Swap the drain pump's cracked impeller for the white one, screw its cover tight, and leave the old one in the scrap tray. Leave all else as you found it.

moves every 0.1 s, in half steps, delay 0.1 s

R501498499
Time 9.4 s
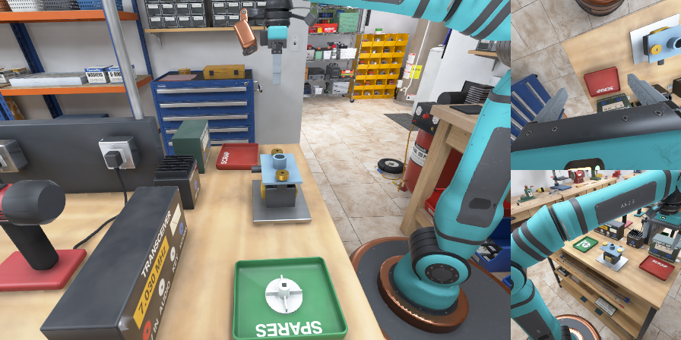C530 R513530432500600500493500400110

R502506485500514500500
R500516462500538500490
R499526441500568500500
R500530429500592500500
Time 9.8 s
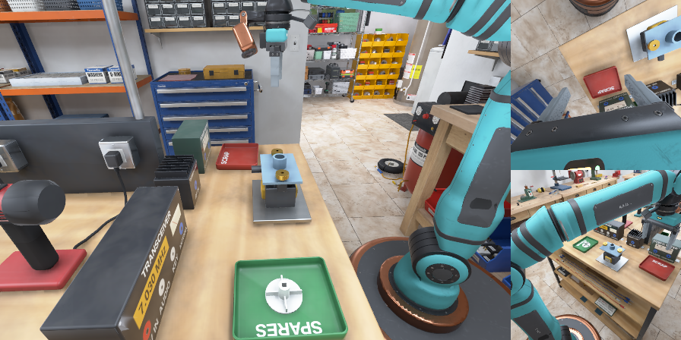C530 R512532428500600500480500402100

R500532429500608500483
R499528432501616501500
R499528438500618500482
R498526442500618500500
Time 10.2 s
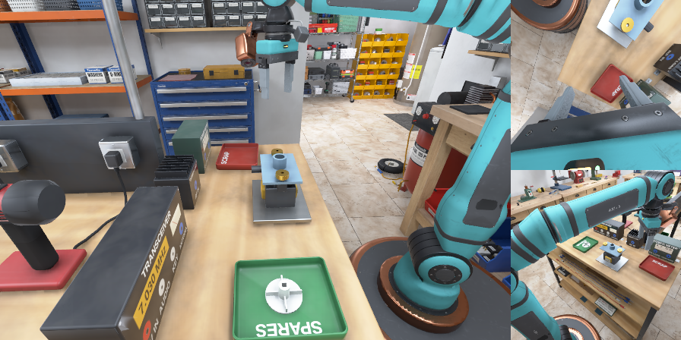C530 R512538416500600500424501435073

R498524445499616501485
R499524443500616500500
R500524445500618500492
R499526443500618500500
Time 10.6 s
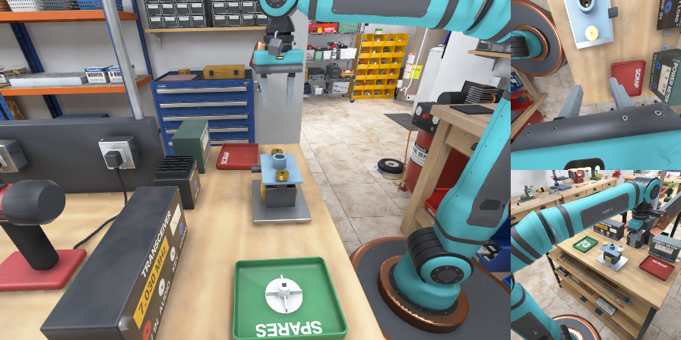C530 R511543406500600500400500501042

R499528441500618500500
R499530435500616500500
R500532429500612500500
R499530432499594501500
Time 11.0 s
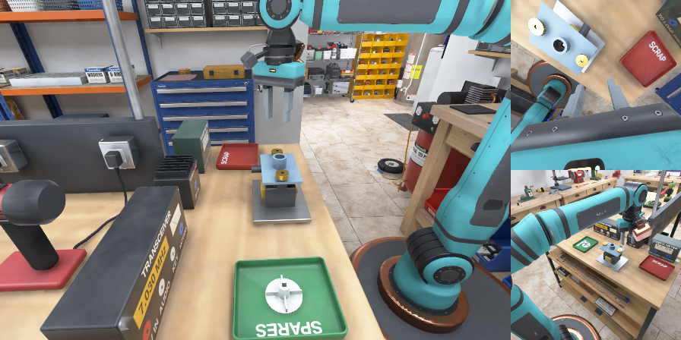C530 R511549395500600500426500567042

R501526442499570501500
R500516465499540501500
R501506483
hold
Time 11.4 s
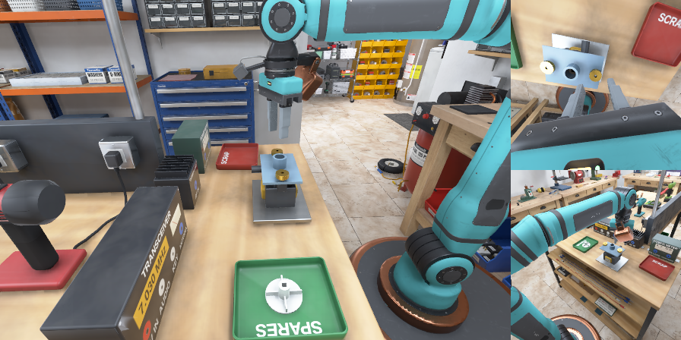C530 R511553386500600500459500591042

hold
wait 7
R503496500
hold
hold
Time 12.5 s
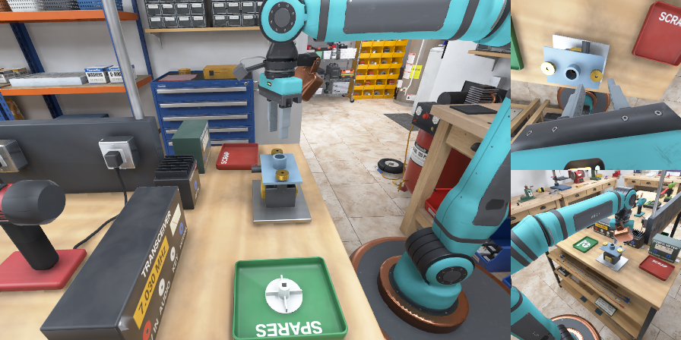C530 R511553386500600500459500591042

hold
R503514500
R503534500
R503550500
R501554501
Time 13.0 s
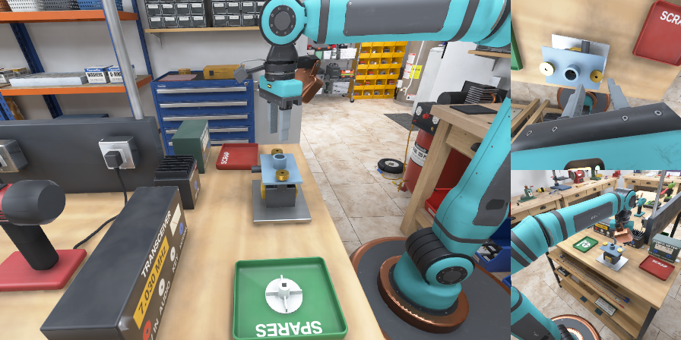C530 R511555386500600500459500591042

R503552500
R503542500
R503526500
hold
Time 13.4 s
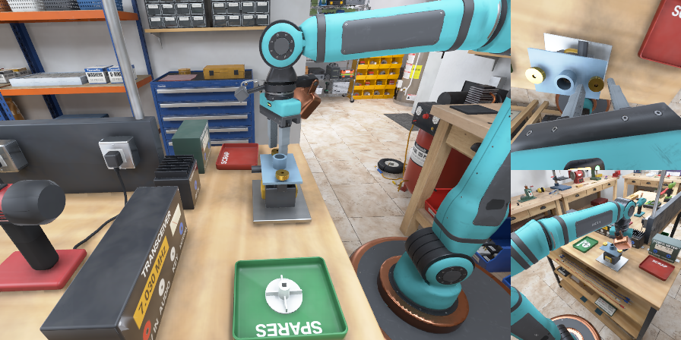C530 R511565386500600500459500591042

hold
R501498499500500500460
R501498499500500500460
R501498499500500500462
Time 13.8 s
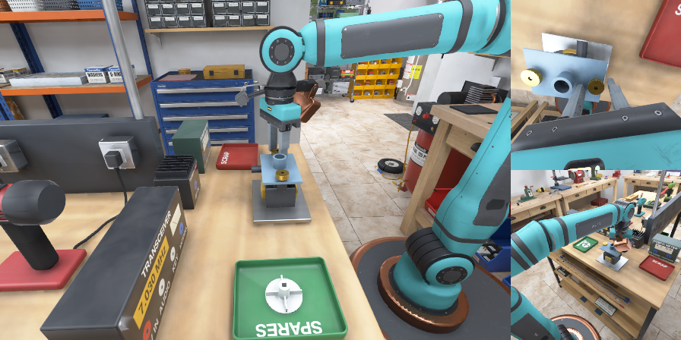C530 R511567386500600500459500591038

hold
hold
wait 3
R501498499500456500500
R501498499500412500500
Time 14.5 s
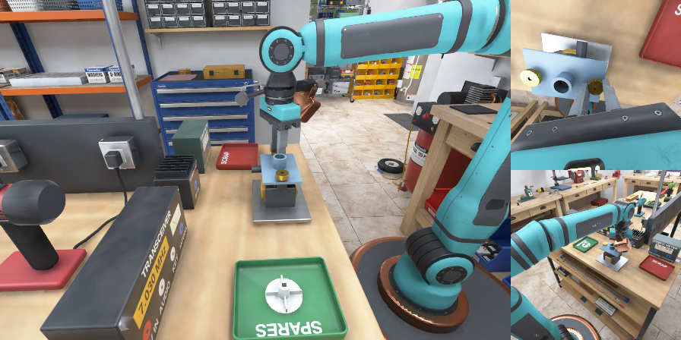C530 R511567386500600500458500591025

R501498499500378500500
R501498499500372500500
R503498497500372500500
R503498497500372500500
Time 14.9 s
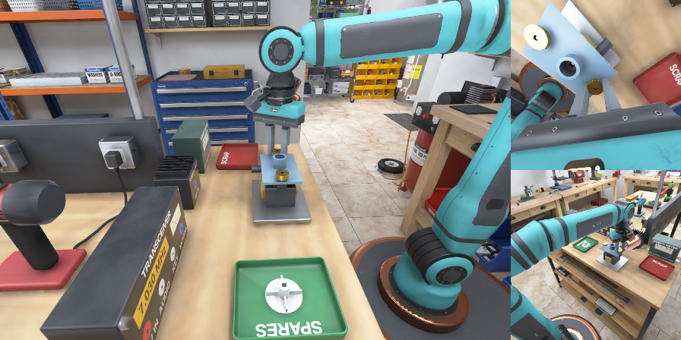C530 R511567386500600500409500542025

R503498497500372500500
R503498497500372500500
R503498497500372500500
R504498499500372500500
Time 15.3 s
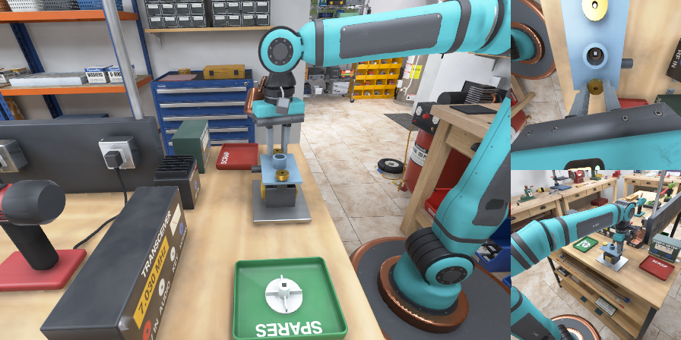C530 R511566386500600500406500466025

R504498499500370500500
R506498497500370500500
R506498497500372500500
R506498497500372500500
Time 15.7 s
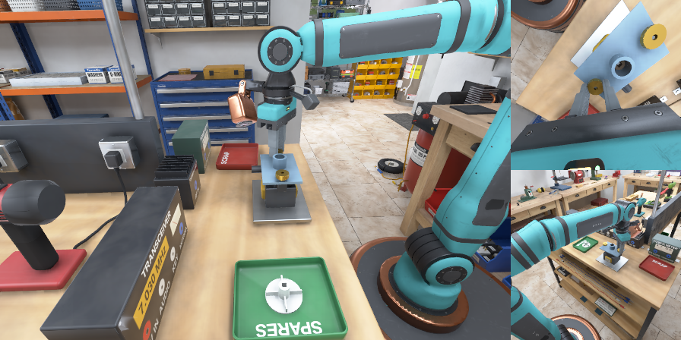C530 R510566386500600500450500414025

R506498497500372500500
R506498500500370500500
R506498500500372500500
R506498500500372500500
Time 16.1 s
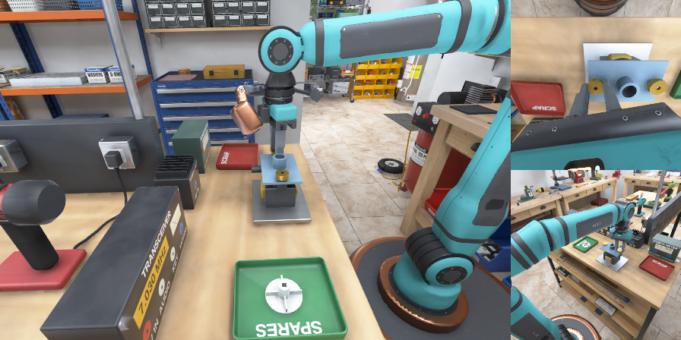C530 R510566386500600500535500406025

R506498500500372500500
R506498500500370500500
R506498500500372500500
R504498502500372500500
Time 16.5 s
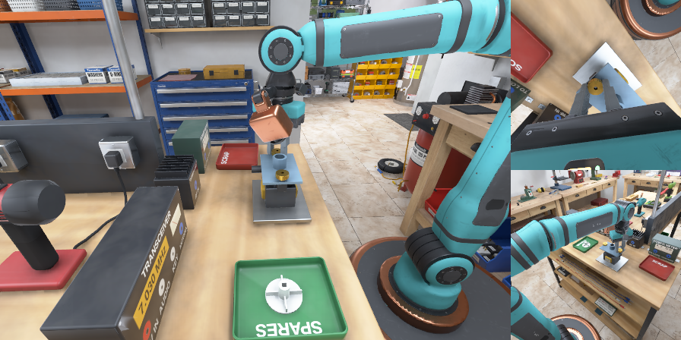C530 R510566386500600500591500459025

R504498502500372500500
R504498502500372500500
R504498502500372500500
R504498502500372500500
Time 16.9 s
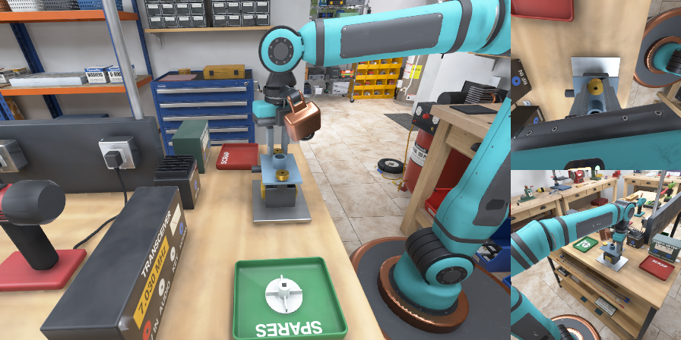C530 R511566386500600500593500535025

R503498500500370500500
R503498500500376500500
R503498500500408500500
R503498500500448500513
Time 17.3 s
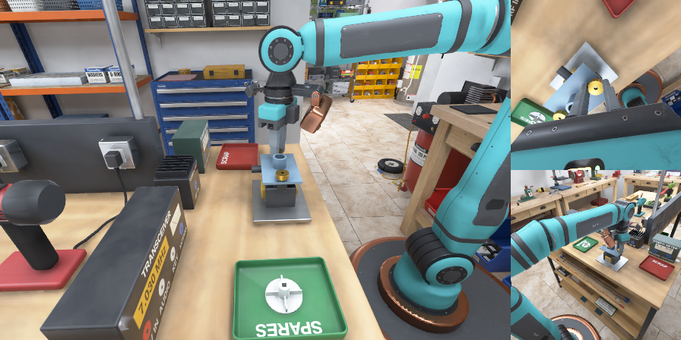C530 R511566386500600500542500591025

R503498500500480500500
hold
hold
R501498501501508501500
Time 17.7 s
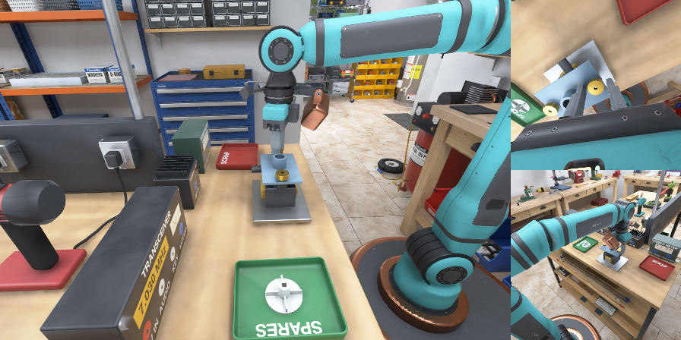C530 R511566386501600500528500596038

R500498500501546501500
R501498499500590500500
R501498499500624500500
R503498500500634500500
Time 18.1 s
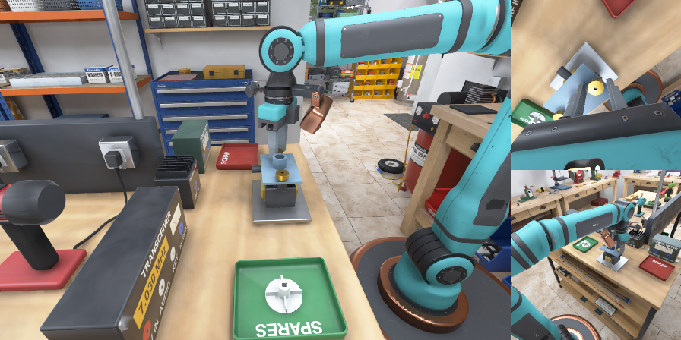C530 R511566386500600500558500582038

R503498500500636500500
R503498500499636501500
R503498500499636501500
R503498500500636500500
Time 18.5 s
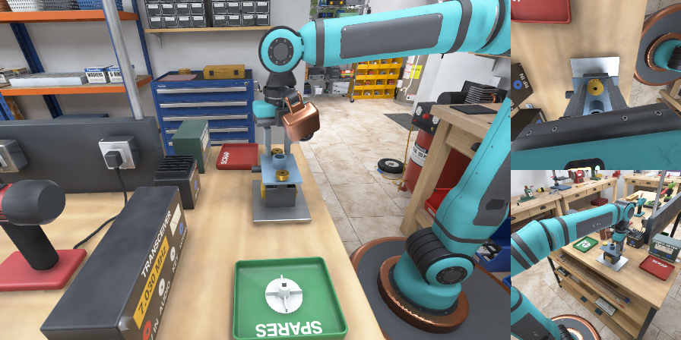C530 R511566386500600500599500511038

R503496500500634500500
R500498500500634500500
R501498501501634501500
R503498500500636500500
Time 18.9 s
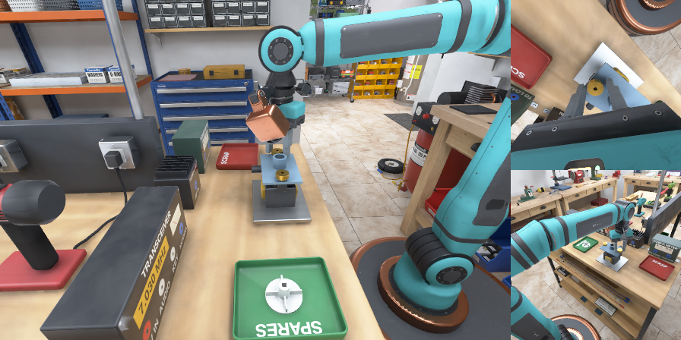C530 R511566386501600500575500434038

R503498500500636500500
R501496499500636500500
R501498499501636501500
R501498499501634501500
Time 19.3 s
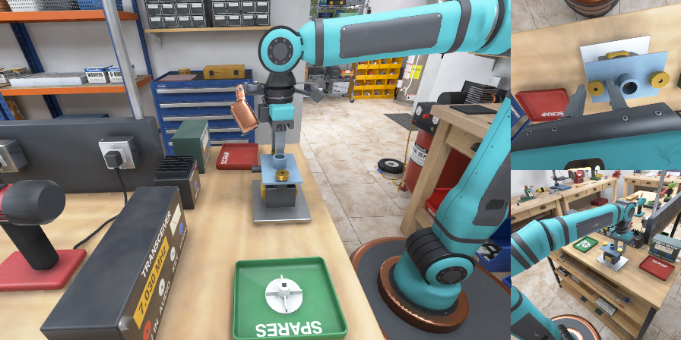C530 R511566386501600500501500400038

R503498500501634501500
R503498500500634500500
R503498500500636500500
R503498500500636500500
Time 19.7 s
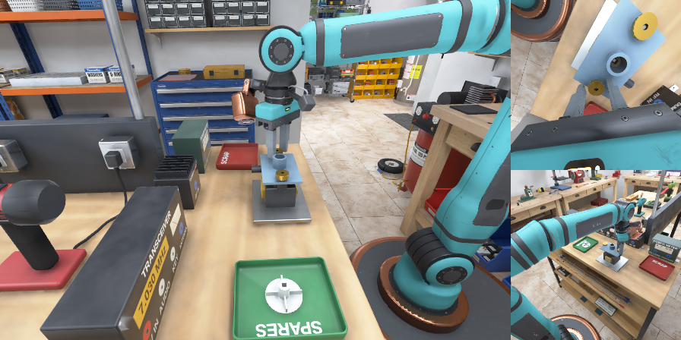C530 R511566386500600500427500432038

R501498501500636500500
R500498500500636500500
R501498499500636500500
R501498499500634500500
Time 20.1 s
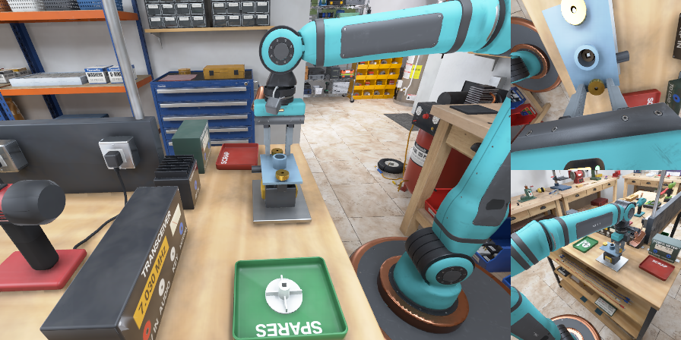C530 R511566386500600500400500509038

R503498500500634500500
R501498501500628500500
R503498500501596499500
R501498499500556500500
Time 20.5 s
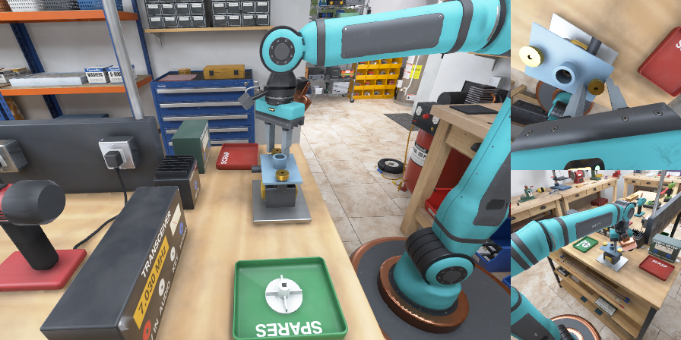C530 R511566386500600500431500573038

R501498499500522500500
hold
hold
R503498500500500500462
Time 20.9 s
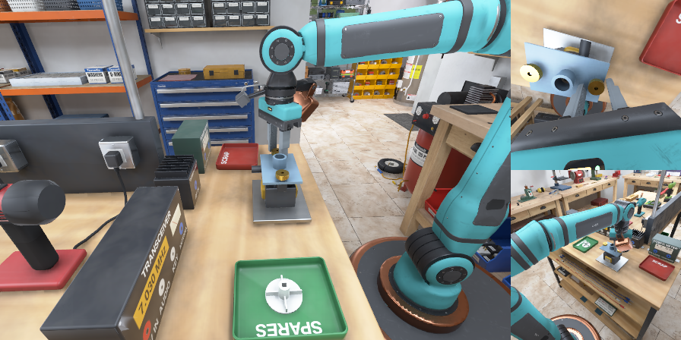C530 R511566386500600500452500588038

hold
hold
hold
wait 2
R501496499500452500500
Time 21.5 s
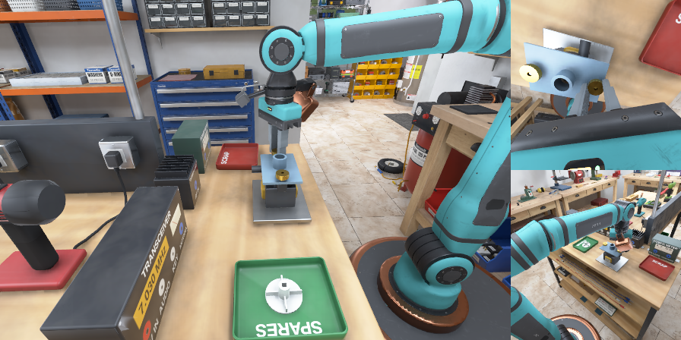C530 R511566386500600500452500588025

R501496499500406500500
R501496499500370500500
R501496499500366500500
R503496500500364500500
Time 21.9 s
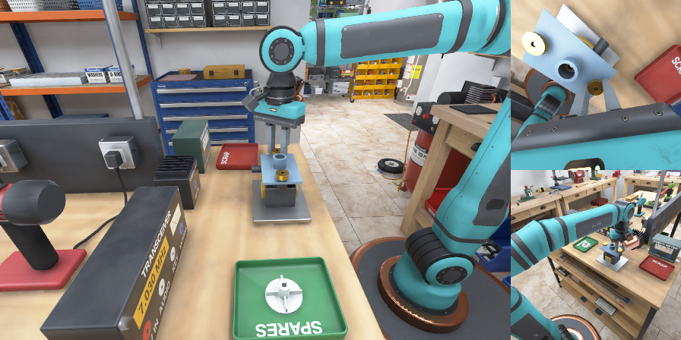C530 R511566386500600500413500550025

R503496500500364500500
R504496499500364500500
R504496499501364499500
R504496499501364499500
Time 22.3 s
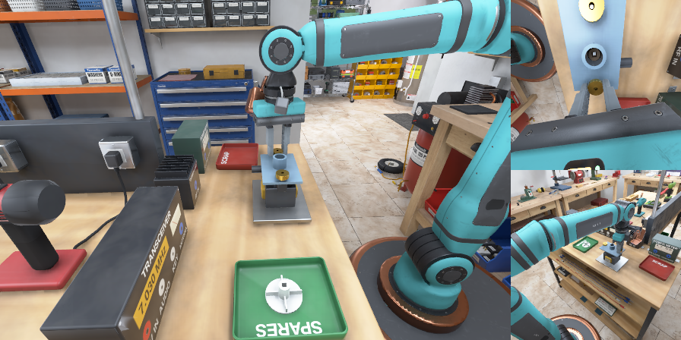C530 R511566386500600500405500469025

R504496499500364500500
R504496499500364500500
R504496499500364500500
R504496499500364500500
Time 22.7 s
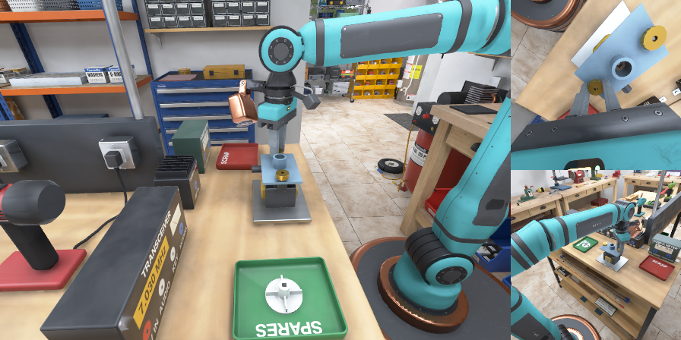C530 R511566386500600500460500408025

R504496499500366500500
R504496499500366500500
R504496499500366500500
R503496500500364500500
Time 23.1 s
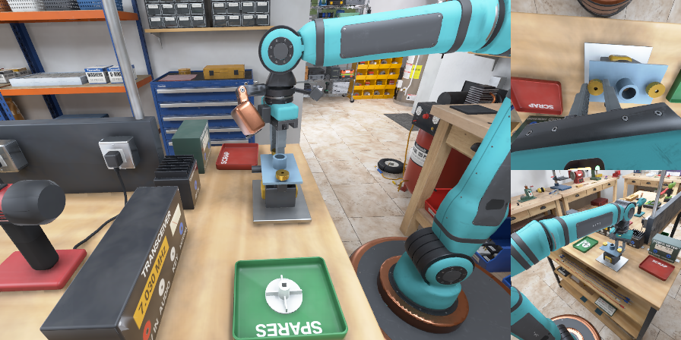C530 R511566386500600500541500409025

R503496500500364500500
R503496500500364500500
R503496500500364500500
R503496500500364500500
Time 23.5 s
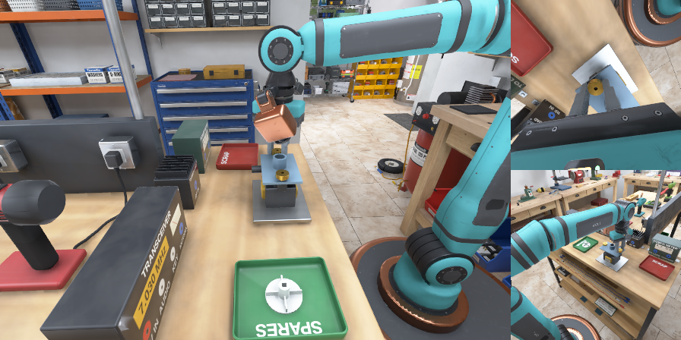C530 R511566386500600500595500469025

R503496500500364500500
R503496500500366500500
R503496500500366500500
R503496500500364500500
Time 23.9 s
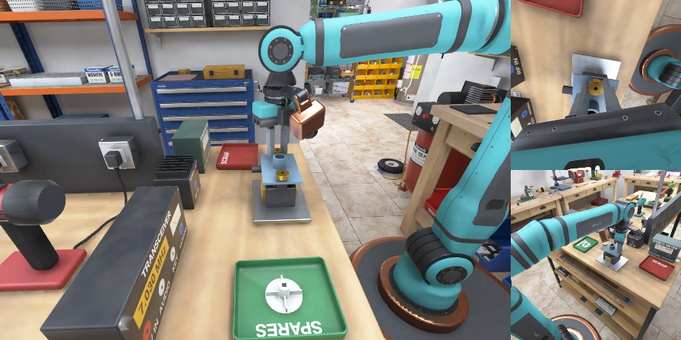C530 R511566386500600500587500550025

R503496500500370500500
R503496500500404500500
R503496500500446500513
R503496500500478500500
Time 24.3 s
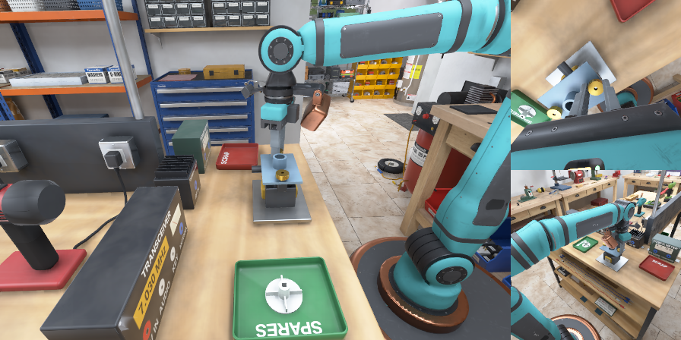C530 R511566386500600500537500593025

hold
hold
R501500499500508500500
R501500499499548501500
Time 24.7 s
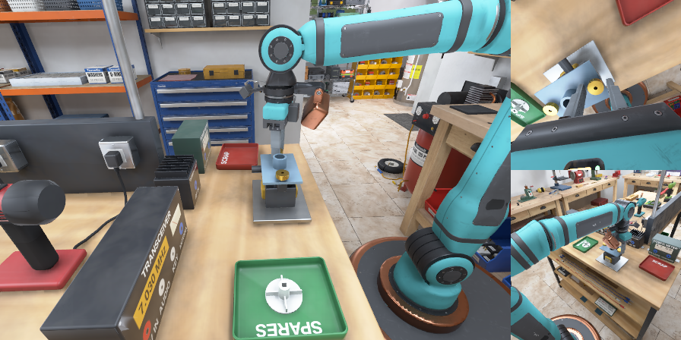C530 R511566386501600500527500596038

R501498499499592501500
R501498501500624500500
R501498501500634500500
R501498501500634500500
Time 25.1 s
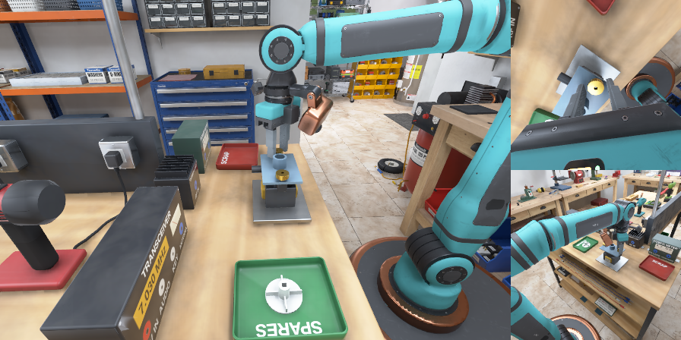C530 R511566386500600500574500568038

R503498500500636500500
R503498500500636500500
R501498499500636500500
R501498499500634500500
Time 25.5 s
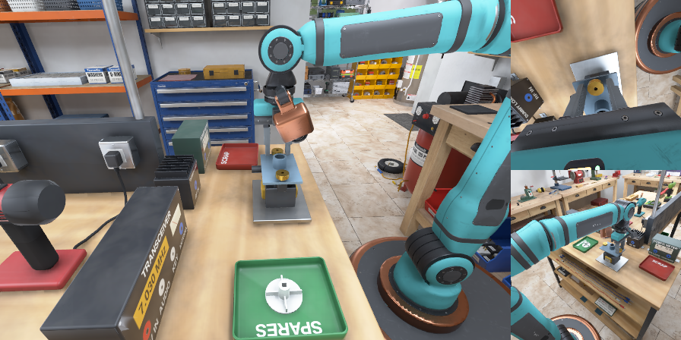C530 R511566386501600500600499490038

R503498500500634500500
R503498500501636501500
R503498500501636501500
R503496500501636501500
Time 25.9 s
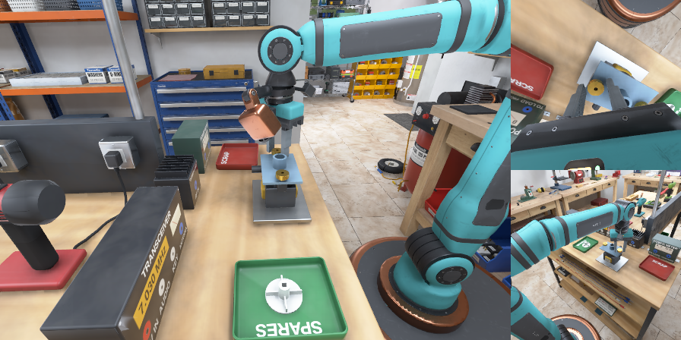C530 R511566386501600500560500420038

R503498500499634501500
R503498500499634501500
R501498499500634500500
R501498499500636500500
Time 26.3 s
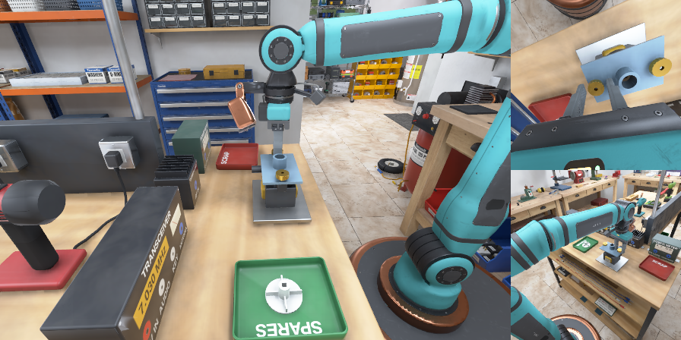C530 R511566386500600499481499402038

R500498500501636499500
R503498500500636500500
R503498500500636500500
R503498500501636501500
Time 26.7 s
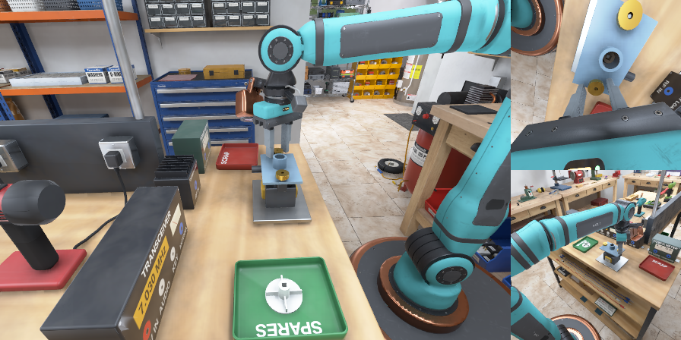C530 R511566386500600499414500449038

R503498500501634499500
R500498500501634499500
R500498500500634500500
R501498499500636500500
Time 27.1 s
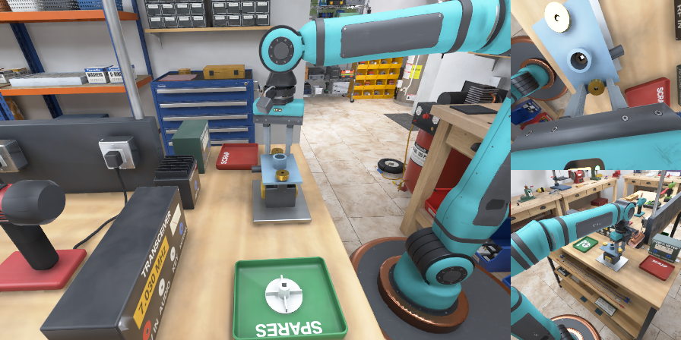C530 R511566386500600500402500519038

R503496500500630500500
R503498500500596500500
R501498501500554500500
R503498500500522500500
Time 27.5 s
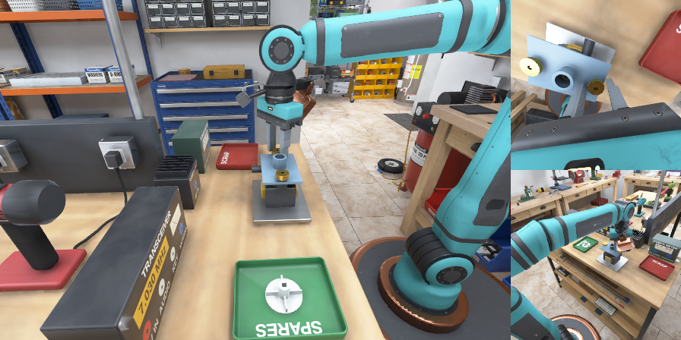C530 R511566386500600500447500585038

hold
R501498499
R501498499500498500462
hold
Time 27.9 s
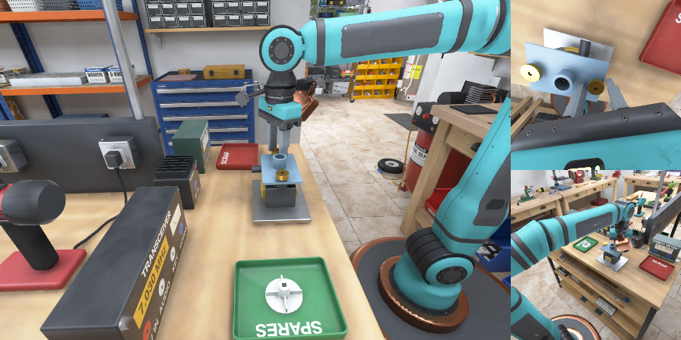C530 R511566386500600500452500588035

hold
hold
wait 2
R503498500500454500500
R503498500500408500500
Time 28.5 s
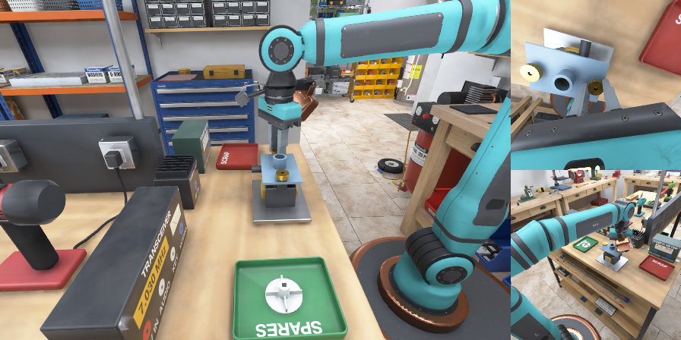C530 R511566386500600500451500587025

R503498500500372500500
R503498500500366500500
R503498500500364500500
R503498500500364500500
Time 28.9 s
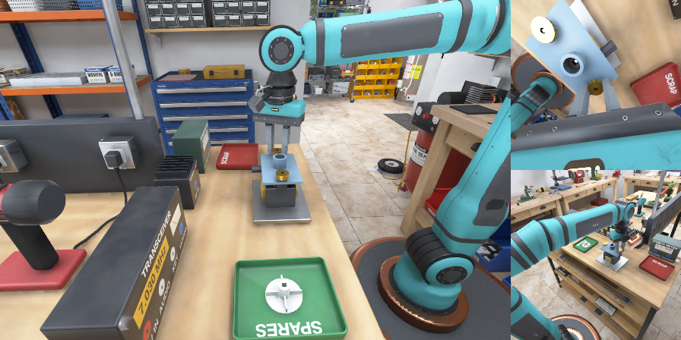C530 R511566386500600500408500540025

R503498500500364500500
R503498500500366500500
R503498500500366500500
R503498500500364500500
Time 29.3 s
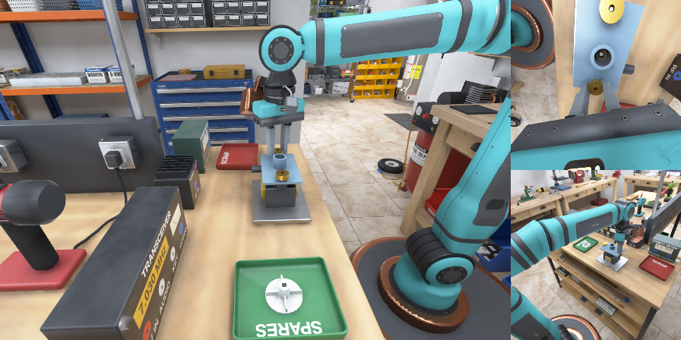C530 R511566386500600500409500459025

R503498500500364500500
R503498500500364500500
R503498500500366500500
R503498500500364500500
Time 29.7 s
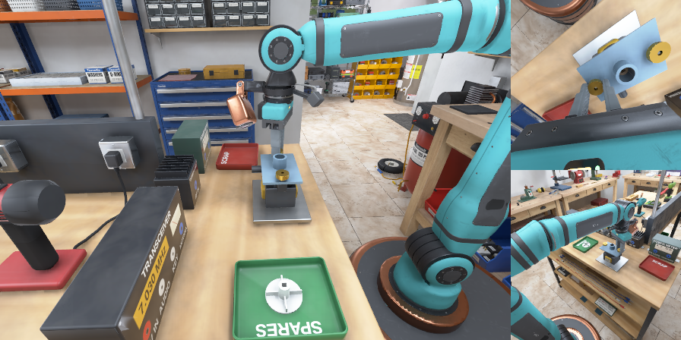C530 R511566386500600500480500402025

R503498500500364500500
R503498500500364500500
R503498500500366500500
R503498500500366500500
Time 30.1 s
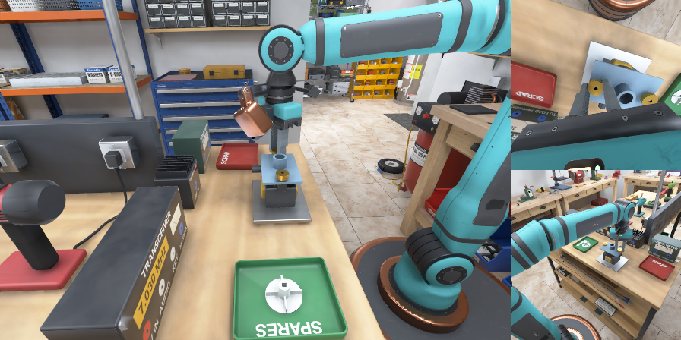C530 R511566386500600500559500419025

R503498500500364500500
R503498500500364500500
R503498500500364500500
R503498500500364500500
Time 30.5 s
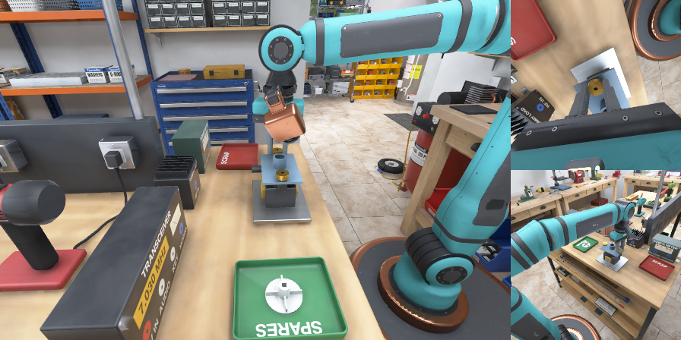C530 R511566386500600500599500490025

R503498500500364500500
R503498500500364500500
R503498500500366500500
R503498500500372500500
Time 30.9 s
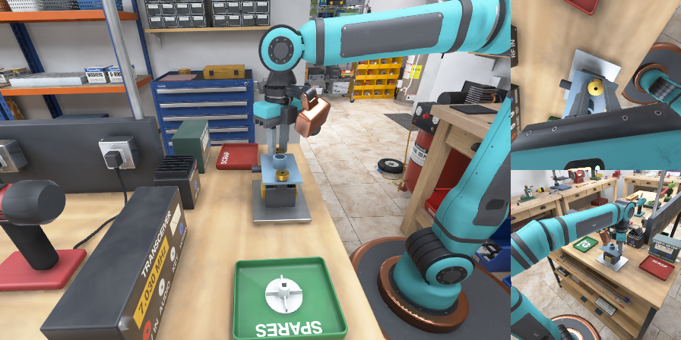C530 R511566386500600500574500567025

R503498500500406500500
R503498500500444500513
R503498500500478500500
hold
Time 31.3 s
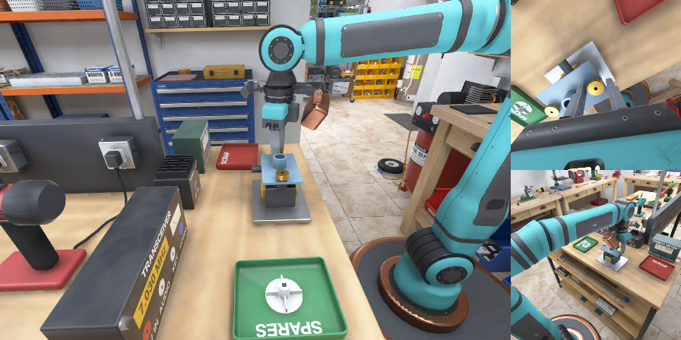C530 R511566386500600500529500596038

hold
R501498499500508500500
R501498499500546500500
R501498499500590500500
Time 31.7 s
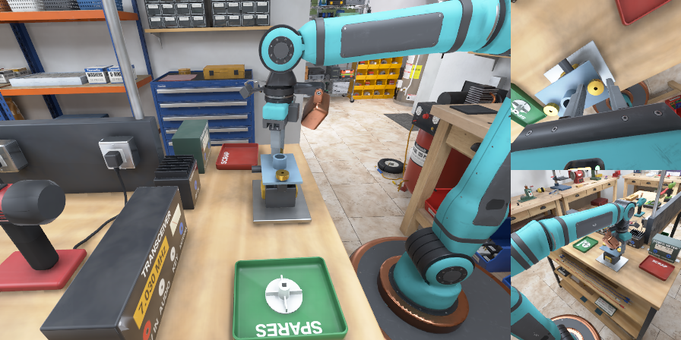C530 R511566386500600500530500595038

R503498500500624500500
R503498500500634500500
R503498500500636500500
R501498501500636500500
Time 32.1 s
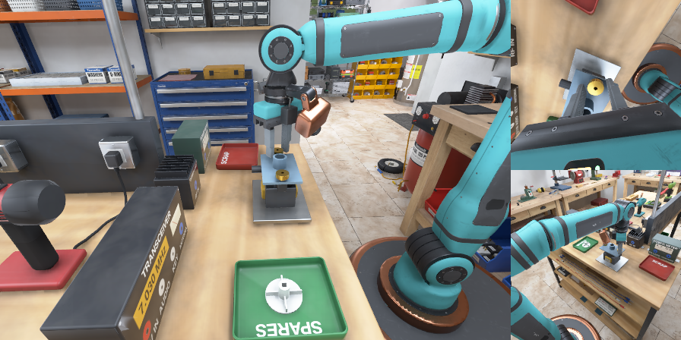C530 R511566386501600500586499551038

R501498501500636500500
R501496501500636503500
R501496499500634503500
R501496499501634501500
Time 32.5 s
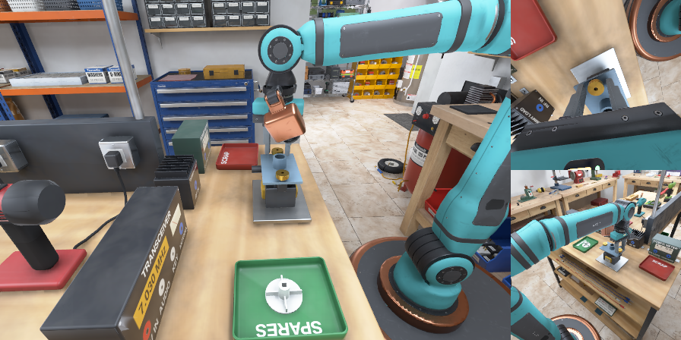C530 R511566386500600500595500470038

R501498499500634500500
R503500500500636500500
R503498500499636501500
R503498500500636500500
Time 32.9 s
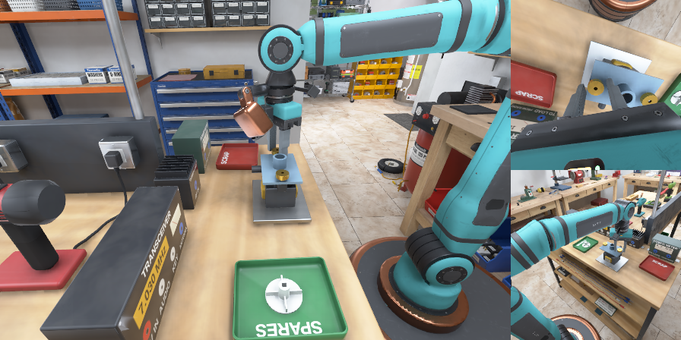C530 R511566386500600500542500409038

R503498500500636500500
R503498500500634500500
R503498500501634501500
R501498499501634501500
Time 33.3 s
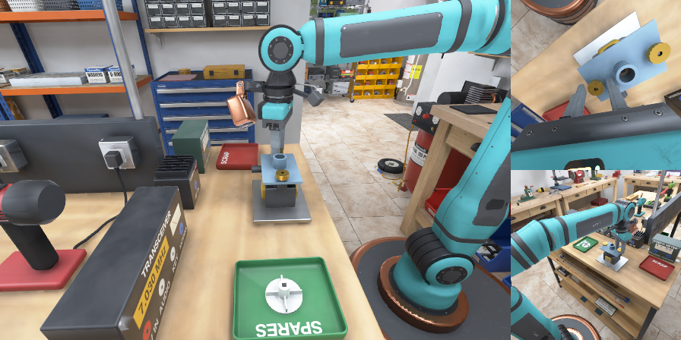C530 R511566386500600500461500408038

R501498499500636500500
R501498499500636500500
R503498500500636500500
R501498501500636500500
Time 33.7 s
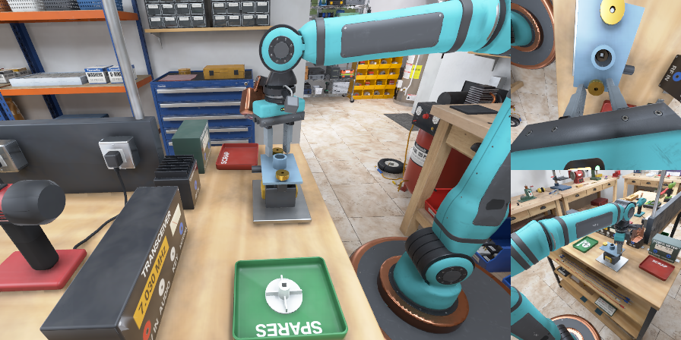C530 R511566386500600500405500468038

R503498500500636500500
R500498500500634500500
R501498499500634500500
R501498499500628500500
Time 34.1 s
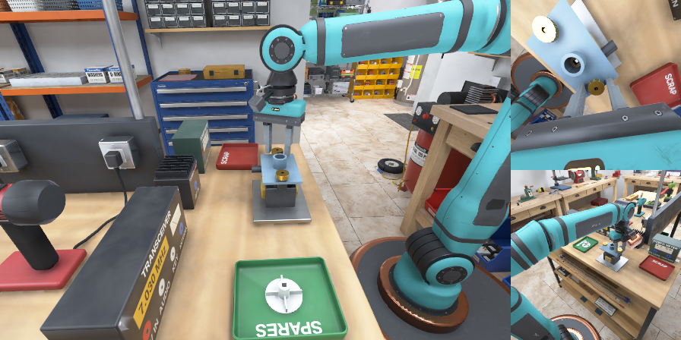C530 R511566386500600500413500549038

R503498500499596499500
R503498500499556499500
R501498501500522500500
hold
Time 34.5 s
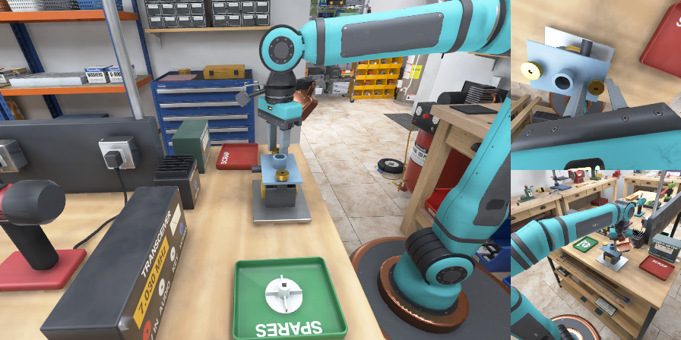C530 R511566386500600500449500586038

hold
R501498499500500500462
hold
hold
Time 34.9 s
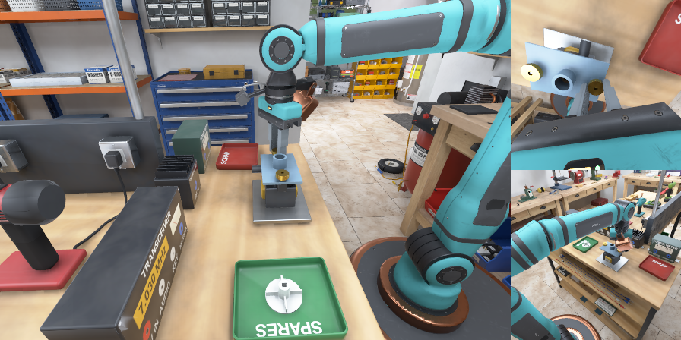C530 R511566386500600500452500588026

hold
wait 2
R503498500500452500500
R503498500500406500500
R503498500500372500500
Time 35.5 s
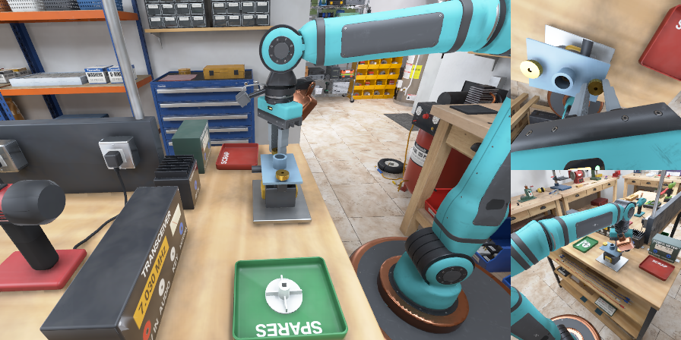C530 R511566386500600500440500580025

R503498500500366500500
R501498499500364500500
R501498499500364500500
R501498499500366500500
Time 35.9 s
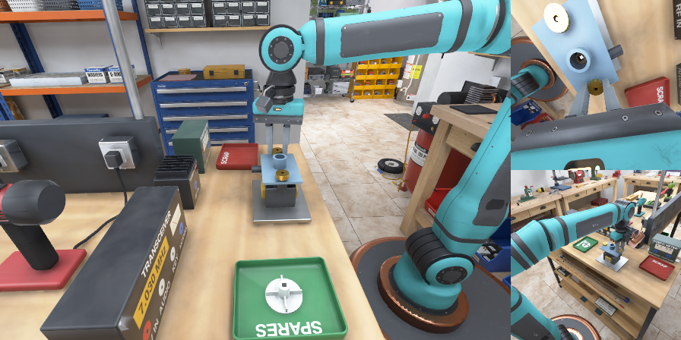C530 R511566386500600500400500510025

R503498500500366500500
R503498500500364500500
R503498500500364500500
R503498500500364500500
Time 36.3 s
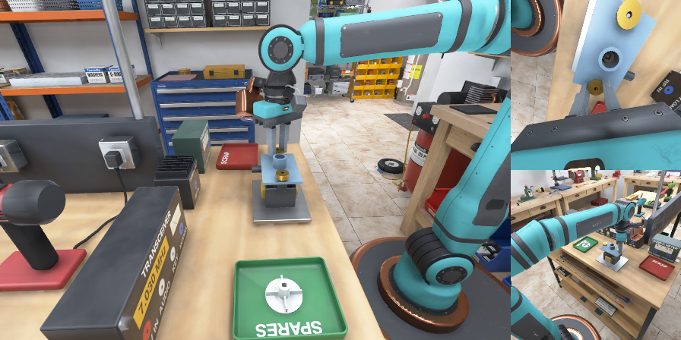C530 R511566386500600500426500433025

R503498500500364500500
R503498500500364500500
R503498500500366500500
R503498500500366500500
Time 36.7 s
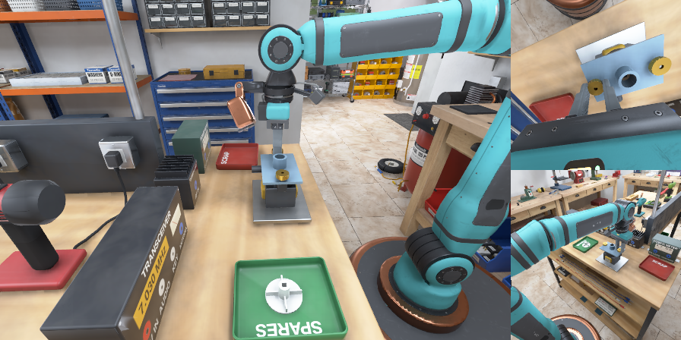C530 R511566386500600500501500400025

R503498500500364500500
R503498500500364500500
R503498500500364500500
R503498500500366500500
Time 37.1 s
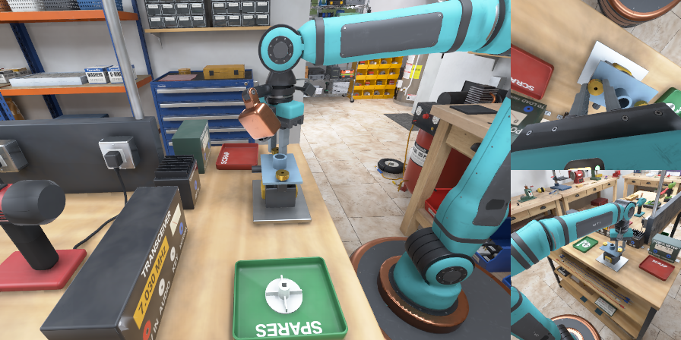C530 R511566386500600500575500433025

R503498500500364500500
R503498500500364500500
R503498500500364500500
R503498500500366500500
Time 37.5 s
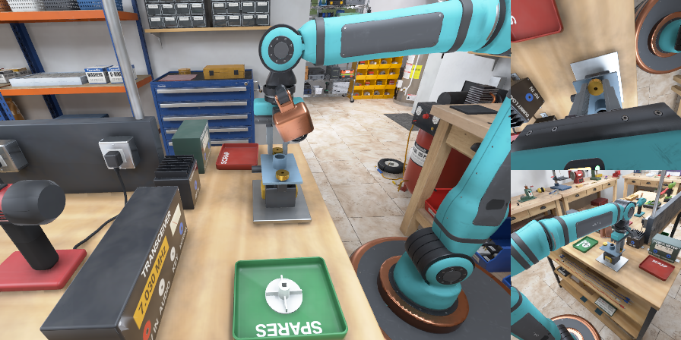C530 R511566386500600500599500511025

R503498500500366500500
R503498500500364500500
R503498500500370500500
R503498500500404500500
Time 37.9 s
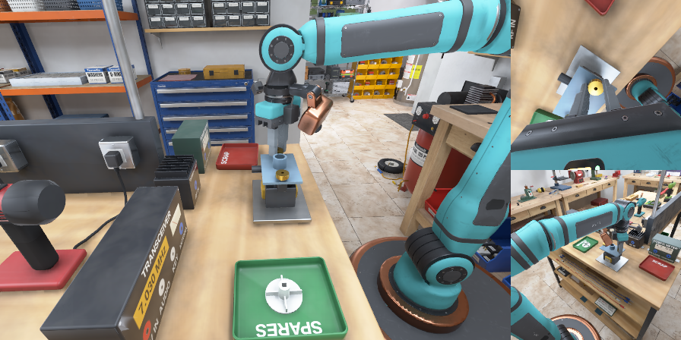C530 R511566386500600500559500581025

R503498500500444500513
hold
hold
hold
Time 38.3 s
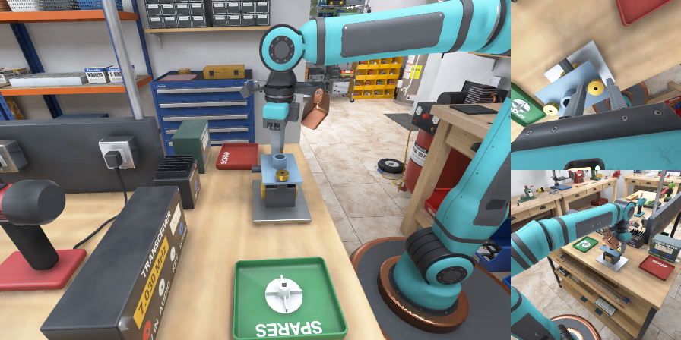C530 R511566386500600500528500596038

R501498499500508500500
R501498499500542500500
R501498499500584500500
R501496501500614500500
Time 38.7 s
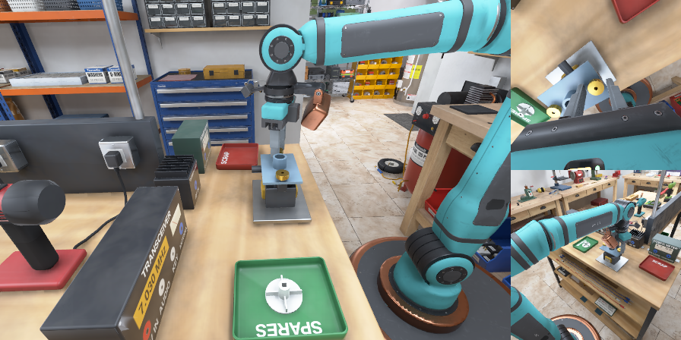C530 R511566386500600500540500591038

R501496501500624500500
R503498500500626500500
R503498500499626501500
R503498500499624501500
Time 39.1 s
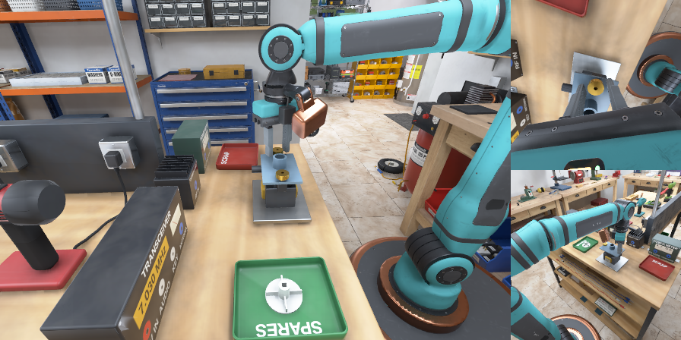C530 R511566386500600500592499539038

R503498500499624501500
R501498499500624500500
R501498499500626500500
R501498499500626500500
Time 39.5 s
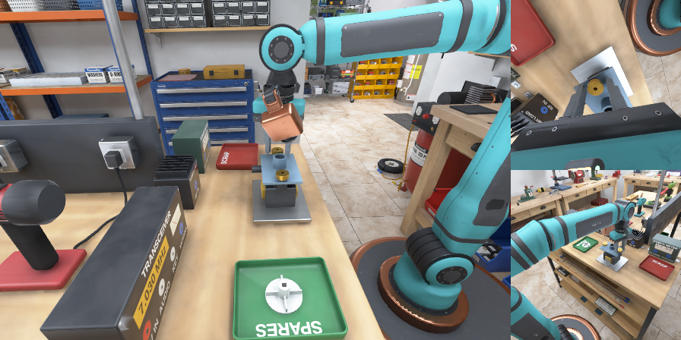C530 R511566386500600500593500463038

R503498500500626500500
R503498500500624500500
R501498501500624500500
R501498501501624501500
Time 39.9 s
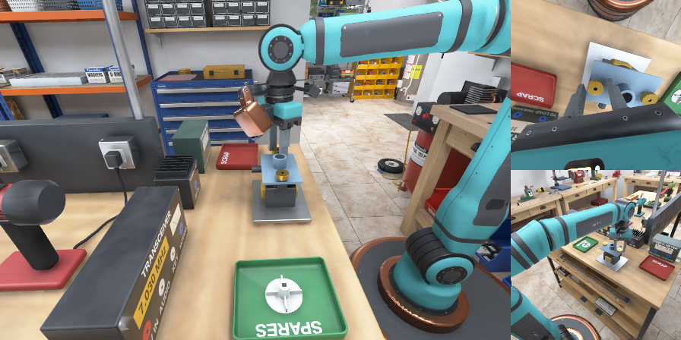C530 R511566386501600500541500409038

R503498500501626501500
R503498500501626501500
R501498499500626500500
R501498499500624500500
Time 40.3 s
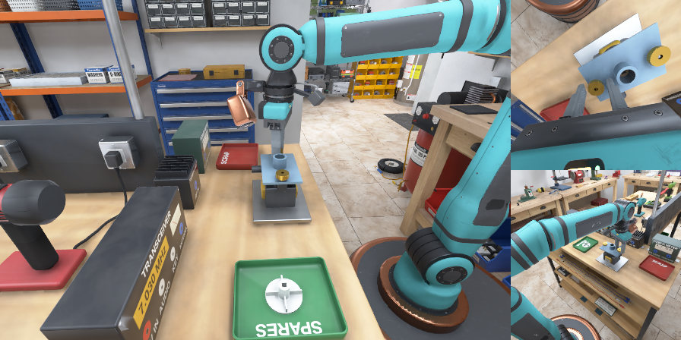C530 R511566386500600500465500406038

R501498499500618500500
R503496500500588500500
R503498500500552500500
R501498501500520500500
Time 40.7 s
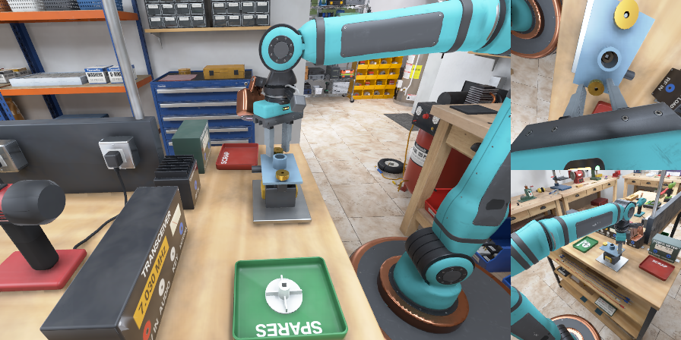C530 R511566386500600500415500447038

hold
hold
R501498499500500500462
hold
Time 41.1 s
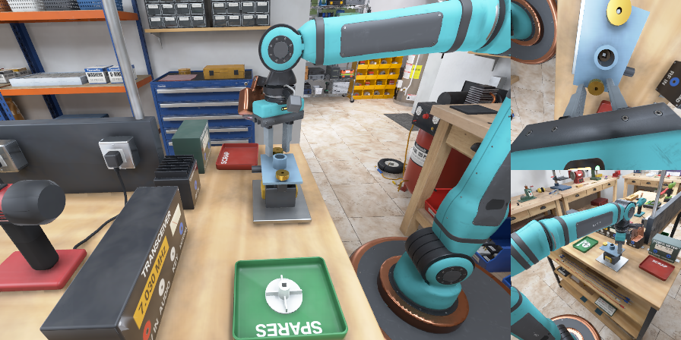C530 R511566386500600500413500451036

hold
hold
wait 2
R503498500500454500500
R503498500500410500500
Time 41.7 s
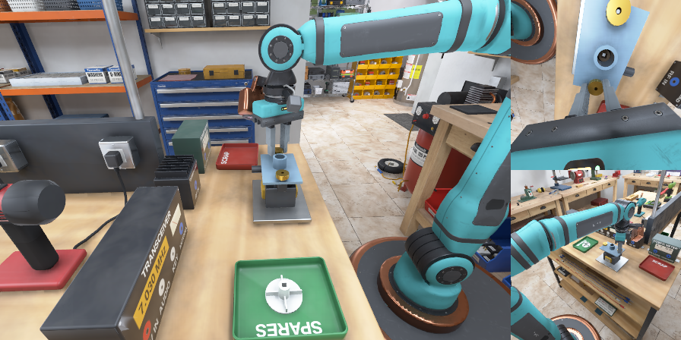C530 R511566386500600500413500451025

R503498500500376500500
R503498500500370500500
R503498500500368500500
R503498500500368500500
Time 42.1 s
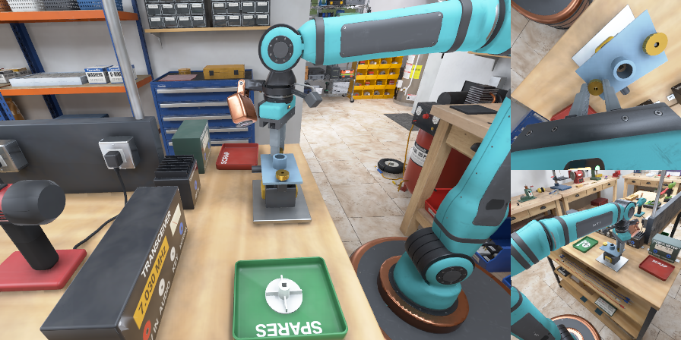C530 R511566386500600500468500405025

R503498500500368500500
R503498500500368500500
R503498500500368500500
R503496500500368500500
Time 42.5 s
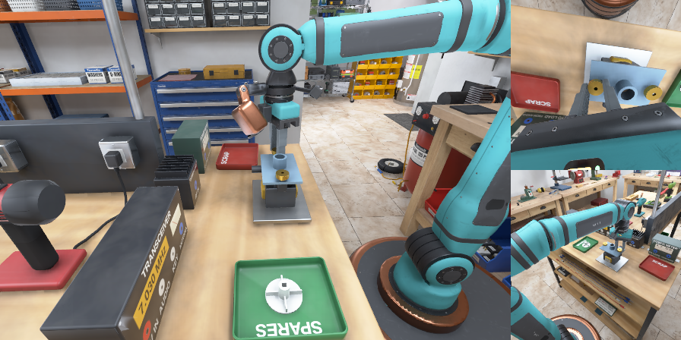C530 R511566386500600500547500412025

R503496500500368500500
R503496500500368500500
R503496500500368500500
R503496500500366500500
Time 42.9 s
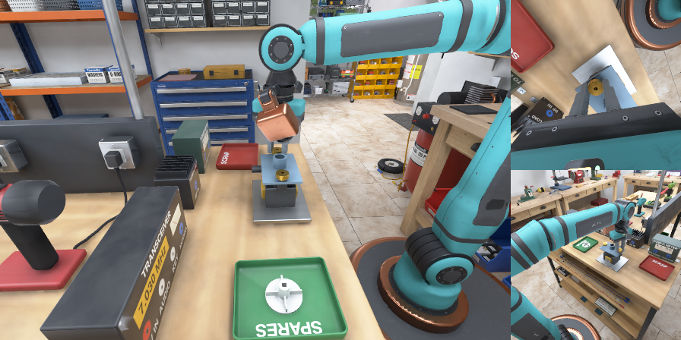C530 R511566386500600500596500474025

R503496500500366500500
R503496500500372500500
R503496500500398500500
R503494500500428500500
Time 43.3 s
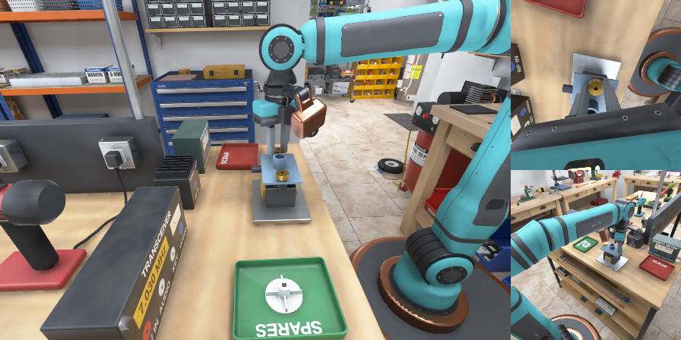C530 R511566386500600500586500551025

R501494499500448500500
R501494499500454500500
R501494499500454500500
R503494500500458500500
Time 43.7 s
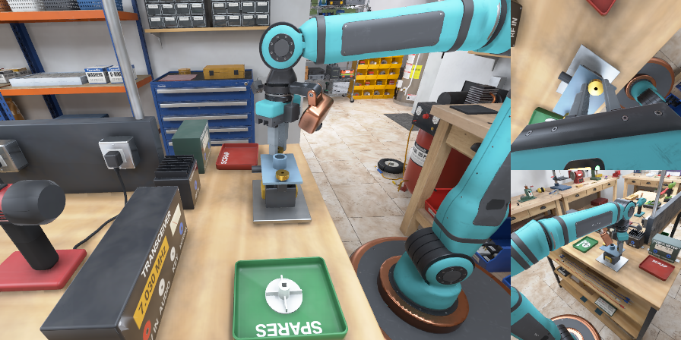C530 R511565386500600500563500578025

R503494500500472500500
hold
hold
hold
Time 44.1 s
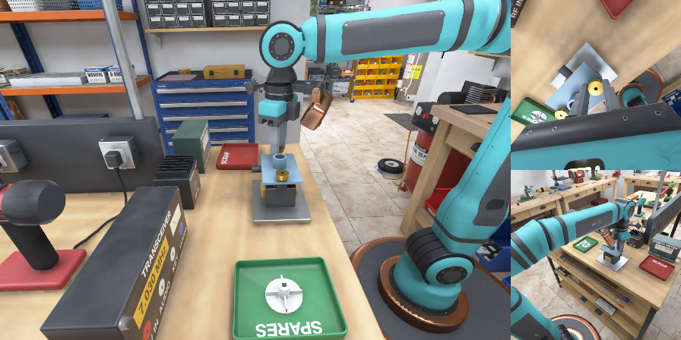C530 R511564386500600500550500587025

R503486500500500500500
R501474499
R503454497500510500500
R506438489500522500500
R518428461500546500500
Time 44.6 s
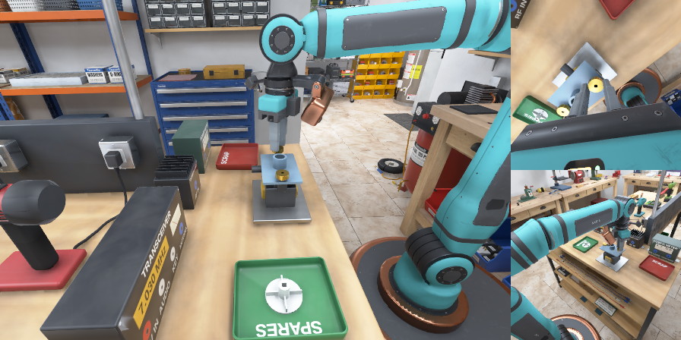C530 R511561386500600500551500586026

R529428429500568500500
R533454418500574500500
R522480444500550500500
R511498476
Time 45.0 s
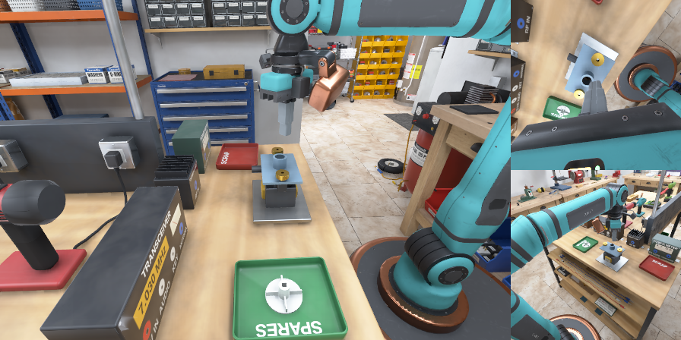C530 R515549376500600500577500563000

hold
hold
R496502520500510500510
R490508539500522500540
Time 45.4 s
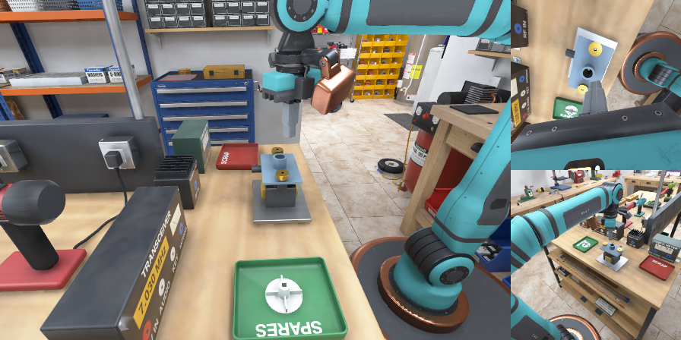C530 R516549373500600500583500556000

R484530556500540500532
R484552559499550501500
R490568542499544501500
R496568523500526500500
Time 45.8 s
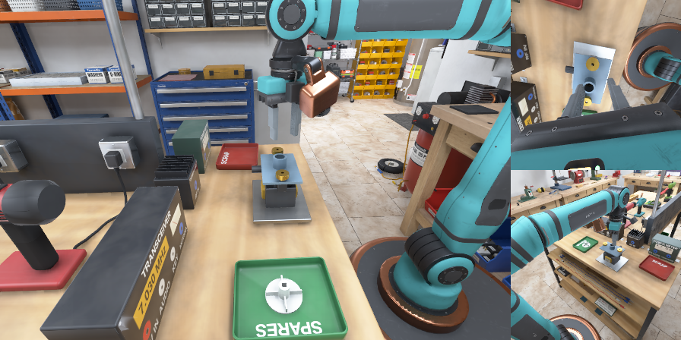C530 R514552380500600500591500542042

R500554506500510500500
R500540500501502501460
R501520499501500501460
R506510500500500500470
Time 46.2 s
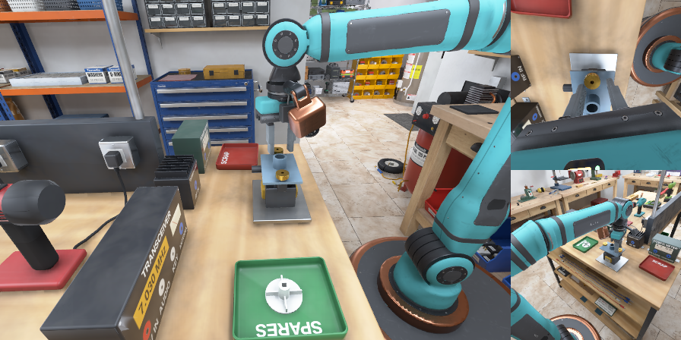C530 R512564384500600500596500527030

hold
hold
R508506500500500497500
hold
hold
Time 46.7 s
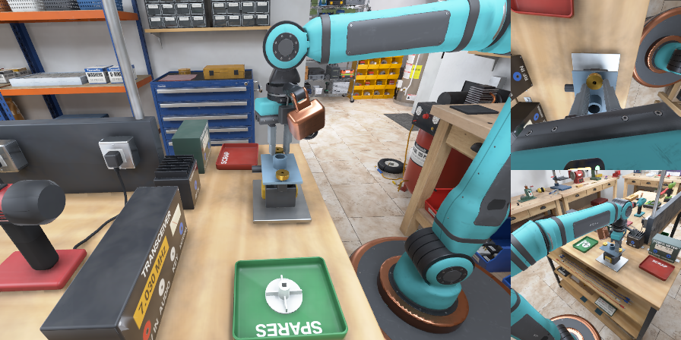C530 R512565384498600500596502526025

hold
R508506500500498497500
R508506500500484497500
R508504500500470497500
R508504500500456497500
R508502500500452497500
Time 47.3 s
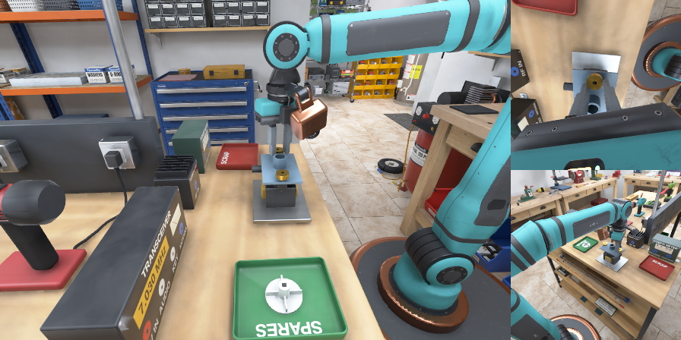C530 R512565384499600500593501536026

R507500502500452497500
R506498503501454499500
R501496504501468499500
hold
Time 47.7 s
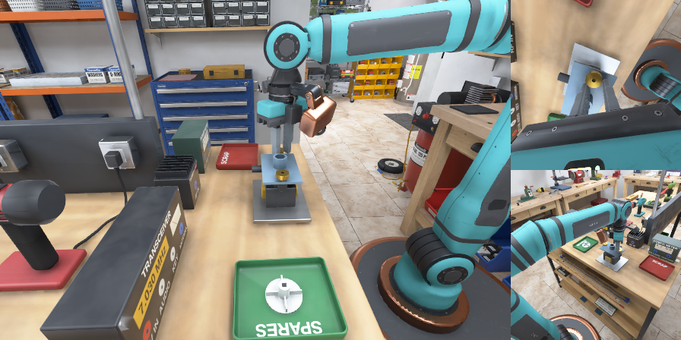C530 R513565383500600499580500560023

hold
hold
R498496504501498501519
hold
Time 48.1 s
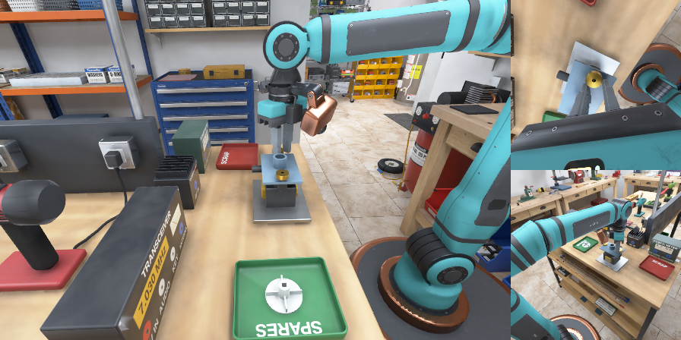C530 R513565383501600499578500563023

R498498504
hold
hold
R500500503
R496502507
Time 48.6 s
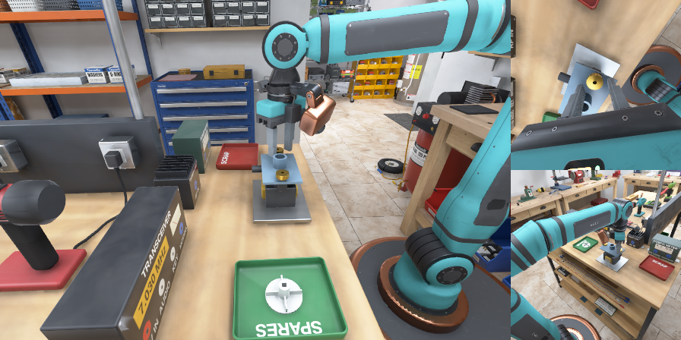C530 R512565384500600500577500564042

R494504511
R494504511
R497502508
hold
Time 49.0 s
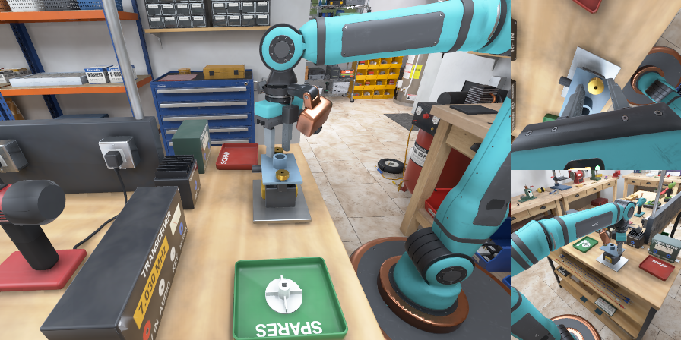C530 R511566386500600500577500564042

hold
hold
R503496500501500501460
R503496500501500501460
R503498500500500500462
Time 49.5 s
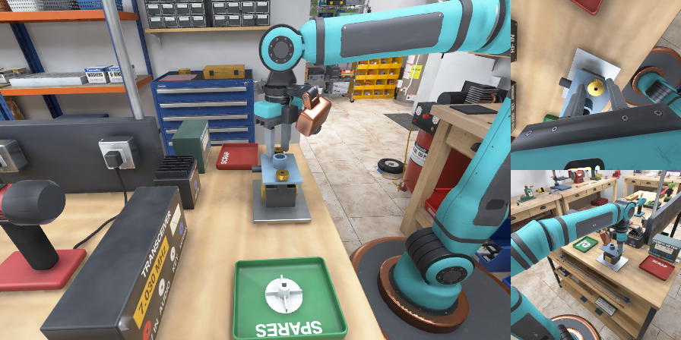C530 R511566386500600500577500564029

hold
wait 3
R503498500500498500500
R503496500500486500500
R503496500500470500500
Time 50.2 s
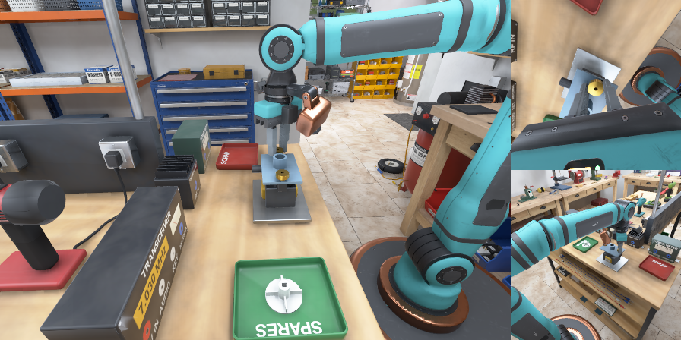C530 R511566386500600500577500564027

R503494500500458500500
R503492500500454500500
R503492500500454500500
R503490500500458500500
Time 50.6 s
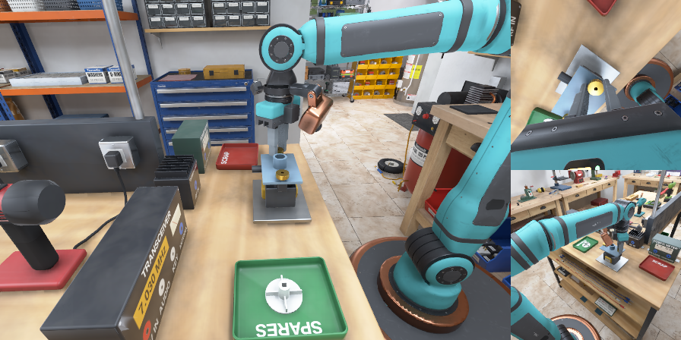C530 R511566386500600500565500576027

R503490500500470500500
hold
hold
hold
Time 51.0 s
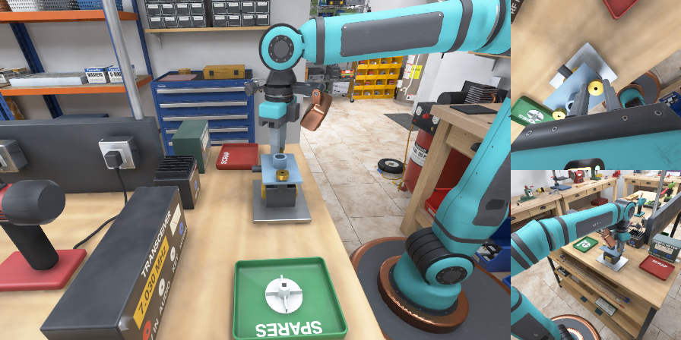C530 R511565386500600500546500589025

R500498500
hold
hold
R503488500
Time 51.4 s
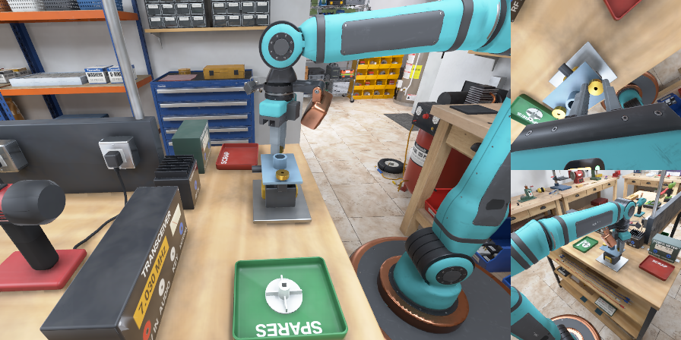C530 R511565386500600500545500589025

R503474500501502501500
R504452496501510501500
R506438486500524500500
R518428458500548500500
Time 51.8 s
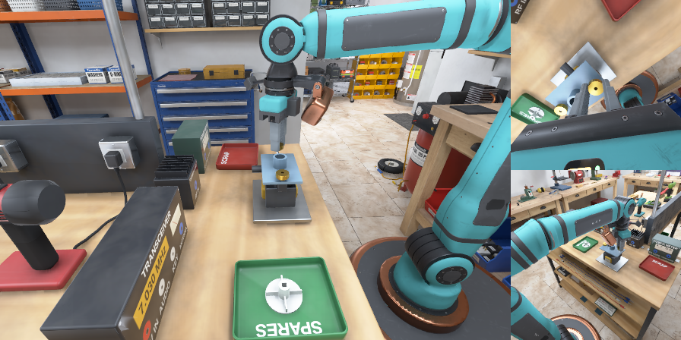C530 R511561386500600500546500589025

R529430429499572501500
R539454404499590501500
R543486394497600500500
R542518395497604500500
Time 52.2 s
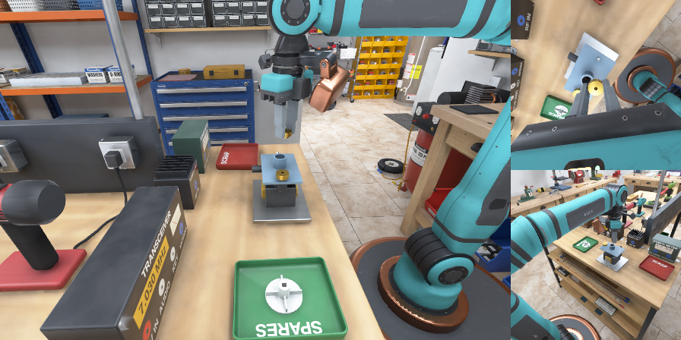C530 R515549375499600501576500565025

R542534401497606500500
R537548408497608500500
R536558412497610500500
R535568415497612500500
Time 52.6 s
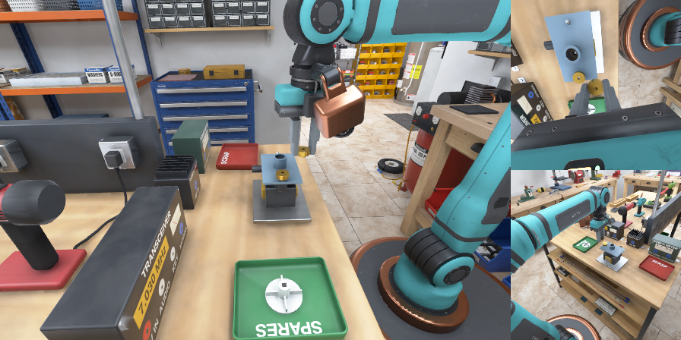C530 R522554358500600500600500505025

R534576419499612501500
R532590423499612501500
R529608429497608500500
R525616441497596500500
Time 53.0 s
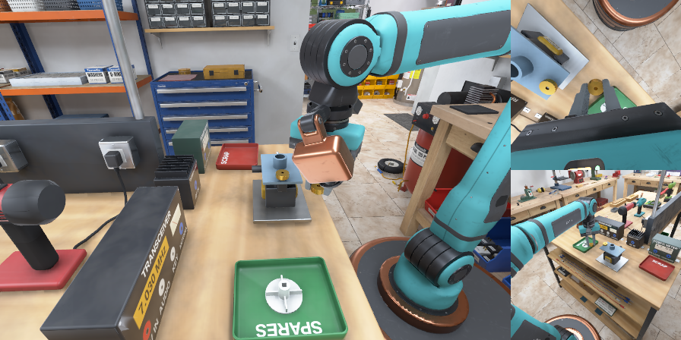C530 R528567343500600501580501440025

R518612461499574499500
R511590479500548500500
R504562493
R503534497499508501517
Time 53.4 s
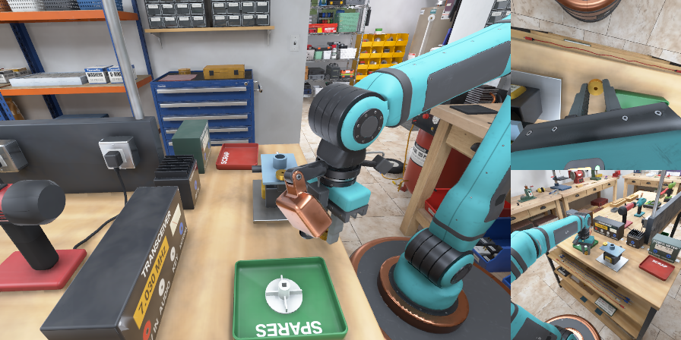C530 R531585335500600500545500411025

R503514500
hold
R501498501
hold
hold
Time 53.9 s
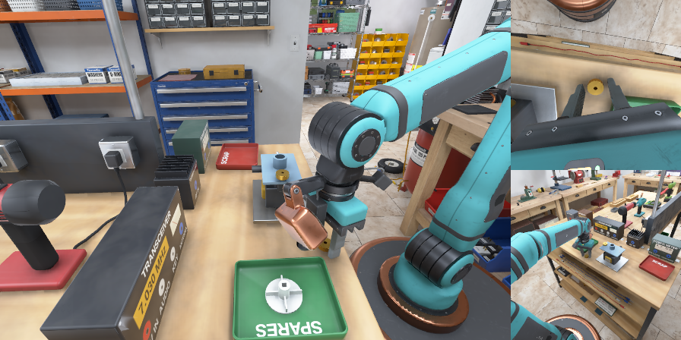C530 R531592335500600500539500408042

R501474501500504500500
R501448501500514500500
R498422507500546500500
R494416511500582500500
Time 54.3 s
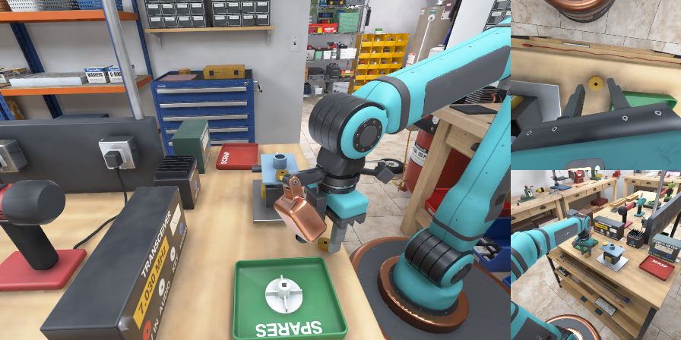C530 R531586335500600500534500406042

R488420517500608500500
R485432519500618500500
R484442523500618500500
R485450525500618500500
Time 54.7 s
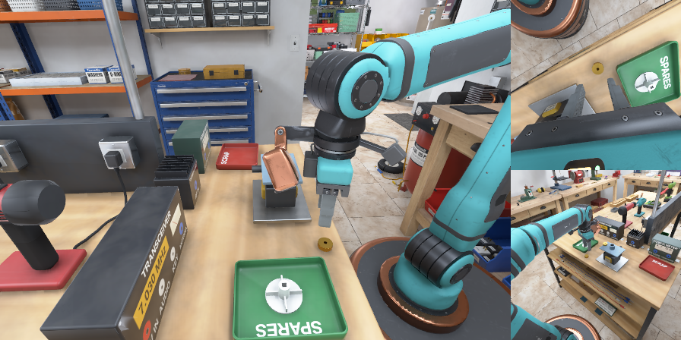C530 R529573338500600499471499404042

R484454526500618500500
R482458528501618499500
R479458528501620499500
R479460530501618499500
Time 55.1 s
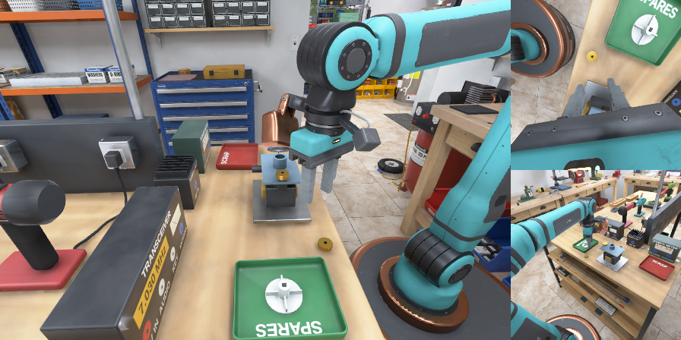C530 R525565342500600500414500448042

R478462532500618500500
R478464535500618500500
R473466536500620500500
R469468540500618500500
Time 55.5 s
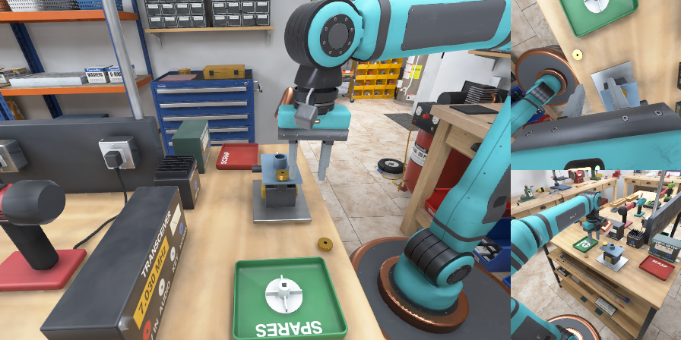C530 R521559348500600499402500519042

R464472547500618500500
R463478551500614500500
R467494547500594500500
R475512535500568500500
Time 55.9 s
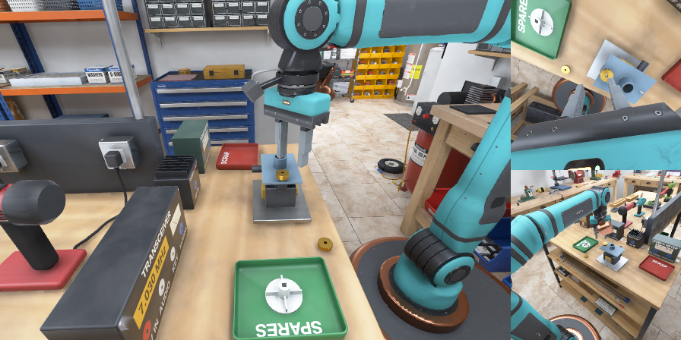C530 R514554356500600499439500579042

R488516519501538499500
R497508508
hold
hold
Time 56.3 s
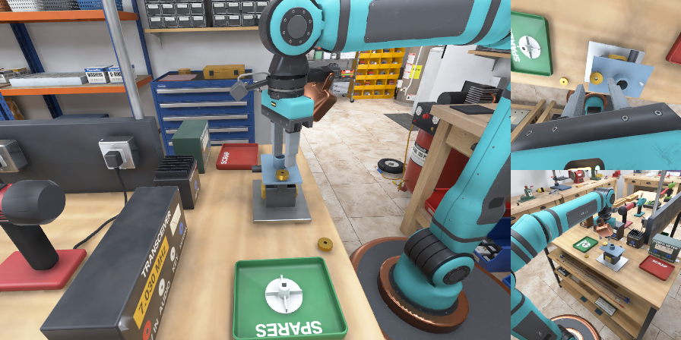C530 R512557359500600500459500591042

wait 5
R501518501
R501540501499502501500
R501554501
R503550500
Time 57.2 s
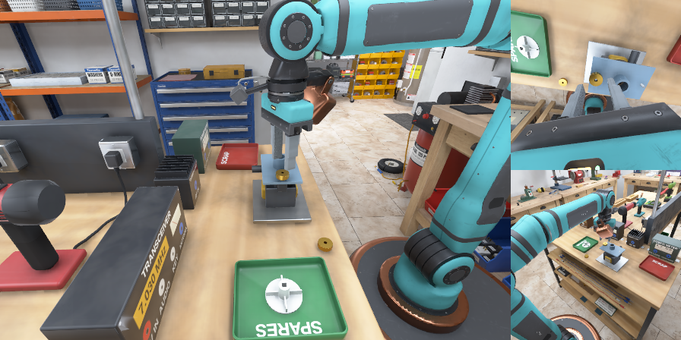C530 R512560359500600500459500591042

R503532500
hold
hold
R501498501500500500460
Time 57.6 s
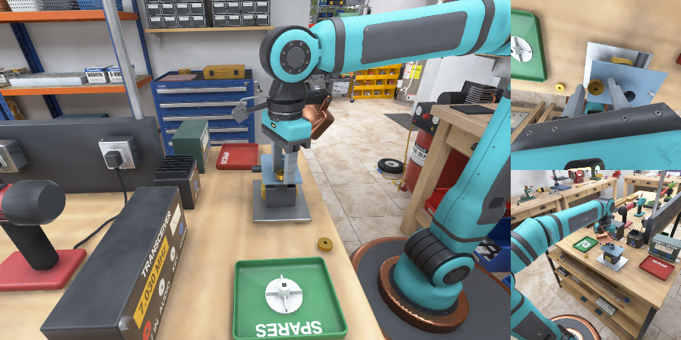C530 R512567359500600499460500592042

R501498501500500500460
R503498500500500500460
hold
hold
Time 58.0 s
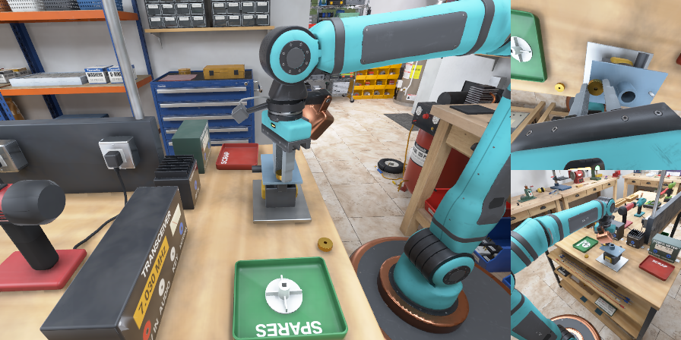C530 R512567359500600499460501592025

hold
R503498500501454501500
R503498500501408501500
R503498500501374501500
R503498500501368501500
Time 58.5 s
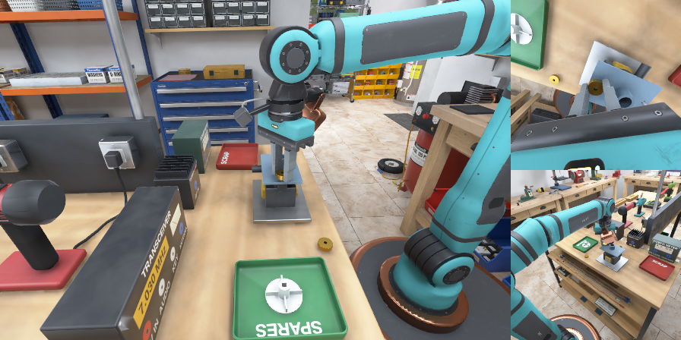C530 R511567359500600499432500574025

R503498500501366501500
R503498500501366501500
R503498500501366501500
R503498500501366501500
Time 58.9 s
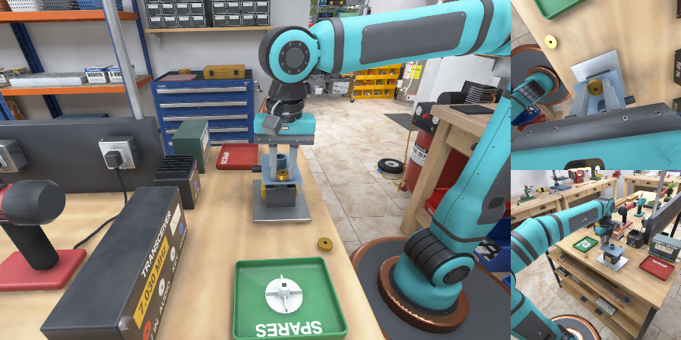C530 R511567360500600500400500501025

R503498500501366501500
R503498500500366503500
R503498500499366501500
R503498500500366500500
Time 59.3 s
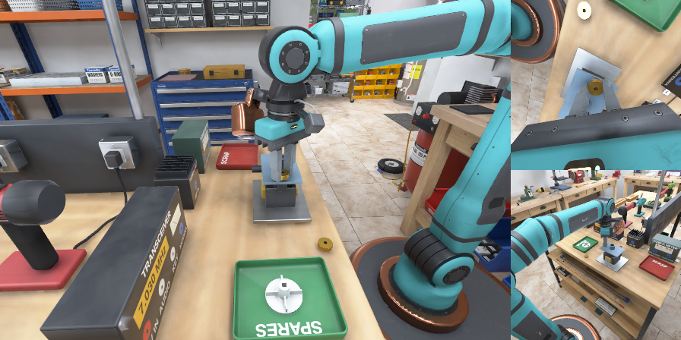C530 R511567359500600500431500428025

R503498500500366500500
R503498500500368500500
R503498500500368500500
R503498500500368500500
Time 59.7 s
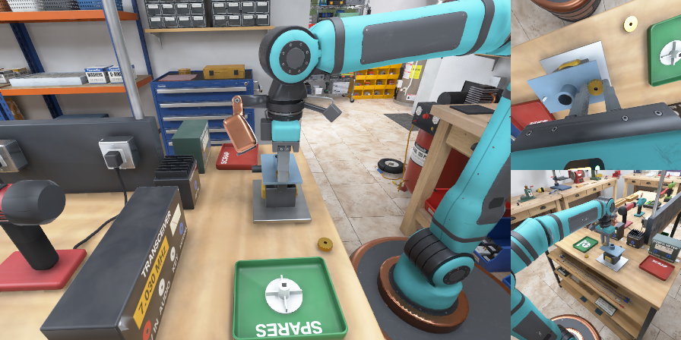C530 R511567359500600500506500400025

R503498500500366500500
R503498500500366500500
R503498500500366500500
R503498500500368500500
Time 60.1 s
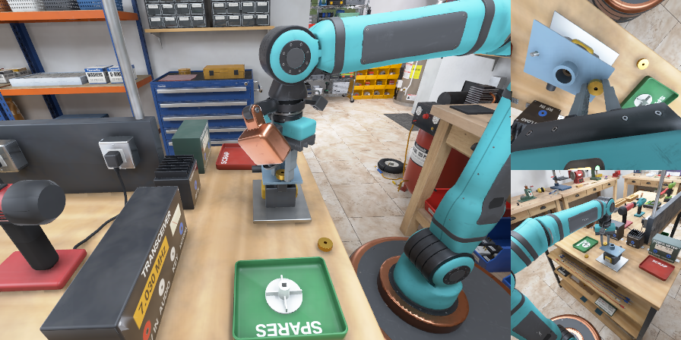C530 R511567359500600500578500437025

R503498500500368500500
R503498500500368500500
R503498500500368500500
R503498500500368500500
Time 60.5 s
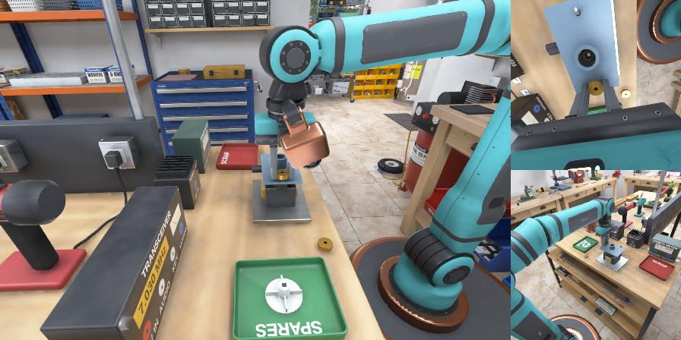C530 R511567359500600500599500514025

R503498500500368500500
R501498501500366500500
R501498501500366500500
R501498501500374500500
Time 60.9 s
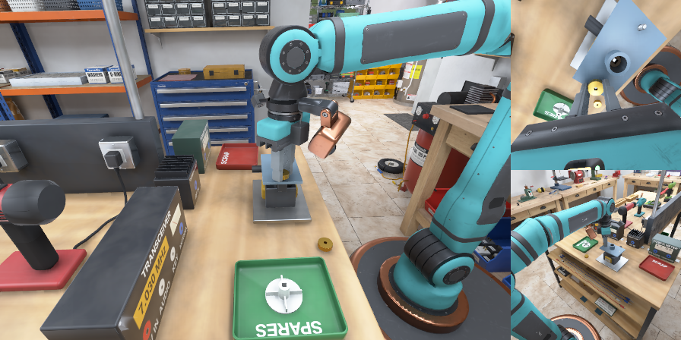C530 R511566359500600500558500582025

R503498500500408500500
R503498500500446500513
R503498500500478500500
hold
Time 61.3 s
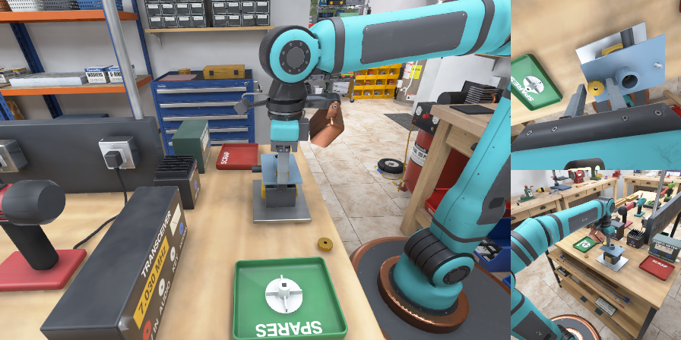C530 R512567359500600500508500600038

hold
R501498501500508500500
R500498500500546500500
R500498500500590500500
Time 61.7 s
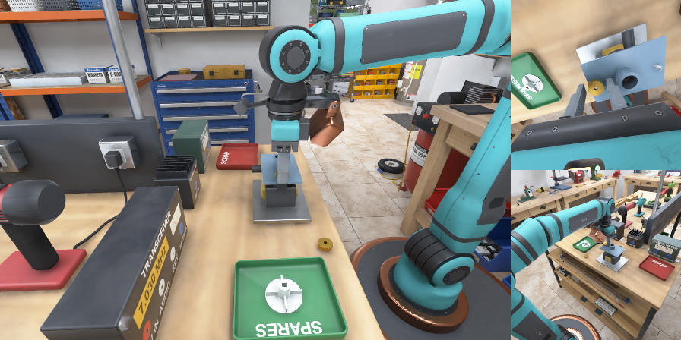C530 R512567359500600500509500600038

R503498500500624500500
R503498500500634500500
R503498500500636500500
R501498501500636500500
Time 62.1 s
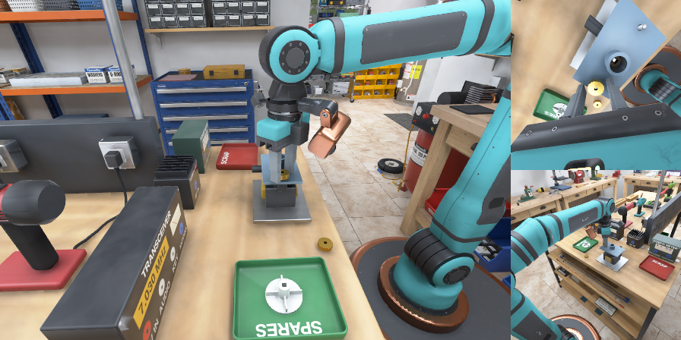C530 R512567359500600500573500568038

R501498501499636501500
R503498500499636501500
R503498500499634501500
R503498500500634500500
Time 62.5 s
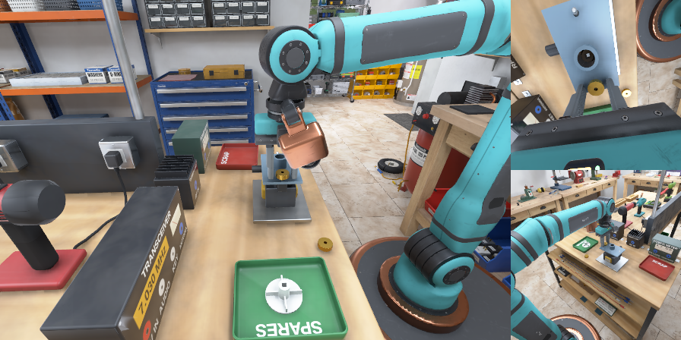C530 R511567359500600500600500491038

R501498501500634500500
R503498500500636500500
R503498500500636500500
R503498500500636500500
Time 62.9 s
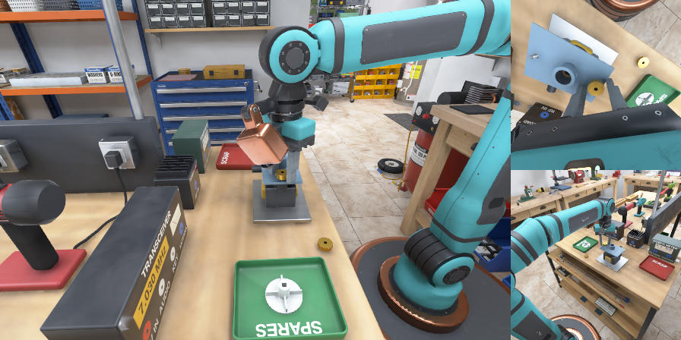C530 R511567359500600500560500420038

R501498501500636500500
R501498501500636500500
R503496500500634500500
R503496500501634501500
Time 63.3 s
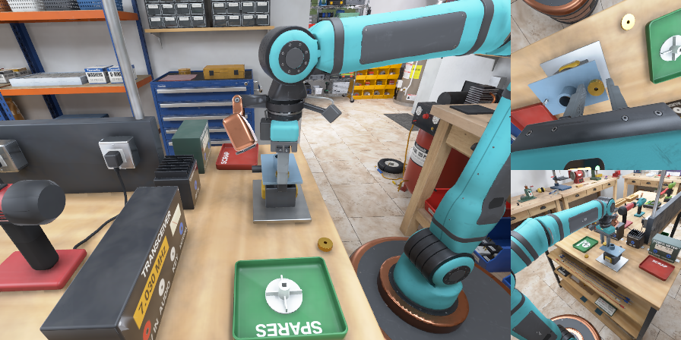C530 R511567360500600500480500402038

R501498499501634501500
R501498499500636500500
R501498499500636500500
R501498501500636500500
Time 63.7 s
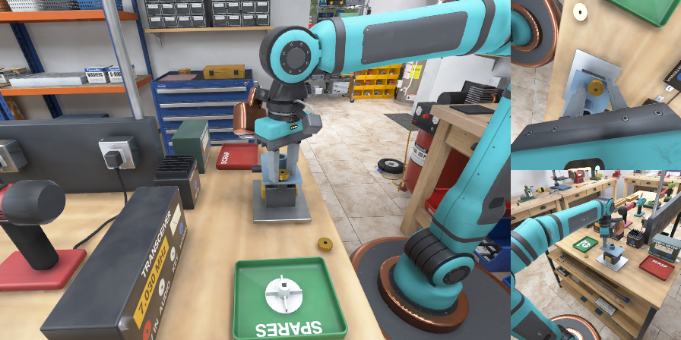C530 R511567359500600500414500449038

R501498501500634500500
R501498501500634500500
R503498500500636500500
R503498500500630500500
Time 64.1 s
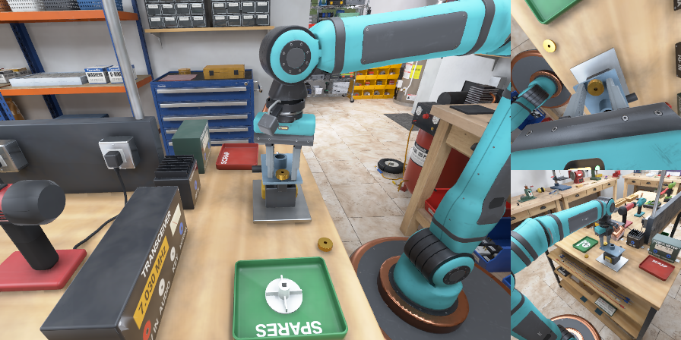C530 R511567359500600500404500529038

R503498500500596500500
R501498501500554500500
R501498501500522500500
hold
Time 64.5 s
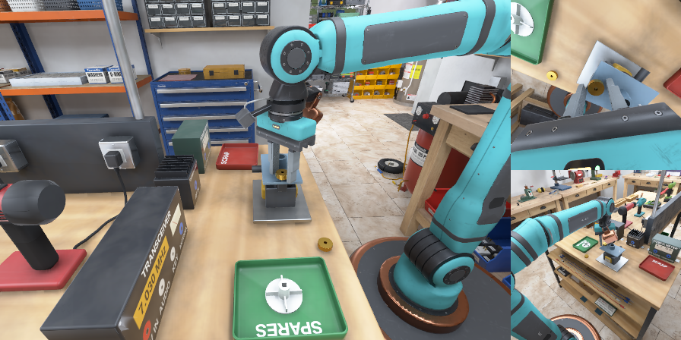C530 R512567359500600500432500574038

hold
R503498500500498500462
hold
hold
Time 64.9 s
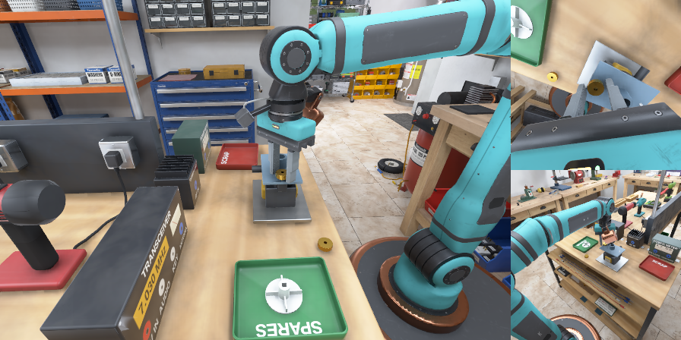C530 R511567360500600500434500575027

hold
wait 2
R501498499500454500500
R501498499500408500500
R501498499500372500500
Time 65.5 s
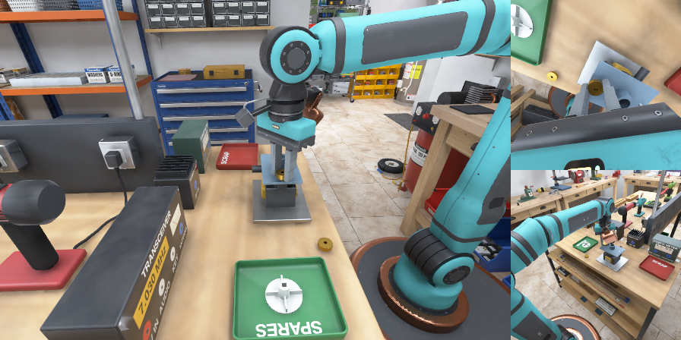C530 R511567360500600500430500572025

R503498500500366500500
R503498500500364500500
R503496500500364500500
R503496500500364500500
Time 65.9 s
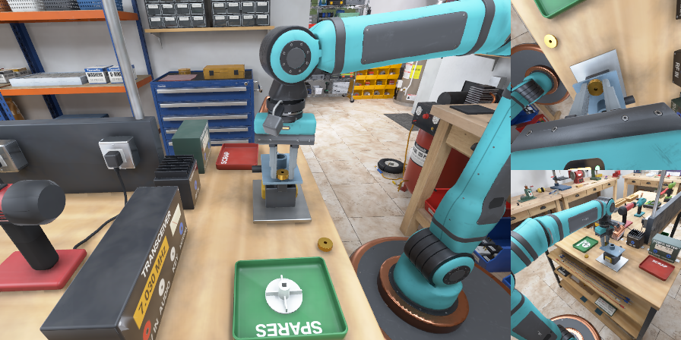C530 R511567360500600500400500500025

R503496500500364500500
R503496500500364500500
R503498500500364500500
R503498500501364501500
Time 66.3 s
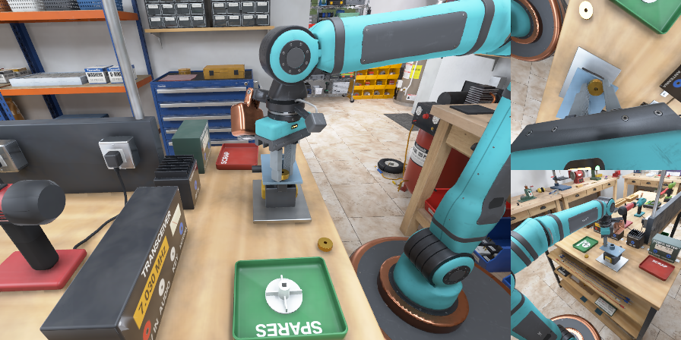C530 R511567359500600500434500425025

R503496500501366501500
R503496500501366501500
R503496500500366500500
R503496500500364500500
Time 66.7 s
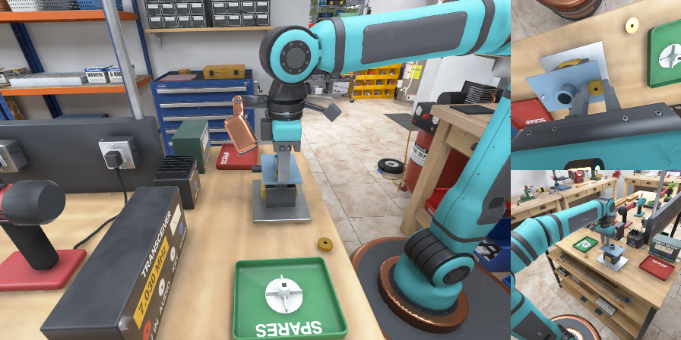C530 R511567359500600500500500400025

R503498500500364500500
R503498500500364500500
R503498500501364501500
R503496500501364501500
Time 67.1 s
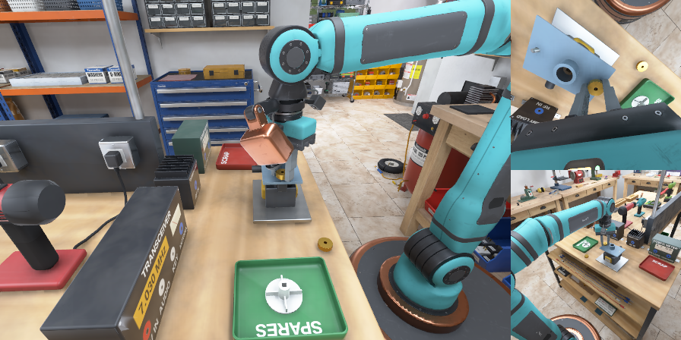C530 R511567359500600500581500442025

R503496500501364501500
R503496500501364501500
R501498501501366501500
R501498501501366501500
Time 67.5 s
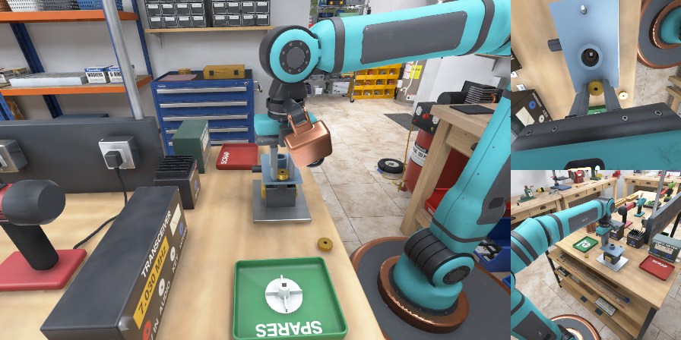C530 R511566359500600500598500522025

R501496501501366501500
R501496501501364501500
R501496501501370501500
R501496501501404501500
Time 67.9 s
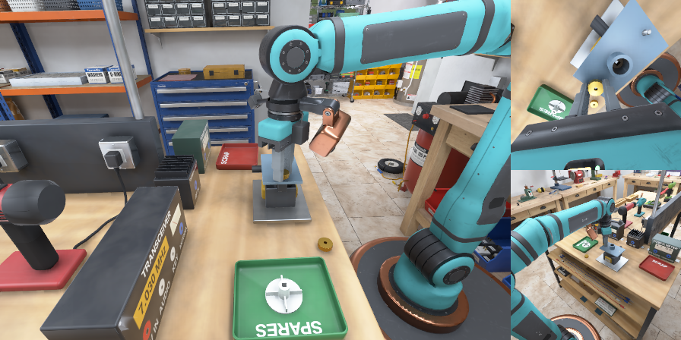C530 R512566359500600500550500587025

R503498500501444501513
hold
hold
R501498501500500500500
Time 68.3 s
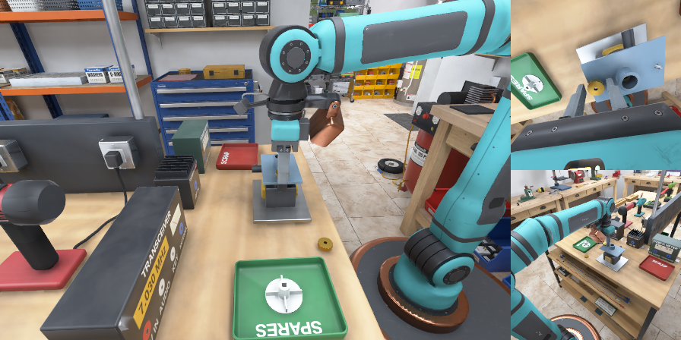C530 R512566359500600500507500600038

R500498500500508500500
R500498500500546500500
R503498500500590500500
R503496500499624501500
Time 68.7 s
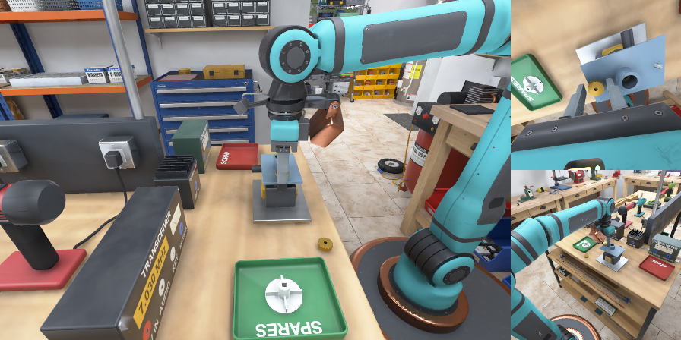C530 R511566359500600500514500599038

R503496500499634501500
R501498501499636501500
R501498501500636500500
R501498501499636499500
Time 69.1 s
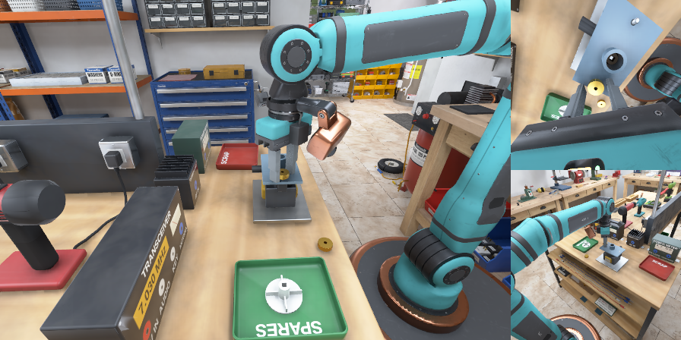C530 R511566359500600500580500560038

R503498500500634500500
R503498500499634501500
R503498500499634501500
R503498500499636501500
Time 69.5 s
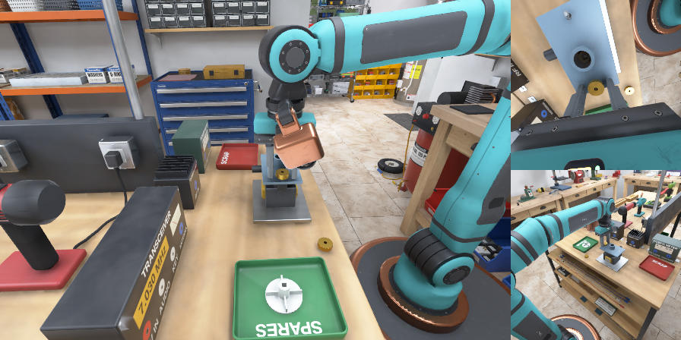C530 R511566359500600500598500481038

R501498501500636500500
R503498500500636500500
R503498500500636500500
R503498500500636500500
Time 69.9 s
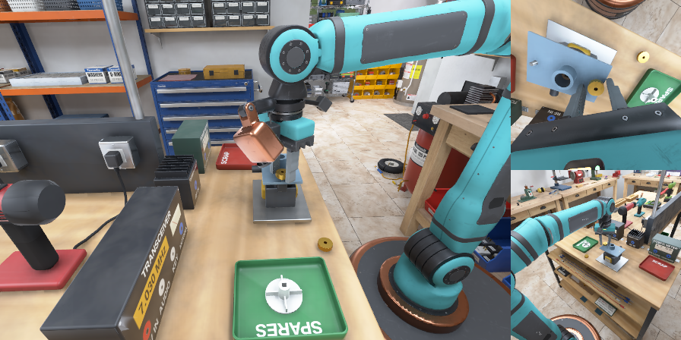C530 R511566359500600500551500414038

R501498501500634500500
R500498500500634500500
R503498500500634500500
R503498500500636500500
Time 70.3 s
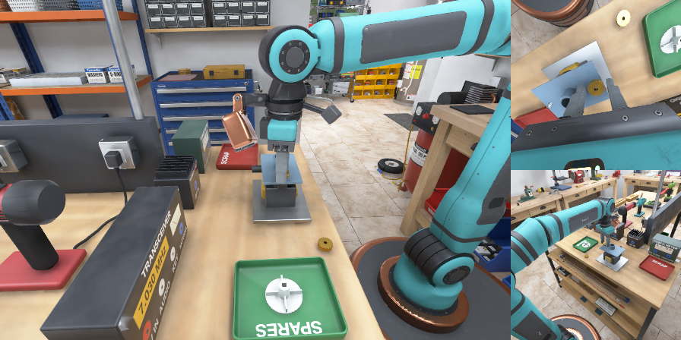C530 R511566360500600500471500404038

R503498500501636501500
R501496501501636501500
R501496499500634500500
R503498500500634500500
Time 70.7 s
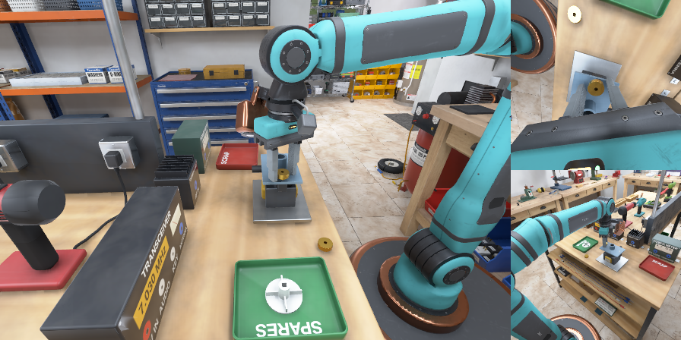C530 R512566359500600500409500458038

R503498500500636500500
R501498501500636500500
R501498501500630500500
R500498500500594500500
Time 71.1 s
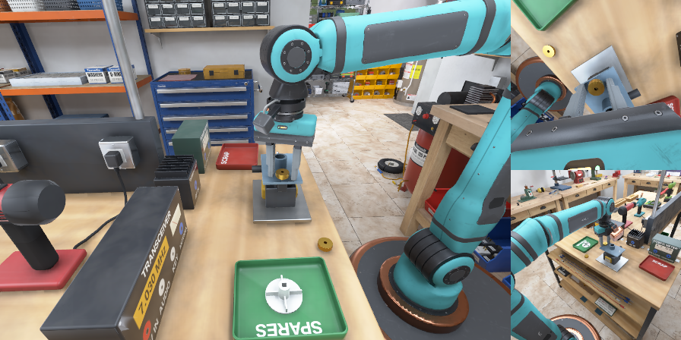C530 R512566359500600500404500530038

R501498499500554500500
R503498500500522500500
hold
hold
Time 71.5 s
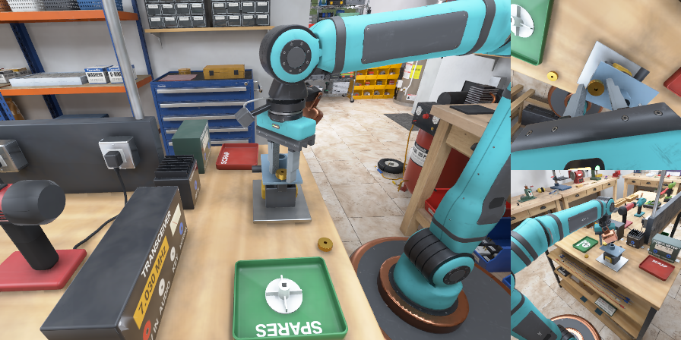C530 R511566359500600500434500575038

R501498501500498500462
hold
hold
hold
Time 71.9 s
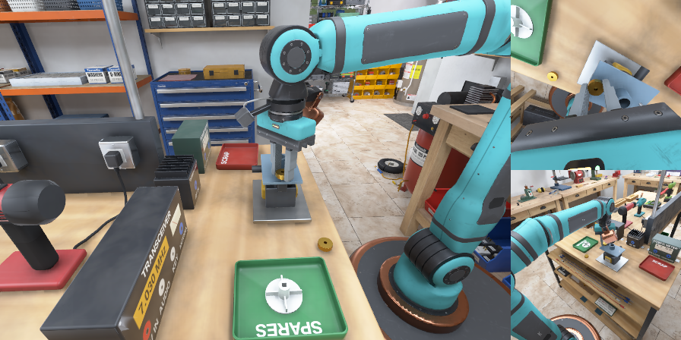C530 R512566360500600500434500575026

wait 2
R501498499500454500500
R501498499500408500500
R501498499500372500500
R501498499500366500500
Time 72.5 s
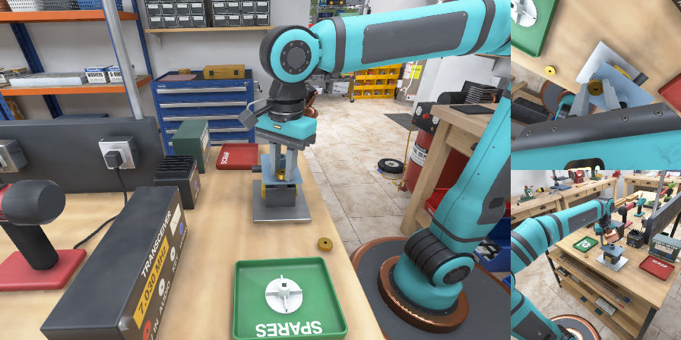C530 R512566360500600500418500558025

R503498500500364500500
R503498500500364500500
R503498500500364500500
R503496500500364500500
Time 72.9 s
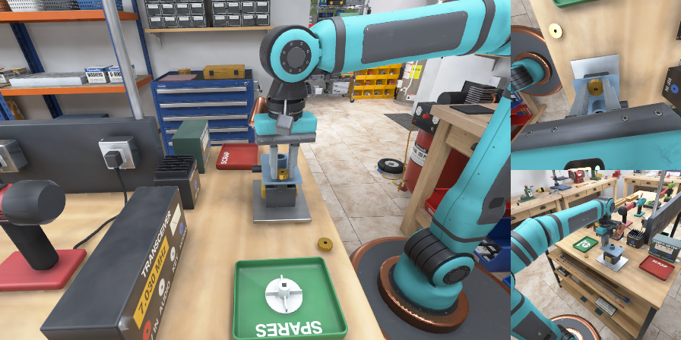C530 R511566360500600500402500479025

R503498500500364500500
R503498500500364500500
R503498500500364500500
R503498500501364501500
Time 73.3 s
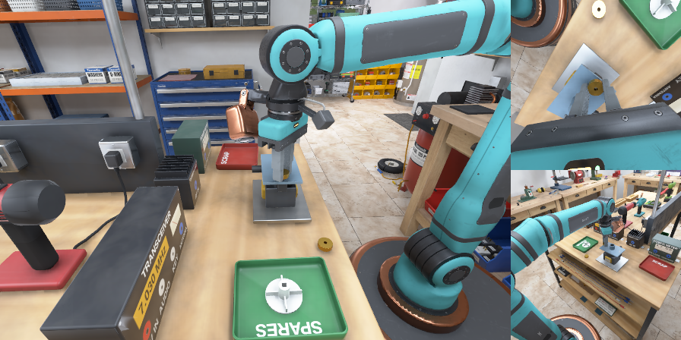C530 R511566359500600500451500413025

R503498500501366501500
R503496500501366501500
R503498500500366500500
R503498500500364500500
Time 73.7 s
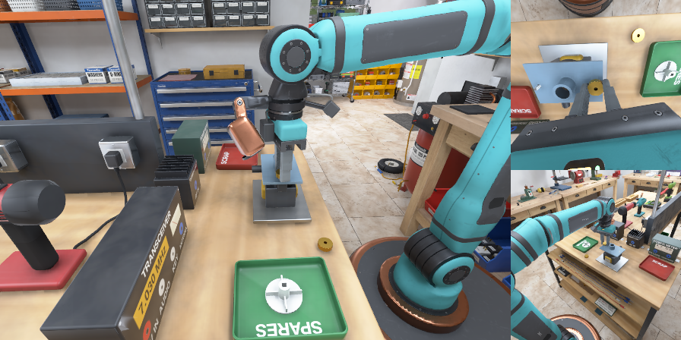C530 R511566359500600500531500405025

R503498500501364501500
R503498500501364501500
R503496500501364501500
R503496500501364501500
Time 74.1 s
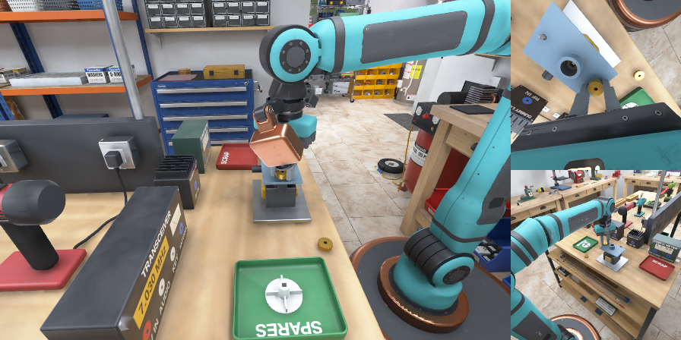C530 R511566359500600500592500460025

R501496501501364501500
R501498501501366501500
R501498501501366501500
R501496501501364501500
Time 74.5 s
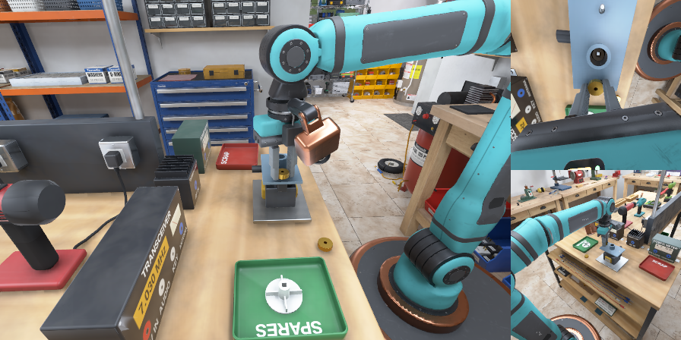C530 R511566359500600500591500541025

R501496501501364501500
R501496501501370501500
R501496501501406501500
R501498501501444501513
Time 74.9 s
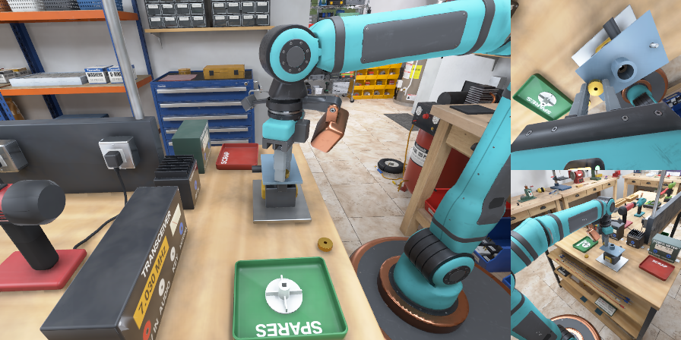C530 R512566359500600500531500595025

hold
R503498500
R501498499500500500500
R501498499500508500500
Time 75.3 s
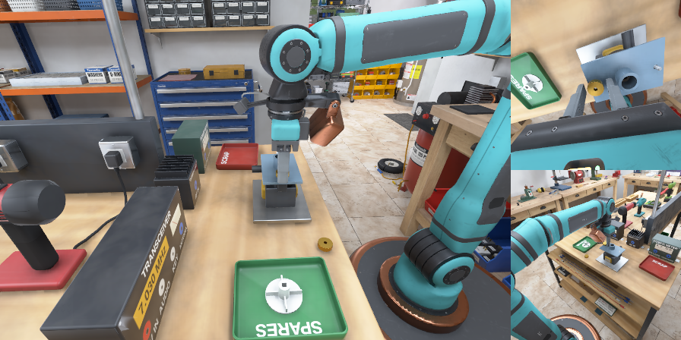C530 R511566360500600500507500600038

R501498501500546500500
R503498500500590500500
R503496500499624501500
R503498500499634501500
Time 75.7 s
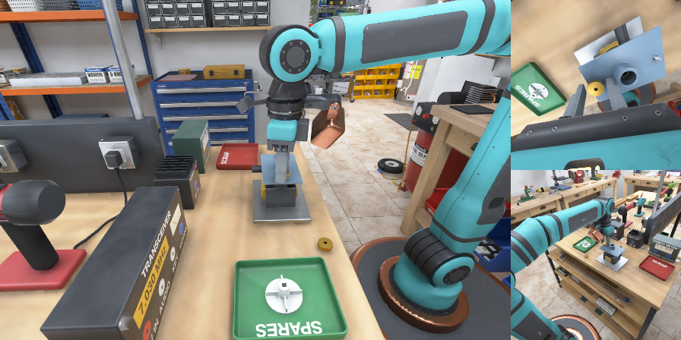C530 R511566359500600500530500595038

R501498501499636501500
R501498501499636499500
R501498501499636499500
R503498500500636500500
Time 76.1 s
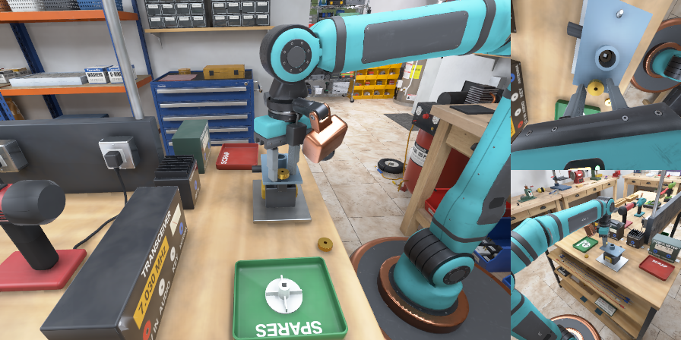C530 R511566359500600500591500542038

R503498500500634500500
R503498500499634501500
R501498501499634501500
R503498500500636500500
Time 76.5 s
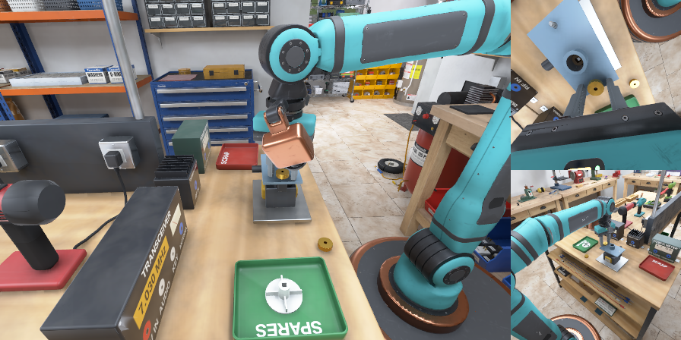C530 R511566359500600500592500461038

R503496500500636500500
R503498500500636500500
R503498500501636501500
R503498500500634500500
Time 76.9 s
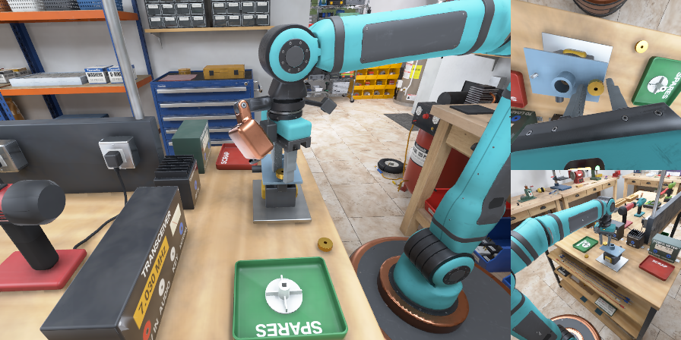C530 R511566359500600500532500405038

R501498499500634500500
R501498501500634500500
R501498501500636500500
R501498501500636500500
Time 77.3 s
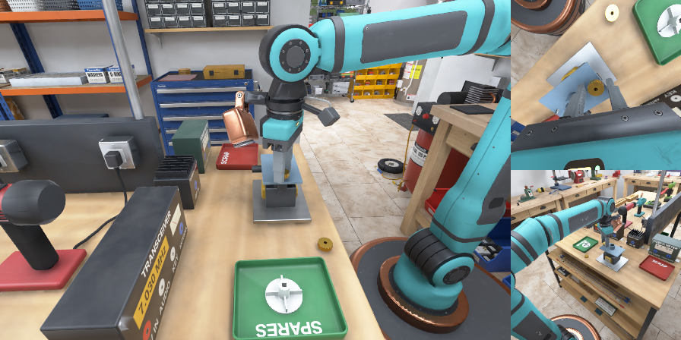C530 R512566359500600500461500408038

R503496500500636500500
R503498500500636500500
R503498500500636500500
R501498499500634500500
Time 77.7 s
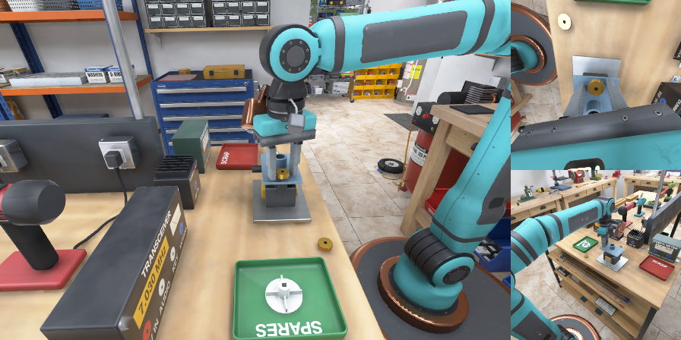C530 R512566359500600499402500478038

R500498500500634500500
R500498500500628500500
R501498501500596500500
R503498500500556500500
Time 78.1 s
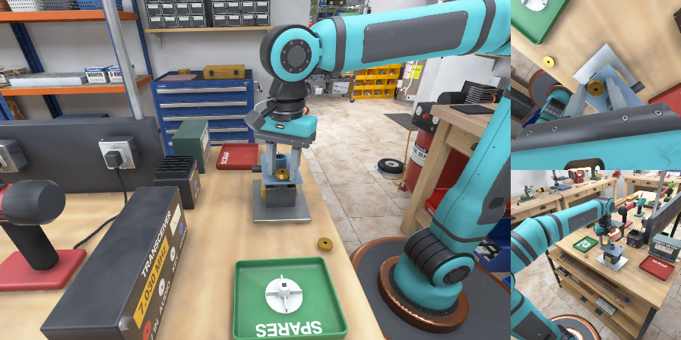C530 R511566359499600500418500557038

hold
R503498500500506500500
hold
R501498501500500500462
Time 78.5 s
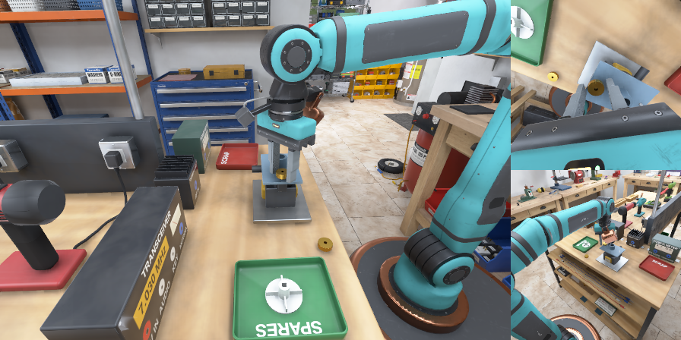C530 R511566359499600500434500575038

hold
hold
hold
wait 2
R503498500500454500500
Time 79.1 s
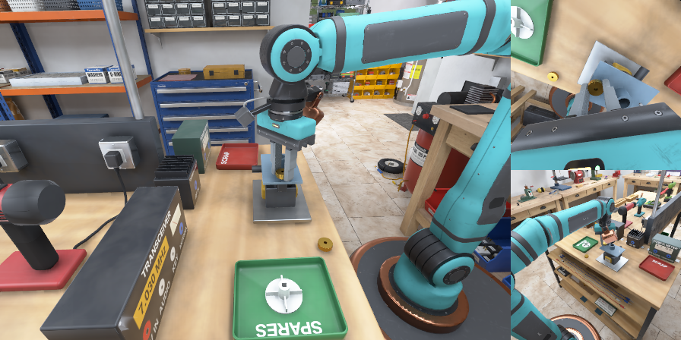C530 R511566359500600500434500575025

R503496500500406500500
R503496500500372500500
R503498500500366500500
R503498500500366500500
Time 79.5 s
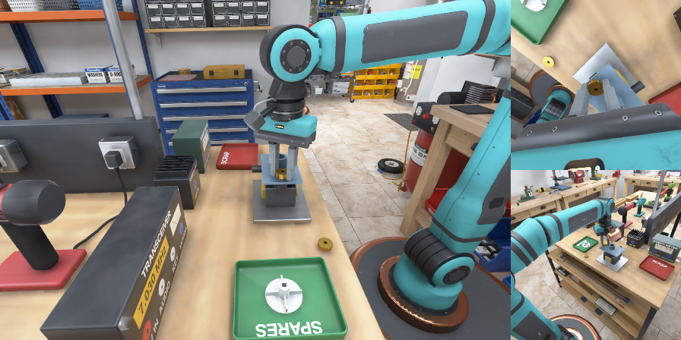C530 R511566359500600500408500540025

R503496500500364500500
R503496500501364501500
R503496500501364501500
R503496500501364501500
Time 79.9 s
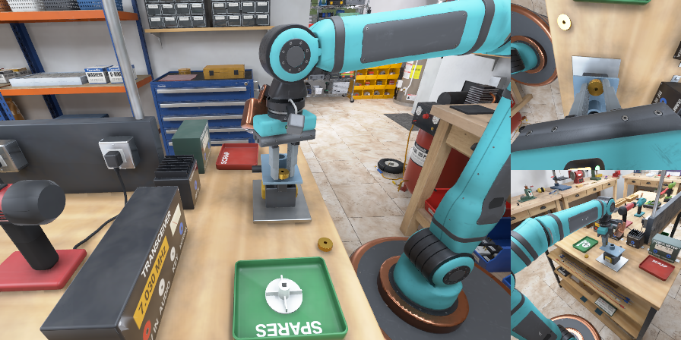C530 R511566359500600500405500468025

R503498500500364500500
R503498500500366500500
R503496500500366500500
R503496500500364500500
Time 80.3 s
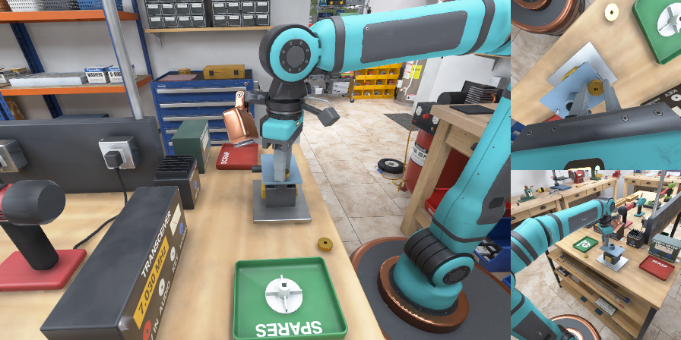C530 R511566359500600500470500405025

R503496500500364500500
R503496500500364500500
R503498500500366500500
R503498500500364500500
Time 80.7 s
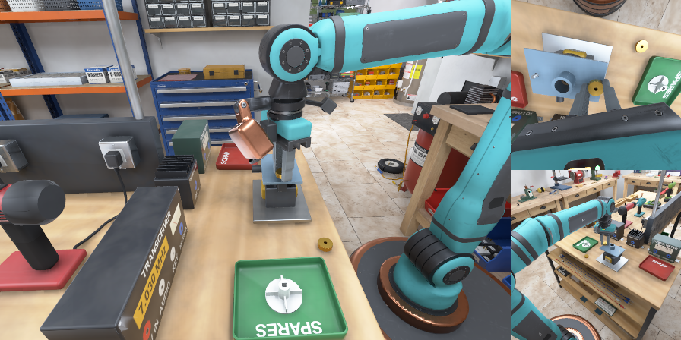C530 R511566359500600500541500409025

R503496500500364500500
R503496500500364500500
R503496500500366500500
R503496500500366500500
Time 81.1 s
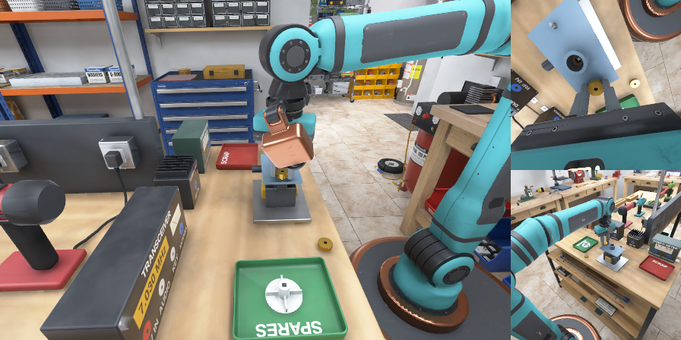C530 R511566359500600500598500480025

R503498500500364500500
R503498500500364500500
R503496500500364500500
R503496500500364500500
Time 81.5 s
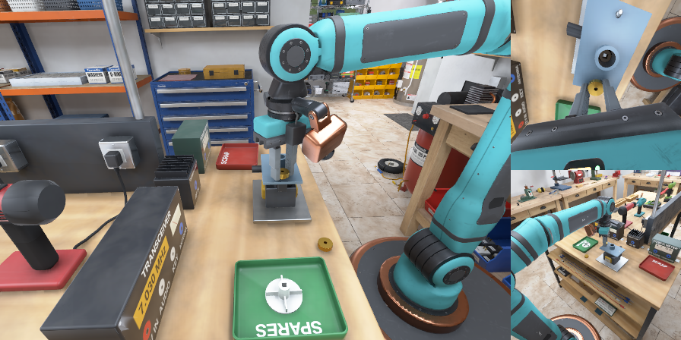C530 R511566359500600500586500550025

R503496500500372500500
R503496500500406500500
R503498500500444500513
hold
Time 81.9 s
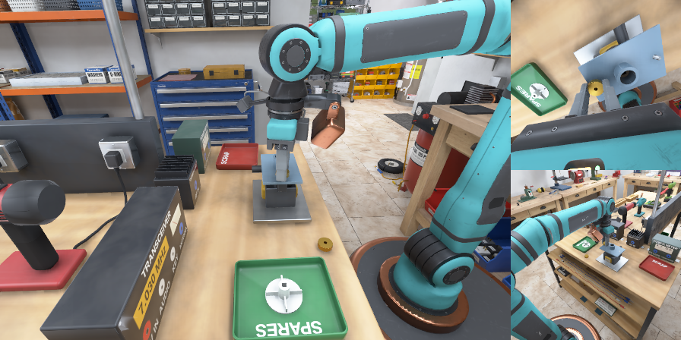C530 R511566359500600500517500599025

hold
hold
R500498500500508500500
R501498501500542500500
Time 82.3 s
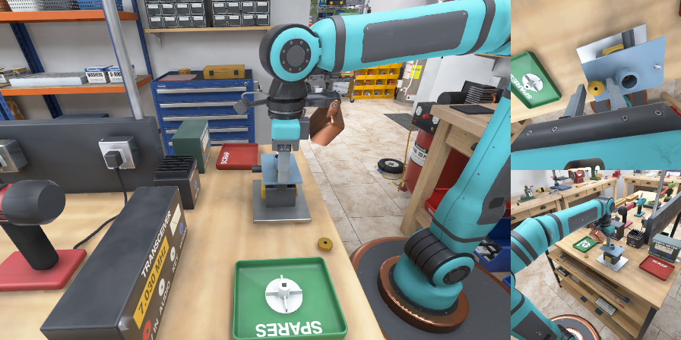C530 R512566359500600500507500600038

R501498501500584500500
R503498500499614501500
R503496500499624501500
R503496500500626500500
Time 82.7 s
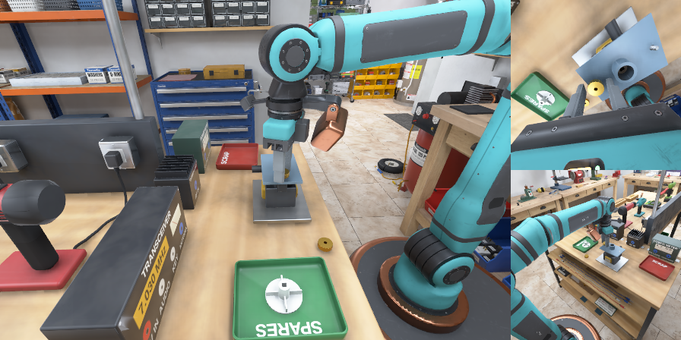C530 R511566359500600500546500589038

R501498501500626500500
R500498500500624500500
R501498501499624501500
R503498500499624501500
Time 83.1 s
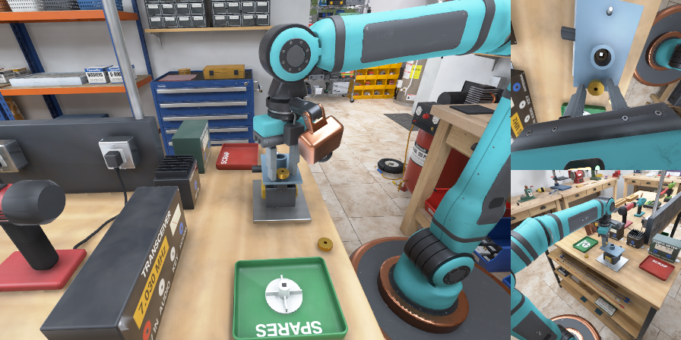C530 R511566359500600500595500531038

R503498500500626500500
R503498500500626500500
R503498500500626500500
R503498500499624501500
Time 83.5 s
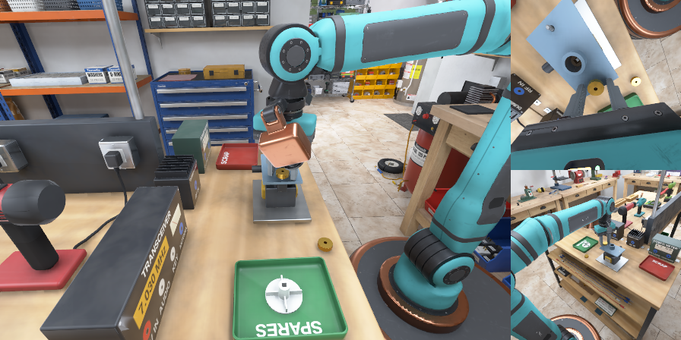C530 R511566359500600500590500456038

R503498500499624501500
R501498501500624500500
R501498501500626500500
R501498501500626500500
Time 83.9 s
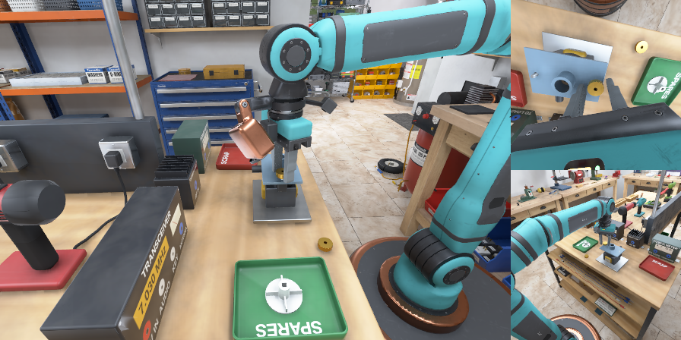C530 R512566359500600500543500409038

R503498500500626500500
R503496500500624500500
R501498499500618500500
R501498499500588500500
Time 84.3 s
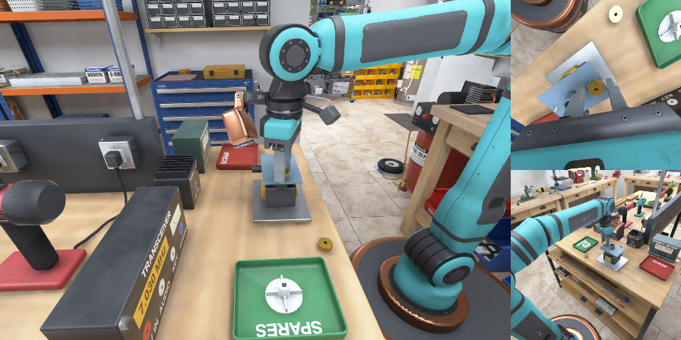C530 R512566360500600500458500409038

R503498500500552500500
hold
R501498501501506501500
hold
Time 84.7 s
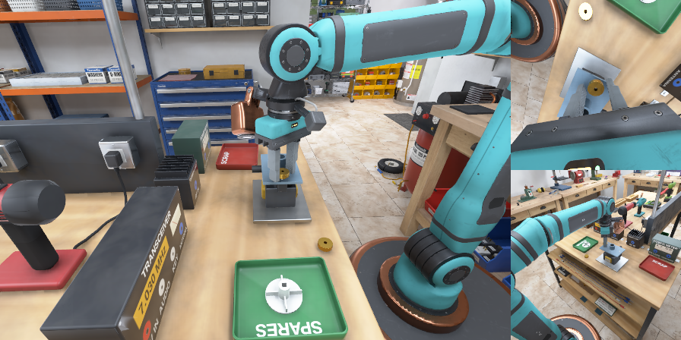C530 R512566359500600500425500434038

R503498500500500500462
hold
hold
hold
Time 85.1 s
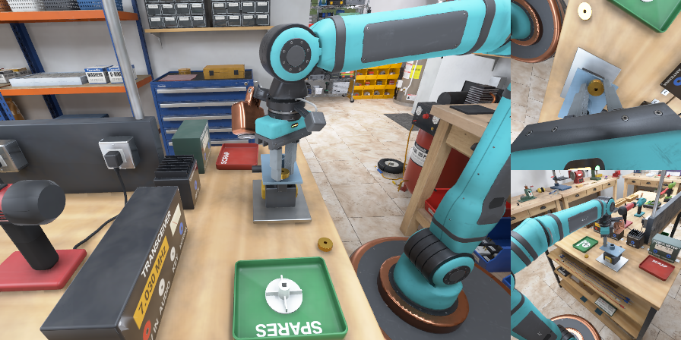C530 R512566359500600500425500434026

hold
hold
R501498501500458500500
R501498501500416500500
R501496501500384500500
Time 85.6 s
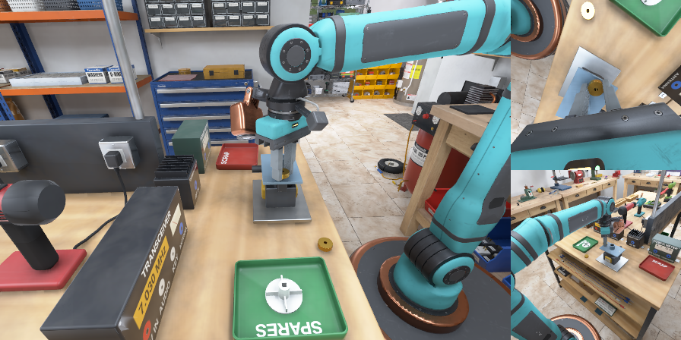C530 R512566359500600500434500425025

R501496501500378500500
R501496501500376500500
R501496501500376500500
R501496501500376500500
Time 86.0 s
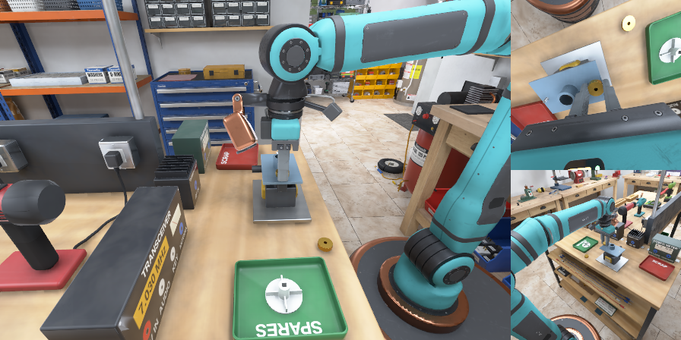C530 R512566359500600500503500400025

R500496500500378500500
R500496500500378500500
R501496499499378501500
R501496499499376501500
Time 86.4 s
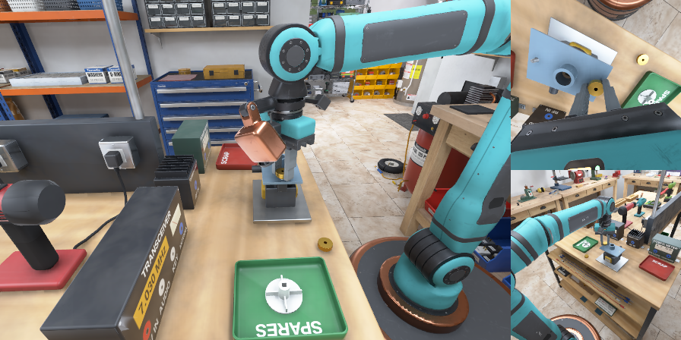C530 R512566360500600500571500429025

R501496499500376500500
R501496499500376500500
R503496500500376500500
R503496500500376500500
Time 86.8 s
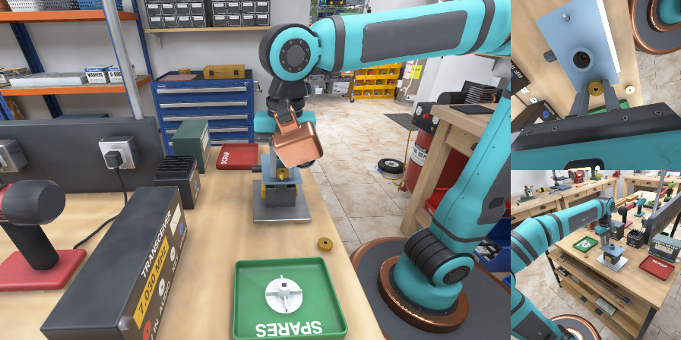C530 R511566360500600500600500498025

R503496500500382500500
R503496500500404500500
R503494500500430500500
R501494499500448500500
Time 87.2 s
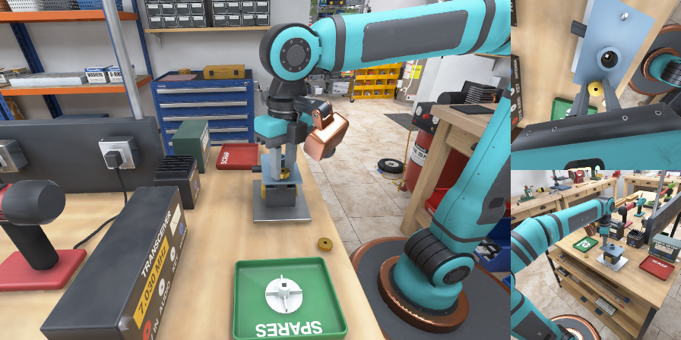C530 R511566359500600500579500561025

R501494499500454500500
R503494500500456500500
R503492500500458500500
R501494501500472500500
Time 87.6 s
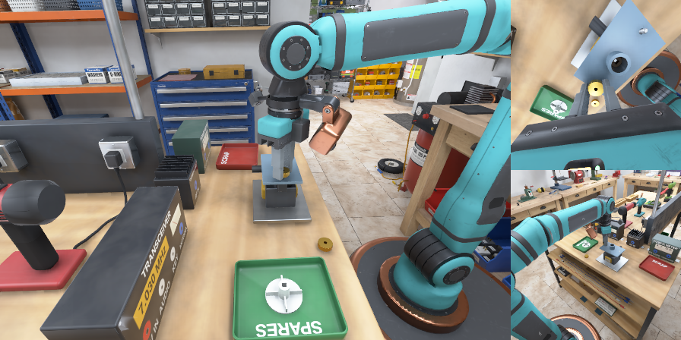C530 R511565359500600500558500581025

R501496501500486500500
hold
hold
hold
R501486499
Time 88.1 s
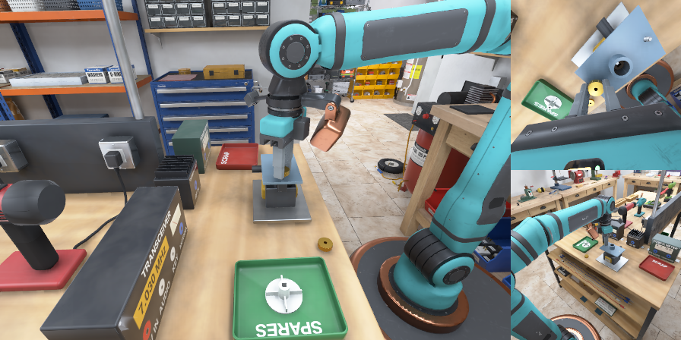C530 R511565360500600500550500586025

R501474499500502500500
R500462492500512500500
R496462484500528500500
R491482464500554500500
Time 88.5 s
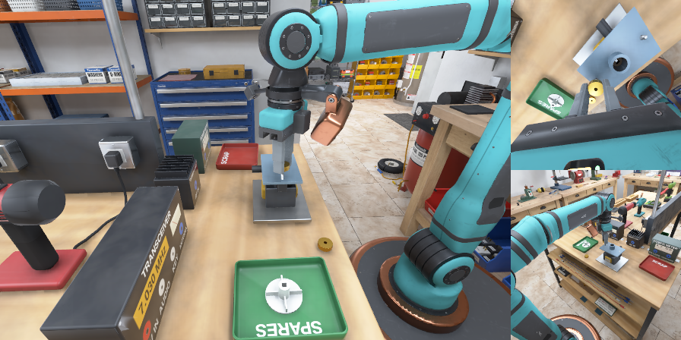C530 R511561359500600500552500585025

R483508447499578501500
R482534437499596501500
R482546440499606501500
R486550447500612500500
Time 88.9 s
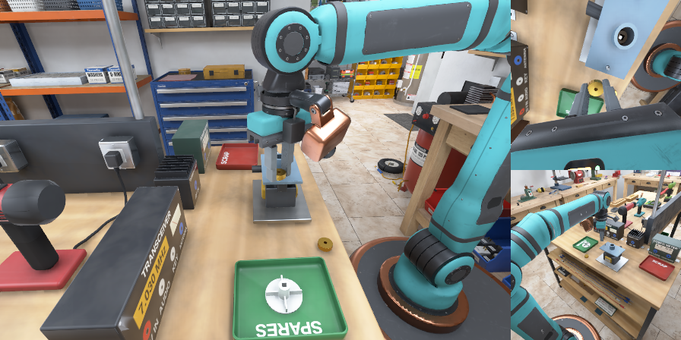C530 R508562350500600500587500550025

R486552453499614501500
R486554456499614501500
R487556457499614501500
R489562459499614501500
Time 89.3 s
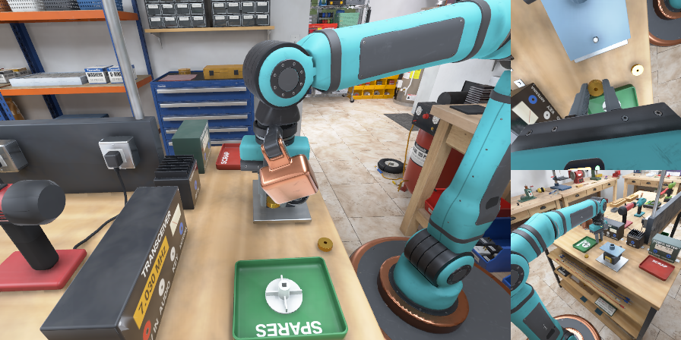C530 R505572341500600500598500482025

R489568459499612501500
R491574464499596501500
R494574473499574501500
R498558486499544501500
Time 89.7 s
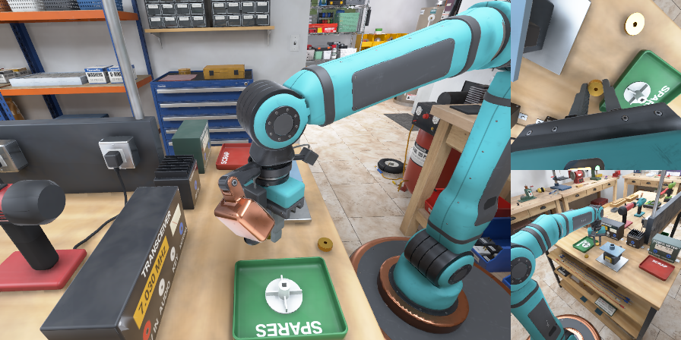C530 R503585334500600500567500426025

R499540493500520500517
R501518499
hold
hold
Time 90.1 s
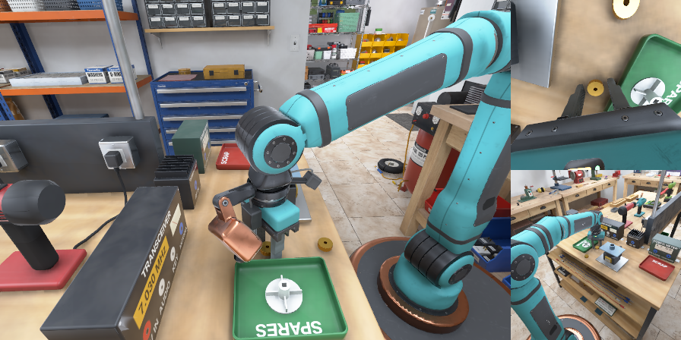C530 R503592332500600500556500417042

hold
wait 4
R501496504
hold
hold
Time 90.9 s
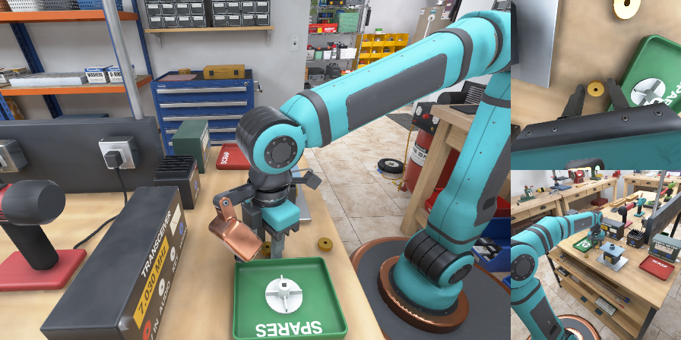C530 R503592333500600500557500418042

hold
R503476500
R503450503500504503500
R504412510500516508500
R509388522502528514504
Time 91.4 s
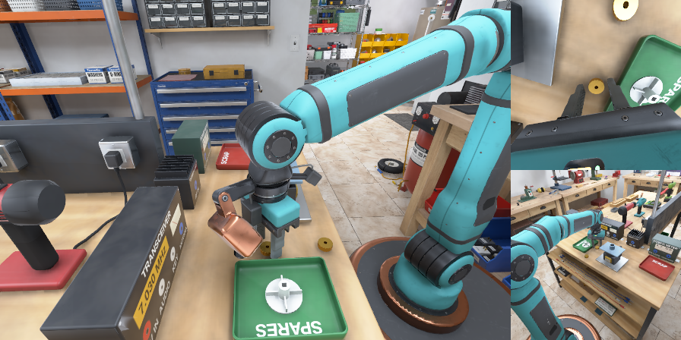C530 R503589333500600500556500417042

R516376540503544524500
R524380557505554531504
R531394575500562535500
R537406586497564538500
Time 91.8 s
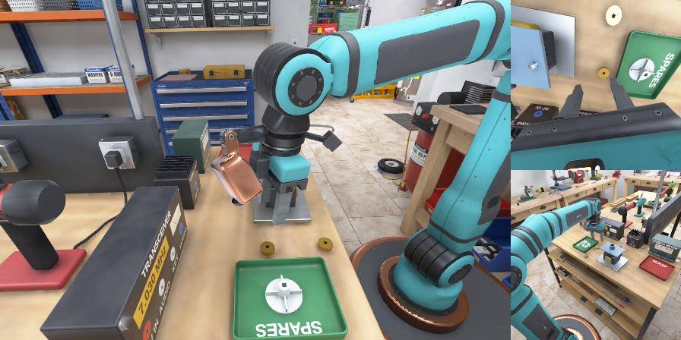C530 R505569339487599503535508407050

R540422599494564541500
R544436609493562539500
R543462613492554535500
R536488609490544531503
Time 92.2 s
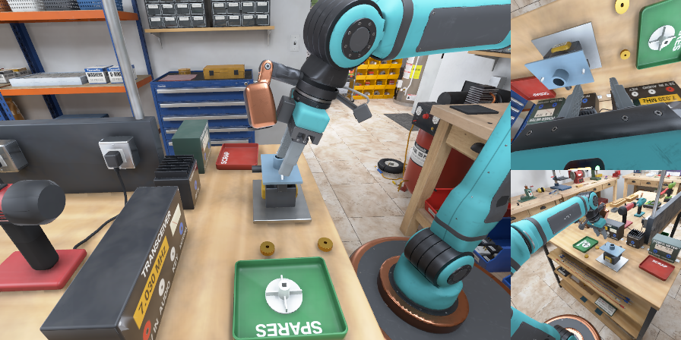C530 R510556353469595508499509400050

R520514583494530522500
R507528551497518514500
R498526521
hold
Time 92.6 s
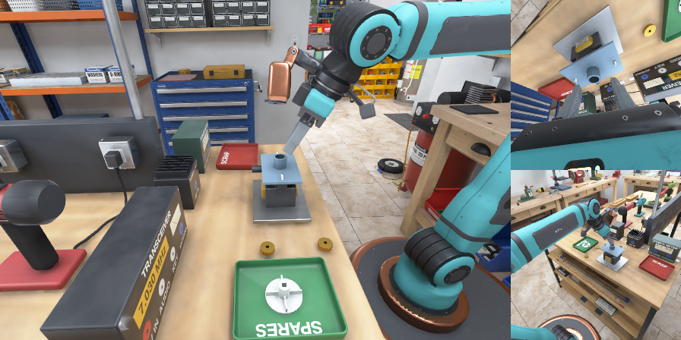C530 R516554370456589513473500404053

R501502501
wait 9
R501498499
hold
hold
R503498500
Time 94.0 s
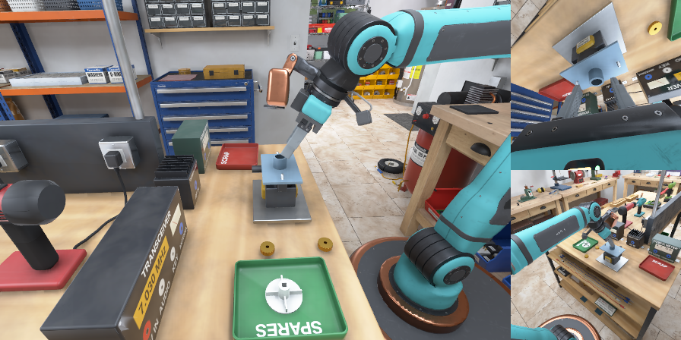C530 R515557372455588514471500404053

hold
R503502500
R493516501
R484534504
R476546506
R479544506
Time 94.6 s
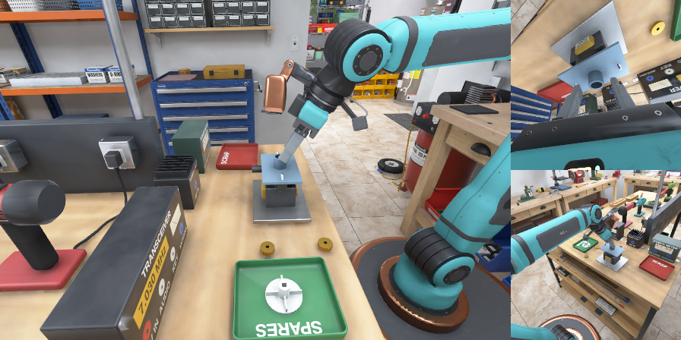C530 R513560372455588514471500404053

R488528505
hold
hold
R500498500499500501460
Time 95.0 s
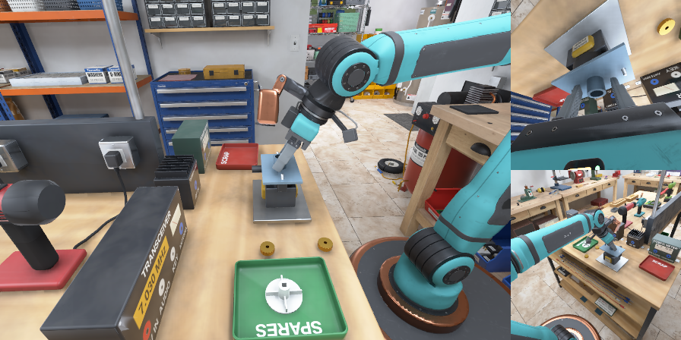C530 R511566373455588514471500404053

R500498500500500500460
R500498500500500500460
hold
hold
R503498500
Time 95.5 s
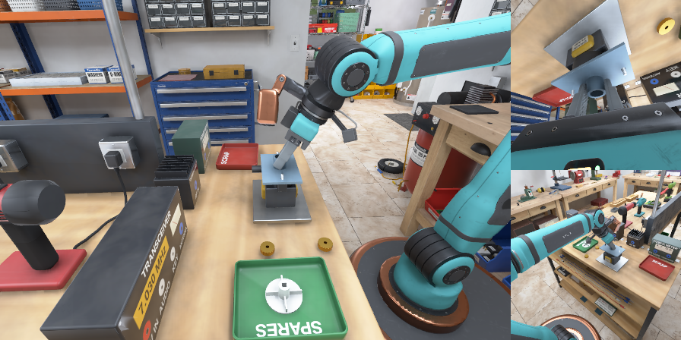C530 R511565373455588514471500404031

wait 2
R503488500
R503476500
R501466499
R501462501
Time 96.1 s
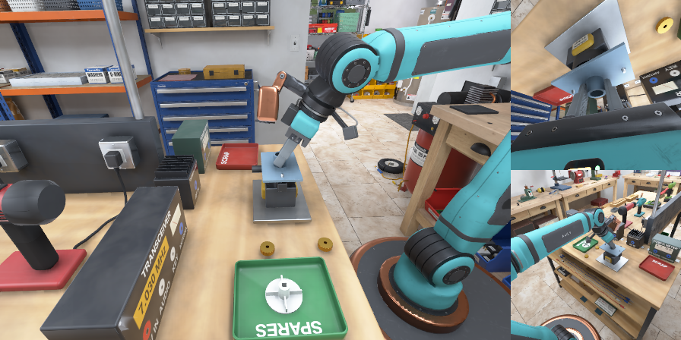C530 R511563373455588514471500404031

R503448506
R505432520
R512420551
R517424585
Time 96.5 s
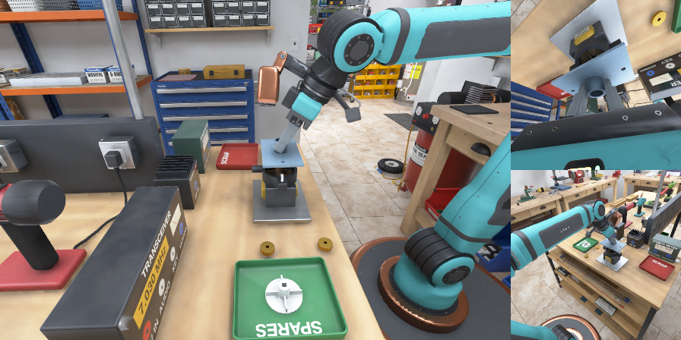C530 R511554375455588513471500404031

R523450615
R525486630
R525532630501502501500
R524566620
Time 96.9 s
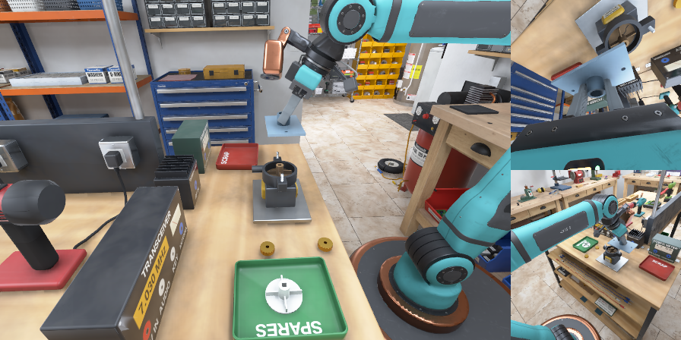C530 R514547394455588513471499404031

R519596600
R517616580
R512632557
R510636540
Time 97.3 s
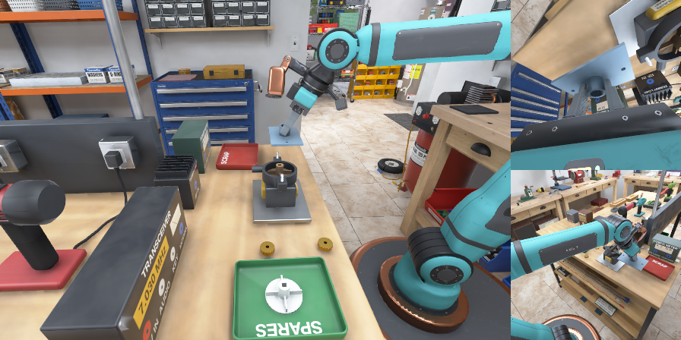C530 R517564412454588513471499404031

R506624521
R505602512
R503570503
R503544500500500500522
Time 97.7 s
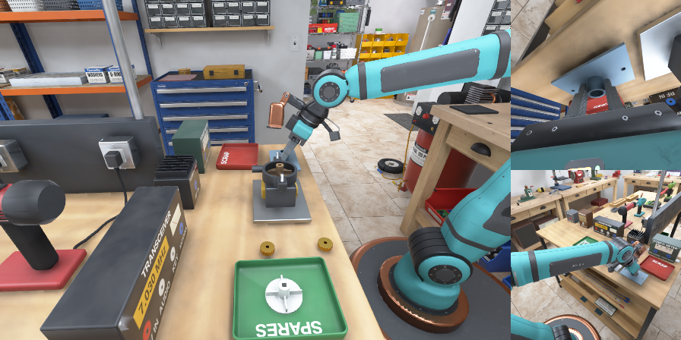C530 R518585416455588514471500404031

R503520500
R503506500
hold
hold
hold
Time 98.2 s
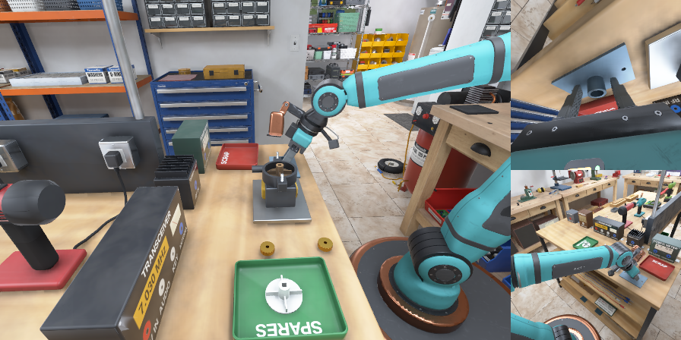C530 R518590416455588514471500404053

R510478496
R520458492
R526434487500498500500
R525420480500494500495
R518406461500488500500
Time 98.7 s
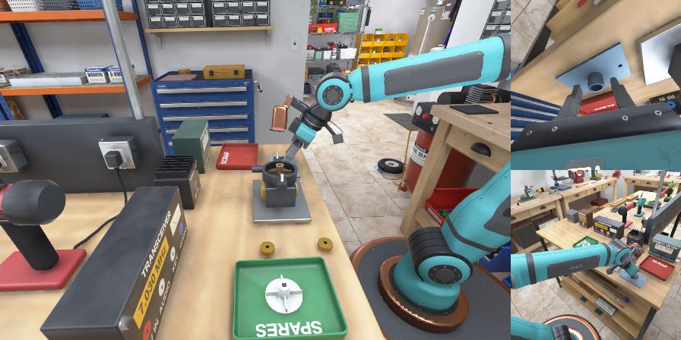C530 R521584415455588514471500404053

R512396437500482500489
R503400412500476500500
R496410397499472501494
R488426382500470503500
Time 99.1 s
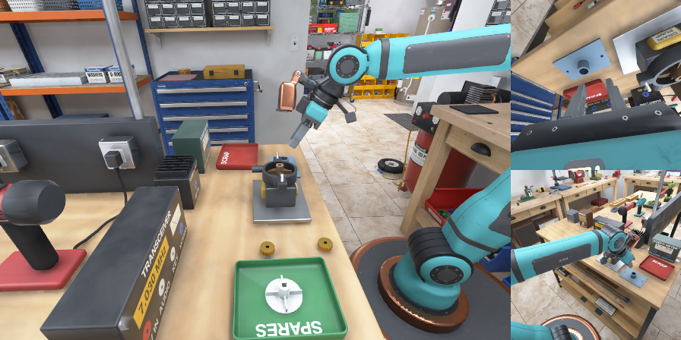C530 R523567405454588509480500402037

R482442375500470503500
R473468375500472503500
R467494386499478501500
R469518417497484503500
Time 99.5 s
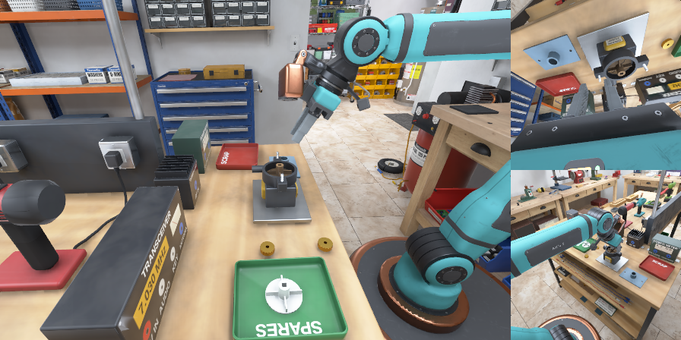C530 R520556384451587502498501400031

R476528451499490501500
R488524481
hold
hold
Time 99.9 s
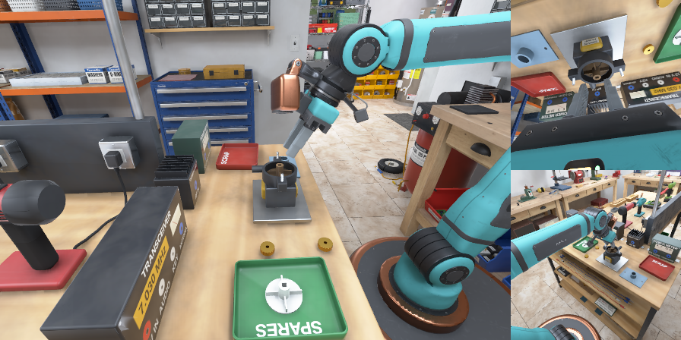C530 R515559373451587498505501400031

R501498499499500501500
hold
hold
hold
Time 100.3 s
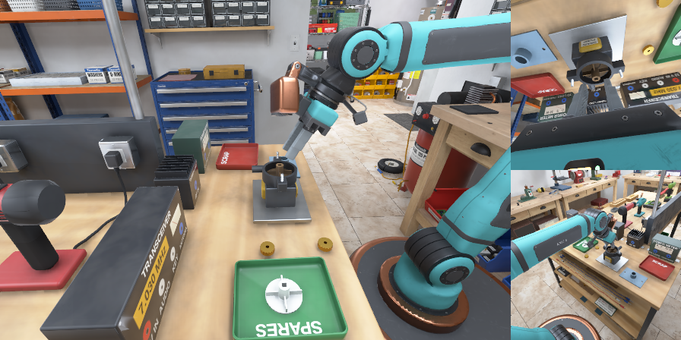C530 R515560373451587497505500400031

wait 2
R492518500
R482536498
R473548498
R476542498
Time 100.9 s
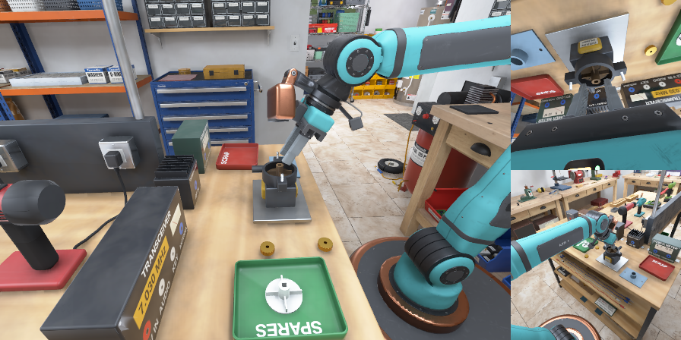C530 R513564373451587497505500400031

R486526500
R496512498
hold
R503498500500500500470
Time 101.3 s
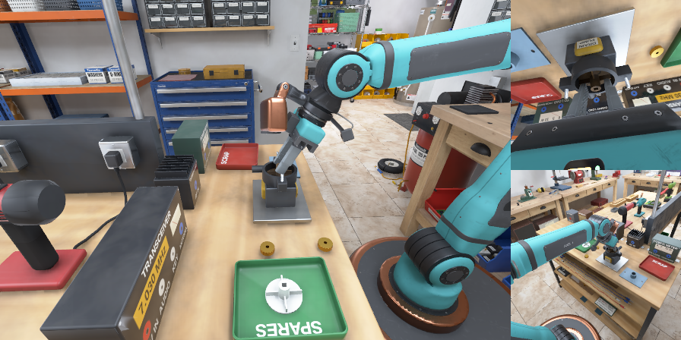C530 R510569373451587497505500400031

hold
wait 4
R501492499
R501486499
R501480499
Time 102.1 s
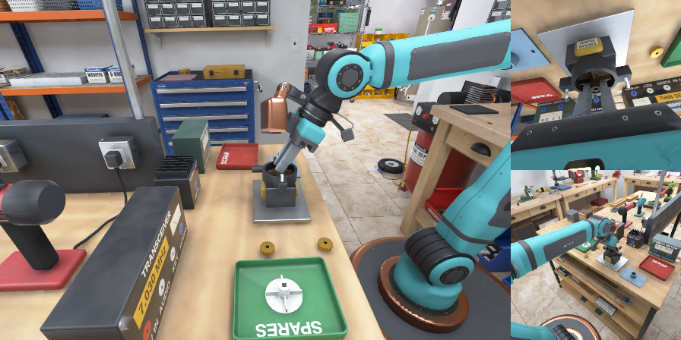C530 R510569373451587497505500400016

R503474500
R503468500
R503466500
R503462500
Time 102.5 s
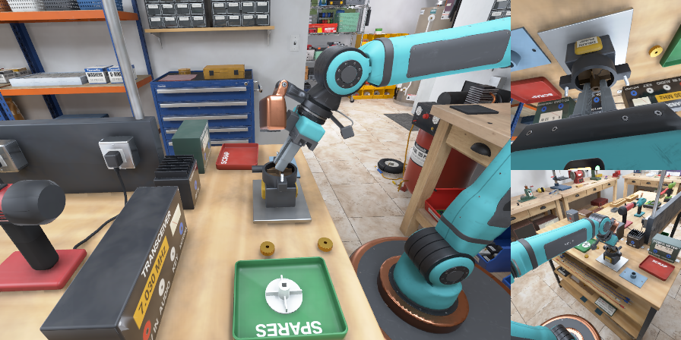C530 R510567373452588497505500400016

R506450500
R506442500
R506450500
R500476500
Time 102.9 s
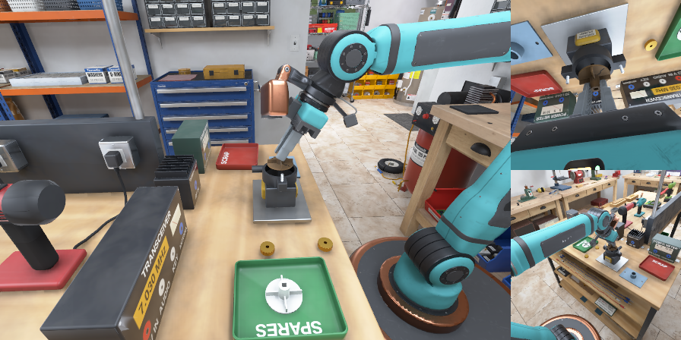C530 R511560373451587497505500400016

R497498500
hold
hold
hold
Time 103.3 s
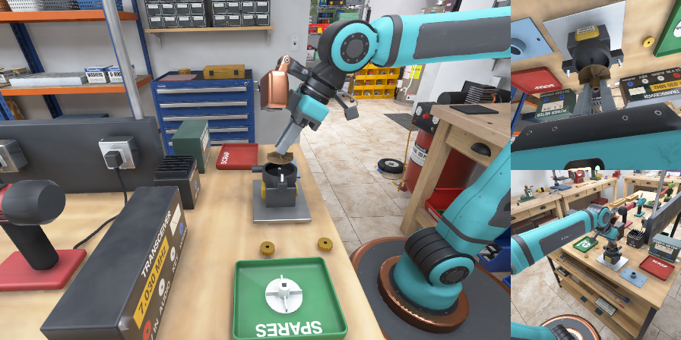C530 R510558373451587497505500400016

R498476510500502500500
R491458525500504500500
R474458560500508500500
R456478593500514500500
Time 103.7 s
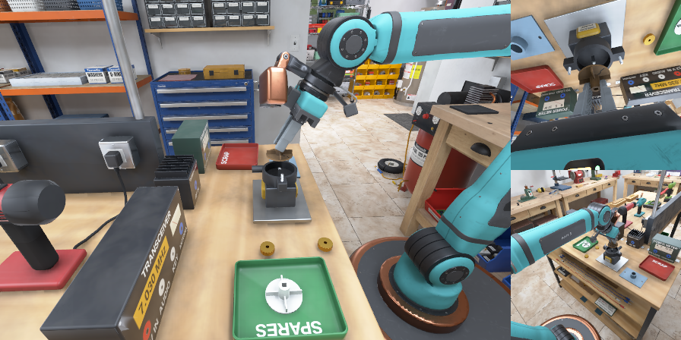C530 R510555374451587498504500400016

R445508620501518499500
R440532630501522499500
R442548631501526499500
R442560628501528501500
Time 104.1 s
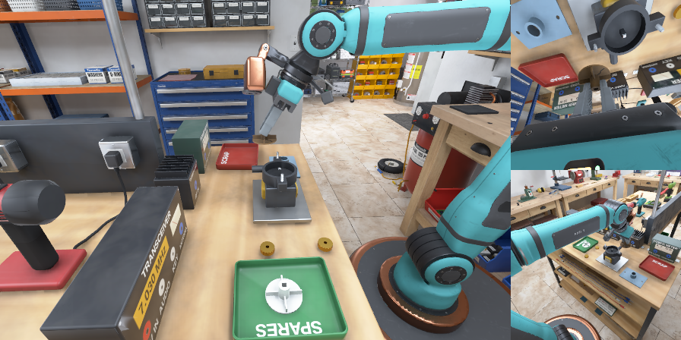C530 R501554392452587502495499400016

R443570624501528501500
R443576621501526501500
R446580618501524501500
R450586610501522501500
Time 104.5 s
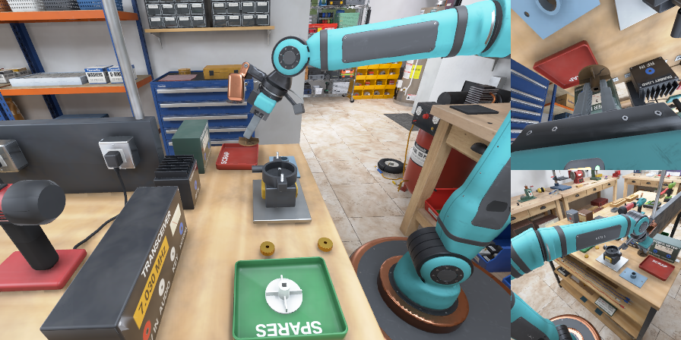C530 R490566415452587510479499402016

R459586591503516503500
R471582566503512503500
R485562536
R495544515503504500518
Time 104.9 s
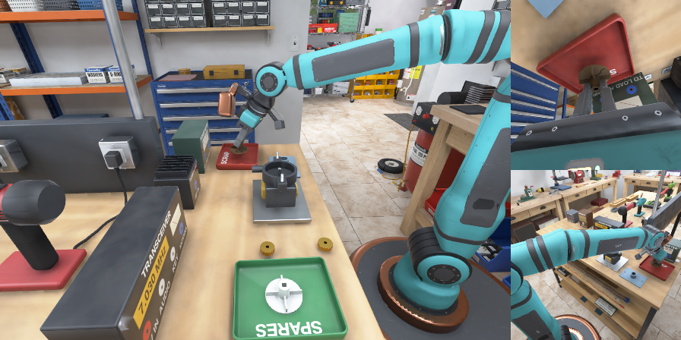C530 R482581432453587515468499405016

R500520503
R501508499500500500500
hold
hold
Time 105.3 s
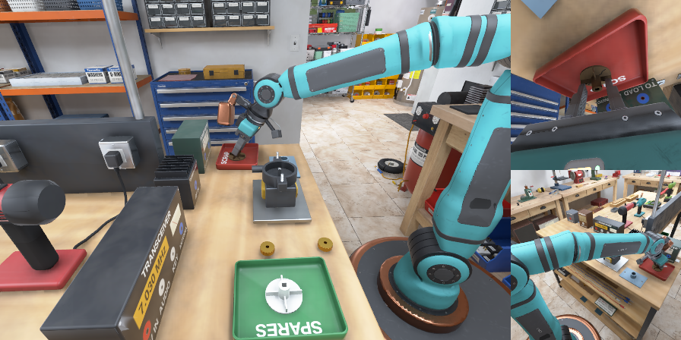C530 R481587434453587517467500406034

hold
R514476495
R524452488
R535420473500496500500
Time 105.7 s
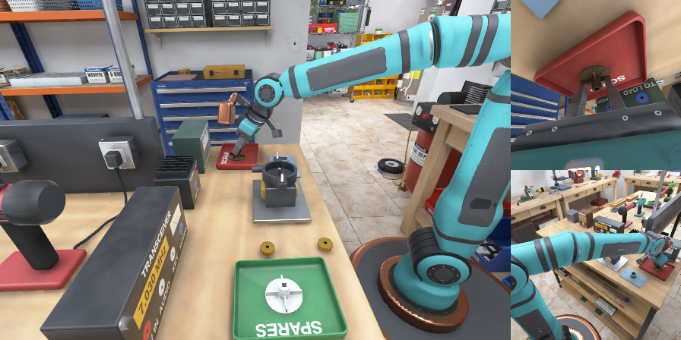C530 R482586434453587516467500406034

R535408456500494497500
R535406423500488497500
R538416394500484497500
R541430368500478497500
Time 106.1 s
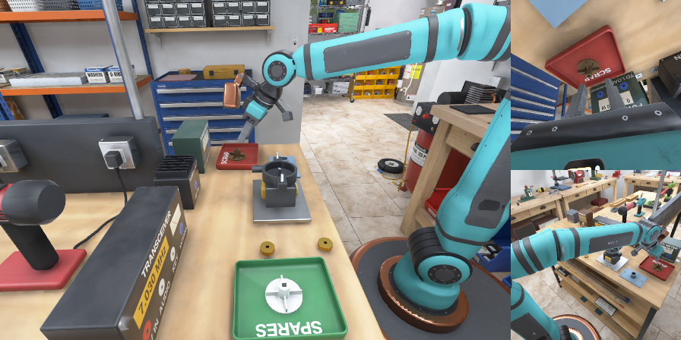C530 R488570424453587514471500404034

R542444357500476497500
R541458350499472499500
R538468347497470497500
R539476346499470499500
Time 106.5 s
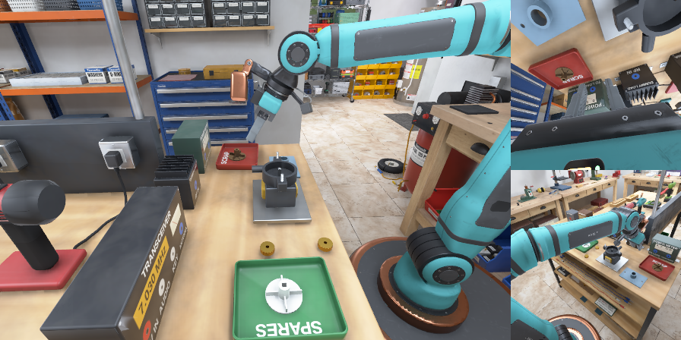C530 R495561399453588508486501401034

R538484344499468499500
R538490344497468500500
R537494343497468500500
R537502343497470500500
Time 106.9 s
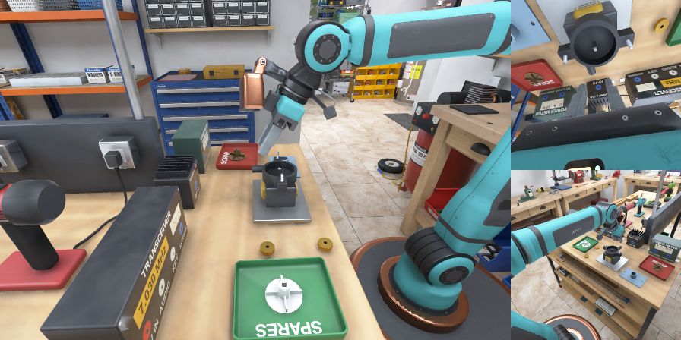C530 R501558372453588499505501400034

R535506341499472501500
R534514343499474501500
R532520344497478503500
R529532347496482501500
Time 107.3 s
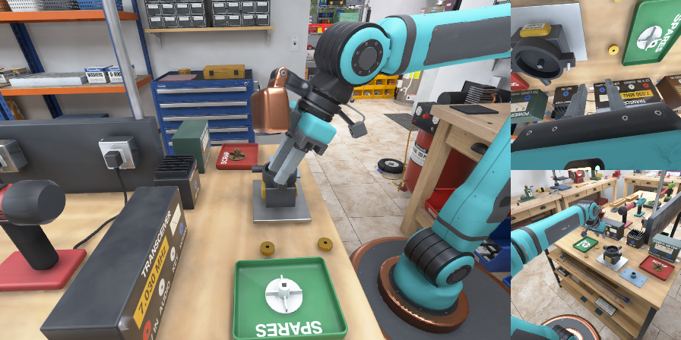C530 R507559348453588492519501402034

R526544349497486500500
R522562362497490500500
R515574379
R509574415
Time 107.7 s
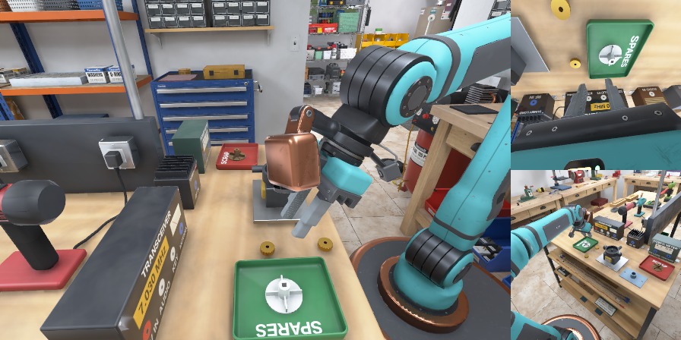C530 R512568319453588487528501404034

R500564450
R498540480
hold
hold
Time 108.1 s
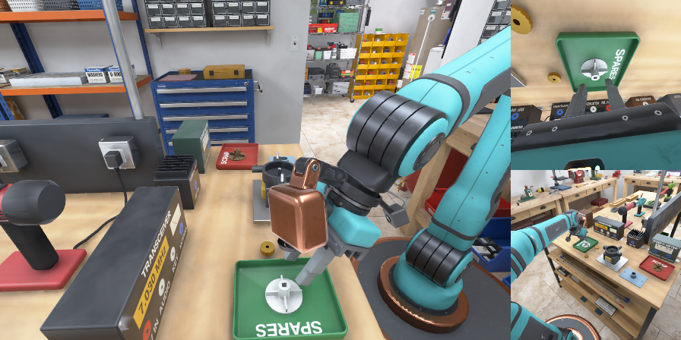C530 R512578310454587486529500404034

R501498501500500500500
hold
R501498501
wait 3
R493516498
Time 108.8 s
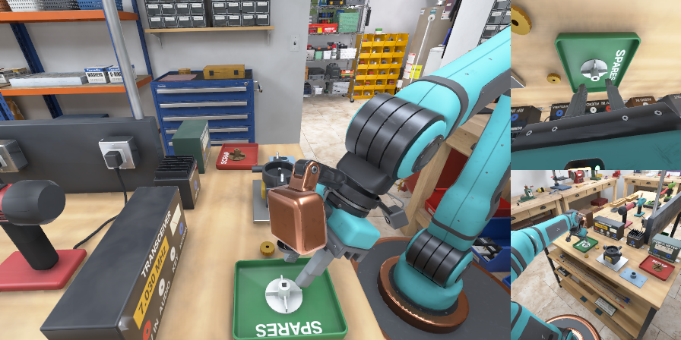C530 R512578310454588486529500404034

R483534497
R476546495
R478542494
R486528497
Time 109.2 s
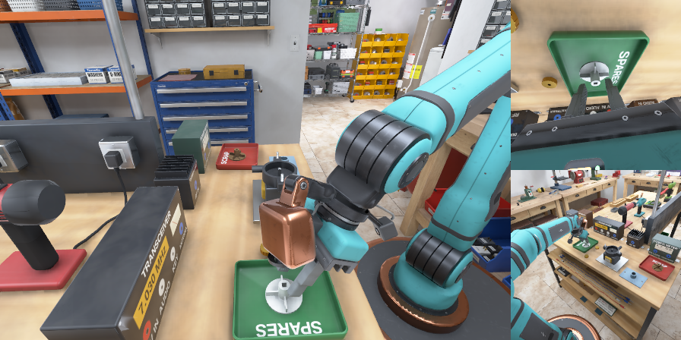C530 R509584309454588486529500404034

hold
hold
R503498500500500500466
R503498500
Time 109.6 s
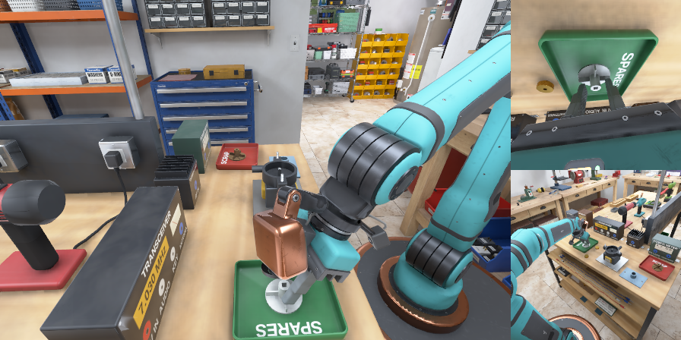C530 R507587309454588486529500404033

hold
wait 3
R501476501
R503452506
R503426527
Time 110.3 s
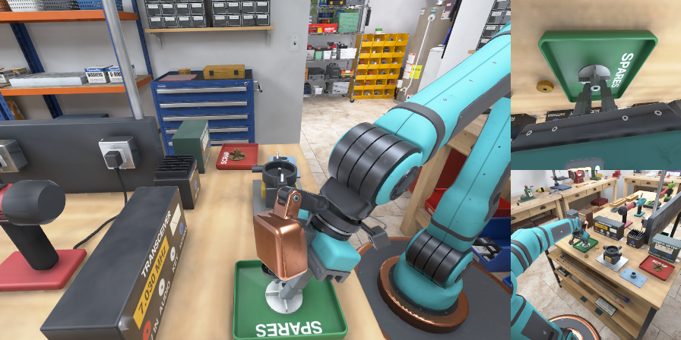C530 R507587309454588486529500404017

R505416555
R506410585499502501500
R508412605
R509416618
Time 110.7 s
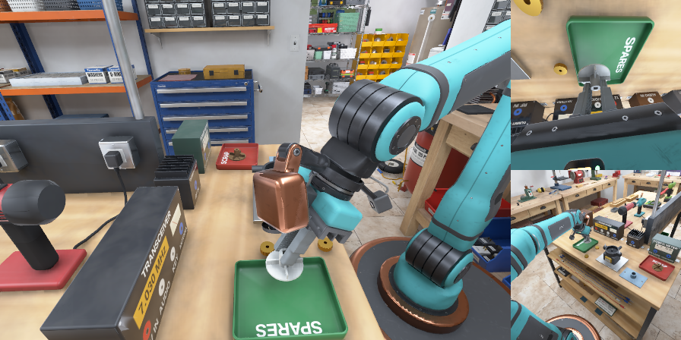C530 R508573317454588486529500404017

R509424623503502500500
R507430628
R507436630
R508446635500502500500
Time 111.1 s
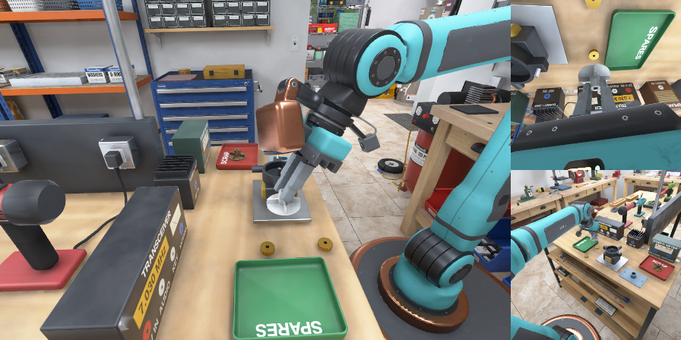C530 R509559338454587486528500404017

R508458635
R508482629
R507508616503502500500
R506530582
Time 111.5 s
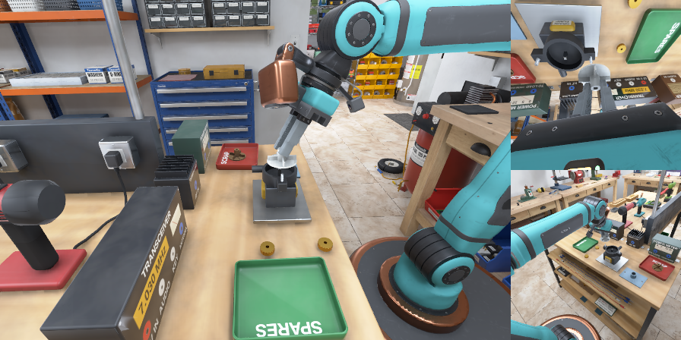C530 R510551361453587486528499404017

R503540547
R502530517
hold
R503502500
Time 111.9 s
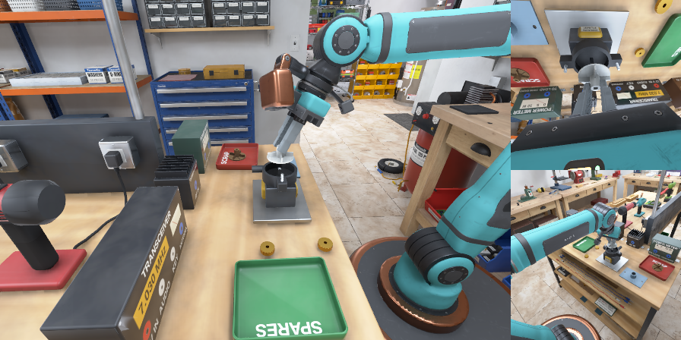C530 R510557372453588487527500404017

hold
hold
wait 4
R501512501500502500500
R501526501500504500500
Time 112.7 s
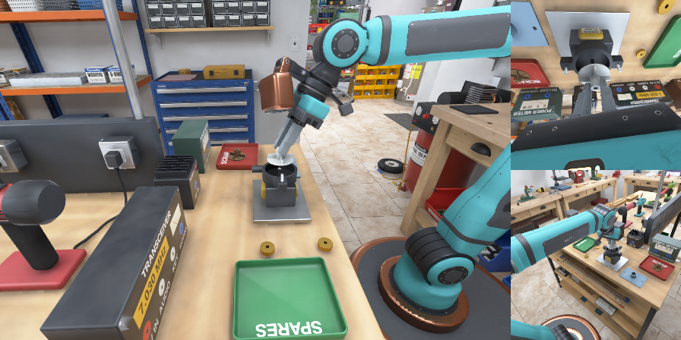C530 R510558372453588487527500404017

R500534500
R501528499
R503520500
R503516500
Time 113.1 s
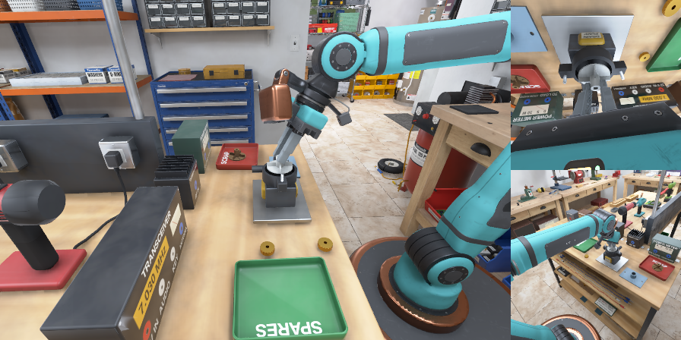C530 R510563372453588488525500403017

R501516501
R503518500
R501520499
R501522499
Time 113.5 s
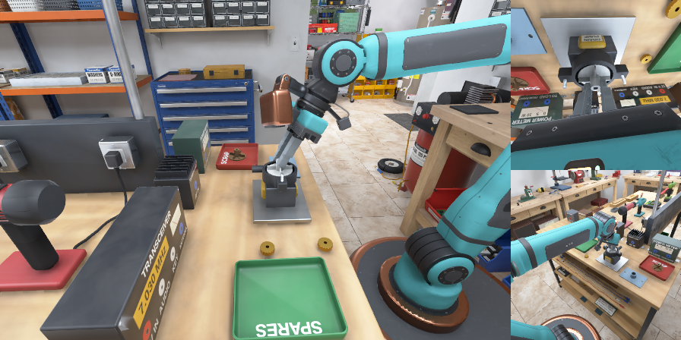C530 R510566372453587488525500403017

R500524500
R500526500
R499528499502500496500
R499526499
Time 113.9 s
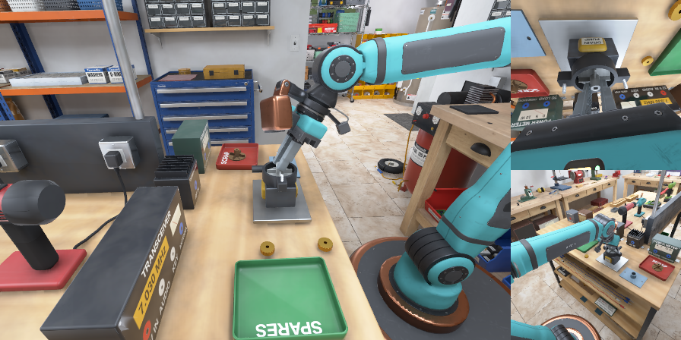C530 R510568372452587488525500403017

R499522499
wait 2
R500510500500500497500
R503500500499500499500
R503496500
R503494500
hold
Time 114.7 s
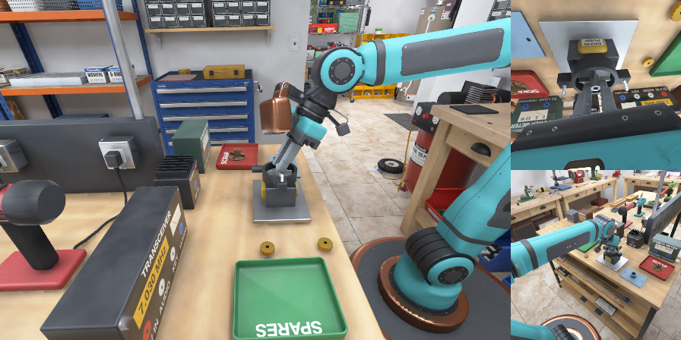C530 R510569372453587488525500403017

R503494500500500500500
hold
hold
R503494500500500500512
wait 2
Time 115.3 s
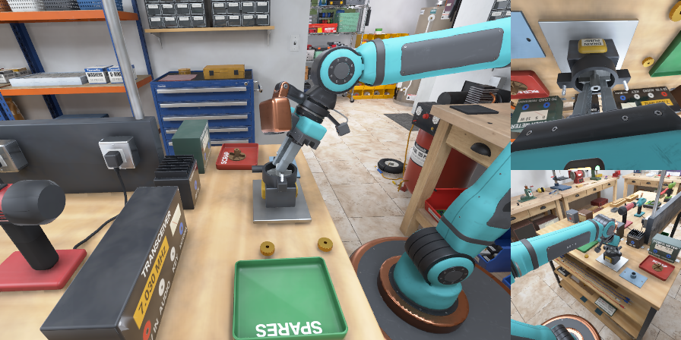C530 R510569372453588488525500403027

hold
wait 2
R513476502
R525454509500502500500
R540440531500508500500
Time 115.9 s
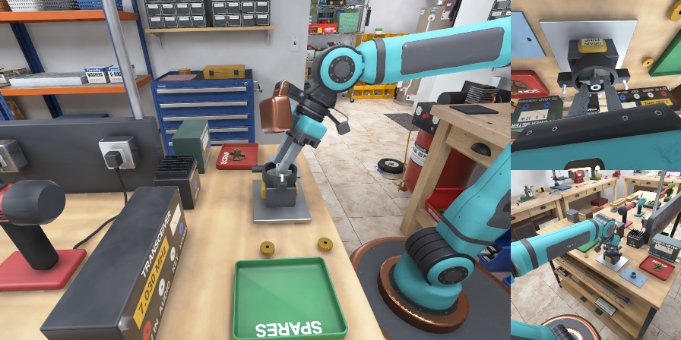C530 R510568372453588488525500403029

R549446558500516500511
R549472596500528497500
R547498623502540496521
R538532640500550494500
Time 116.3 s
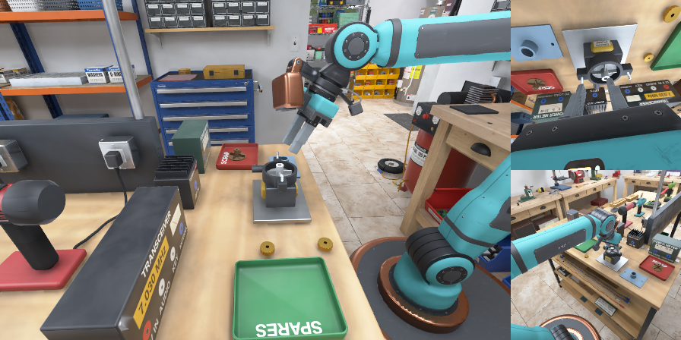C530 R518559381452588492517500401040

R529556640500554497500
R518580625500552500500
R511594602501546501500
R501588568504534502500
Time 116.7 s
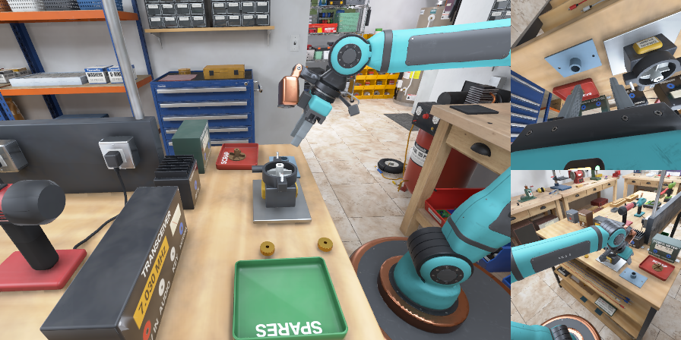C530 R523567405454589505486499401051

R496570537504520502500
R497540514503510500500
R498518504
hold
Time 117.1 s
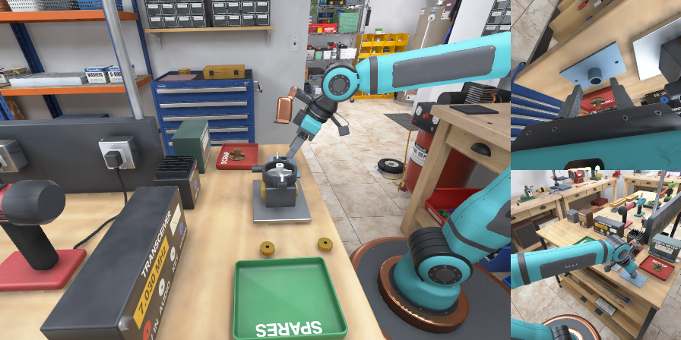C530 R523580414455588513471500404051

hold
hold
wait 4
R491516503
R483534505
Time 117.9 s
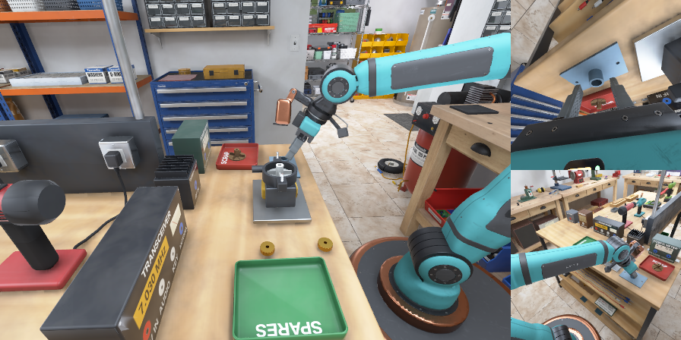C530 R522581415455588514470500405051

R476546509
R477544508
R486528505
hold
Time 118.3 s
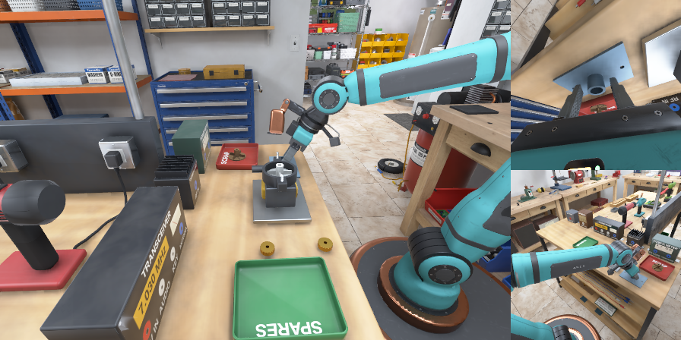C530 R518589416455588514470500405051

hold
R503498500500500500460
R501498499500500500460
R501498499500500500460
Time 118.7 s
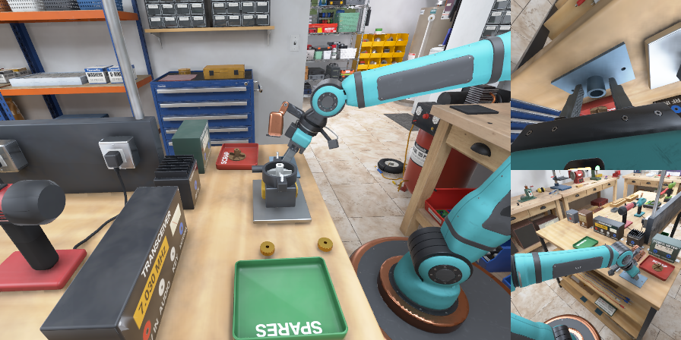C530 R518590416455588514470500405036

R501498499500500500469
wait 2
R503472500
R501442499
R502400493
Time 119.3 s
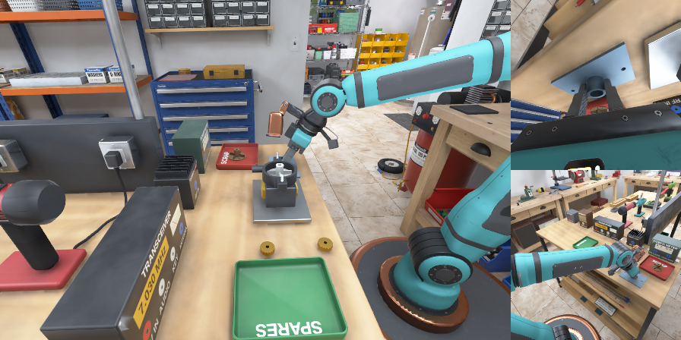C530 R518589416455588514470500405031

R499374482
R496358466
R492360447
R488376423
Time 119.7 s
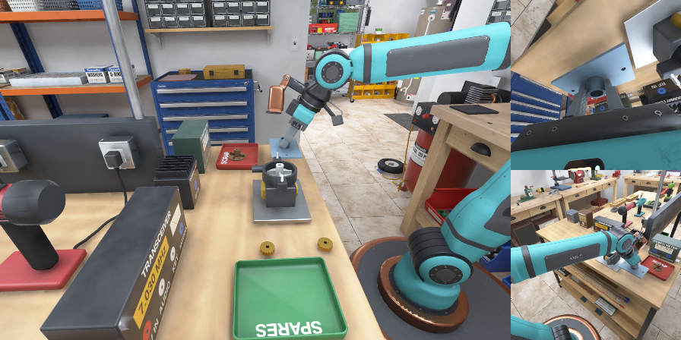C530 R518572414455588514470500405031

R485396399
R482428378499498501500
R478460365
R478504365
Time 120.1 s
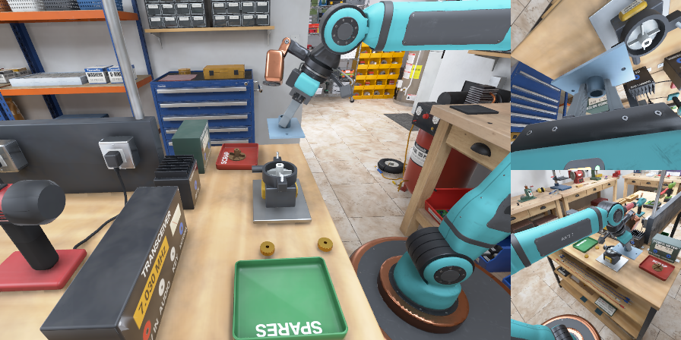C530 R515550397455588514470500405031

R480538376
R488556410
R495554447
R499538479
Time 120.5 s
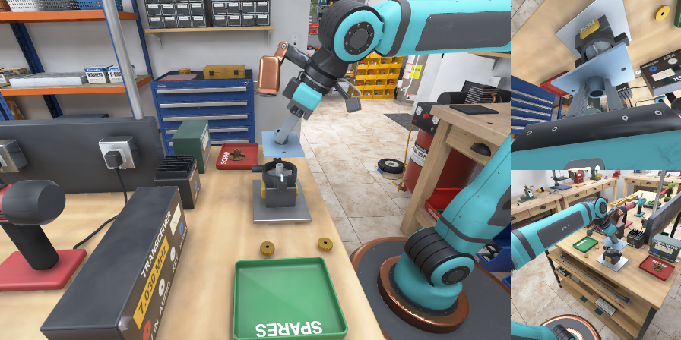C530 R511552377455588514471500404031

hold
hold
hold
hold
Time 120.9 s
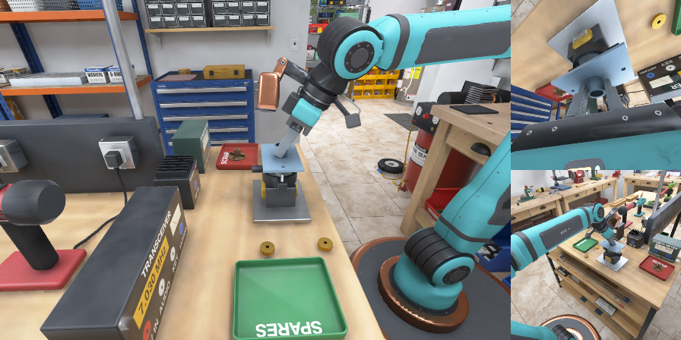C530 R511558373455588513471500404031

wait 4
R501508501501500501500
R501516501
R501520501
R501518499
R501518499
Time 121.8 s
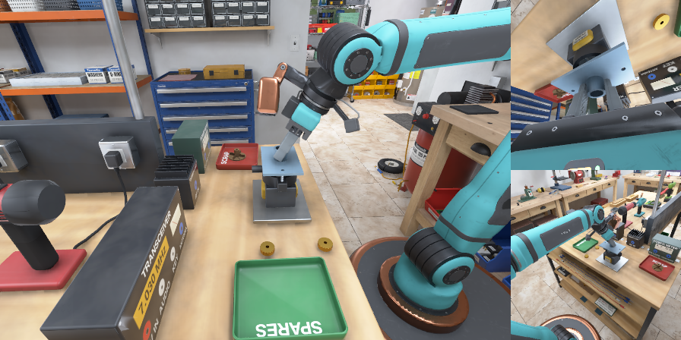C530 R511561373455588514471500404031

R501516499
R503516500
R503514500
R503510500
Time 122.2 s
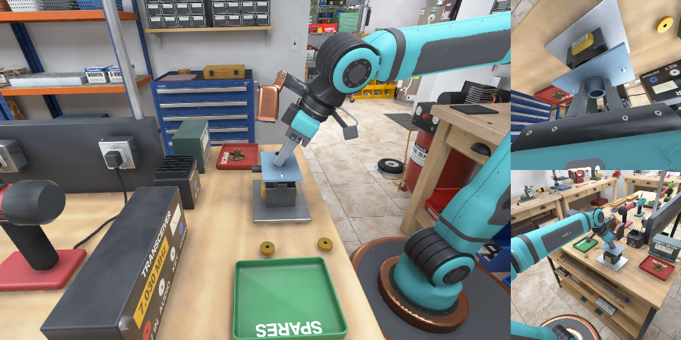C530 R511564373454588514471500404031

hold
hold
R501500501500500500516
hold
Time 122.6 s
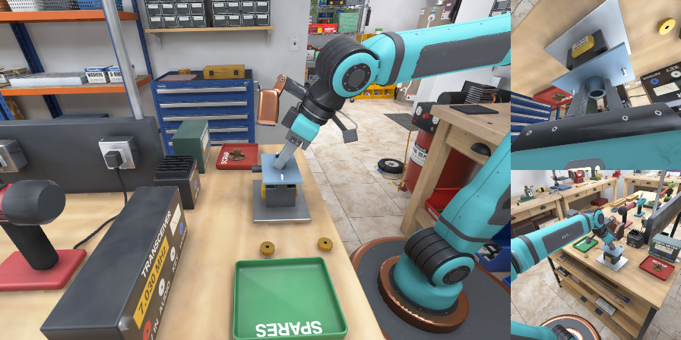C530 R511566373455588514471500404031

hold
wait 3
R514474495
R526454487501498499500
R545444458503490492500
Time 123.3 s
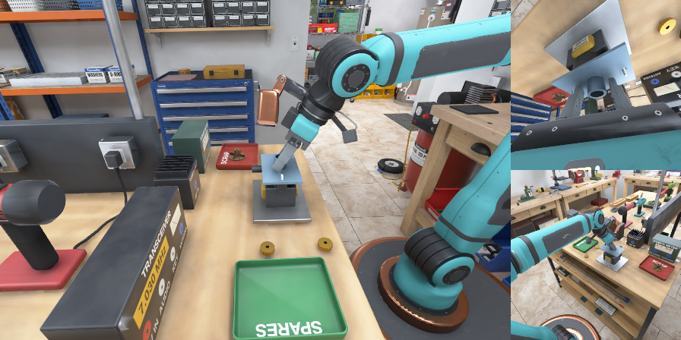C530 R511565373455588514471500404047

R555458427505478479497
R557486397507462466500
R556516382507450458500
R552542380503442453500
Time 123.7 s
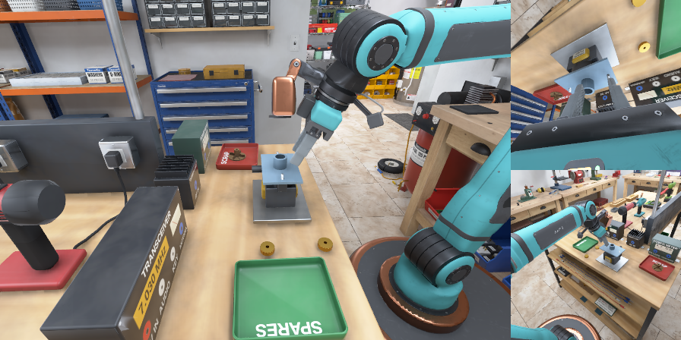C530 R520558362462592512482505402044

R548560387500440453500
R542584401496442455500
R534598416493446460500
R525594444494460470500
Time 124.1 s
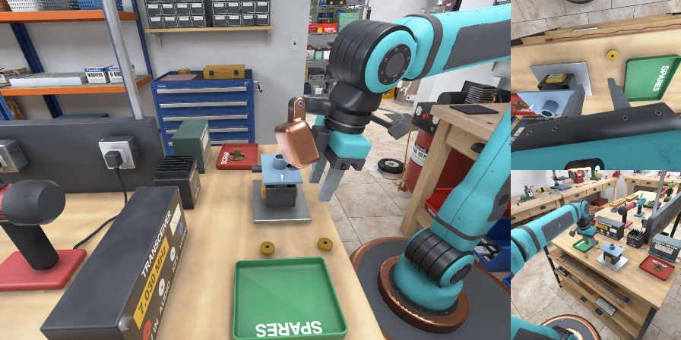C530 R528567342485599505519508402044

R515574469494474481500
R507544490496486490500
hold
hold
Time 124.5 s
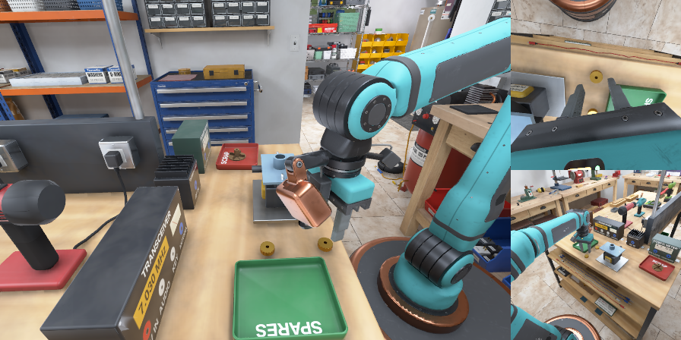C530 R531581335499600500539501408044

R503498500
hold
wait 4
R503518500
R503540500
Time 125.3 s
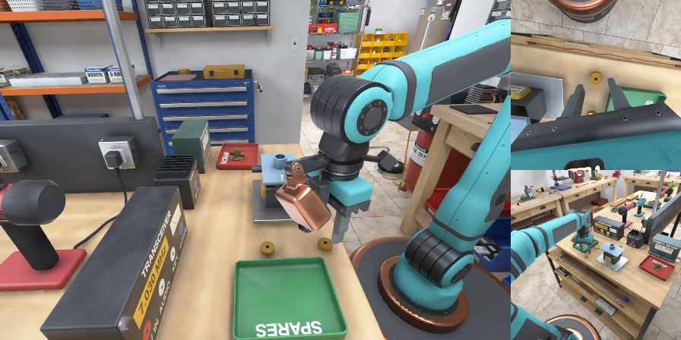C530 R531582335500600500540500408044

R503554500
R503550500
R503532500
hold
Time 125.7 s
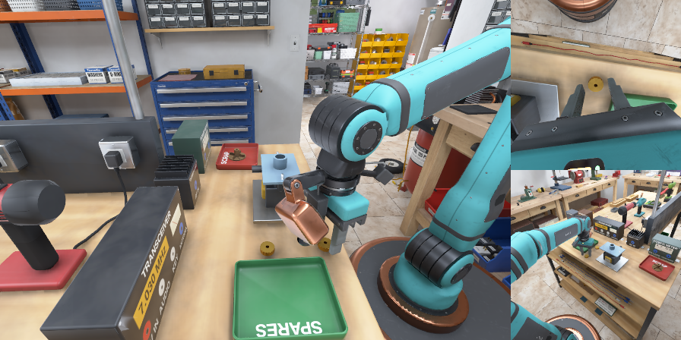C530 R531590335500600500540500408044

hold
R501498501500500500460
R501498501500500500460
R501498501500500500465
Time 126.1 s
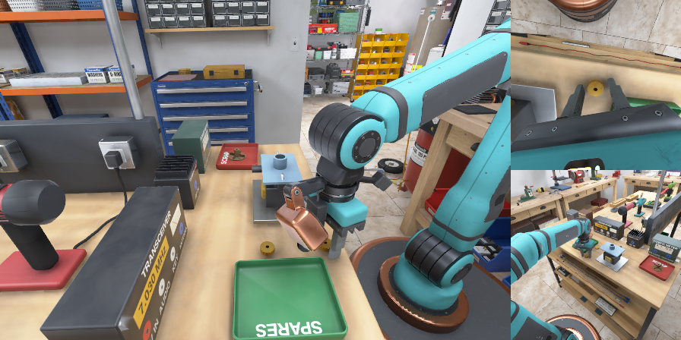C530 R531592335500600500540500408035

hold
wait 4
R501470501500494500500
R500440506500484500500
R494400520499456501500
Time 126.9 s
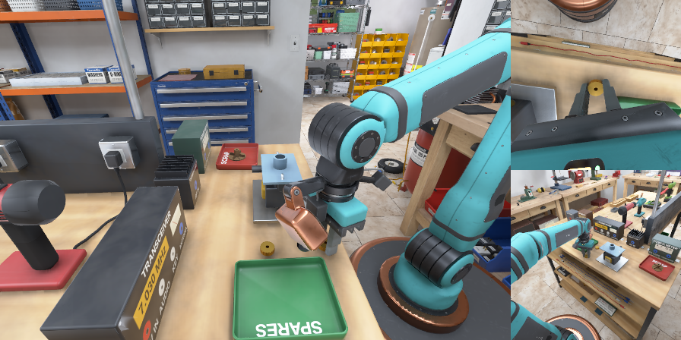C530 R531592335500600500540500408025

R489380538500428500500
R481378556500404500500
R476390569501394501500
R472408575501390501500
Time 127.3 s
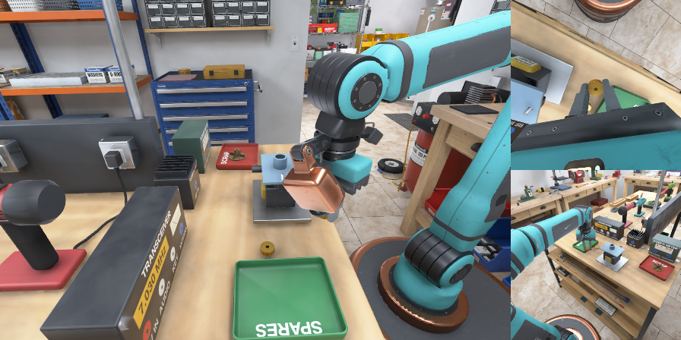C530 R530575339500600499565500424025

R470422577503390500500
R470434580503390500500
R469442581501390499500
R469448587501390499500
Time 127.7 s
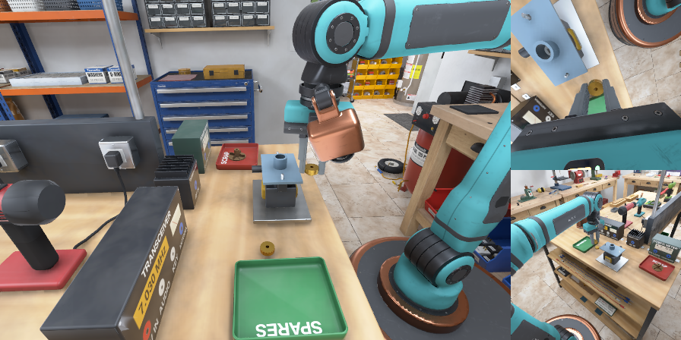C530 R524558353500600500599500490025

R466454592503392500500
R466464598501394501500
R461484605501398501500
R458510610503404500500
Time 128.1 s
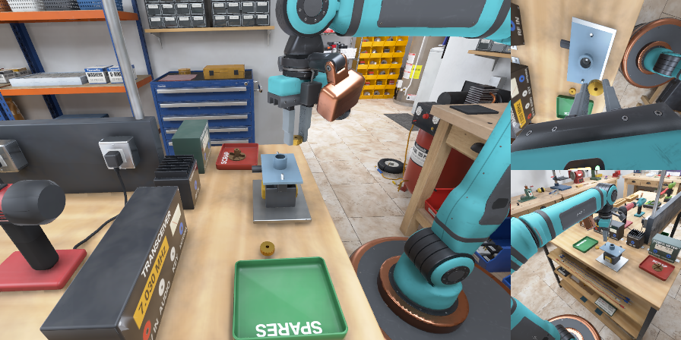C530 R518549369500600499584501554025

R466536589503424500500
R480548557503448500500
R494540522501474501500
R500522506
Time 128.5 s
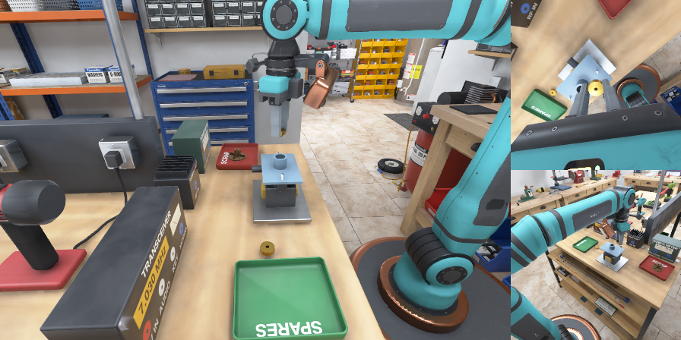C530 R511553385500600499548501588025

hold
hold
hold
R503498500
hold
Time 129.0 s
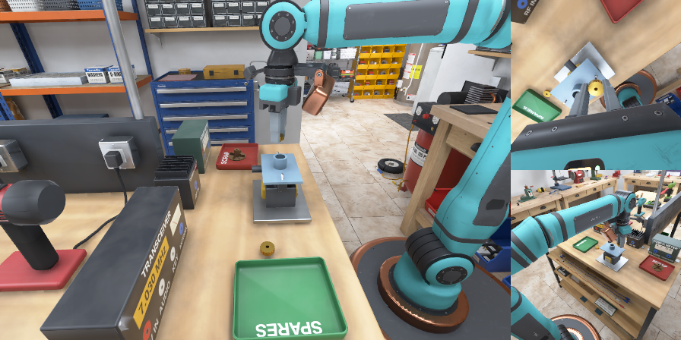C530 R511556386500600500544501590025

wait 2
R503512500
R503526500
R503536500
R501534501
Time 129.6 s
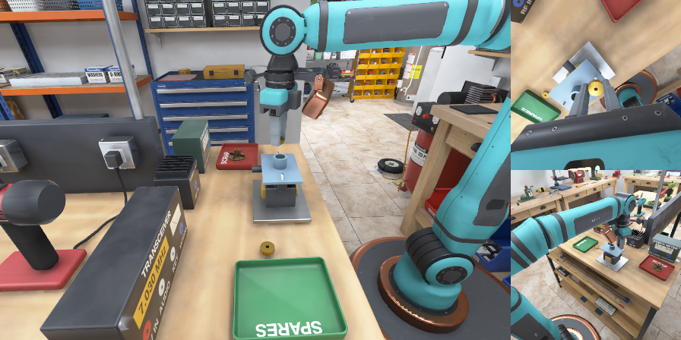C530 R511559386500600500544500590025

R503526500
R503520500
R501514499
R503514500501506499500
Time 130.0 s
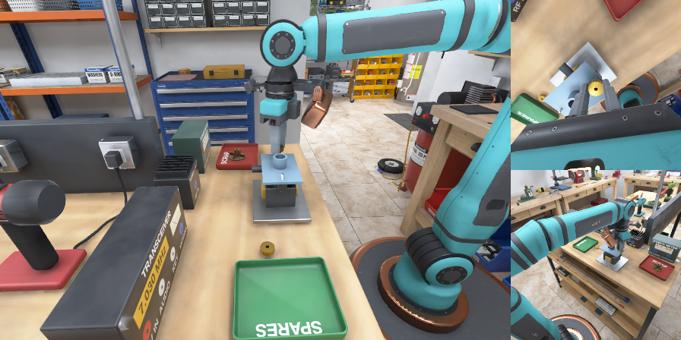C530 R511564386499600500544501590025

R503510500501544499500
R503504500500588500500
R503502500500620500500
R503502500500630500500
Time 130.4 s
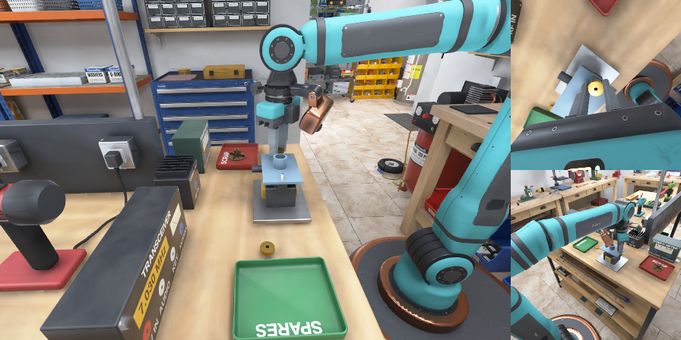C530 R511566386500600500570500571025

R503502500500630500500
R503502500499632501500
R503502500499632501500
R503502500499632501500
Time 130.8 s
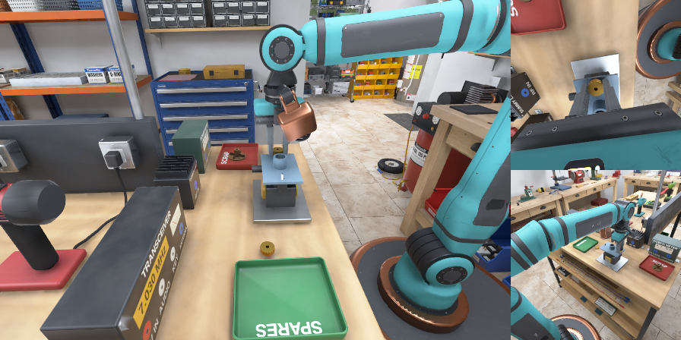C530 R511566386500600500600500499025

R503502500500632500500
R503502500499632501500
R503502500499632501500
R503502500499632501500
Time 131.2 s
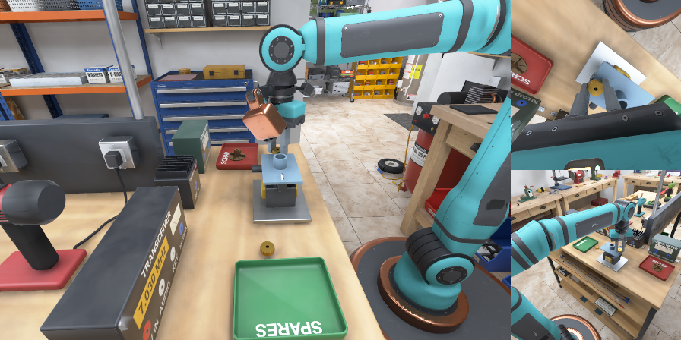C530 R511566386500600500568500427025

R503502500500632500500
R503502500500632500500
R503502500500632500500
R503502500500632500500
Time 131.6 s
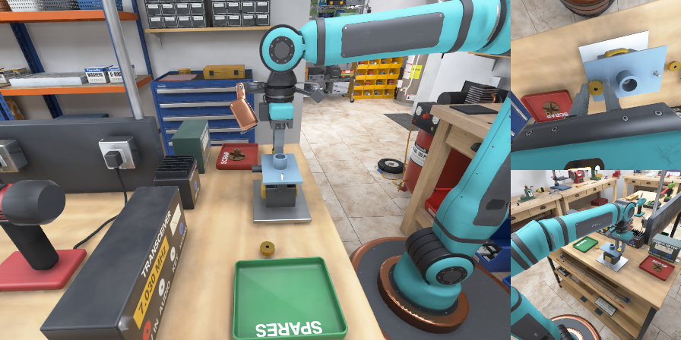C530 R511566386500600500504500400025

R503502500500632500500
R503502500500632500500
R503502500500632500500
R503502500500632500500
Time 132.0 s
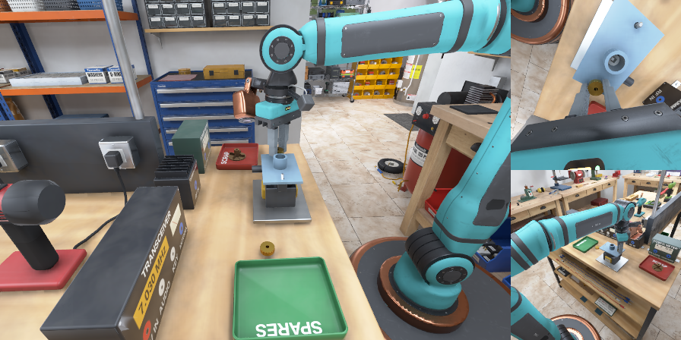C530 R511566386500600500424500435025

R503502500500630500500
R503502500499630501500
R503502500499632501500
R503502500499632501500
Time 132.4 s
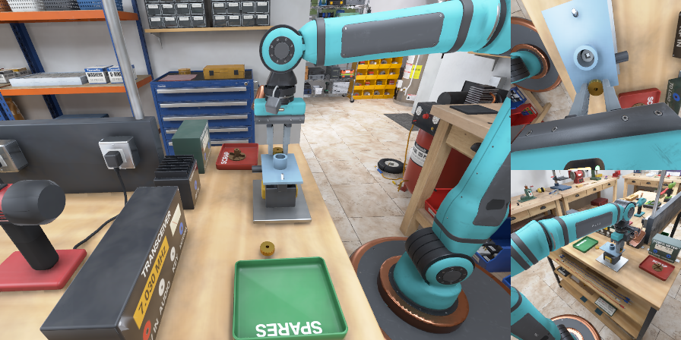C530 R511566386500600500400500510025

R503502500500632500500
R503502500500632500500
R503502500500632500500
R503502500499624499500
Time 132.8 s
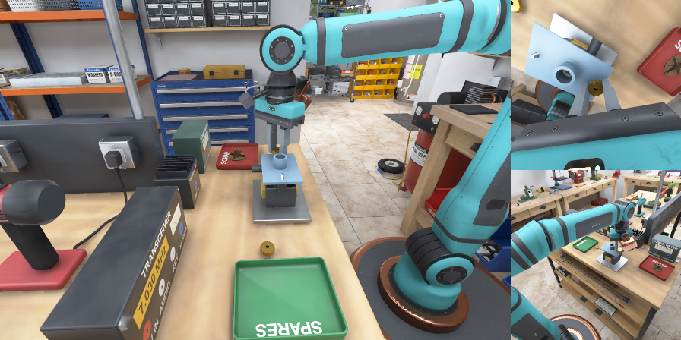C530 R511566386500600500439500579025

R503502500500588500500
hold
hold
hold
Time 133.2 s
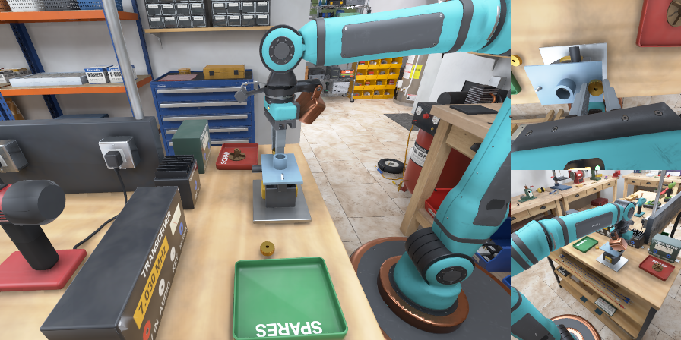C530 R511566386500600500482500598025

hold
R503502500500500500513
hold
hold
hold
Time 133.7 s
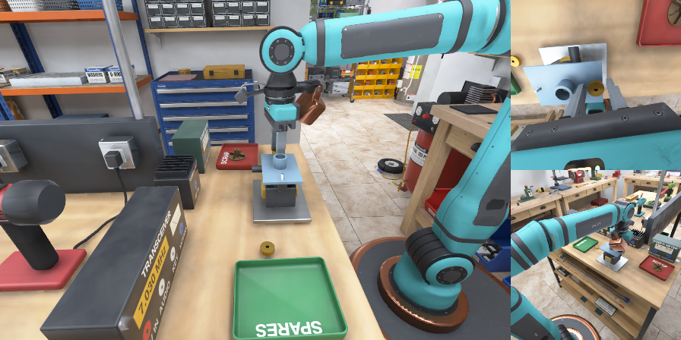C530 R511567386500600500482500598038

R503496500500476500500
R503496500500432500500
R500496500500390500500
R500498500500370500500
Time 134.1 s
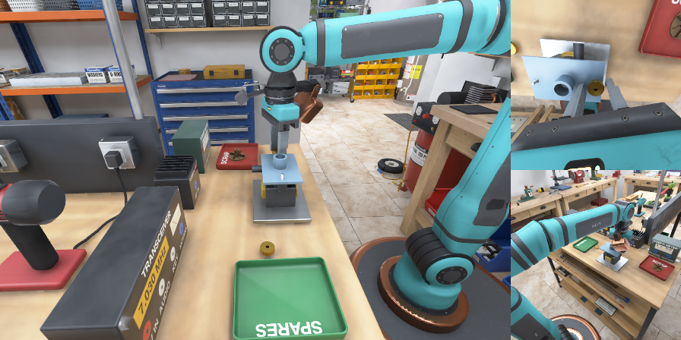C530 R511566386500600500460500592038

R501498499500364500500
R503498500500364500500
R503496500500364500500
R503498500500366500500
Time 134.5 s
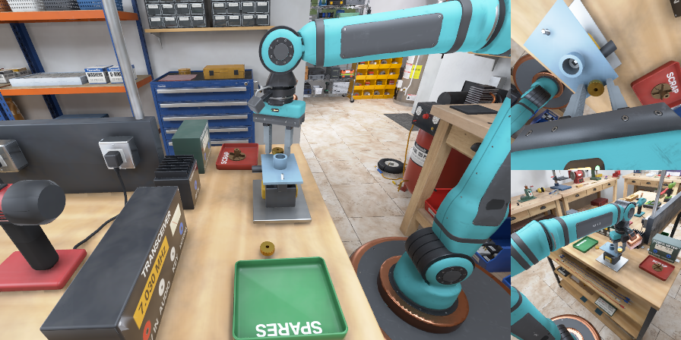C530 R511566386500600500405500532038

R503498500501366501500
R503498500500364503500
R503496500499364501500
R503498500500364500500
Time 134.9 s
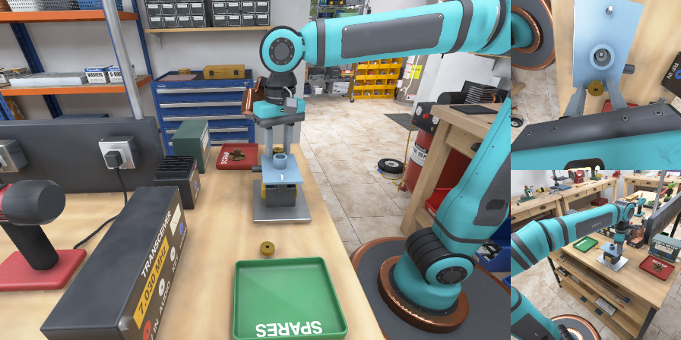C530 R511566386500600500413500451038

R501498499500366500500
R503498500500366500500
R503498500500364500500
R501498501500364500500
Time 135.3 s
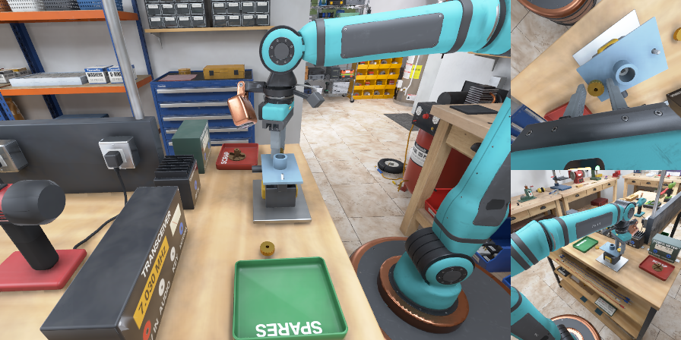C530 R511566386500600500478500403038

R500498500500364500500
R500496500500366500500
R503498500499366501500
R503498500499364501500
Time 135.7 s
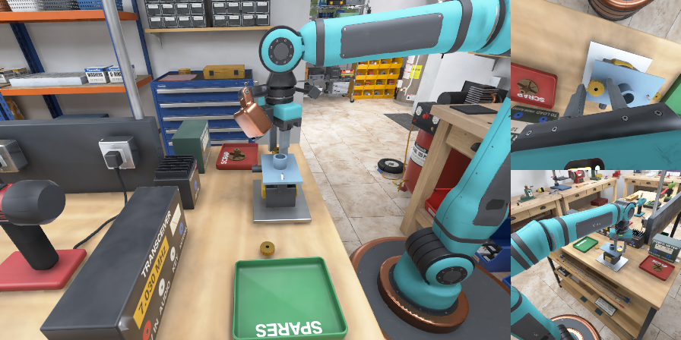C530 R511566386500600500558500418038

R503498500500364500500
R500498500500364500500
R501498499500366500500
R503498500500366500500
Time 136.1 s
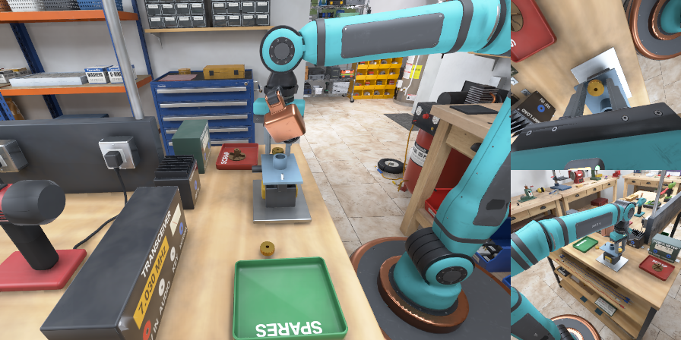C530 R511566386500600500599500488038

R503496500500364500500
R501496501501364501500
R500498500500386500500
R503498500501426499500
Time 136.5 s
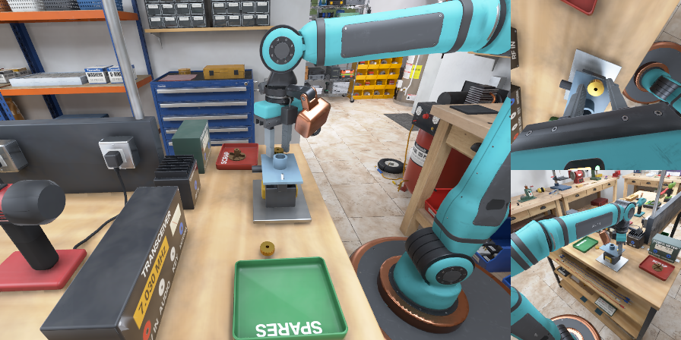C530 R511566386499600499575501566038

R503498500501464499500
hold
hold
hold
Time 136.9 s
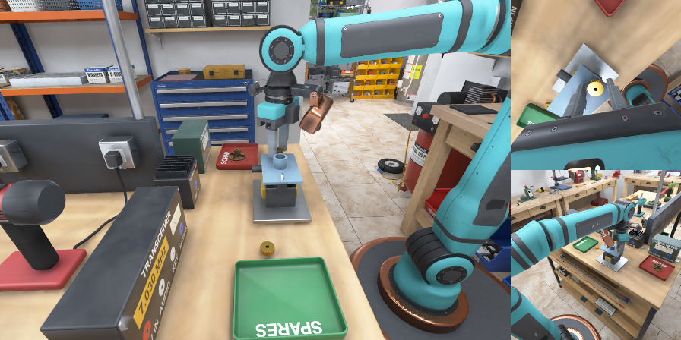C530 R511566386500600500557500582038

R501498499500500500462
hold
hold
hold
R503498500500526500500
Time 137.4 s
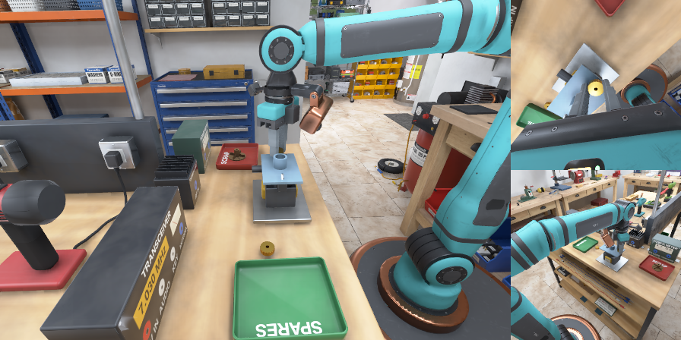C530 R511566386500600500557500582025

R503498500500570500500
R503498500500610500500
R503498500499630501500
R503498500499634501500
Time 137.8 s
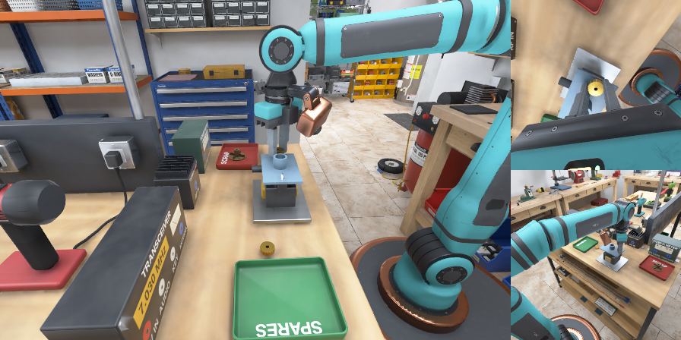C530 R511566386500600500582500558025

R503498500500636500500
R503498500500636500500
R503498500500636500500
R503498500500634500500
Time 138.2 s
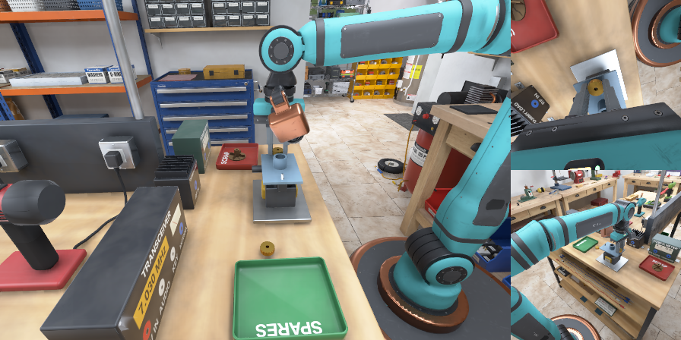C530 R511566386500600500598500478025

R503498500500634500500
R503498500500636500500
R503498500500636500500
R503498500500636500500
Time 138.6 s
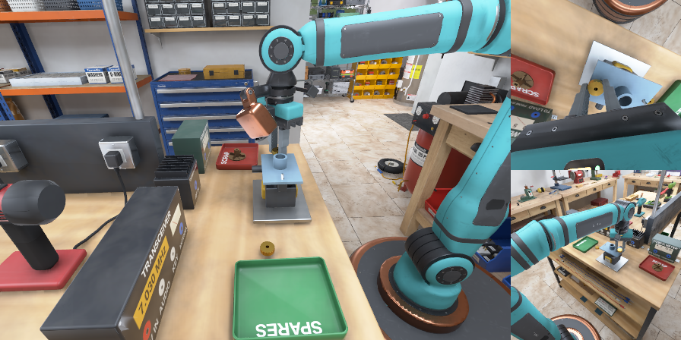C530 R511566386500600500550500413025

R503498500500634500500
R503498500500636500500
R503498500500636500500
R503498500500636500500
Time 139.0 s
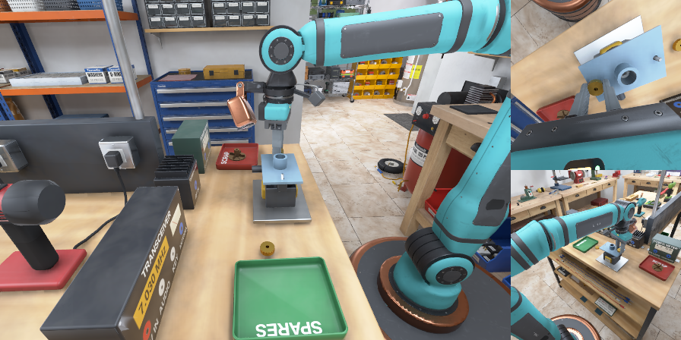C530 R511566386500600500469500405025

R503498500500634500500
R503498500500634500500
R503498500500636500500
R503498500500636500500
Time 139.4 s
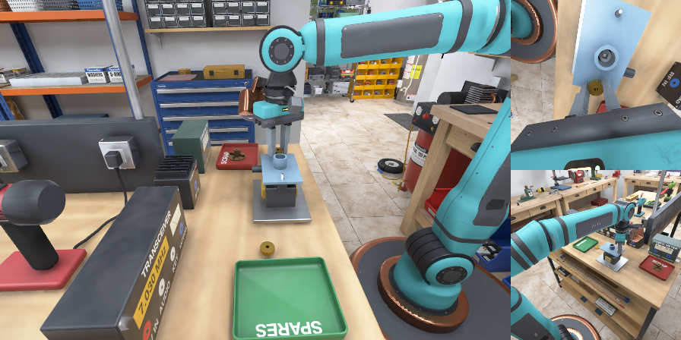C530 R511566386500600500409500459025

R503498500500636500500
R503498500500636500500
R503498500500636500500
R503498500500634500500
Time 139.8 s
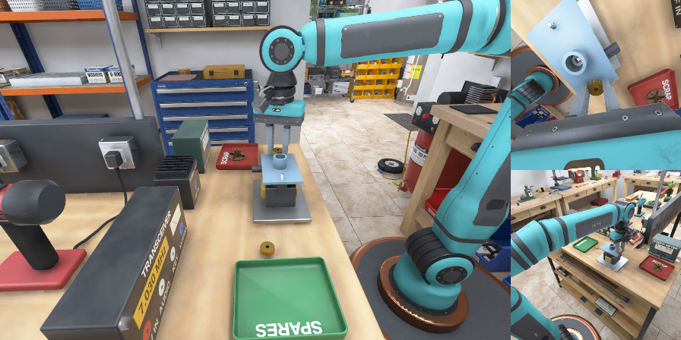C530 R511566386500600500405500531025

R503498500500634500500
R503498500500614500500
R503498500500576500500
R503498500500536500513
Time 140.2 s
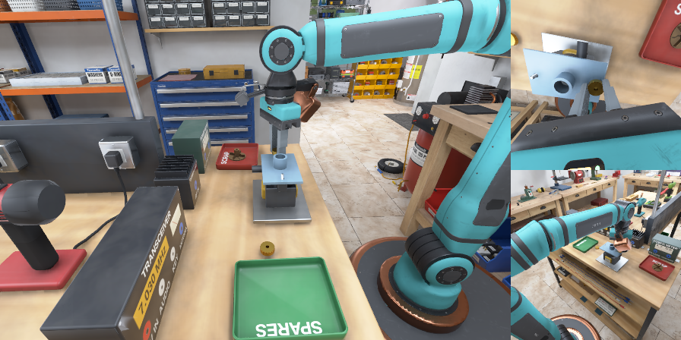C530 R511566386500600500467500594025

R503498500500512500500
hold
hold
hold
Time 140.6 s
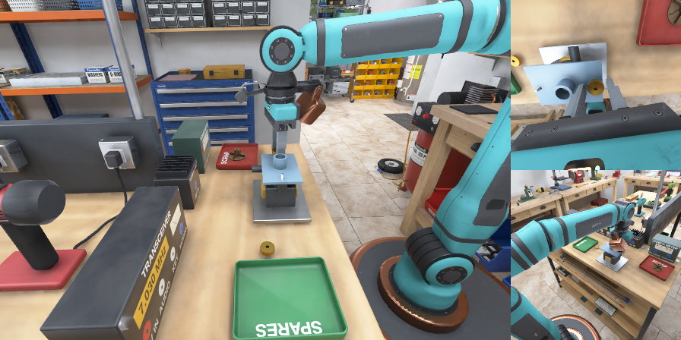C530 R511566386500600500482500598038

hold
R500498500500454500500
R500498500500408500500
R503498500500372500500
R503498500500366500500
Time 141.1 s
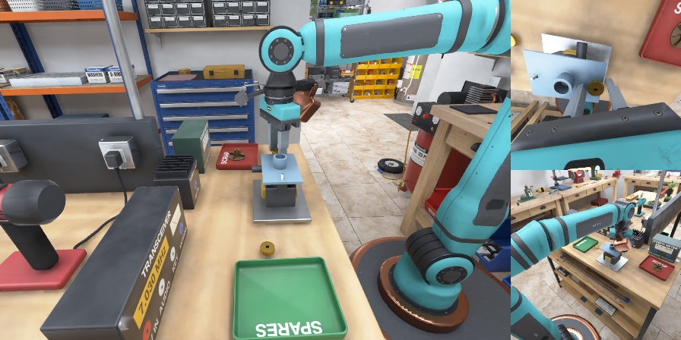C530 R511566386500600500451500587038

R503498500500364500500
R501498499500364500500
R503498500500364503500
R503498500500366503500
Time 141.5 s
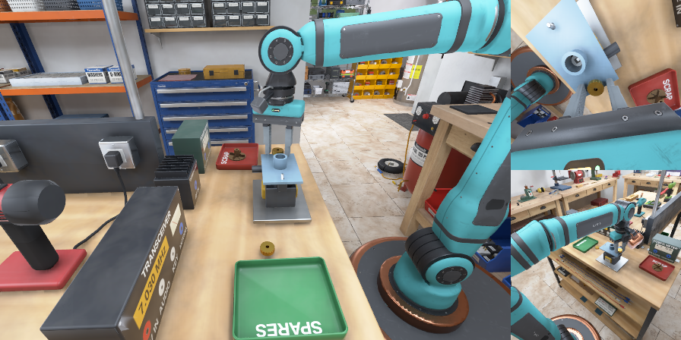C530 R511566386501600500402501522038

R503498500500366503500
R501498499500364500500
R501498499500364500500
R501498501500364500500
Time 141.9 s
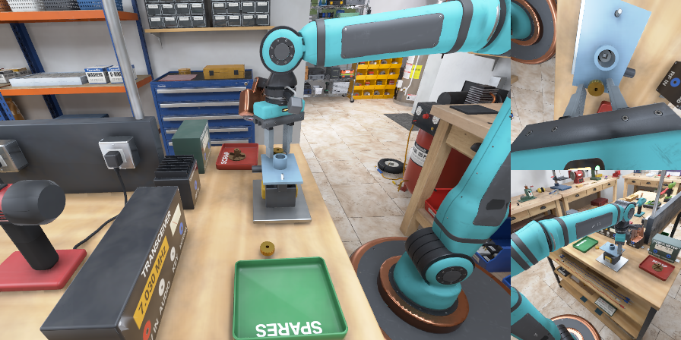C530 R511566386500600500418500442038

R501498501501366501500
R503498500501366501500
R503496500500364500500
R503496500500364500500
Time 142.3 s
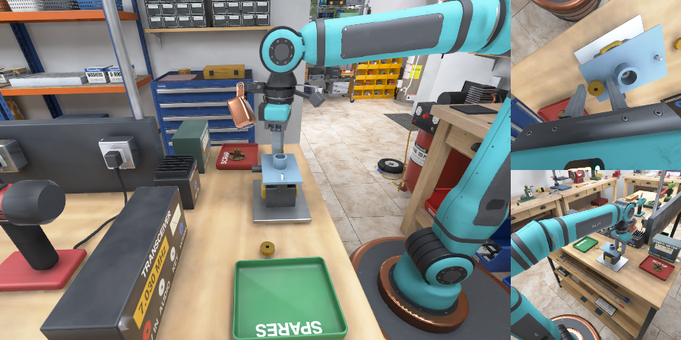C530 R511566386500600500488500401038

R501498501500364500500
R501498499500366500500
R501498499500366500500
R501498499500364500500
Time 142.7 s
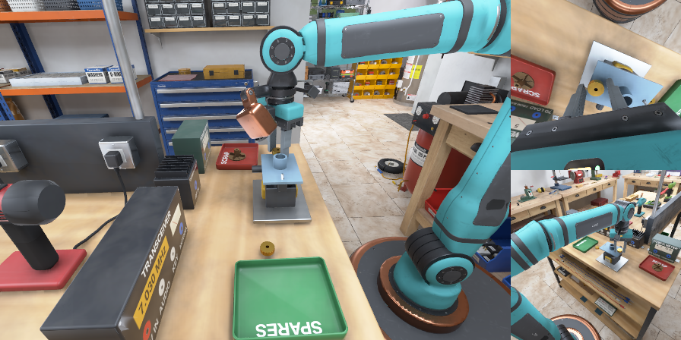C530 R511566386500600500566500425038

R503498500500364500500
R503498500500364500500
R501498501500366500500
R501498501500366500500
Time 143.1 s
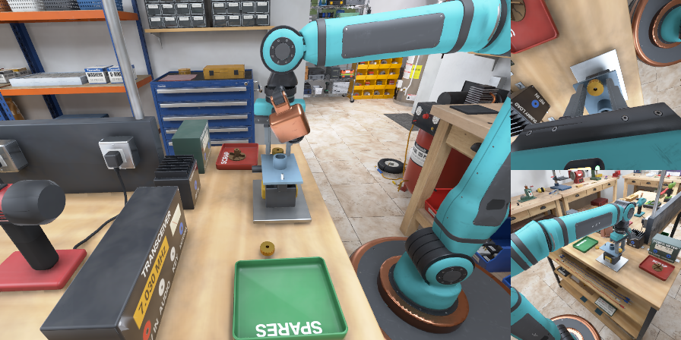C530 R511566386500600500600500499038

R501498501500364500500
R501498499501370499500
R501498499501404499500
R501498499500446500500
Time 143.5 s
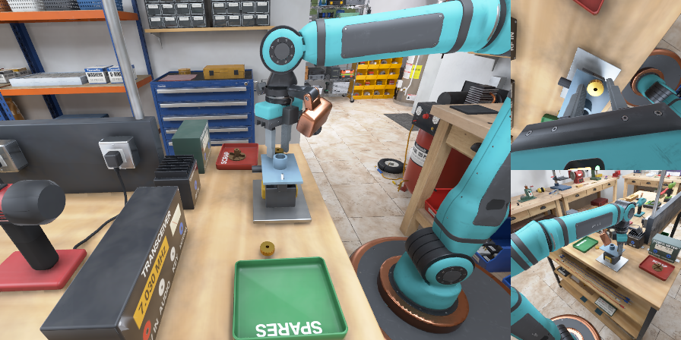C530 R511566386500600500569500572038

R503498500500480500500
R503498500500494500500
hold
R503498500500500500462
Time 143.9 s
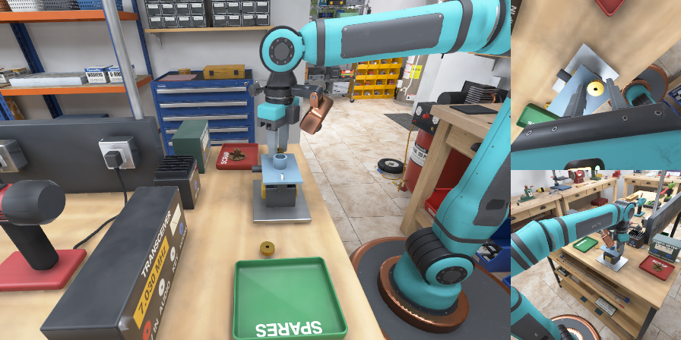C530 R511566386500600500557500582038

hold
hold
hold
R501498501500508500500
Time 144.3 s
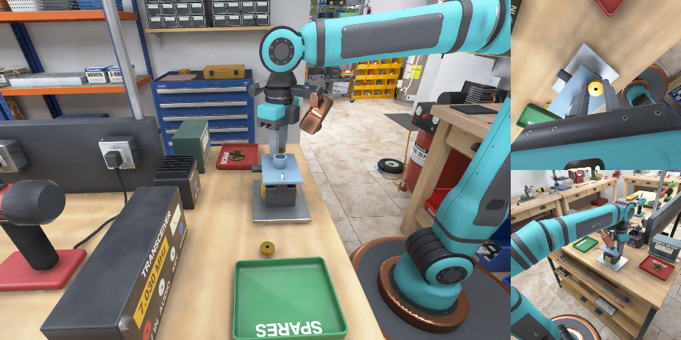C530 R511566386500600500557500582025

R501498501500546500500
R501498501500592500500
R501498501500624500500
R503498500500634500500
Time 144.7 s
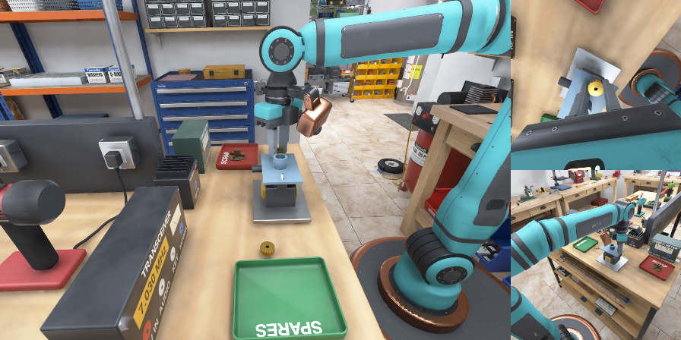C530 R511566386500600500581500558025

R503498500500636500500
R503498500500636500500
R503498500500636500500
R503498500500636500500
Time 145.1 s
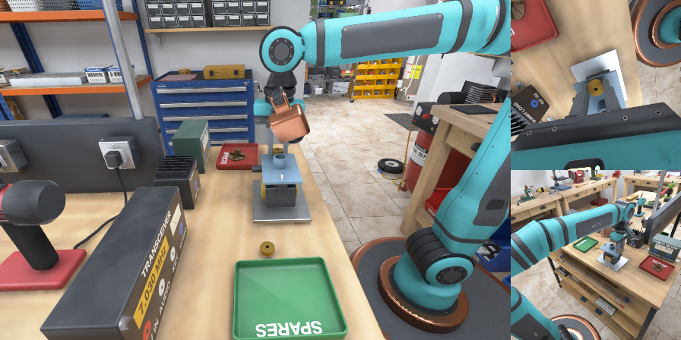C530 R511566386500600500599500489025

R503498500500636500500
R503498500500636500500
R503498500500636500500
R503498500500636500500
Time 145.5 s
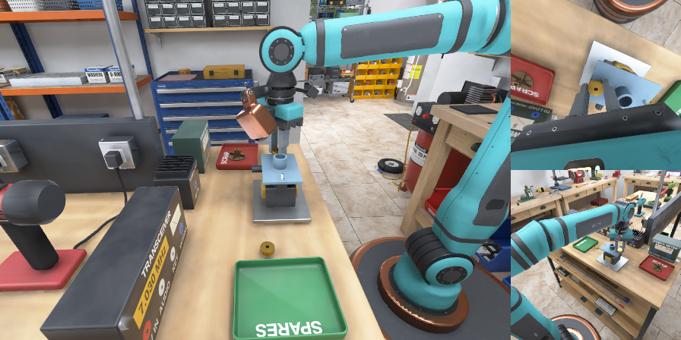C530 R511567386500600500550500413025

R503498500500636500500
R503498500500636500500
R503498500500636500500
R503498500500636500500
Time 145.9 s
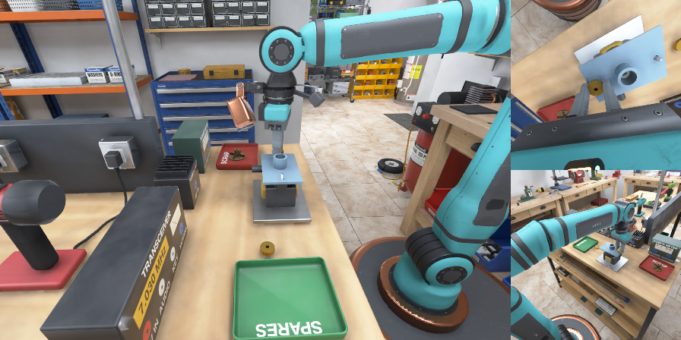C530 R511567386500600500469500405025

R503498500499636501500
R503498500499634501500
R503498500499634501500
R503498500500636500500
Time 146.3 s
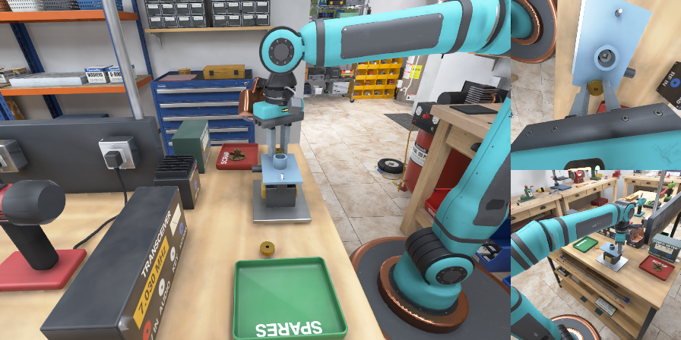C530 R511567386500600500409500460025

R503498500500636500500
R503498500500636500500
R503498500500634500500
R503498500500636500500
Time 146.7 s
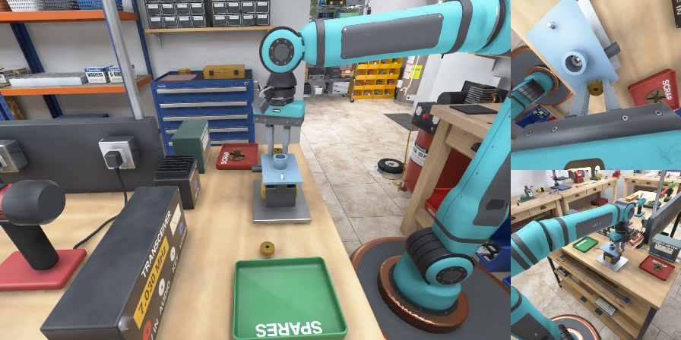C530 R511567386500600500409500541025

R503498500500636500500
R503498500500630500500
R503498500500594500500
R503498500500554500513
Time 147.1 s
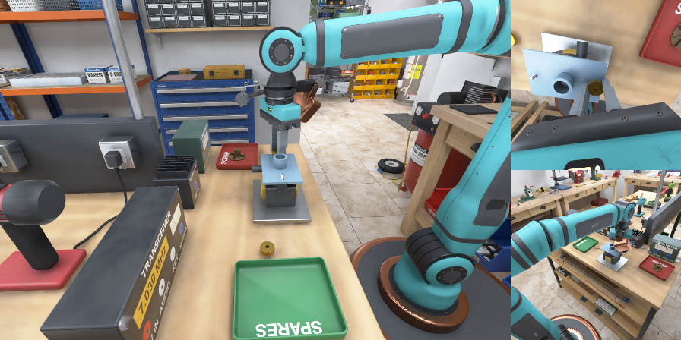C530 R511567386500600500467500595025

R503498500500522500500
hold
R500498500
hold
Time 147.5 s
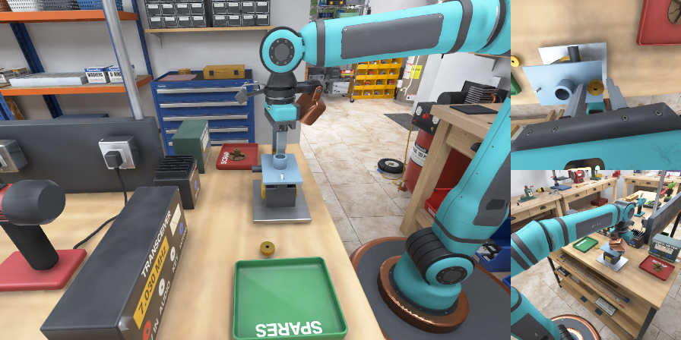C530 R511567386500600500483500599038

hold
hold
R503498500499454501500
R503498500500406500500
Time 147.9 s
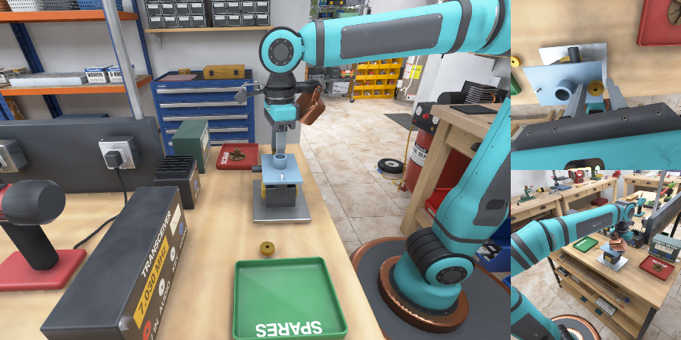C530 R511567386500600500482500598038

R503498500500372500500
R501496499501366501500
R501498499501364501500
R503498500501364501500
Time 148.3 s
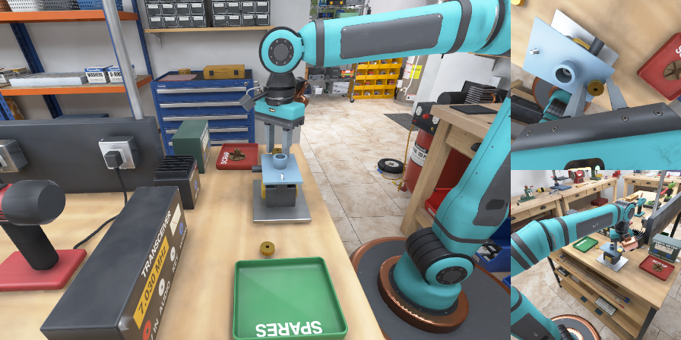C530 R511567386500600500427500568038

R503498500500364500500
R503498500500364500500
R501498499500364500500
R503498500500366500500
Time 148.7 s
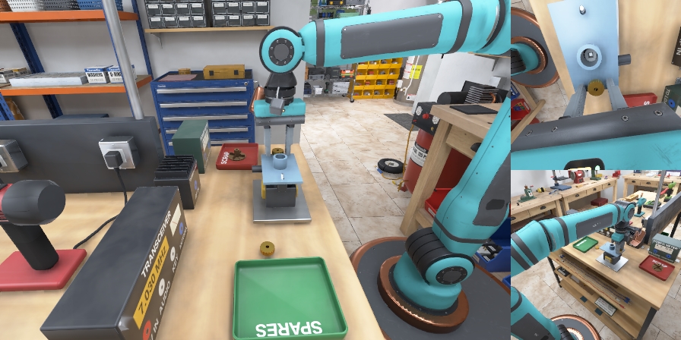C530 R511567386500600500402500480038

R503498500500366500500
R501496501500366500500
R503498500499364501500
R501498499499364501500
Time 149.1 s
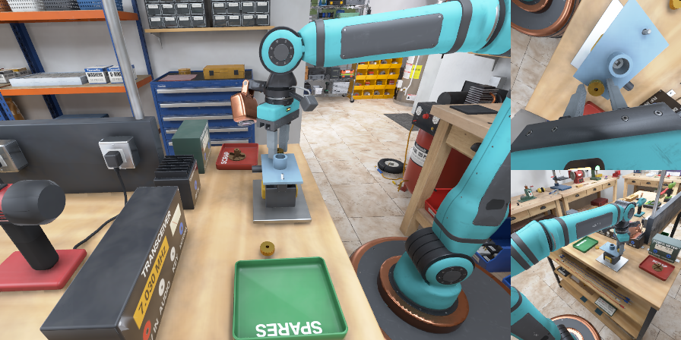C530 R511567386500600500449500414038

R503498500499364501500
R500498500501364501500
R501498501500366500500
R503498500500366500500
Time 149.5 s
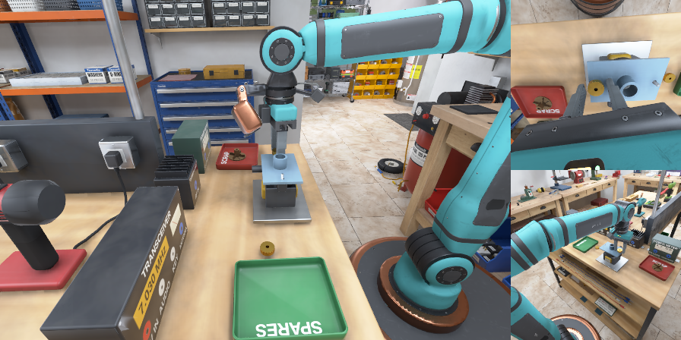C530 R511567386500600500530500405038

R503498500500366500500
R503498500500364500500
R500498500500364500500
R500498500500364500500
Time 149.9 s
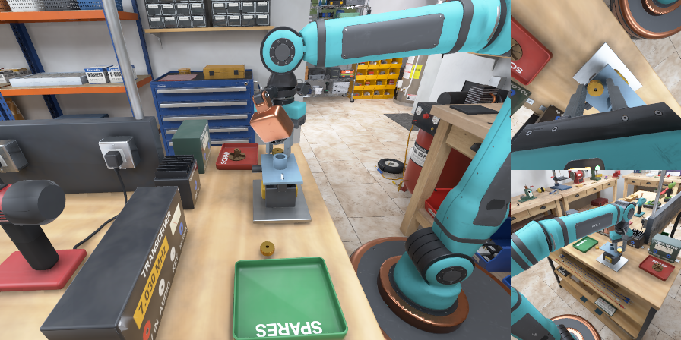C530 R511567386500600500591500458038

R500498500500364500500
R503496500500364500500
R503498500500366500500
R503498500500372500500
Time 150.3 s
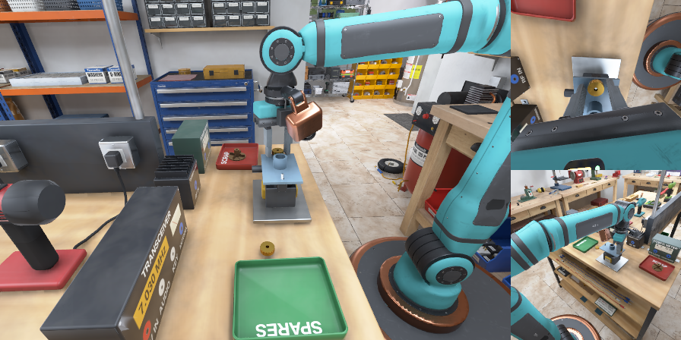C530 R511567386500600500592500540038

R503498500500406500500
R501498499500444500500
hold
hold
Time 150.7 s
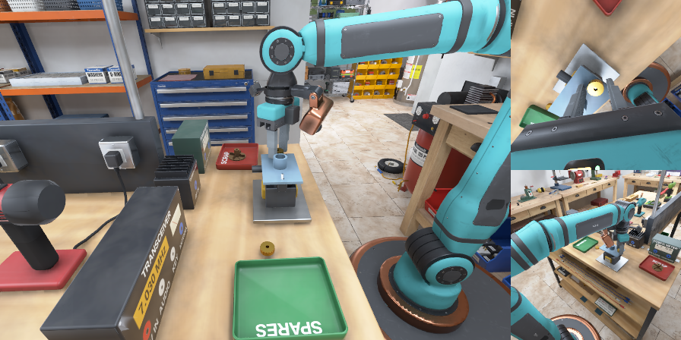C530 R511567386500600499558501581038

hold
R503496500501500501462
hold
hold
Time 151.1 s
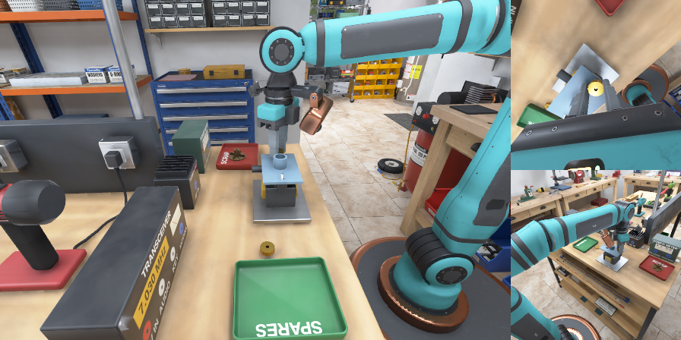C530 R511567386500600500557500582026

R503498500500500500500
R503498500500508500500
R503498500500546500500
R503498500500592500500
R503498500500624500500
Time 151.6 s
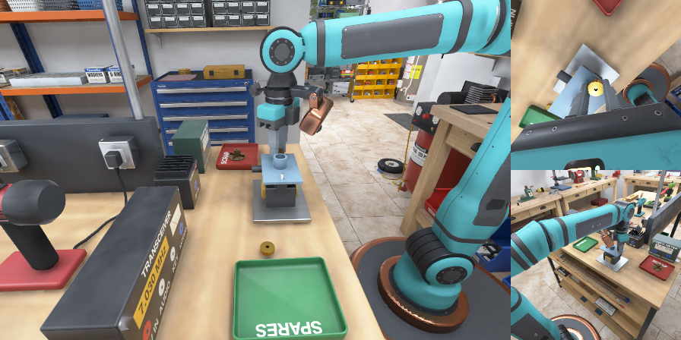C530 R511567386500600500563500577025

R503498500500634500500
R503498500500634500500
R503498500500636500500
R503498500500636500500
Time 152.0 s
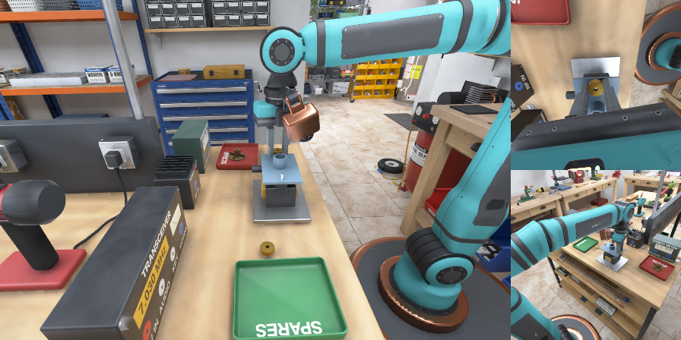C530 R511567386500600500599500510025

R503498500499636501500
R503498500499636501500
R503498500499636501500
R503498500499636501500
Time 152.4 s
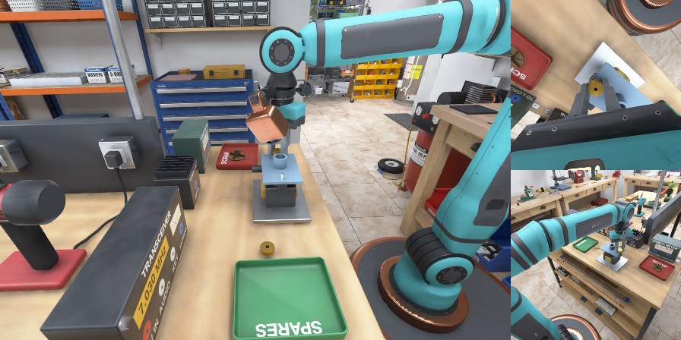C530 R511567386500600500574500433025

R503498500499636501500
R503498500499636501500
R503498500499636501500
R503498500500634500500
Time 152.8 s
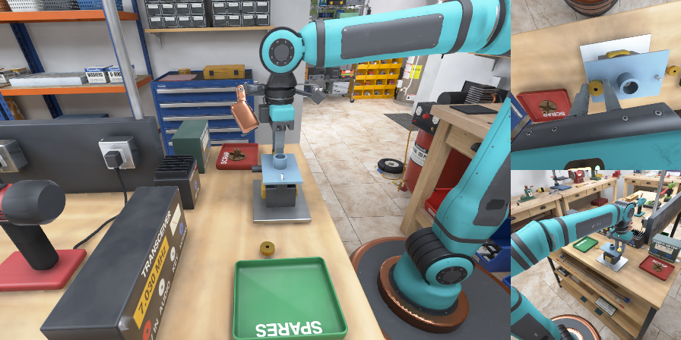C530 R511567386500600500499500400025

R503498500500634500500
R503498500499636501500
R503498500499636501500
R503498500499636501500
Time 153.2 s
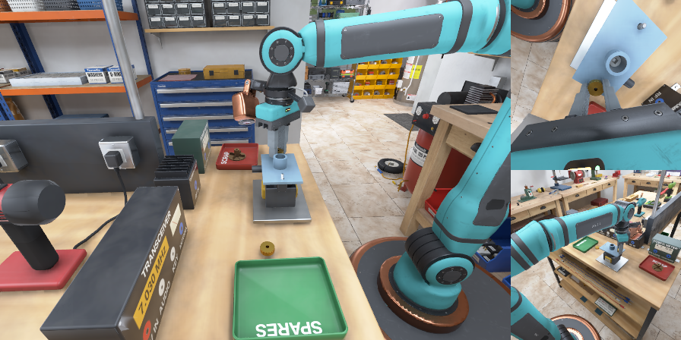C530 R511567386500600500426500433025

R503498500500634500500
R503498500499636501500
R503498500499636501500
R503498500499636501500
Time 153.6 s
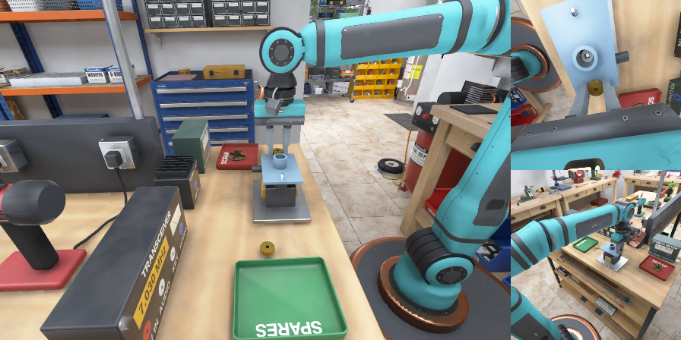C530 R511567386500600500401500511025

R503498500500634500500
R503498500500634500500
R503498500500628500500
R503498500500596500500
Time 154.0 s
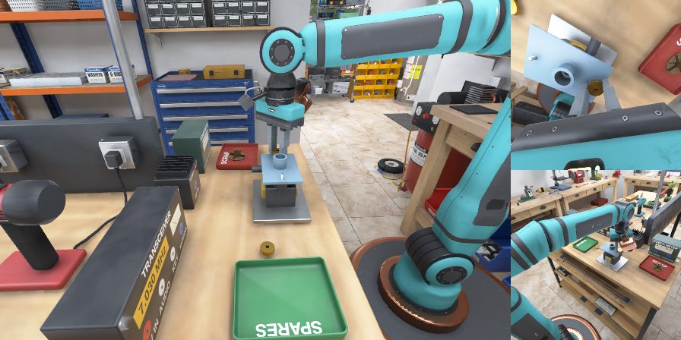C530 R511567386500600500441500581025

R503498500500556500513
R503498500500522500500
hold
hold
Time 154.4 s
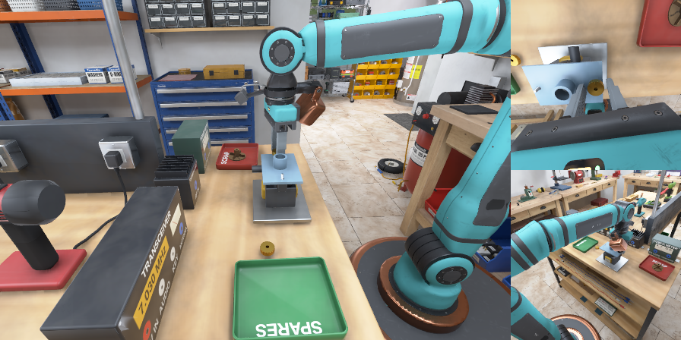C530 R511567386500600500482500598038

hold
hold
R500496500500458500500
R501498499500414500500
R501498499500382500500
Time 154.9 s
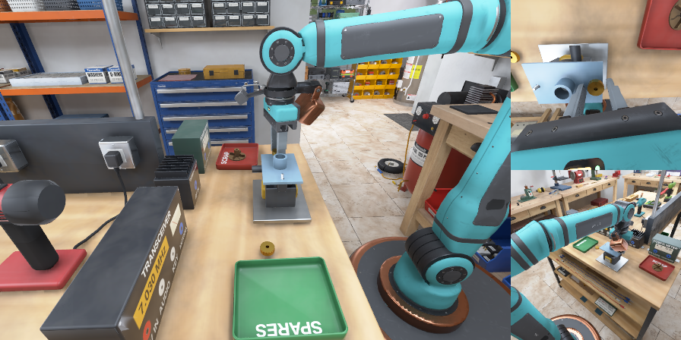C530 R511567386500600500470500595038

R503498500500376500500
R503496500500376500500
R503498500500374500500
R503498500500374500500
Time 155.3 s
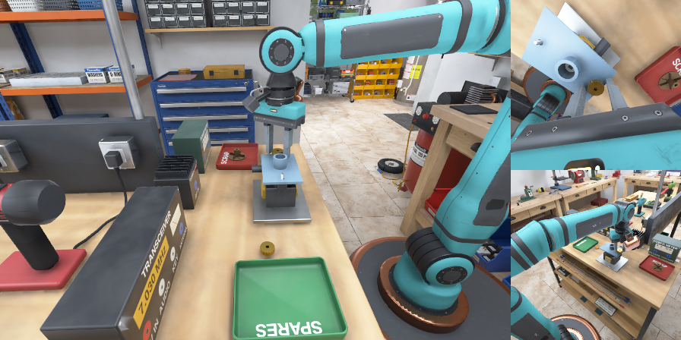C530 R511567386500600500413500549038

R503498500500374500500
R501498501500376500500
R503498500499376501500
R501498499499376501500
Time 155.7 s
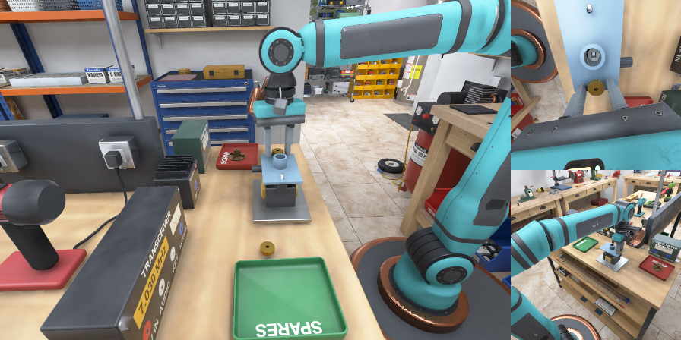C530 R511567386501600500404501473038

R503498500500374503500
R501498501501374501500
R501498501501374501500
R501498499500376500500
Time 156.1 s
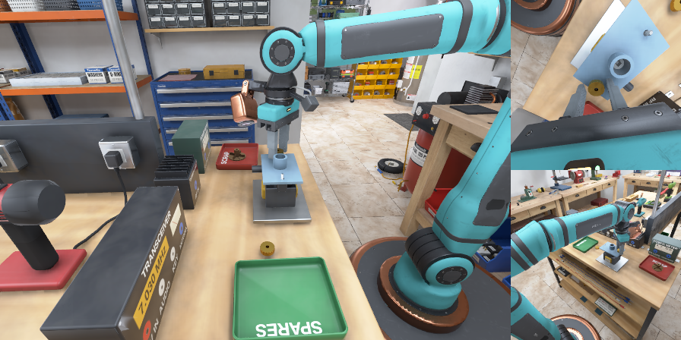C530 R511567386500600500450500413038

R501498499500376500500
R503498500500376500500
R503498500500374500500
R503498500500374500500
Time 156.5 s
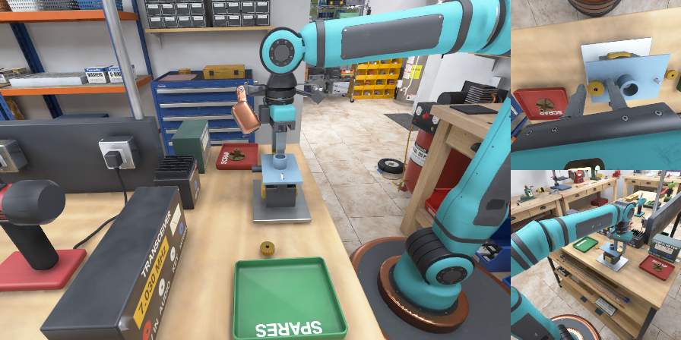C530 R511567386500600500524500403038

R501498499500380500500
R500498500500412500500
R500498500500448500500
hold
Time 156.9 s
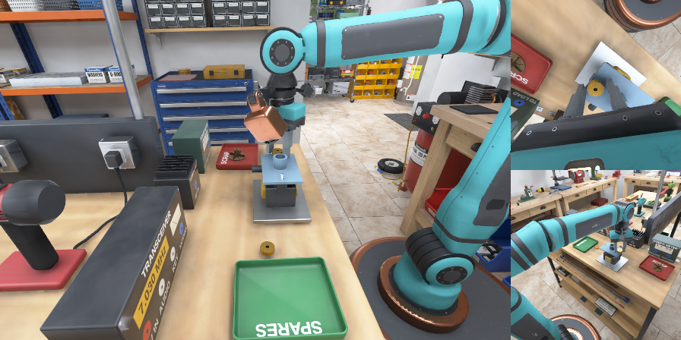C530 R511567386500600500579500438038

hold
R503496500
R503496500500500500462
hold
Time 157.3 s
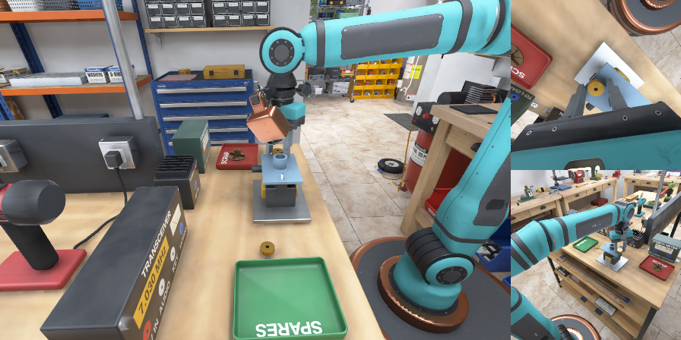C530 R511567386500600500582500442035

hold
hold
R503498500500508500500
R503498500500544500500
R503498500500588500500
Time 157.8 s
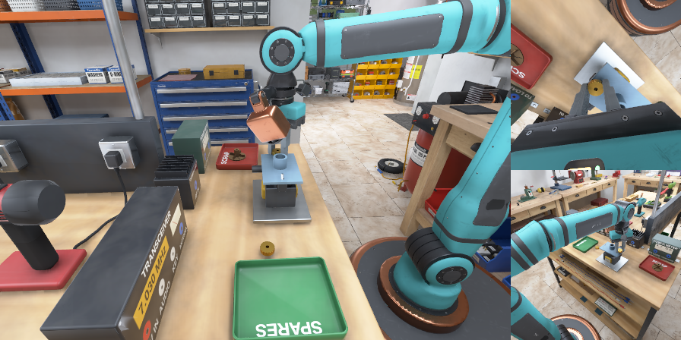C530 R511567386500600500582500443025

R503498500500618500500
R503498500500628500500
R503498500499630501500
R503498500499630501500
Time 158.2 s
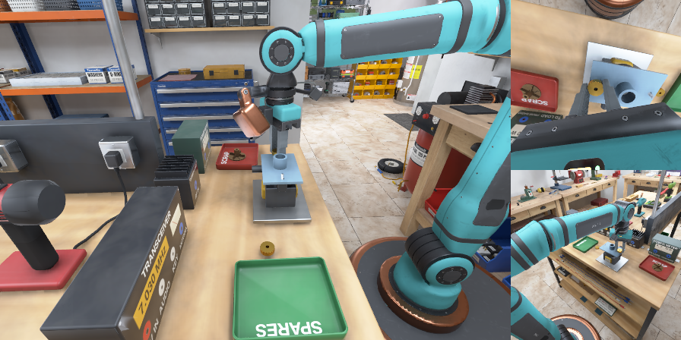C530 R511567386500600500533500406025

R503498500499630501500
R503498500500630500500
R503498500500630500500
R503498500499630501500
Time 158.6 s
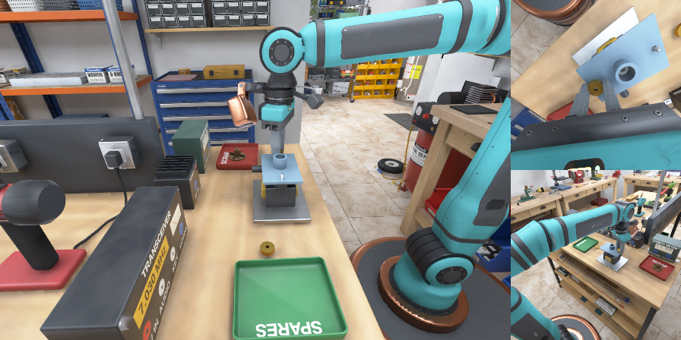C530 R511567386500600500464500407025

R503498500499630501500
R503498500499630501500
R503498500500630500500
R503498500500628500500
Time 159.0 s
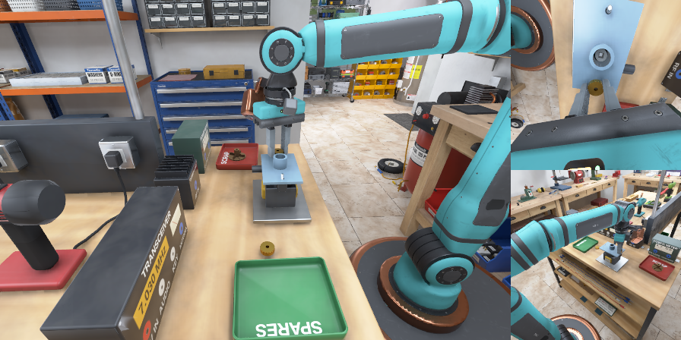C530 R511567386500600500404500471025

R503498500500620500500
R503498500500608500500
R503498500500596500500
R503498500500586500500
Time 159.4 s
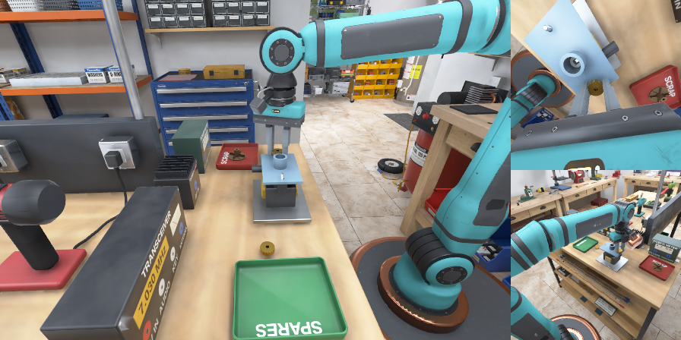C530 R511567386500600500410500544025

R503498500500574500500
R503498500500562500500
R503498500500540500500
hold
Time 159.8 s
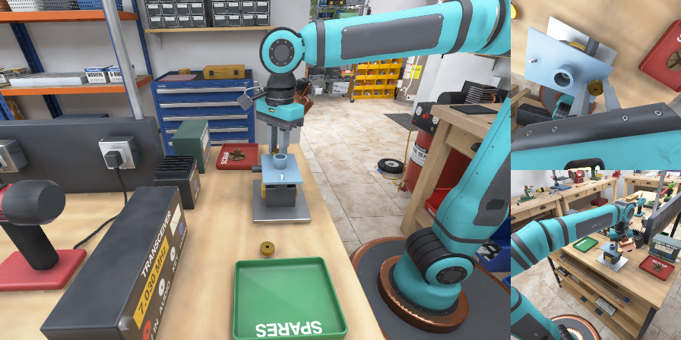C530 R511567386500600500439500580025

R503498500500508500500
hold
hold
R503498500500504500517
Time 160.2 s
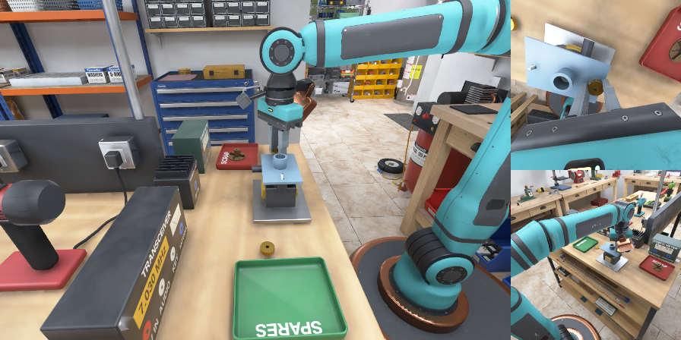C530 R511567386500600500445500584025

hold
hold
hold
hold
hold
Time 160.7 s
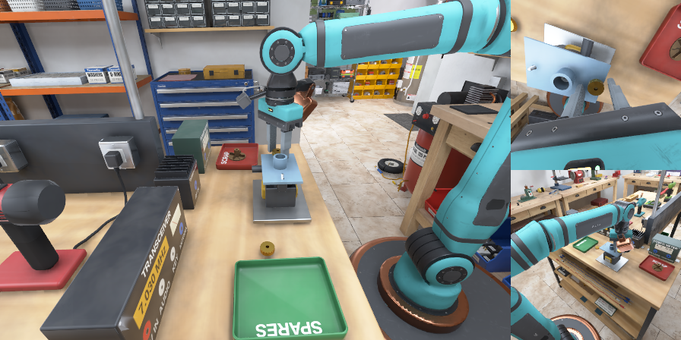C530 R511567386500600500447500585042

R501474499
R502450496500496500500
R498430477500472500500
R494430456500444500500
R490446430500414500500
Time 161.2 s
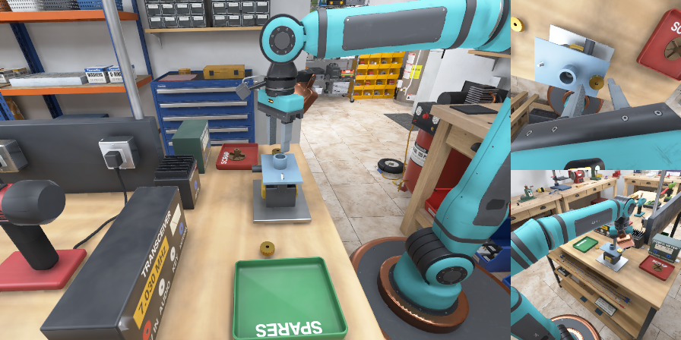C530 R511560385500600500443500582042

R489466418500398500500
R489486412499388501500
R490498416500386500500
R490506422500384500500
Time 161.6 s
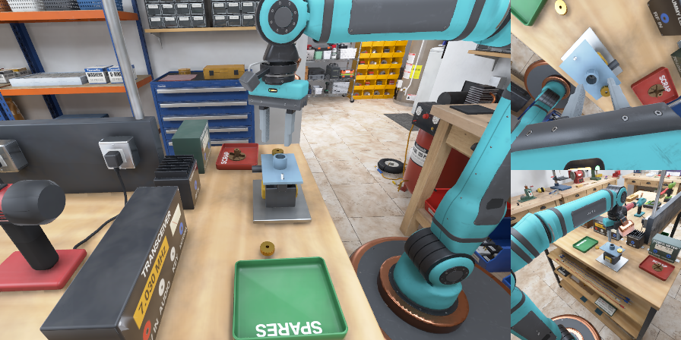C530 R509553372500600500407500538042

R490512427500384500500
R491516432497386500500
R491518435497386500500
R492522436499386501500
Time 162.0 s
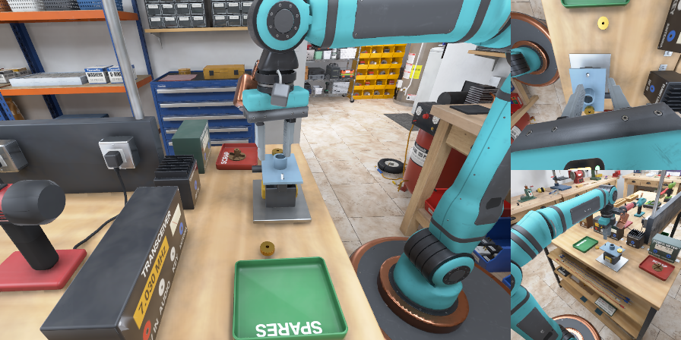C530 R507555360500600501403500476042

R492528436499384501500
R492534439500386500500
R491538440500386500500
R492546442500386500500
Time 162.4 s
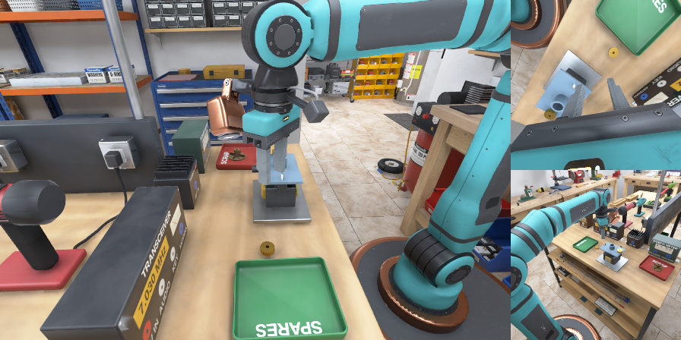C530 R505560347500600500450500414042

R495556445499386501500
R495570450497388500500
R496580457497394500500
R498576472500418500500
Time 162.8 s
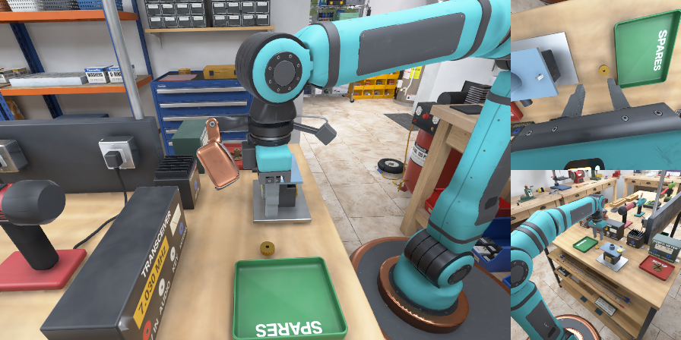C530 R503570336500600500518500402042

R499560484499444501500
R502534496499472501500
hold
hold
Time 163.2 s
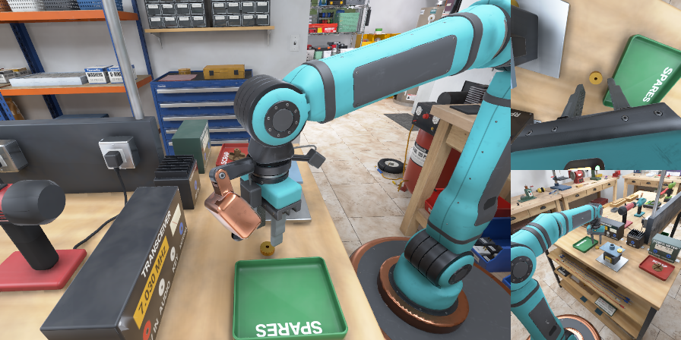C530 R503582332500600500556500417042

hold
hold
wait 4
R500518500
R500540500
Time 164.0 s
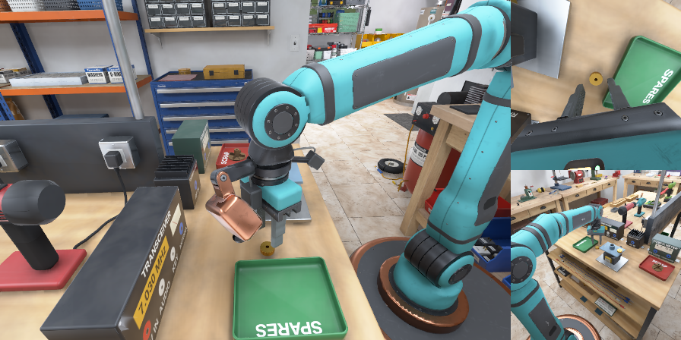C530 R503582333500600500556500417042

R500554500
R503550500
R503530500
R503514500
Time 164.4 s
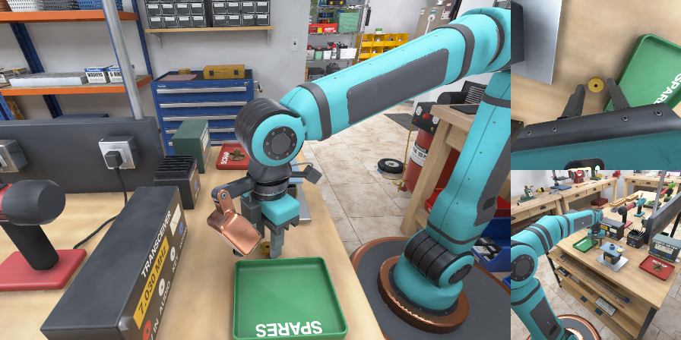C530 R503590332500600500556500417042

hold
R501498501500500500460
R501496501500500500460
R501496501500500500464
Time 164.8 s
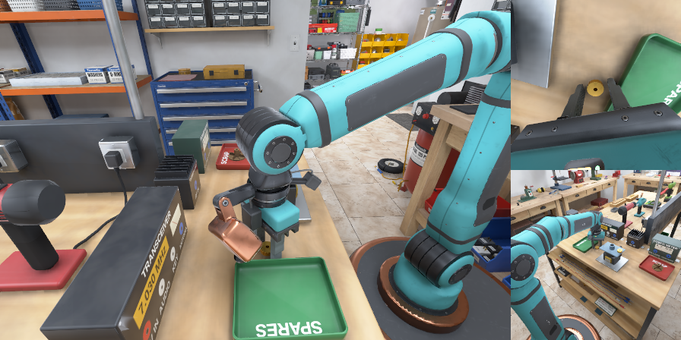C530 R503593332500600500556500417036

hold
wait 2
R503474503500492500500
R504448507500478500500
R508420520500446500500
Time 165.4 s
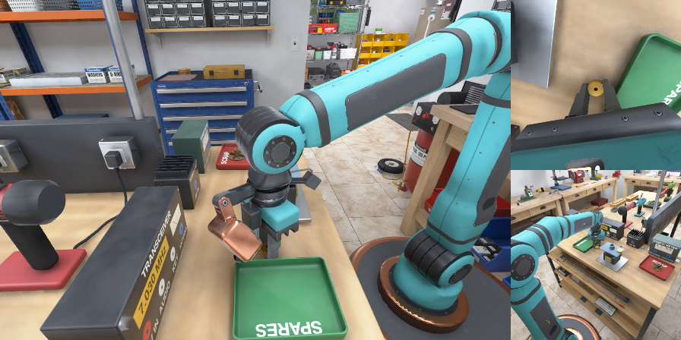C530 R503592332500600500556500417025

R513412532500414500500
R516416540500392500500
R516424540500384500500
R514432542500382500500
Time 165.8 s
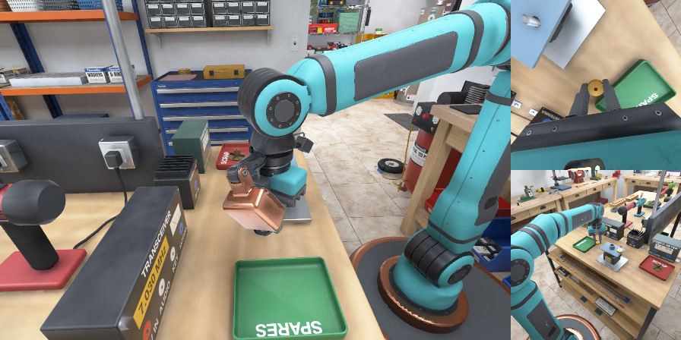C530 R504578337500600500587500451025

R514438539501382501500
R514440542503382500500
R517442542503382500500
R515440546501380499500
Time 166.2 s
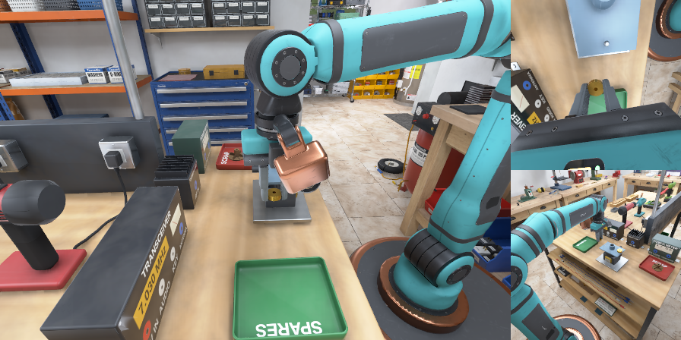C530 R506567344499600500598501521025

R518444549501382499500
R521446557500388500500
R523456560501400501500
R520482550500424500500
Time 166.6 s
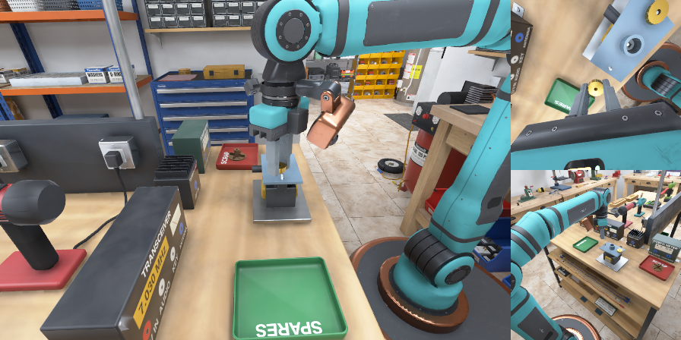C530 R509557352500600500559500581025

R512510533503450500500
R505520514501474499500
hold
hold
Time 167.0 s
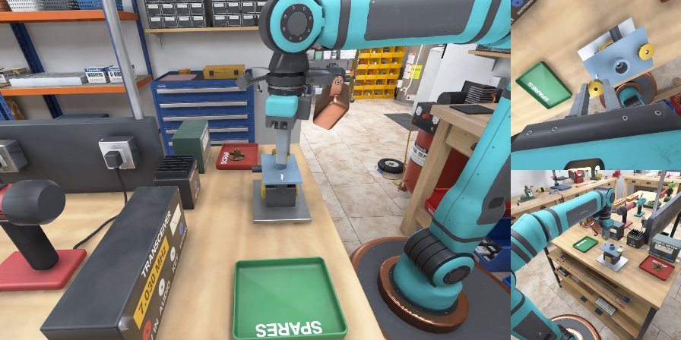C530 R511556359500600500525500597025

hold
hold
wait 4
R501512501
R501526501
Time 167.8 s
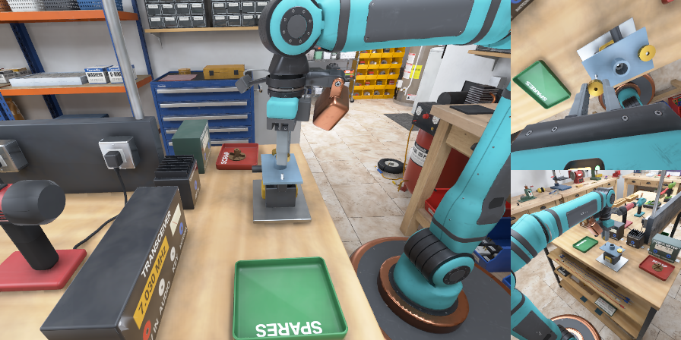C530 R511557359500600500524500597025

R503536503
R503534503
R501526501
R503520500
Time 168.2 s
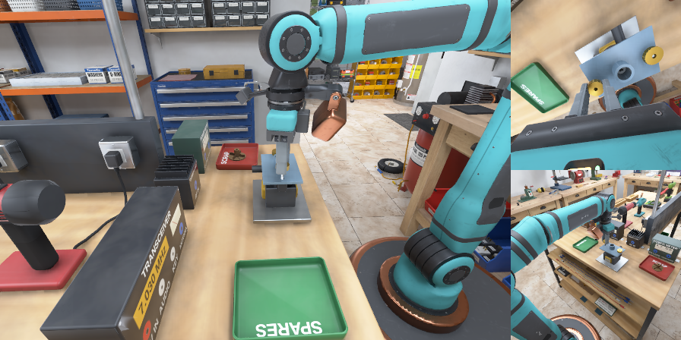C530 R511563360500600500524500597025

R501514499
R503512500501508501500
R501508501501544501500
R501504501500588500500
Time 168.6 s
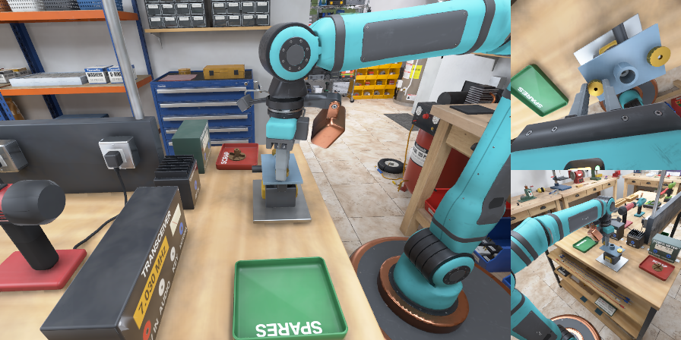C530 R512566359500600500527500596025

R501500501499618501500
R501500501499630501500
R501500501499630501500
R501500501500632500500
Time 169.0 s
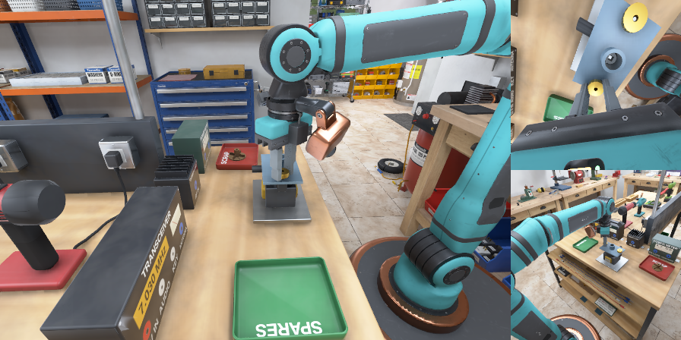C530 R511566359500600500582500557025

R501500501500632500500
R501500501499632501500
R501500501499632501500
R501500501499630501500
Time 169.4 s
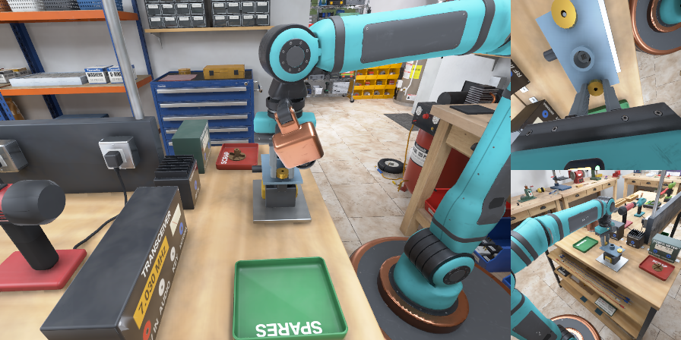C530 R511566359500600500598500479025

R501500501500630500500
R501500501500630500500
R501500501500632500500
R501500501500632500500
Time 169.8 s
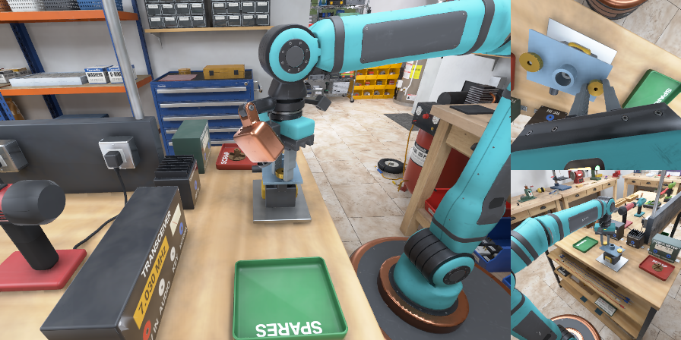C530 R511566359500600500553500415025

R501500501500632500500
R501500501500630500500
R501500501500630500500
R501500501500630500500
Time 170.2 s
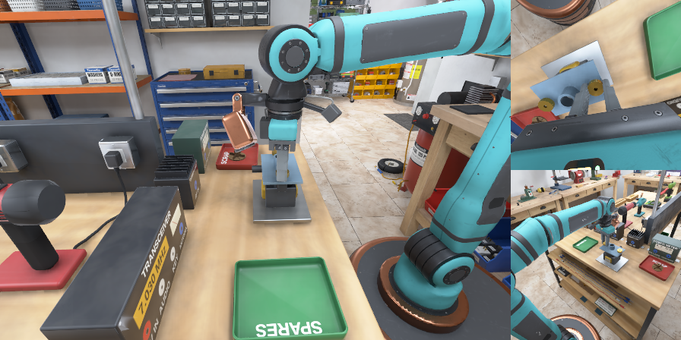C530 R511566360500600500475500403025

R501500501500632500500
R501500501500632500500
R501500501500632500500
R501500501500630500500
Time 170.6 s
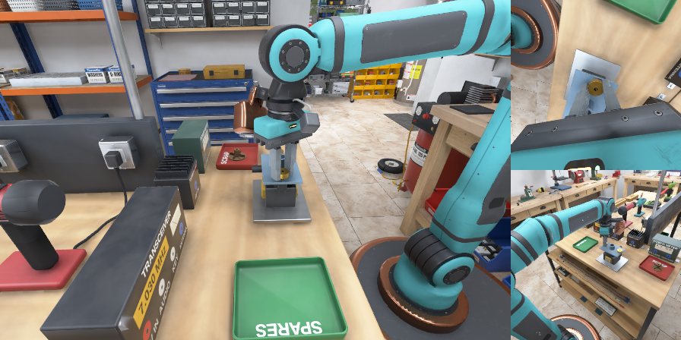C530 R511566360500600500413500451025

R501500501500630500500
R501500501500630500500
R501500501500632500500
R501500501500632500500
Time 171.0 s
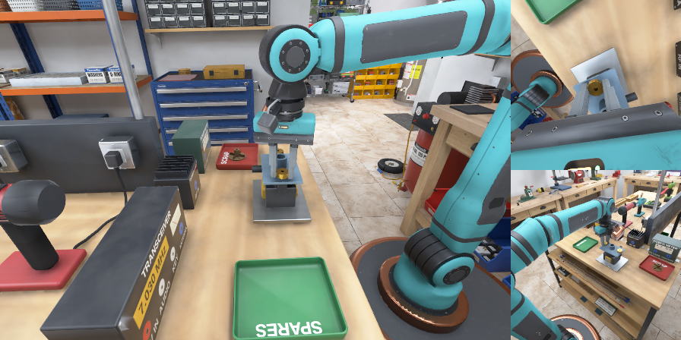C530 R511566360500600500404500529025

R501500501500630500500
R501500501500622500500
R501500501500586500500
hold
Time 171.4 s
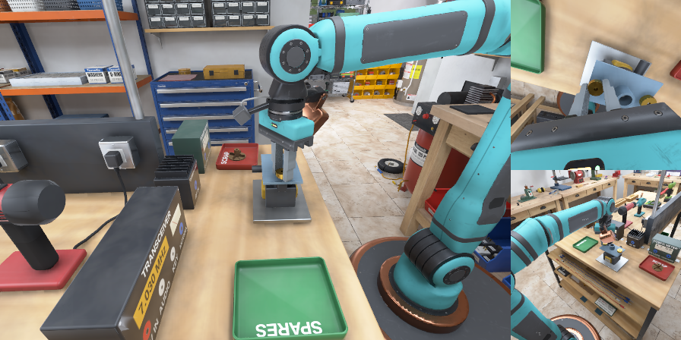C530 R512566360500600500445500584025

R501500501500512500500
hold
hold
R501500501500500500513
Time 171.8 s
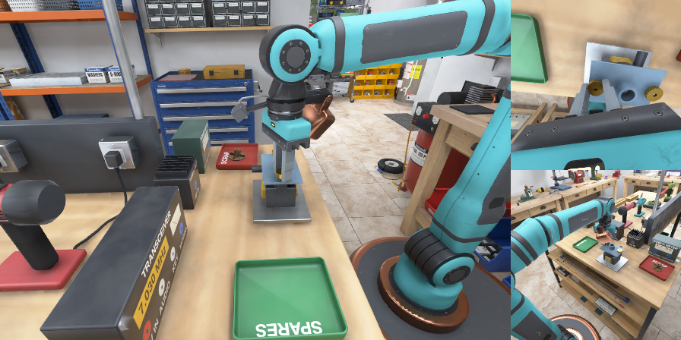C530 R512566360500600500463500593025

hold
hold
hold
R503496500500492500500
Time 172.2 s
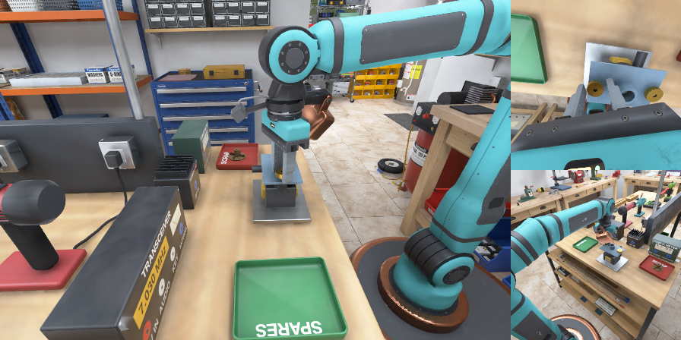C530 R511567360500600500463500593038

R503498500500452500500
R503498500500408500500
R503498500501376501500
R503496500501366501500
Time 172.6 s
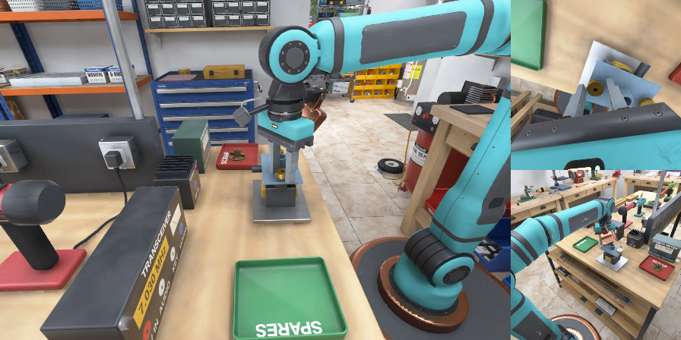C530 R511567360500600500434500575038

R501496499500364500500
R500498500500364500500
R500498500500366500500
R503498500499366501500
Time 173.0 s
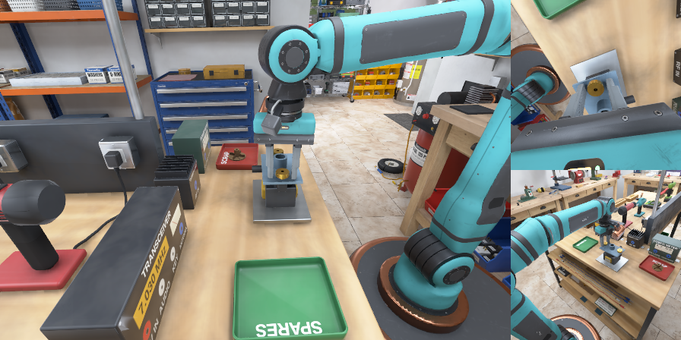C530 R511566359500600500400500501038

R504496502499366501500
R503498500500364500500
R501498501501364501500
R501498501501364501500
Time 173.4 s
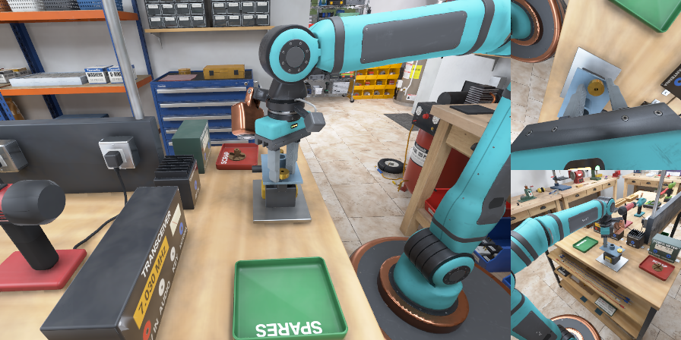C530 R511566360500600500425500434038

R501496501499364501500
R503496500500364500500
R503498500500366500500
R503498500500366500500
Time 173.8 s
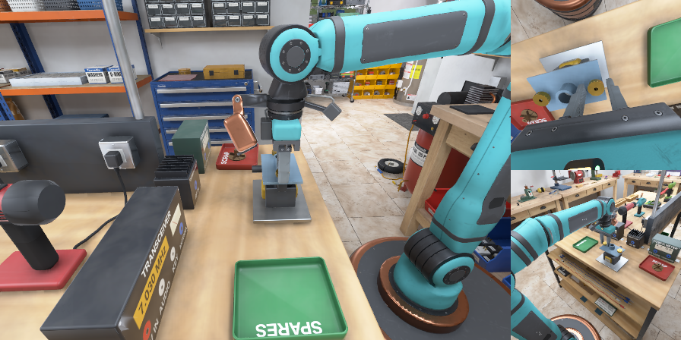C530 R511566360500600500510500400038

R501498501500366500500
R501496501500364500500
R501498501500364500500
R503496500500364500500
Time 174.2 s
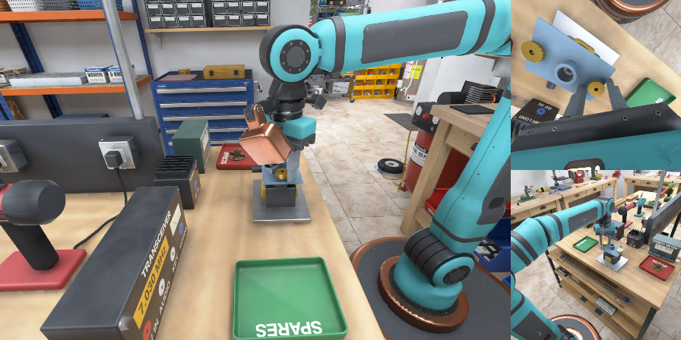C530 R511566360500600500580500440038

R503498500500366500500
R501498499500366500500
R500498500500364500500
R501498501500364500500
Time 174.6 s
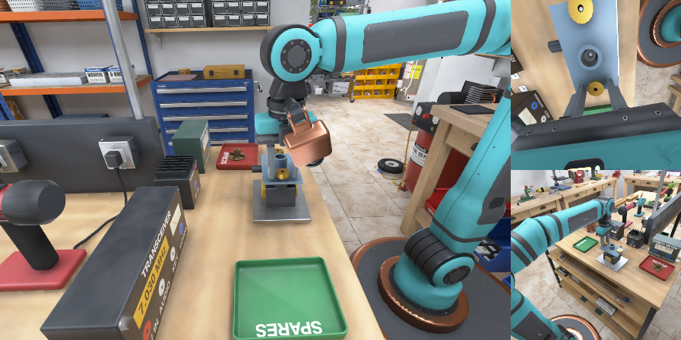C530 R511566359500600500598500519038

R501496501500364500500
R503496500501372499500
R503498500501406499500
R503498500500444500500
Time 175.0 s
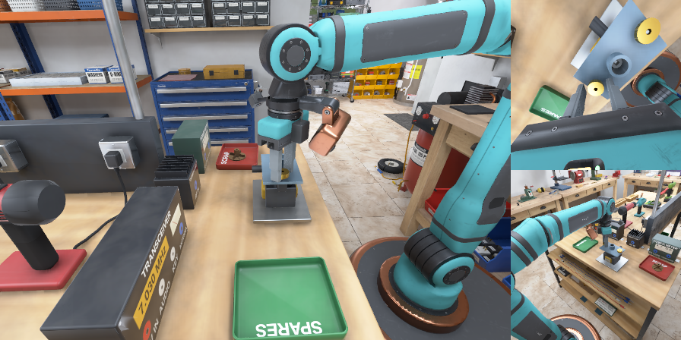C530 R511566360500600500553500585038

R503498500500478500500
hold
hold
R501498501500500500462
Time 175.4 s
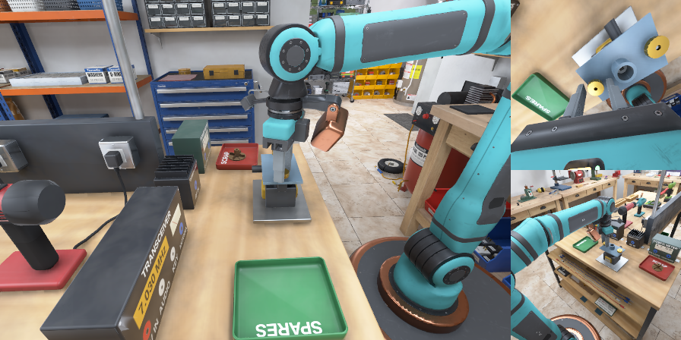C530 R511566360500600500539500592038

hold
hold
hold
R501498501500508500500
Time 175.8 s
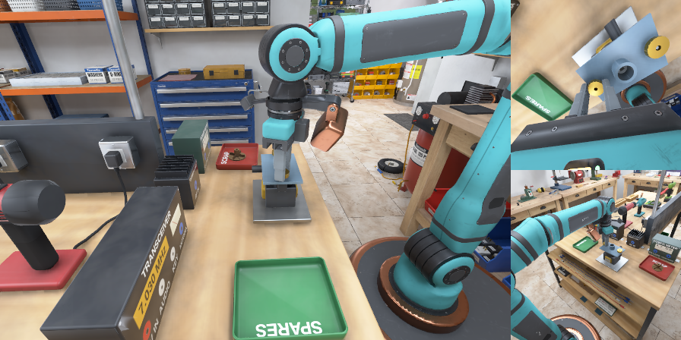C530 R511566360500600500539500592025

R501498501500548500500
R501498501500592500500
R501498501500624500500
R501498501500634500500
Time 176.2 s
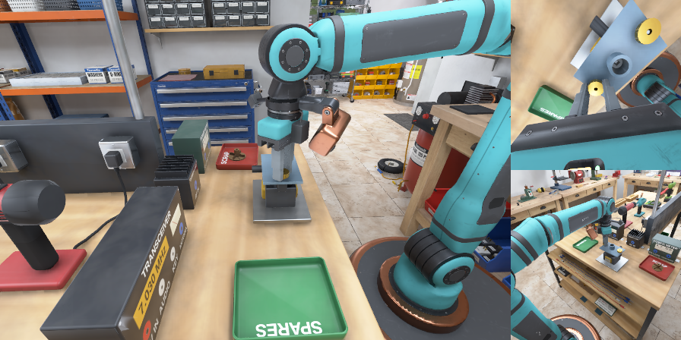C530 R511566360500600500560500580025

R501498501500636500500
R501498501500636500500
R501498501500636500500
R501498501500636500500
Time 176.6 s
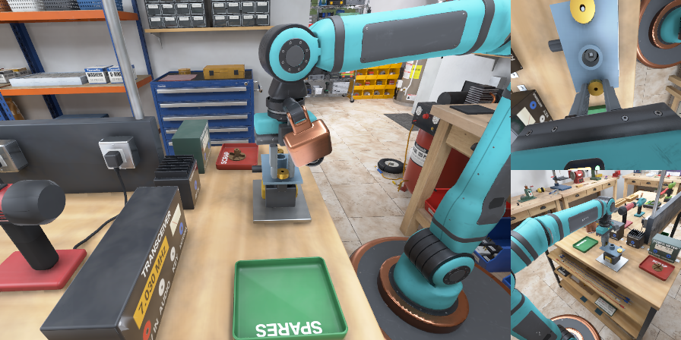C530 R511566360500600500600500500025

R501498501500636500500
R501498501500636500500
R501498501500636500500
R501498501500638500500
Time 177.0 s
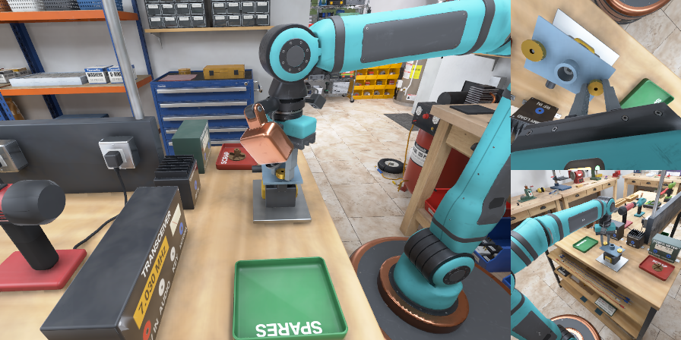C530 R511566360500600500567500426025

R501498501500638500500
R501498501500636500500
R501498501500636500500
R501498501500636500500
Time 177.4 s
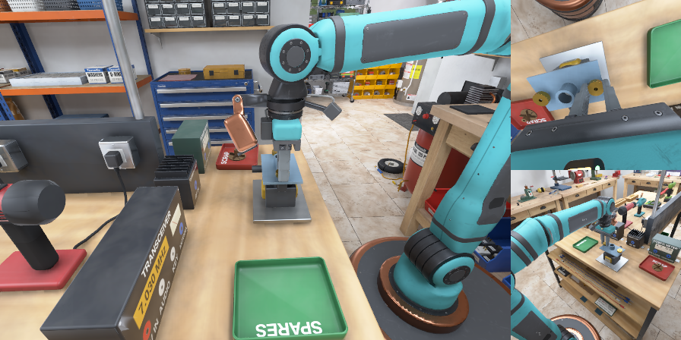C530 R511566359500600500490500401025

R501498501500636500500
R501498501500636500500
R501498501500636500500
R501498501500638500500
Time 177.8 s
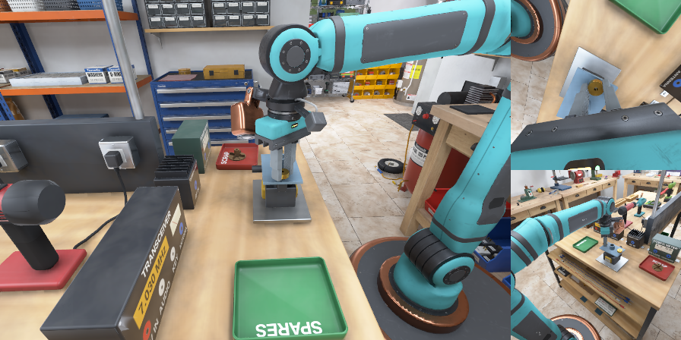C530 R511566359500600500419500441025

R501498501500638500500
R501498501500636500500
R501498501500636500500
R501498501500636500500
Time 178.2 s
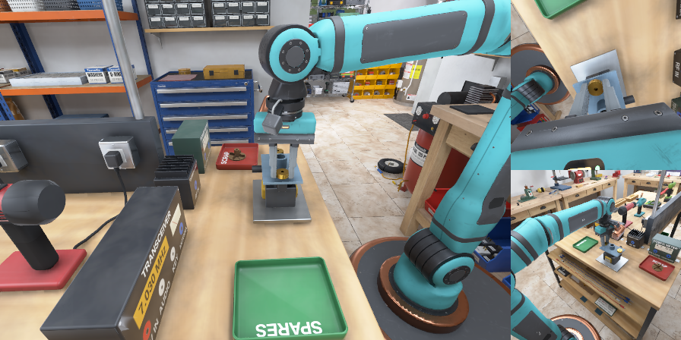C530 R511566359500600500401500510025

R501498501500636500500
R501498501500628500500
R501498501500596500500
R501498501500556500513
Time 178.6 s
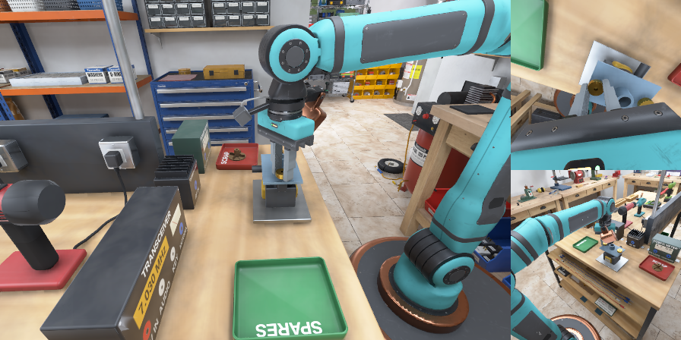C530 R511566359500600500448500585025

R501498501500522500500
hold
hold
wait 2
R503498500501454501500
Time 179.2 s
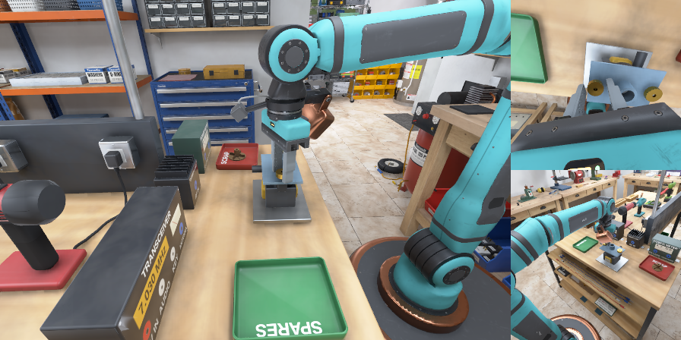C530 R511566360500600500462500593038

R503498500501408501500
R503498500500372500500
R501498501500366500500
R501498501500364500500
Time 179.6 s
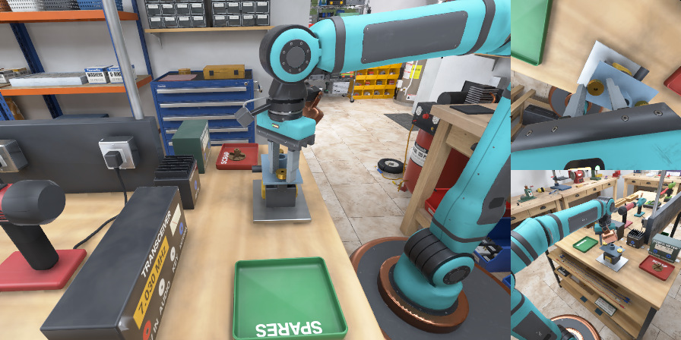C530 R511566360500600500427500568038

R503498500500364500500
R503498500500364500500
R503498500500364500500
R503498500499366501500
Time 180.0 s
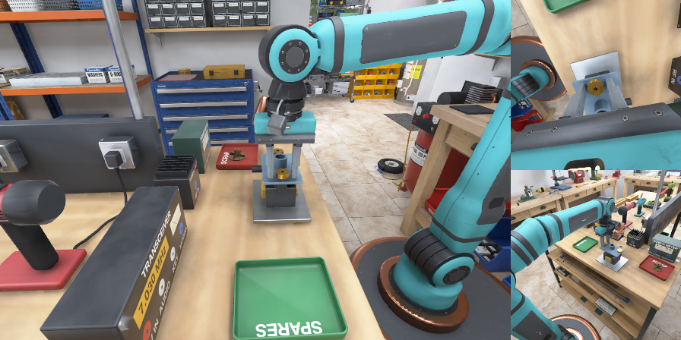C530 R511566360500600500400500491038

R503496500499366501500
R501496501499366501500
R501498501501364501500
R501498501501364501500
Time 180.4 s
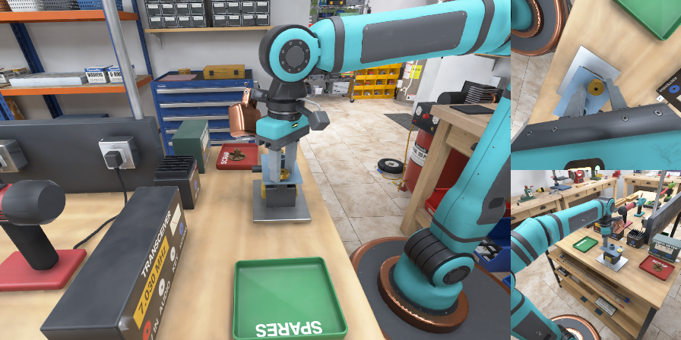C530 R511566360500600500440500420038

R503498500500364500500
R503498500500364500500
R503498500500364500500
R503498500500366500500
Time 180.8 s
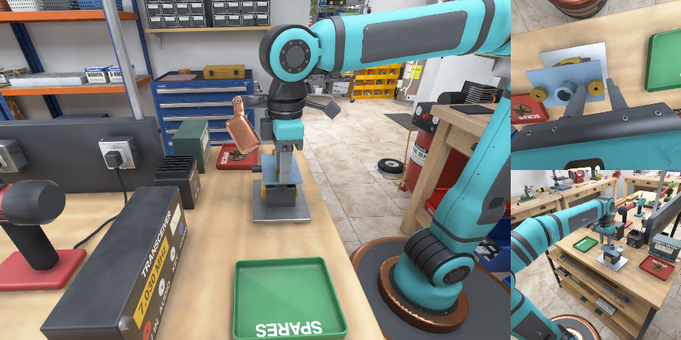C530 R511566360500600500520500402038

R501498501500366500500
R500498500500366500500
R500498500500364500500
R503498500500364500500
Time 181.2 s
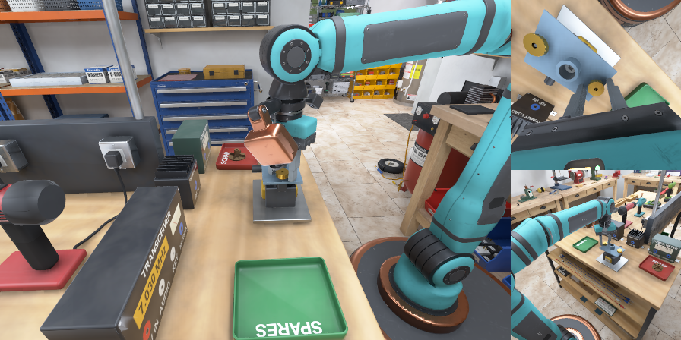C530 R511566360500600500586500449038

R503498500500364500500
R503498500500364500500
R501498501500366500500
R501498501501366499500
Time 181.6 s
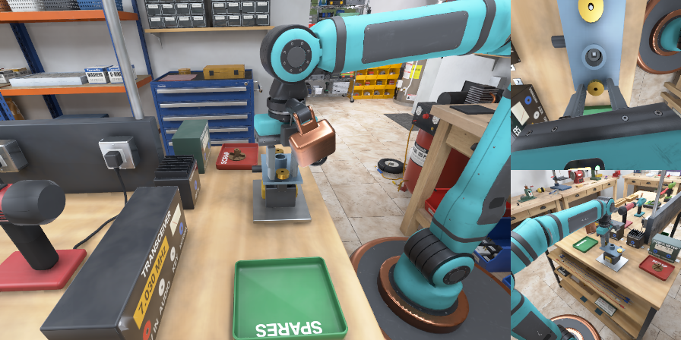C530 R511566359499600500595501530038

R501498501501372499500
R501498499500404500500
R503498500500444500500
R503496500500478500500
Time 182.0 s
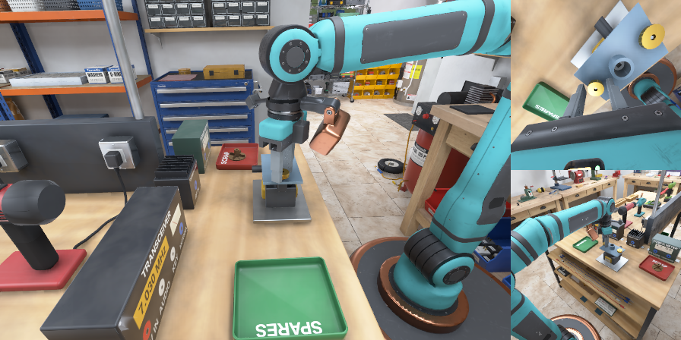C530 R511566360500600500548500588038

hold
hold
R501498501500500500462
hold
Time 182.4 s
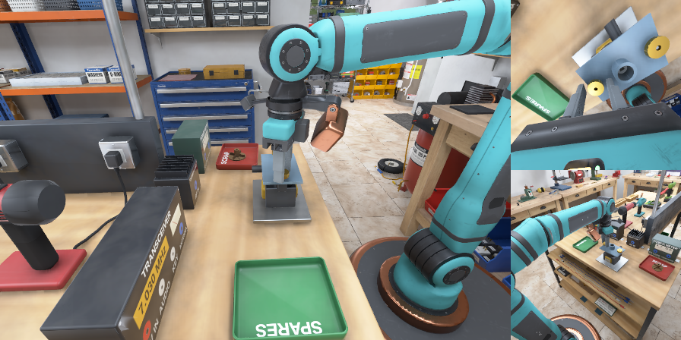C530 R511566360500600500539500592038

hold
R503498500
R503498500500508500500
R503498500500548500500
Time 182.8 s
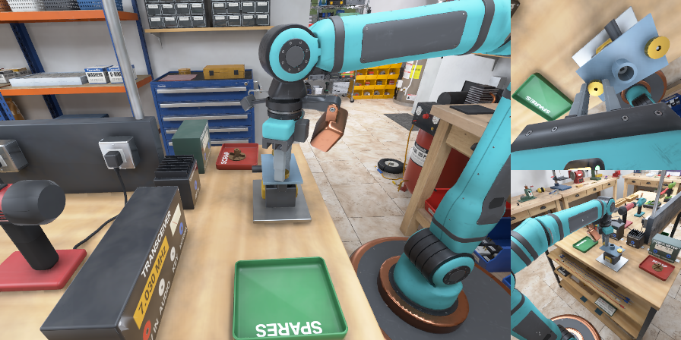C530 R511566360500600500539500592025

R503498500500592500500
R503498500500624500500
R503498500500632500500
R503498500500634500500
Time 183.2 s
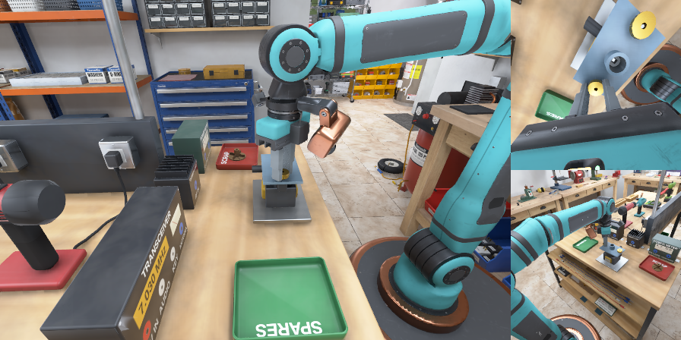C530 R511566360500600500575500566025

R503498500500636500500
R503498500500636500500
R501498499500636500500
R500498500499636501500
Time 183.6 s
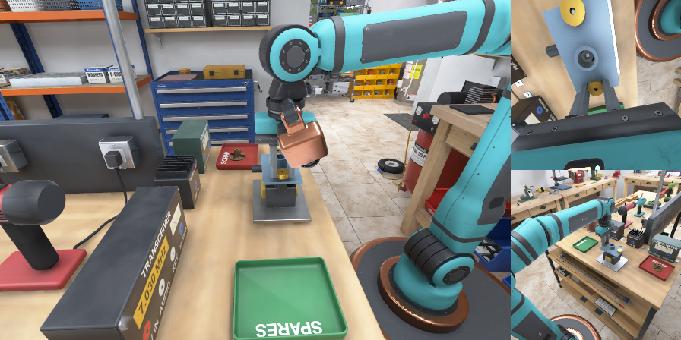C530 R511566360500600500599500489025

R500498500499636501500
R500498500499636501500
R500498500499634501500
R500498500499634501500
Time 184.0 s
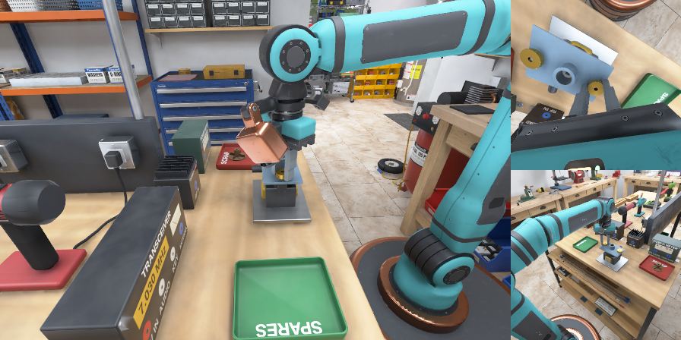C530 R512566360500600500558500419025

R500498500499634501500
R500498500499636501500
R500498500499636501500
R500498500500636500500
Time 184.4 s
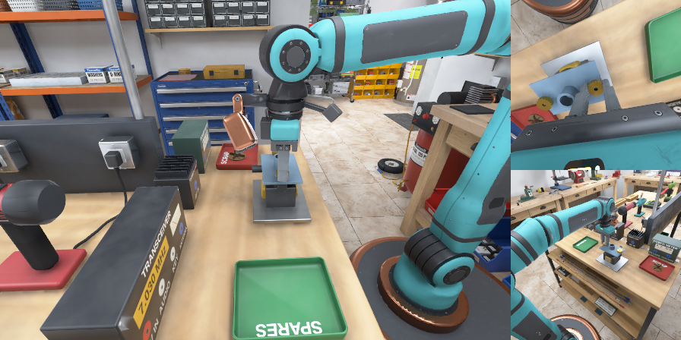C530 R512566359500600500479500402025

R501498501500636500500
R501498501500636500500
R501498501500636500500
R501498501500636500500
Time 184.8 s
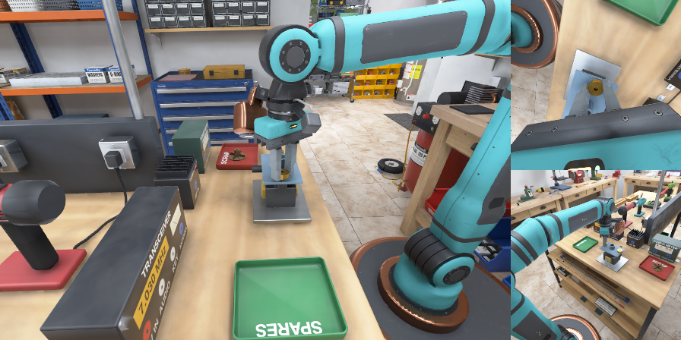C530 R512566359500600500413500450025

R501498501500636500500
R501498501500634500500
R501498501500634500500
R501498501500634500500
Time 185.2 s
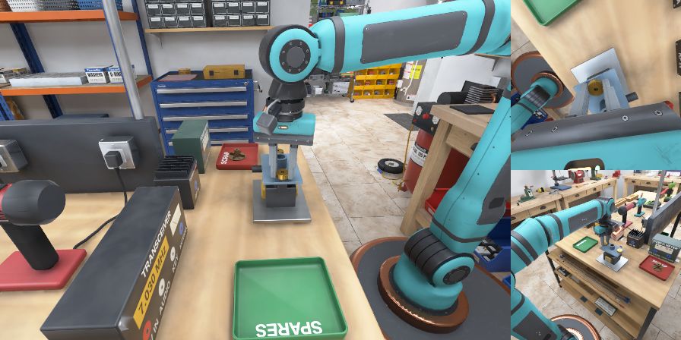C530 R511566359500600500402500521025

R501498501500630500500
R501498501500596500500
R501498501500556500513
R501498501500522500500
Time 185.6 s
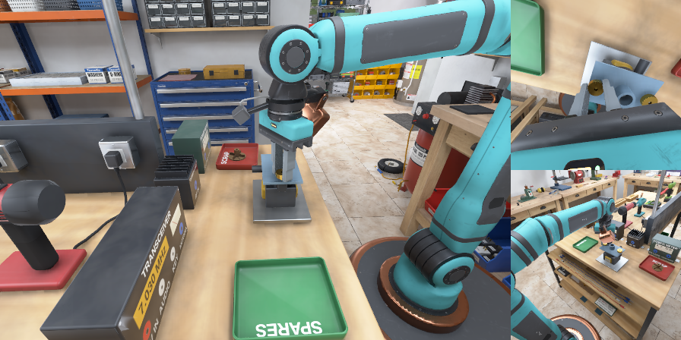C530 R511566359500600500454500589025

hold
R503498500
hold
hold
R503498500500454500500
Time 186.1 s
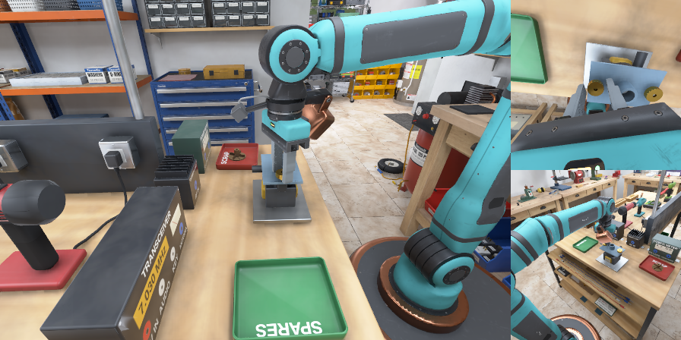C530 R511566360500600500463500593038

R501498501500406500500
R501498501500372500500
R501498501500366500500
R503498500501364501500
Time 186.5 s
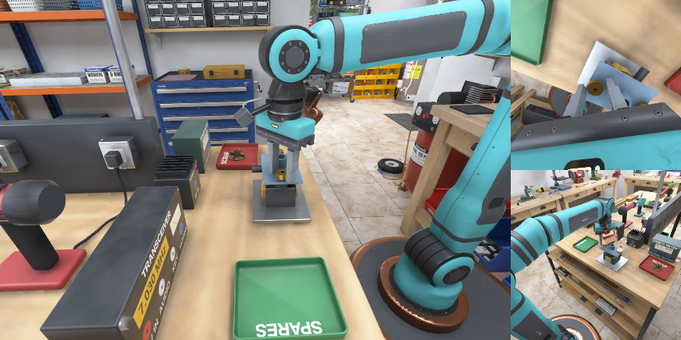C530 R511566360500600500426500568038

R503498500501364501500
R503498500500364500500
R503498500500364500500
R503498500500364500500
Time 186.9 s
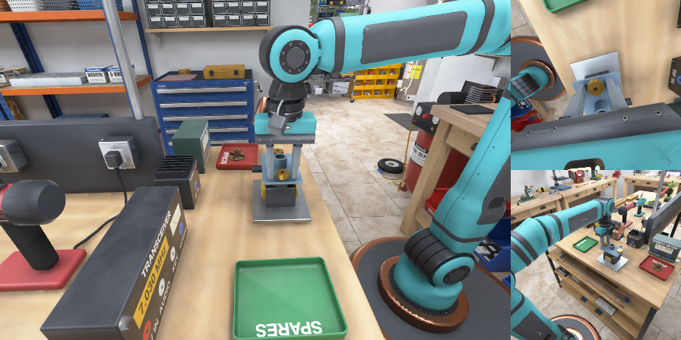C530 R511566360500600500400500491038

R503498500499366501500
R501498501499366501500
R501498501500366500500
R501498501501364501500
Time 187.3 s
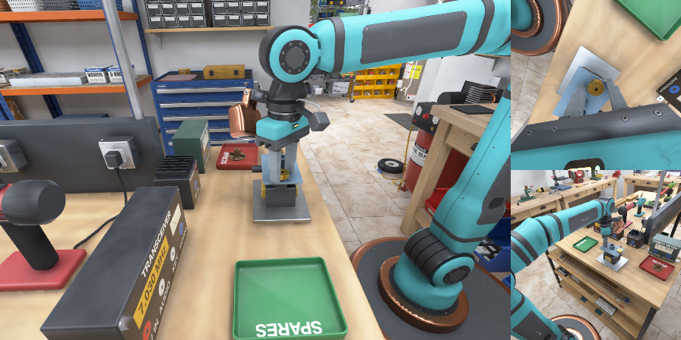C530 R511566360500600500440500420038

R503498500500364500500
R503498500500364500500
R503498500500364500500
R501498501500364500500
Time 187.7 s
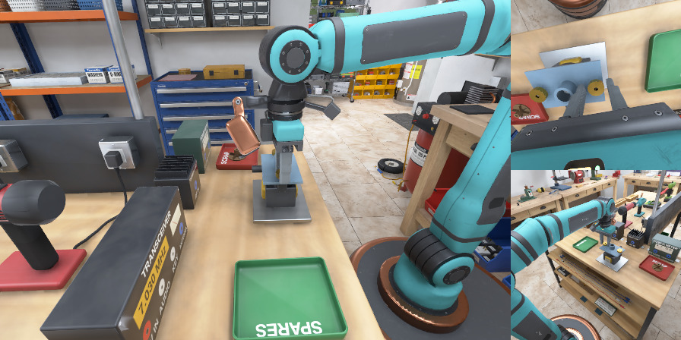C530 R511567360500600500520500402038

R501496501500366500500
R501496501500366500500
R501498499500366500500
R503498500500364500500
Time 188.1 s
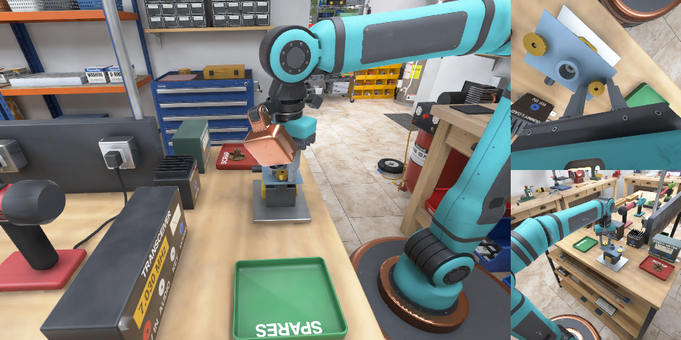C530 R511566360500600500586500449038

R503498500500364500500
R501498501500364500500
R501498501500366500500
R500498500501366499500
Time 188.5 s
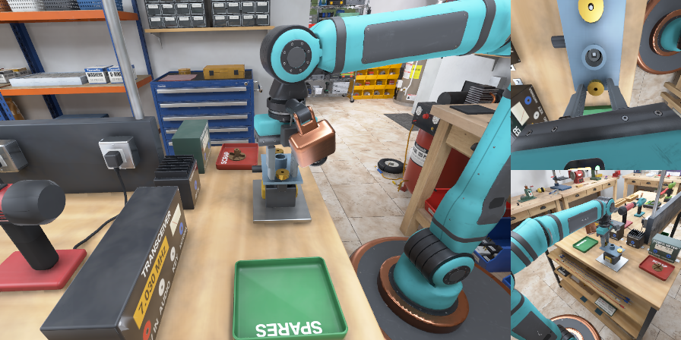C530 R512566360499600500595501530038

R501498499501372499500
R501498499500404500500
R503498500500444500500
R504498502500478500500
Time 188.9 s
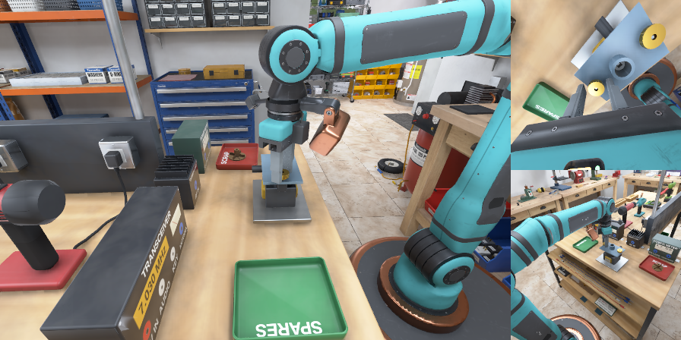C530 R511567359500600500548500588038

hold
R501498501
R501498501500500500462
hold
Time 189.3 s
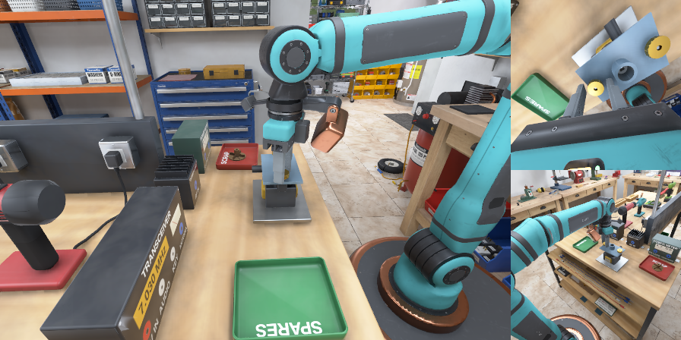C530 R511567360500600500539500592038

hold
R503498500
R503498500500508500500
R503498500500548500500
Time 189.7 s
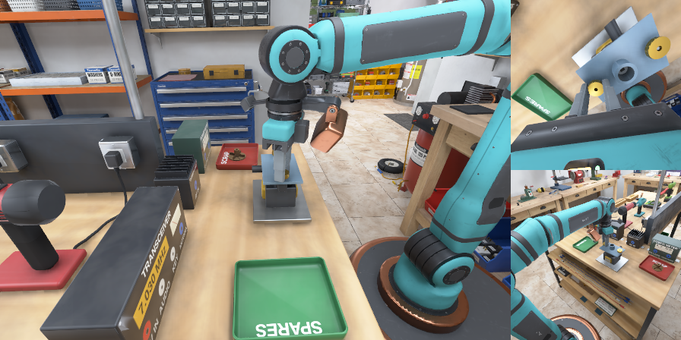C530 R511567360500600500539500592025

R503498500500592500500
R503498500500624500500
R503498500500632500500
R503498500500634500500
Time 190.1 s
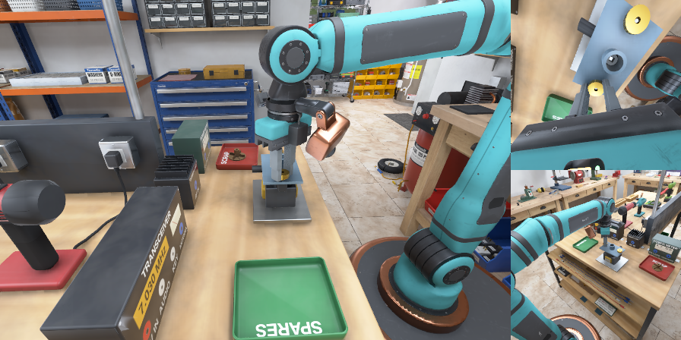C530 R511567360500600500581500558025

R503498500500636500500
R501498499500636500500
R501498499500636500500
R501498499500636500500
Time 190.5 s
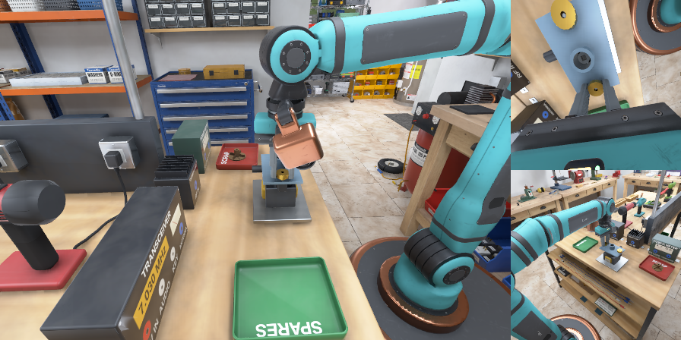C530 R512567360500600500599500489025

R500498500499636501500
R500498500499636501500
R500498500499634501500
R500498500499634501500
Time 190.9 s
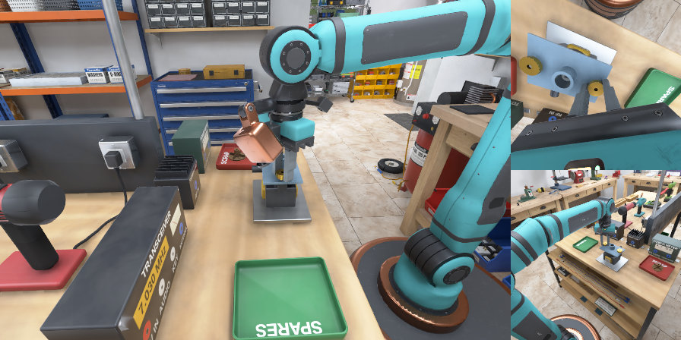C530 R512567360500600500549500413025

R500498500499634501500
R500498500499636501500
R500498500499636501500
R499498501499636501500
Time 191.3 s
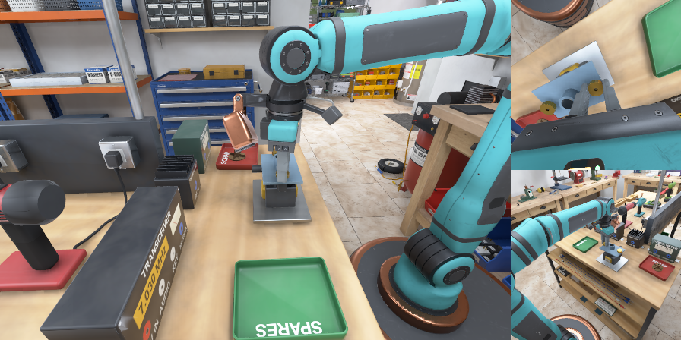C530 R512567359500600500469500405025

R499498501499636501500
R500498503499636501500
R500498503500636500500
R500498503500636500500
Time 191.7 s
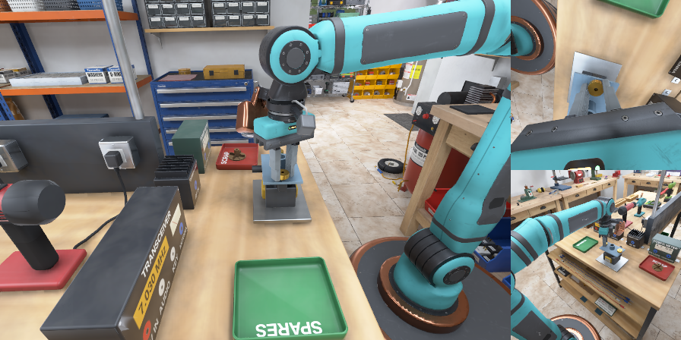C530 R512567359500600500409500460025

R500498503500636500500
R501498501500634500500
R501498501500634500500
R501498501500636500500
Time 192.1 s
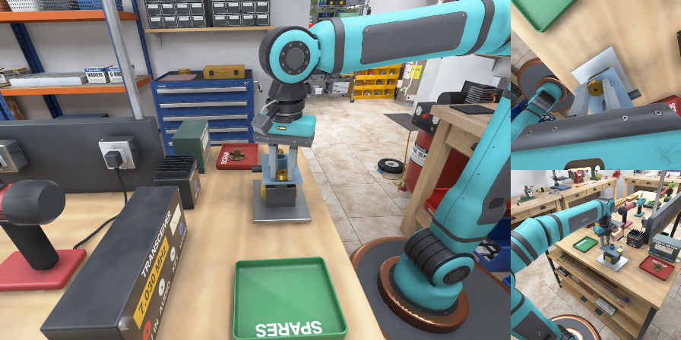C530 R511567359500600500409500541025

R503498503500630500500
R503498503500596500500
R503498503500554500513
R501498501500522500500
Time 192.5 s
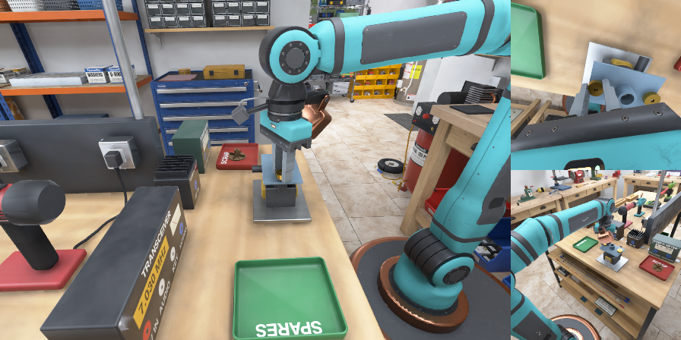C530 R511567359500600500458500591025

hold
hold
hold
hold
R503498500500456500500
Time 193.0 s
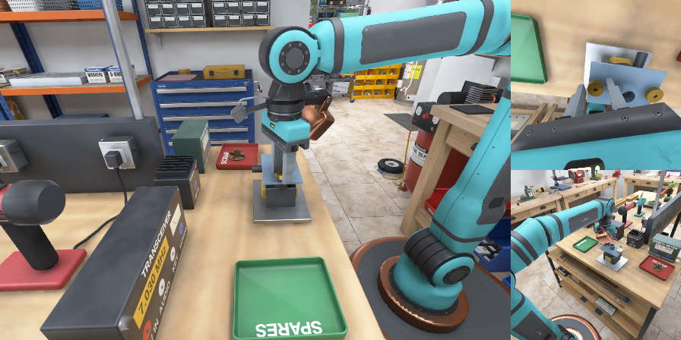C530 R511567360500600500463500593038

R503498500500414500500
R503498500500382500500
R501496501501376501500
R501496501501374501500
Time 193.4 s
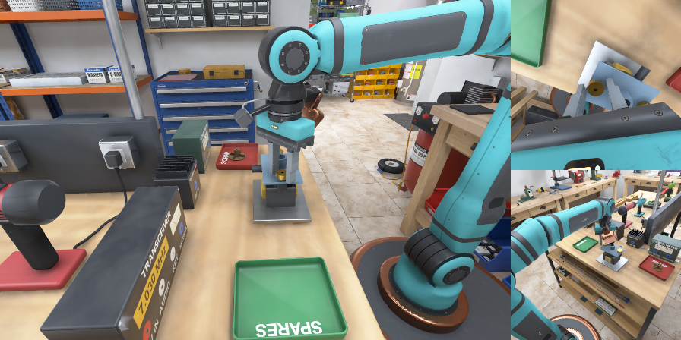C530 R511567359500600500429500570038

R503498500501374501500
R503498500500374500500
R503498500500376500500
R501498501500376500500
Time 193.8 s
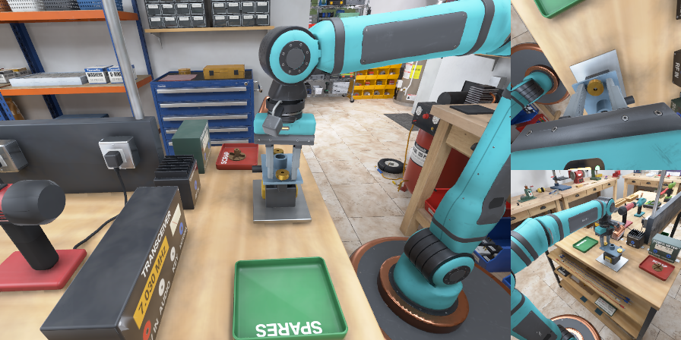C530 R511567360500600500400500510038

R503498500500376500500
R503498500500374500500
R503498500499374501500
R501498501499374501500
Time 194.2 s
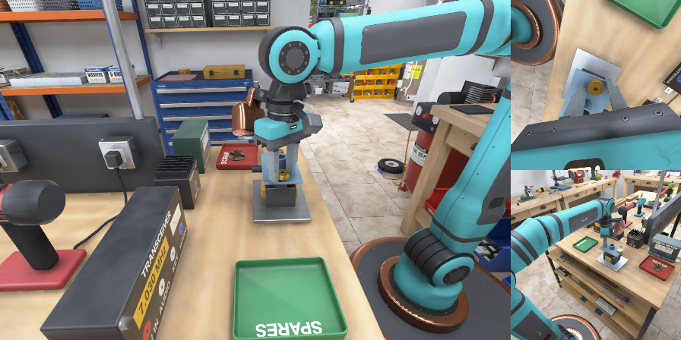C530 R511567359500600500428500430038

R501498501499376501500
R501498501501376501500
R503498500501376501500
R503498500500374500500
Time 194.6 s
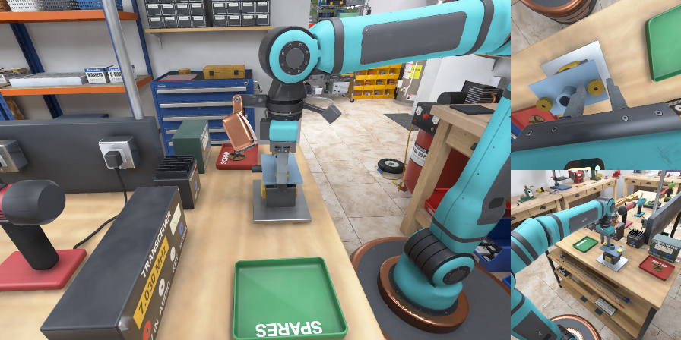C530 R511567360500600500497500400038

R503496500500374500500
R501498501500374500500
R501498501500382500500
R501498501500412500500
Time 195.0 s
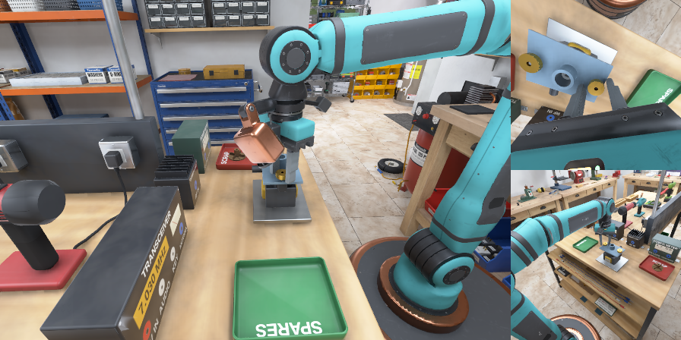C530 R511567360500600500568500427038

R501498499500448500500
hold
R503498500500494500500
hold
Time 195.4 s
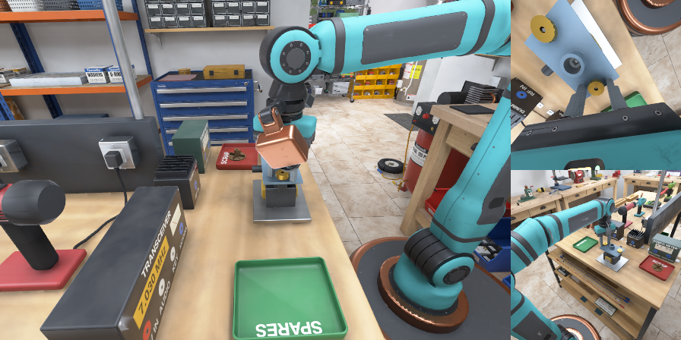C530 R511567359500600500592500461038

R501498501500500500462
hold
hold
hold
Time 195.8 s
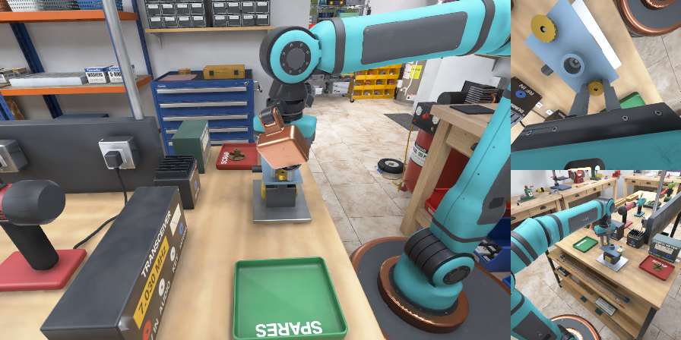C530 R511567360500600500592500461026

R501498501500508500500
R501498501500546500500
R501498501500588500500
R501498501500618500500
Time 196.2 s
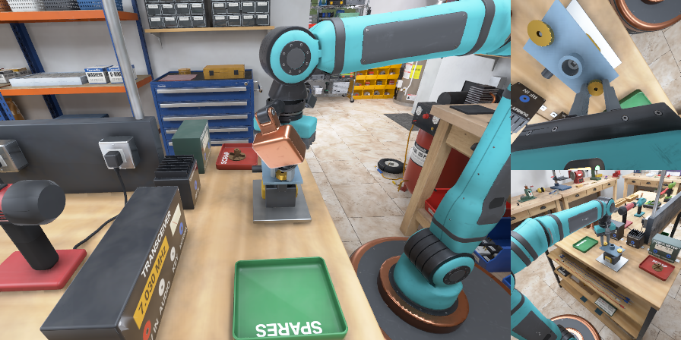C530 R511567360500600500586500448025

R501498501500628500500
R501498501500630500500
R501498501500632500500
R501498501500632500500
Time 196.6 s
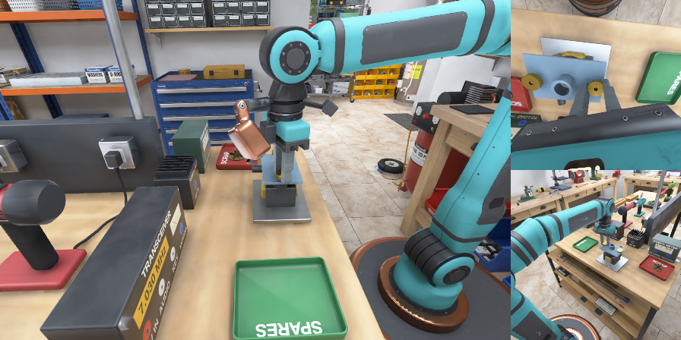C530 R511567360500600500525500403025

R501498501499632501500
R501498501499630501500
R501498501499630501500
R501498501500630500500
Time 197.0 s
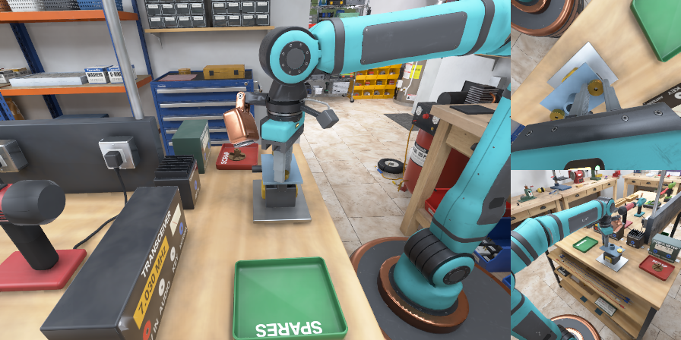C530 R511567359500600500448500415025

R501498501500632500500
R501498501500632500500
R501498501500630500500
R501498501500622500500
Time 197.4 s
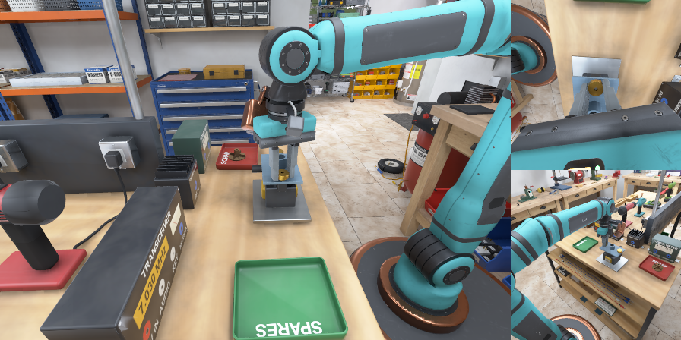C530 R511567359500600500402500479025

R501498501500610500500
R501498501500598500500
R501498501500586500500
R501498501500574500500
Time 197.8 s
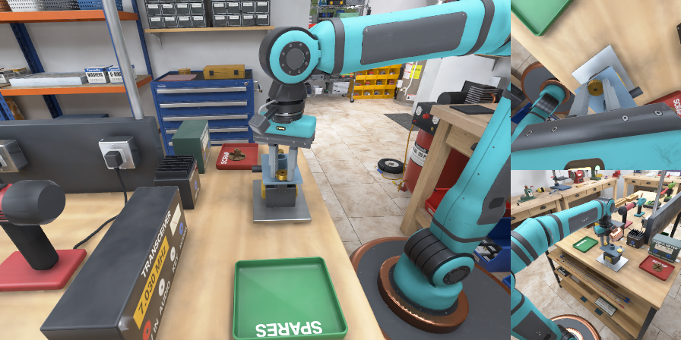C530 R511567359500600500410500543025

R501498501500562500500
R501498501500542500500
hold
hold
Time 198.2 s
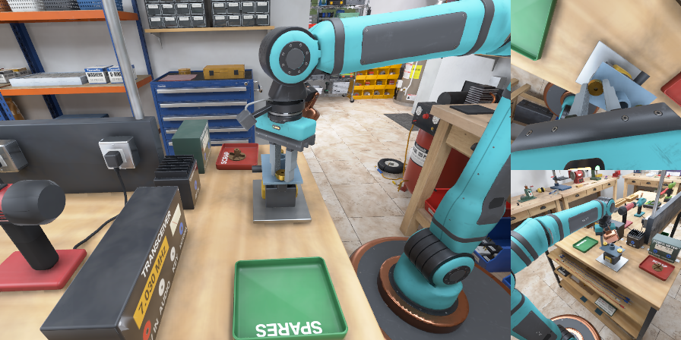C530 R511567360500600500427500569025

hold
R501498501500504500517
hold
hold
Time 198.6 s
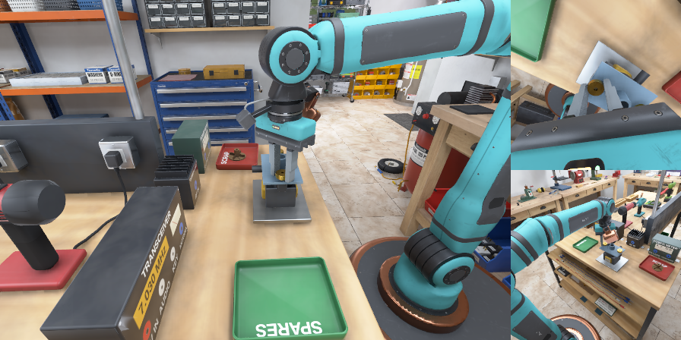C530 R511567360500600500429500571040

hold
R503494500
R503476500
R503454500500498503504
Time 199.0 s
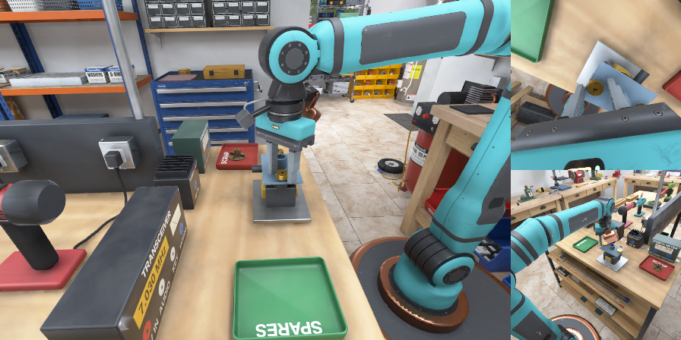C530 R511567360500600500430500572042

R508428500500484508500
R515414502500464514531
R525414504501444521500
R531424507502430526537
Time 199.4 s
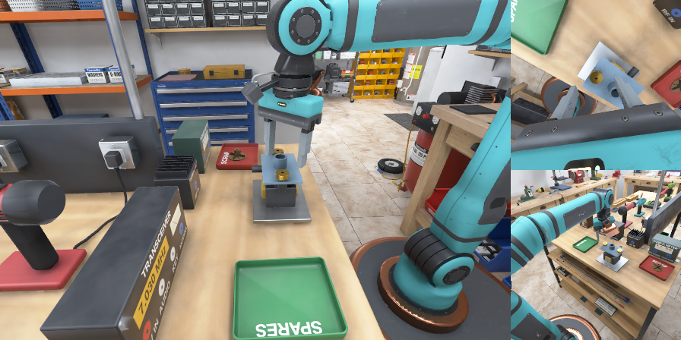C530 R513554360495600499421496562076

R535436505505424528500
R538440506509424530513
R542442507513426532500
R545440507515430530500
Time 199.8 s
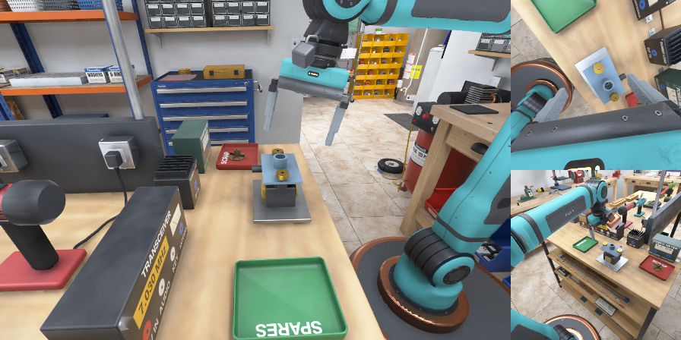C530 R519543361479598497404480520110

R542448507512444524500
R535458505509462516500
R523476504505480509500
hold
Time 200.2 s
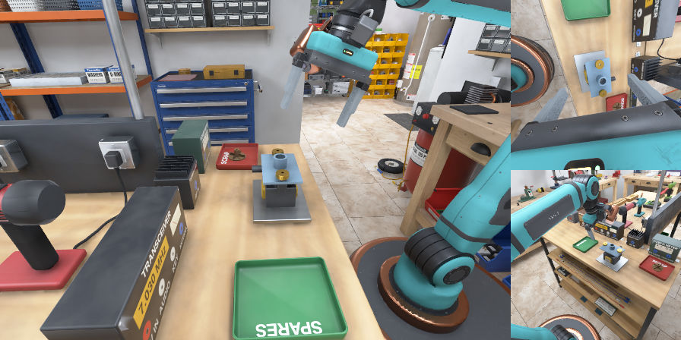C530 R525535362467594495407466487110

hold
hold
hold
hold
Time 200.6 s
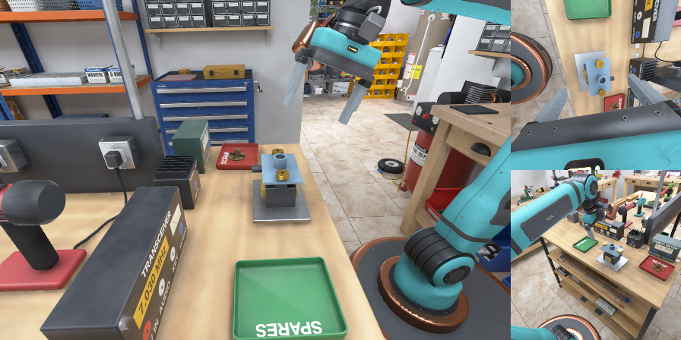C530 R526534362466594494407466485110

hold
hold
hold
hold
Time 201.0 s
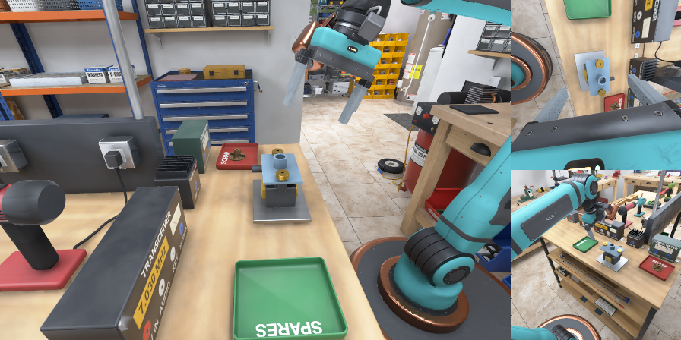C530 R526534362466594494407466485110

done
